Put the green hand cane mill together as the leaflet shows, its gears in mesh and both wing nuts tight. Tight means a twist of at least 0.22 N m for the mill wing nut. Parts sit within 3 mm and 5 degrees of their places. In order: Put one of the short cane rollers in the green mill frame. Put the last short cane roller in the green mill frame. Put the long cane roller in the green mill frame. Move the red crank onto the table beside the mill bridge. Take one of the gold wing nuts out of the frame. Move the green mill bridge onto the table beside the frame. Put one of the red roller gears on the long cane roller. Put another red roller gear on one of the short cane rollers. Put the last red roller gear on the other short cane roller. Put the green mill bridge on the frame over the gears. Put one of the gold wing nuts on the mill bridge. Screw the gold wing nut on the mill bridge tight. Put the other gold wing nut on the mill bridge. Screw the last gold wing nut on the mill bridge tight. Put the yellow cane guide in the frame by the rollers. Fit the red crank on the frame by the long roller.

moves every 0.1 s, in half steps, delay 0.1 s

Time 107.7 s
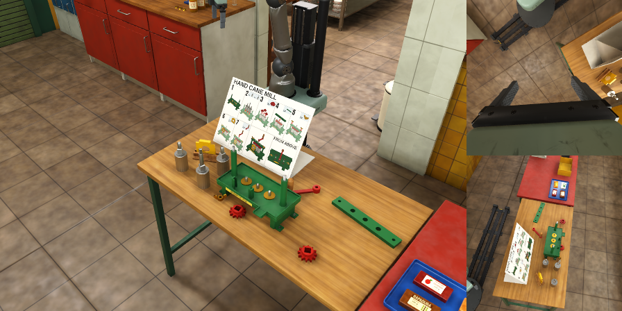C539 R482678712495600502532504405110e551664753

hold
R500498500
R500490500e500490500
R500482500e500480500
R500474500e502470501
R500464500e502464499
R500456500e498460499
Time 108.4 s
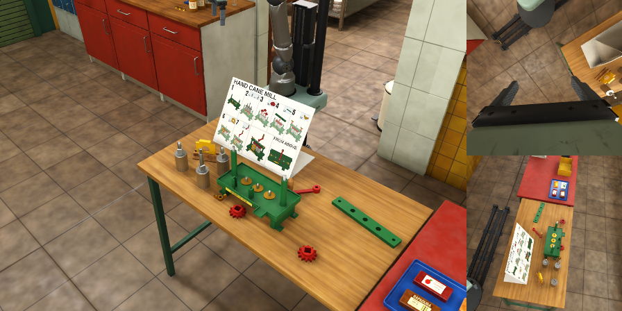C539 R482674711495600502532504405110e551660753

R500450500e493460498
R498450501e493460498
R500458500e498460501
R500462500e500460500
R500460500e500460500
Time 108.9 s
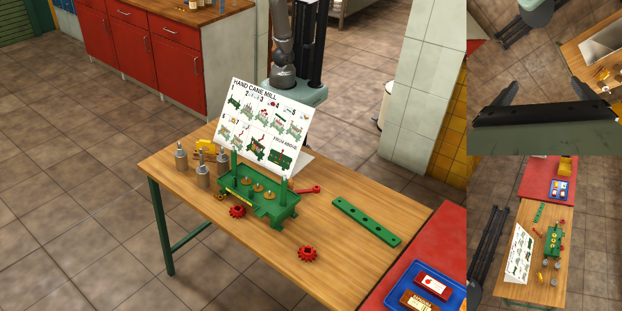C539 R482661711495600502532504406110e550648752

R500460500e500460500
R500462500e502460499
R500460500e500460500
R500460500e500460500
R500464500e502460501
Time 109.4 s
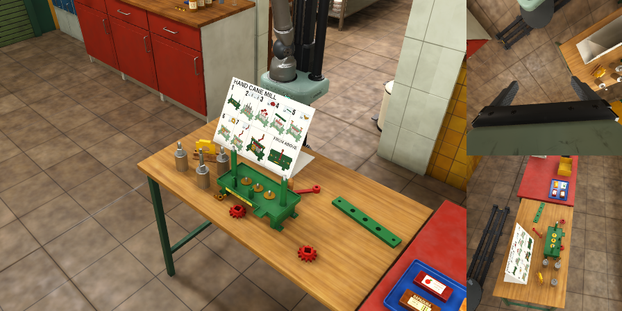C539 R482649711495600502532504405110e550637752

R502462499e500460500
R500460500e500460500
R498460501e500460500
R500458500e500460500
R500462500e502460499
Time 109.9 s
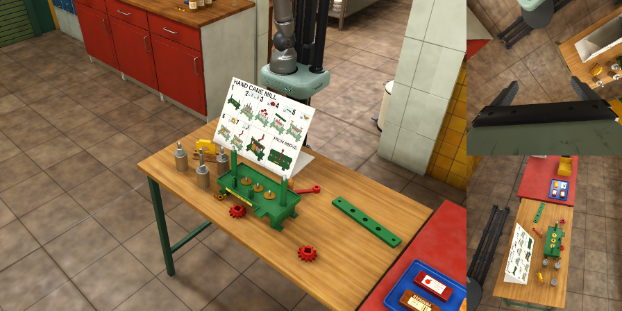C539 R482638712495600502532504405110e550626752

R500462500e502460501
R500458500e500460500
R500460500e500460500
R500462500e500460500
R500462500e501460502
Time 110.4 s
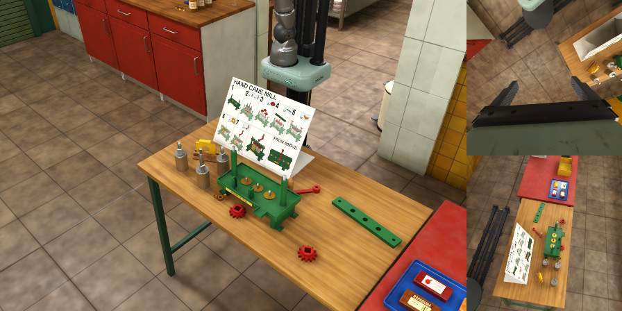C539 R482627712495600502532504405110e550615752

R500460500e500460500
R500460500e500460500
R502464499e502460501
R500472500e507460502
R500480500e507468502
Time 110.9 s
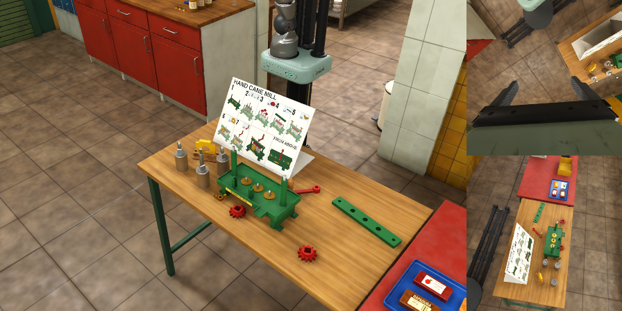C539 R482616712495600503532504405110e551604752

R500488500e504484501
hold
hold
hold
hold
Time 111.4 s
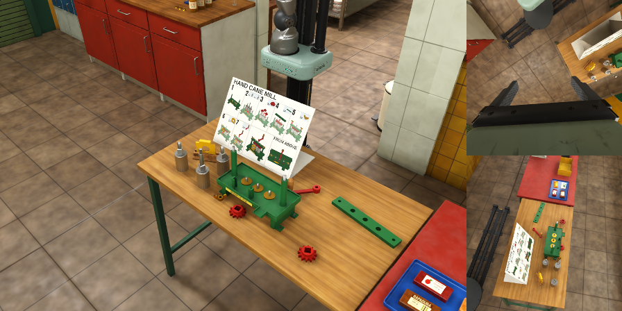C539 R482613712495600502532504405110e552599753

R499500498
R499502496500502500500
R496506493498506501500
R492510488498512501500
R489514482498518501500
R487518476496522501500
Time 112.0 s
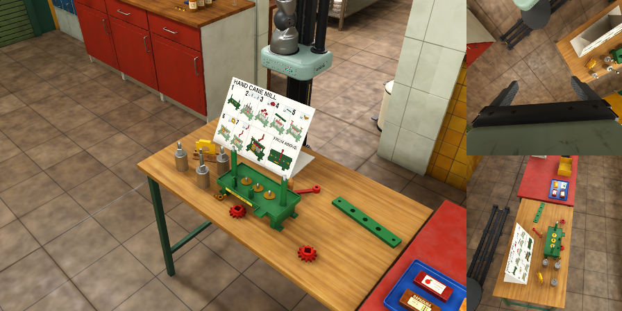C539 R481615709495600502526503403110e551599752

R486524471496526501500
R484528465496530501500
R483532459494534502500
R484536457495538503500
R485542452494542502500
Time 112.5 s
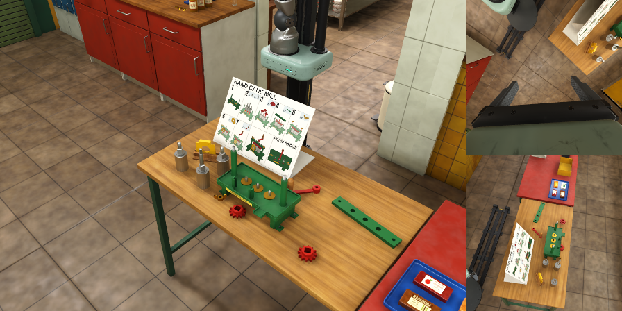C539 R477623700493600499497499400110e547600750

R485546446492546500500
R484548442492548500500
R488550439492550500500e489506476
R493554436492552500500
R499556434492554500500
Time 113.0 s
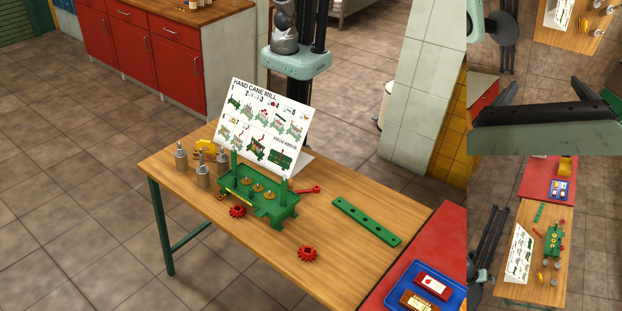C539 R473637684492600496453493412110e543602745

R499558434489556499500
R503562433489558499500
R507562432489558497500
R511562433489558497500
R513562434491556496500
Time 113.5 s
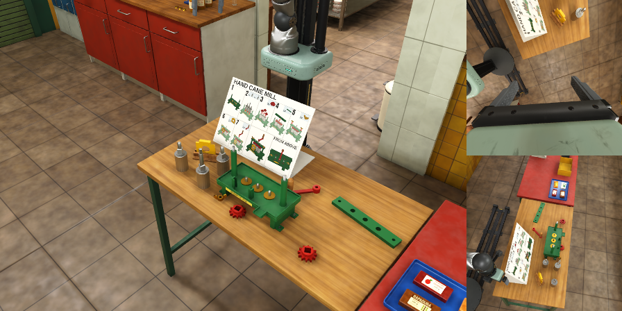C539 R473654665490599491414487451110e540604738

R518562437491554496500e499510465
R521560440490554494500
R524558444490554494500
R523556448491550496500
R524554452491546496500
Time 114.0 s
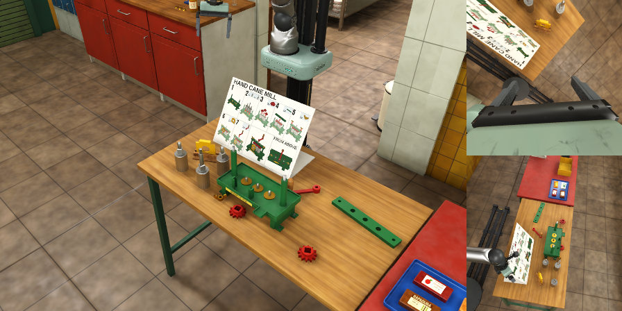C539 R479671648489599488401489502110e539607729

R525548456490544494500
R525546462492542494500
R524542465493538496500
R523538469493532496500
R520534476495528495500
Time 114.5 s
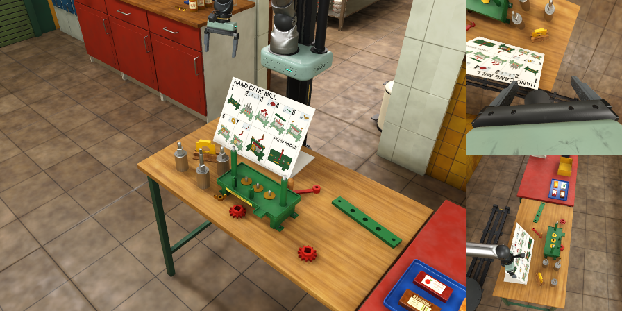C539 R486684637488598485409495541110e539609722

R517526479495524497500
R514520484496518499500
R511516489498514499500
R508512492498510499500
hold
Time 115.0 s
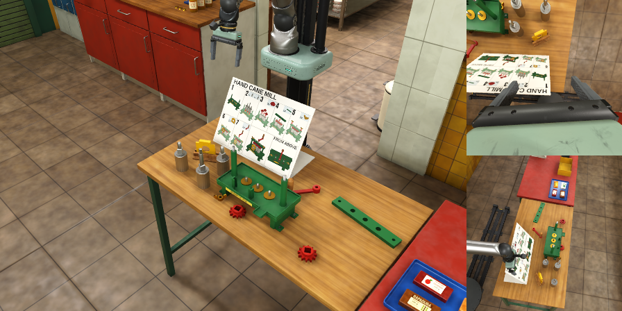C539 R490690632488598484419499558110e541611718

hold
R500500500
B500504500
B500512500
B500523500
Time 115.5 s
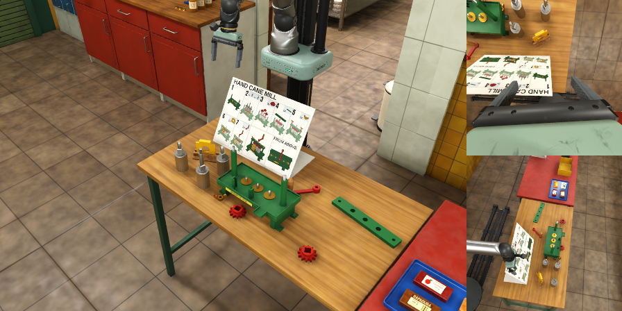C539 R490691631487598483419500559110e541611718

B500534501
B500544501
B500552500
B501557500
B501561501
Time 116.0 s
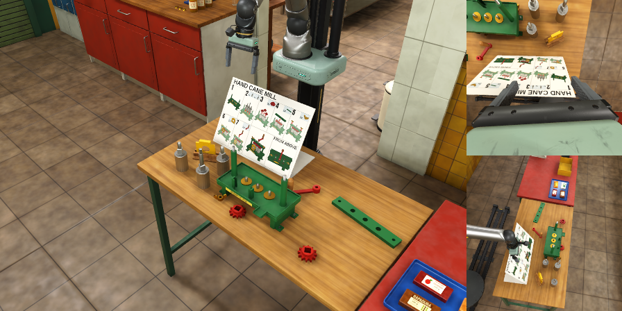C539 R507691615487598483419500559110e556611703

B500564501
R502500499500502500500 B500565501
B500563501
B501560500
B501555500
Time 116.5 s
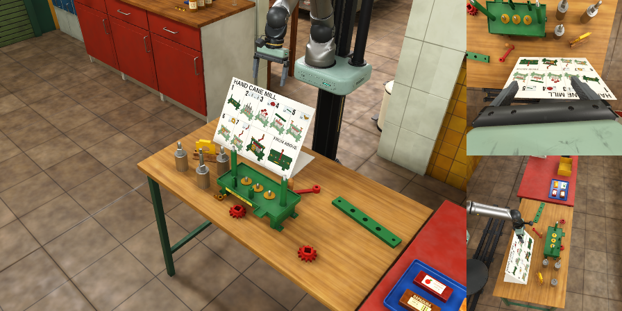C539 R533691590487598483419500559110e581611678

B500548501
B500540501
B500531500
B501520500
B501509500
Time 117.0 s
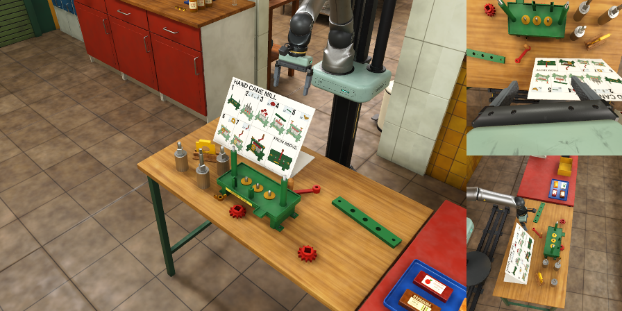C539 R550691573487598483419500559110e599611661

hold
hold
hold
hold
hold
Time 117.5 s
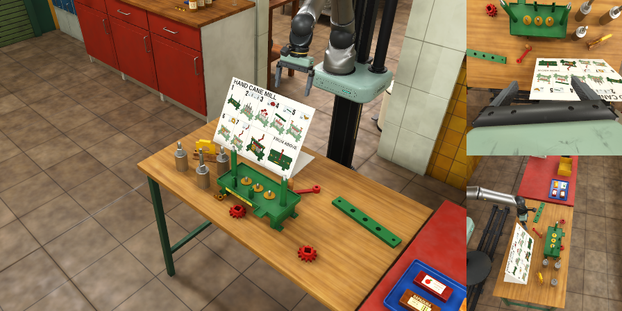C539 R550691573487598483419500559110e601611659

R479520499497502503500
R456542497493506506460
R437560498492508508460
R425570499490510509460
R421574499488510509470
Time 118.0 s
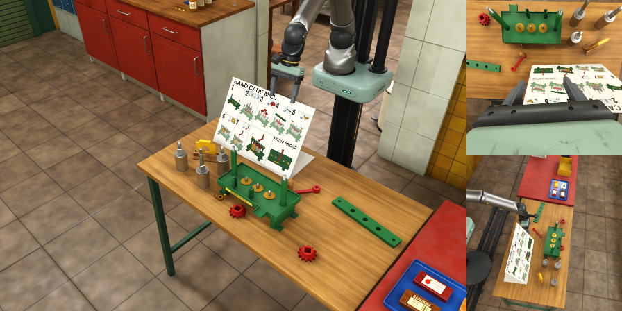C539 R540701572482596479422499563070e598613657

R423574498489510511500
R423574498489510511500
R421574499489510511500
R421574499489510511500
R422572496489510511500
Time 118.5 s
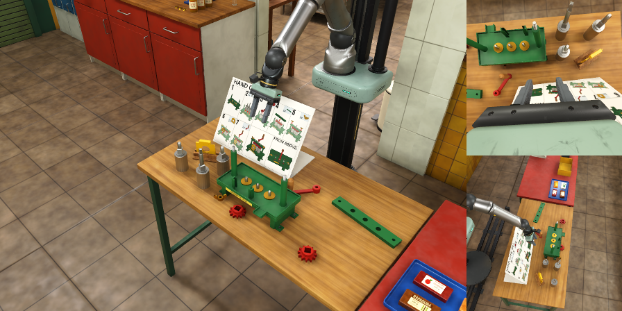C539 R518722572470591472429499570048e587622649

R421574499489510511500
R423574498489510511500
R427568497488510509500
R433562497490510509500
R448548499492508508500
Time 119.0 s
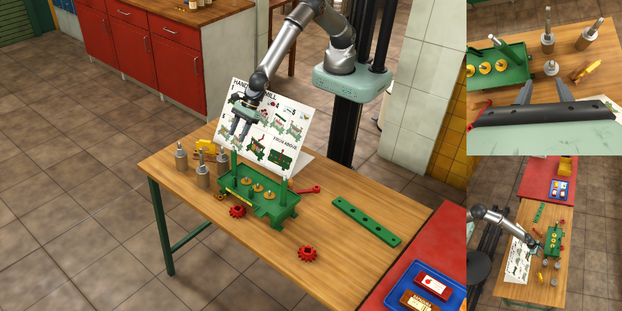C539 R497742571459584466436500577048e575637642

R468530498495504505500
R485512500
R496504501
hold
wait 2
R487520491498502501500
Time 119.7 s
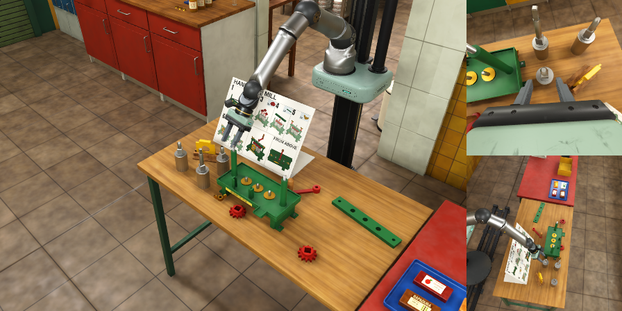C539 R490748571455582465438500579048e570644639

R476540482498504501500
R474544480500504500500
R479534485500504500500
R485526490
R489522490
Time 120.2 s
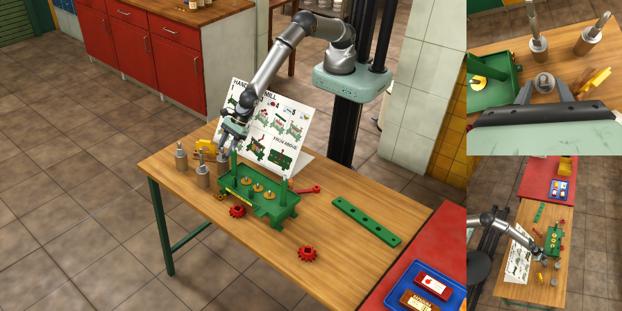C539 R485756568454582466440500580048e567654635

R495512495
hold
hold
R500500500500500500460
R500500500500500500460
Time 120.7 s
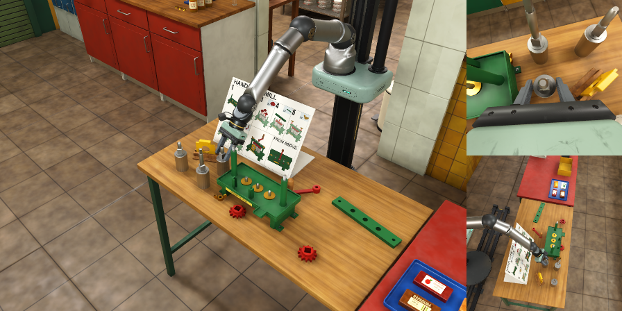C539 R484759567454582466441500580048e566658634

R500500500500500500470
hold
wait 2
R502472499
R508442498500498500500
R522408490499494502500
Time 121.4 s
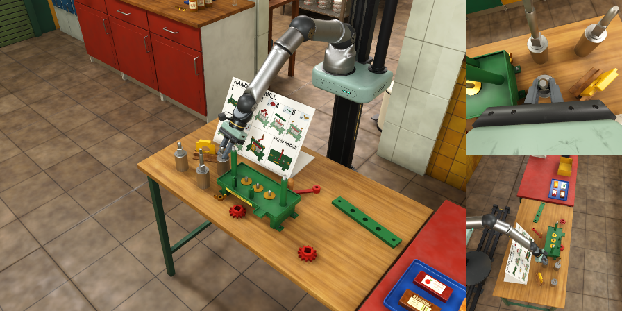C539 R484759567455583467441500581020e566657635

R540388487497490503500
R552388484498488501500
R552392484498488501500
R553398480499486502500
R555400475499486502500
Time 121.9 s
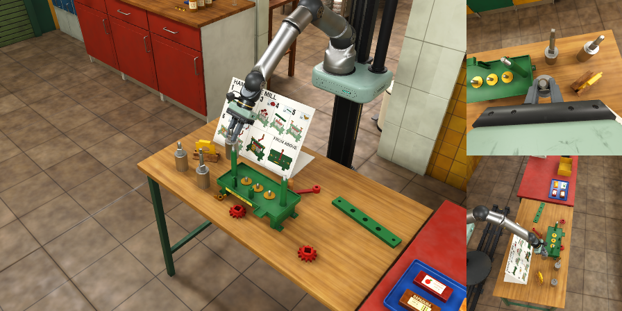C539 R495734564458583463434500575020e574639641

R562412461498486501500
R567430443498486501500
R571454427499486502500
R569474419499486502500
R566492414498486501500
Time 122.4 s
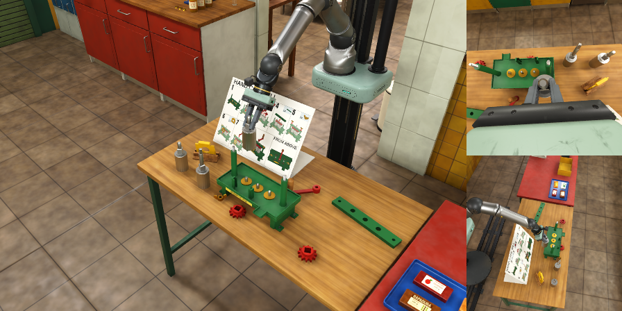C539 R512715550463583458424500565020e584630642

R559504410496486501500
R546520409496486501500
R530532411498488501500
R517544417499488502500
R509544425497488503500
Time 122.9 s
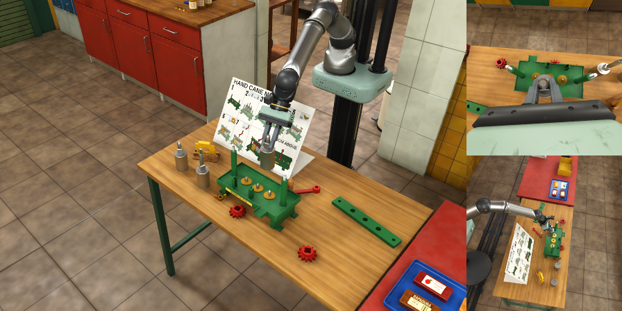C539 R526721525469583453416500555020e586645628

R504532445498492501500
R501516467498496501500
R500500485
R499492496498498501500
hold
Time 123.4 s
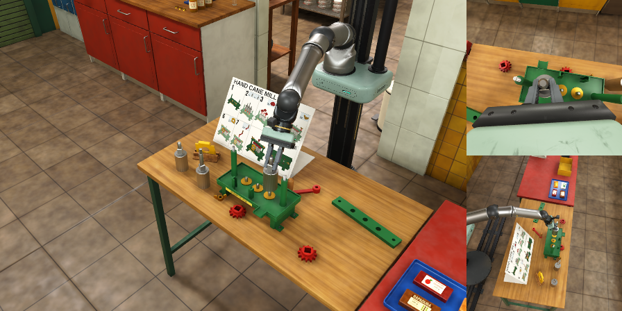C539 R527730511472582450413500549020e583663620

hold
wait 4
R501490502
hold
R501490504
hold
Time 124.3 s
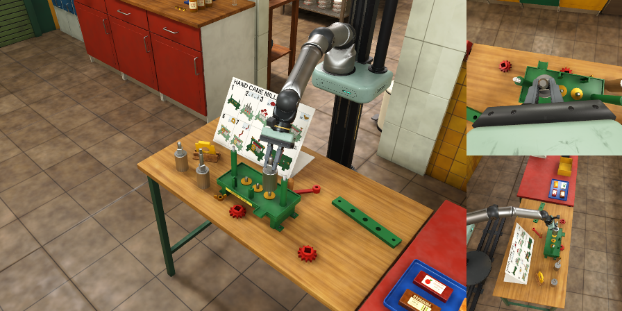C539 R527730511472582450413500549020e583664620

R501490502
R501494502
R502506501
R502518499
R502522499
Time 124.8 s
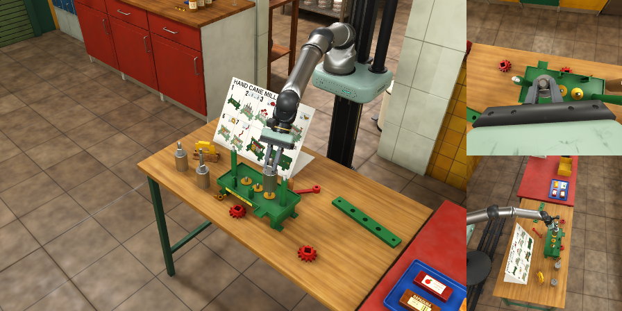C539 R527732511472582450413500549020e583664620

R501518502
R501516504
R501518502
R501508502
hold
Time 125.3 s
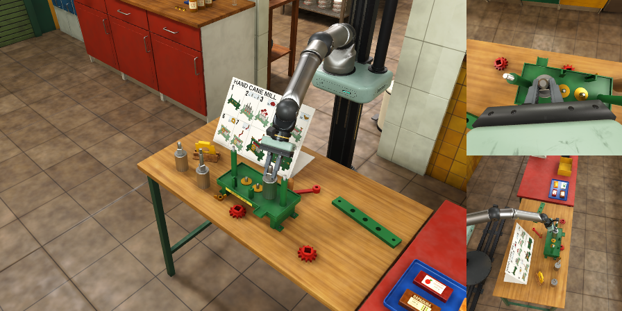C539 R527740511472582450413500549020e582668619

R502492501500500500500
hold
hold
R501498502500500500516
hold
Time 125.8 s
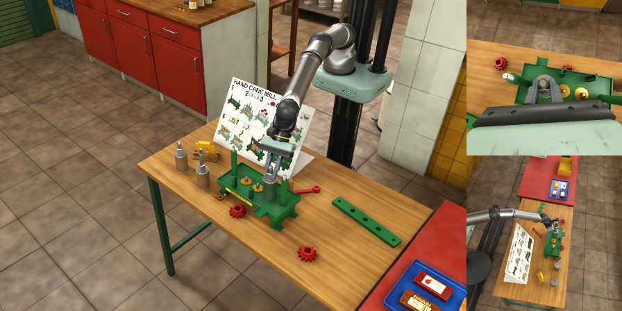C539 R527740511472582450413500549020e583668619

hold
hold
hold
hold
hold
hold
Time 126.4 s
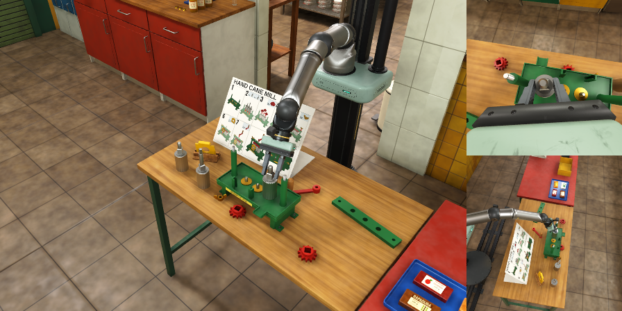C539 R527739511472582450413500549036e583668619

hold
R500502500
R500504500
hold
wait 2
R508476512
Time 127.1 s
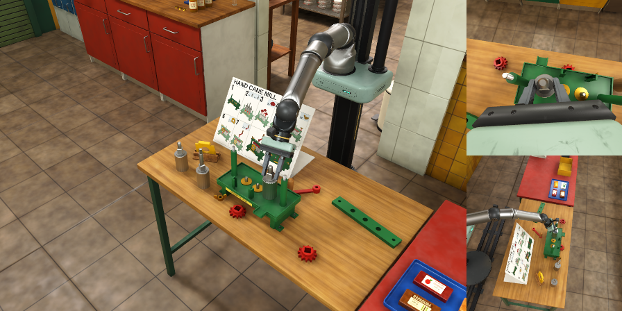C539 R527740511472582450413500549036e582669619

R514450527500502500508
R511426532501506502500
R497426534501510502500
R470450551499512502500
R443480573499514502500
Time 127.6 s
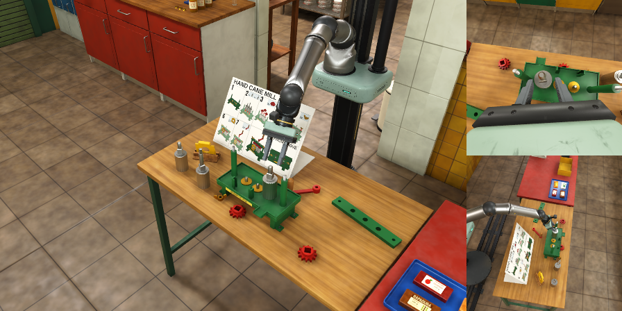C539 R528726518469582451415499553044e586652623

R431498581499516502500
R431500581497516505500
R433498580497516505500
R431498581499516502500
R428504577499518502500
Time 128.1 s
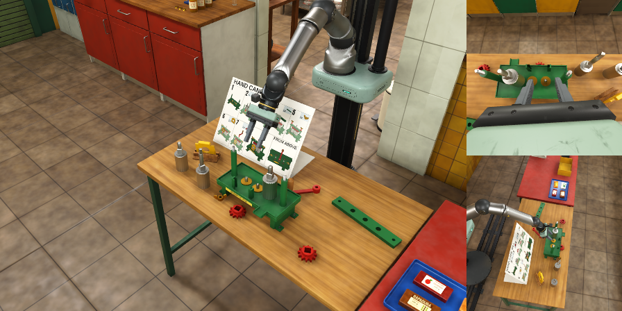C539 R511723539459579454424498564044e583640633

R427508574497518505500
R423514566497516505500
R417522562497516505500
R413532553495516505500
R412538542495514505500
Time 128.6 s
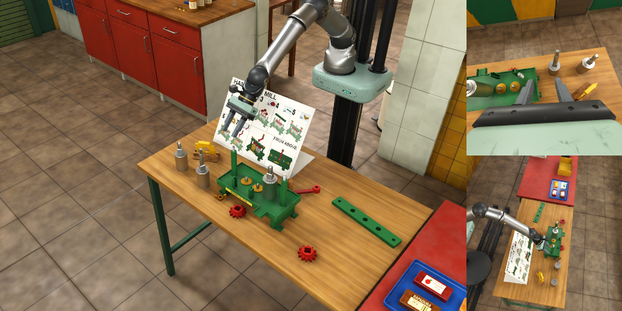C539 R490726560450576460435497576044e577639639

R409540539495514505500
R411540538493516506500
R413540538493516506500
R412540536495514505500
R416540535495514505500
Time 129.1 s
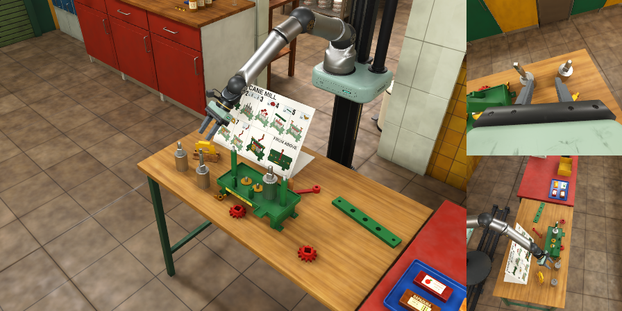C539 R465738571440572464447498585044e564652639

R426536532495512505500
R445526525495508505500
R463516516497506503500
R483506507
R496502501
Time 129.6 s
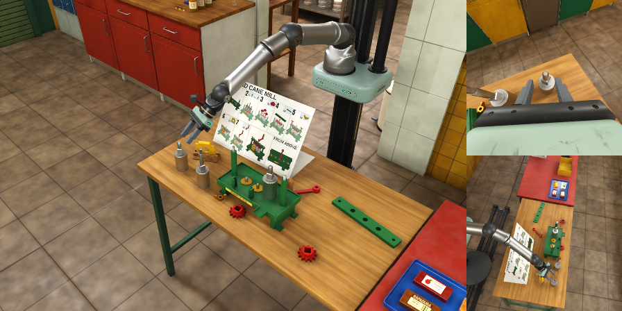C539 R447746579434568468456500590044e555667641

hold
hold
hold
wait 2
R488510495
R478522489
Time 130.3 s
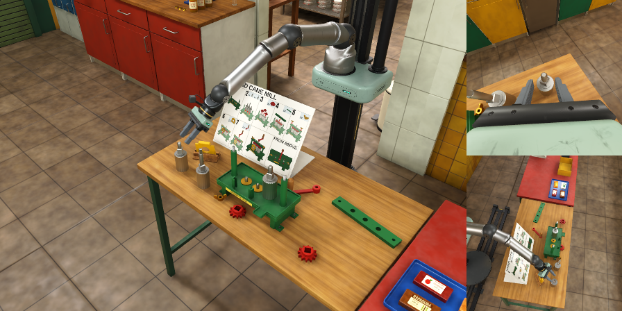C539 R446746579434568468456500590044e555668641

R477526490
R481518491500502500500
R485514492
R490514492
R493506498
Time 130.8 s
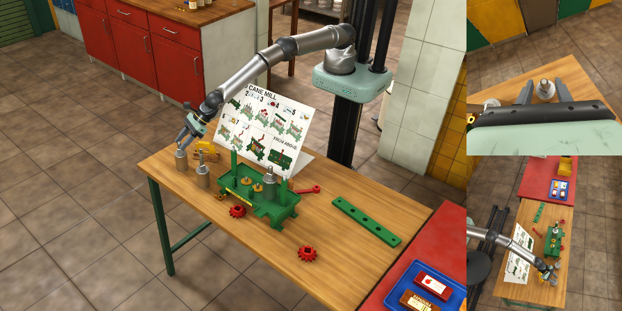C539 R441752576434568468457500590044e551680641

hold
hold
R500500500500500500460
R500500500500500500460
R500500500500500500467
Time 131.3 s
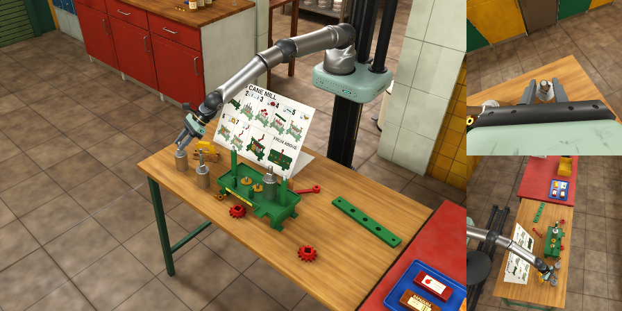C539 R440752576434568468457500590018e551683641

hold
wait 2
R502476499500498500500
R508448498501496498500
R527416491500490500500
R550394485500482500500
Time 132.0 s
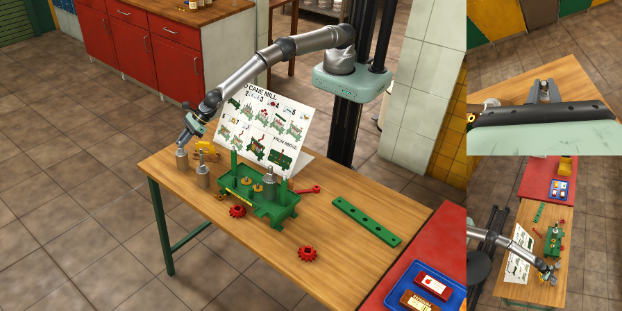C539 R441750576436570468455500589016e551679642

R563400481501478498500
R563404479501476498500
R561408481503476497500
R563406481504476499500
R563406481502476499500
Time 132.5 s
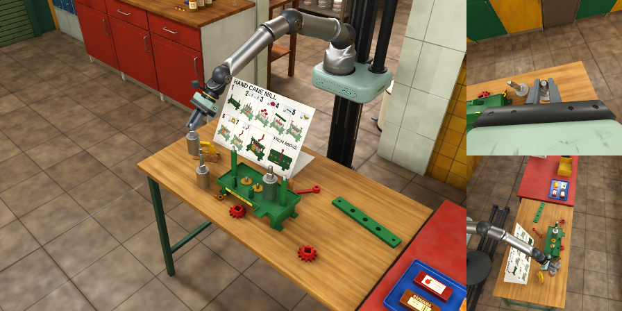C539 R457725571446573458438499579016e556653648

R563406479501476498500
R563408481501476498500
R565410478501474498500
R569420465499474498500
R571434450498474499500
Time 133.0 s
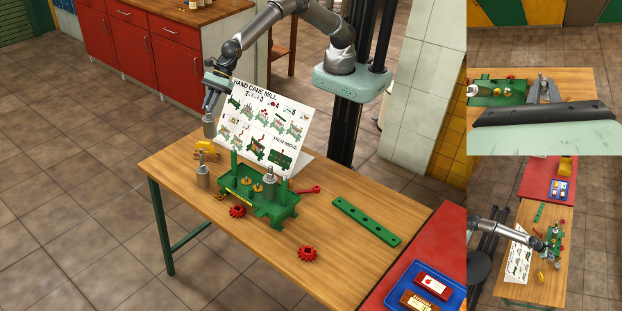C539 R474703565460576449421499562016e562637656

R574454435498472501500
R571470425496474501500
R568484422496476501500
R567494420496474501500
R565514425494472500500
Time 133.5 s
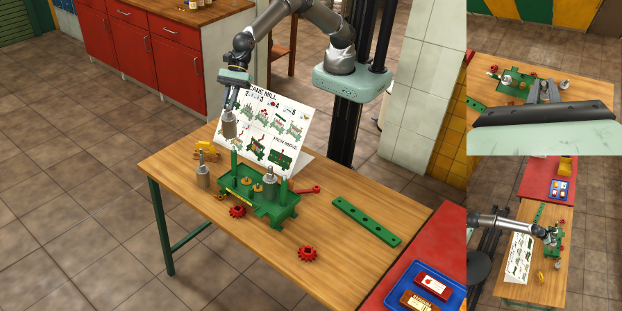C539 R494693547474576440409501540016e565637652

R557536433492470500500
R538564457492470502500
R521580478490474503500
R509586495492476502500
R504578501492480502500
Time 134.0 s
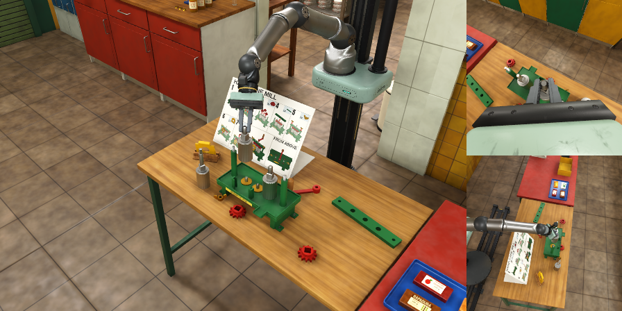C539 R507708530491571430401501514016e559650647

R503558503494486502500
R502534506496490501500
R501510504
hold
hold
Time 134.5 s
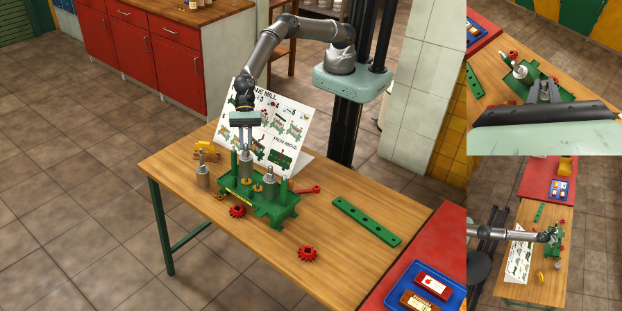C539 R507724530499569427400500501016e552660649

hold
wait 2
R501492504
R501496504500496500500
R502500501502492501500
R502502501504490501500
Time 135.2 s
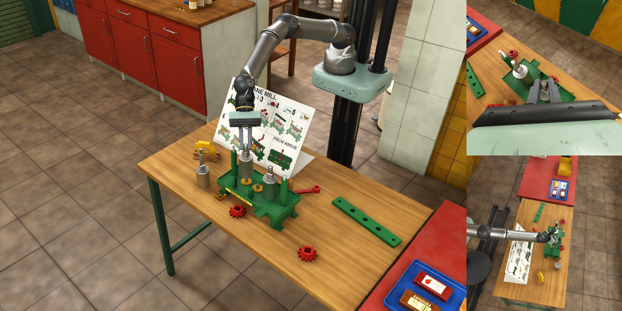C539 R507724530500569428400500500016e552660648

R503500503504492499500
R501498504500494500500
hold
R501492502
hold
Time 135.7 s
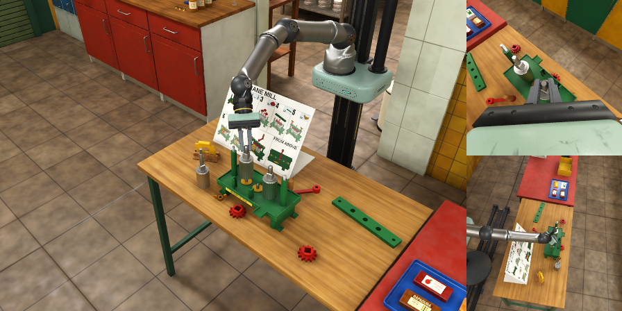C539 R508725530505571430400500493016e552664647

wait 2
R501492502500500500500
hold
R500500500500500500500
R500508500
R500514500500500500500
R499514502
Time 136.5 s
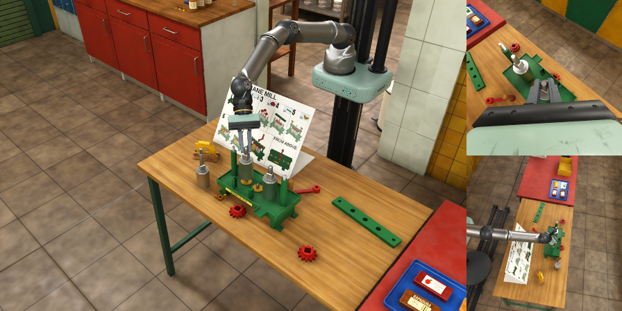C539 R508727530505572431400500493016e552665646

R499514504
R501512504
R501504502
R501496502
hold
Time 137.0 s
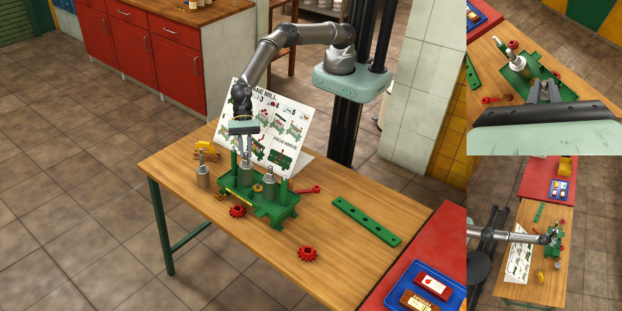C539 R507733530505572431400500493016e551668645

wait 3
R501490502
hold
hold
R501498502500500500518
hold
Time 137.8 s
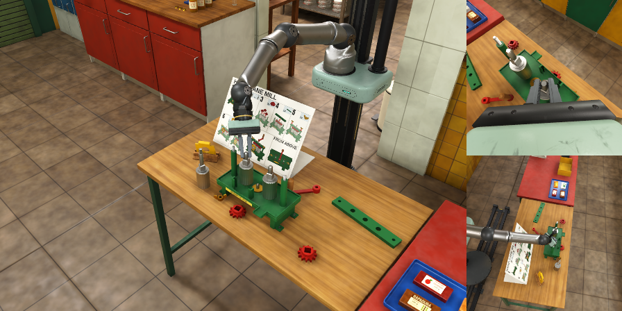C539 R508732530505573431400500493016e552668645

R501496502
hold
hold
hold
hold
hold
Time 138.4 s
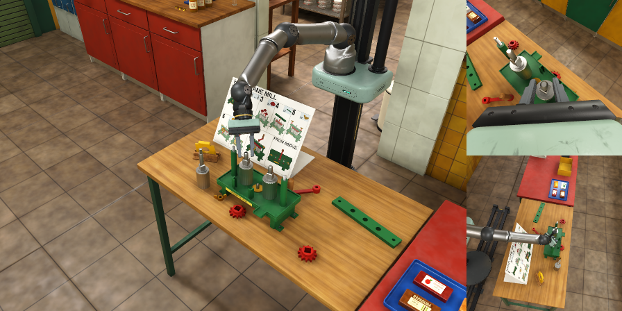C539 R508732530505572431400500493034e552668645

hold
R500502500
hold
R500502500
hold
R500500500
hold
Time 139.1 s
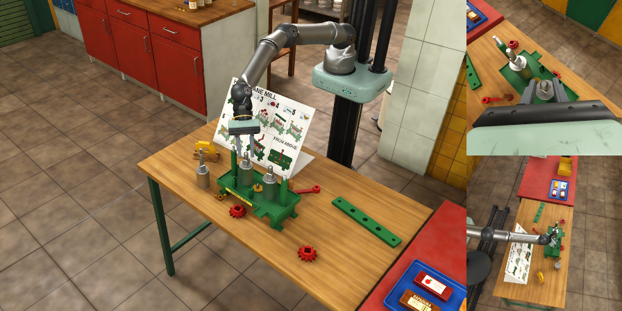C539 R508732530505573431400500493034e551668645

R498488509
R499470527
R497454536502504499506
R495448535504512499500
R488456526506522498500
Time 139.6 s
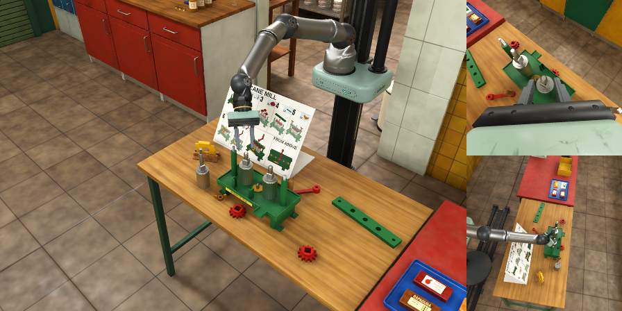C539 R507725536503573432400500496040e551661650

R474470519508530500500
R464486514506534500500
R458498513504534501500
R453500517502534501500
R451500517502534501500
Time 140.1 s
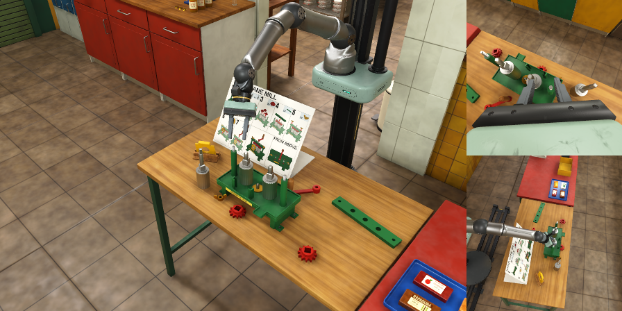C539 R498720541484576438403500526040e557650649

R453500517502534501500
R451500517502534501500
R453504519501534504500
R457508518501536504500
R459512517499536504500
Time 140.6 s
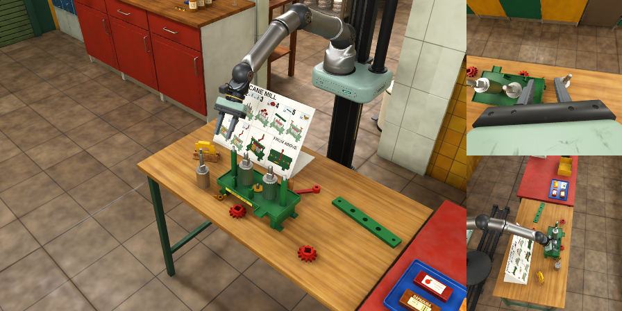C539 R485720546463577448417498556040e563649643

R460518515497534505500
R464524514495534505500
R470528512493534506500
R474534511491532506500
R472534512492532508500
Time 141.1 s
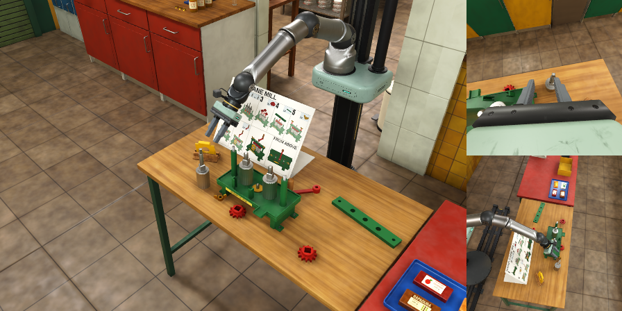C539 R475726550444573460440498580040e569654634

R478530510494528508500
R485522506493520506500
R491512505495512503500
hold
R500500500
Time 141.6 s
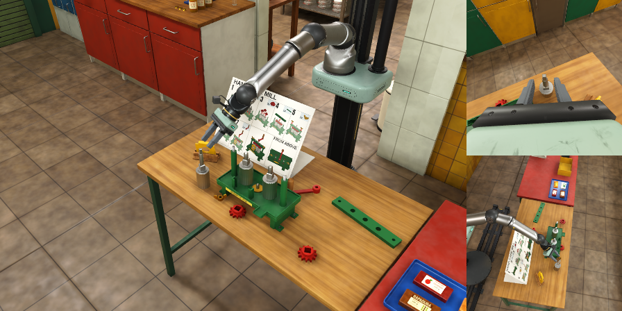C539 R471732552434567467456501590040e575662625

hold
hold
hold
R488514495
R477526490501500502500
R475528490
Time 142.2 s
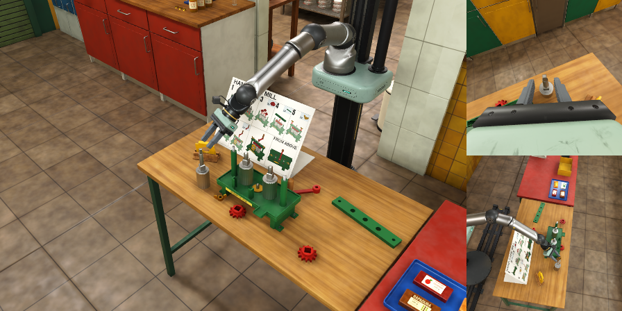C539 R470733552434567467456500590040e574664625

R481518491500498500500
R484516494
R488514495
R495506495
hold
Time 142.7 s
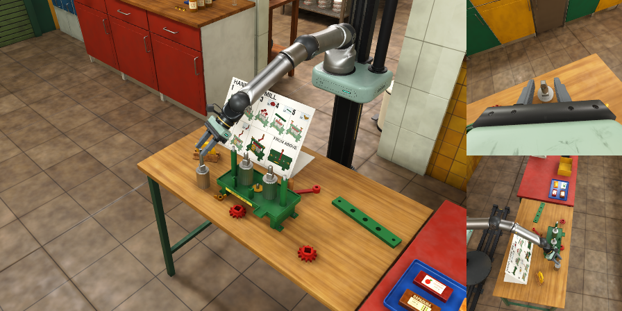C539 R464739550434567467456500590040e569674626

hold
R500500500500500500460
hold
hold
hold
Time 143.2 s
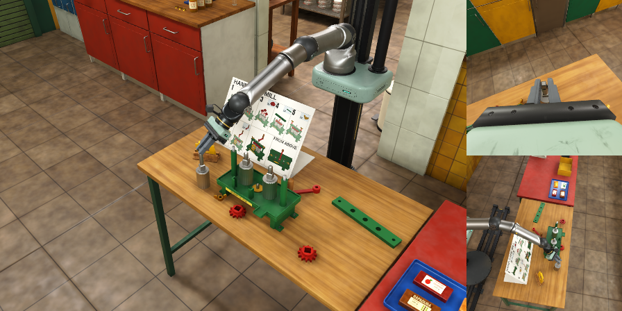C539 R464739549434567467455500590009e569674626

hold
hold
R501474502
R502446499
R510406491499496502500
R521386486497492503500
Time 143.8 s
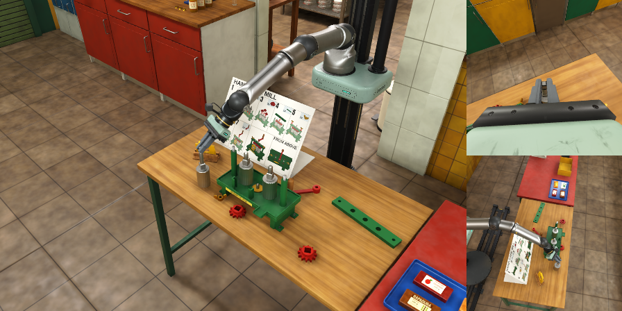C539 R464736550434568468456499590010e569672626

R529382486499490502500
R528384488499490502500
R525384487499492502500
R525390485498492501500
R529392484499490502500
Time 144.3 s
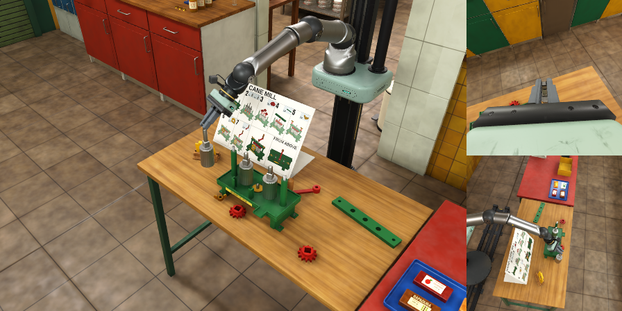C539 R471707546437568463449499586010e573655630

R535394484499490502500
R551404474499490502500
R567424465498490501500
R582452457498490501500
R591472455497490503500
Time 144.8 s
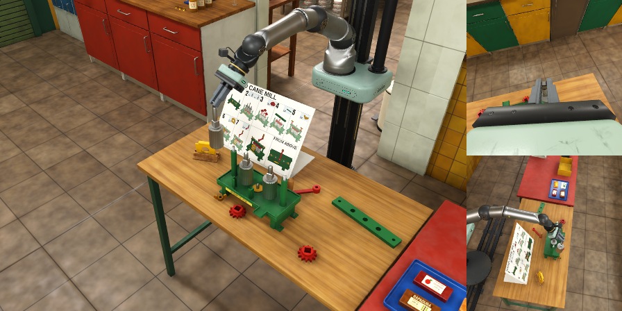C539 R483682539441569457441499581010e577646632

R595488452499492502500
R595492454498492501500
R591502455498490501500
R586514458499490502500
R559542474499492502500
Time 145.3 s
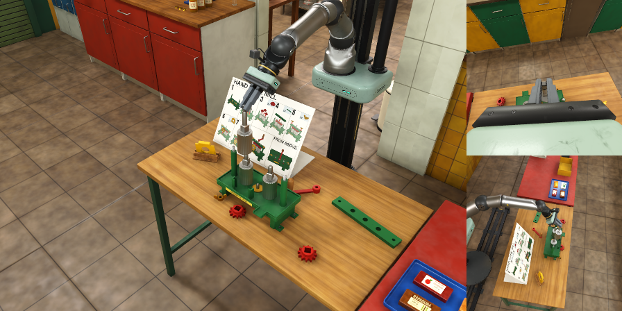C539 R508681526445568451434500575010e592640629

R530564488498492501500
R506558500500494500500
R501536504501496502500
R503510503
R503498503
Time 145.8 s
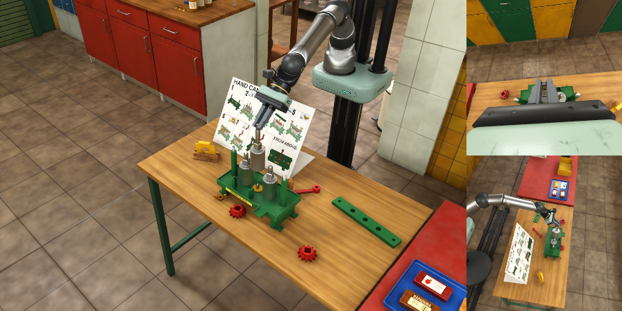C539 R516695521448567448429500570010e596640627

hold
hold
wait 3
R501490502
R501488504
hold
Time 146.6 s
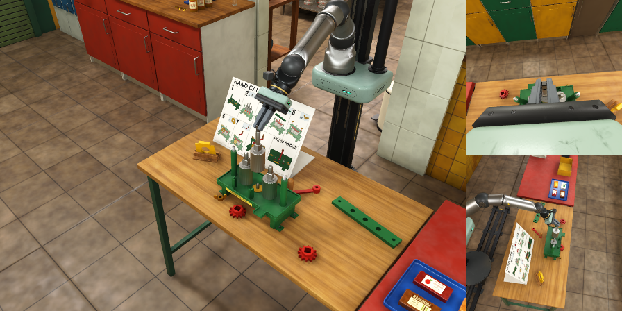C539 R516696521448567448429500570010e596640627

hold
hold
R502514501497500503500
R502540501
R504562501498498501500
R502562501
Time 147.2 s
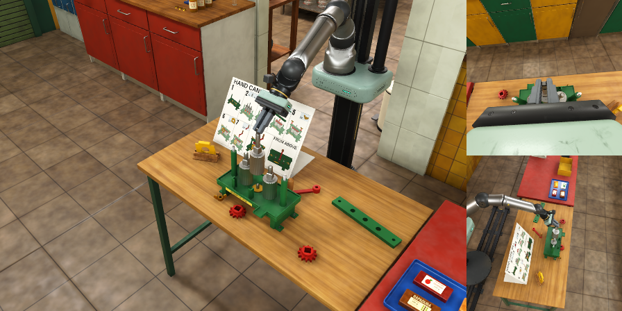C539 R516701521447566447429500570010e596641626

R501548504
R503532503
R505522503
R502516501
R501518502
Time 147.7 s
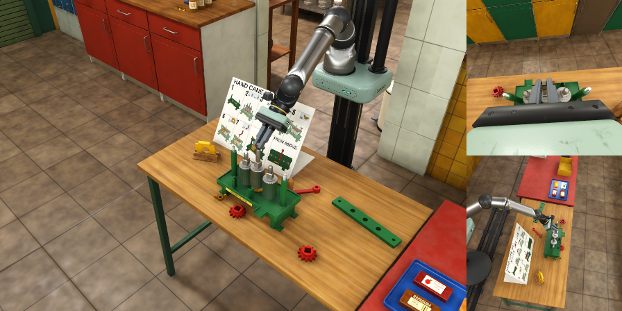C539 R517715521448566446428500570010e596646623

R501518502
R501506504
hold
hold
R500500500502500499518
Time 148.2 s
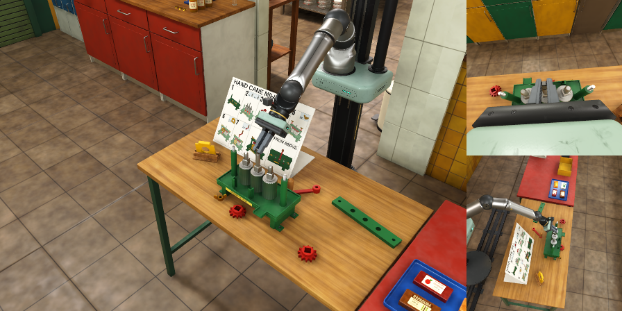C539 R516719521448566446428500570010e596648622

hold
R501504504
hold
hold
hold
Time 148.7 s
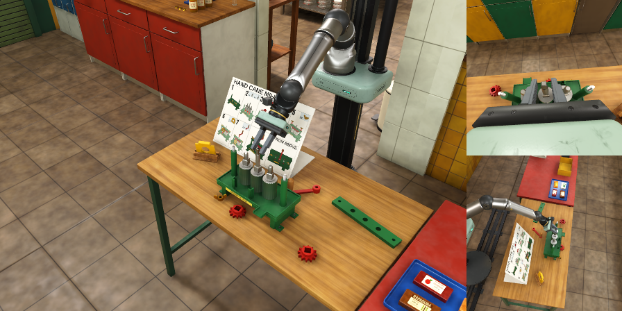C539 R516719521448566446428500570028e595648622

hold
hold
R500504500
hold
R499502498
hold
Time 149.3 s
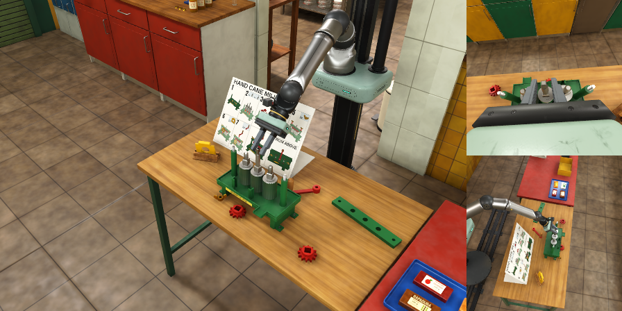C539 R516720521448567447428500570028e595648622

hold
R514486515
R531474529502496499526
R538482533507484496500
R539508529511474495500
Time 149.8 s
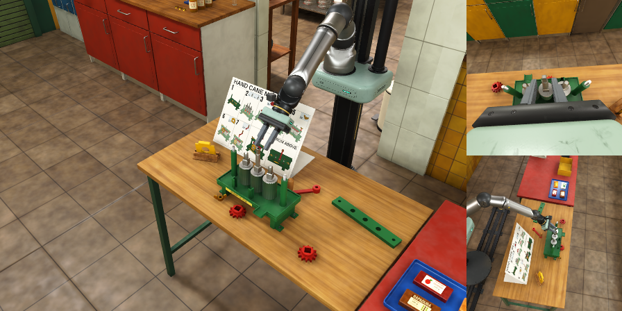C539 R521716525450567446426499567045e598643624

R533524524511468495500
R534528518511466495500
R525532514509466495500
R524538512507466496500
R522538511505466497500
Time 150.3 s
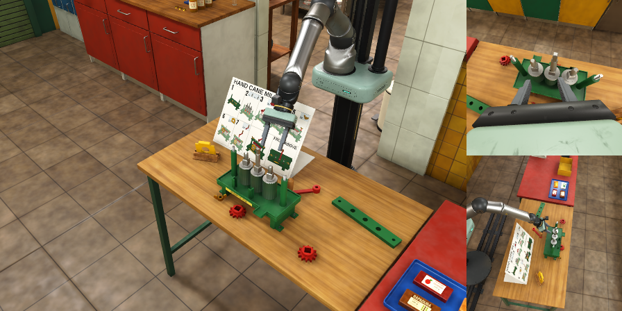C539 R530724531470575441409497542054e585636635

R522540511503466497500
R522540511503466495500
R522538511503464495500
R522538511499464496500
R522538513497466497500
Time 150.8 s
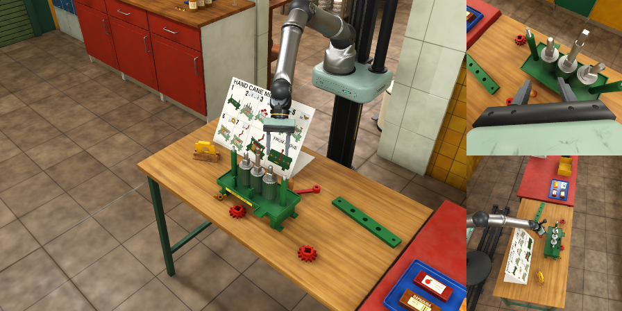C539 R536735533493577437400499509054e566643645

R522538513497466497500
R522538511496466499500
R520538511493466498500
R522536511493466498500
R520536513493466498500
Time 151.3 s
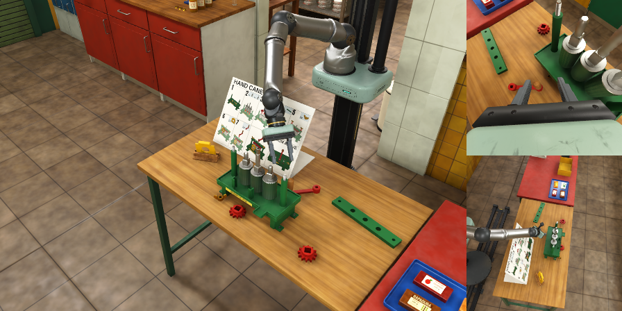C539 R542745537516574435403501477054e549659653

R520536513491468498500
R515528510493476498500
R510518506495484497500
R507508502498492499500
hold
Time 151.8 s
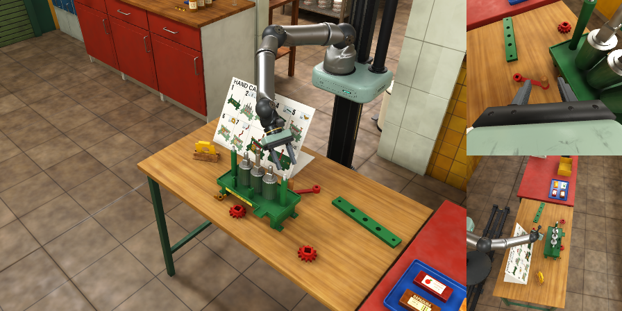C539 R546753539532570436411500455054e541675658

hold
hold
hold
hold
Re510482489
R500502500e520466480
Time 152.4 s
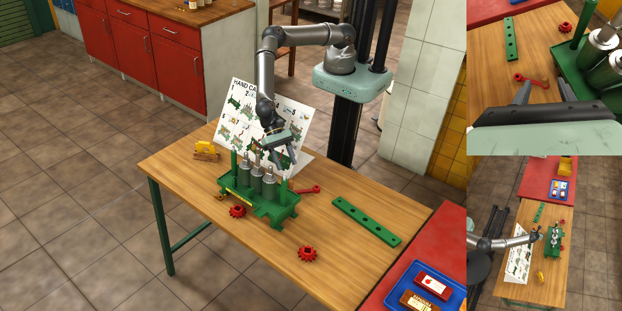C539 R546753539532570436411500455054e541675658

R502500499e521466478
Re520470480
Re521472480
Re523474477
Re525474477
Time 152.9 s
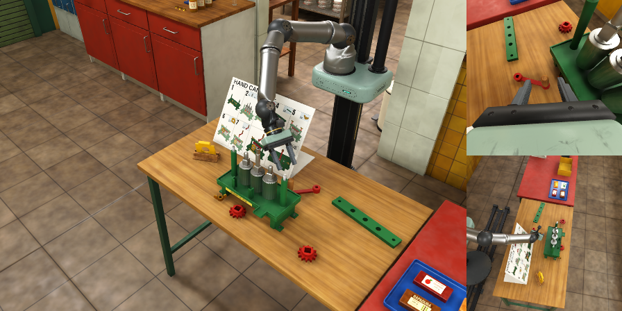C539 R546753539532570436411500455054e546667653

Re525476477
Re526478474
hold
Re510494489
hold
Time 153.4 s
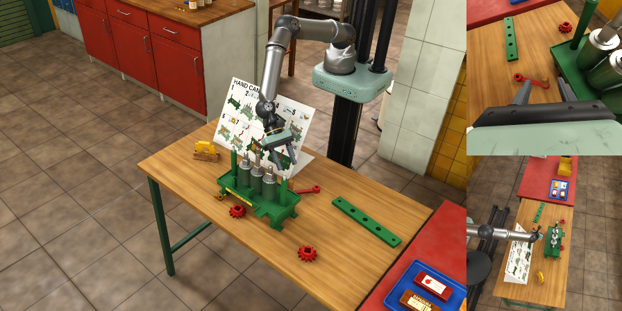C539 R546753539532570436411500455054e552661647

hold
hold
R504524491
R509550481
R514556475502500501500
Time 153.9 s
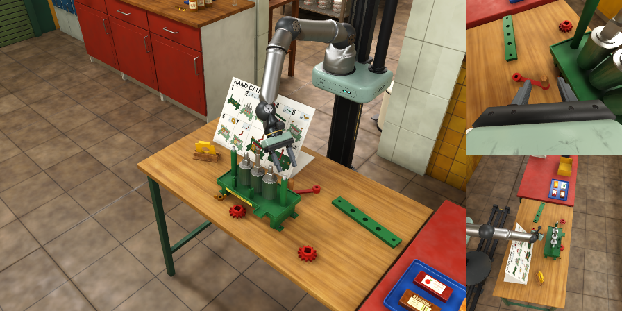C539 R547756538532570437411500455054e553662646

R514542475
R513530478
R508524483
hold
R501502498
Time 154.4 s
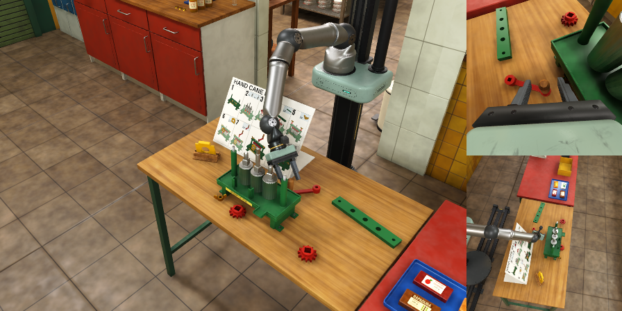C539 R550766532532571437411500455054e555672639

R500498500500500500460
R500500500500500500460
R500500500500500500460
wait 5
R499498498
hold
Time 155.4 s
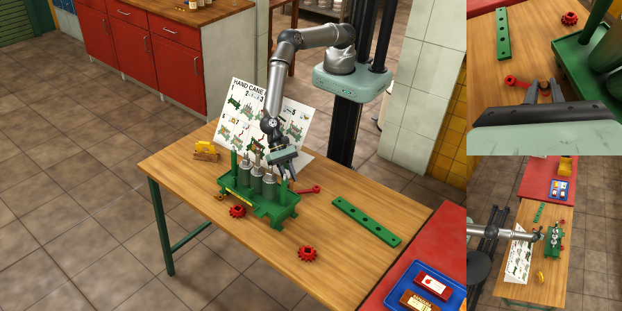C539 R550766532532571437411500455023e555672639

R500498500
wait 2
R500470500
R497440503
R485426514500504500500
R469428531499508498500
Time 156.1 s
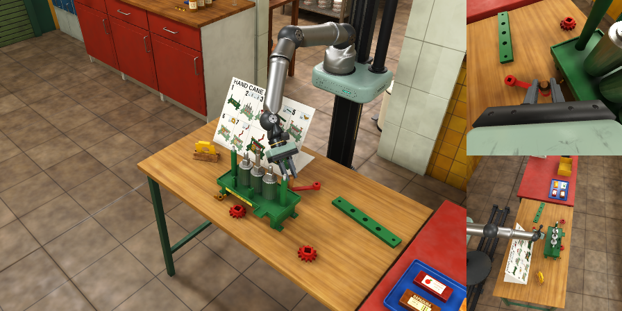C539 R550759532532571437411500455023e556667640

R448438551499514498500
R435454565500518500500
R428462571500520500500
R424464570499522498500
R421470569499528498500
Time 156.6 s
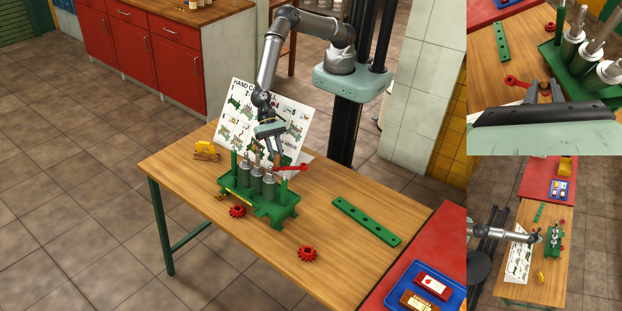C539 R535744547522571433405500468023e552652655

R419476567500532500500
R418482566500534500500e497470544
R417486562500536500500
R419486559500538500500
R418486557499538498500
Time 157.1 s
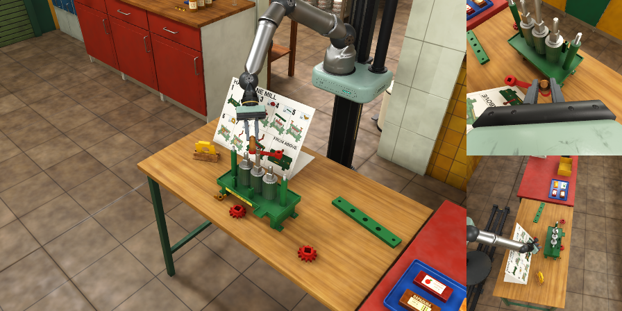C539 R512738565501571429400500499023e550643669

R420492548500536500500
R420498532500536500500
R420506511500536500500
R420514495500536500500
R420520480500538500500
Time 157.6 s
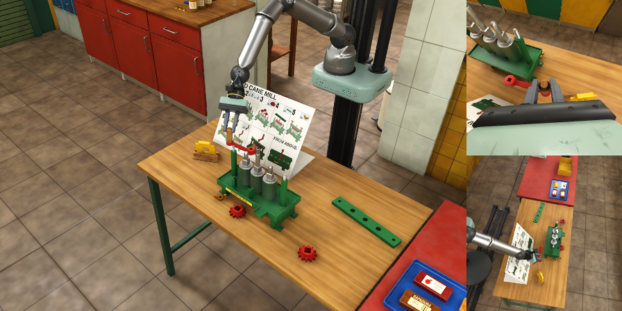C539 R490737576476571434406500534023e550642671

R421522469500538500500
R422528465500536500500
R426532464500536500500
R441540464500528500500
R457548464498518501500
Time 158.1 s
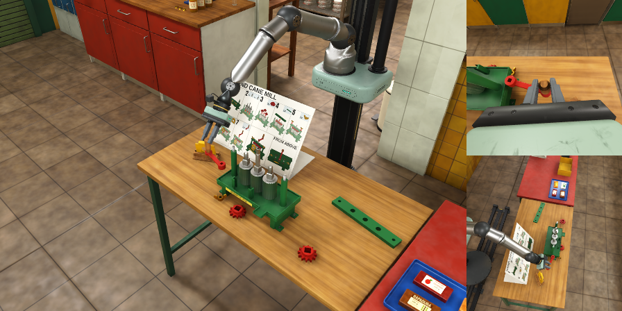C539 R467745570455571446424500565023e555655647

R467558470499510502500
R478562473501506502500
R487554476
R491538484500502500500
R494520493
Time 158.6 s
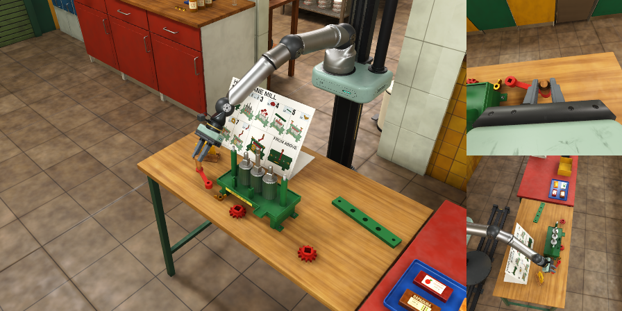C539 R459760561449571451431500572023e556678636

hold
hold
hold
hold
R503504481496494501500
R505508464493490504500
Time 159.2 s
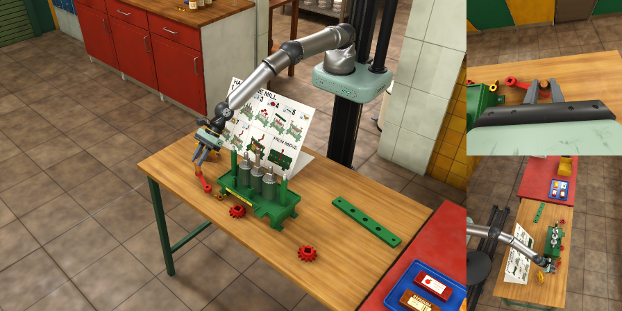C539 R458762560449571452431500573023e556683635

R507512465493490504500
R507506473494492502500
R509500481498492501500
R514498484498492501500
R517498487498494501500
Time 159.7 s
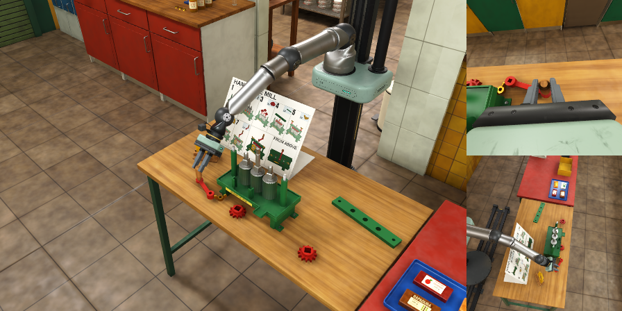C539 R460764552452568445425501566023e555690636

R513500488500496500500
R513500488
R513498488
R513498488
R511498489
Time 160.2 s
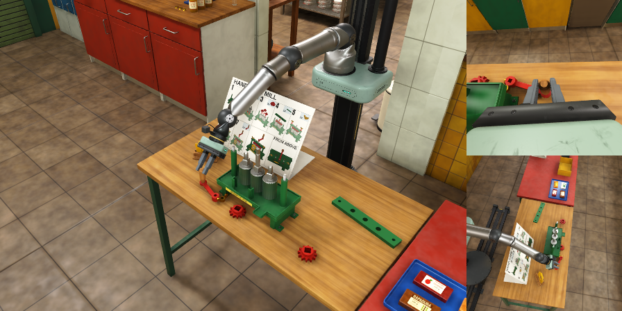C539 R464764549453568443423501564023e556688635

R506498492
hold
hold
hold
hold
R505500495498506501500
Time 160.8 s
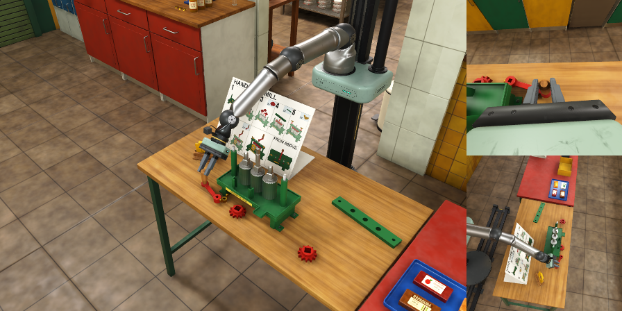C539 R465764547453568443423501564023e557688634

R510500489498510501500
R513498486498510501500
R511498489498508501500
R513498488498496501500
R516500490498484501500
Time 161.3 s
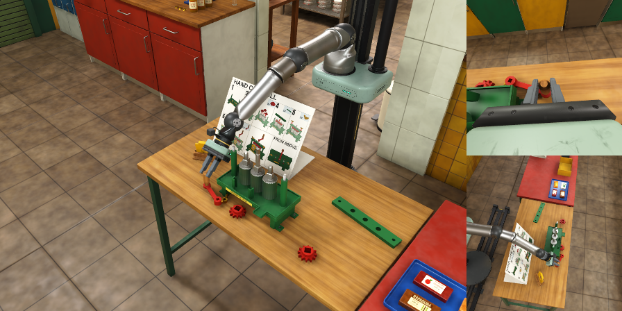C539 R468764545449567446428501569023e561688630

R510498497498474501500
R507498502498470501500
R503496505500474500500
R503498503500482500500
hold
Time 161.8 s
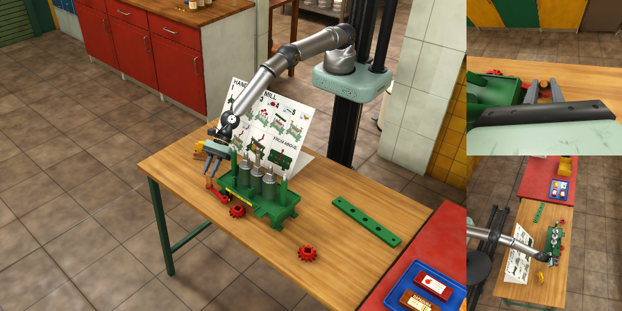C539 R470764544462566436415501552023e553687637

R501500502
hold
hold
hold
R505498497498498501500
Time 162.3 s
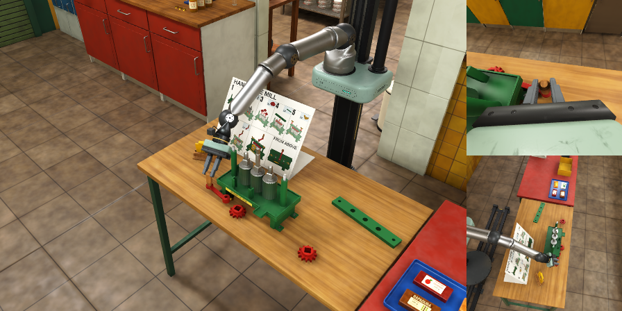C539 R471765544464566434413501549023e552688639

R511498495498496501500e499494498
R511498495
R509500495
R495500505499504498500
R480496518499512498500
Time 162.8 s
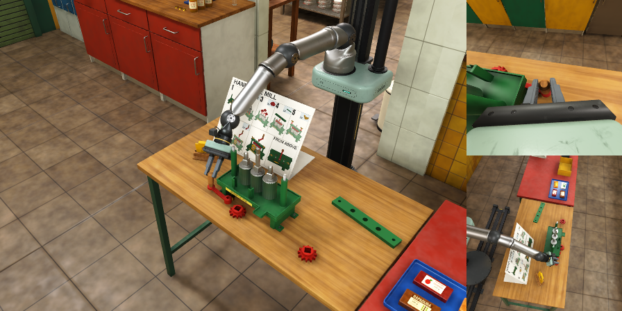C539 R473765543464566433412501548023e553687638

R470492533498516501500
R464492545498516501500
R461490554500518500500
R463490554500518500500
R472492541500514500500
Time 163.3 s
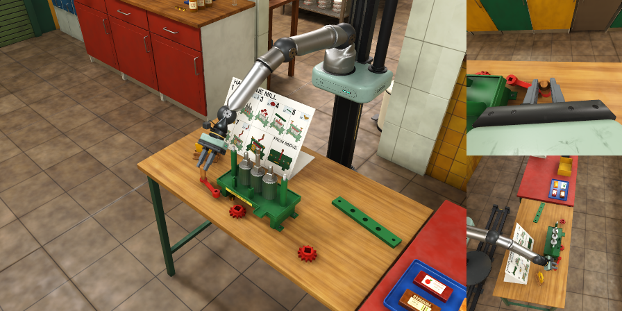C539 R463763554454565440421501561023e551682641

R479494529500510500500
R490496515
hold
hold
hold
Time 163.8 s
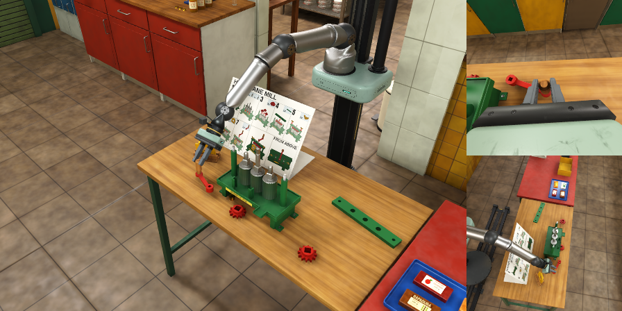C539 R460762560451565443425501566023e550679643

hold
R503470503
R505438509
R506414515
R510406516
R518402520
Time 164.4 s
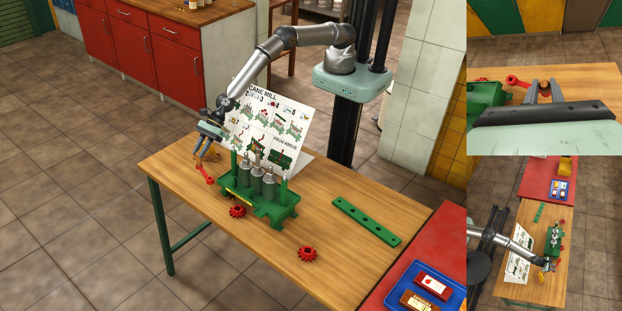C539 R461750562451565443425501566023e551668645

R530404525
R540410533
R552416540
R563424543
R568432546
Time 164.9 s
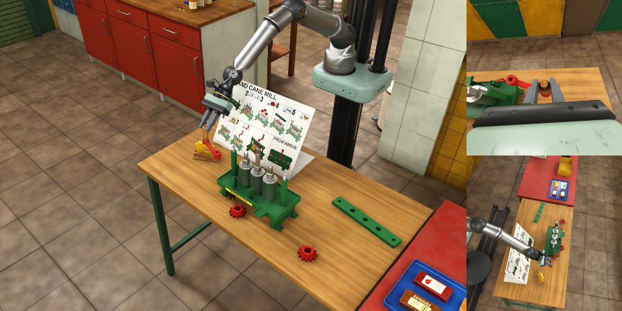C539 R470725570451565443425501566023e560642654

R566436544
R561442542
R548456531
R532472520
R513488511
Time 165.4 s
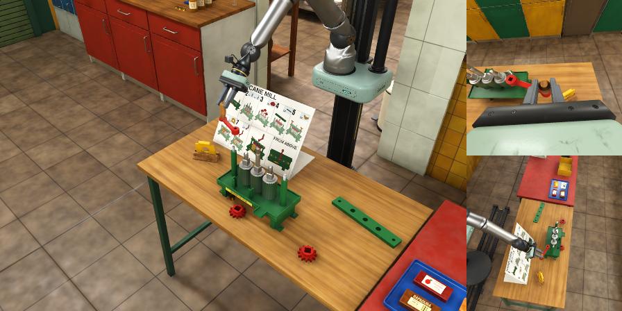C539 R487708581451565443425501566023e571622667

R503496503
R499498498
hold
hold
B500505500
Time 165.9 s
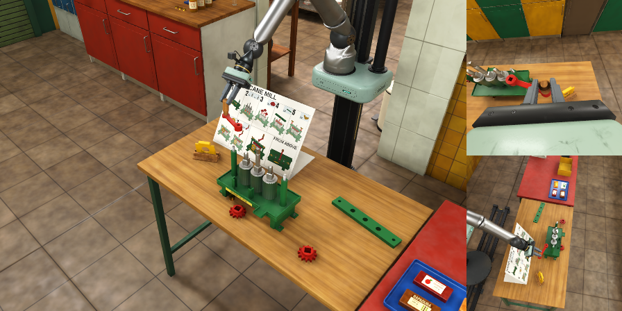C539 R489707582451565443425501566023e573620668

B500514500
B500525500
B500535500
B500544500
B501552500
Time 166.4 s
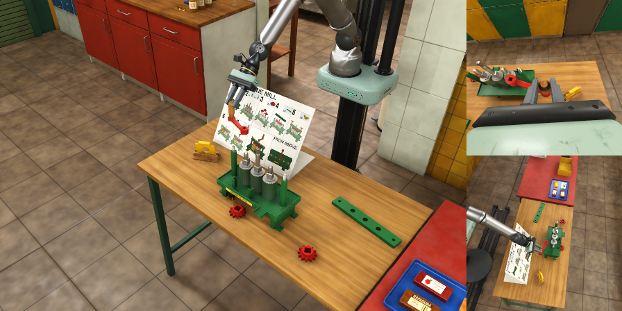C539 R496707575451565443425501566023e580620661

B501557500
B500561500
B501564500
B501566500
B500565499
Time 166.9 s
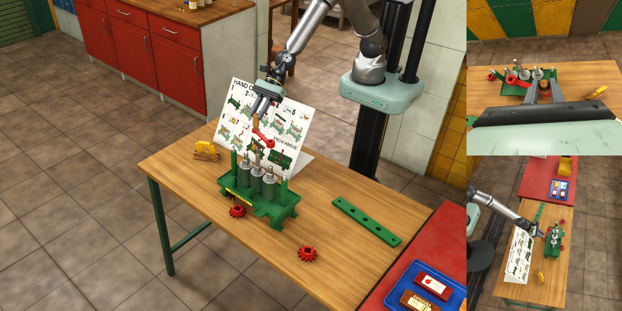C539 R519707552451565443425501566023e603620639

B501563499
B501559500
B500553500
B500547500
B500539500
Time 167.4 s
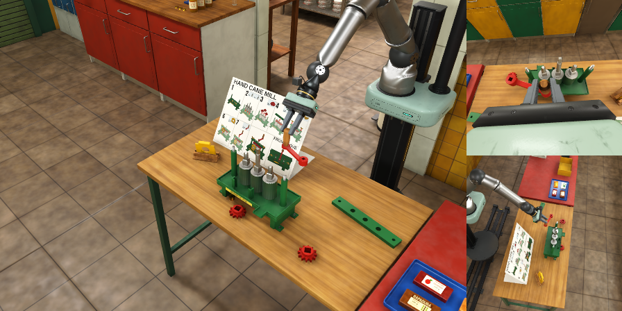C539 R543707529451565443425501566023e628620615

B501530500
B501520500
B499510500
hold
hold
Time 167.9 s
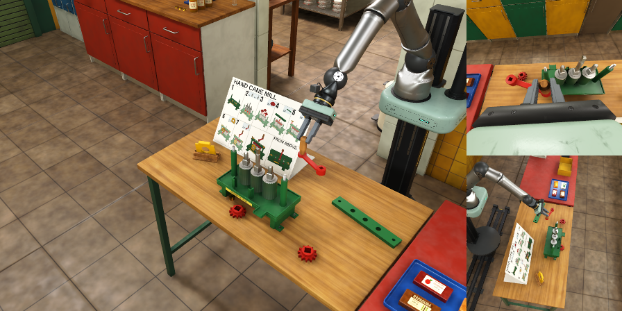C539 R554707518451566443425501566023e639620604

hold
hold
hold
hold
R525512500500502500500
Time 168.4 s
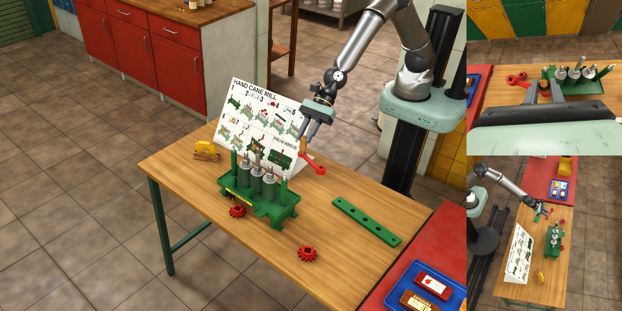C539 R554707518451565443425501566023e638620605

R554526500500504500500
R576538498500504500500
R587546499499504498500
R593550498499506498500
R593550498499506498500
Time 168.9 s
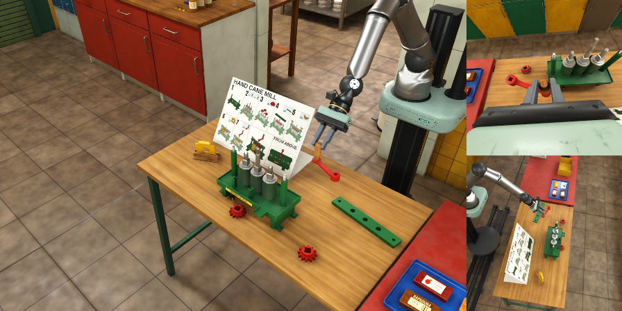C539 R569715518449566445427501568023e638618608

R594550495499504498500
R593550498499506498500
R593550498502506499500
R595550497502506499500
R593550498499506498500e498522461
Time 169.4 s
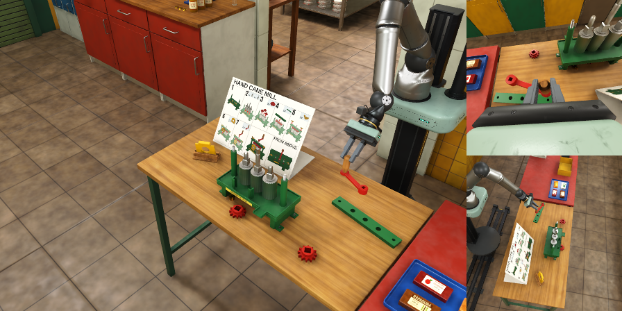C539 R595729517446566448431501573023e639620604

R593550498499506498500e495526458
R593550498500506500500e501530450
R595550497500504500500e507534442
R591550498499504498500e509536440
R584550498499506498500e508542438
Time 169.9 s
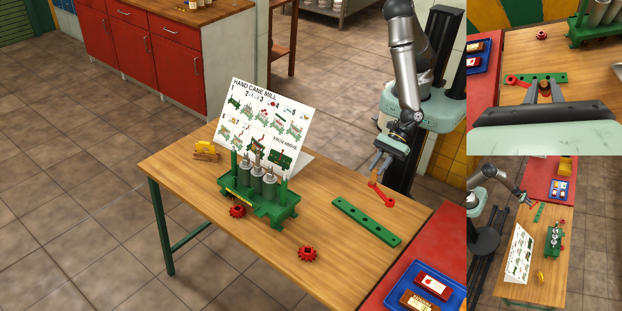C539 R621744516443567452436501577023e639628590

R560558500e499552444
R533562499e491558453
R512554499500500500500e488550464
R504540501e488536478
R500520500
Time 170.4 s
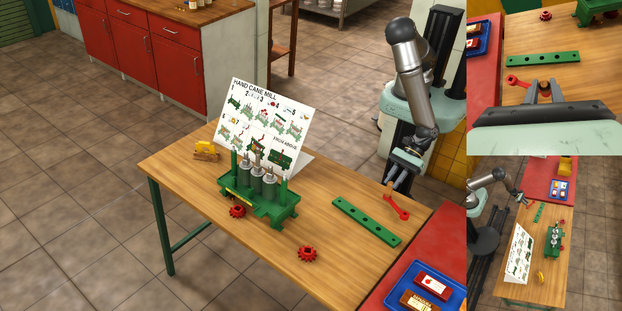C539 R635759516442567453438501579023e638641576

hold
hold
hold
hold
R501508502
R500518500
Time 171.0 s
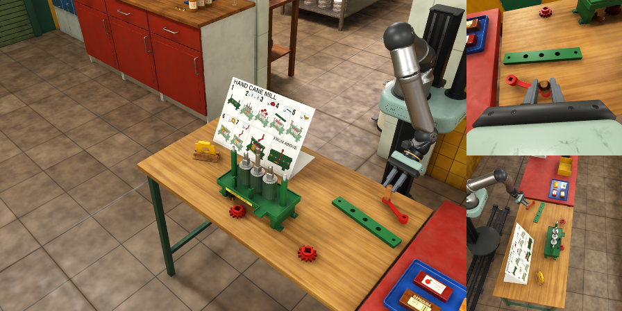C539 R635762516442567454438501579023e637644574

R500518500
R501514502
hold
hold
R500502500500500500523
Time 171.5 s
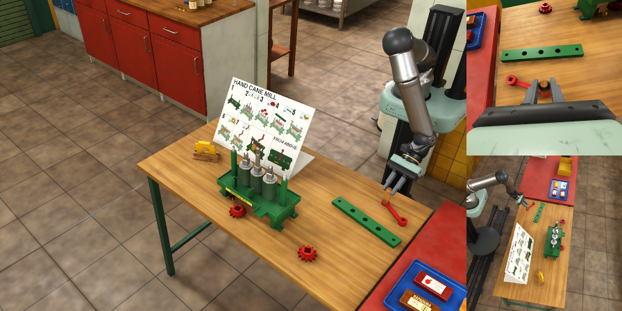C539 R635766516442567453438501579023e637647573

hold
hold
hold
hold
hold
R505472505
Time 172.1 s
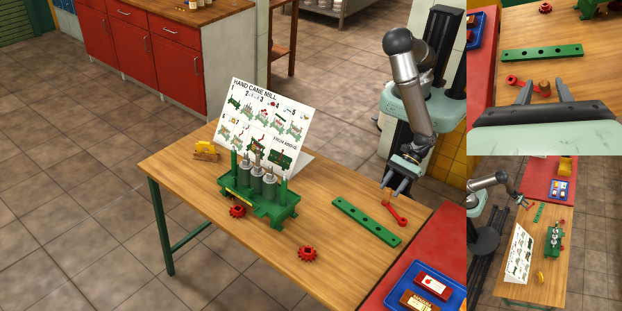C539 R635766516442567453438501579046e636647572

R505446509500500500492
R473446514
R435460513502502499500e484458554
R409476514e469474556
R399488511e465486549
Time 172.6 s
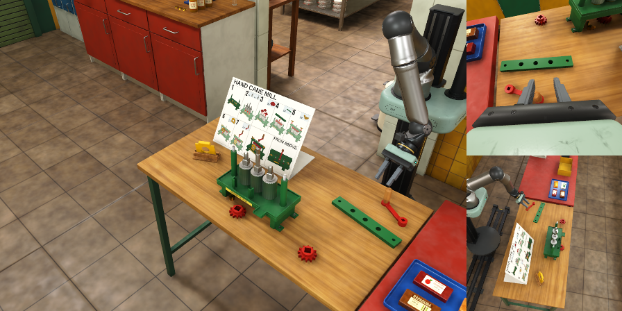C539 R626755519442567454439501579038e637637581

R395500510e463498541
R397510511e462510535
R399520511500502500500e460522527
R397526511e457528524
R399530511e457532524
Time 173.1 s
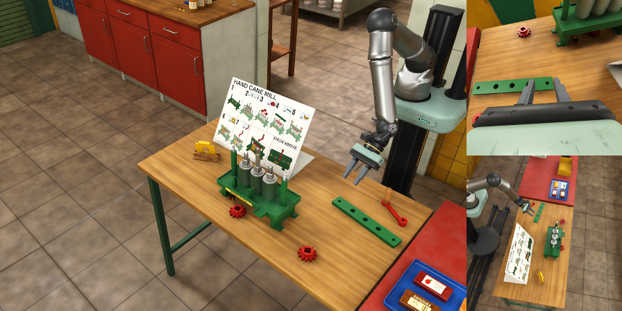C539 R597757522441567455439501580038e627638592

R401530510502500499500e460536521
R401532510
R401530510
R400530512500502500500
R401530510
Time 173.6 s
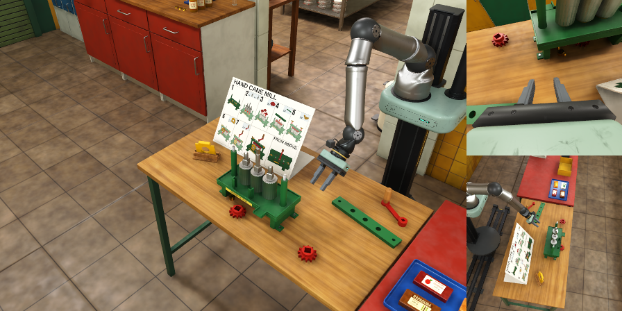C539 R569766525442568456440500580038e616648598

R408532506
R421534500
R444530492
R472524487
R489514490
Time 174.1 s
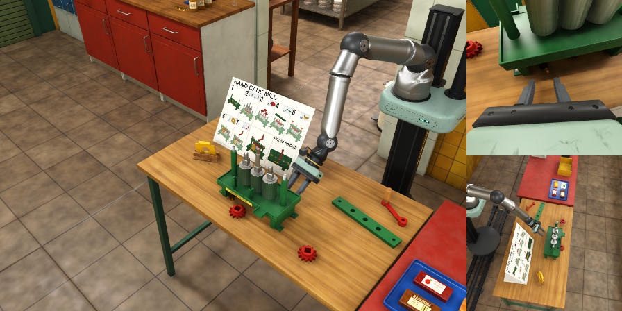C539 R548775525442568456440500580038e609661599

hold
hold
hold
hold
R487502491
R474506482e499520488
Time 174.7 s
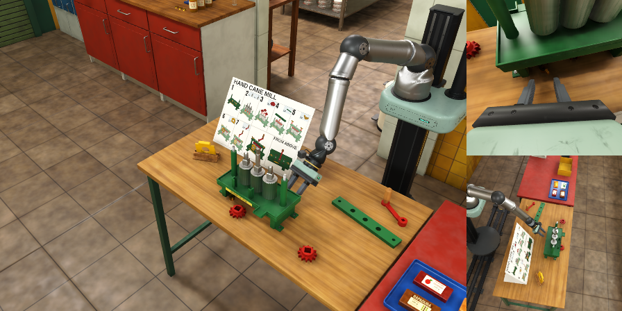C539 R547776525441568456440500580038e608663598

R472510481e498524486
R474510482e502522483
R479508483500502500500e502520485
R484506488e503516487
R487506489
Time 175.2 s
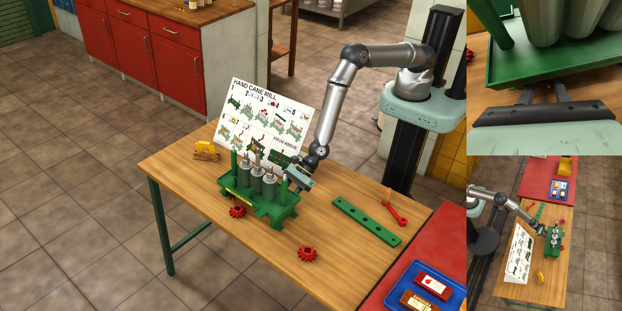C539 R540778520441568457441500581038e608669593

R487504489
R492504494
hold
R500500500
R500500500500500500462
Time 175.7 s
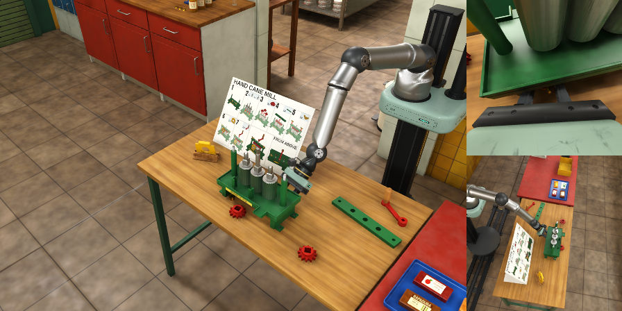C539 R538779518441568457441500581038e609671591

hold
hold
hold
hold
hold
R518490514
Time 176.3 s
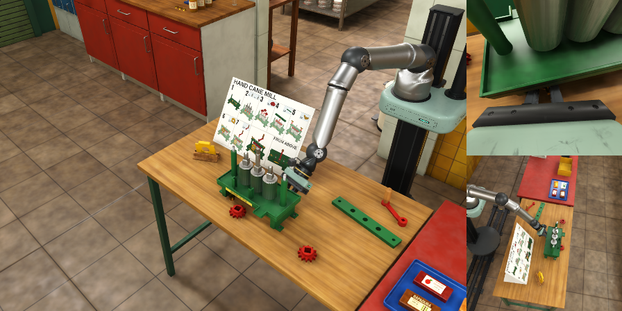C539 R538779518441568457441500581020e609671591

R538482527
R554478525
R566482505
R571484471
R572488437e536484449
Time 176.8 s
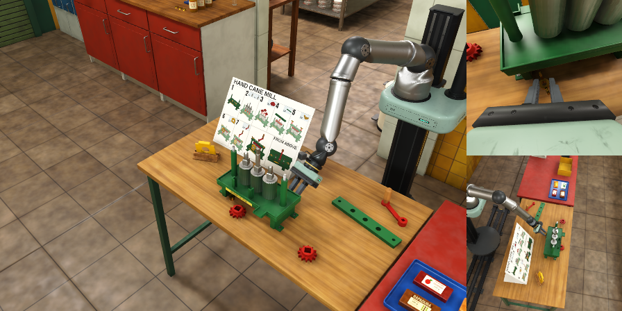C539 R549775522441568457441500581020e610663595

R572490421
R563490419
R537496415
R504506414
R475512422e527550447
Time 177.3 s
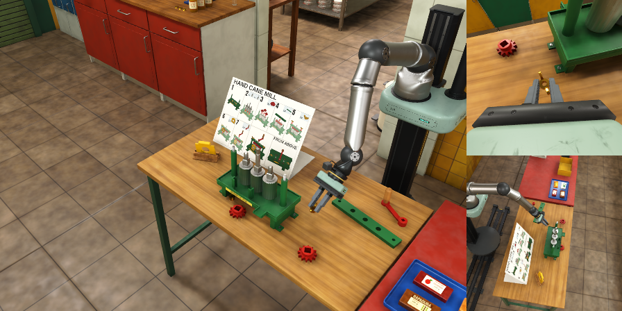C539 R566773501441568457441500581020e622661578

R460514434e522556457
R460510451e518550466
R474506466
R485504483
hold
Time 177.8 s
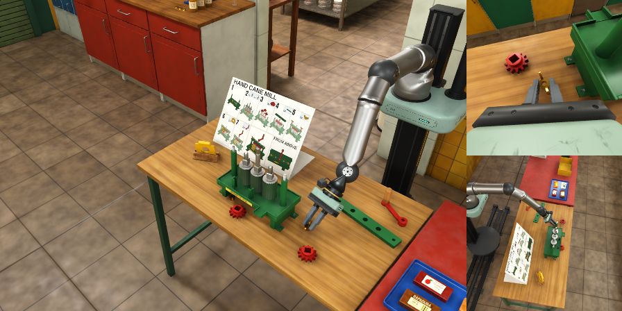C539 R558775485441568457441500581020e628674567

hold
hold
hold
R500508500
R500518500
R500518500
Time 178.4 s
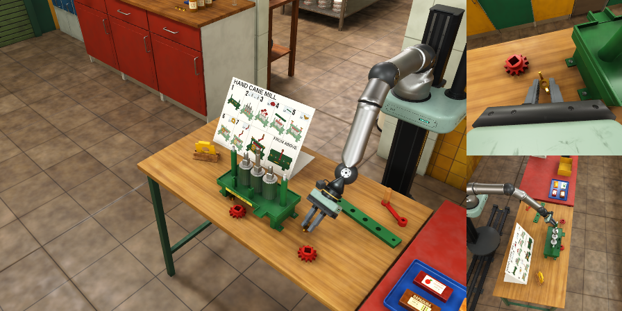C539 R557776484441568457441500581020e628676566

R500512500
hold
R500502500
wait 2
R500502500500500500522
hold
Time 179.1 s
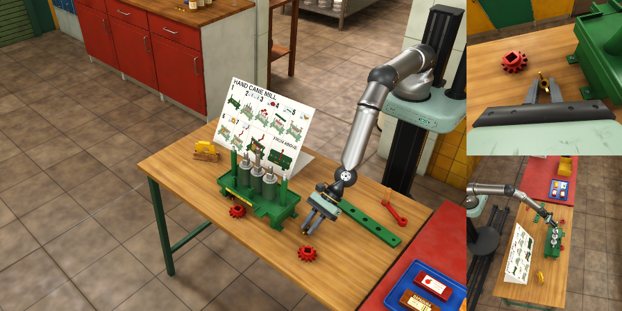C539 R557779484441568457441500581020e628678566

hold
hold
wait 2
R515478510
R531458523500498500530
R541448530501488498500
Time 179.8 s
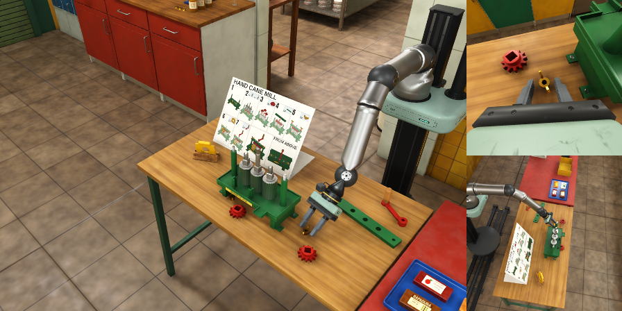C539 R558778485441568457441500581042e628676566

R548454531503478495500
R547462527507470496500
R545472521509466495500
R542482518514468496500
R538486517518470497500
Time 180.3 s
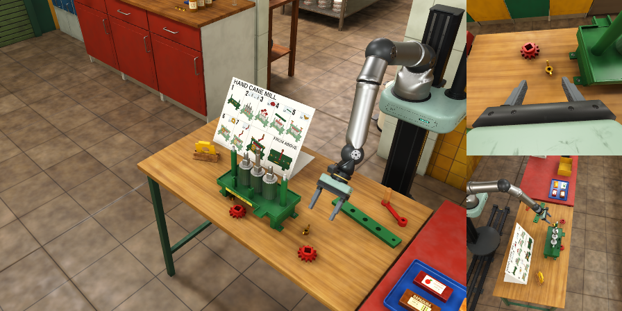C539 R571766492453572448425499566072e625657577

R540488510522470498500
R536492509525472500500
R535492507523474500500
R535492507523474500500
R533494508520472499500
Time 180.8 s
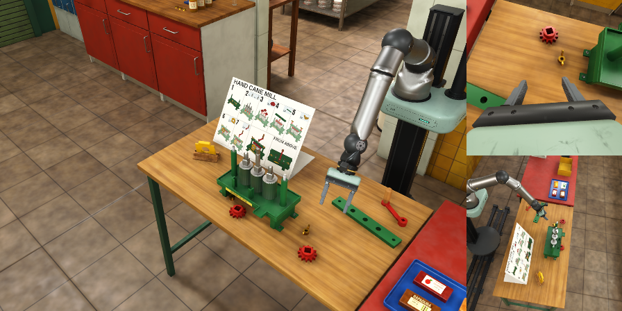C539 R582763495468582453410489541072e638648571

R535496505518470497500
R531502506516468498500
R532504504512466497500e504498499
R532504502509466495500e491500506
R532506502507466494500e480502512
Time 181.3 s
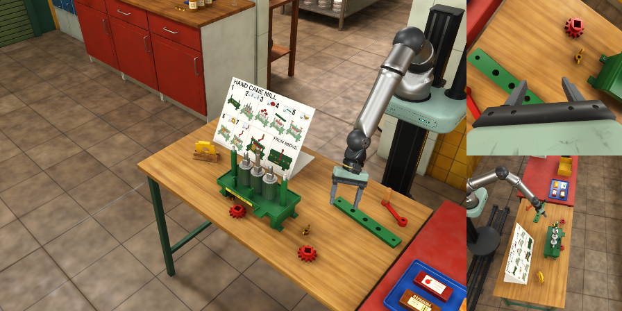C539 R591762497483590460401486510072e644646568

R530508502505466495500
R527510501503466495500
R529510500502466493500
R530508502504464493500
R530508502504464493500
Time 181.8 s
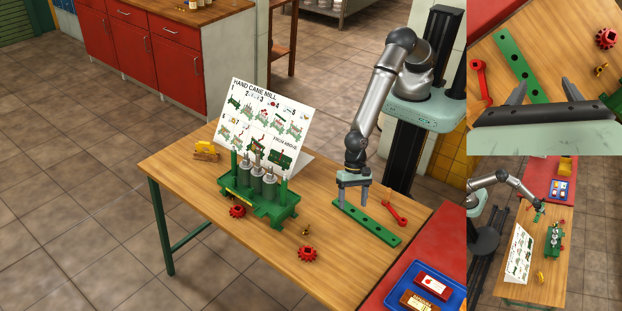C539 R599765497501592461403492477072e638647571

R528508503502466493500
R526508503502466493500
R528508503504468493500
R521506503503476495500
R513504503501484498500
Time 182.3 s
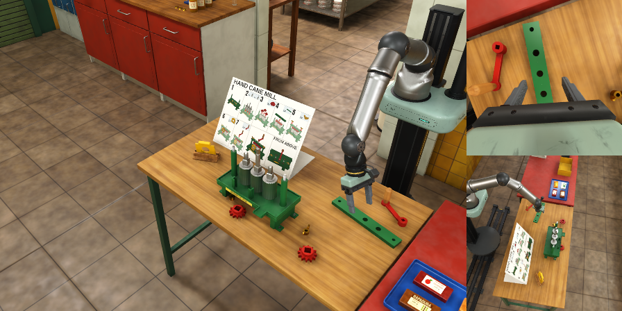C539 R607767498519593468416499446072e634651572

hold
R502502499500498500500
hold
hold
hold
R506522492
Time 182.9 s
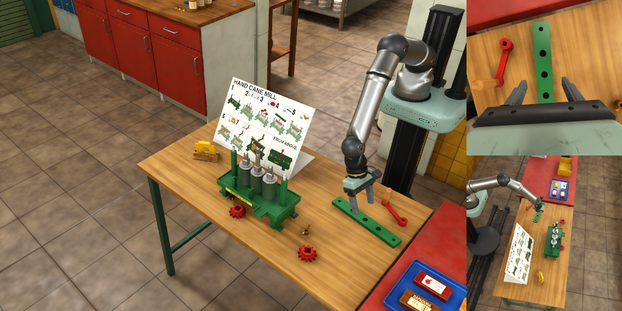C539 R609767498523593470420500440072e633652572

R512544484
R514550482
R508540485
R508532490
R506524492
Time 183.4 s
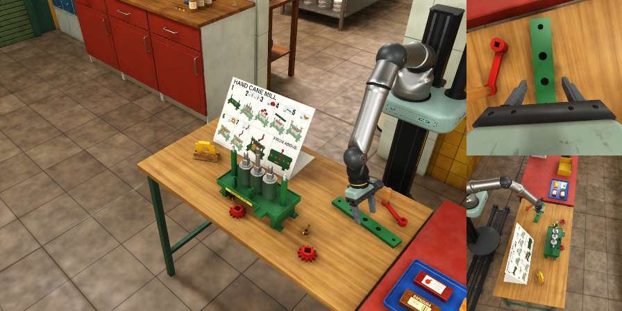C539 R611777495523593470420500440072e632660568

R503512495
hold
R500500500
R501500502500500500460
R500500500500500500460
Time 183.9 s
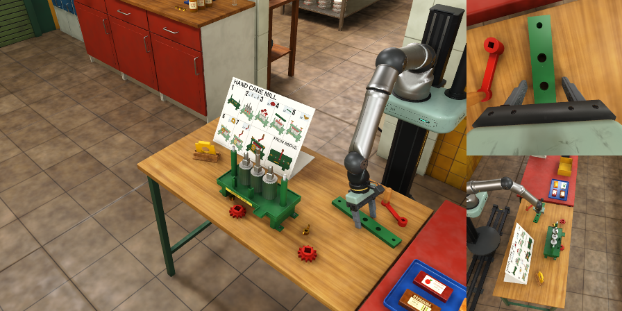C539 R612780494523593470420500440072e632663567

R500500500500500500460
R500500500500500500490
R500500500500500500490
R500500500500500500490
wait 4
R500476500e510482499
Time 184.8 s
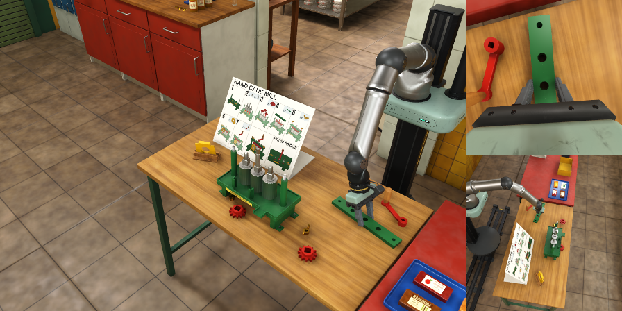C539 R612780494522593470420500440044e632663567

R495454505500504500500
R480448518500516500500
R466458536500528500500
R460474544498534501500
R461484546498534501500
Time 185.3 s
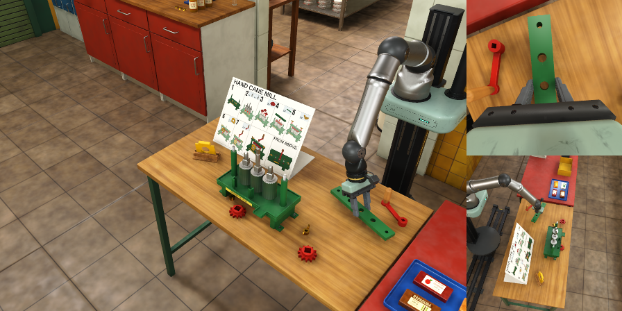C539 R607772499517593467412500453044e634654570

R462492545499534498500
R462492545499534498500
R466492544500534500500
R468492544502536499500
R470494543500536500500
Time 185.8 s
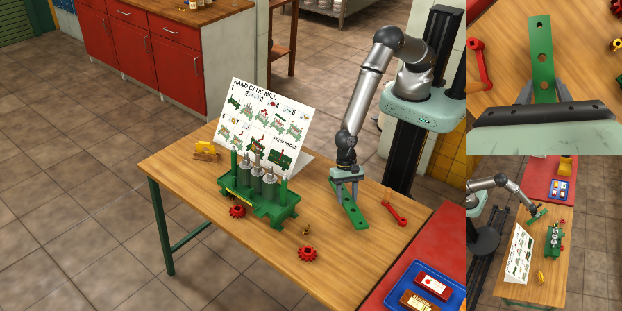C539 R597772512506593463401501486044e630648578

R470494543500534500500
R472494543500534500500
R475494540500534500500
R476496542500534500500
R474496542500534500500
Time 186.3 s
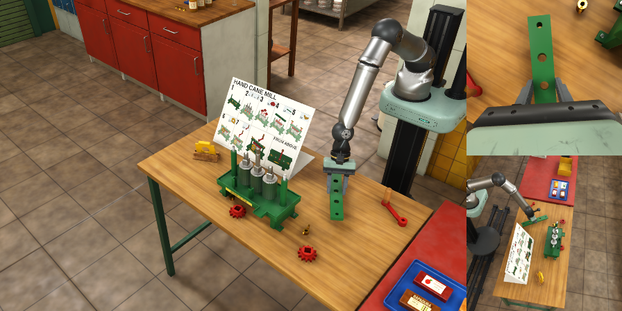C539 R590772523493593464402500521044e629643582

R474494540500534500500
R475496538500534500500
R474498534500534500500
R471498531500534500500
R469498525498534501500
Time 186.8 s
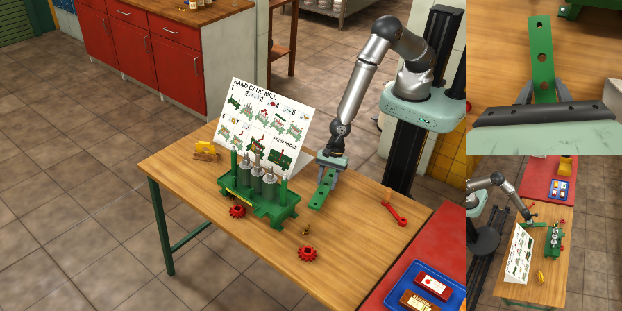C539 R582773534481593469415500553044e629641584

R469500523498534501500e515508477
R467502523500534500500e522512467
R470500518500532500500e522514467
R475496515501526502500e516512475
R486494510501516502500e510508485
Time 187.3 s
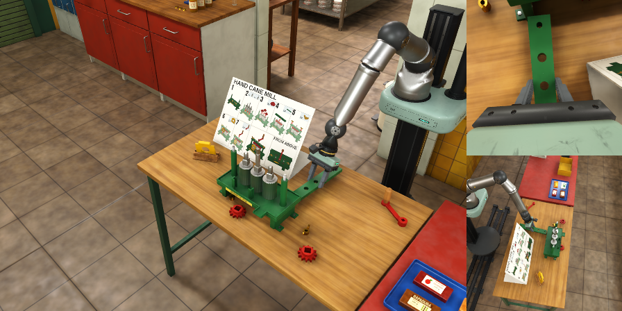C539 R573775540472593476437501578044e634644577

R493492504
R499494502498502501500
hold
hold
R502492499
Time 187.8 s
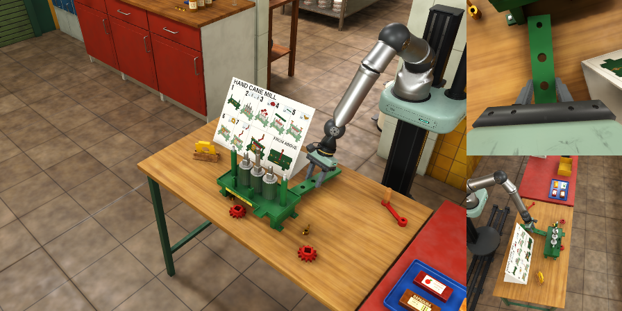C539 R571775541470593477441501581044e634645576

hold
hold
R482494486
R459496470
R443498459502502501500
R439498456
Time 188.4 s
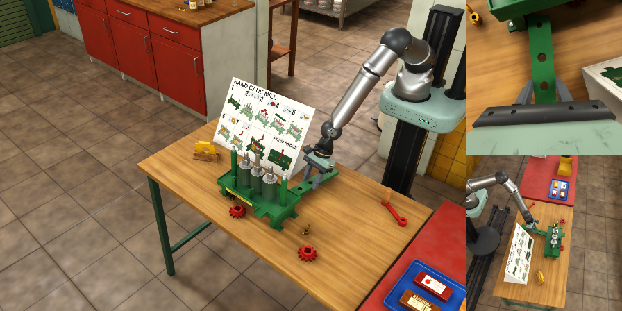C539 R567775537470593477441501581044e636649572

R438496455
R442496460
R457500470
R472506481
R486512493
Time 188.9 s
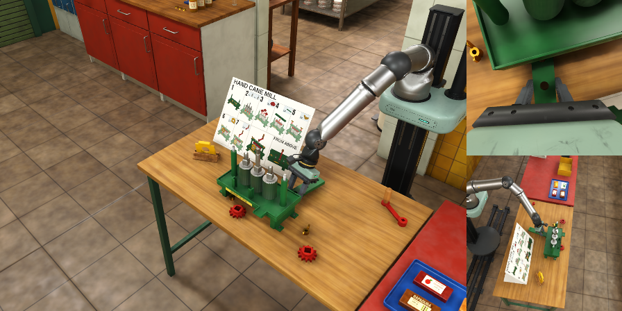C539 R551777526470593479442500582044e635666564

R496514501
hold
R500496500
hold
hold
R500502500500500500520
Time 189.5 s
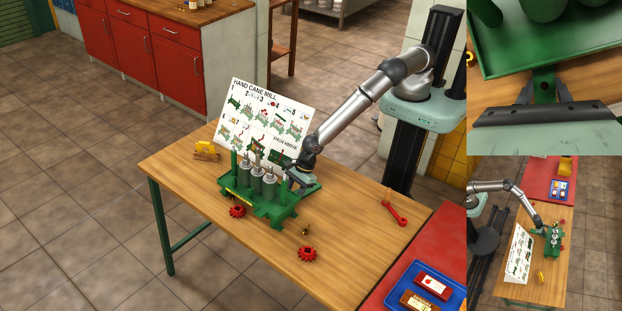C539 R549780525470593479442500582044e634670563

hold
hold
R502502501
hold
hold
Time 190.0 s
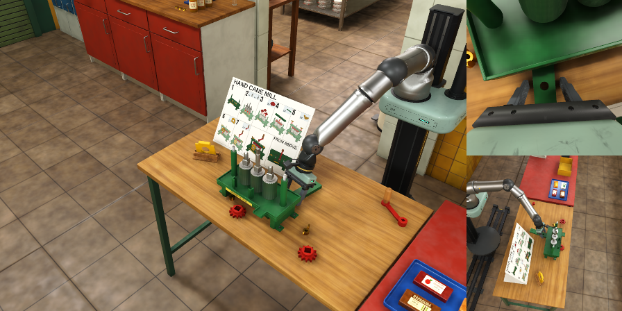C539 R549780525469593479442500582064e634670563

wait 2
R518484512e514476496
R538472527502500499500
R559478544503500497500
R573496555505500495500
R578500558505500495500
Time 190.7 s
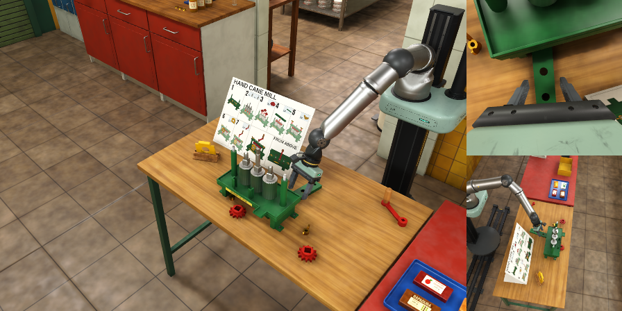C539 R557777530470593480442499582064e637660564

R574500553503500495500
R556502539503500495500
R534502526503500495500
R516502512
R505500505
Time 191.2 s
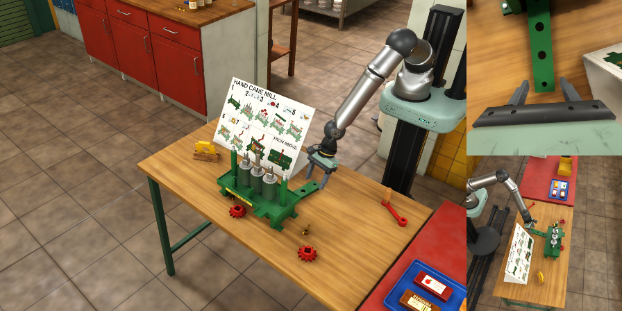C539 R574777542474595482442499582064e639647571

hold
hold
hold
R500508500
R500516500
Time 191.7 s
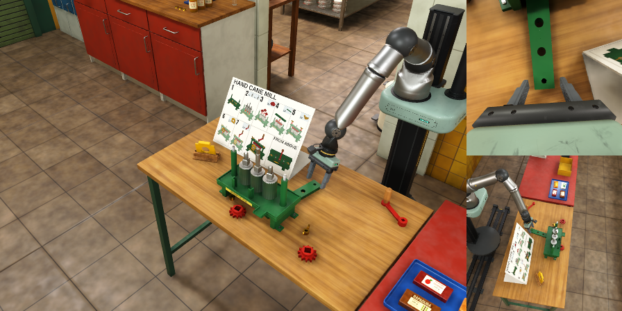C539 R575777543475595483442500582064e639647571

R500518500
R500514500
hold
hold
R500500500498500501460
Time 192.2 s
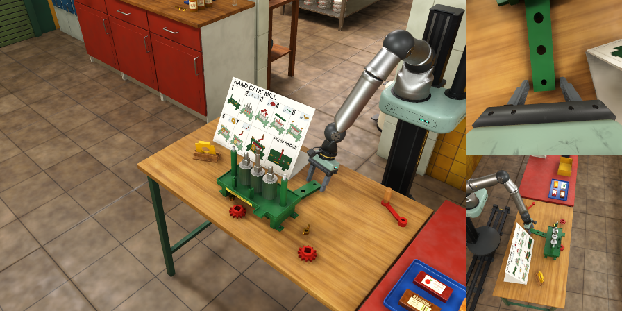C539 R575780543475595483442500582064e637649571

R500500500500500500460
R501500502500500500460
R500500500500500500490
R500500500500500500490
R500500500500500500490
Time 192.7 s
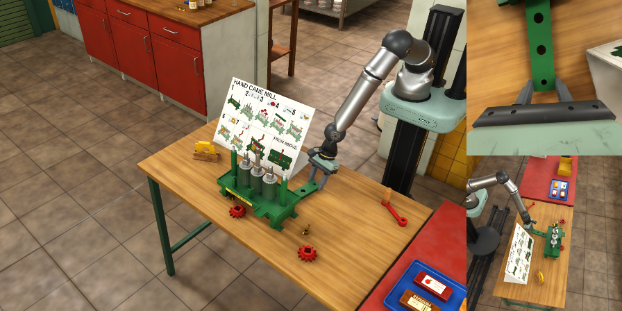C539 R575780543475595482442500582044e636649571

hold
hold
hold
hold
R479500485
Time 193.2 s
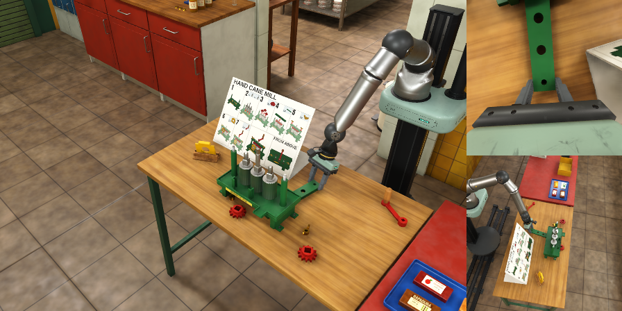C539 R575780543475595482442500582044e636649572

R458500468
R440498454e511548464
R433496452e502554470
R431496452e490556480
R431496452
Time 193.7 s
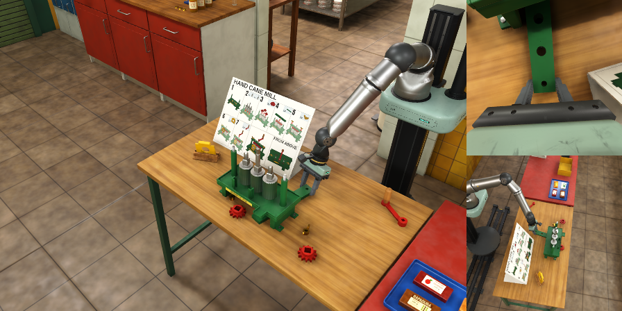C539 R564781535476596483442500581044e638659564

R434496454
R439496456
R458496466499506502500
R481496476499512502500
R496496486499516502500
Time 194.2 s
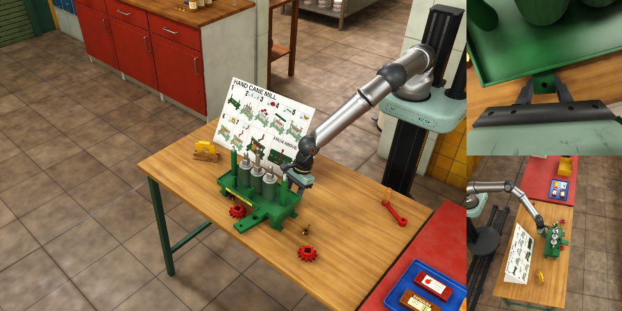C539 R548781524476596484444500583044e634675562

R502496493499518502500
R505496497499520502500
R504496499500522500500
R506498498500524500500
R506498500501522502500
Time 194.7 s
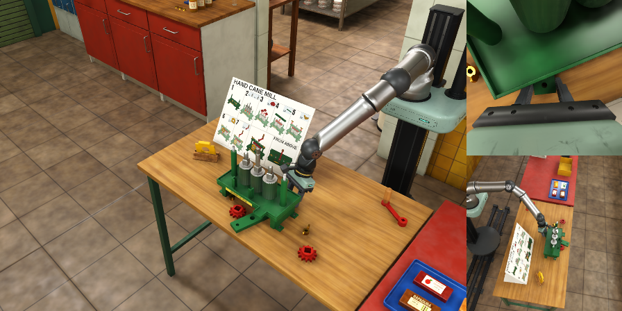C539 R549780521473595487456500590045e637678559

R506500500501520502500
R504500501500518500500
R502500501
hold
hold
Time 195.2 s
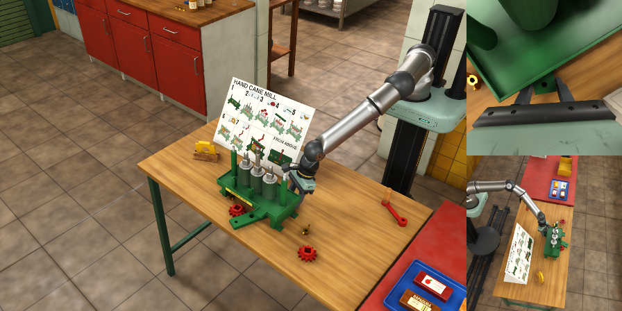C539 R550780521471595490468500595046e640679557

hold
hold
R502500501500510500500
R504500501500516500500
R506498500500520500500
R506498500500520500500
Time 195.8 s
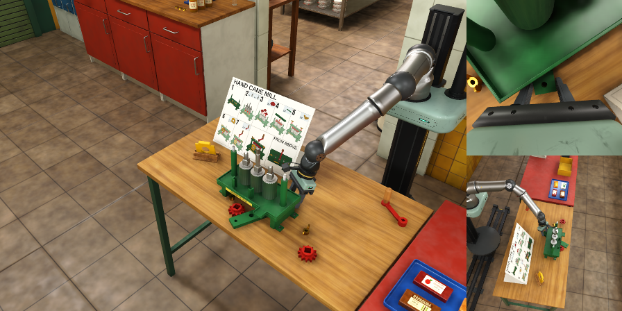C539 R550780521470595491472500596047e641680556

R508500498500520500500
R508500498500518500500
R510500497500518500500
R510500497500518500500
R510500497500518500500
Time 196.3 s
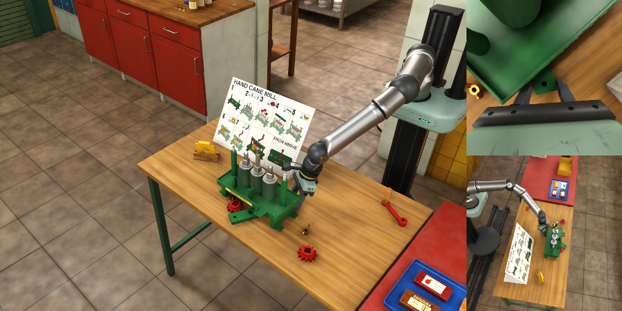C539 R552780521469595496487500599049e644682554

R509500495499514498500
R507500496499510498500
hold
hold
hold
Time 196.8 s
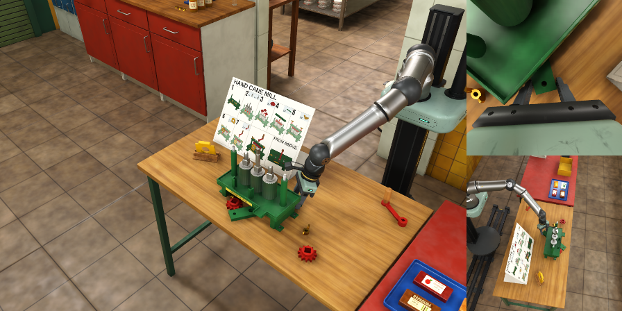C539 R553780521469595499495500600049e645683553

hold
hold
hold
hold
hold
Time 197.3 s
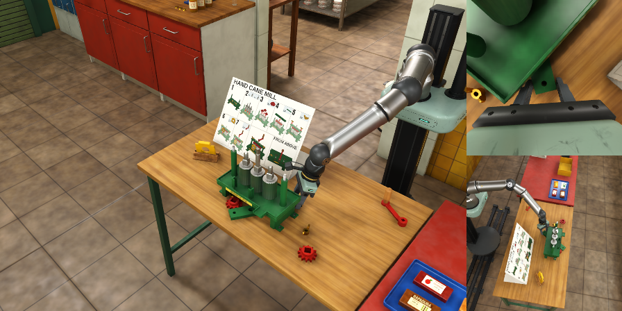C539 R553780520469595499495500600048e645683553

hold
hold
hold
hold
hold
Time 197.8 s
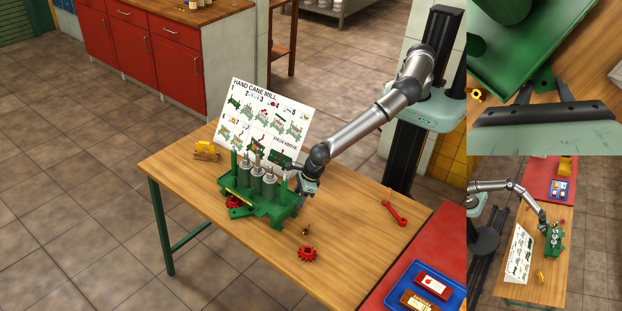C539 R553780520469595499495500600048e645683553

hold
R505500497500508500500
R512500497500516500500e518510491
R515500496498520501500e517514487
R515500494500520500500
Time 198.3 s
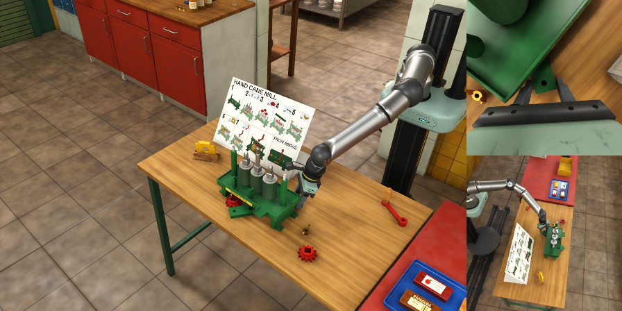C539 R554780520469595501501500600049e647684552

R515500494500520500500
R516500491499520498500
R518500489499518498500
R515500488498518499500
R515500486498518499500
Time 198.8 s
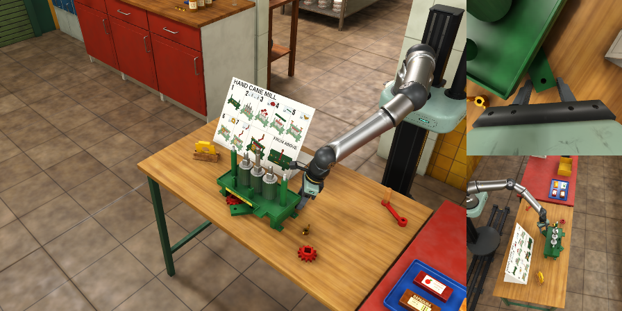C539 R556780520469595506517499599051e650687550

R514500484498518499500
R514500482498518499500
R513500480498516499500
R511500478498514499500
R511500478498510499500
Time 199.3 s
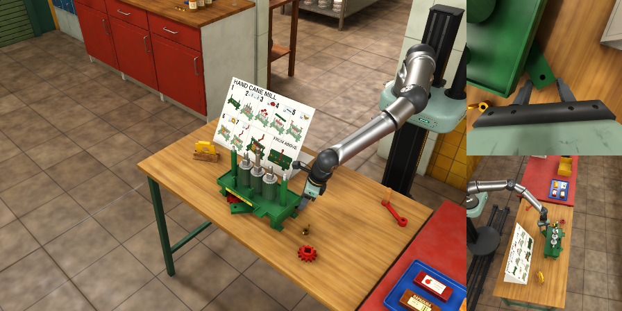C539 R559780519471595512533498594050e651690550

R507500479496504501500
R504500482496500501500
R498500492498500501464
hold
hold
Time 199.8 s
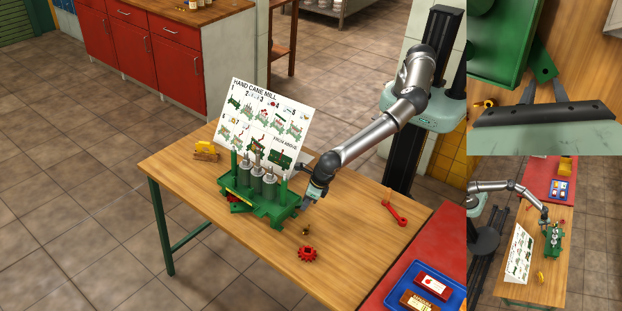C539 R560780516472595512537500593023e651691550

R499502504502500499500
R499502504
R498500501500500500500
hold
hold
R504486501501496502500
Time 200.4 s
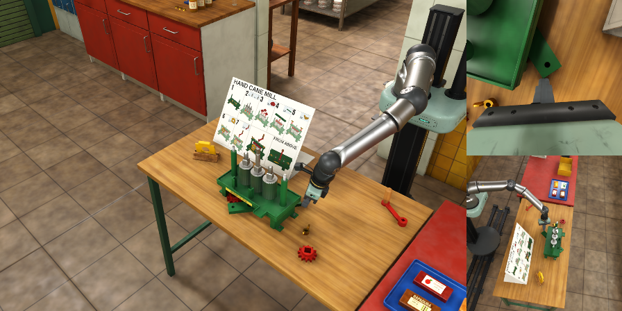C539 R560780516472595512537499593000e651691550

R509474502501490502540
R503478505500480500540
R490492511500470500540
R483498515500466500518
R486498516500464500500
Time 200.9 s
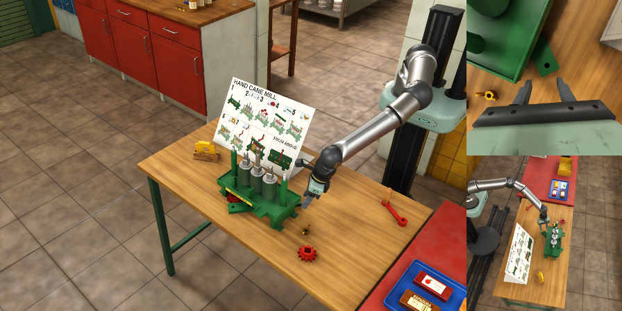C539 R560776518470595507523500597052e653685549

R486496516498464501500
R487496514498468501500
R490498511500476500500
R494500508500484500500
R497500505500492500500
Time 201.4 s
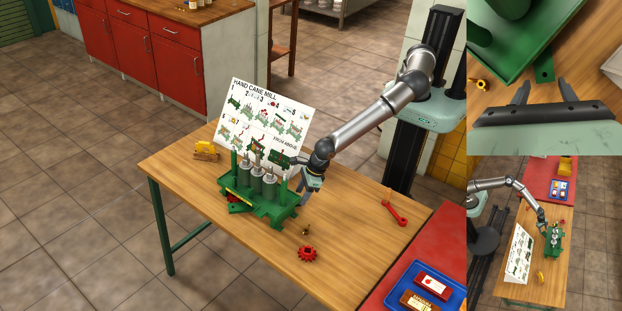C539 R557775522469595498493500600057e649676552

hold
hold
hold
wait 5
R501500498
hold
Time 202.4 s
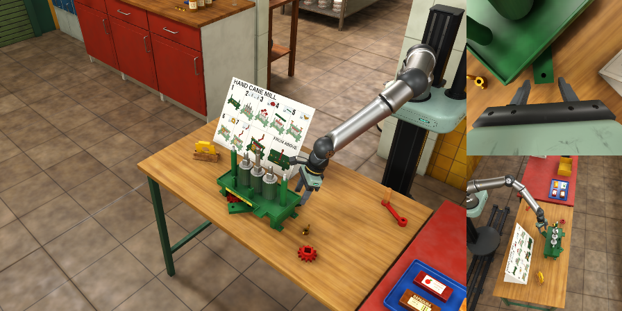C539 R556775522469595496489500599057e648675553

hold
hold
R494512500
R485524498500498500500
R483524498
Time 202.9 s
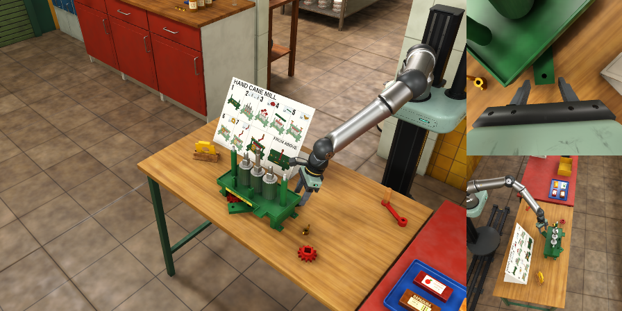C539 R556777522469595497489500599057e648676553

R485516500e492526500
R491508498e498518499
Re502506499
hold
R500500500500500500460
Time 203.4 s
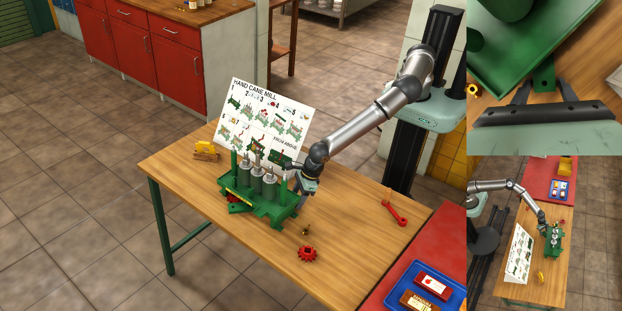C539 R553780522469595496488500599057e645682553

R500500500500500500460
R500500500500500500460
R500500500500500500490
R500500500500500500490
R500500500500500500490
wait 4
R509500494500506500500
R516498490501514502500
R522498488500516500500
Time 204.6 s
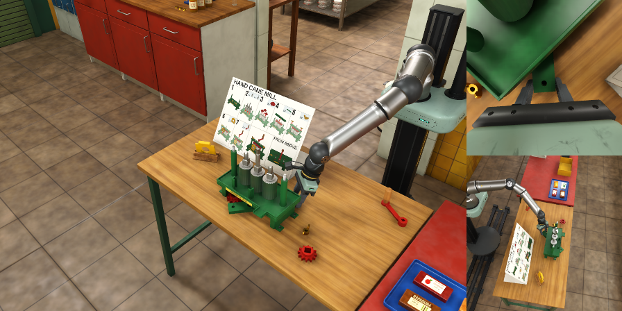C539 R553780521469595497490500599044e646682553

R525498491500516500500
R525498493500516500500
R529498492499514498500
R530498490499514498500
R528498488499514498500
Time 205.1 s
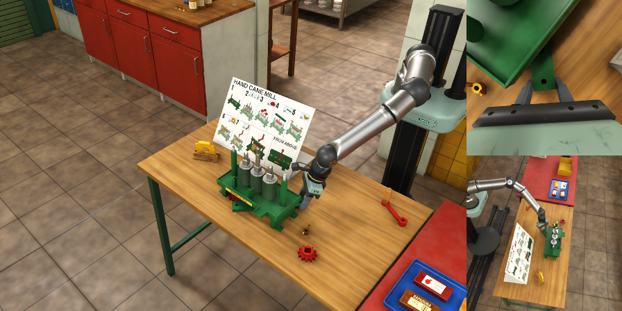C539 R559780519468595501501500600045e651683550

R522498488499510498500
hold
hold
hold
hold
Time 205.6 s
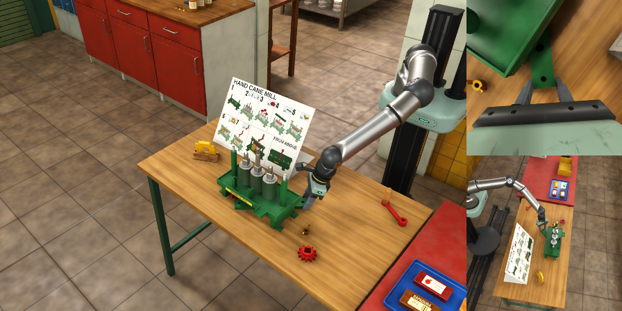C539 R562780519469595503507499600045e654683549

hold
hold
hold
hold
R498500501498494501500
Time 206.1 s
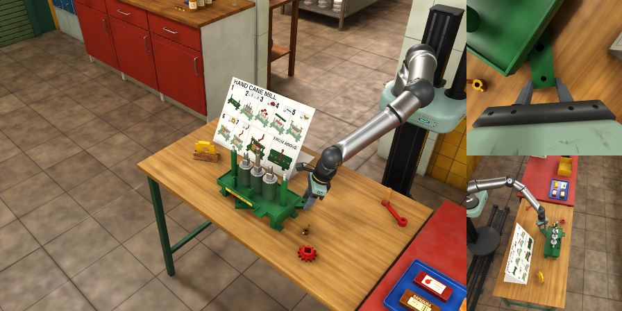C539 R562780519469595503507499600044e654683549

R492500508498486501500
R480500512498488501500
R471498508500490500500
R469498500501496502500
R472498495501504502500
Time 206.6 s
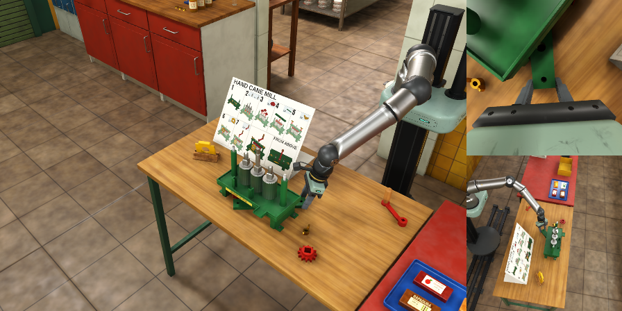C539 R559781520470595499499500600044e650681551

R485496492501510502500
R497496490501516502500
R508496490499520502500
R515496486499520502500
R523498484500520500500
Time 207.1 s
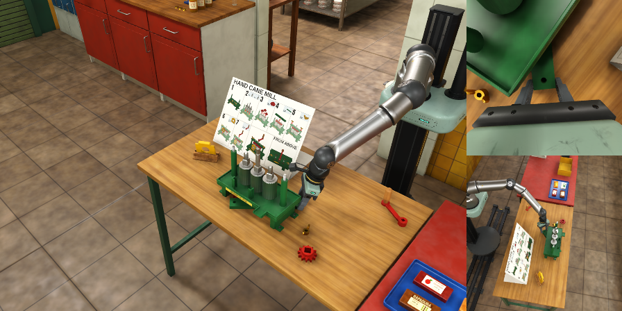C539 R556781519469595503508500600045e649686551

R528498480498520501500
R527498478498518499500
R525498477498516499500
R519498478
hold
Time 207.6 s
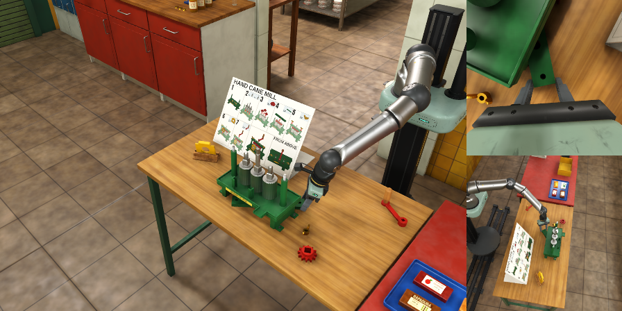C539 R560780518469595509524499597046e653688549

hold
hold
hold
hold
hold
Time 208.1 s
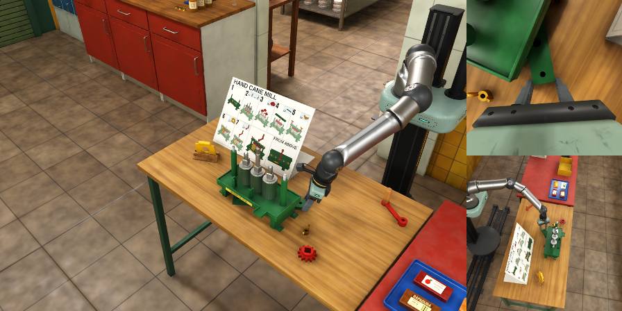C539 R562780517470595509525499597045e654688549

R502500485
hold
hold
hold
hold
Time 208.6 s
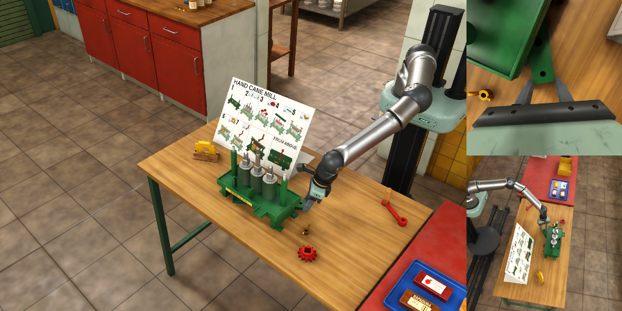C539 R562780516470595509525499597044e654688549

hold
hold
hold
hold
hold
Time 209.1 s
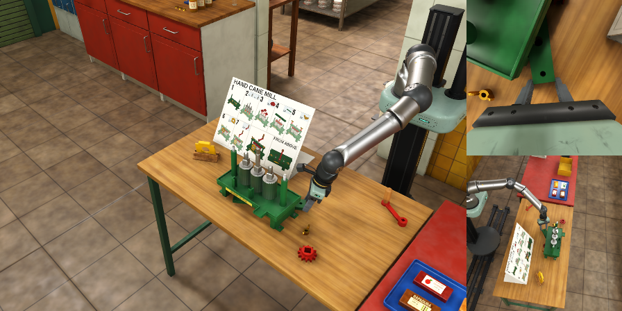C539 R562780516470595509525499597044e654688549

hold
hold
hold
hold
R499500496500500500500
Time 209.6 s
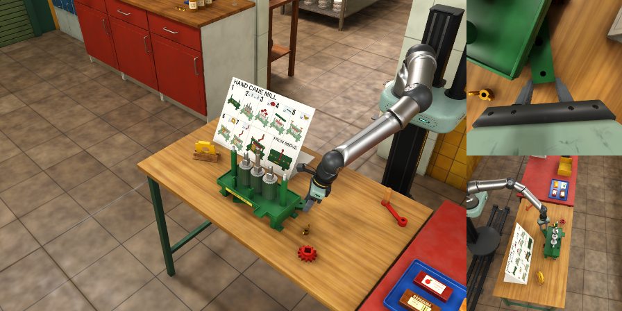C539 R562780516470595509525499597044e653688549

R499500502501500502510
hold
hold
R501500502
R501500502
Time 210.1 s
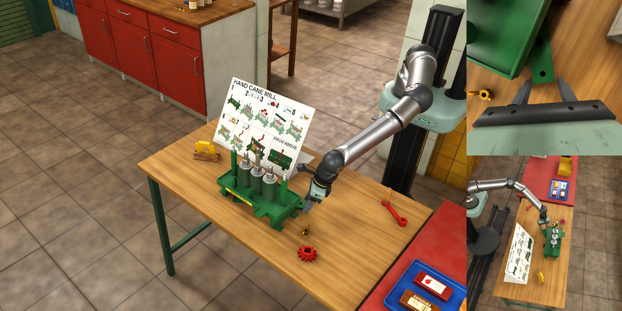C539 R562780516469595509525499597054e654688548

hold
hold
R488500503499494498500
R479500506499490498500
R477500506498492501500
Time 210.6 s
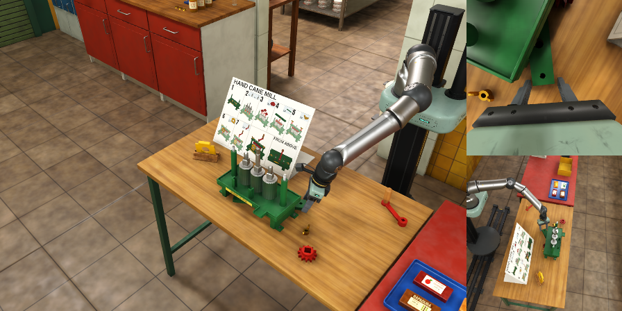C539 R560780517470595508522499597054e653688549

R484500502498494501500
R490500501
hold
hold
R500500500500500500460
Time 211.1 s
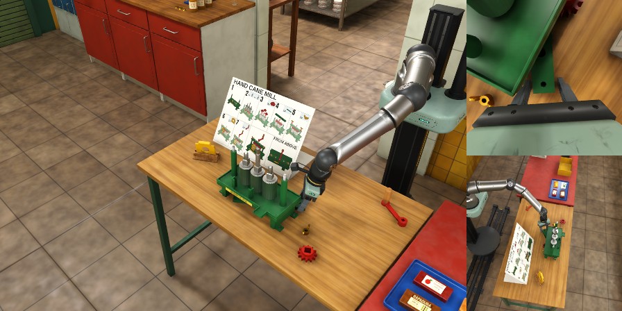C539 R557780518469595506519500598054e649688550

R500500500500500500460
R501500502500500500460
R501500502500500500490
R501500502500500500490
R500500500500500500490
R500500500
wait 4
R512500499
R522500496500502500500
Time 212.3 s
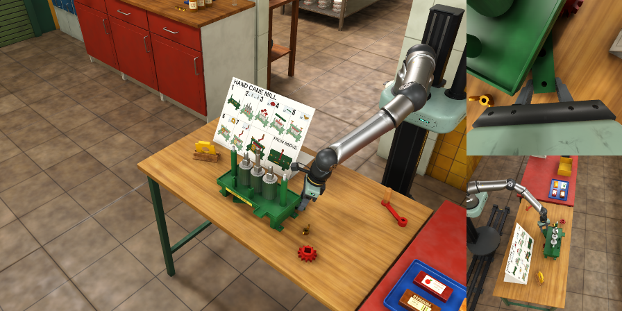C539 R557780518469595506519500598044e650688550

R522498490500508500500
R514498484500514500500
R506496484500518500500
R505498482499518498500
R505498480498520501500
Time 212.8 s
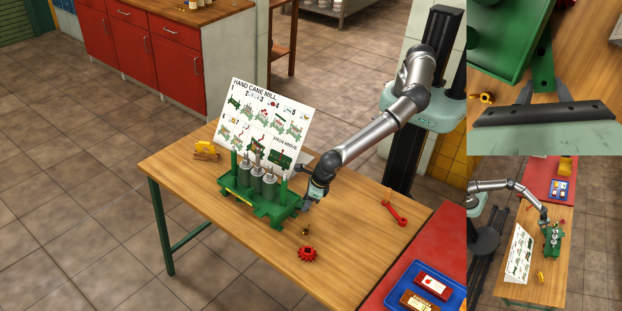C539 R560780516470595509526499597045e652689549

R505498480498520501500
R504498478496518501500
R502498477496518501500
R502498477496518501500
R500498477496518501500
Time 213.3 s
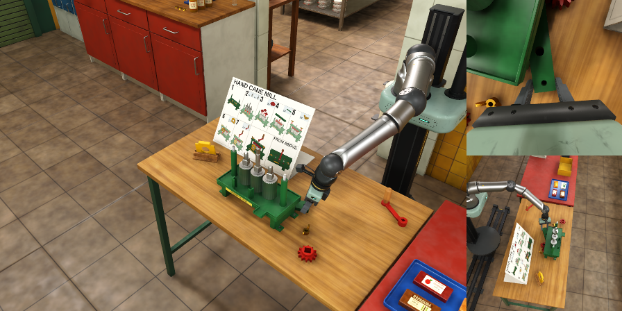C539 R561780514472595514541499591045e650694550

R500498477498518501500
R501498479498518501500
R499500480497518503500
R499500480497518503500
R499498480496516501500
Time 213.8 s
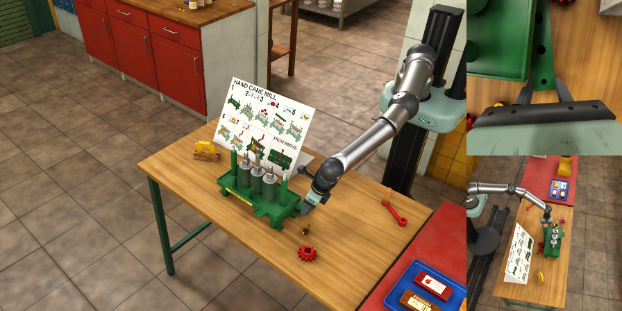C539 R561780511474595518555499584044e645699552

R499498482496514501500
hold
R499500490498502501500
hold
hold
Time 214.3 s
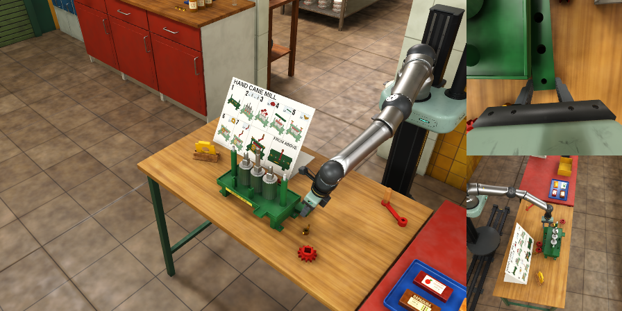C539 R562780509476595520563499578044e641702555

hold
hold
R515500494500492500500
R529498494500486500500
R547498491500484500500e573472464
R553498488500482500500
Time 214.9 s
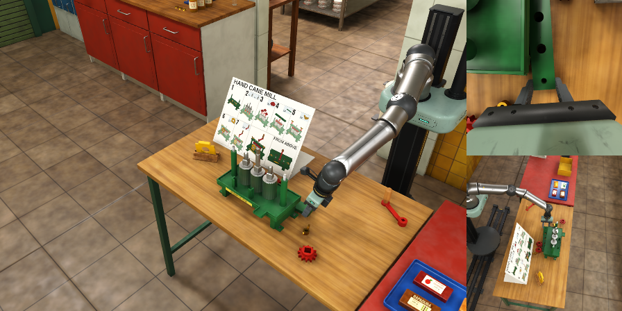C539 R564780509475595520560499580044e647699552

R557498487502484499500
R557496489502486499500
R558498493499486498500
R559498495499486498500
R557500497501488498500
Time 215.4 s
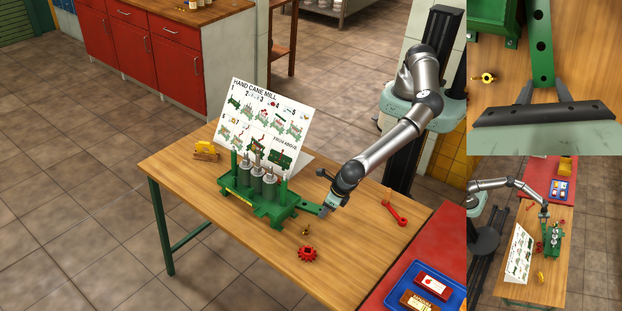C539 R578780507472595516548500588044e664692545

R557498497501488498500
R557500497499490498500
R559500497500492500500
R559500497502492499500
R557498495501494498500e547488498
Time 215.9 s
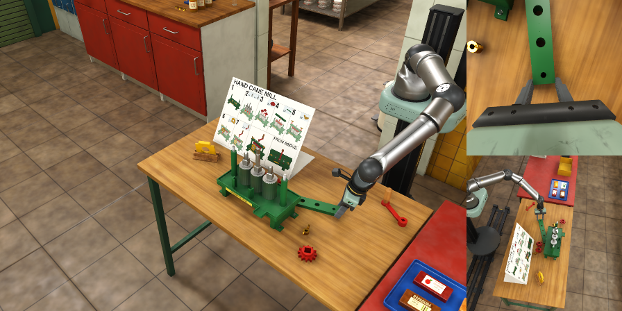C539 R592780507470595513539500592044e679685542

R548498495499496498500
R541500497499496498500
R526500497
R512500499500500500490
R500500500502500499466
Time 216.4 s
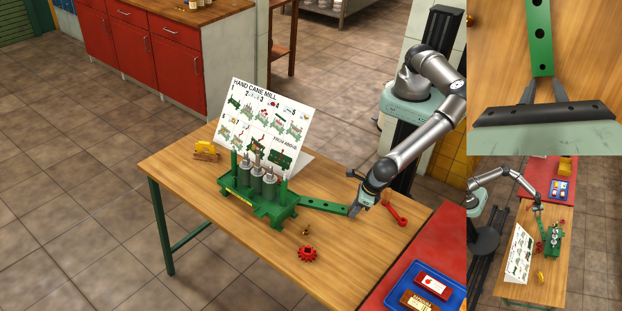C539 R603780506470595511535500594034e688682542

hold
R500500500500500500500
hold
hold
R501474502
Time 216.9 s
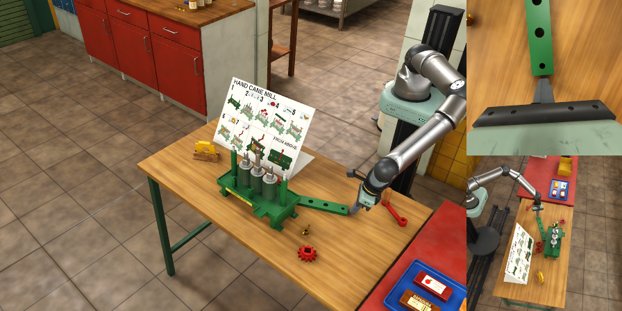C539 R603780506470595512535499594000e688682542

R493450506501498502540
R464456526502494506540
R428476548503492510540
R412486559501492512524
R412488559501490512500e464494504
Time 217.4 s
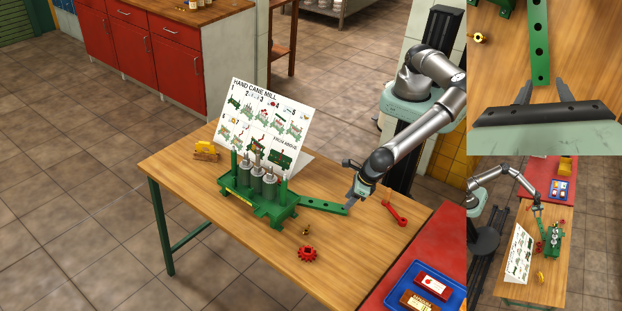C539 R595772512466593512531500595049e686676543

R412488559503490512500e460496505
R412490559504490514500
R412490559502490514500
R412490559503490512500
R412490559503490512500
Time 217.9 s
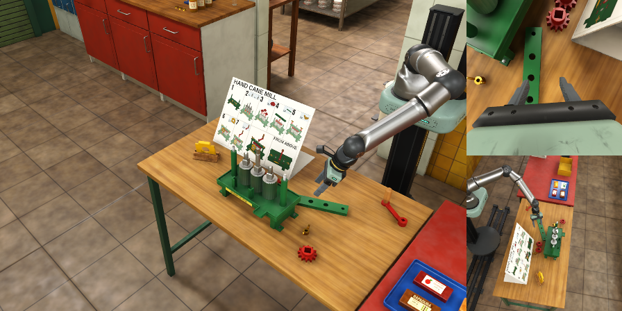C539 R570769529454588510522501598062e673673545

R414490558501490512500
R419488555501490512500
R426490549503492512500
R444492538502494508500e459496517
R465496524502496506500
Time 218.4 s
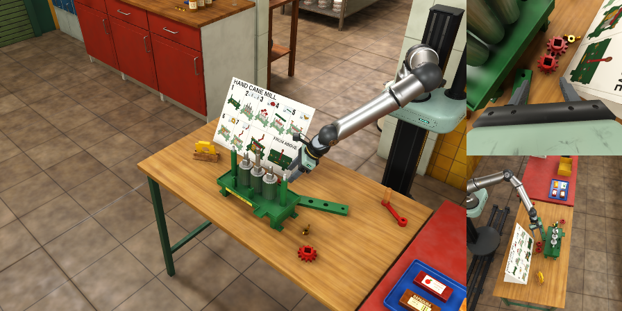C539 R547766545444582507513500599062e656669551

R482498511
hold
hold
hold
hold
R490510501498512499500
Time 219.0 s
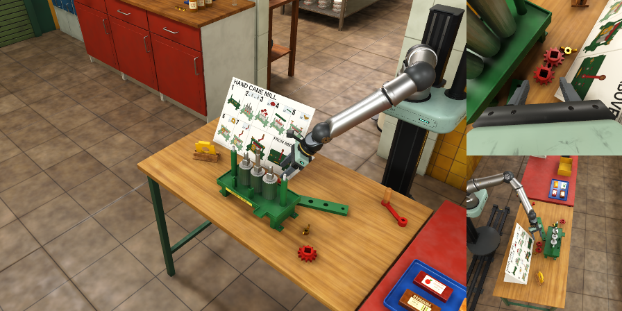C539 R542765548442581507511500599062e652669553

R482522501497526497500
R477530500498532494500
R477528500498534494500
R478528502499530496500
R480528503499524496500
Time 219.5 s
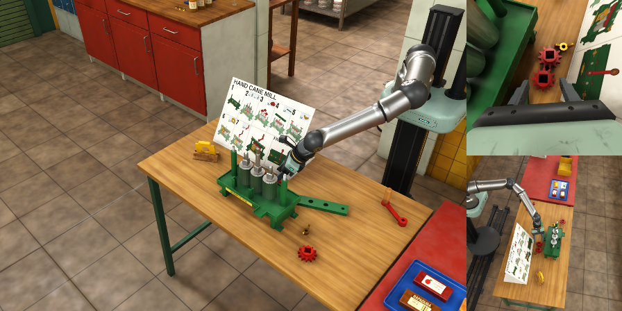C539 R537772548448583520536500593062e650685551

R483524505499514498500
R487522506
R494512502
R498504501498500501500
hold
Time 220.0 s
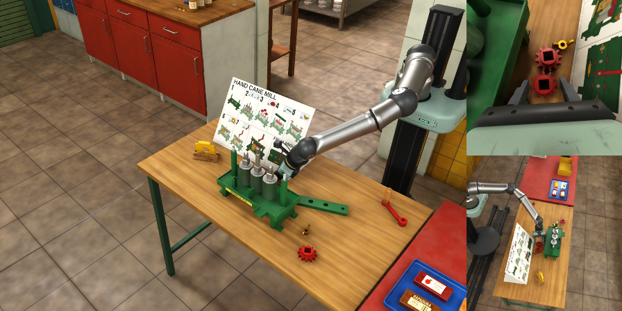C539 R533777549451584524544500590062e644694553

R500500500500500500460
R500500500500500500460
R500500500500500500460
R500500500500500500490
R500500500500500500490
R500500500500500500490
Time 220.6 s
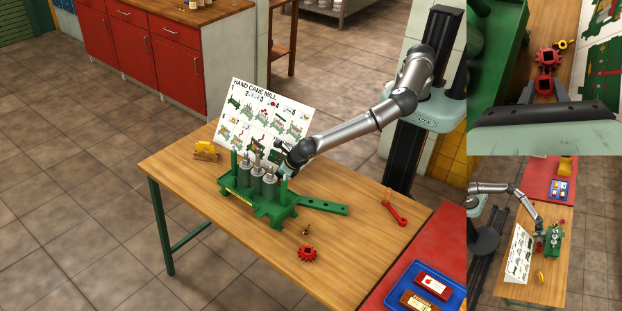C539 R533777549451584524545501590037e644694553

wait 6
R498498501
hold
hold
hold
R500472500500498500500
R500444500500494500500
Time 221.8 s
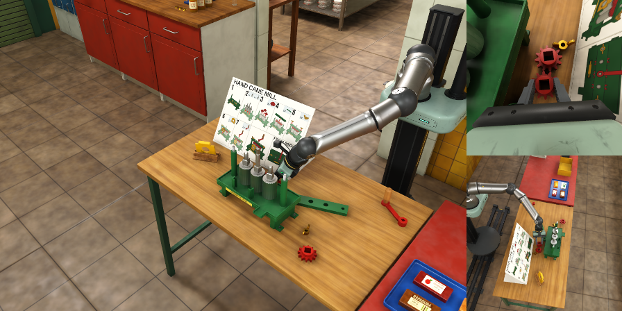C539 R533776549451584524544500590037e644694553

R499422498499482498500
R499408496499470498500e511412503
R501398496499466498500
R502400493501466496500
R498400494501466496500
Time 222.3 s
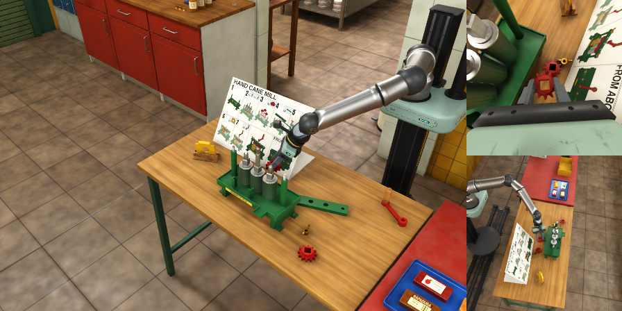C539 R533752548449585511522500597037e647673554

R499400496499466496500
R501400498499466496500
R501400496499466496500e499422544
R501400496499466496500
R500402494499466496500
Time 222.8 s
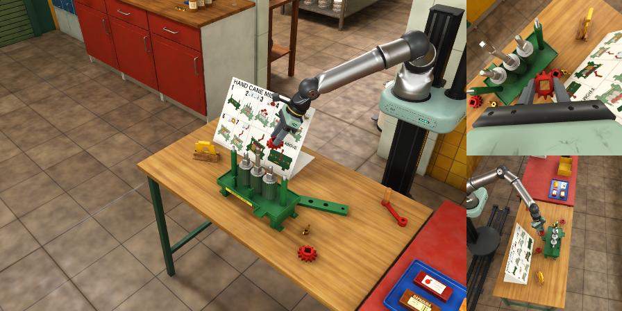C539 R533725547451587494489501599037e647648565

R497408490499466498500
R494418485499464498500
R484440473498464501500
R475462461499466502500
R465490445497466503500
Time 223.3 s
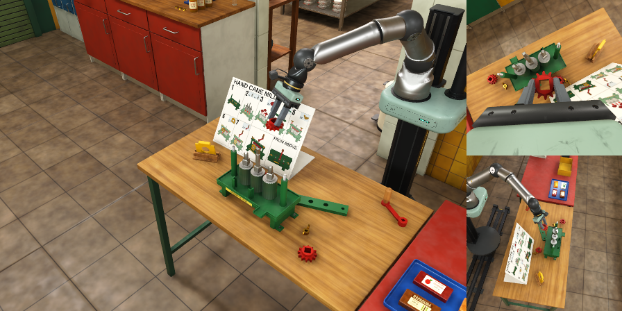C539 R531704542457588478456502590037e643635577

R455510433495466505500
R451522432496468507500e438568500
R455526433496472507500
R467522447497478505500
R479516466497486505500
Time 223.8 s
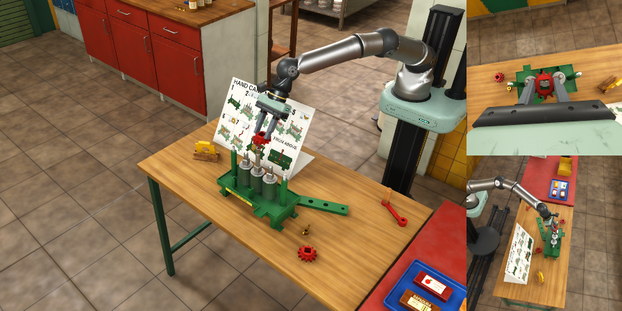C539 R519707525462585464432501573037e627650580

R490508484
hold
hold
hold
hold
R499522498
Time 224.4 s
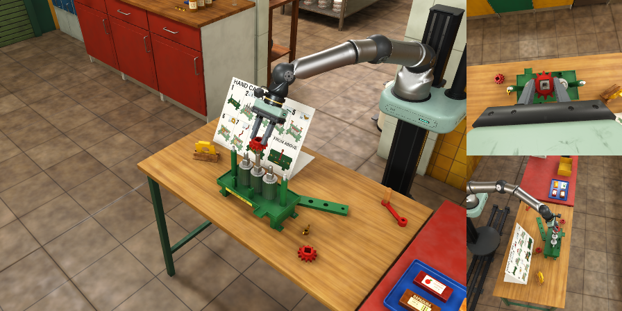C539 R517709522462584461429500570037e622656580

R497548497
R497566497
R500572500
R501564502
R500548500
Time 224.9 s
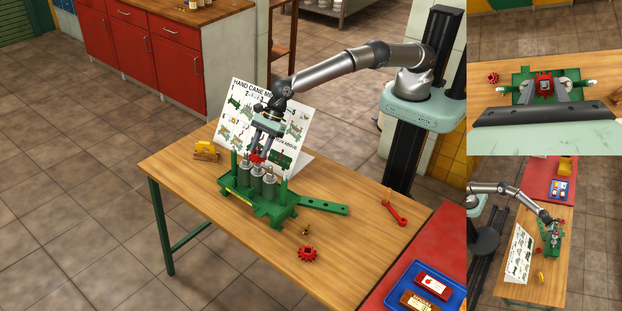C539 R517724521462584461429500570037e621661579

R500532500
R501524502
R501520502
R500522500
R500522500
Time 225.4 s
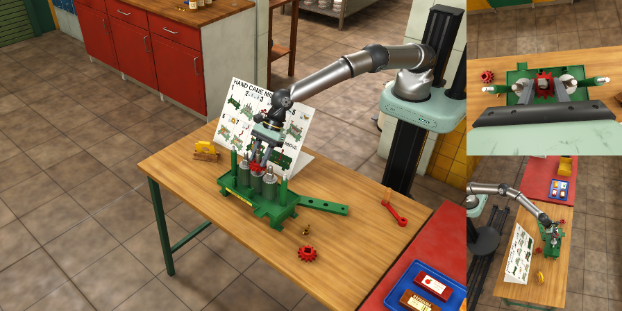C539 R517733521462584461429500570037e620664578

R500520500
hold
R500502500
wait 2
R500500500500500500510
R500500500500500500509
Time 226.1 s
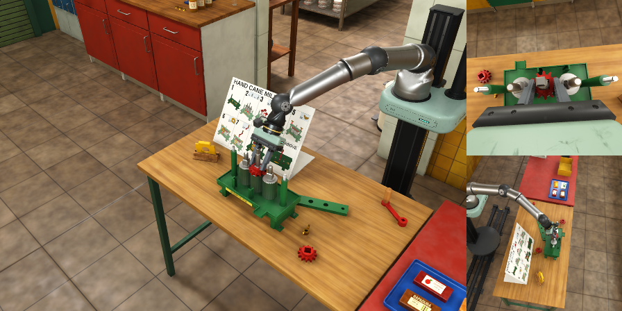C539 R516737521462584461429500570037e620666578

hold
hold
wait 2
R511474510
R524452520500504500516e533442491
R545464527502516499500e556430479
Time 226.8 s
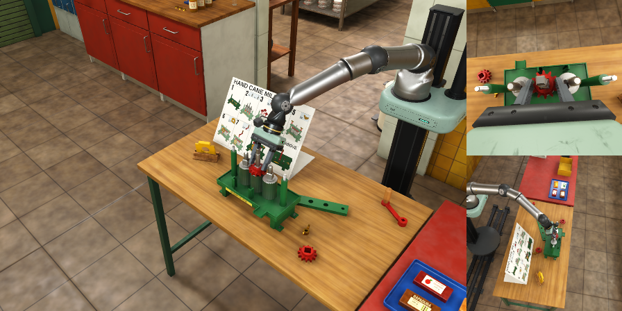C539 R517735522462584461429500570046e621663578

R562496531504528499500
R571512535504536499500
R572518537506538498500
R565524534506538498500
R557528534504538499500
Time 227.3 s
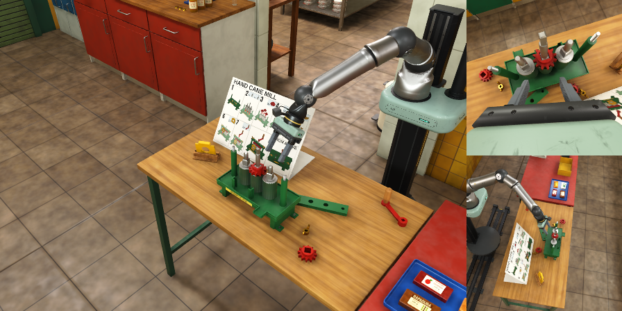C539 R534732531454585474449499586062e640646571

R543532536502538501500
R528538536503536503500
R509544533502536506500
R492550533500536506500
R476558533500536508500e509586456
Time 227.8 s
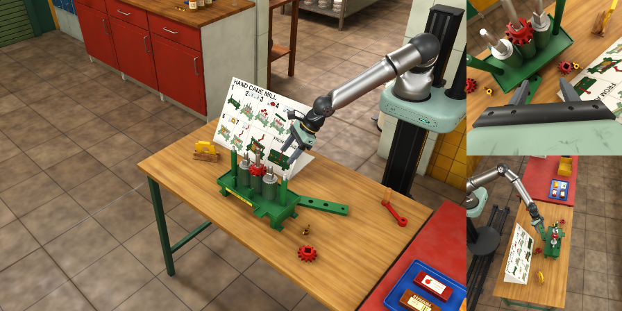C539 R544741540446584494483497598062e654650560

R464562535501536510500
R461562531499536511500
R460562536499536511500
R460562536499534513500
R461560531499532513500
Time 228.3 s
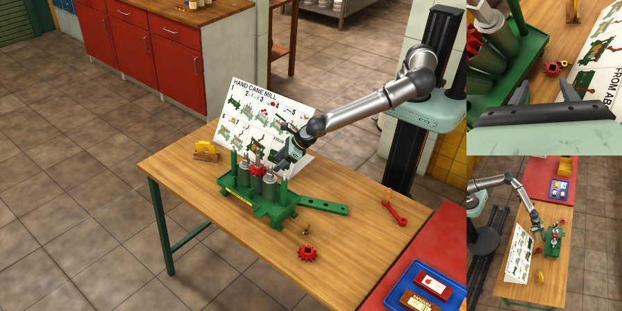C539 R535758550440579513518497598062e653676551

R467548525498528509500
R478534518500520506500
R490516511
R499504502
R500498500498500501500
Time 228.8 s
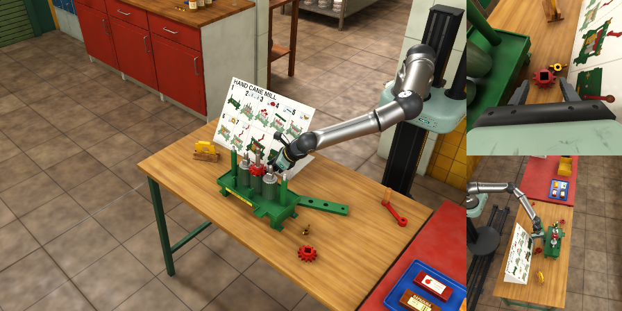C539 R527770556439574526539500592062e648696551

hold
hold
R489514505502502499500
R477526508502504499500
R477526508500504500500
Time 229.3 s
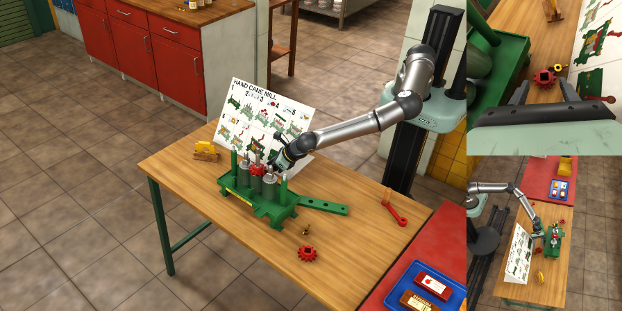C539 R526771557439574526540500592062e647697551

R483520507
R485516506
R488514508
R494508502
hold
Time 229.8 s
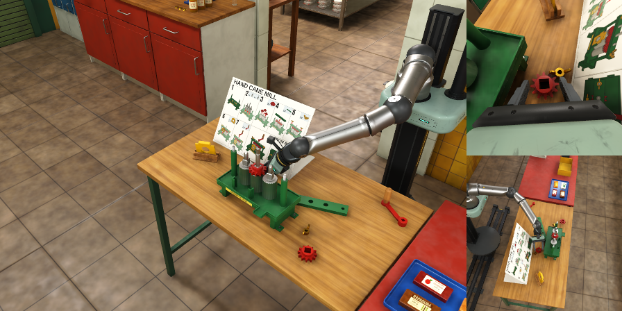C539 R521776559439574528541500591062e642703555

hold
R500500500500500500460
R500500500500500500460
R500500500500500500460
R500500500500500500463
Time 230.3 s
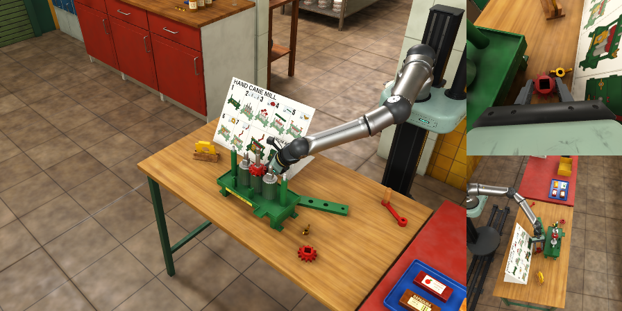C539 R521777559439574528541500591037e642703555

hold
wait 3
R509498494
R518494489
R521478486
R515458488500498500500e523476486
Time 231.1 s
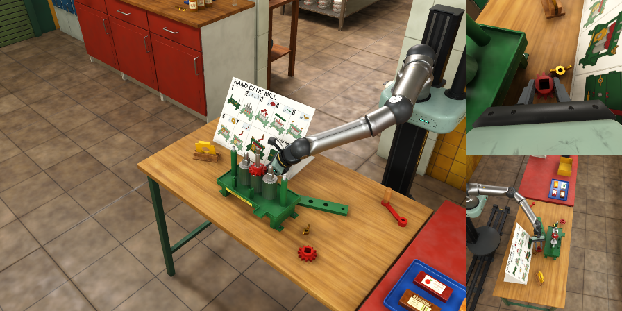C539 R523776558439575528541500591037e643702554

R510440489499486498500
R506428490501472496500
R502424493500466494500
R500430494500464494500
R499430496498464494500
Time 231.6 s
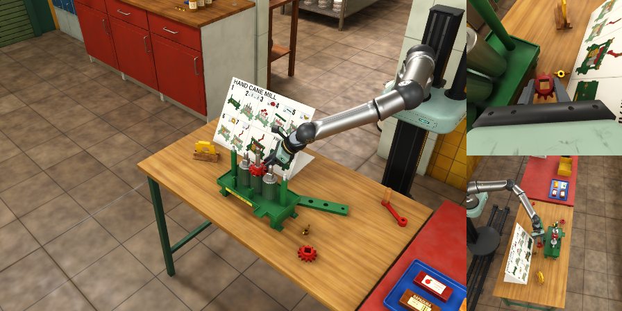C539 R526760555438576516524499597037e647683552

R501430496498464492500
R500430494500464492500
R502430493500462494500e480408555
R502428493500462494500
R503428495500462494500
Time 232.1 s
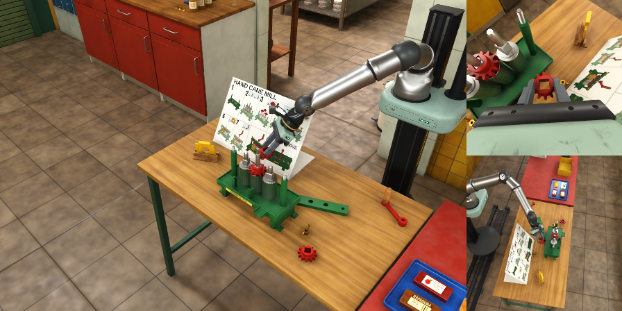C539 R526741553441580494489499599037e641653566

R503430495500464494500
R500432494498464494500
R492440486498462494500
R484452479497462497500
R476466471496464501500
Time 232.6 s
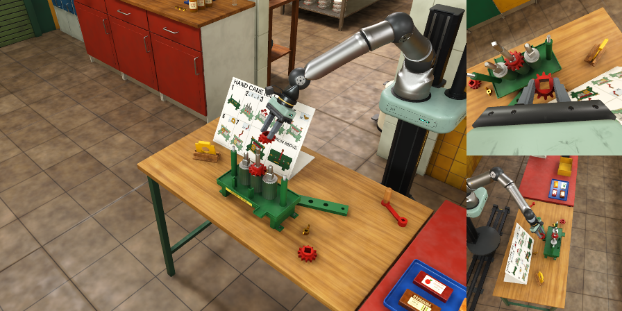C539 R526722551452583474454501589037e636637582

R467476463495464503500
R457488456493464506500
R452496451492464508500
R452504451490464511500
R455512454490466511500
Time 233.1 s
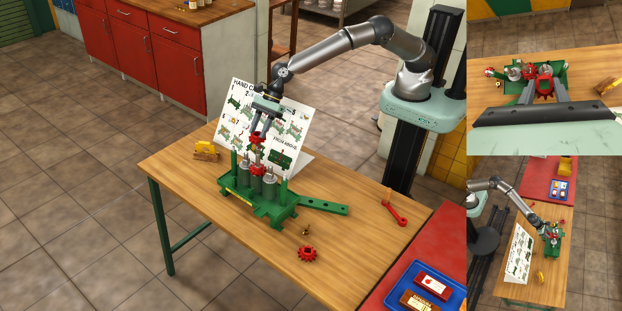C539 R516717540461580454426503567037e622645590

R463516464492474508500
R474514474494482508500
R488508487
R497502497499498502500
hold
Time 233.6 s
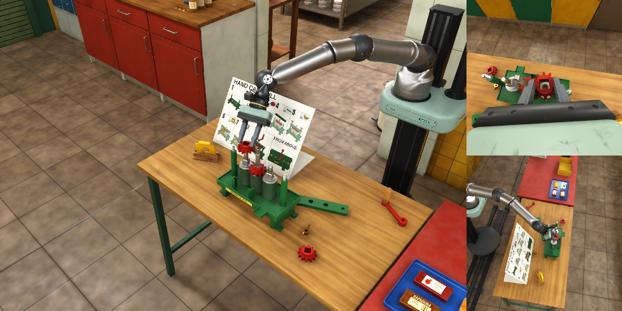C539 R507720531467575442413500550037e611661594

R500498500
hold
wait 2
R499522498
R499542498499500498500
R499544498e496522493
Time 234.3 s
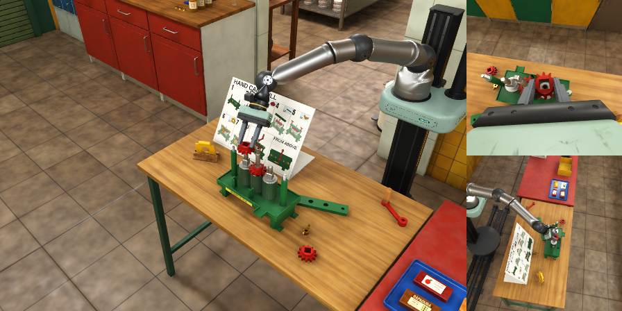C539 R507722531467574442413499549037e611662594

R500534500
R502526499
R501522502
R501520502
R500524500
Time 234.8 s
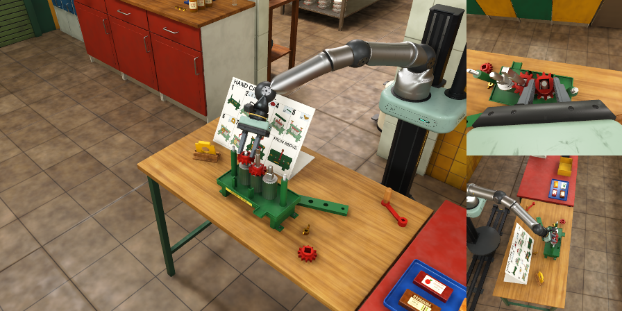C539 R507731531467575442413500549037e610666593

R500520500
R500516500
R500510500
hold
hold
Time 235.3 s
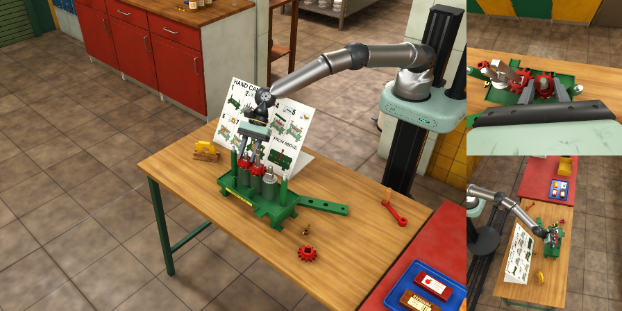C539 R507736531467574442413500549037e609668593

hold
hold
R500502500500500500510
R500502500500500500509
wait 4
R509476510
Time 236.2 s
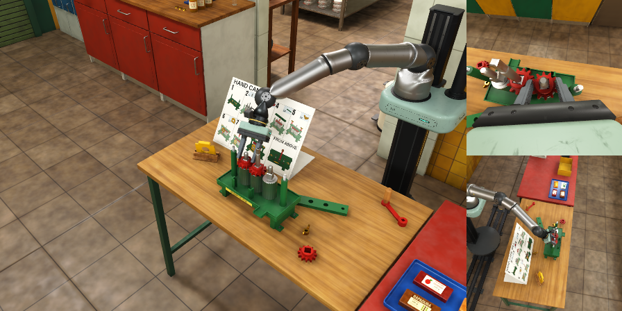C539 R507736531467574442413500549046e609668593

R522454519500500500516
R545446506503500497500
R568454484509498495500
R584462465511498495500
R586470456509500494500
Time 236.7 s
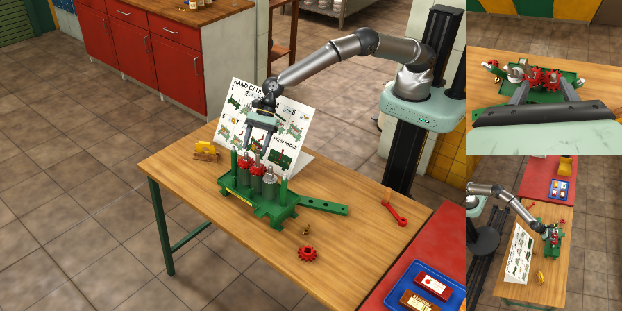C539 R516726531469576444413500549062e616652592

R581484445505500497500e560460461
R578496436
R574506428
R567512426
R564518423498500501500
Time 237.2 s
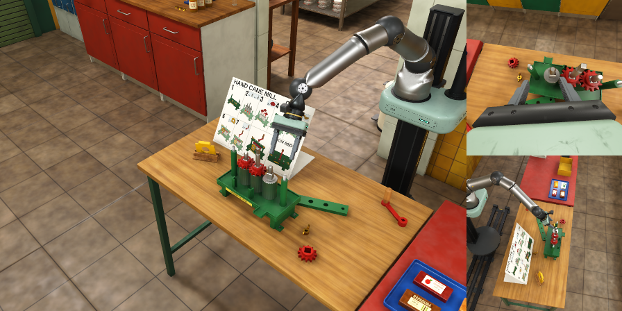C539 R539723515470579447413500549062e632641582

R562522423496500501500
R556530423494500502500
R547540421495500503500
R533554421495498503500e509546458
R521564424493498504500
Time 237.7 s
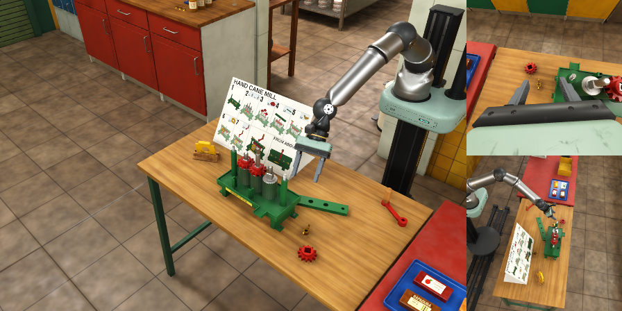C539 R555730494469577444413500549062e639644573

R510572431493500504500
R503574435491500505500
R501576434491500505500
R497576436491500505500
R497572443489500505500
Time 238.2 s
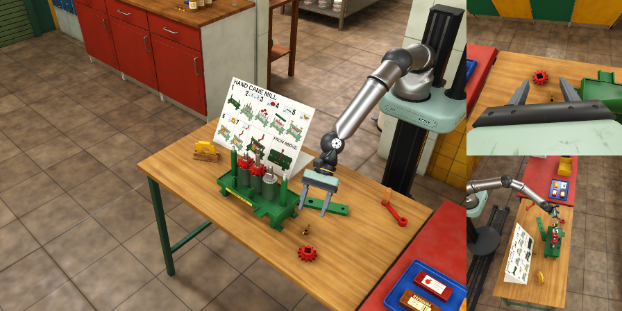C539 R557750474467572439412500548062e636665563

R494564454489500507500
R493548467491500506500
R494532479493500504500
R495516491494500502500
hold
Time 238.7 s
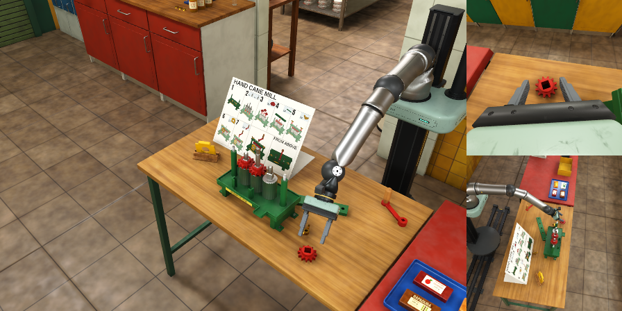C539 R557766462464565433412500548062e633686561

hold
hold
hold
R500520500
R498538501
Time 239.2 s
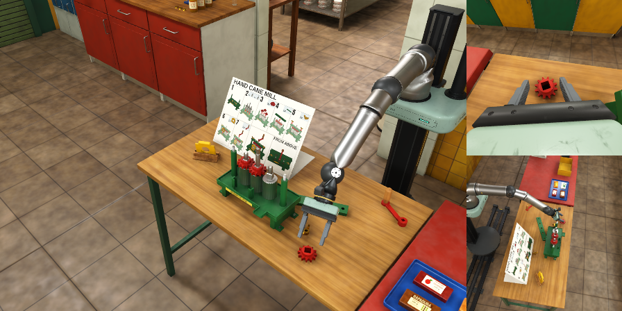C539 R556767462463564433412501548062e632687561

R498540499501500502500
R495530495
R492524492
R492516488
R497508490
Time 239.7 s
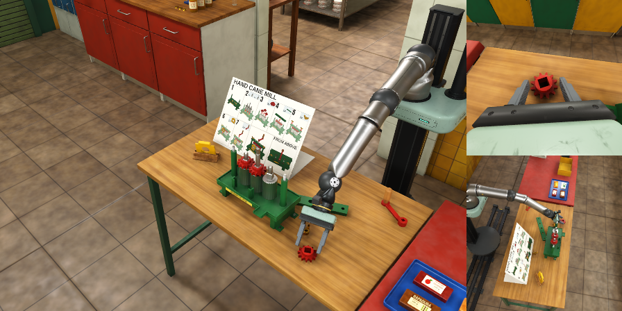C539 R555776461463564433412500548062e632699561

hold
hold
R500500500500500500460
R500500500500500500460
R500500500500500500460
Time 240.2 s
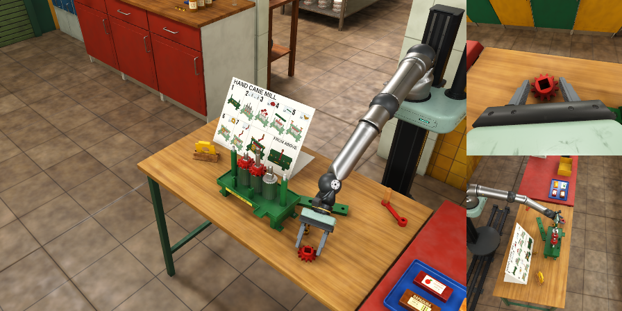C539 R555776460463564433412500548045e632704561

R500500500500500500463
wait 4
R497472505
R495440512500502500500
R488412524500506500500
R481406536502508499500e504388507
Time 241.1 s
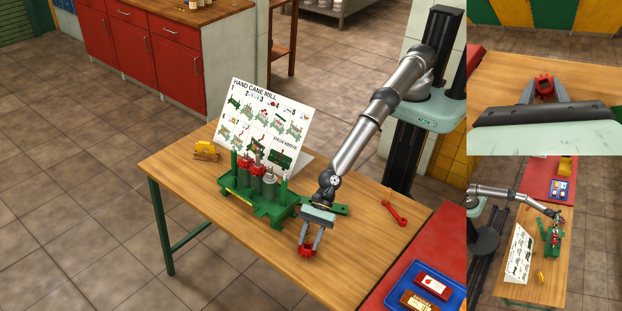C539 R554770461462564433413500549037e632695561

R476402542502508499500e507396511
R477400544500508500500e510404514
R475400544500510500500
R477400544500510500500
R476400542500508500500
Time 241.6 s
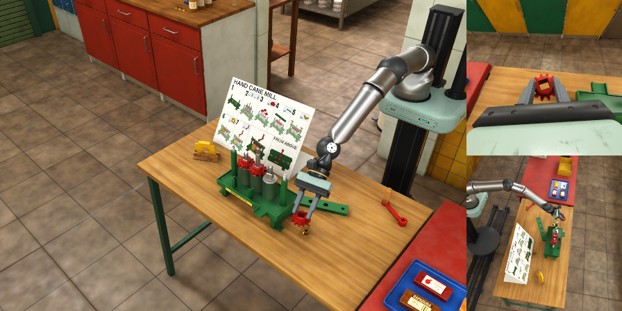C539 R548743472457565437417500556037e634667564

R475402546500508500500
R471412553500510500500
R465424563500512500500
R457454578500510500500
R450482590500510500500
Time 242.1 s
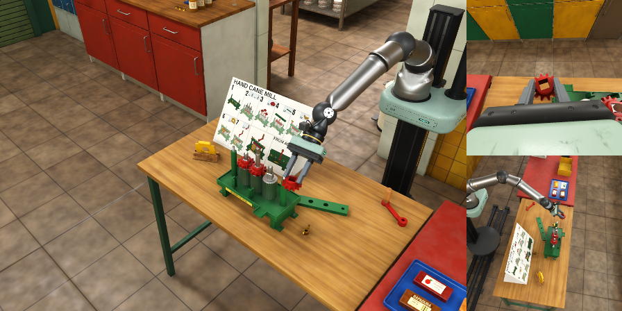C539 R540718487452565441422500563037e638649570

R450506590500510500500e472478541
R457516580500508500500e471486539
R469516560500506500500e474492534
R478510541e482494524
R491504519e490498511
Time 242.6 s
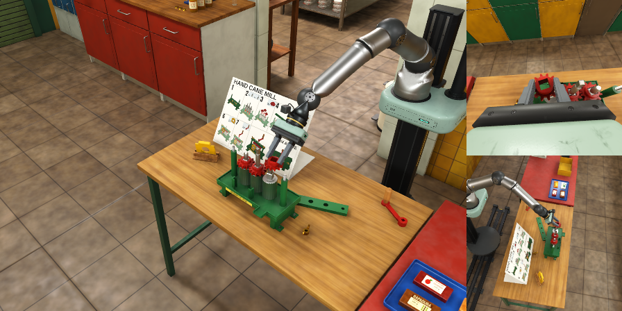C539 R528719509447565445428500569037e631643582

R497502505e499500502
R500500500499502502500
hold
R501498502500500500500
hold
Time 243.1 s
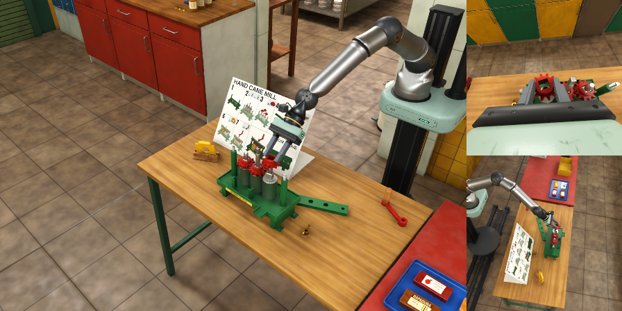C539 R527720512446564445429500570037e630642584

hold
R498518501
R498538501
R498542501
R500532500
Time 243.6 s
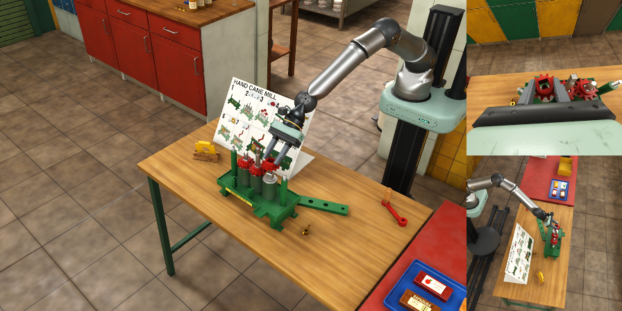C539 R527724512446564445428500570037e628644584

R500524500
R500520500
R501520502
R501522502
R500522500
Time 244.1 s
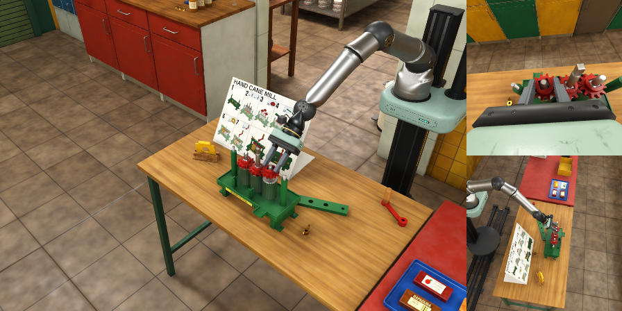C539 R527732512446564445428500570037e623647586

R500518500
hold
R500502500
hold
hold
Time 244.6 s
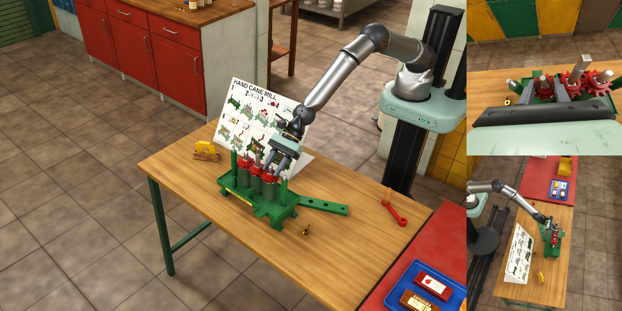C539 R527736512447564445428500570037e621649588

R500500500500500500510
R500500500500500500509
hold
R500500500
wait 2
R511480511
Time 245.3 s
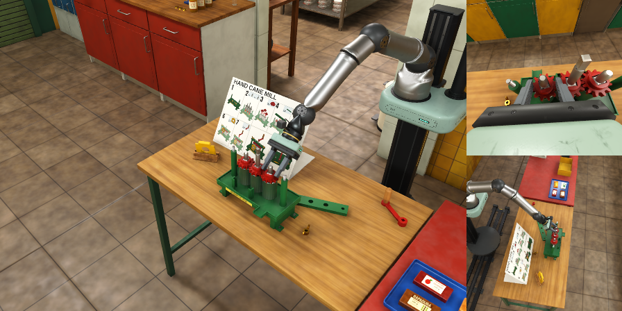C539 R527736512447564445428500570046e621649588

R527466522499504498526e521454515
R539478521500514492500e545456484
R546506510504522484500e566474445
R549524505505526482500e578494421
R547528504503530481500
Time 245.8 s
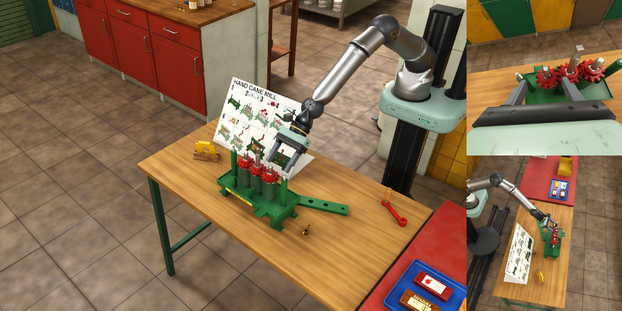C539 R534732515446568451435504576072e630641585

R544530501503530481500
R544532503505530482500
R546530502505530482500
R546530500504530482500
R544532503504530482500
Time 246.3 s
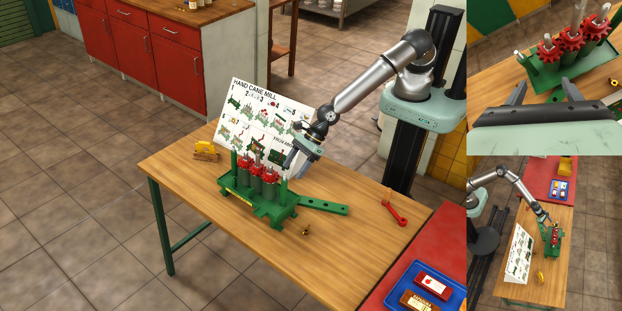C539 R547740516448579468460510591072e650647563

R544534503504530482500
R542534501504530484500
R538536502505532486500
R534540503507532488500
R532544504507532488500
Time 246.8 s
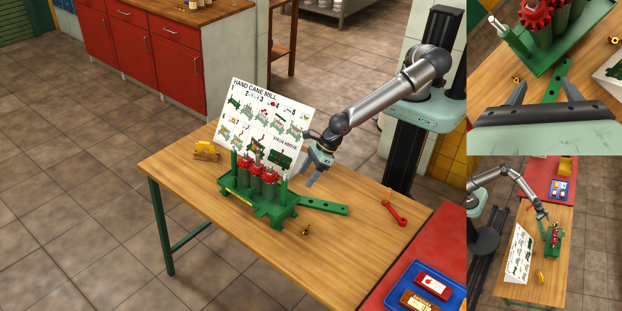C539 R559749517454588486490511599072e663659552

R530544502506532490500
R528546503506532492500
R528546503507532494500
R524544504507532494500e510562485
R519536503505526495500
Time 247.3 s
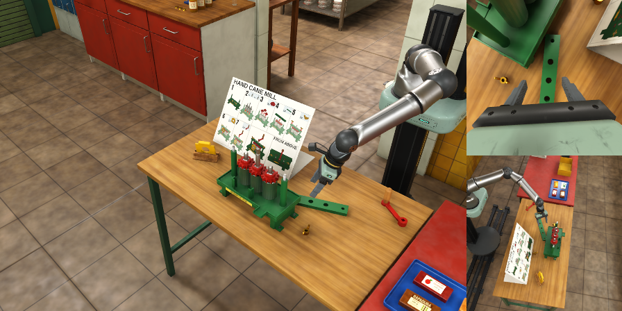C539 R567762518461592505521504598072e669674546

R513526503503518497500
R506512500
R502504499502502499500
hold
hold
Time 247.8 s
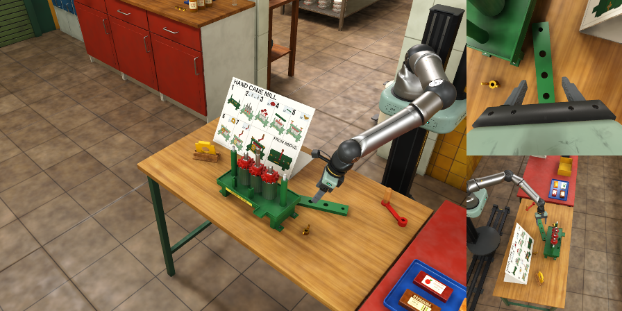C539 R571767518464592513535500593072e670683544

hold
R491522505498500499500
R483544507
R481548507499498498500
R487540506
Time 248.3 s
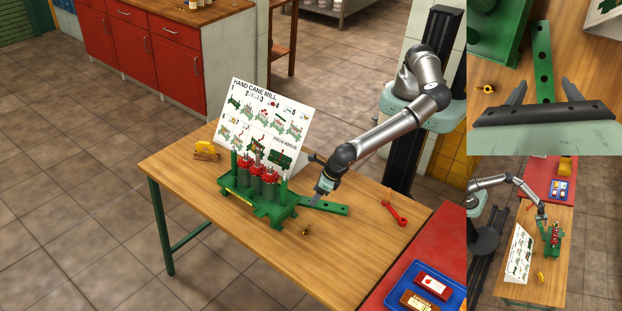C539 R568774519465593513535500594072e667685545

R489530505
R490524503
R494512502
hold
hold
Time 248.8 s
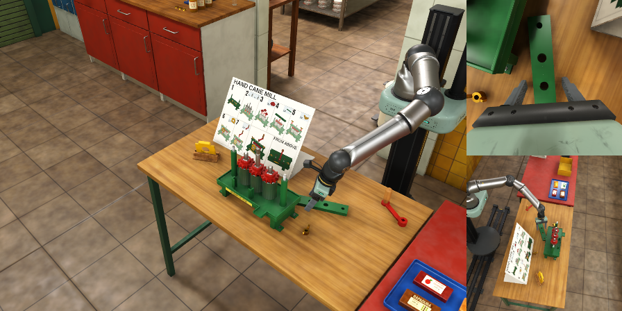C539 R566780520465593513535500594072e663690545

R500500500500500500460
R500500500500500500460
R500500500500500500460
R500500500500500500490
R500500500500500500490
R500500500500500500490
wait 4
R512482505500502500500
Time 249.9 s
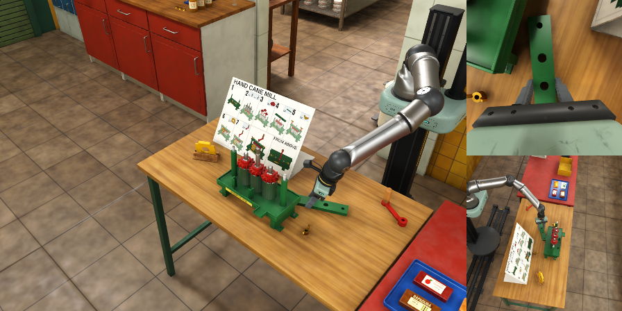C539 R566780520465593513535500594044e662690545

R524466512500504500500
R542460526500510500500e554462492
R559464544500516500500e570462490
R575472556501520502500e576462490
R581478563501524502500
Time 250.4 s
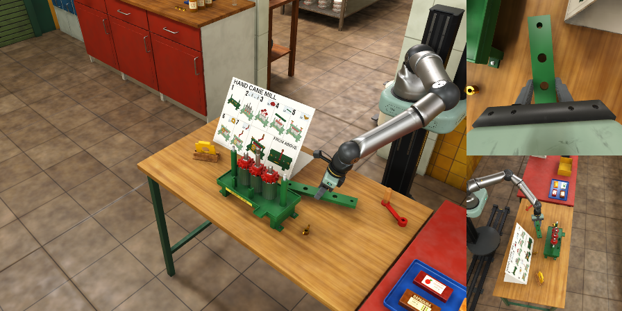C539 R577774528467593516544500590044e673683543

R582486567500522500500
R580490567500520500500
R578492568500518500500
R581494569500518500500e562476508
R582494567500518500500
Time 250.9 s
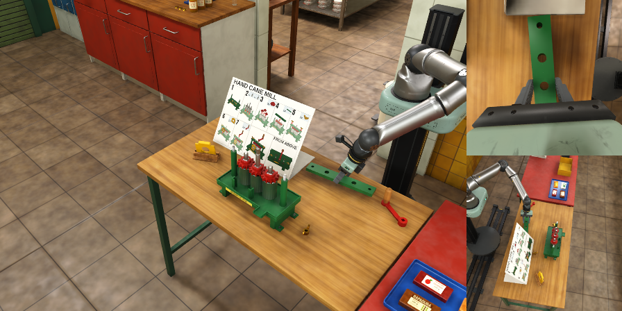C539 R599772546471593522561501580044e692672544

R585494556501516502500
R589498524502512499500
R594498487502508499500
R589498455e584514519
R581500439e573520518
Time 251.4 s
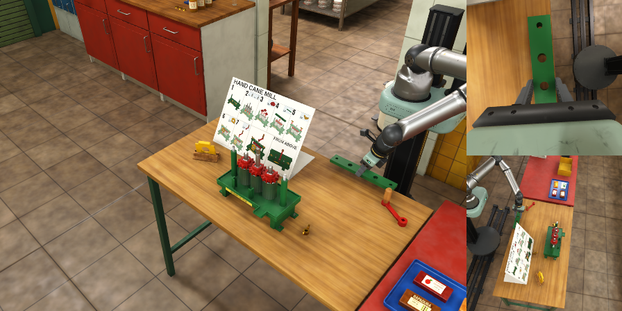C539 R624773552474593526570500571044e712668547

R574500435e559516517
R567500441e552516517
R553498457
R532498473
R513496486
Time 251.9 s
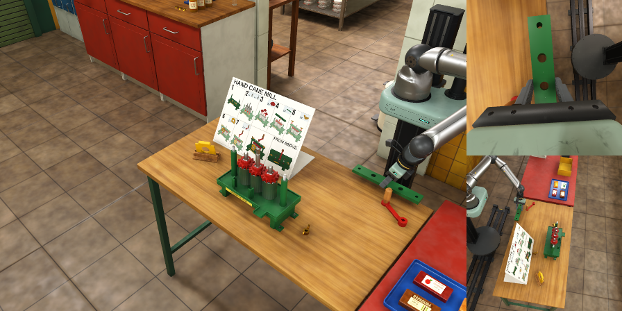C539 R642774537473593526570500572044e728673552

R505494495
hold
hold
hold
R503508503
R504520507
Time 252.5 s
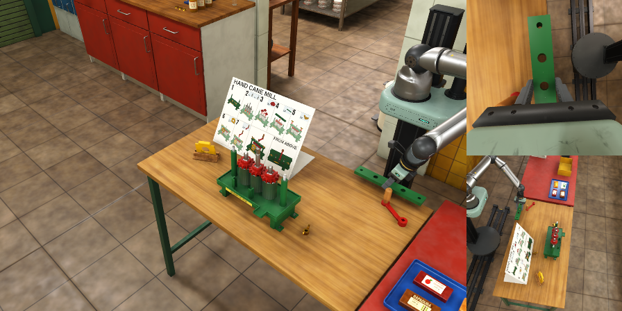C539 R643775536473593525570500572044e729673552

R503520505
R501512502
hold
hold
hold
R501500502500500500520
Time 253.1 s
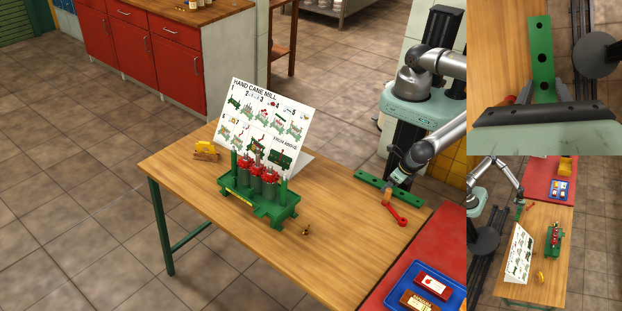C539 R643780537474593525570500572044e729676551

hold
hold
R502502499
hold
hold
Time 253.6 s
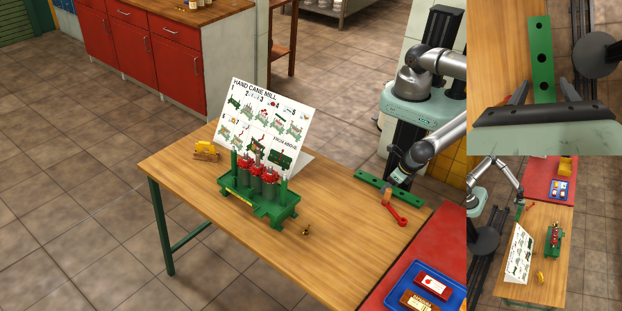C539 R643780538474593525570500572064e729676551

hold
R501502498490500509500
R503502495481500515500
R505502497479500520500e541498522
R503502495477500523500
R505502495477500523500
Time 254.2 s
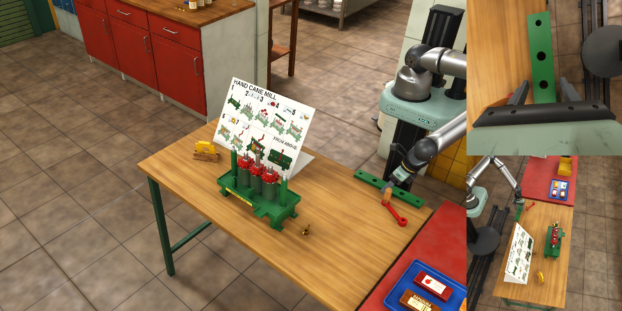C539 R644781537464592515569515571064e734675554

R505502495477500521500e532498520
R503500495481500515500
R501500498487500512500
hold
R500500500499500502500
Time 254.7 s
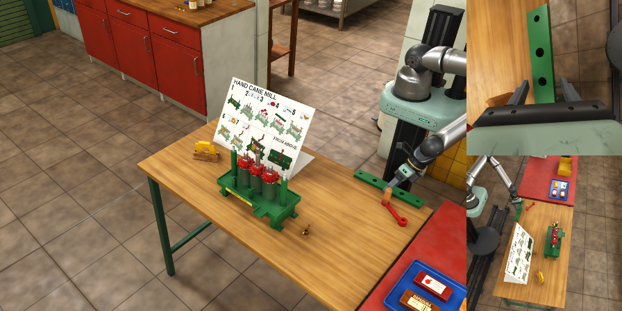C539 R644781535449586498564540566064e742674559

hold
hold
hold
R499502498
R498504499502500499460
R498504501502500499460
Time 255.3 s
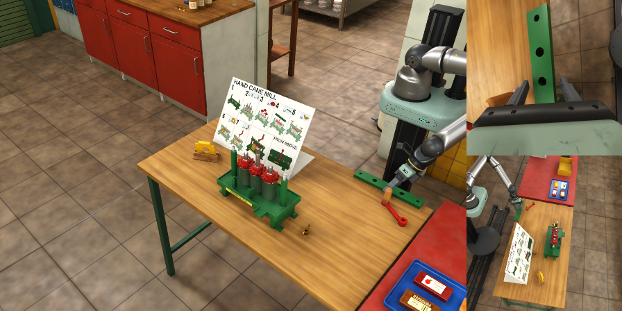C539 R644781535448585498564541565063e742675559

R500500500500500500460
R500500500500500500490
R500500500500500500490
R500500500500500500490
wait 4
R498496499
R497490497
R491486490
R486482485
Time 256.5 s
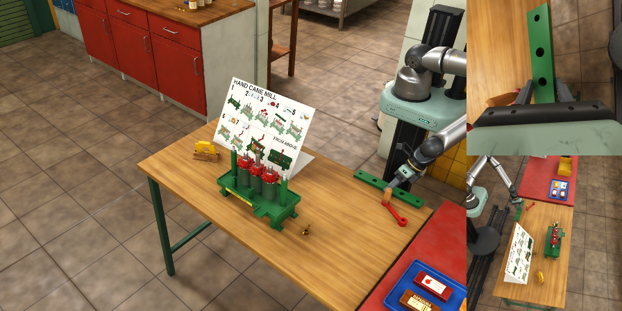C539 R644781535448586498564540566046e742675559

R481480482
R477480477
R475480476
hold
hold
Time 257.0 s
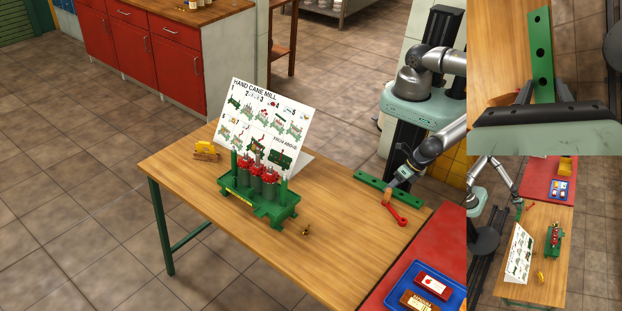C539 R644781535452587502566535567046e740675558

hold
hold
R486488485e505498505
R494492493e513496509
R500498500e513498509
R503502505e508500506
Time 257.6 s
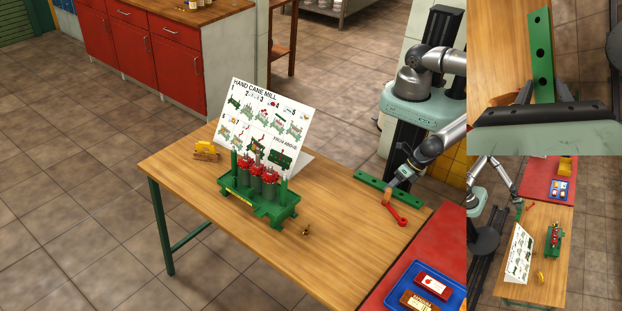C539 R644780535449586499564539566046e741674558

R503504505e507502504
Re502502501
R503504505
hold
R503504505499500498516
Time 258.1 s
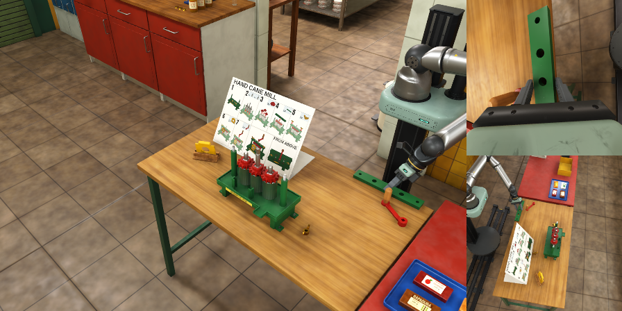C539 R644780535447585498563541565046e742674559

Re500502500
hold
hold
hold
hold
R500504500
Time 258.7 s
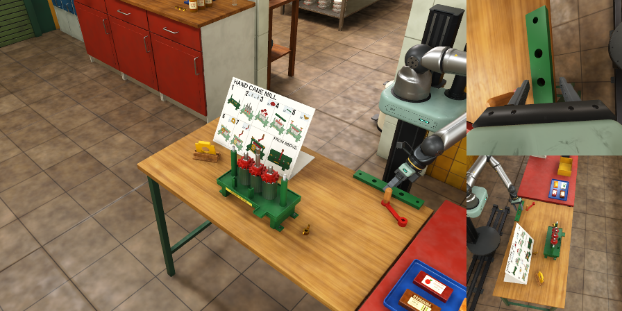C539 R644781535448585497564541565062e742674559

R499508498500500500460
R499506498500500500460
R502504501502500499460
R503504503502500499490
R503504503502500499490
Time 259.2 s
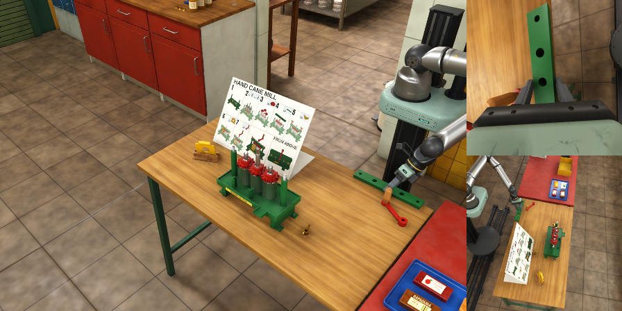C539 R644781535447585497563541565046e742675559

R503504503501500498490
hold
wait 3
R503498503
R503494503
R503490503500500500500
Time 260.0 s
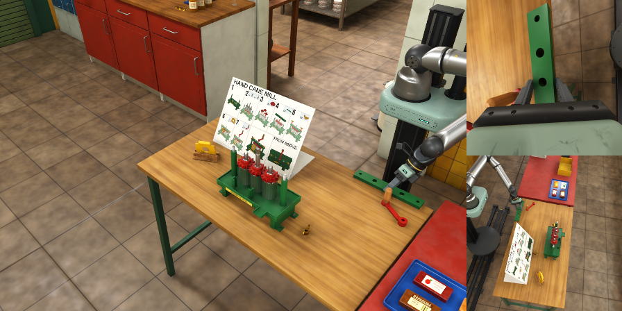C539 R644781535448585497563541566046e742675559

R501486502
R500486500
hold
hold
hold
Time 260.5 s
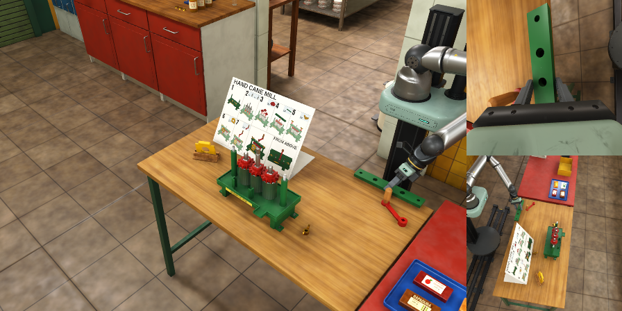C539 R644780535448585497564541566046e742673559

hold
R500474500
R500454500
R499446498500500500490
R495450497500500500463
R498472499
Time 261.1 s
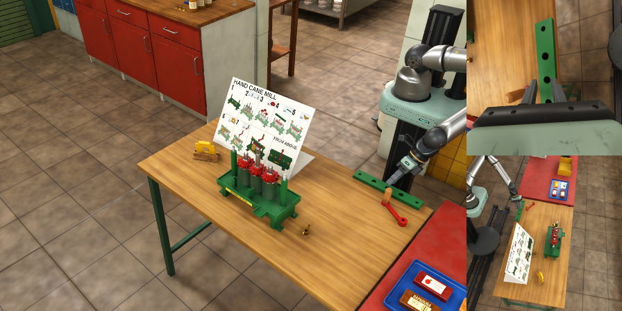C539 R644771535448585497564541565015e744669562

R498492501
hold
hold
R500500500523462502540
R500500500548422502540
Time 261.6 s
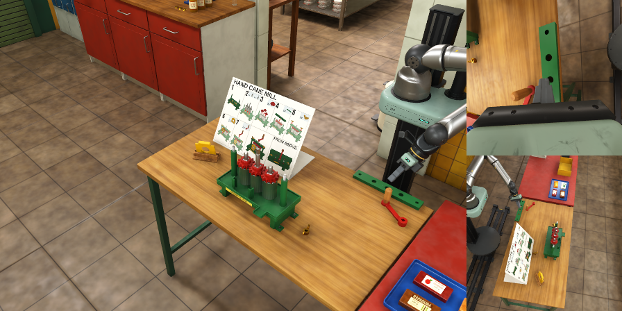C539 R644768535448585497561539569000e744666563

R500500500554410502540
R500500500555410504521
R502500499555408504500
R502500499554410502500
R498500501555410504500
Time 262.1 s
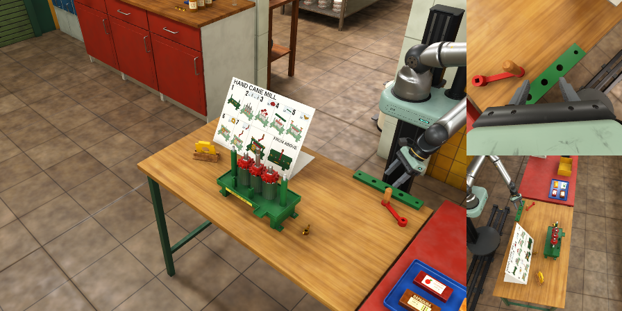C539 R644768535448585497481492598060e734655561

R500500500557410503500
R500500500557410503500
R500500500554410502500
R500500500554410502500
R500498500555410504500
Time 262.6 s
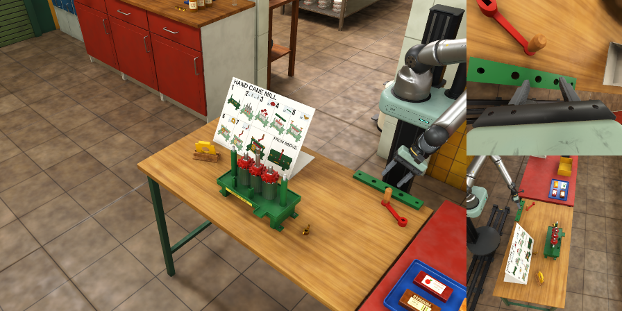C539 R644768535448586497419452532060e725648561

R500500500555412504500
R500500500552418502500
R501502498544448501500e505508497
R505504497533480501500
R509506494532496502500
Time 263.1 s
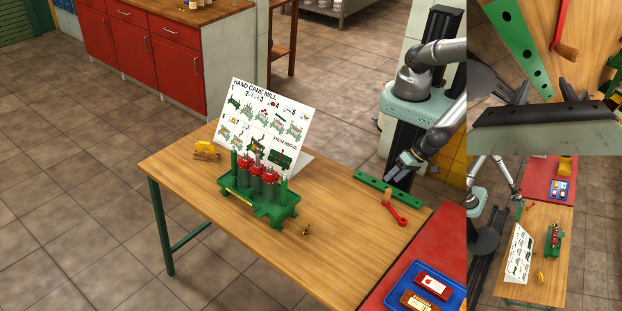C539 R644769535448585503424455453060e722646561

R506504492534498503500
R506502492534498503500
R506502492536498503500
R506504492536498503500
R506504492534498503500
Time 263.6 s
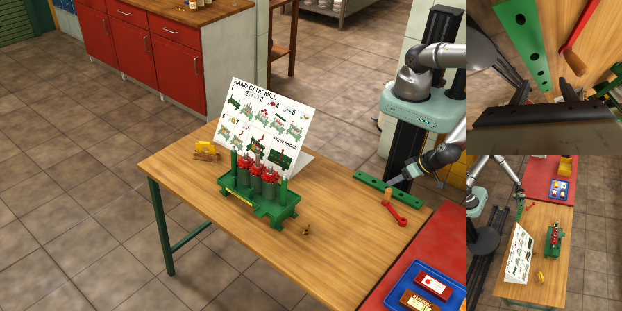C539 R646769532446579529427472438060e725656556

R506502492534496503500
R506502492536496503500
R508502492533498501500
R506502492532498502500
R504502493525498501500
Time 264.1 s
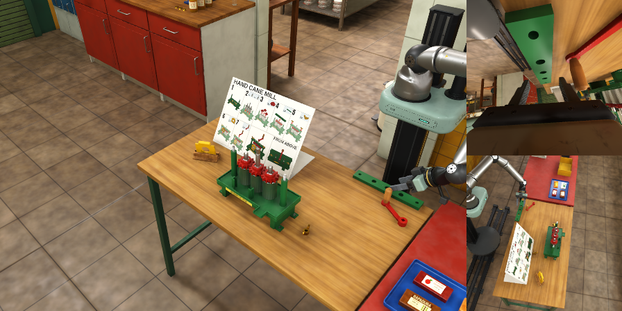C539 R648770530443564551429493430060e723668551

R503502495517498502500
hold
R500500500502500499500
hold
hold
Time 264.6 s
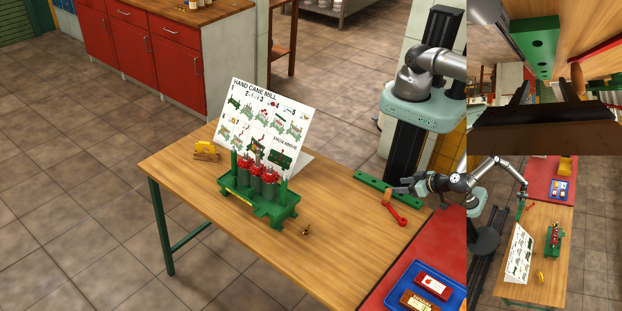C539 R648770529442558558430500429060e721674549

hold
R487516512
R476534525501500502500
R474536526
R479530522
R482522519
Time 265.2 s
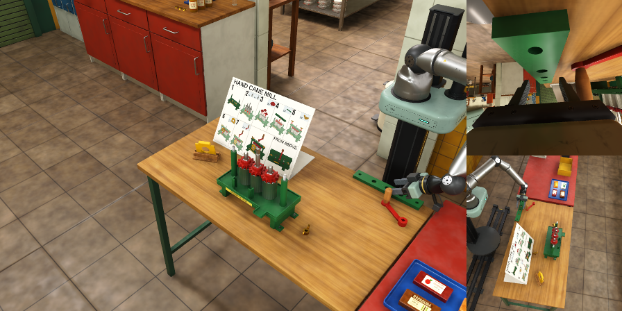C539 R644776533442557558429500429060e720678547

R485516514
hold
R498502501
R500500500500500500460
R500500500500500500460
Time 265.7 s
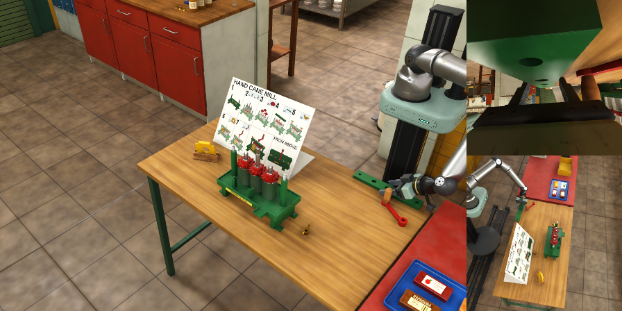C539 R641779536442557558430500429060e719680547

R500500500500500500460
R500500500500500500490
R500500500500500500490
R500500500500500500490
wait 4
R500492500
R500484500
R498474499
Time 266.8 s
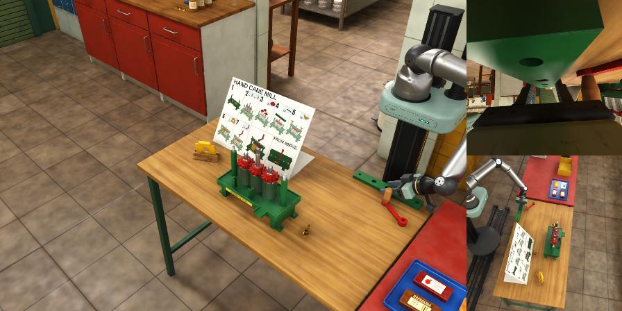C539 R641779537442557558430500429044e719679547

R495472497
R496472493
R498476492
R499486496
hold
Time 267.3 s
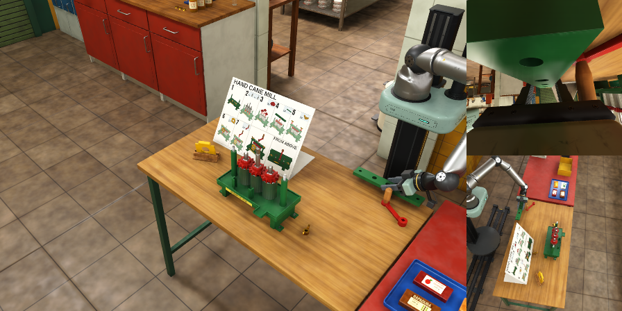C539 R640773535442557558430500429044e718675547

R500494500
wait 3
R500472500
R499446502
R499426502e510452516
R494420502
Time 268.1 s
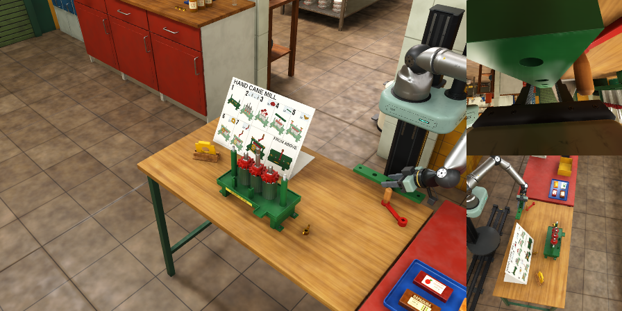C539 R640768536442557557430500429044e718670549

R479420493
R461426486
R442442476
R427454468
R420460464e446508484
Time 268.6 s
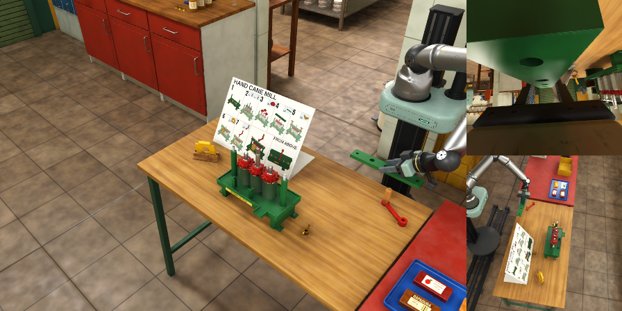C539 R631749533442557558430500429044e714659551

R418462464e444512484
R420462466501498502500e443510486
R419460468e441508489
R419458474501494502500e446506492
R418456479500492500500e448500498
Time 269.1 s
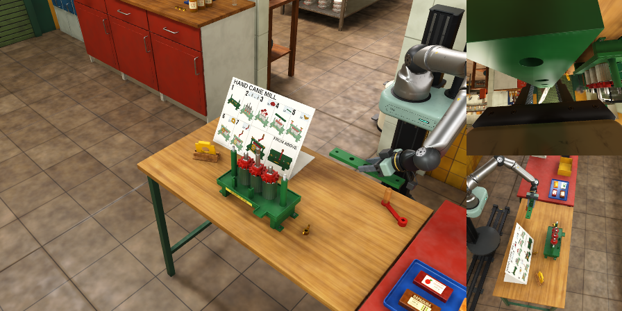C539 R608739523441557558430500429044e697661547

R417454485500488500500
R416452489501484502500
R417450498501482502500
R418450501501480502500
R419448505501478502500
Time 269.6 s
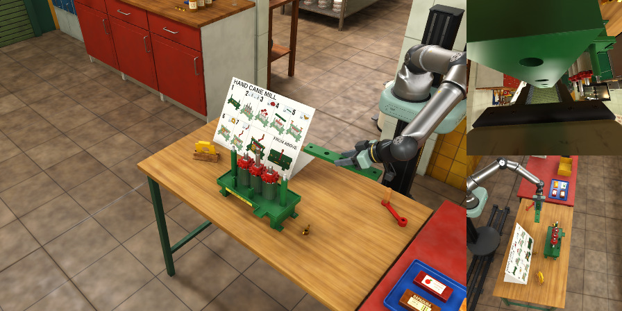C539 R585728520435557550440500420044e684659548

R419448507501478502500
R419448507500478500500
R419450507500476500500
R419452505501478502500
R419460505501482502500e454492514
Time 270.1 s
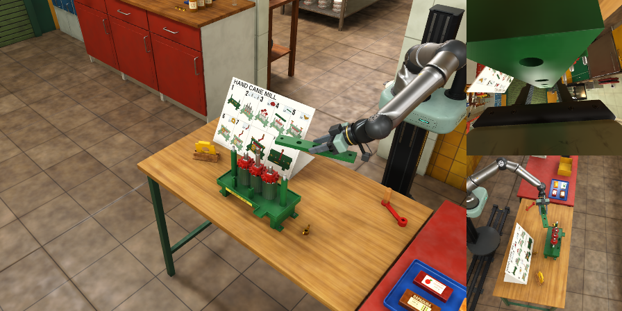C539 R561715522425557534458500409044e673651553

R422470502501486502500e451504511
R428480501501490502500e447512510
R431490498e440522508
R431498498e436532509
R431502498499498502500e436538509
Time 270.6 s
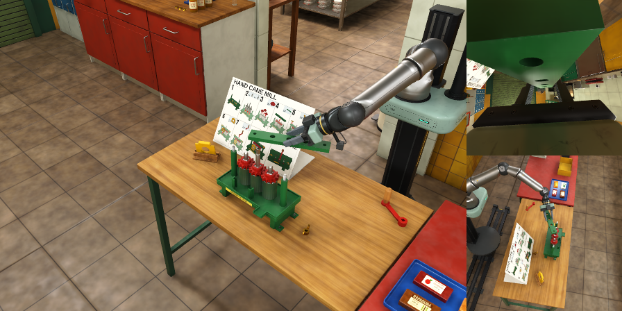C539 R539709523422557526469501405044e657652557

R431502498e435544511
R435500497e431550514
R439500496e430554519
R453498496e445548517
R470496498e462536512
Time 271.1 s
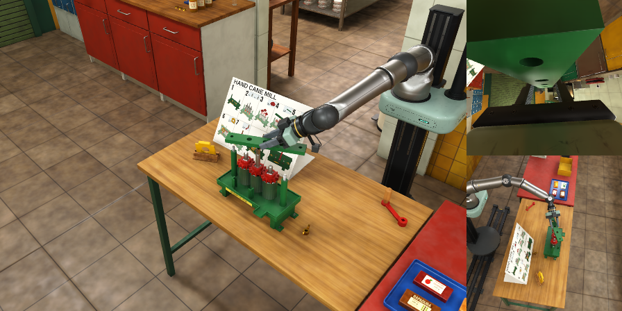C539 R520711523422557526469501405044e638666562

R487494497e481518505
hold
hold
hold
hold
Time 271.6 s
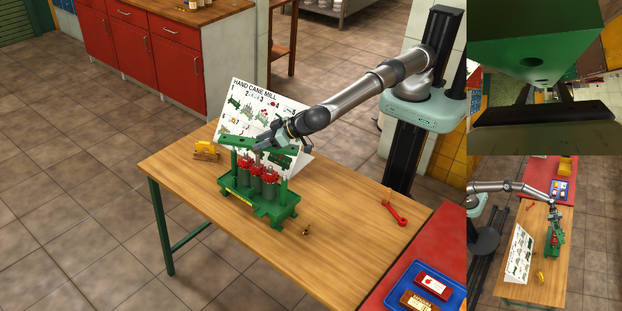C539 R515712523421557525470500405044e633671564

hold
hold
hold
R502492501
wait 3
R502502499500502500500
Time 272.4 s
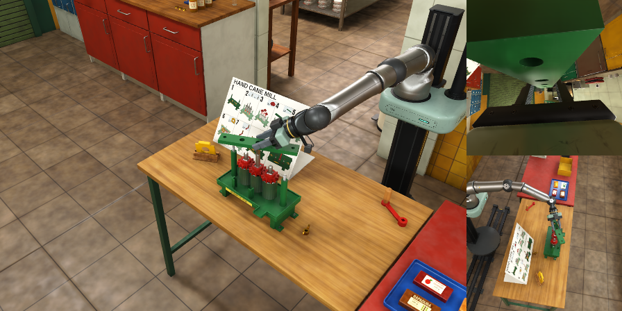C539 R515711523421557525470500405044e633671564

R500508500
R500512500500502500500
R501508498
R502508499
R502506499
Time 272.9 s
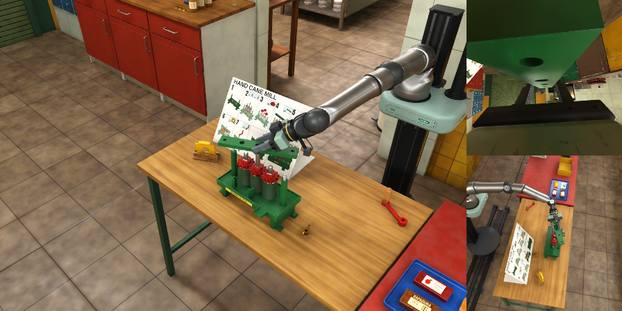C539 R515715523422557526468500405044e631674564

R502502499
hold
hold
hold
hold
R502502499
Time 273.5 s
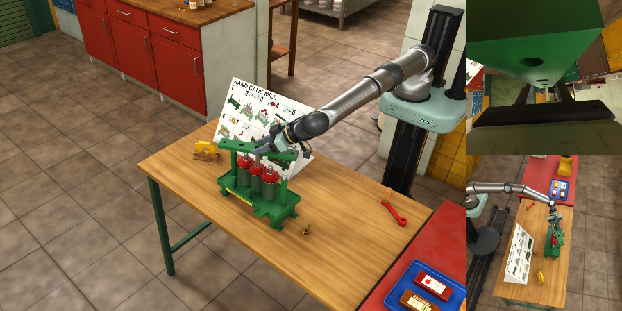C539 R515717523422557526468500405044e631675564

R502512501501502504500
R502518501501504504500
R504518499
R502516499498504501500
R502516501
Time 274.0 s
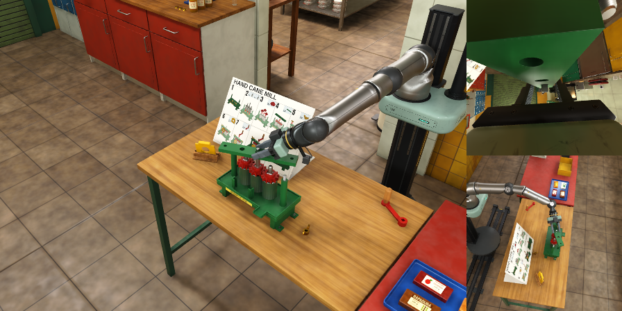C539 R515722523422556528466500406044e631678563

R501514502501502502500
R502506499
hold
hold
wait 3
R500500500500502500516
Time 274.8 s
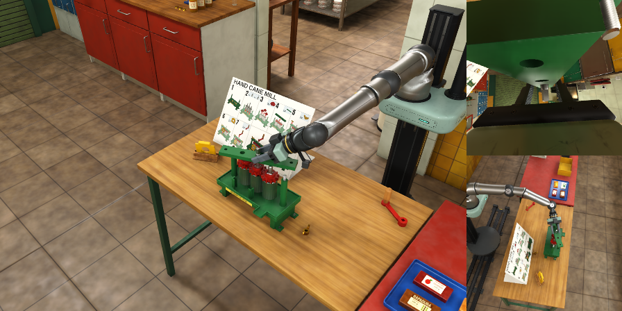C539 R515726523423556529465500406044e630682563

hold
hold
hold
hold
hold
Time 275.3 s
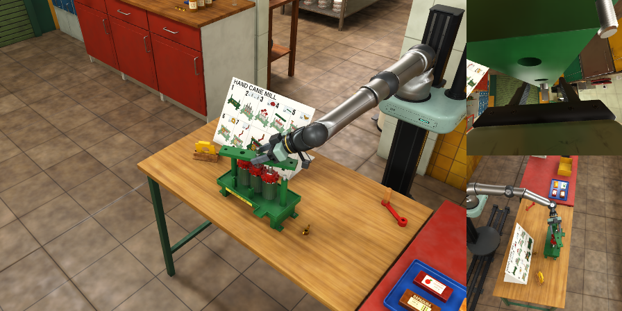C539 R515725523423556529464499407060e629683564

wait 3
R501502502
hold
R500500500
hold
hold
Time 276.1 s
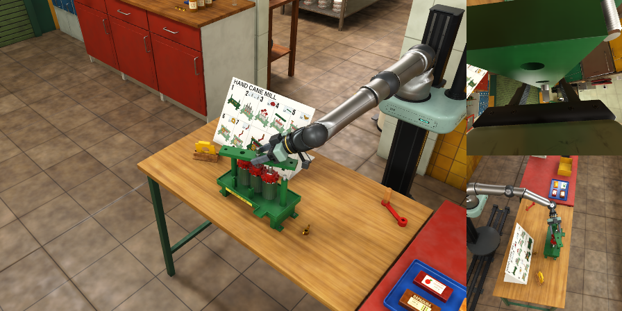C539 R515726523423556530464499407060e629683564

R500502500490496492500
R501506498479494485500
R504504499476494482500
R501506498474494480500
R503504497471494479500
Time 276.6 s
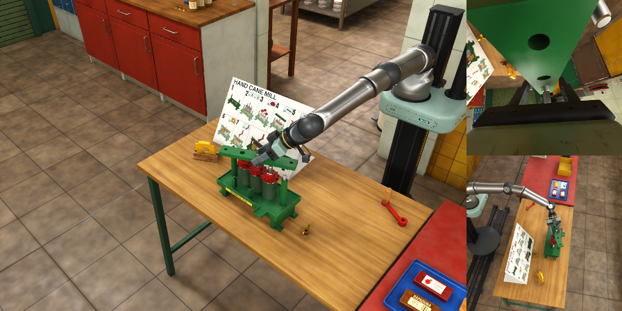C539 R515727523429568517467489406060e630675565

R505504497471494479500
R505504495471494479500
R503504497471494479500
R503502497472494481500
R505502497474494482500
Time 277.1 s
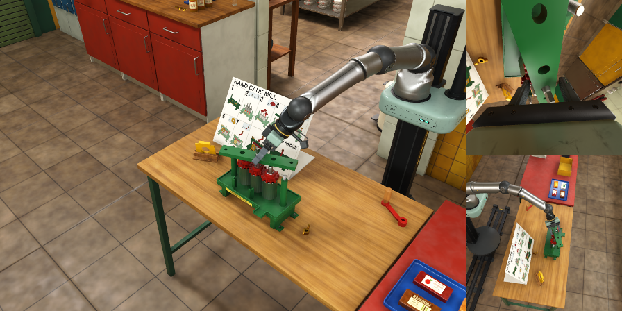C539 R517728522444582493468470410060e625664574

R505502497479494485500
R501500498487496489500
R502500499492498494500
hold
R500500500500500500500
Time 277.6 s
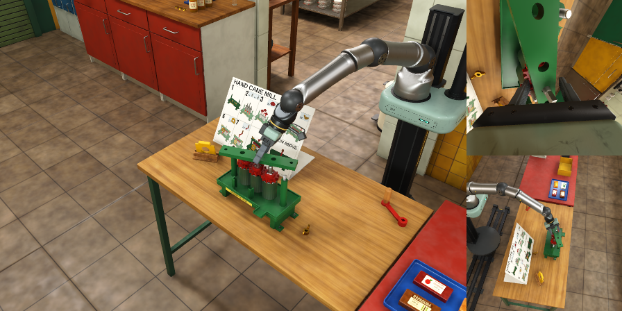C539 R517728521452585479468461414060e620660581

R500500500
hold
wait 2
R498500501
R498500501500502500460
R498500501500502500460
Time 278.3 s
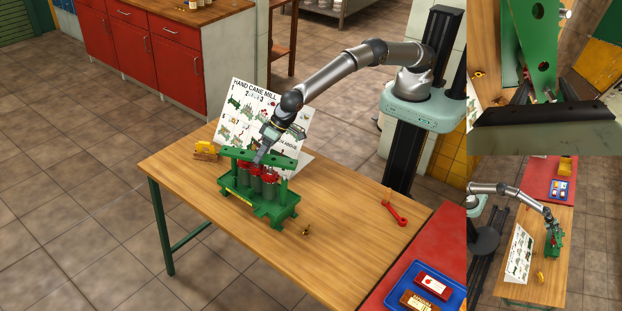C539 R517728521452585479468461414060e620660582

R500500500500500500460
hold
hold
R500500500500500500460
R500500500500500500490
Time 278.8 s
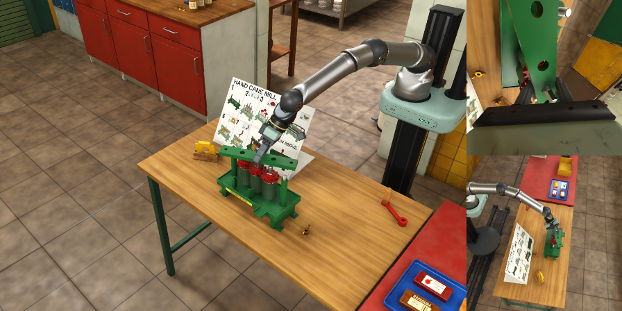C539 R517728521452585479467461414045e620660581

R500500500500500500490
R500500500500500500490
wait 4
R500498500500504500500
R500496500500510500500
R500496500500516500500
R498496501501518502500
R500496500501520502500
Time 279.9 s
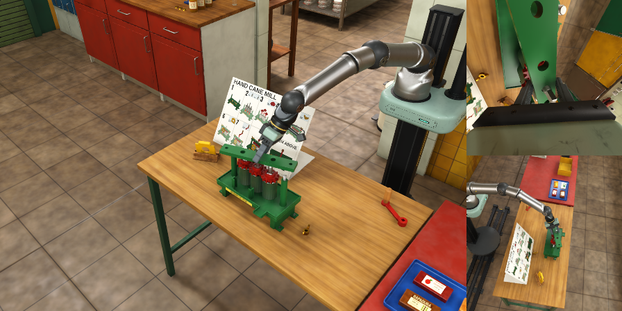C539 R517728521451585484460461417046e621661580

R500496500500524500500
R499496498500524500500
R499496498500522500500
R498496501500522500500
R501496502500520500500
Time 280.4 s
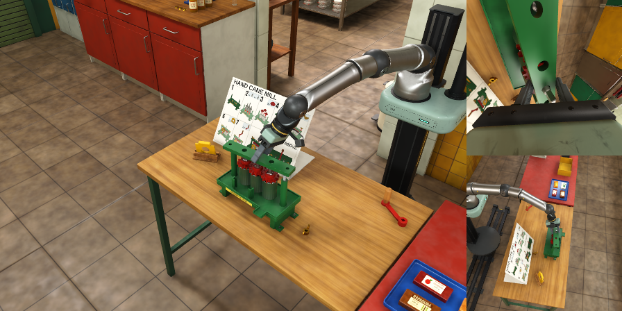C539 R517728521449586495443461428046e622668576

R500496500501514502500
R500494500499510502500
hold
hold
hold
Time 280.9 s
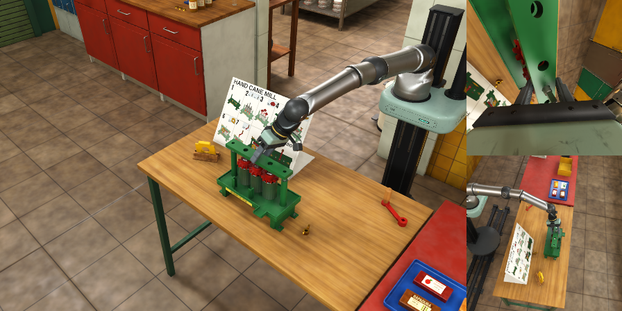C539 R517729521448585500435461435046e621674574

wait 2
R502496499
R502500499
R502506499
R500510500
R500510500
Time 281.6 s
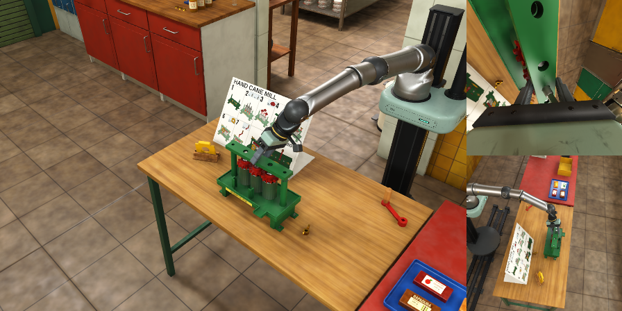C539 R517731521448585500435461434046e621674574

R500510500
R500512500500500500500
R500516500
R498516501
hold
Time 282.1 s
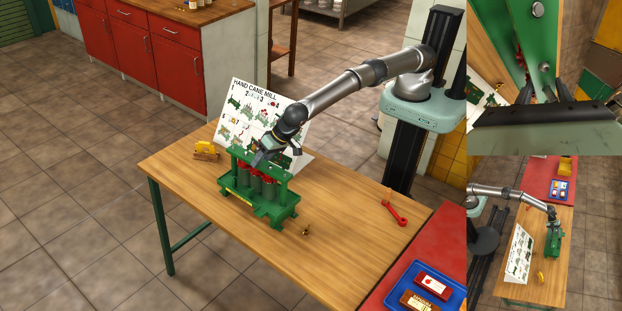C539 R517735521449586500435462434046e620676574

hold
hold
hold
R500496500501500502510
hold
hold
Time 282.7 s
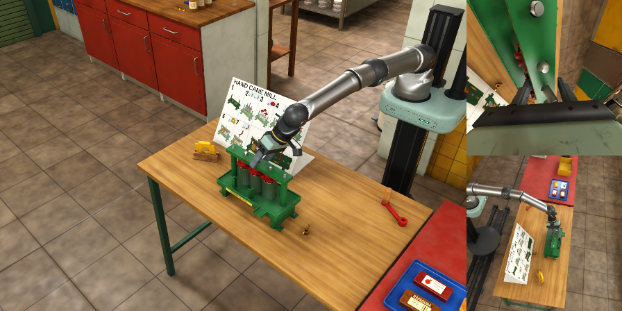C539 R517734521448585500436461434056e621675574

hold
hold
R500502500
hold
hold
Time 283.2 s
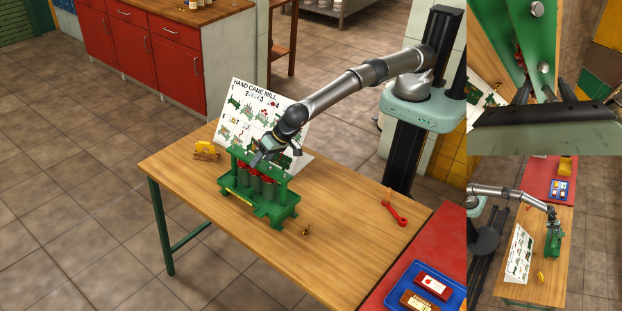C539 R517734521448585500436461434056e621675574

hold
R515476500
R531454498
R544446492496504499500e542428487
R549456483491510496494e544440486
R554474469484516494500e538456486
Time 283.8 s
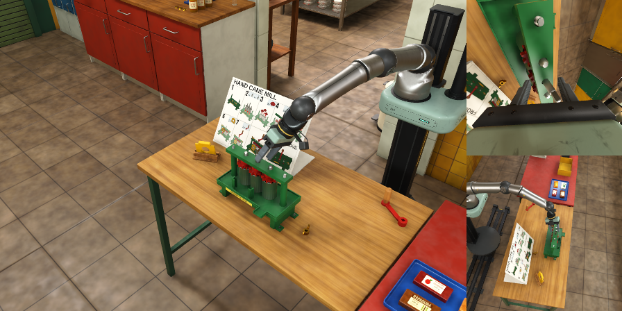C539 R523726521448585500435460436056e627664572

R559494457477522492500e534470487
R560506453475524490500e531478485
R559506451475524490500
R557504451475524492500
R557504451475524492500
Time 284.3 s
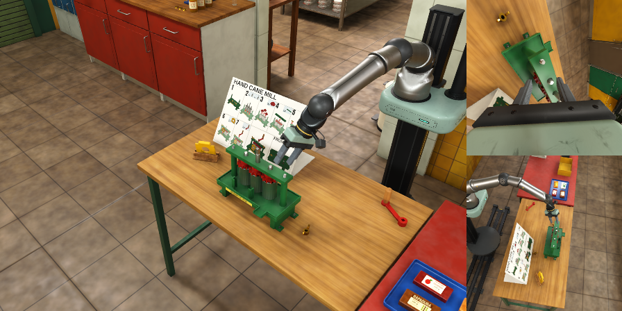C539 R539724509453588491421454459050e637655568

R558504453475524490500
R554506454475524490500
R549516458475524490500
R542524464475524490500
R533534470476524488500
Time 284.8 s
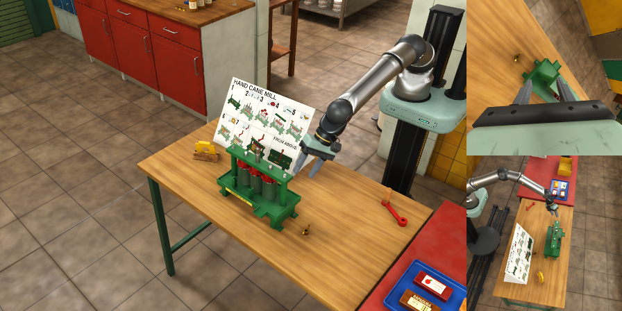C539 R554726496457588480411455491050e645650564

R527542476476524488500
R518554483475524486500
R511560489475522486500
R505568495477522485500
R503572497477524485500
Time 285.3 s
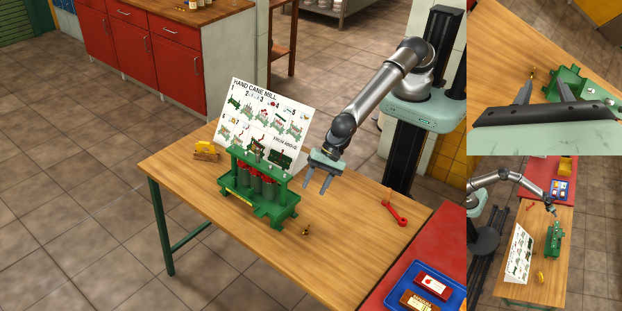C539 R560739490462587469408467522050e645652563

R501572498477524483500
R501572498477524483500
R499570498477522485500
R501568498477522485500
R499556498482518488500
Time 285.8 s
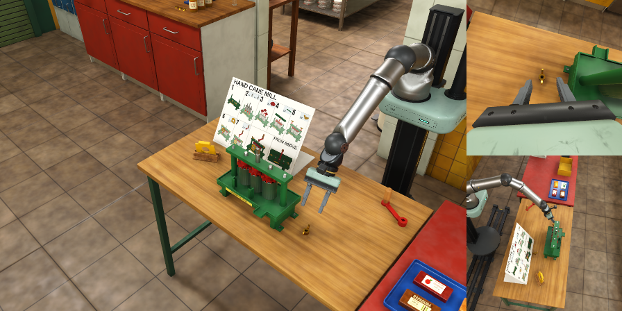C539 R561759489466584458413489548050e637660565

R499540498487512491500
R502520499493506496500
hold
hold
hold
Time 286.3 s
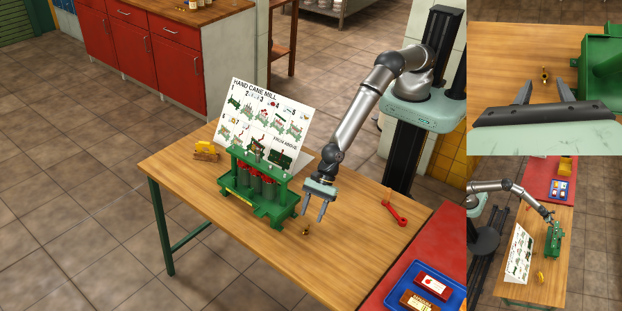C539 R561768489467582453418500557050e632665567

hold
R494522491e501528487
R487542483499500498500
R488546478
R487534483
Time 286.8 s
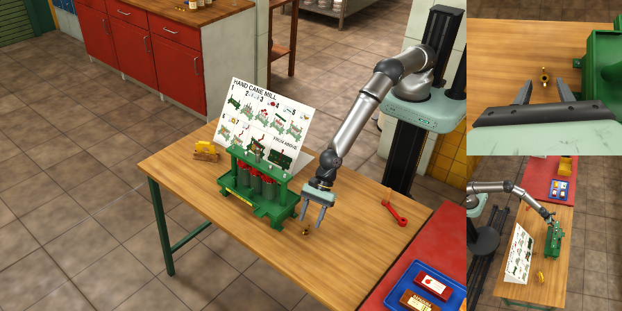C539 R559774487468582453418501557050e631671565

R491526484
R491520488
R495510495
hold
hold
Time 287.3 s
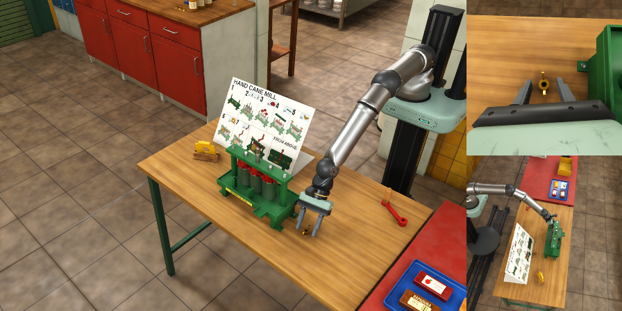C539 R557780484468582453418501557050e631682563

R500498500500500500460
R500500500500500500460
R500500500500500500461
hold
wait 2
R500472500
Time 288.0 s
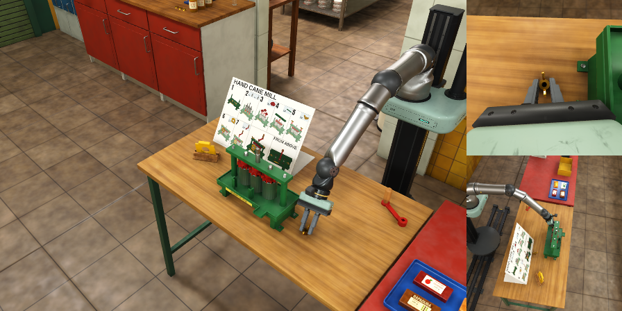C539 R557780484468582453418501557021e631681563

R500442500500498500500
R502418499500490500500
R504406499502482499500
R502394499502478499500
R503392497502476499500
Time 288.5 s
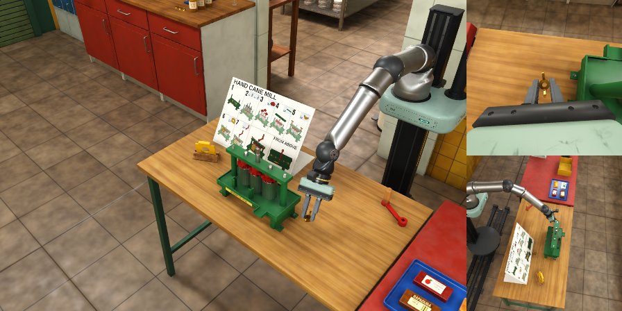C539 R557760483472582450413500549021e631669566

R502394499502478499500
R502394499501478498500e501458520
R499394502501476498500e497466521
R489402511500474500500e486476525
R463428533498472501500
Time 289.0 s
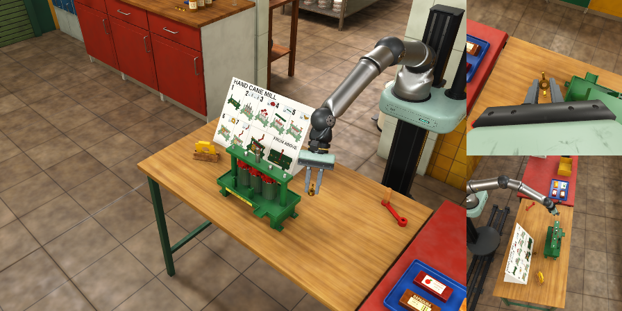C539 R557730484485583447404500528021e631655572

R441460551498470499500
R427490559498474499500
R431508558498478501500
R449510543498484501500
R466508528498492501500
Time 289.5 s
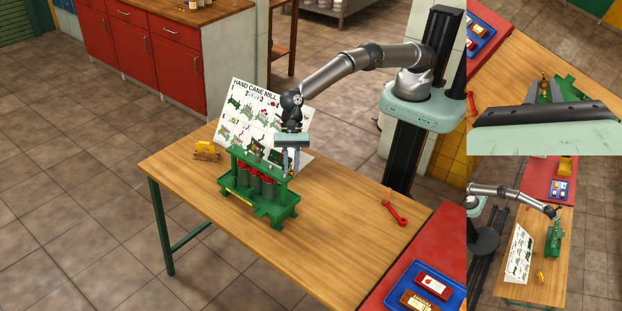C539 R541724498498582443400500504021e617664583

R485504514
hold
R500498500500500500500
hold
hold
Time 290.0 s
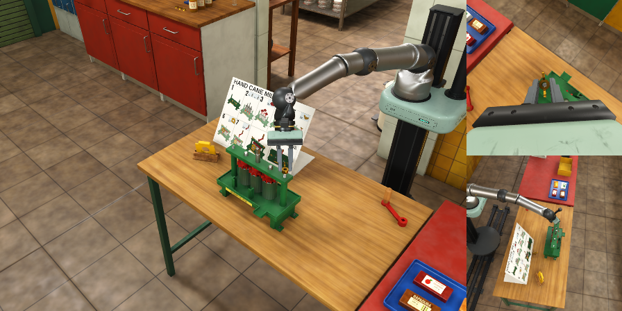C539 R538724501500582443400500501021e614670585

hold
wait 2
R501508498
R501516498501498502500
R499516498
R500512500
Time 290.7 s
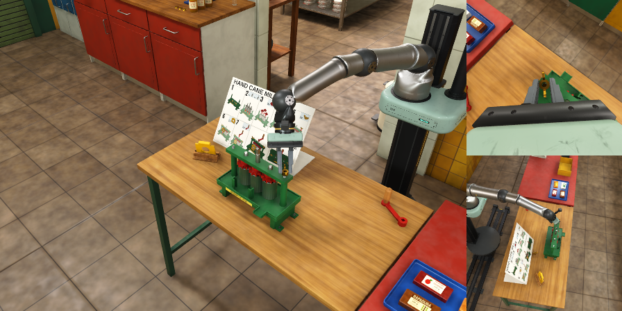C539 R539726500499582443400500501021e614671584

hold
hold
R498502499500516500500
R498502499498532501500
R498502501500536500500
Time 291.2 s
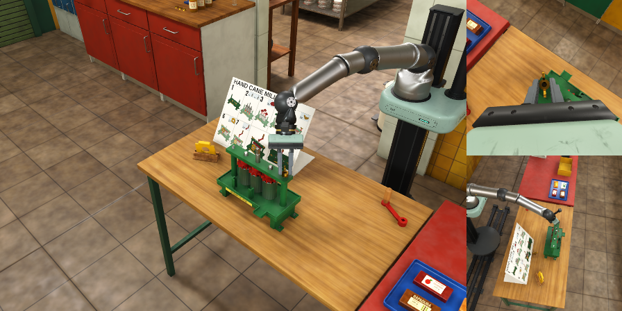C539 R538728500495582443400500509021e614668584

R498502501500536500500
R498500501500536500500
R498500501499536498500
R498500501499536498500
R498500501502536499500
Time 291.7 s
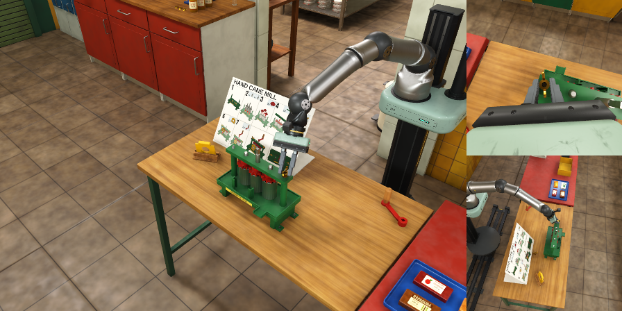C539 R538728500475582448410500543021e623655582

R500500500502536499500
R500500500500536500500
R498500501500536500500
R498500501499536498500
R500500500500536500500
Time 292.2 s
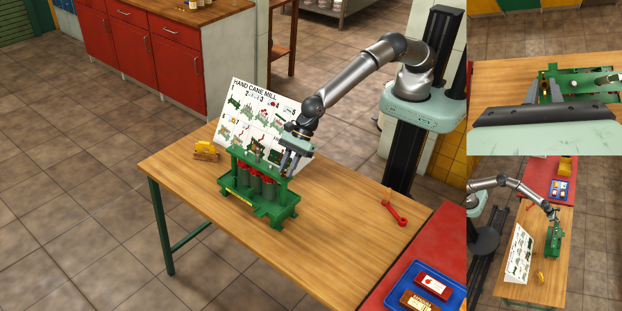C539 R538728501459582460430500572021e632652573

R500500500500536500500
R500500500498536501500
R500500500498534501500
R500500500500536500500
R500500500500536500500
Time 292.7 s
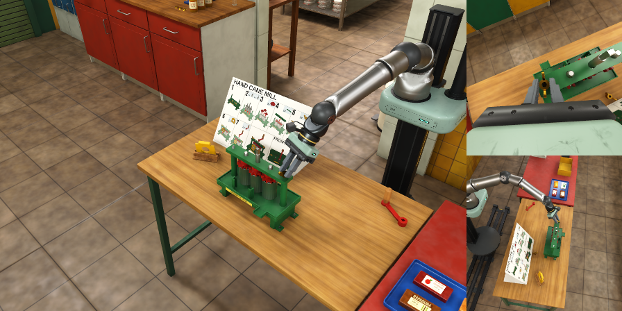C539 R537728501447582477459500591021e641657563

R500500500500536500500
R500500500499536498500
R500500500498536501500
R498500501498536501500
R498500501498536501500
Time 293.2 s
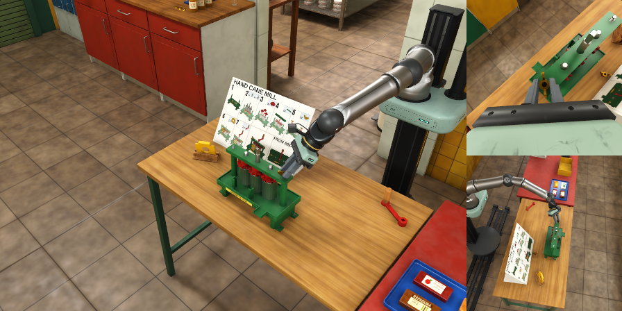C539 R537728501443582497493499600021e644668557

R498500501498532501500
R500500500500520500500
hold
hold
hold
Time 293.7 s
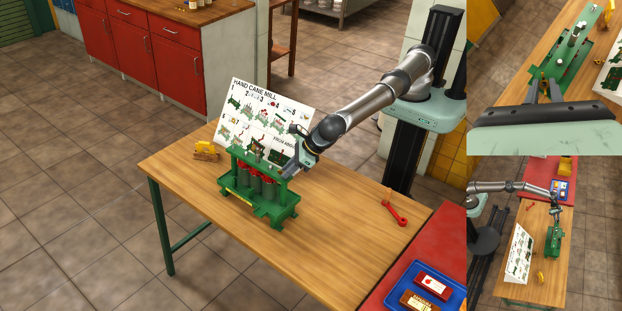C539 R538728502443582508513499599021e637679559

R499498498
R499496498
hold
hold
hold
R499496498499500502515
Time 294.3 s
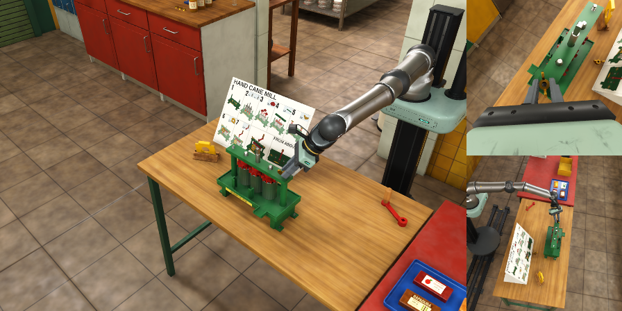C539 R538728502444582508513499599021e636679559

hold
hold
R499500502
hold
hold
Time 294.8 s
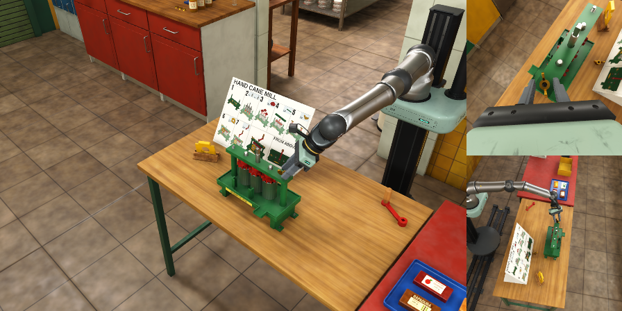C539 R537727501443582508513500599036e637678559

R506490498500492500500
R520470499500480500500e557438481
R533462506499470498464e572416483
R530478525501466496500e560408500
R518502537502466493500
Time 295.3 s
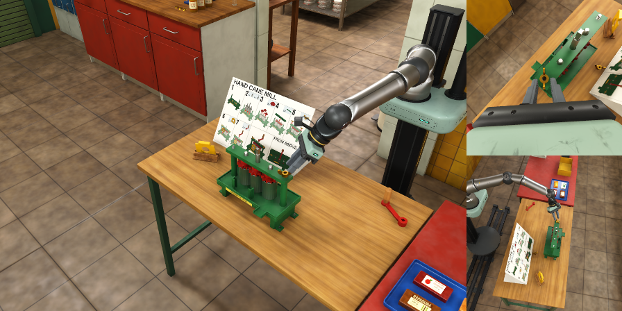C539 R542721502443582497496500600010e648666556

R504526524502464493500
R493538504500468494500
R491524498
R498506501500496500500
hold
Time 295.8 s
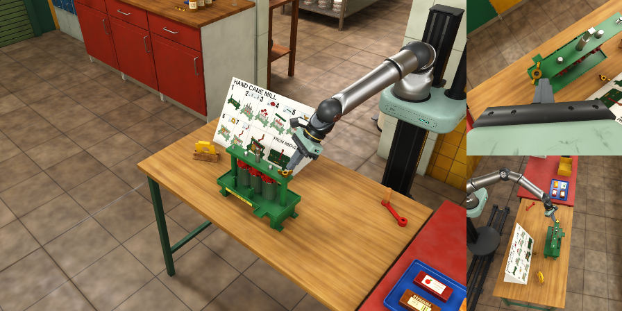C539 R542727506449585485472500596000e648655560

hold
R507502473500484500500
R512502445502470499500
R492500440499464498500
R468500449499464498500
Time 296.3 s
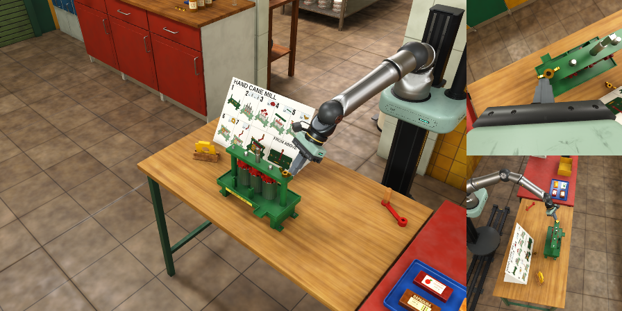C539 R544727499452585478457499590000e646656561

R448500477500464500500
R443502503498466501500
R451500534498476501500
R466500553500488500500
R497500559500496500500
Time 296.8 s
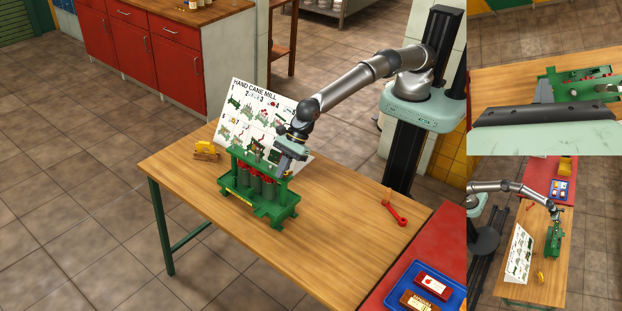C539 R532727498460585465434500575000e629665569

R525502555
R550502532
R560502507e550450493
R553500473
R536500451
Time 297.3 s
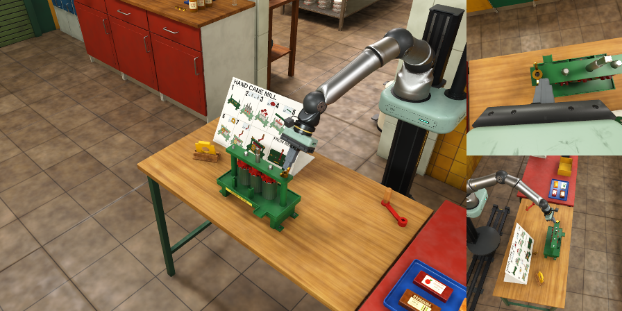C539 R541727506460585465433500574000e636648572

R507500442
R479500444
R453502465
R443502488
R446500521
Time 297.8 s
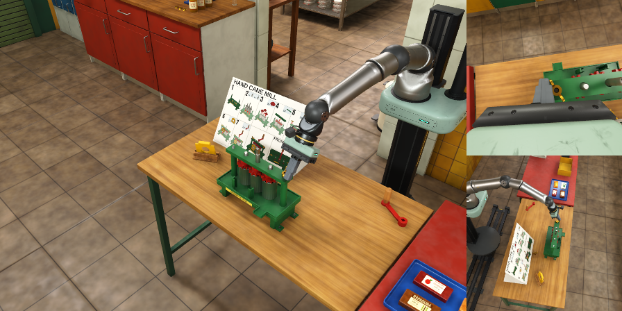C539 R538727494461585465433500574000e634660567

R458500544
R483500559
R510502559
R542502540
R559502519
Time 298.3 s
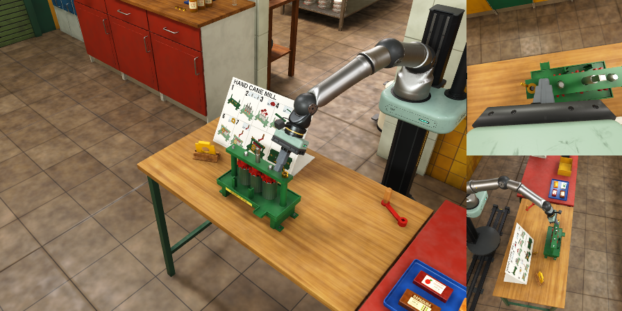C539 R533727506461585464433500574000e630657572

R559502488
R547500460
R522502444
R494500439
R463500454
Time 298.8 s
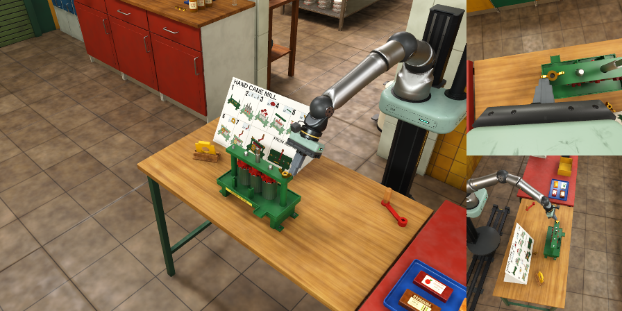C539 R544727499461585465433500574000e639650569

R446500475
R442502507
R449502532
R470500551
R498502561e518436514
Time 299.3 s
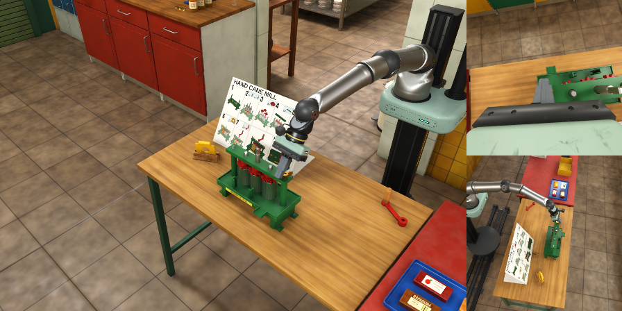C539 R531727498461585465433500574000e628666570

R532500549e539422506
R550502532
R557502503
R554498471
R534500449
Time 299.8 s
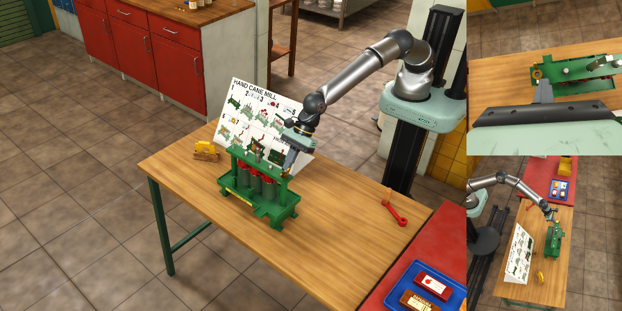C539 R541728506460585465433500575000e637649572

R511500439
R477500444500496500500
R452500461500490500500
R442502491498478501500
R445502519498468501500
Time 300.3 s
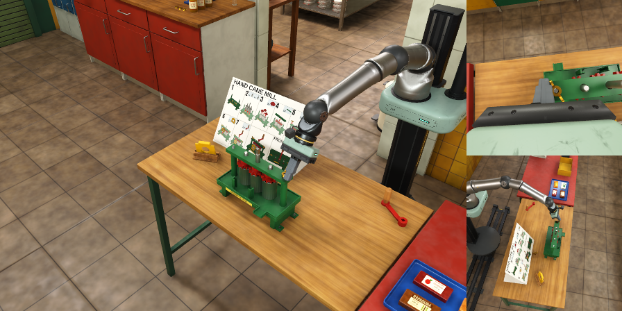C539 R538728493463585463429500570000e633661567

R462498545498464501500
R480502557498466501500
R492502539500480500500
R498502515
R501502502500498500500
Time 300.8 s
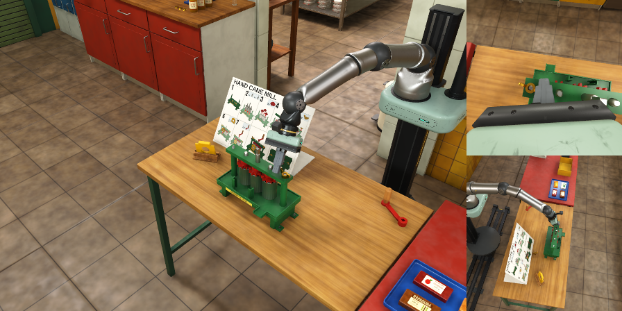C539 R531728503473585454414500551000e622662578

hold
hold
hold
R505478505500498500500
R511462511500492500540
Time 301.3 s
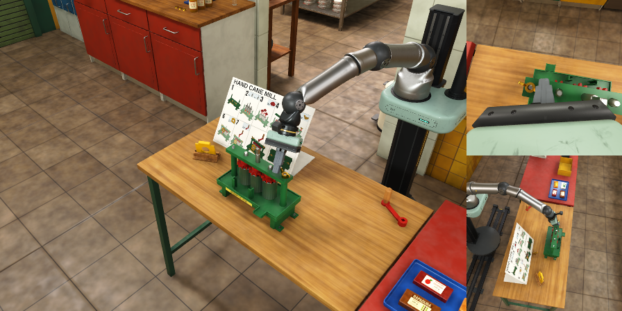C539 R531728504474585454413500550000e622662578

R515468508498480501540
R515490500496468501540
R514500498496464501517
R516498498496464501500
R516500498496462501500
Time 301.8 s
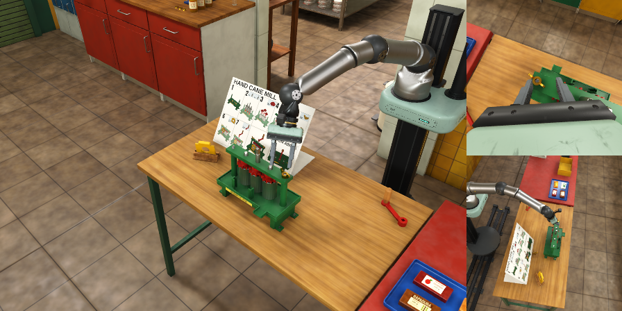C539 R535722505485583447404500527047e620658583

R514502498496464501500
R511510493498472501500
R508522485498480499500
R505532480
R502530483500498500500
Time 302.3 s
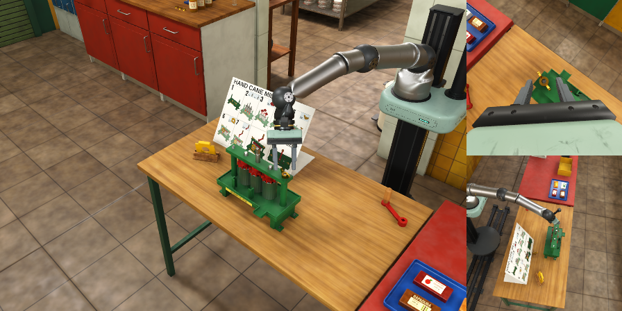C539 R538726502500582443400500500047e614667585

R501516489
hold
hold
R500500500500500500460
R500502500500500500460
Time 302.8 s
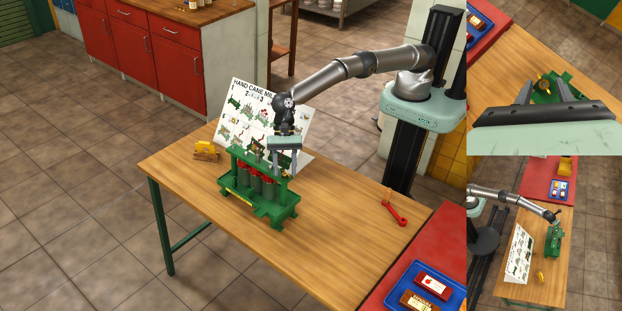C539 R538728500500582443400500500045e614672584

R500500500500500500470
hold
R498500501500502500500
R498500501500516500500
R498500501500530500500
R498500501500536500500e536438486
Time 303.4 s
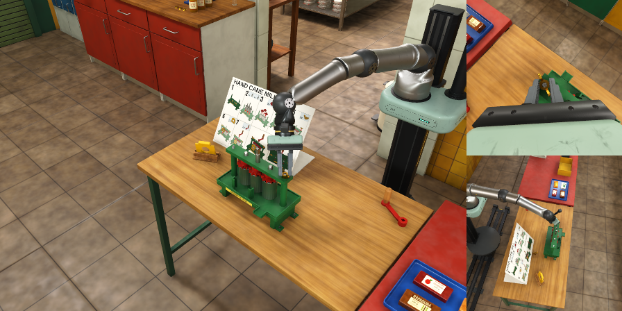C539 R539729500497582443400500505020e615669584

R498500501500536500500
R498500501500536500500
R498500501500536500500
R498502501502536499500
R499502502502536499500
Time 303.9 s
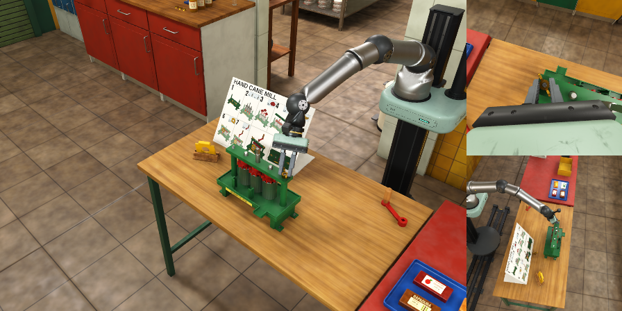C539 R538729500478582447408500539020e624656579

R499502502500536500500
R499500502500534500500
R501500502500522500500
hold
hold
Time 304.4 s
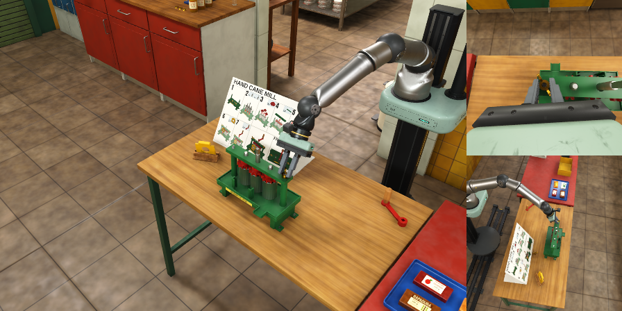C539 R538729500464582455422500563021e631653574

R501500502501514502500
R501500502501522502500
R501500502502516499500
hold
R501502502500506500500
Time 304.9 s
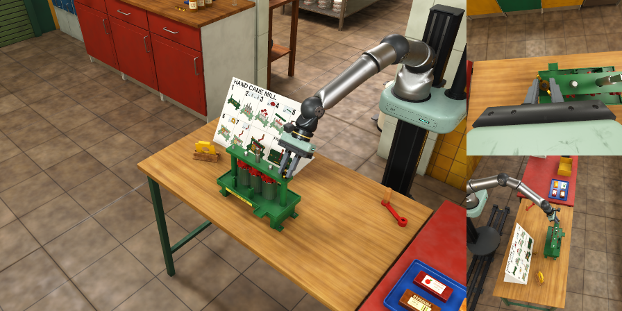C539 R537728500460582459428500569021e634653571

hold
hold
R501502502500504500527
hold
hold
R501500498
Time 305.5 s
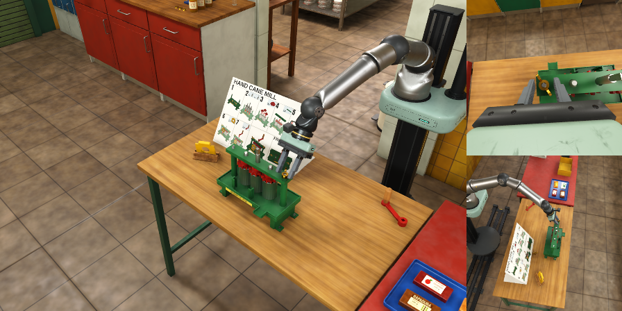C539 R537729501460582459429500570048e634653571

hold
hold
R511480511
R523462525500502500500
R527468540501512496500
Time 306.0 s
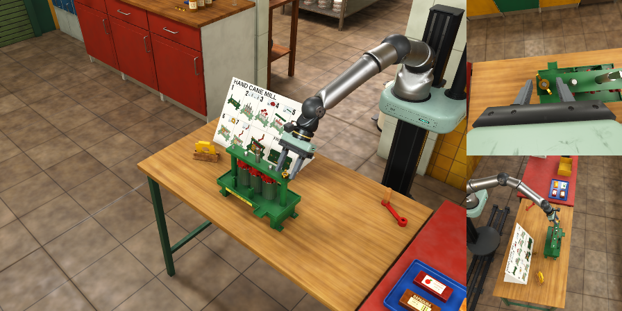C539 R538727502460582460429500571048e635651571

R523494554504524491500
R518512559505530488500
R515518556503532489500
R512524553503534489500
R508526554504534491500
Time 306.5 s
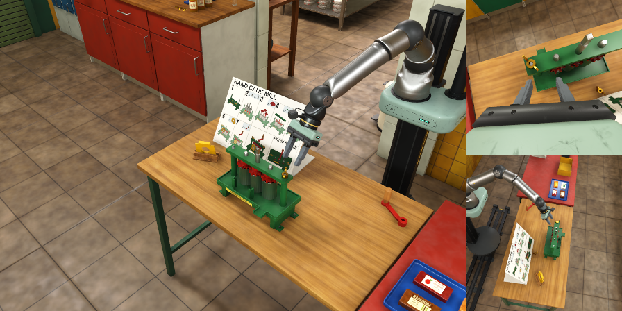C539 R545725515458586470446503584048e644641572

R503528551504534491500
R497530549504534493500
R492534548504534493500e507532473
R487534543505534495500e503538474
R480536541505534497500e494542477
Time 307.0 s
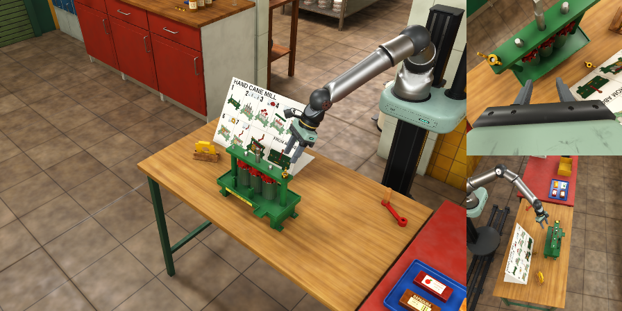C539 R545734530459590487477504597048e647645566

R477540539503534497500
R475540540504534499500
R475540540504534499500
R475540540504534501500
R474540540504536501500
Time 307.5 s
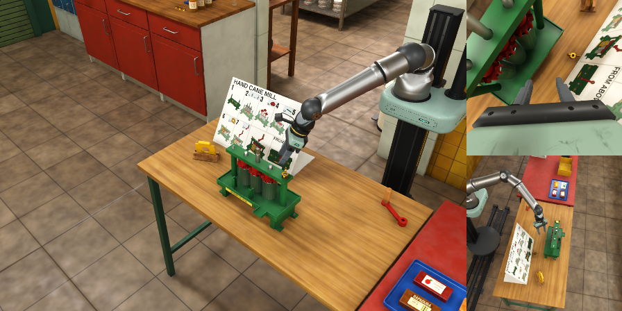C539 R539744541459591504511500599048e644658561

R474538540503536503500
R474538540503534503500
R475538538503532505500
R475540540504534507500
R475538540504534507500
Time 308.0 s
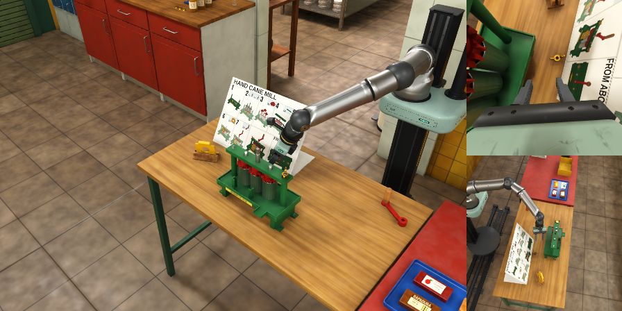C539 R532755552461590521543498590048e638673559

R475538540504534507500
R475538538505532509500
R477536537505532509500
R483528529503526505500
R487520520501518504500
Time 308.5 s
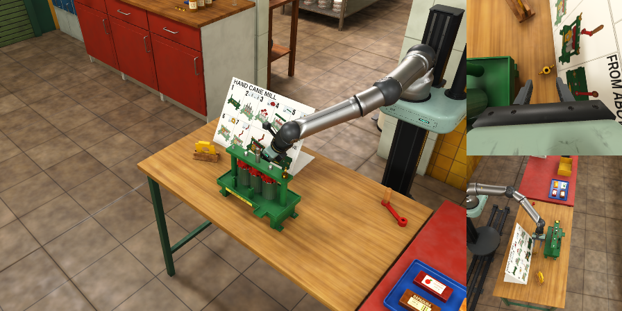C539 R525766563464586537570499571048e631690562

R492510510
hold
R500500500500500500500
hold
hold
hold
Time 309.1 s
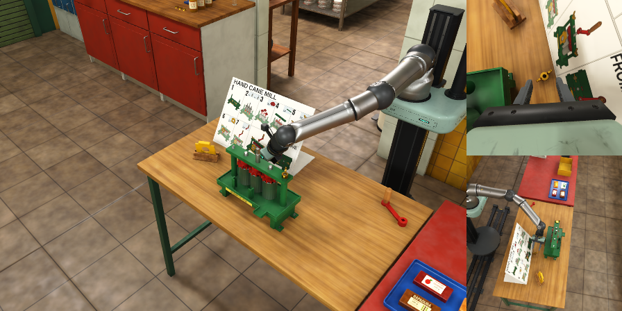C539 R523768566466585540576500565048e628694564

R497516505
R492532508500498500500
R489536511
R489532511500498500500
R492526508
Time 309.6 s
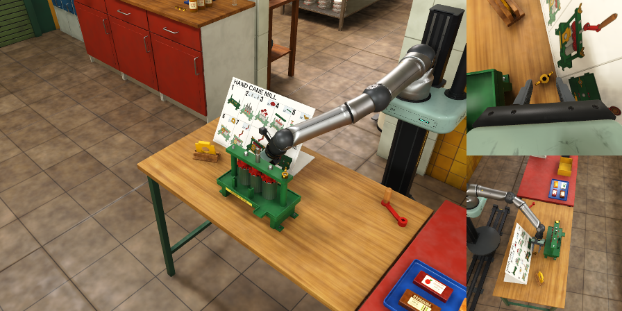C539 R521775568465585540575500566048e626697566

R492520508
R494516508
R494514508
R497512505
R497510505500500500460
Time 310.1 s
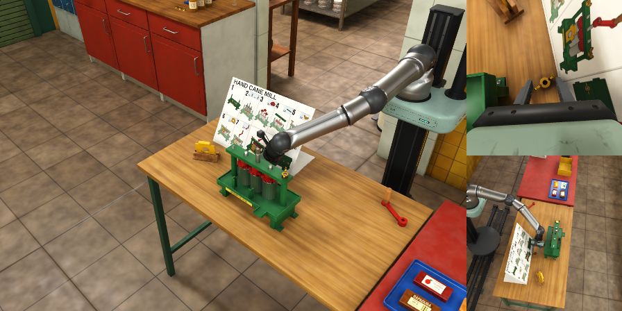C539 R520779569465585540575500567047e623701569

R499508504500500500460
R499506504498500501460
hold
hold
hold
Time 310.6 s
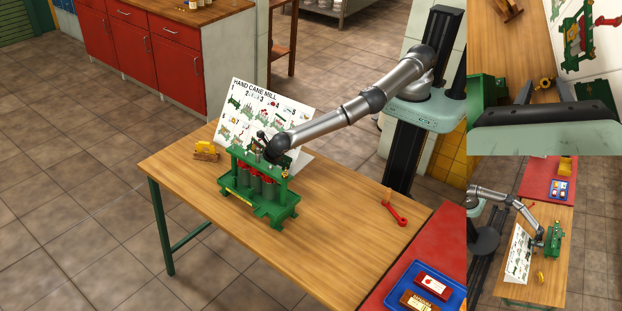C539 R520780570465585539575500567033e623701569

R500500500500500500479
hold
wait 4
R503474497e511488489
R507446494500498500500
R506432490500488500500
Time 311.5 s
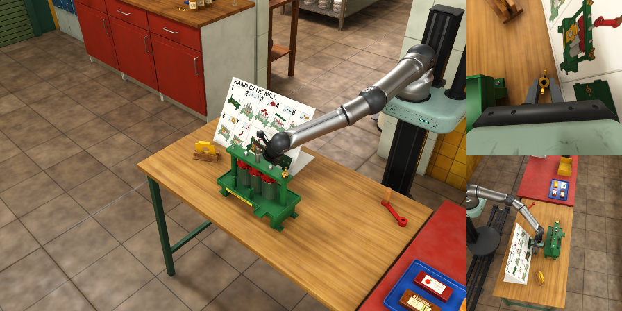C539 R520778570465585539575500567020e624700568

R501434489502478499500
R497440490502472501500
R495450491501468502500
R493456489500464500500
R493456489500464500500
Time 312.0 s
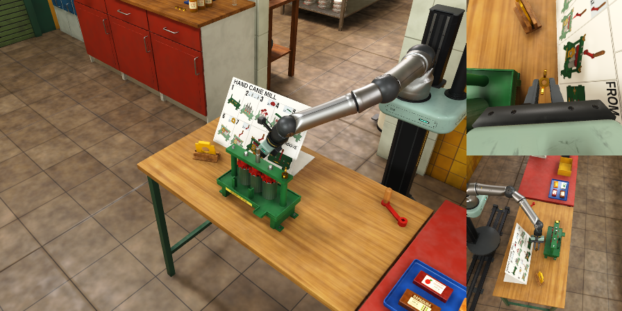C539 R520761567457584531559500581020e631684563

R493458489500464500500
R491460490500464500500
R489460489500464500500
R489460489500464500500
R489462489500464500500
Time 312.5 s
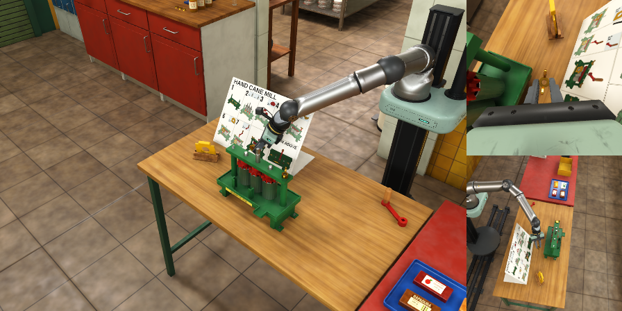C539 R517749564448584514527500596020e632667566

R486464487499464498500
R486466485499464498500
R484466488500462500500e482462540
R486466487500462500500
R486466487500464500500
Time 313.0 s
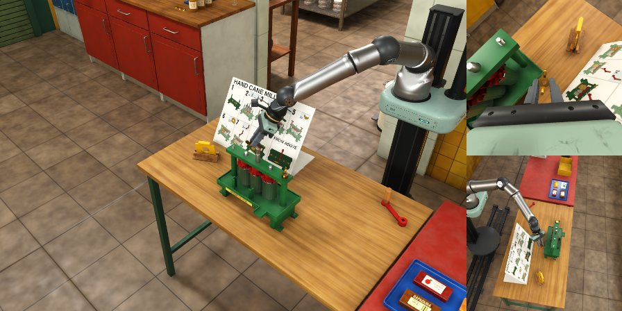C539 R514739560447585496491500600020e627655576

R486466487498464501500
R486466487498464501500
R486466487500464500500
R488466487500464500500
R488468487500464500500
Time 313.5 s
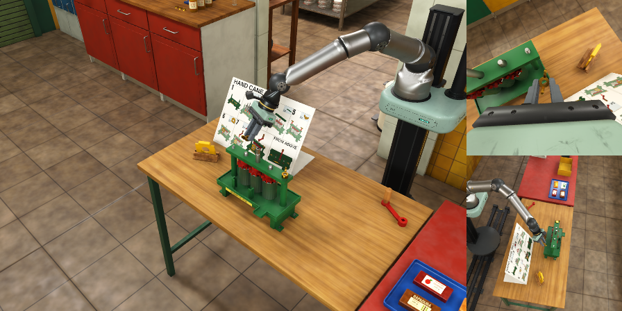C539 R510730557452585478458500591020e621648589

R489470489500466500500
R492476492500474500500
R495484495500482500500
R497492497500490500500
hold
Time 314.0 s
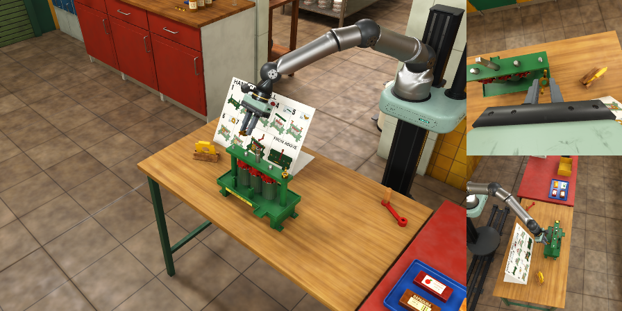C539 R507722554460585465434499575020e615649597

hold
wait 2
R502500499 B500499500
R503500497
R505500495 B500498500
R507500494 B500496500
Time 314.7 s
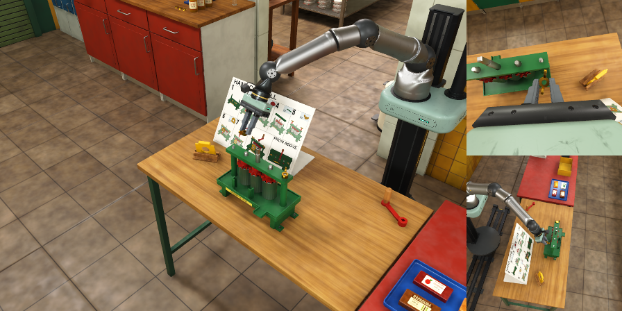C539 R507722554460585465433500575020e615649598

R505500495 B500495500
R505500495 B500495500
R508500492 B500495500
R510500491 B500494500
R512500491 B500493500
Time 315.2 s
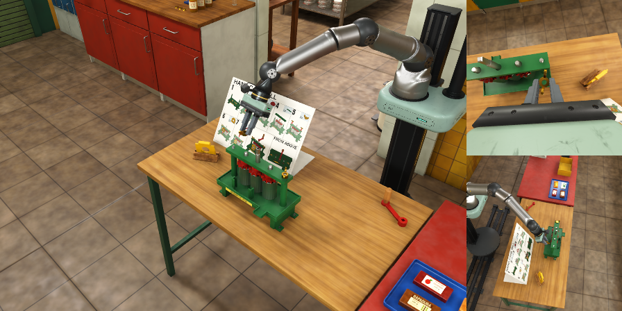C539 R507722554460585465433499575021e614648598

R513500488 B500492500
R513498486 B500491500
R513500488 B500490500
R515500488 B500490500
R517500485 B500489501
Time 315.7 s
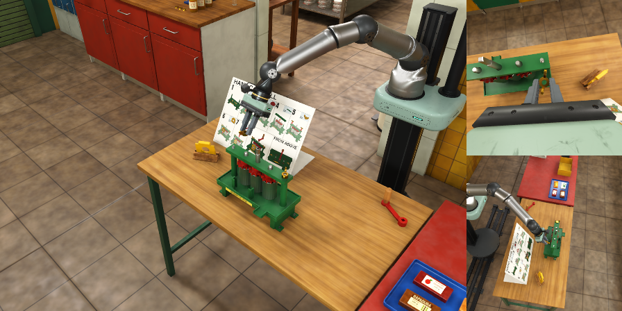C539 R507722554460585465433499575021e613646600

R516500483 B500489501
R516500483 B500488500
R518498483 B500487500
R520500482 B500487500
R520500480 B500487500
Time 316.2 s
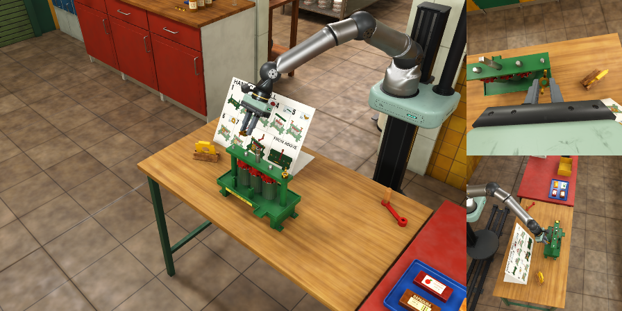C539 R507722553460585465433499575020e612643602

R521500478 B500486500
R521500480 B500485500
R521498480 B500485500
R523500479 B499485500
R525502477 B499484500
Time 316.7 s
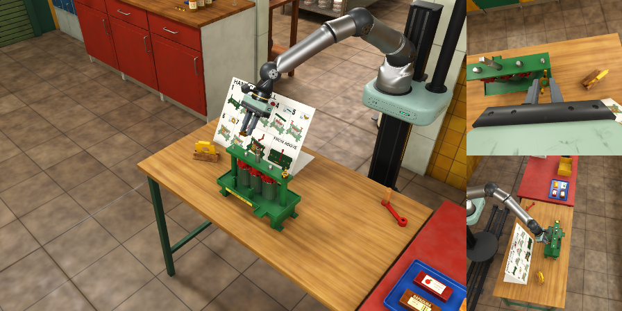C539 R507722553460585465433499575020e610641605

R523498477 B500484501
R523500477 B500484501
R527498476e519496485 B500484500
R525500477e520496482 B500483500
R524502475 B500483500
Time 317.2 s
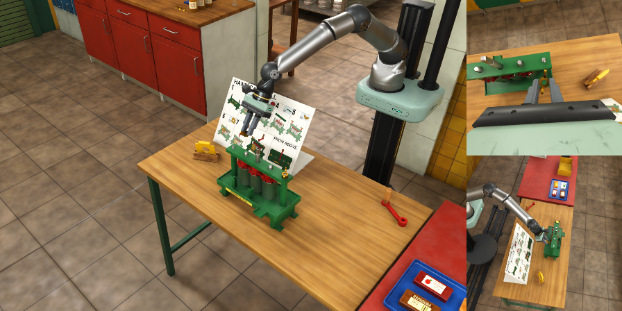C539 R508722553460585465433499574020e609639607

R525500477 B500483500
R525500477 B500483500
R524500475 B500483500
R525500477 B499483500
R525498477 B499483501
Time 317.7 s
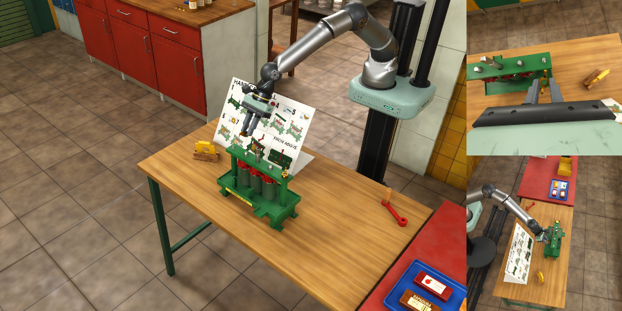C539 R508722552460585465433500574020e606638610

R525498477 B500483501
R524502475 B500484500
R525500477 B500484500
R523498477 B500484500
R523500477 B500484500
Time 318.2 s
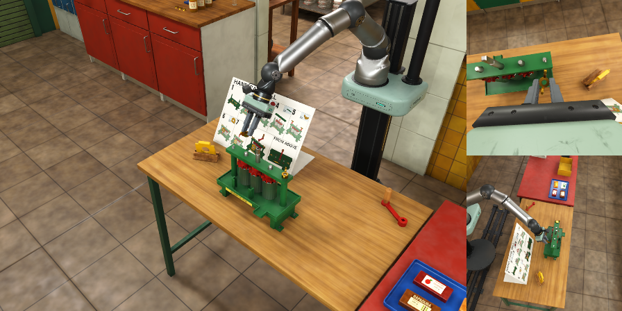C539 R509722552460585465433500574020e605637613

R523500479 B500484500
R523500479 B500484500
R521500480 B500485500
R521500480 B499486501
R521500480 B499486501
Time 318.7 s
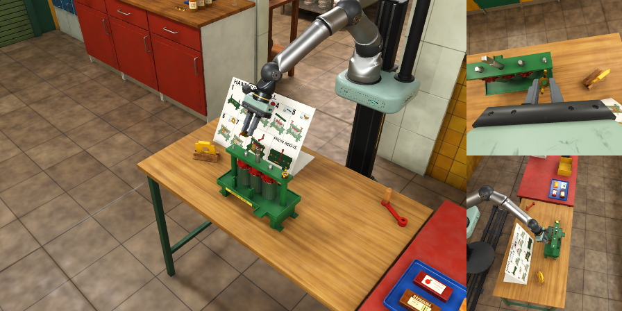C539 R508722552460585465433500574020e603636616

R521500480 B500487500
R518502481 B500487500
R518500483 B500487500
R517498485 B500488500
R517500485 B500489500
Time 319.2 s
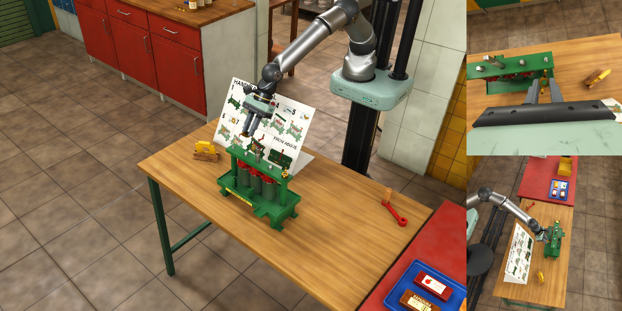C539 R509722552460585465433499574020e601636619

R517500485 B500490500
R513500486 B500490500
R513500486 B500491500
R513498488 B500491500
R513498488 B500492500
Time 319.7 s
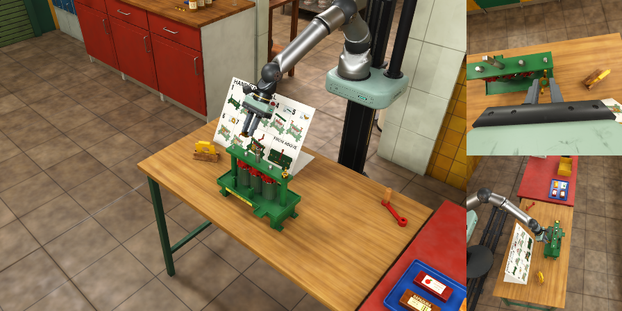C539 R509722552460585465433500574020e600637621

R510500491 B500493500
R508500492 B500494500
R508500492 B499495500
R507500494 B499495500
R507498496 B501496500
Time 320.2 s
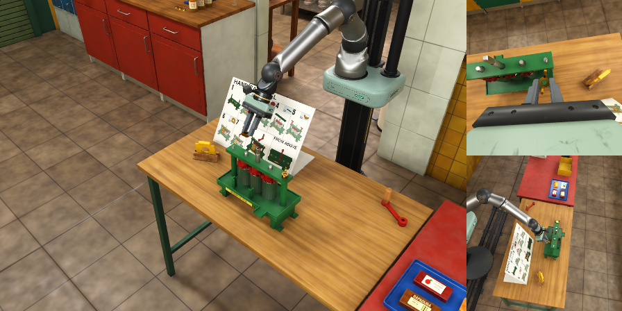C539 R509722552460585465433500574020e599637622

R503500495 B501497500
B499498500
R504498499
hold
hold
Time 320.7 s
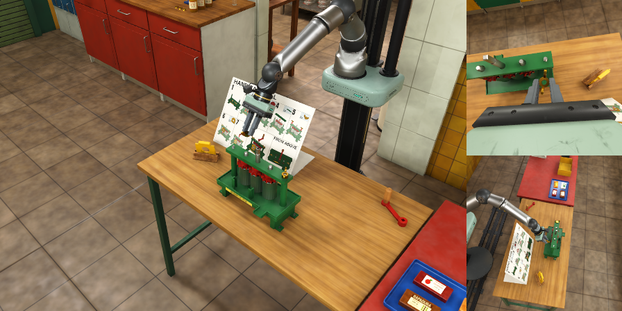C539 R509722552460585465433500574020e599637623

R500500500
hold
hold
hold
R493500496500486500500
R485500492500472500500
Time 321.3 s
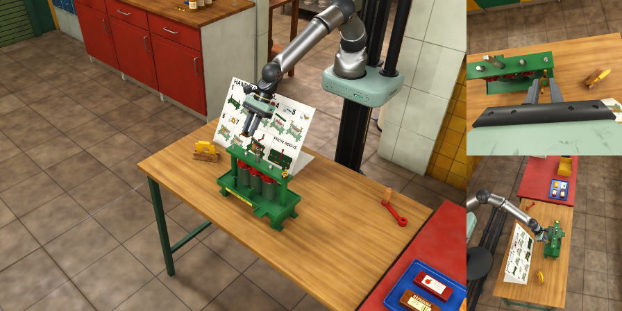C539 R509722552460585465433500574020e599637623

R481498493500466500500
R483500490500464500500
R482500488500462500500
R481500491499462498500
R481500493498462499500
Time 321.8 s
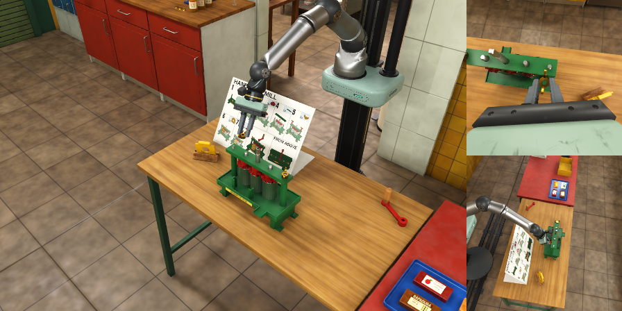C539 R505722549473585455413499549020e586640629

R483500492498462501500
R483500490500464500500
R482502488500464500500
R481506484500462500500
R480506480499464498500
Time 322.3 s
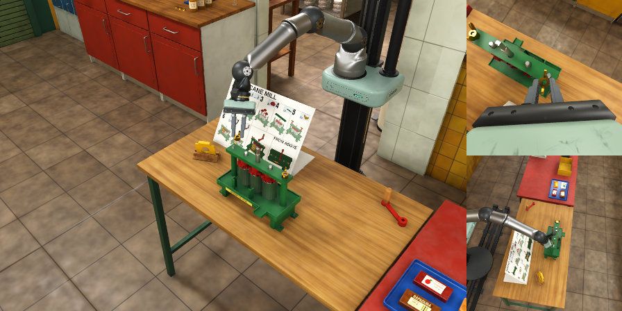C539 R500722547491585448401499515020e572650634

R485506483499474498500
R491506488498482501500
hold
R498500499500498500500
hold
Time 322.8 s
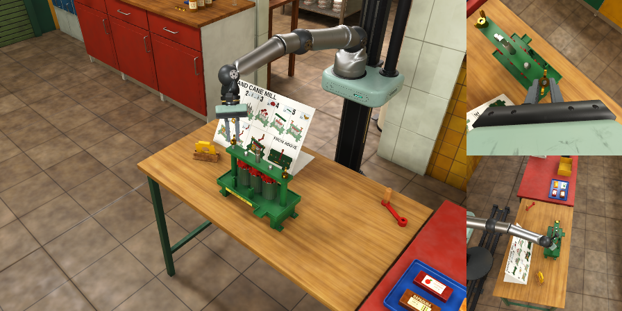C539 R496724543504585447400500493020e564669632

hold
hold
hold
hold
R501508498500502500500
R501516498500504500500
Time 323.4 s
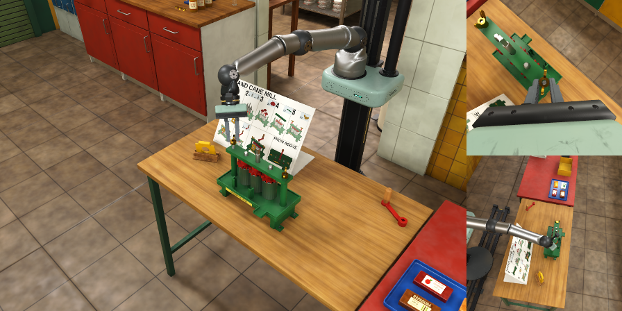C539 R496724543504585447400500493020e564670632

R500518500
R500514500
R500508500
hold
hold
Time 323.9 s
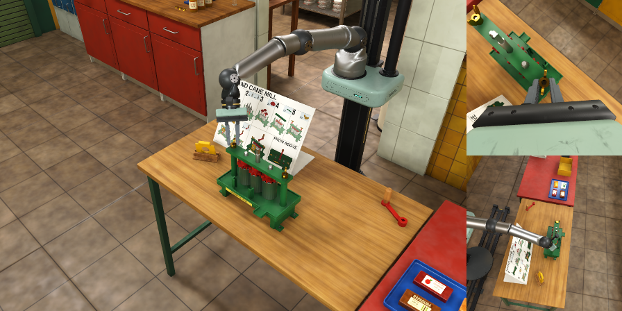C539 R496728543503585447400500494021e564670631

hold
hold
R499500498
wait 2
R499500496500516500500
R501502496500530500500
R502502499500536500500
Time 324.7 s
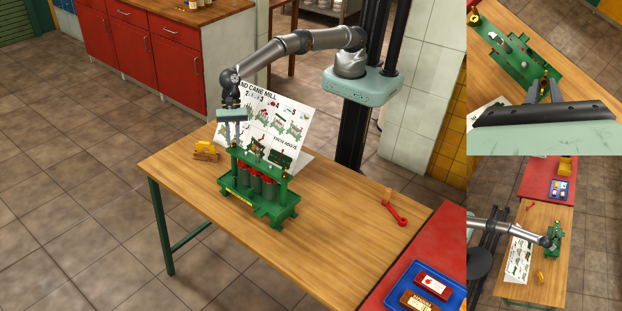C539 R496728543501585447400500499020e565668631

R502502499500536500500
R502502499500534500500
R502502499500534500500
R502502499500534500500
R502502499499534498500
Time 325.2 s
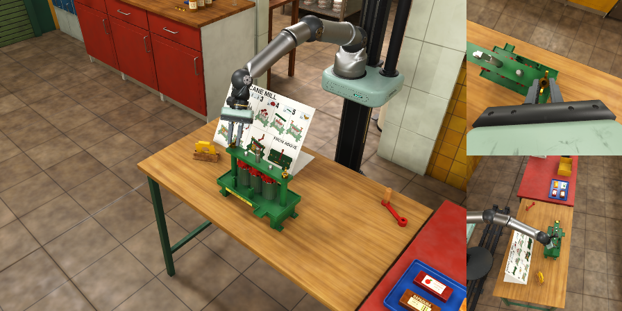C539 R496728543482585450406499533020e573655629

R502502499499534498500
R502502499499534498500
R502502499499536498500
R502502499499536498500
R502502499499534498500
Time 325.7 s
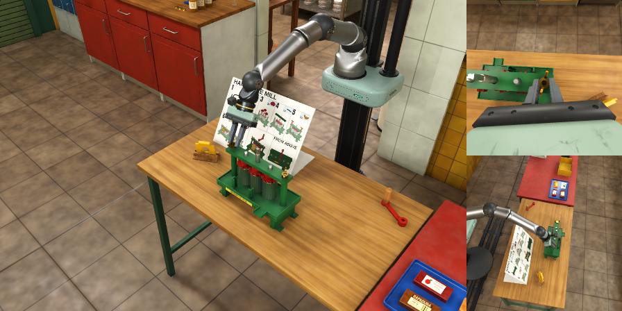C539 R496728543466585459422500563020e582652623

R502502499499534498500
R501502498499534498500e534524466
R501502498500534500500
R501502498500536500500
R501500498499534498500
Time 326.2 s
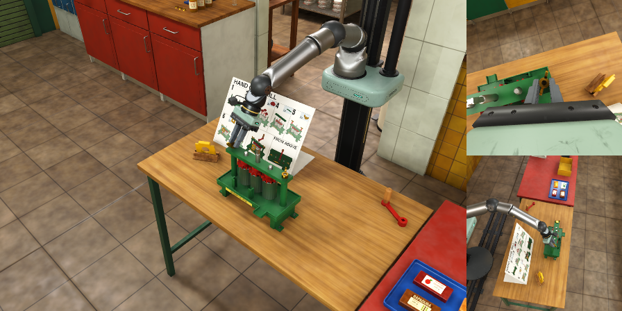C539 R496728543455585472447500585020e592657614

R501500498499534498500
R501500498500534500500
R501500498500534500500
R501500498500534500500
R501500498500534500500
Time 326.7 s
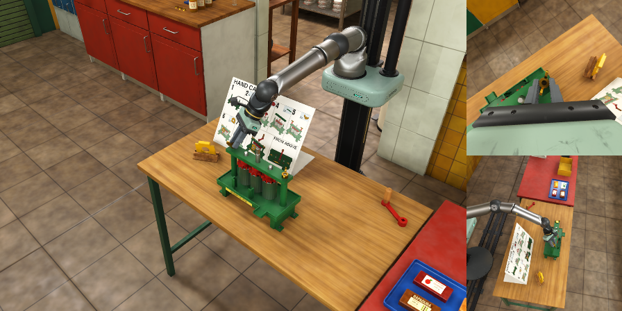C539 R496728543448585489478500598020e594667609

R501500498500532500500
R501500498498520501500
hold
hold
R501498498500500500500
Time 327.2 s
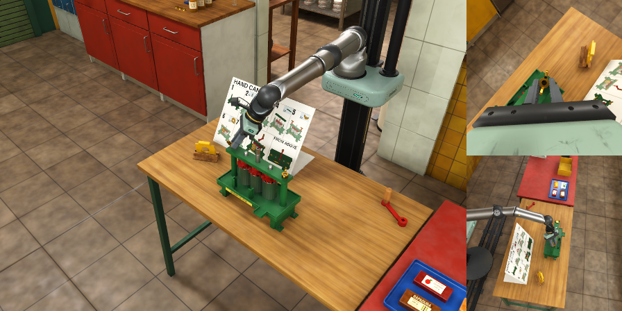C539 R496728543447585501501500600020e589676609

R501496498
R501494498
hold
hold
R503494497500498500516
hold
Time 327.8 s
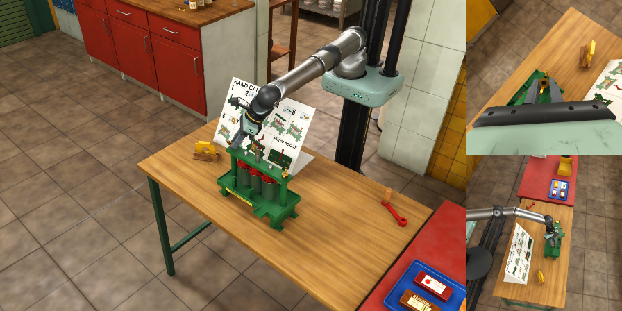C539 R496728543447585501501500600022e588677609

R502498499500500500500
R498502501
hold
hold
R506488500500492500500
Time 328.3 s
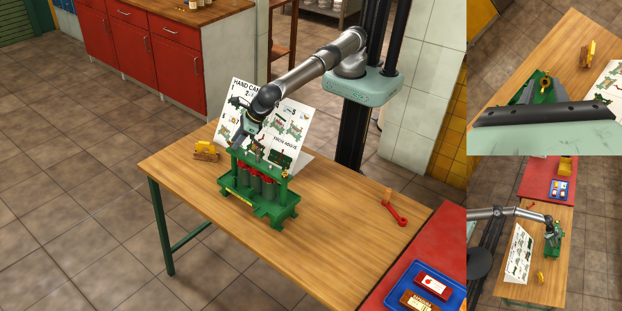C539 R497727542447585501501500600036e588676609

R518466504500476500500
R530462511500466500464
R532482520500464500500
R522510519500464500500
R505534509500466500500
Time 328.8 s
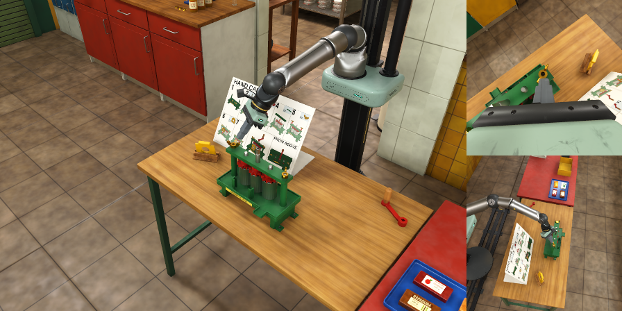C539 R502721545449585486475500597000e601658609

R494536500500474500500
R493518498500488500500
hold
hold
hold
R501500473500484500500
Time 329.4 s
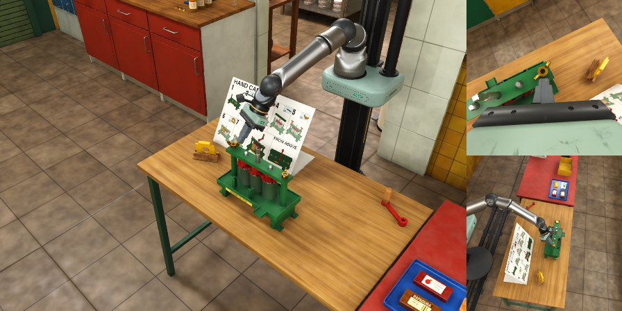C539 R502727545451585479460500592000e599653612

R498500445500468500500
R477502444500464500500
R457500462500464500500
R444500490500466500500
R443500519500470500500
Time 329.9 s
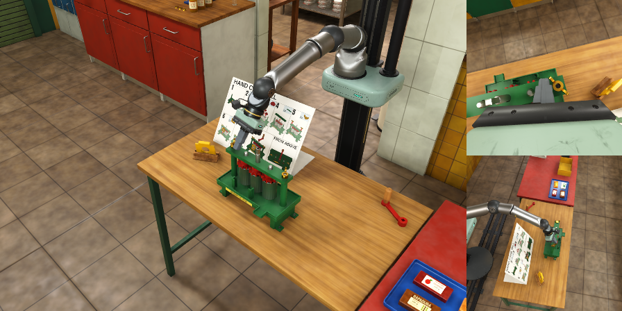C539 R497727535458585467438499578000e588661614

R460500544498480501500
R483500559
R514502558
R539502545e538430510
R557504518
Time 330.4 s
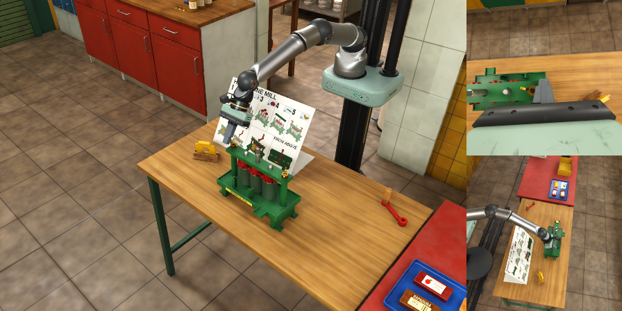C539 R490727545463584461427500568000e581654623

R559500490
R544500463
R524500444501500498500
R494502439
R466502451
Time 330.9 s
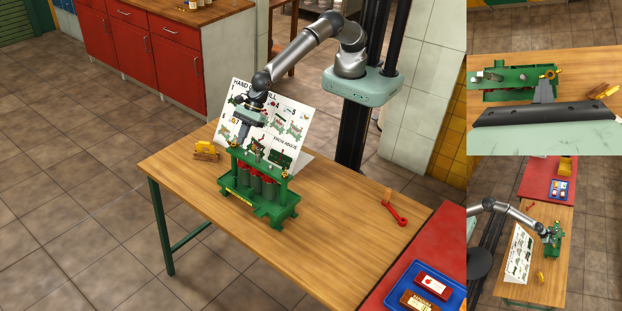C539 R502727541464585462427500568000e590650619

R448500475
R441502503
R451500534
R468500550
R497500557
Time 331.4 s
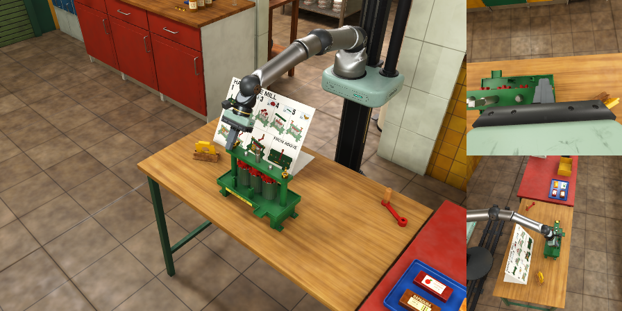C539 R491727538464585462427500568000e579664619

R523502554
R550502532
R560502509
R555500475
R537500453
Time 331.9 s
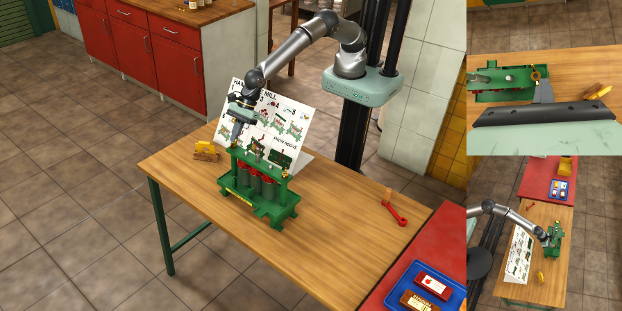C539 R498727548463585461427500568000e587647623

R509500440
R482500443
R455502464
R441500487
R445500517
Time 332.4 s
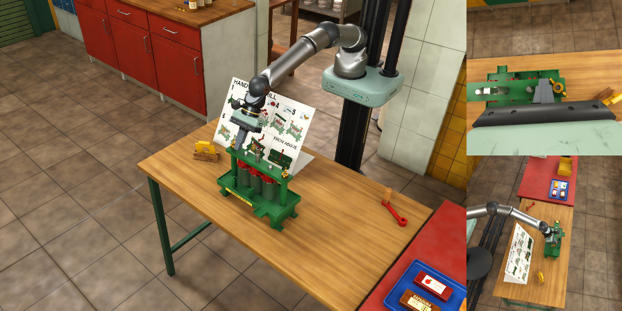C539 R498727535464585462427500568000e585659617

R457500541
R482500557
R508502560
R541502543e540426510
R556502522
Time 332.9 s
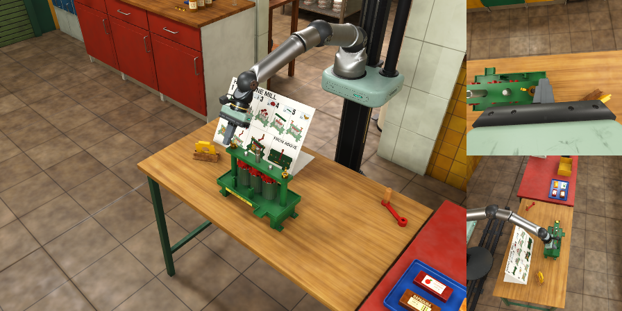C539 R490727545464585461427500568000e581655622

R558502491
R548500464
R527500445
R498500440
R467502453
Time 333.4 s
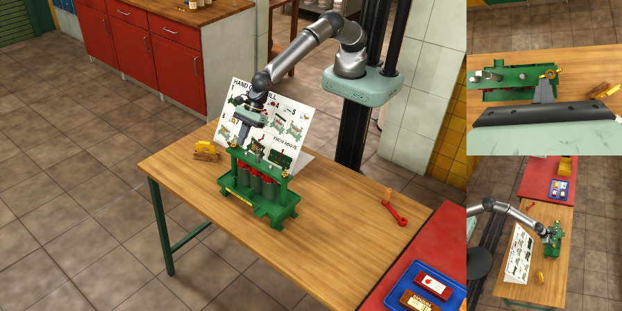C539 R502728542464585462427500569000e590650619

R449500470498498501500
R442500501498486501500
R448500529500474500500
R466500551500468500500
R488502557498466501500
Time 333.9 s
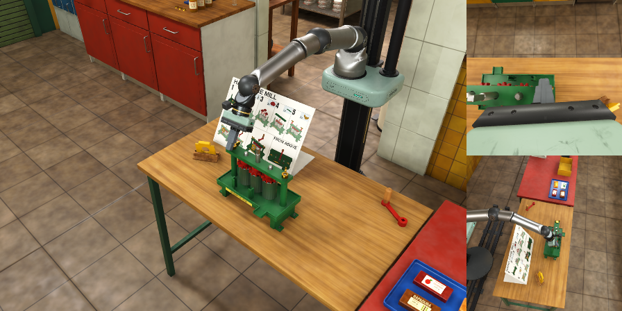C539 R491728537468585458421500561000e577664621

R502502539498478501500
hold
hold
R502498499
hold
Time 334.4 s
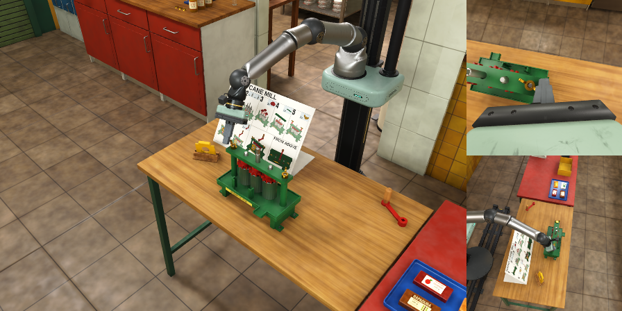C539 R489728546475585453412500547000e574657627

hold
R505480505
R509466510500496500540
R515470508498486501540
R515488500496476501535
R515496496496470501500
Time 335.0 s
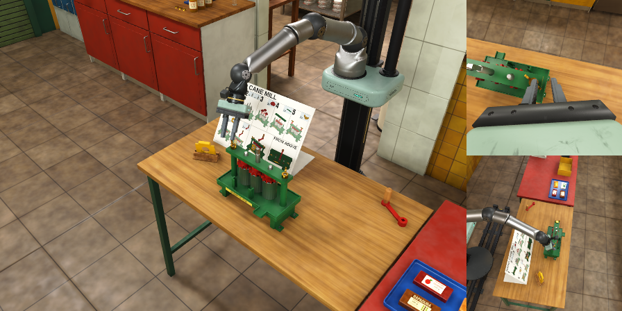C539 R491723547477584451410500543039e574653629

R517498495496468501500
R517500495496468501500
R515504494496472501500
R511516487498480501500
R504526482498490501500
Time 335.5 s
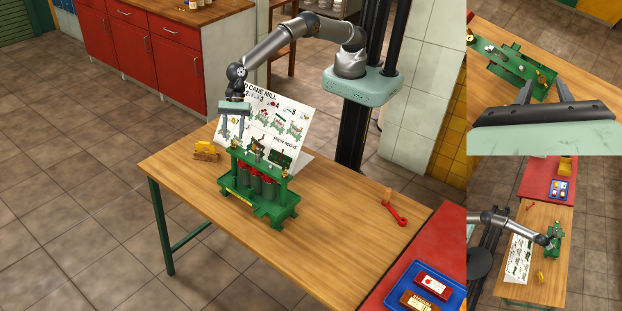C539 R496723545491582444401500515047e569653634

R502530483
R498522486
R500514492
hold
R500500500
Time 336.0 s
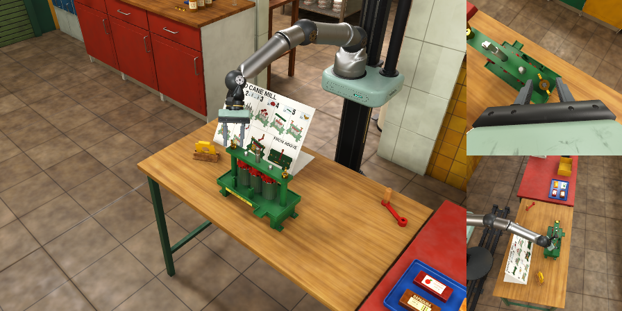C539 R496729541494582443401500511047e567660632

R500500500500500500460
R500500500500500500460
R500500500500500500461
hold
R500500500500502500500
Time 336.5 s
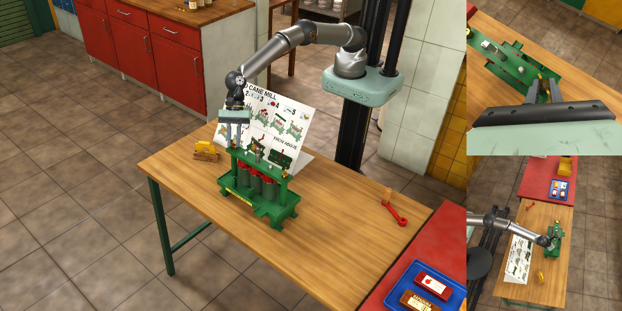C539 R496729541494582443401500511020e567660632

R500500500500514500500e518484489
R500500500500528500500
R500500500502534499500
R500500500502534499500
R500500500500534500500
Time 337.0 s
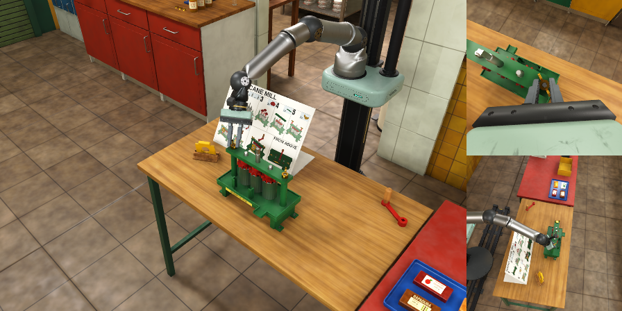C539 R496729542484582445404500528020e573656629

R500500500500534500500
R500500500500532500500
R500500500500532500500
R500500500500534500500
R500500500500534500500
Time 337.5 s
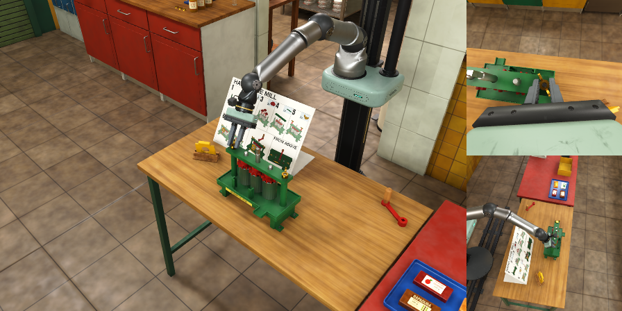C539 R496729542467582453418500557020e582652623

R500500500500534500500
R500500500500534500500
R500500500500522500500
hold
hold
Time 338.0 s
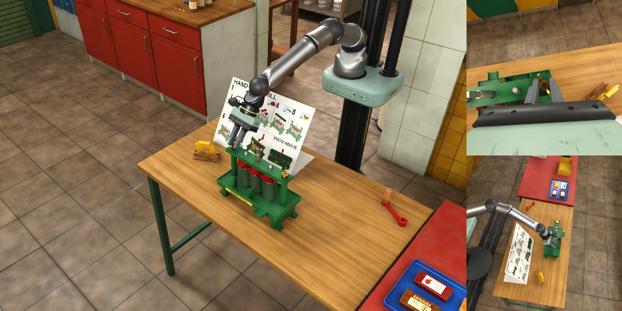C539 R495729542456582463436500577020e590654616

R502498499501514502500
R502498499501524502500
R502498499501518502500
hold
hold
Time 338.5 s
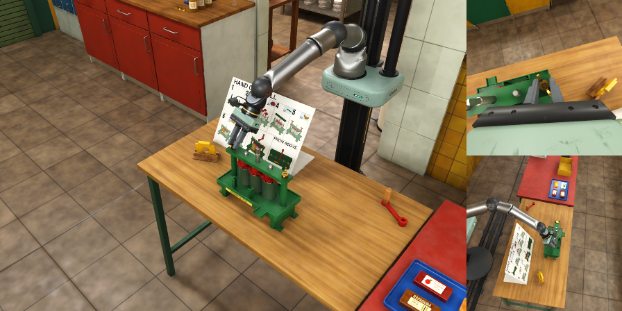C539 R495729542453582467443500582021e592656614

R502500499500512500500
R502500499500520500500
R502500499501516502500
hold
hold
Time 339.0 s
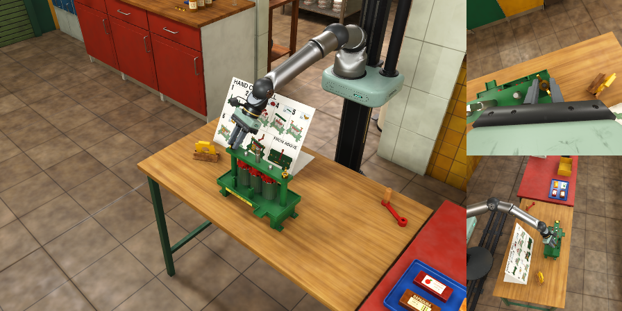C539 R495729542451582471449500586021e594658612

R504500499500506500527
hold
hold
hold
hold
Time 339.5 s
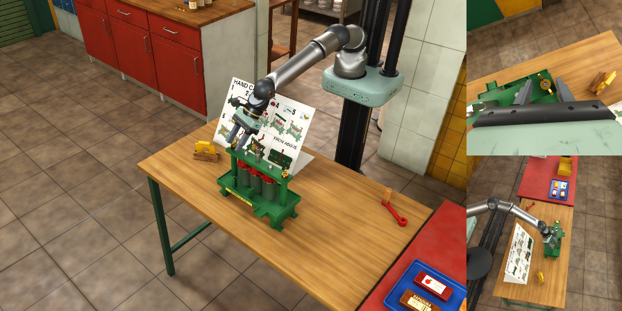C539 R496729542450582472451500587048e595658612

hold
hold
R508484506
R516468512
R522460519
R521466523
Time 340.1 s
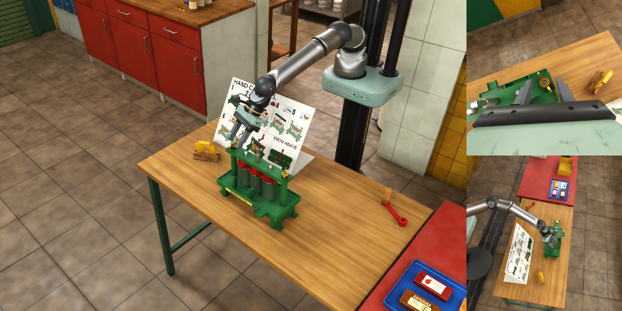C539 R497725543450582472452500588048e597655612

R517474524
R510486520
R505496509
hold
hold
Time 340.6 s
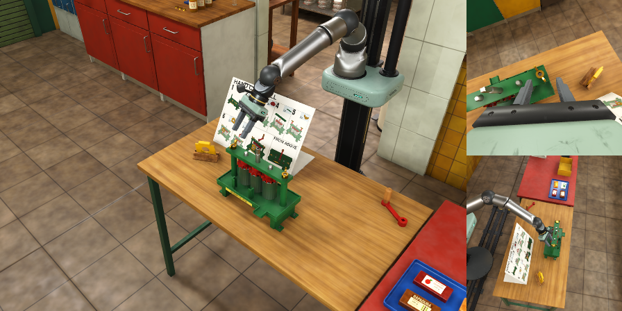C539 R501719548450582472452500588048e601646615

hold
hold
hold
R498498501
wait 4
B500493500
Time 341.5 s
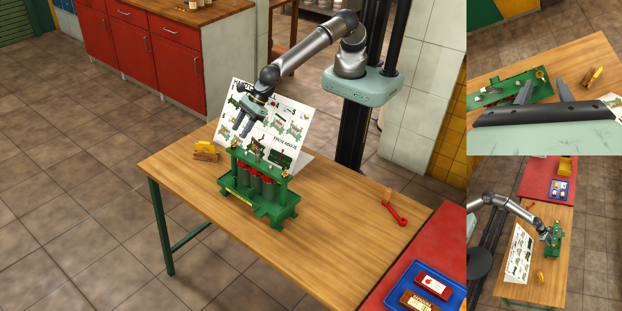C539 R501719548450582472452500588048e601646615

B500481500
B500467500
B499456500
B499447500
B500442500
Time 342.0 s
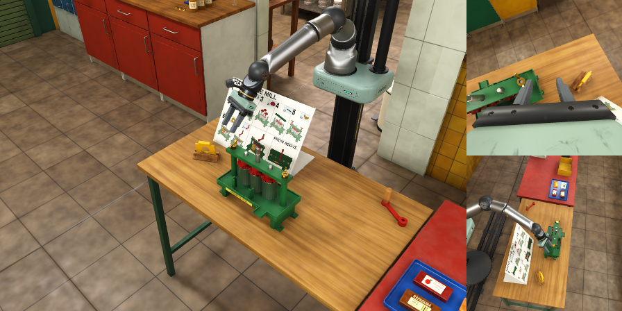C539 R490719560450582472452500588048e592646624

B499440500
B499442500
B499446500
B499453500
B500463500
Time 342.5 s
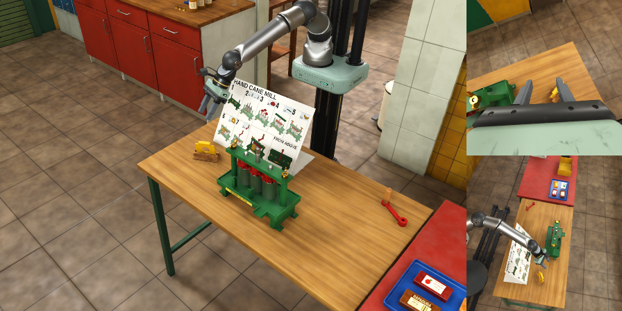C539 R466719582450582472452500588048e569646647

B500475500
B499489500
hold
hold
hold
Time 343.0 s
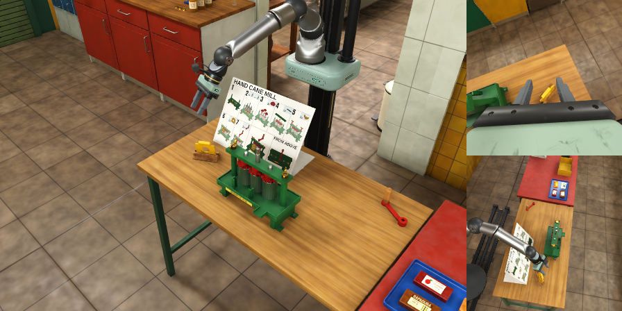C539 R460719588450582472452500588048e560646655

hold
hold
hold
R501516502499488496500
R501530504498474492524
R500536506497468488500
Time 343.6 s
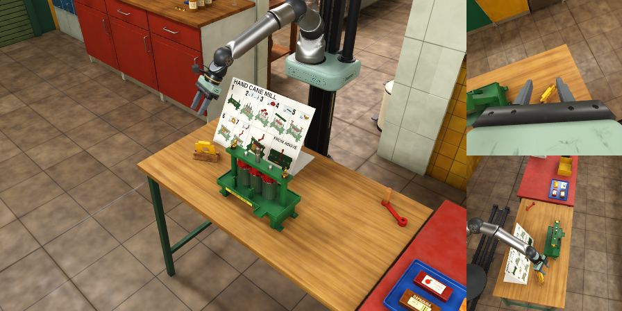C539 R461721588452582470449501586048e559645656

R503538505499464488500
R503540505499464488500
R502540506497464488500
R502538506497464488500
R504538507496464486500
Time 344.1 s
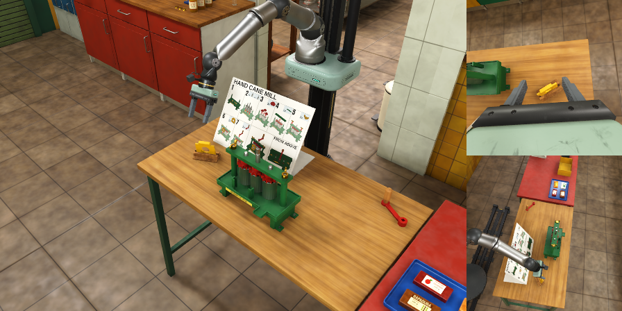C539 R461731590473586456424509564072e542645667

R504540507496464486500
R502538508497464488500
R502538508497464488500
R505540509497464488500
R503540512497466488500
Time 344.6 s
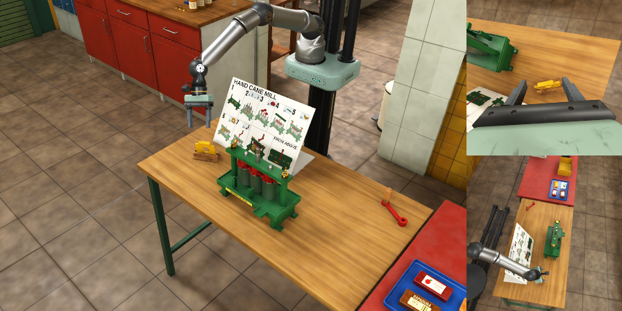C539 R462742592500586449408521534072e527657674

R503536510499466488500
R502530506499474490500
R503522503498482494500
R501508504
hold
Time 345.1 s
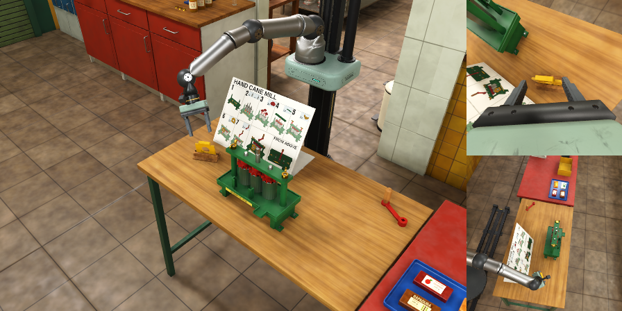C539 R463751594522584451405530508072e519675675

R500500500500500500500
hold
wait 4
R501500498
hold
hold
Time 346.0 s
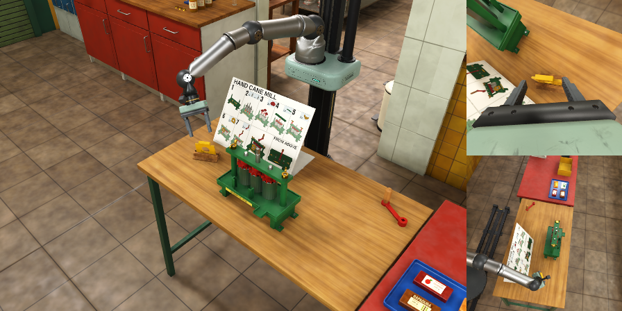C539 R463751594523584451405530507072e519676675

hold
R506516490
R511532480
R511534480
R507526486
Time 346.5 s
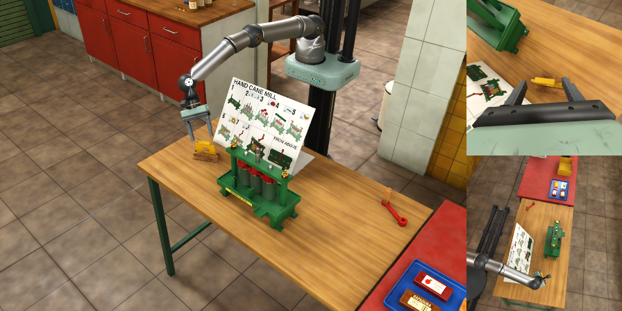C539 R464756591523584451405530507072e519679674

R505520488
R505518488
R502510493
hold
hold
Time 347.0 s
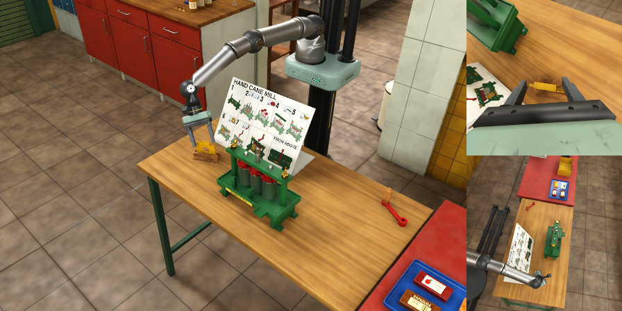C539 R465760589523584451405530507072e520685672

R500498500500500500460
R500500500502500499460
R500500500500500500460
R500500500500500500490
R500500500500500500490
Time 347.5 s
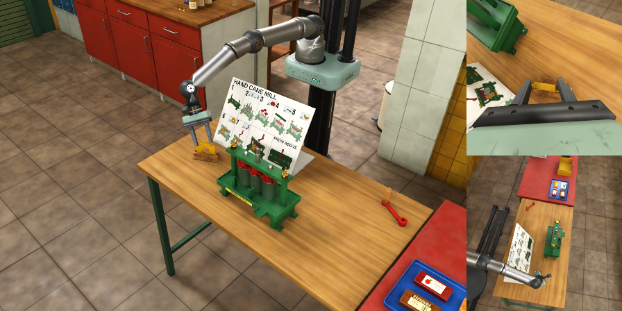C539 R465760589523584451405530507053e520685672

R500500500500498500490
hold
R500500500500500500500
hold
hold
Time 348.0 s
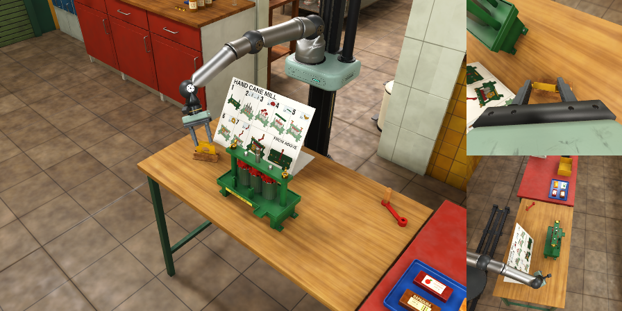C539 R465760589523584451405530506053e519686672

hold
R499492498
R499482496
R499476496
R499478496
R499480496
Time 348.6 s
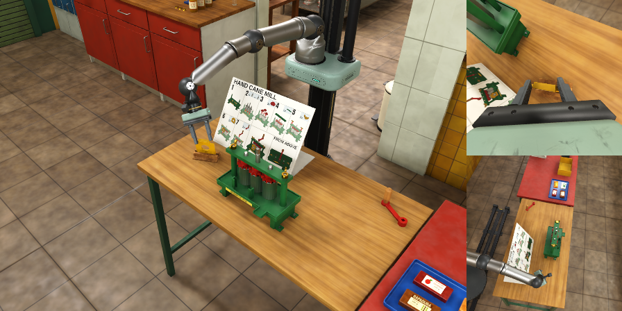C539 R465756588523584451405530506053e520684672

R499484496
hold
hold
R500500500
hold
hold
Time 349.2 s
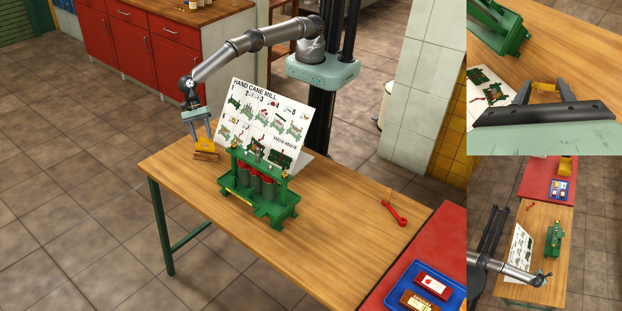C539 R465754587523584451405530506053e520684672

R492482488496508501500
R483464476493518504500
R479450466491524505500
R475444461491526505500
R475442459491526505500
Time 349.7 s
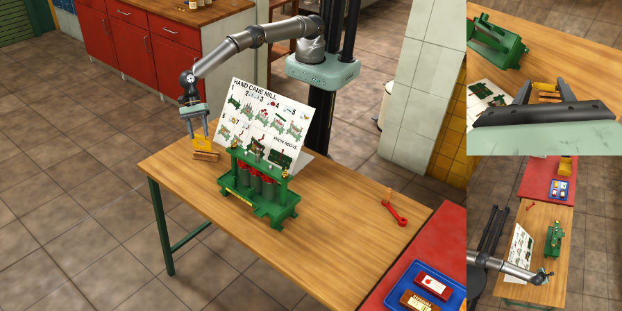C539 R461746582514582444406528518053e521679671

R475440459489526507500
R475442461489528507500
R475444461489528505500
R478450464489524505500
R480454470491520505500
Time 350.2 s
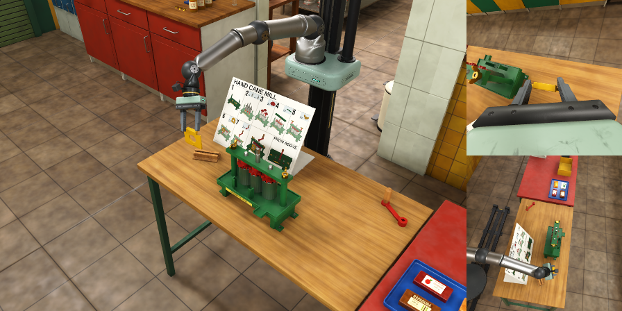C539 R454730571494576435412526539053e525674669

R484464477495516503500
R490478484497510503500
R494490493
R498496499498502501500
R500500500
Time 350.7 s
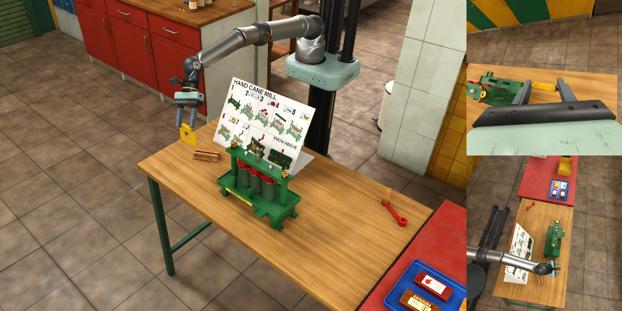C539 R451723566485573433416526547053e526674666

hold
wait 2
B500501500
B501507500
B501517500
B500530500
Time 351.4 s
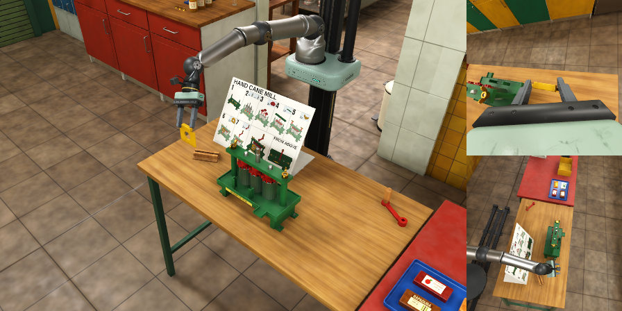C539 R452723566485573433416526547053e527673666

B500541500
B501549500
B501556500
B501560500
B501563500
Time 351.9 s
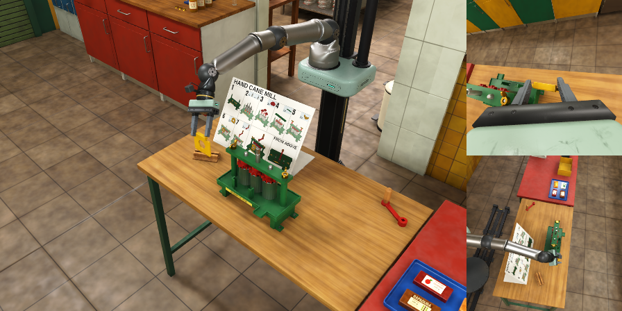C539 R468723549485573433416526547053e544673649

B501562501
B501559501
B500554500
B501547500
B501538500
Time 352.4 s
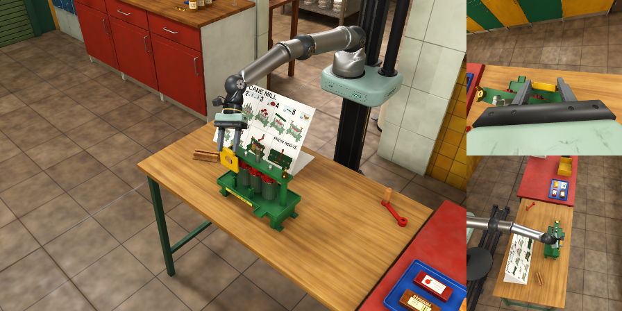C539 R493723525485573433416526547053e568673626

B500527500
B500515500
hold
hold
hold
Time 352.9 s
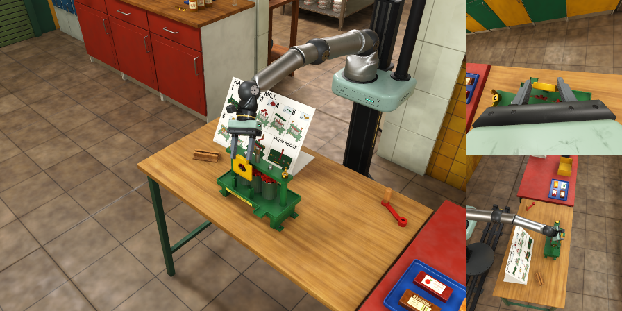C539 R502723516485573433416526547053e578673616

hold
hold
hold
R502514499
R504528499
R504532499
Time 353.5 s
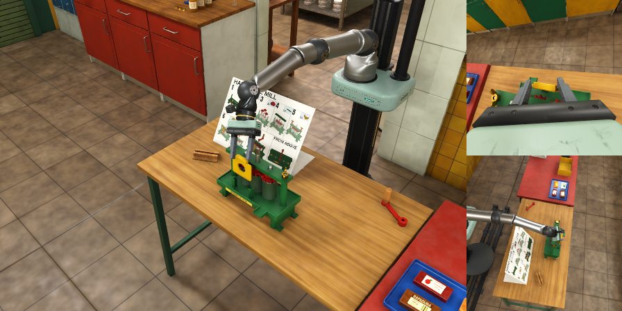C539 R502724516485573433416526547053e577673617

R500528500
R500522500502500499500
R500516500
R500512500
R500510500
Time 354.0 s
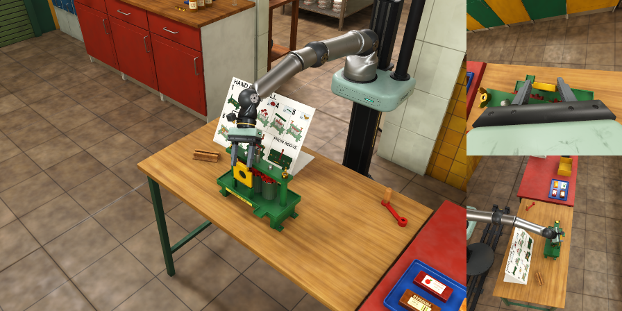C539 R503731516485573434416526547053e577676616

hold
hold
hold
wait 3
R501500502
R499500502
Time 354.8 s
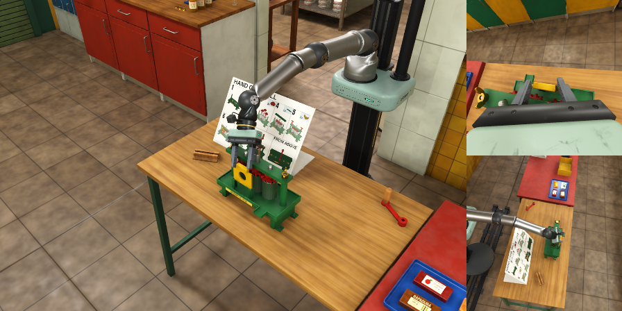C539 R503733516485573434416526547053e577677616

hold
hold
hold
R498502501
R498504501498500501500
R499506502
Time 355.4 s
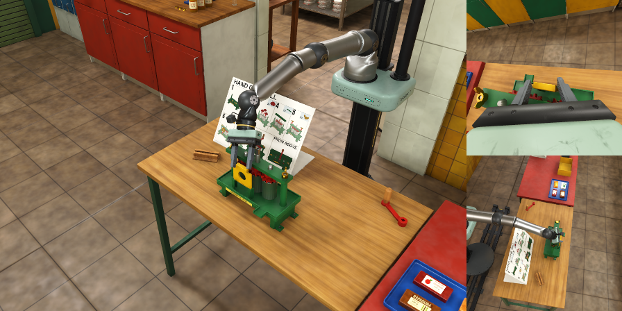C539 R502733516485573434416526547053e577677616

R501506502
R500508500
R500508500
hold
hold
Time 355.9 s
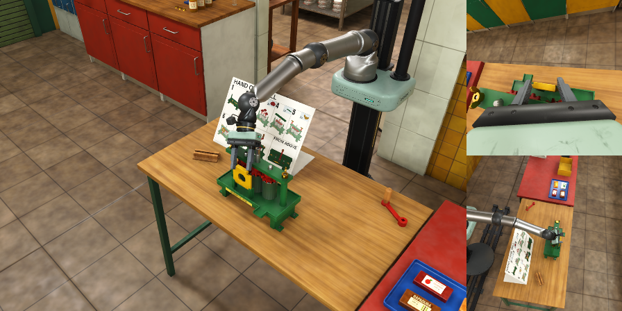C539 R502735516485573433416526547053e576677616

hold
R500500500
hold
hold
R500500500500500500510
R500500500500500500504
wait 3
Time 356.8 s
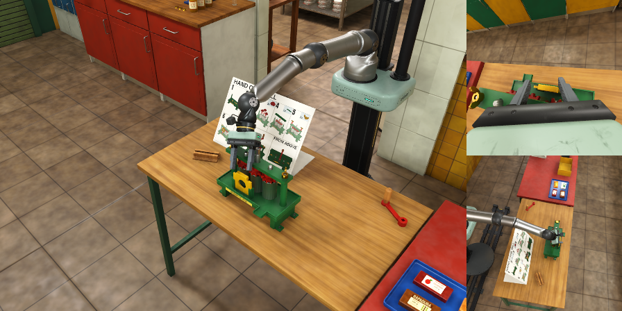C539 R502735517485573433416526547057e576677616

hold
hold
hold
hold
hold
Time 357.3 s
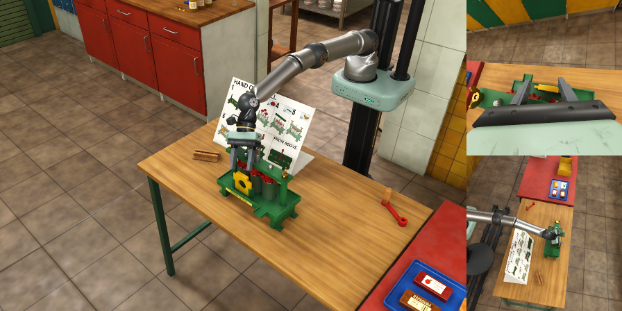C539 R502735516485573433416526547057e576677616

R502484514
R503468528
R507448540
R512442544
R524432551502498499500
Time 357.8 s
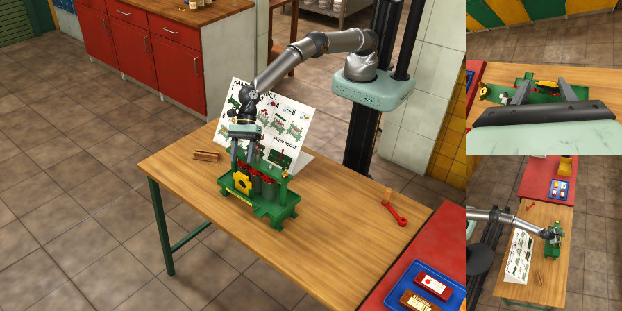C539 R503729522485573433416526547057e577665620

R542434549502496501487
R571456526505492503500
R598482501507486504500
R610498485509482504500
R609504483509480504500
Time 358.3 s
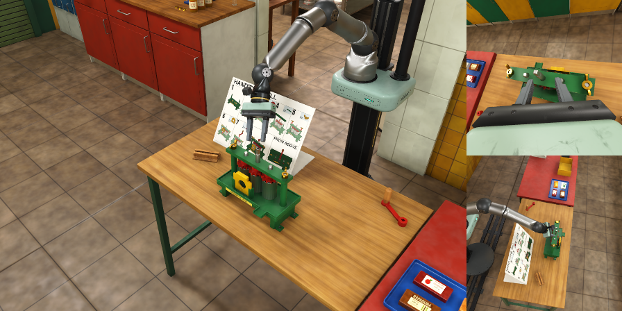C539 R519715530487574434412523542044e586639629

R607508484509480504500
R609514481511482503500
R608522479512482505500
R604528480510480506500e546486477
R603534481510480506500
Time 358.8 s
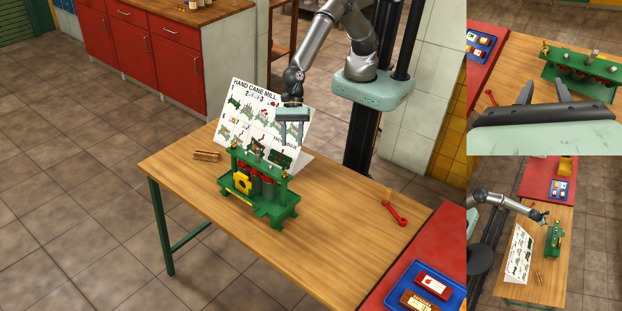C539 R549718525495580440405515528044e598631626

R600540479510480506500
R600546479509480504500
R598546480509480504500
R598546480510480506500
R598544478510480506500
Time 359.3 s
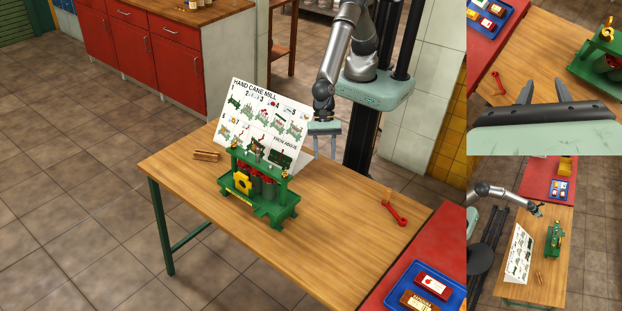C539 R578730519502585448401509510044e609631619

R598544480510482506500
R598544480510482506500
R598544480510480506500
R598546480509480504500
R598544480509480504500
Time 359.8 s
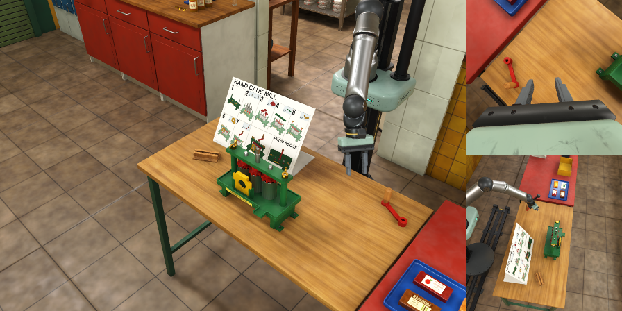C539 R605742513507590457400503491044e621636609

R596546480510482506500
R592548479508482506500
R584552482507484504500
R564562485
R548568487502496499500e532548473
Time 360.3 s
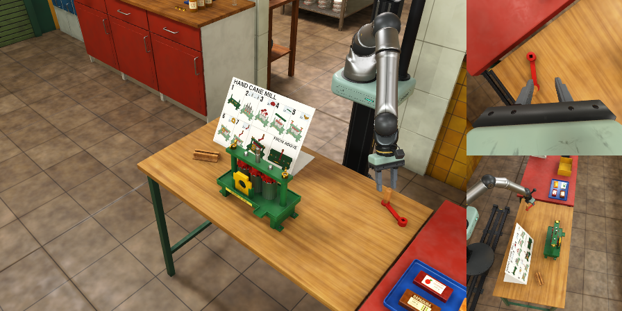C539 R631756507509594466403500474044e635646599

R533556491500498500500e523540479
R521538492
R508518498
R502506499
hold
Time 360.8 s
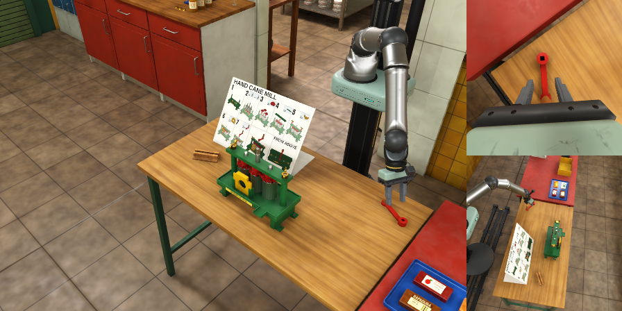C539 R639769505509594467404500473044e640655593

hold
hold
R502520493
R506540484
R505544482
R505534486
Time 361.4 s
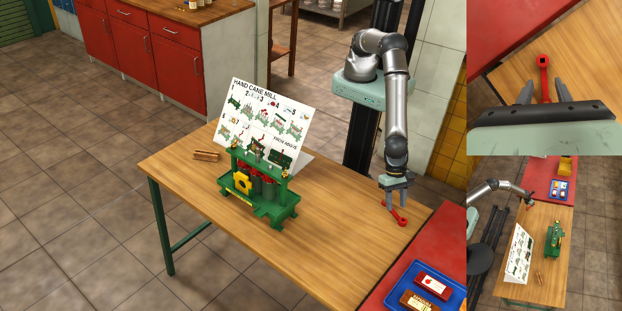C539 R640775503510594467404500473044e641660592

R504528491
R502524493
hold
hold
R500500500500500500460
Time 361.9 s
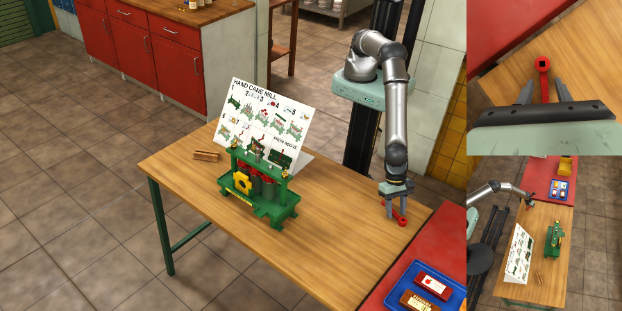C539 R641780501510594467404500473044e641667589

R500500500500500500460
R500500500500500500471
hold
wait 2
R499474498
R496448499500502500500
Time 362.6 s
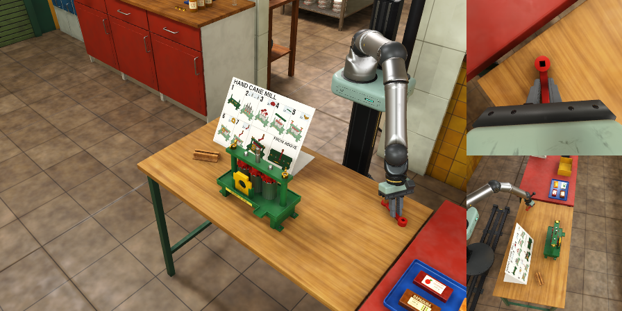C539 R641780501510594467404500473016e641667589

R478436504500506500500
R459436509500512500500
R437430511500518500500
R425428514501524502500
R419428516502526501500
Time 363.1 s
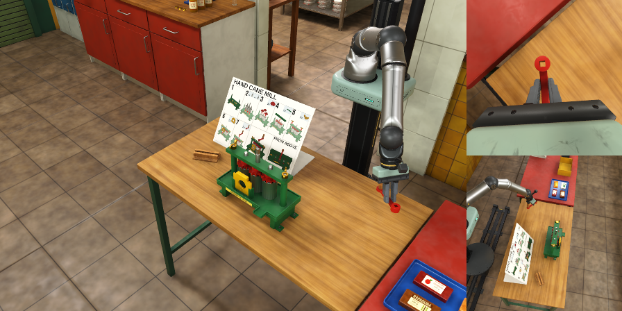C539 R630762503506594465401500484016e639654594

R419428516502524499500
R417430514500524500500
R415432515500526500500
R415434517500526500500
R413438517500526500500
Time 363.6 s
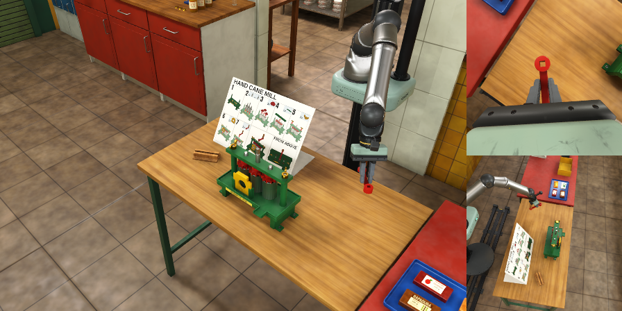C539 R607743507497594466400500508016e634643601

R410440518500528500500e489484511
R408444519500528500500
R408448519500528500500
R402452520502530501500
R404452520502530501500
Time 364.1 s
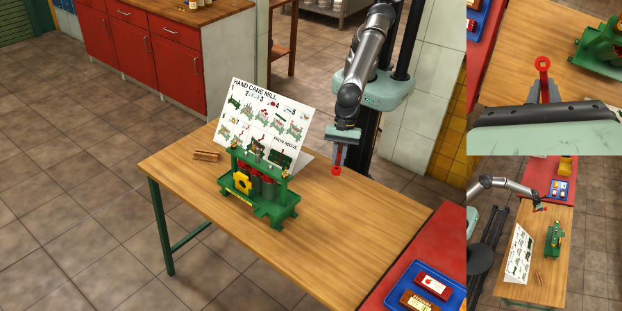C539 R581727513488594468406500535016e629638605

R406452519500530500500
R404452522500530500500
R404452522500528500500
R404456522500528500500
R405462524500526500500
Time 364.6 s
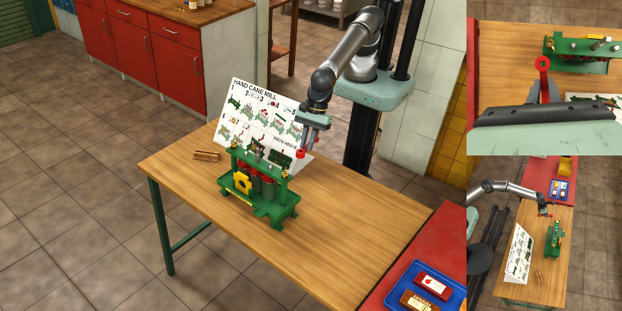C539 R554714518479594473420500560016e621640606

R407474525500518500500
R414486527500510500500
R423500529500506500500
R431508527
R447508520
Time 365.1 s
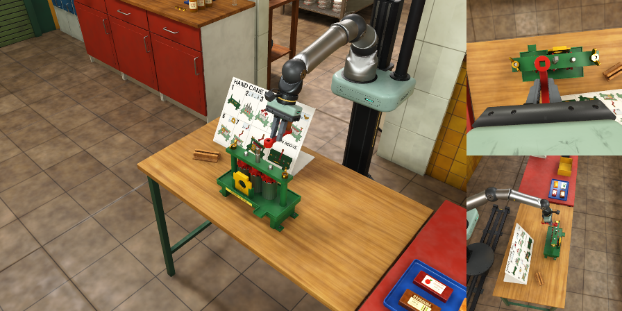C539 R530710526476594476429500570016e606648607

R465506516
R484500509
hold
hold
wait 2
R500510500
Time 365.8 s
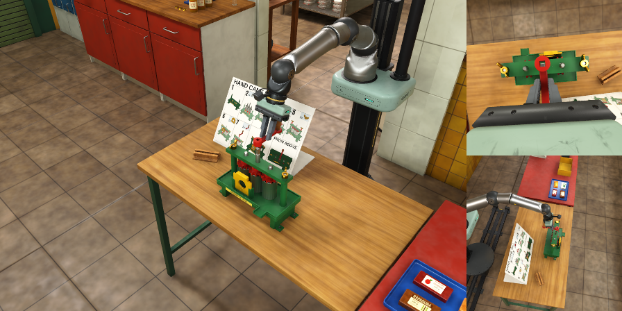C539 R524711529476594476429500570016e601651608

R502520499
R502522499
R500516500
R500514500
R501512502
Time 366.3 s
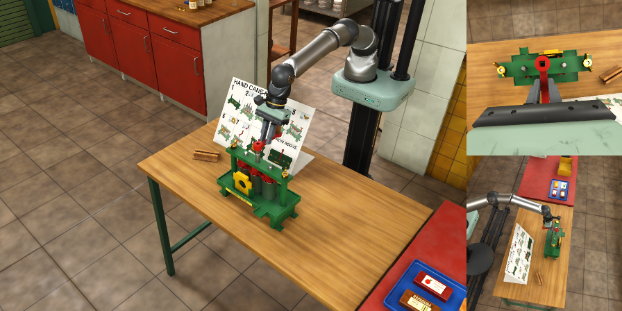C539 R524716529476594476429500570016e601652607

R500510500500500500500
hold
hold
R500498500
hold
R500498500503500497500
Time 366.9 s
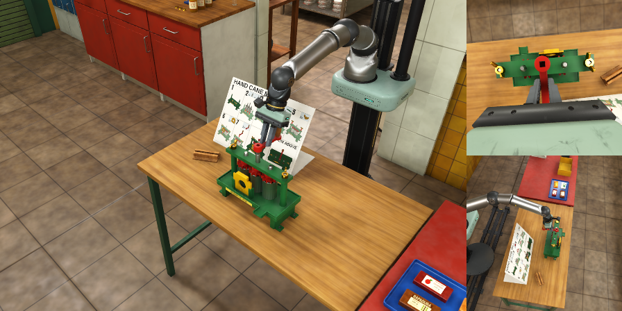C539 R524717529476594476429500570016e601652607

R500500500508500492500
R500504500
R500508500503500497500
R500508500503500497500
R500512500503500497500
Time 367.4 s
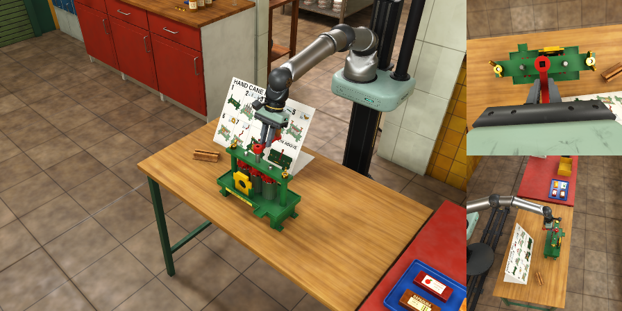C539 R524718529480596479429500570016e598657607

R500510500
R500506500501500498500
R500504500
hold
hold
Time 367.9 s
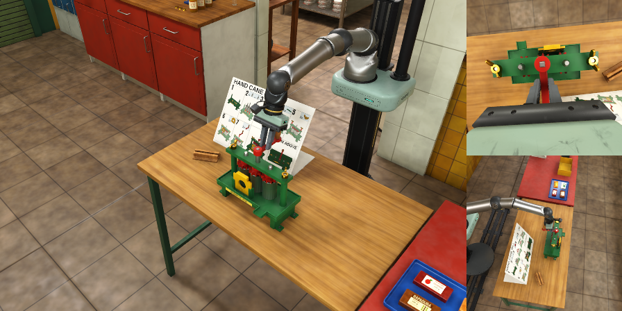C539 R524721529482596481428500570016e596660606

hold
R500502500500500500520
hold
hold
hold
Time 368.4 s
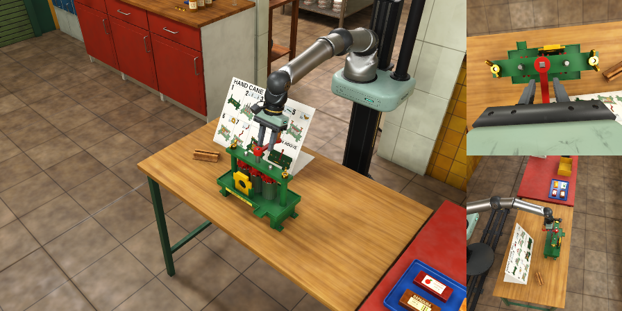C539 R524721529482596481429500570036e596660606

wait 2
R503478503
R506458507
R509446510
R511442511501498502500
R516434514497494503500
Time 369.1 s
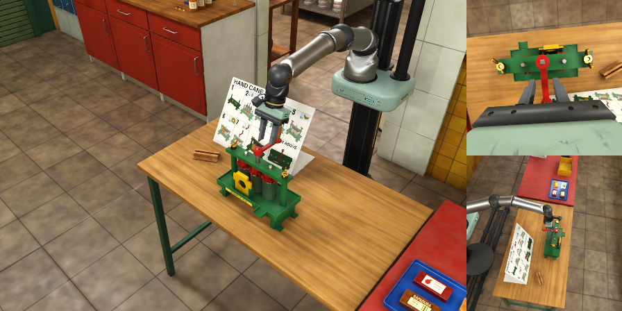C539 R525713530482596481429500570036e597656607

R520426520493490506500e538426519
R520424521493490506500
R520432520495492505500
R514450515497494503500
R509468510497496503500
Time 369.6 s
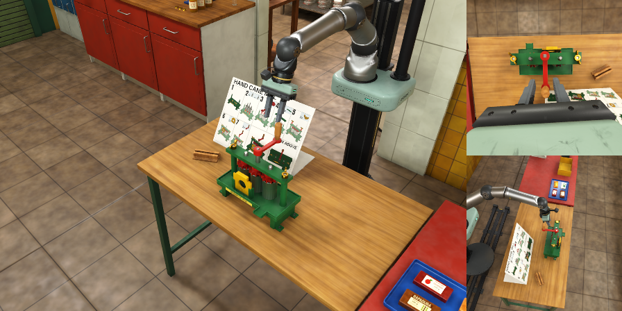C539 R530694535479594475423500564036e607638614

R505484505
hold
R499500498
hold
hold
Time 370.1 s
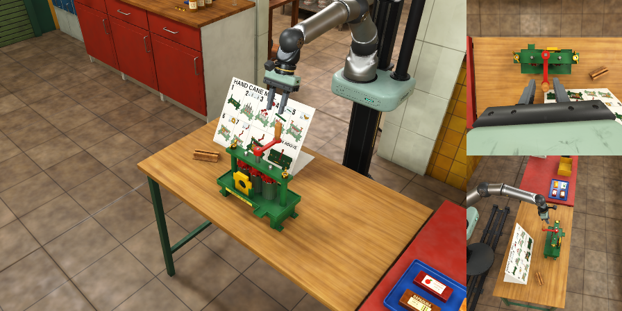C539 R531689536478594473422500563036e609634616

hold
hold
hold
hold
hold
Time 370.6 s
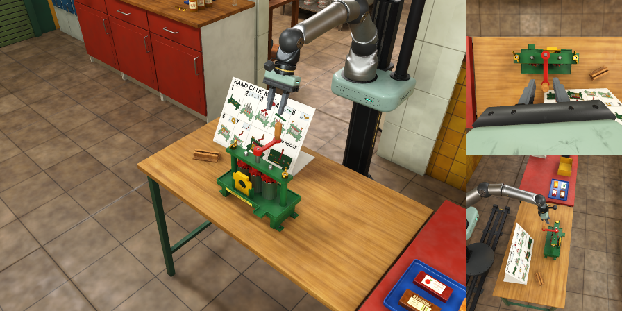C539 R531689536478594473422500563036e609634616

hold
hold
hold
hold
hold
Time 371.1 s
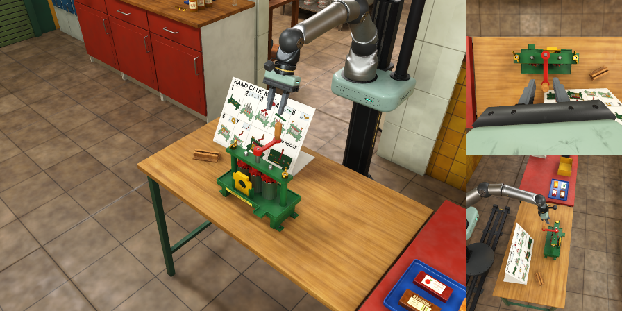C539 R531689536478594473422500563036e609634616

done
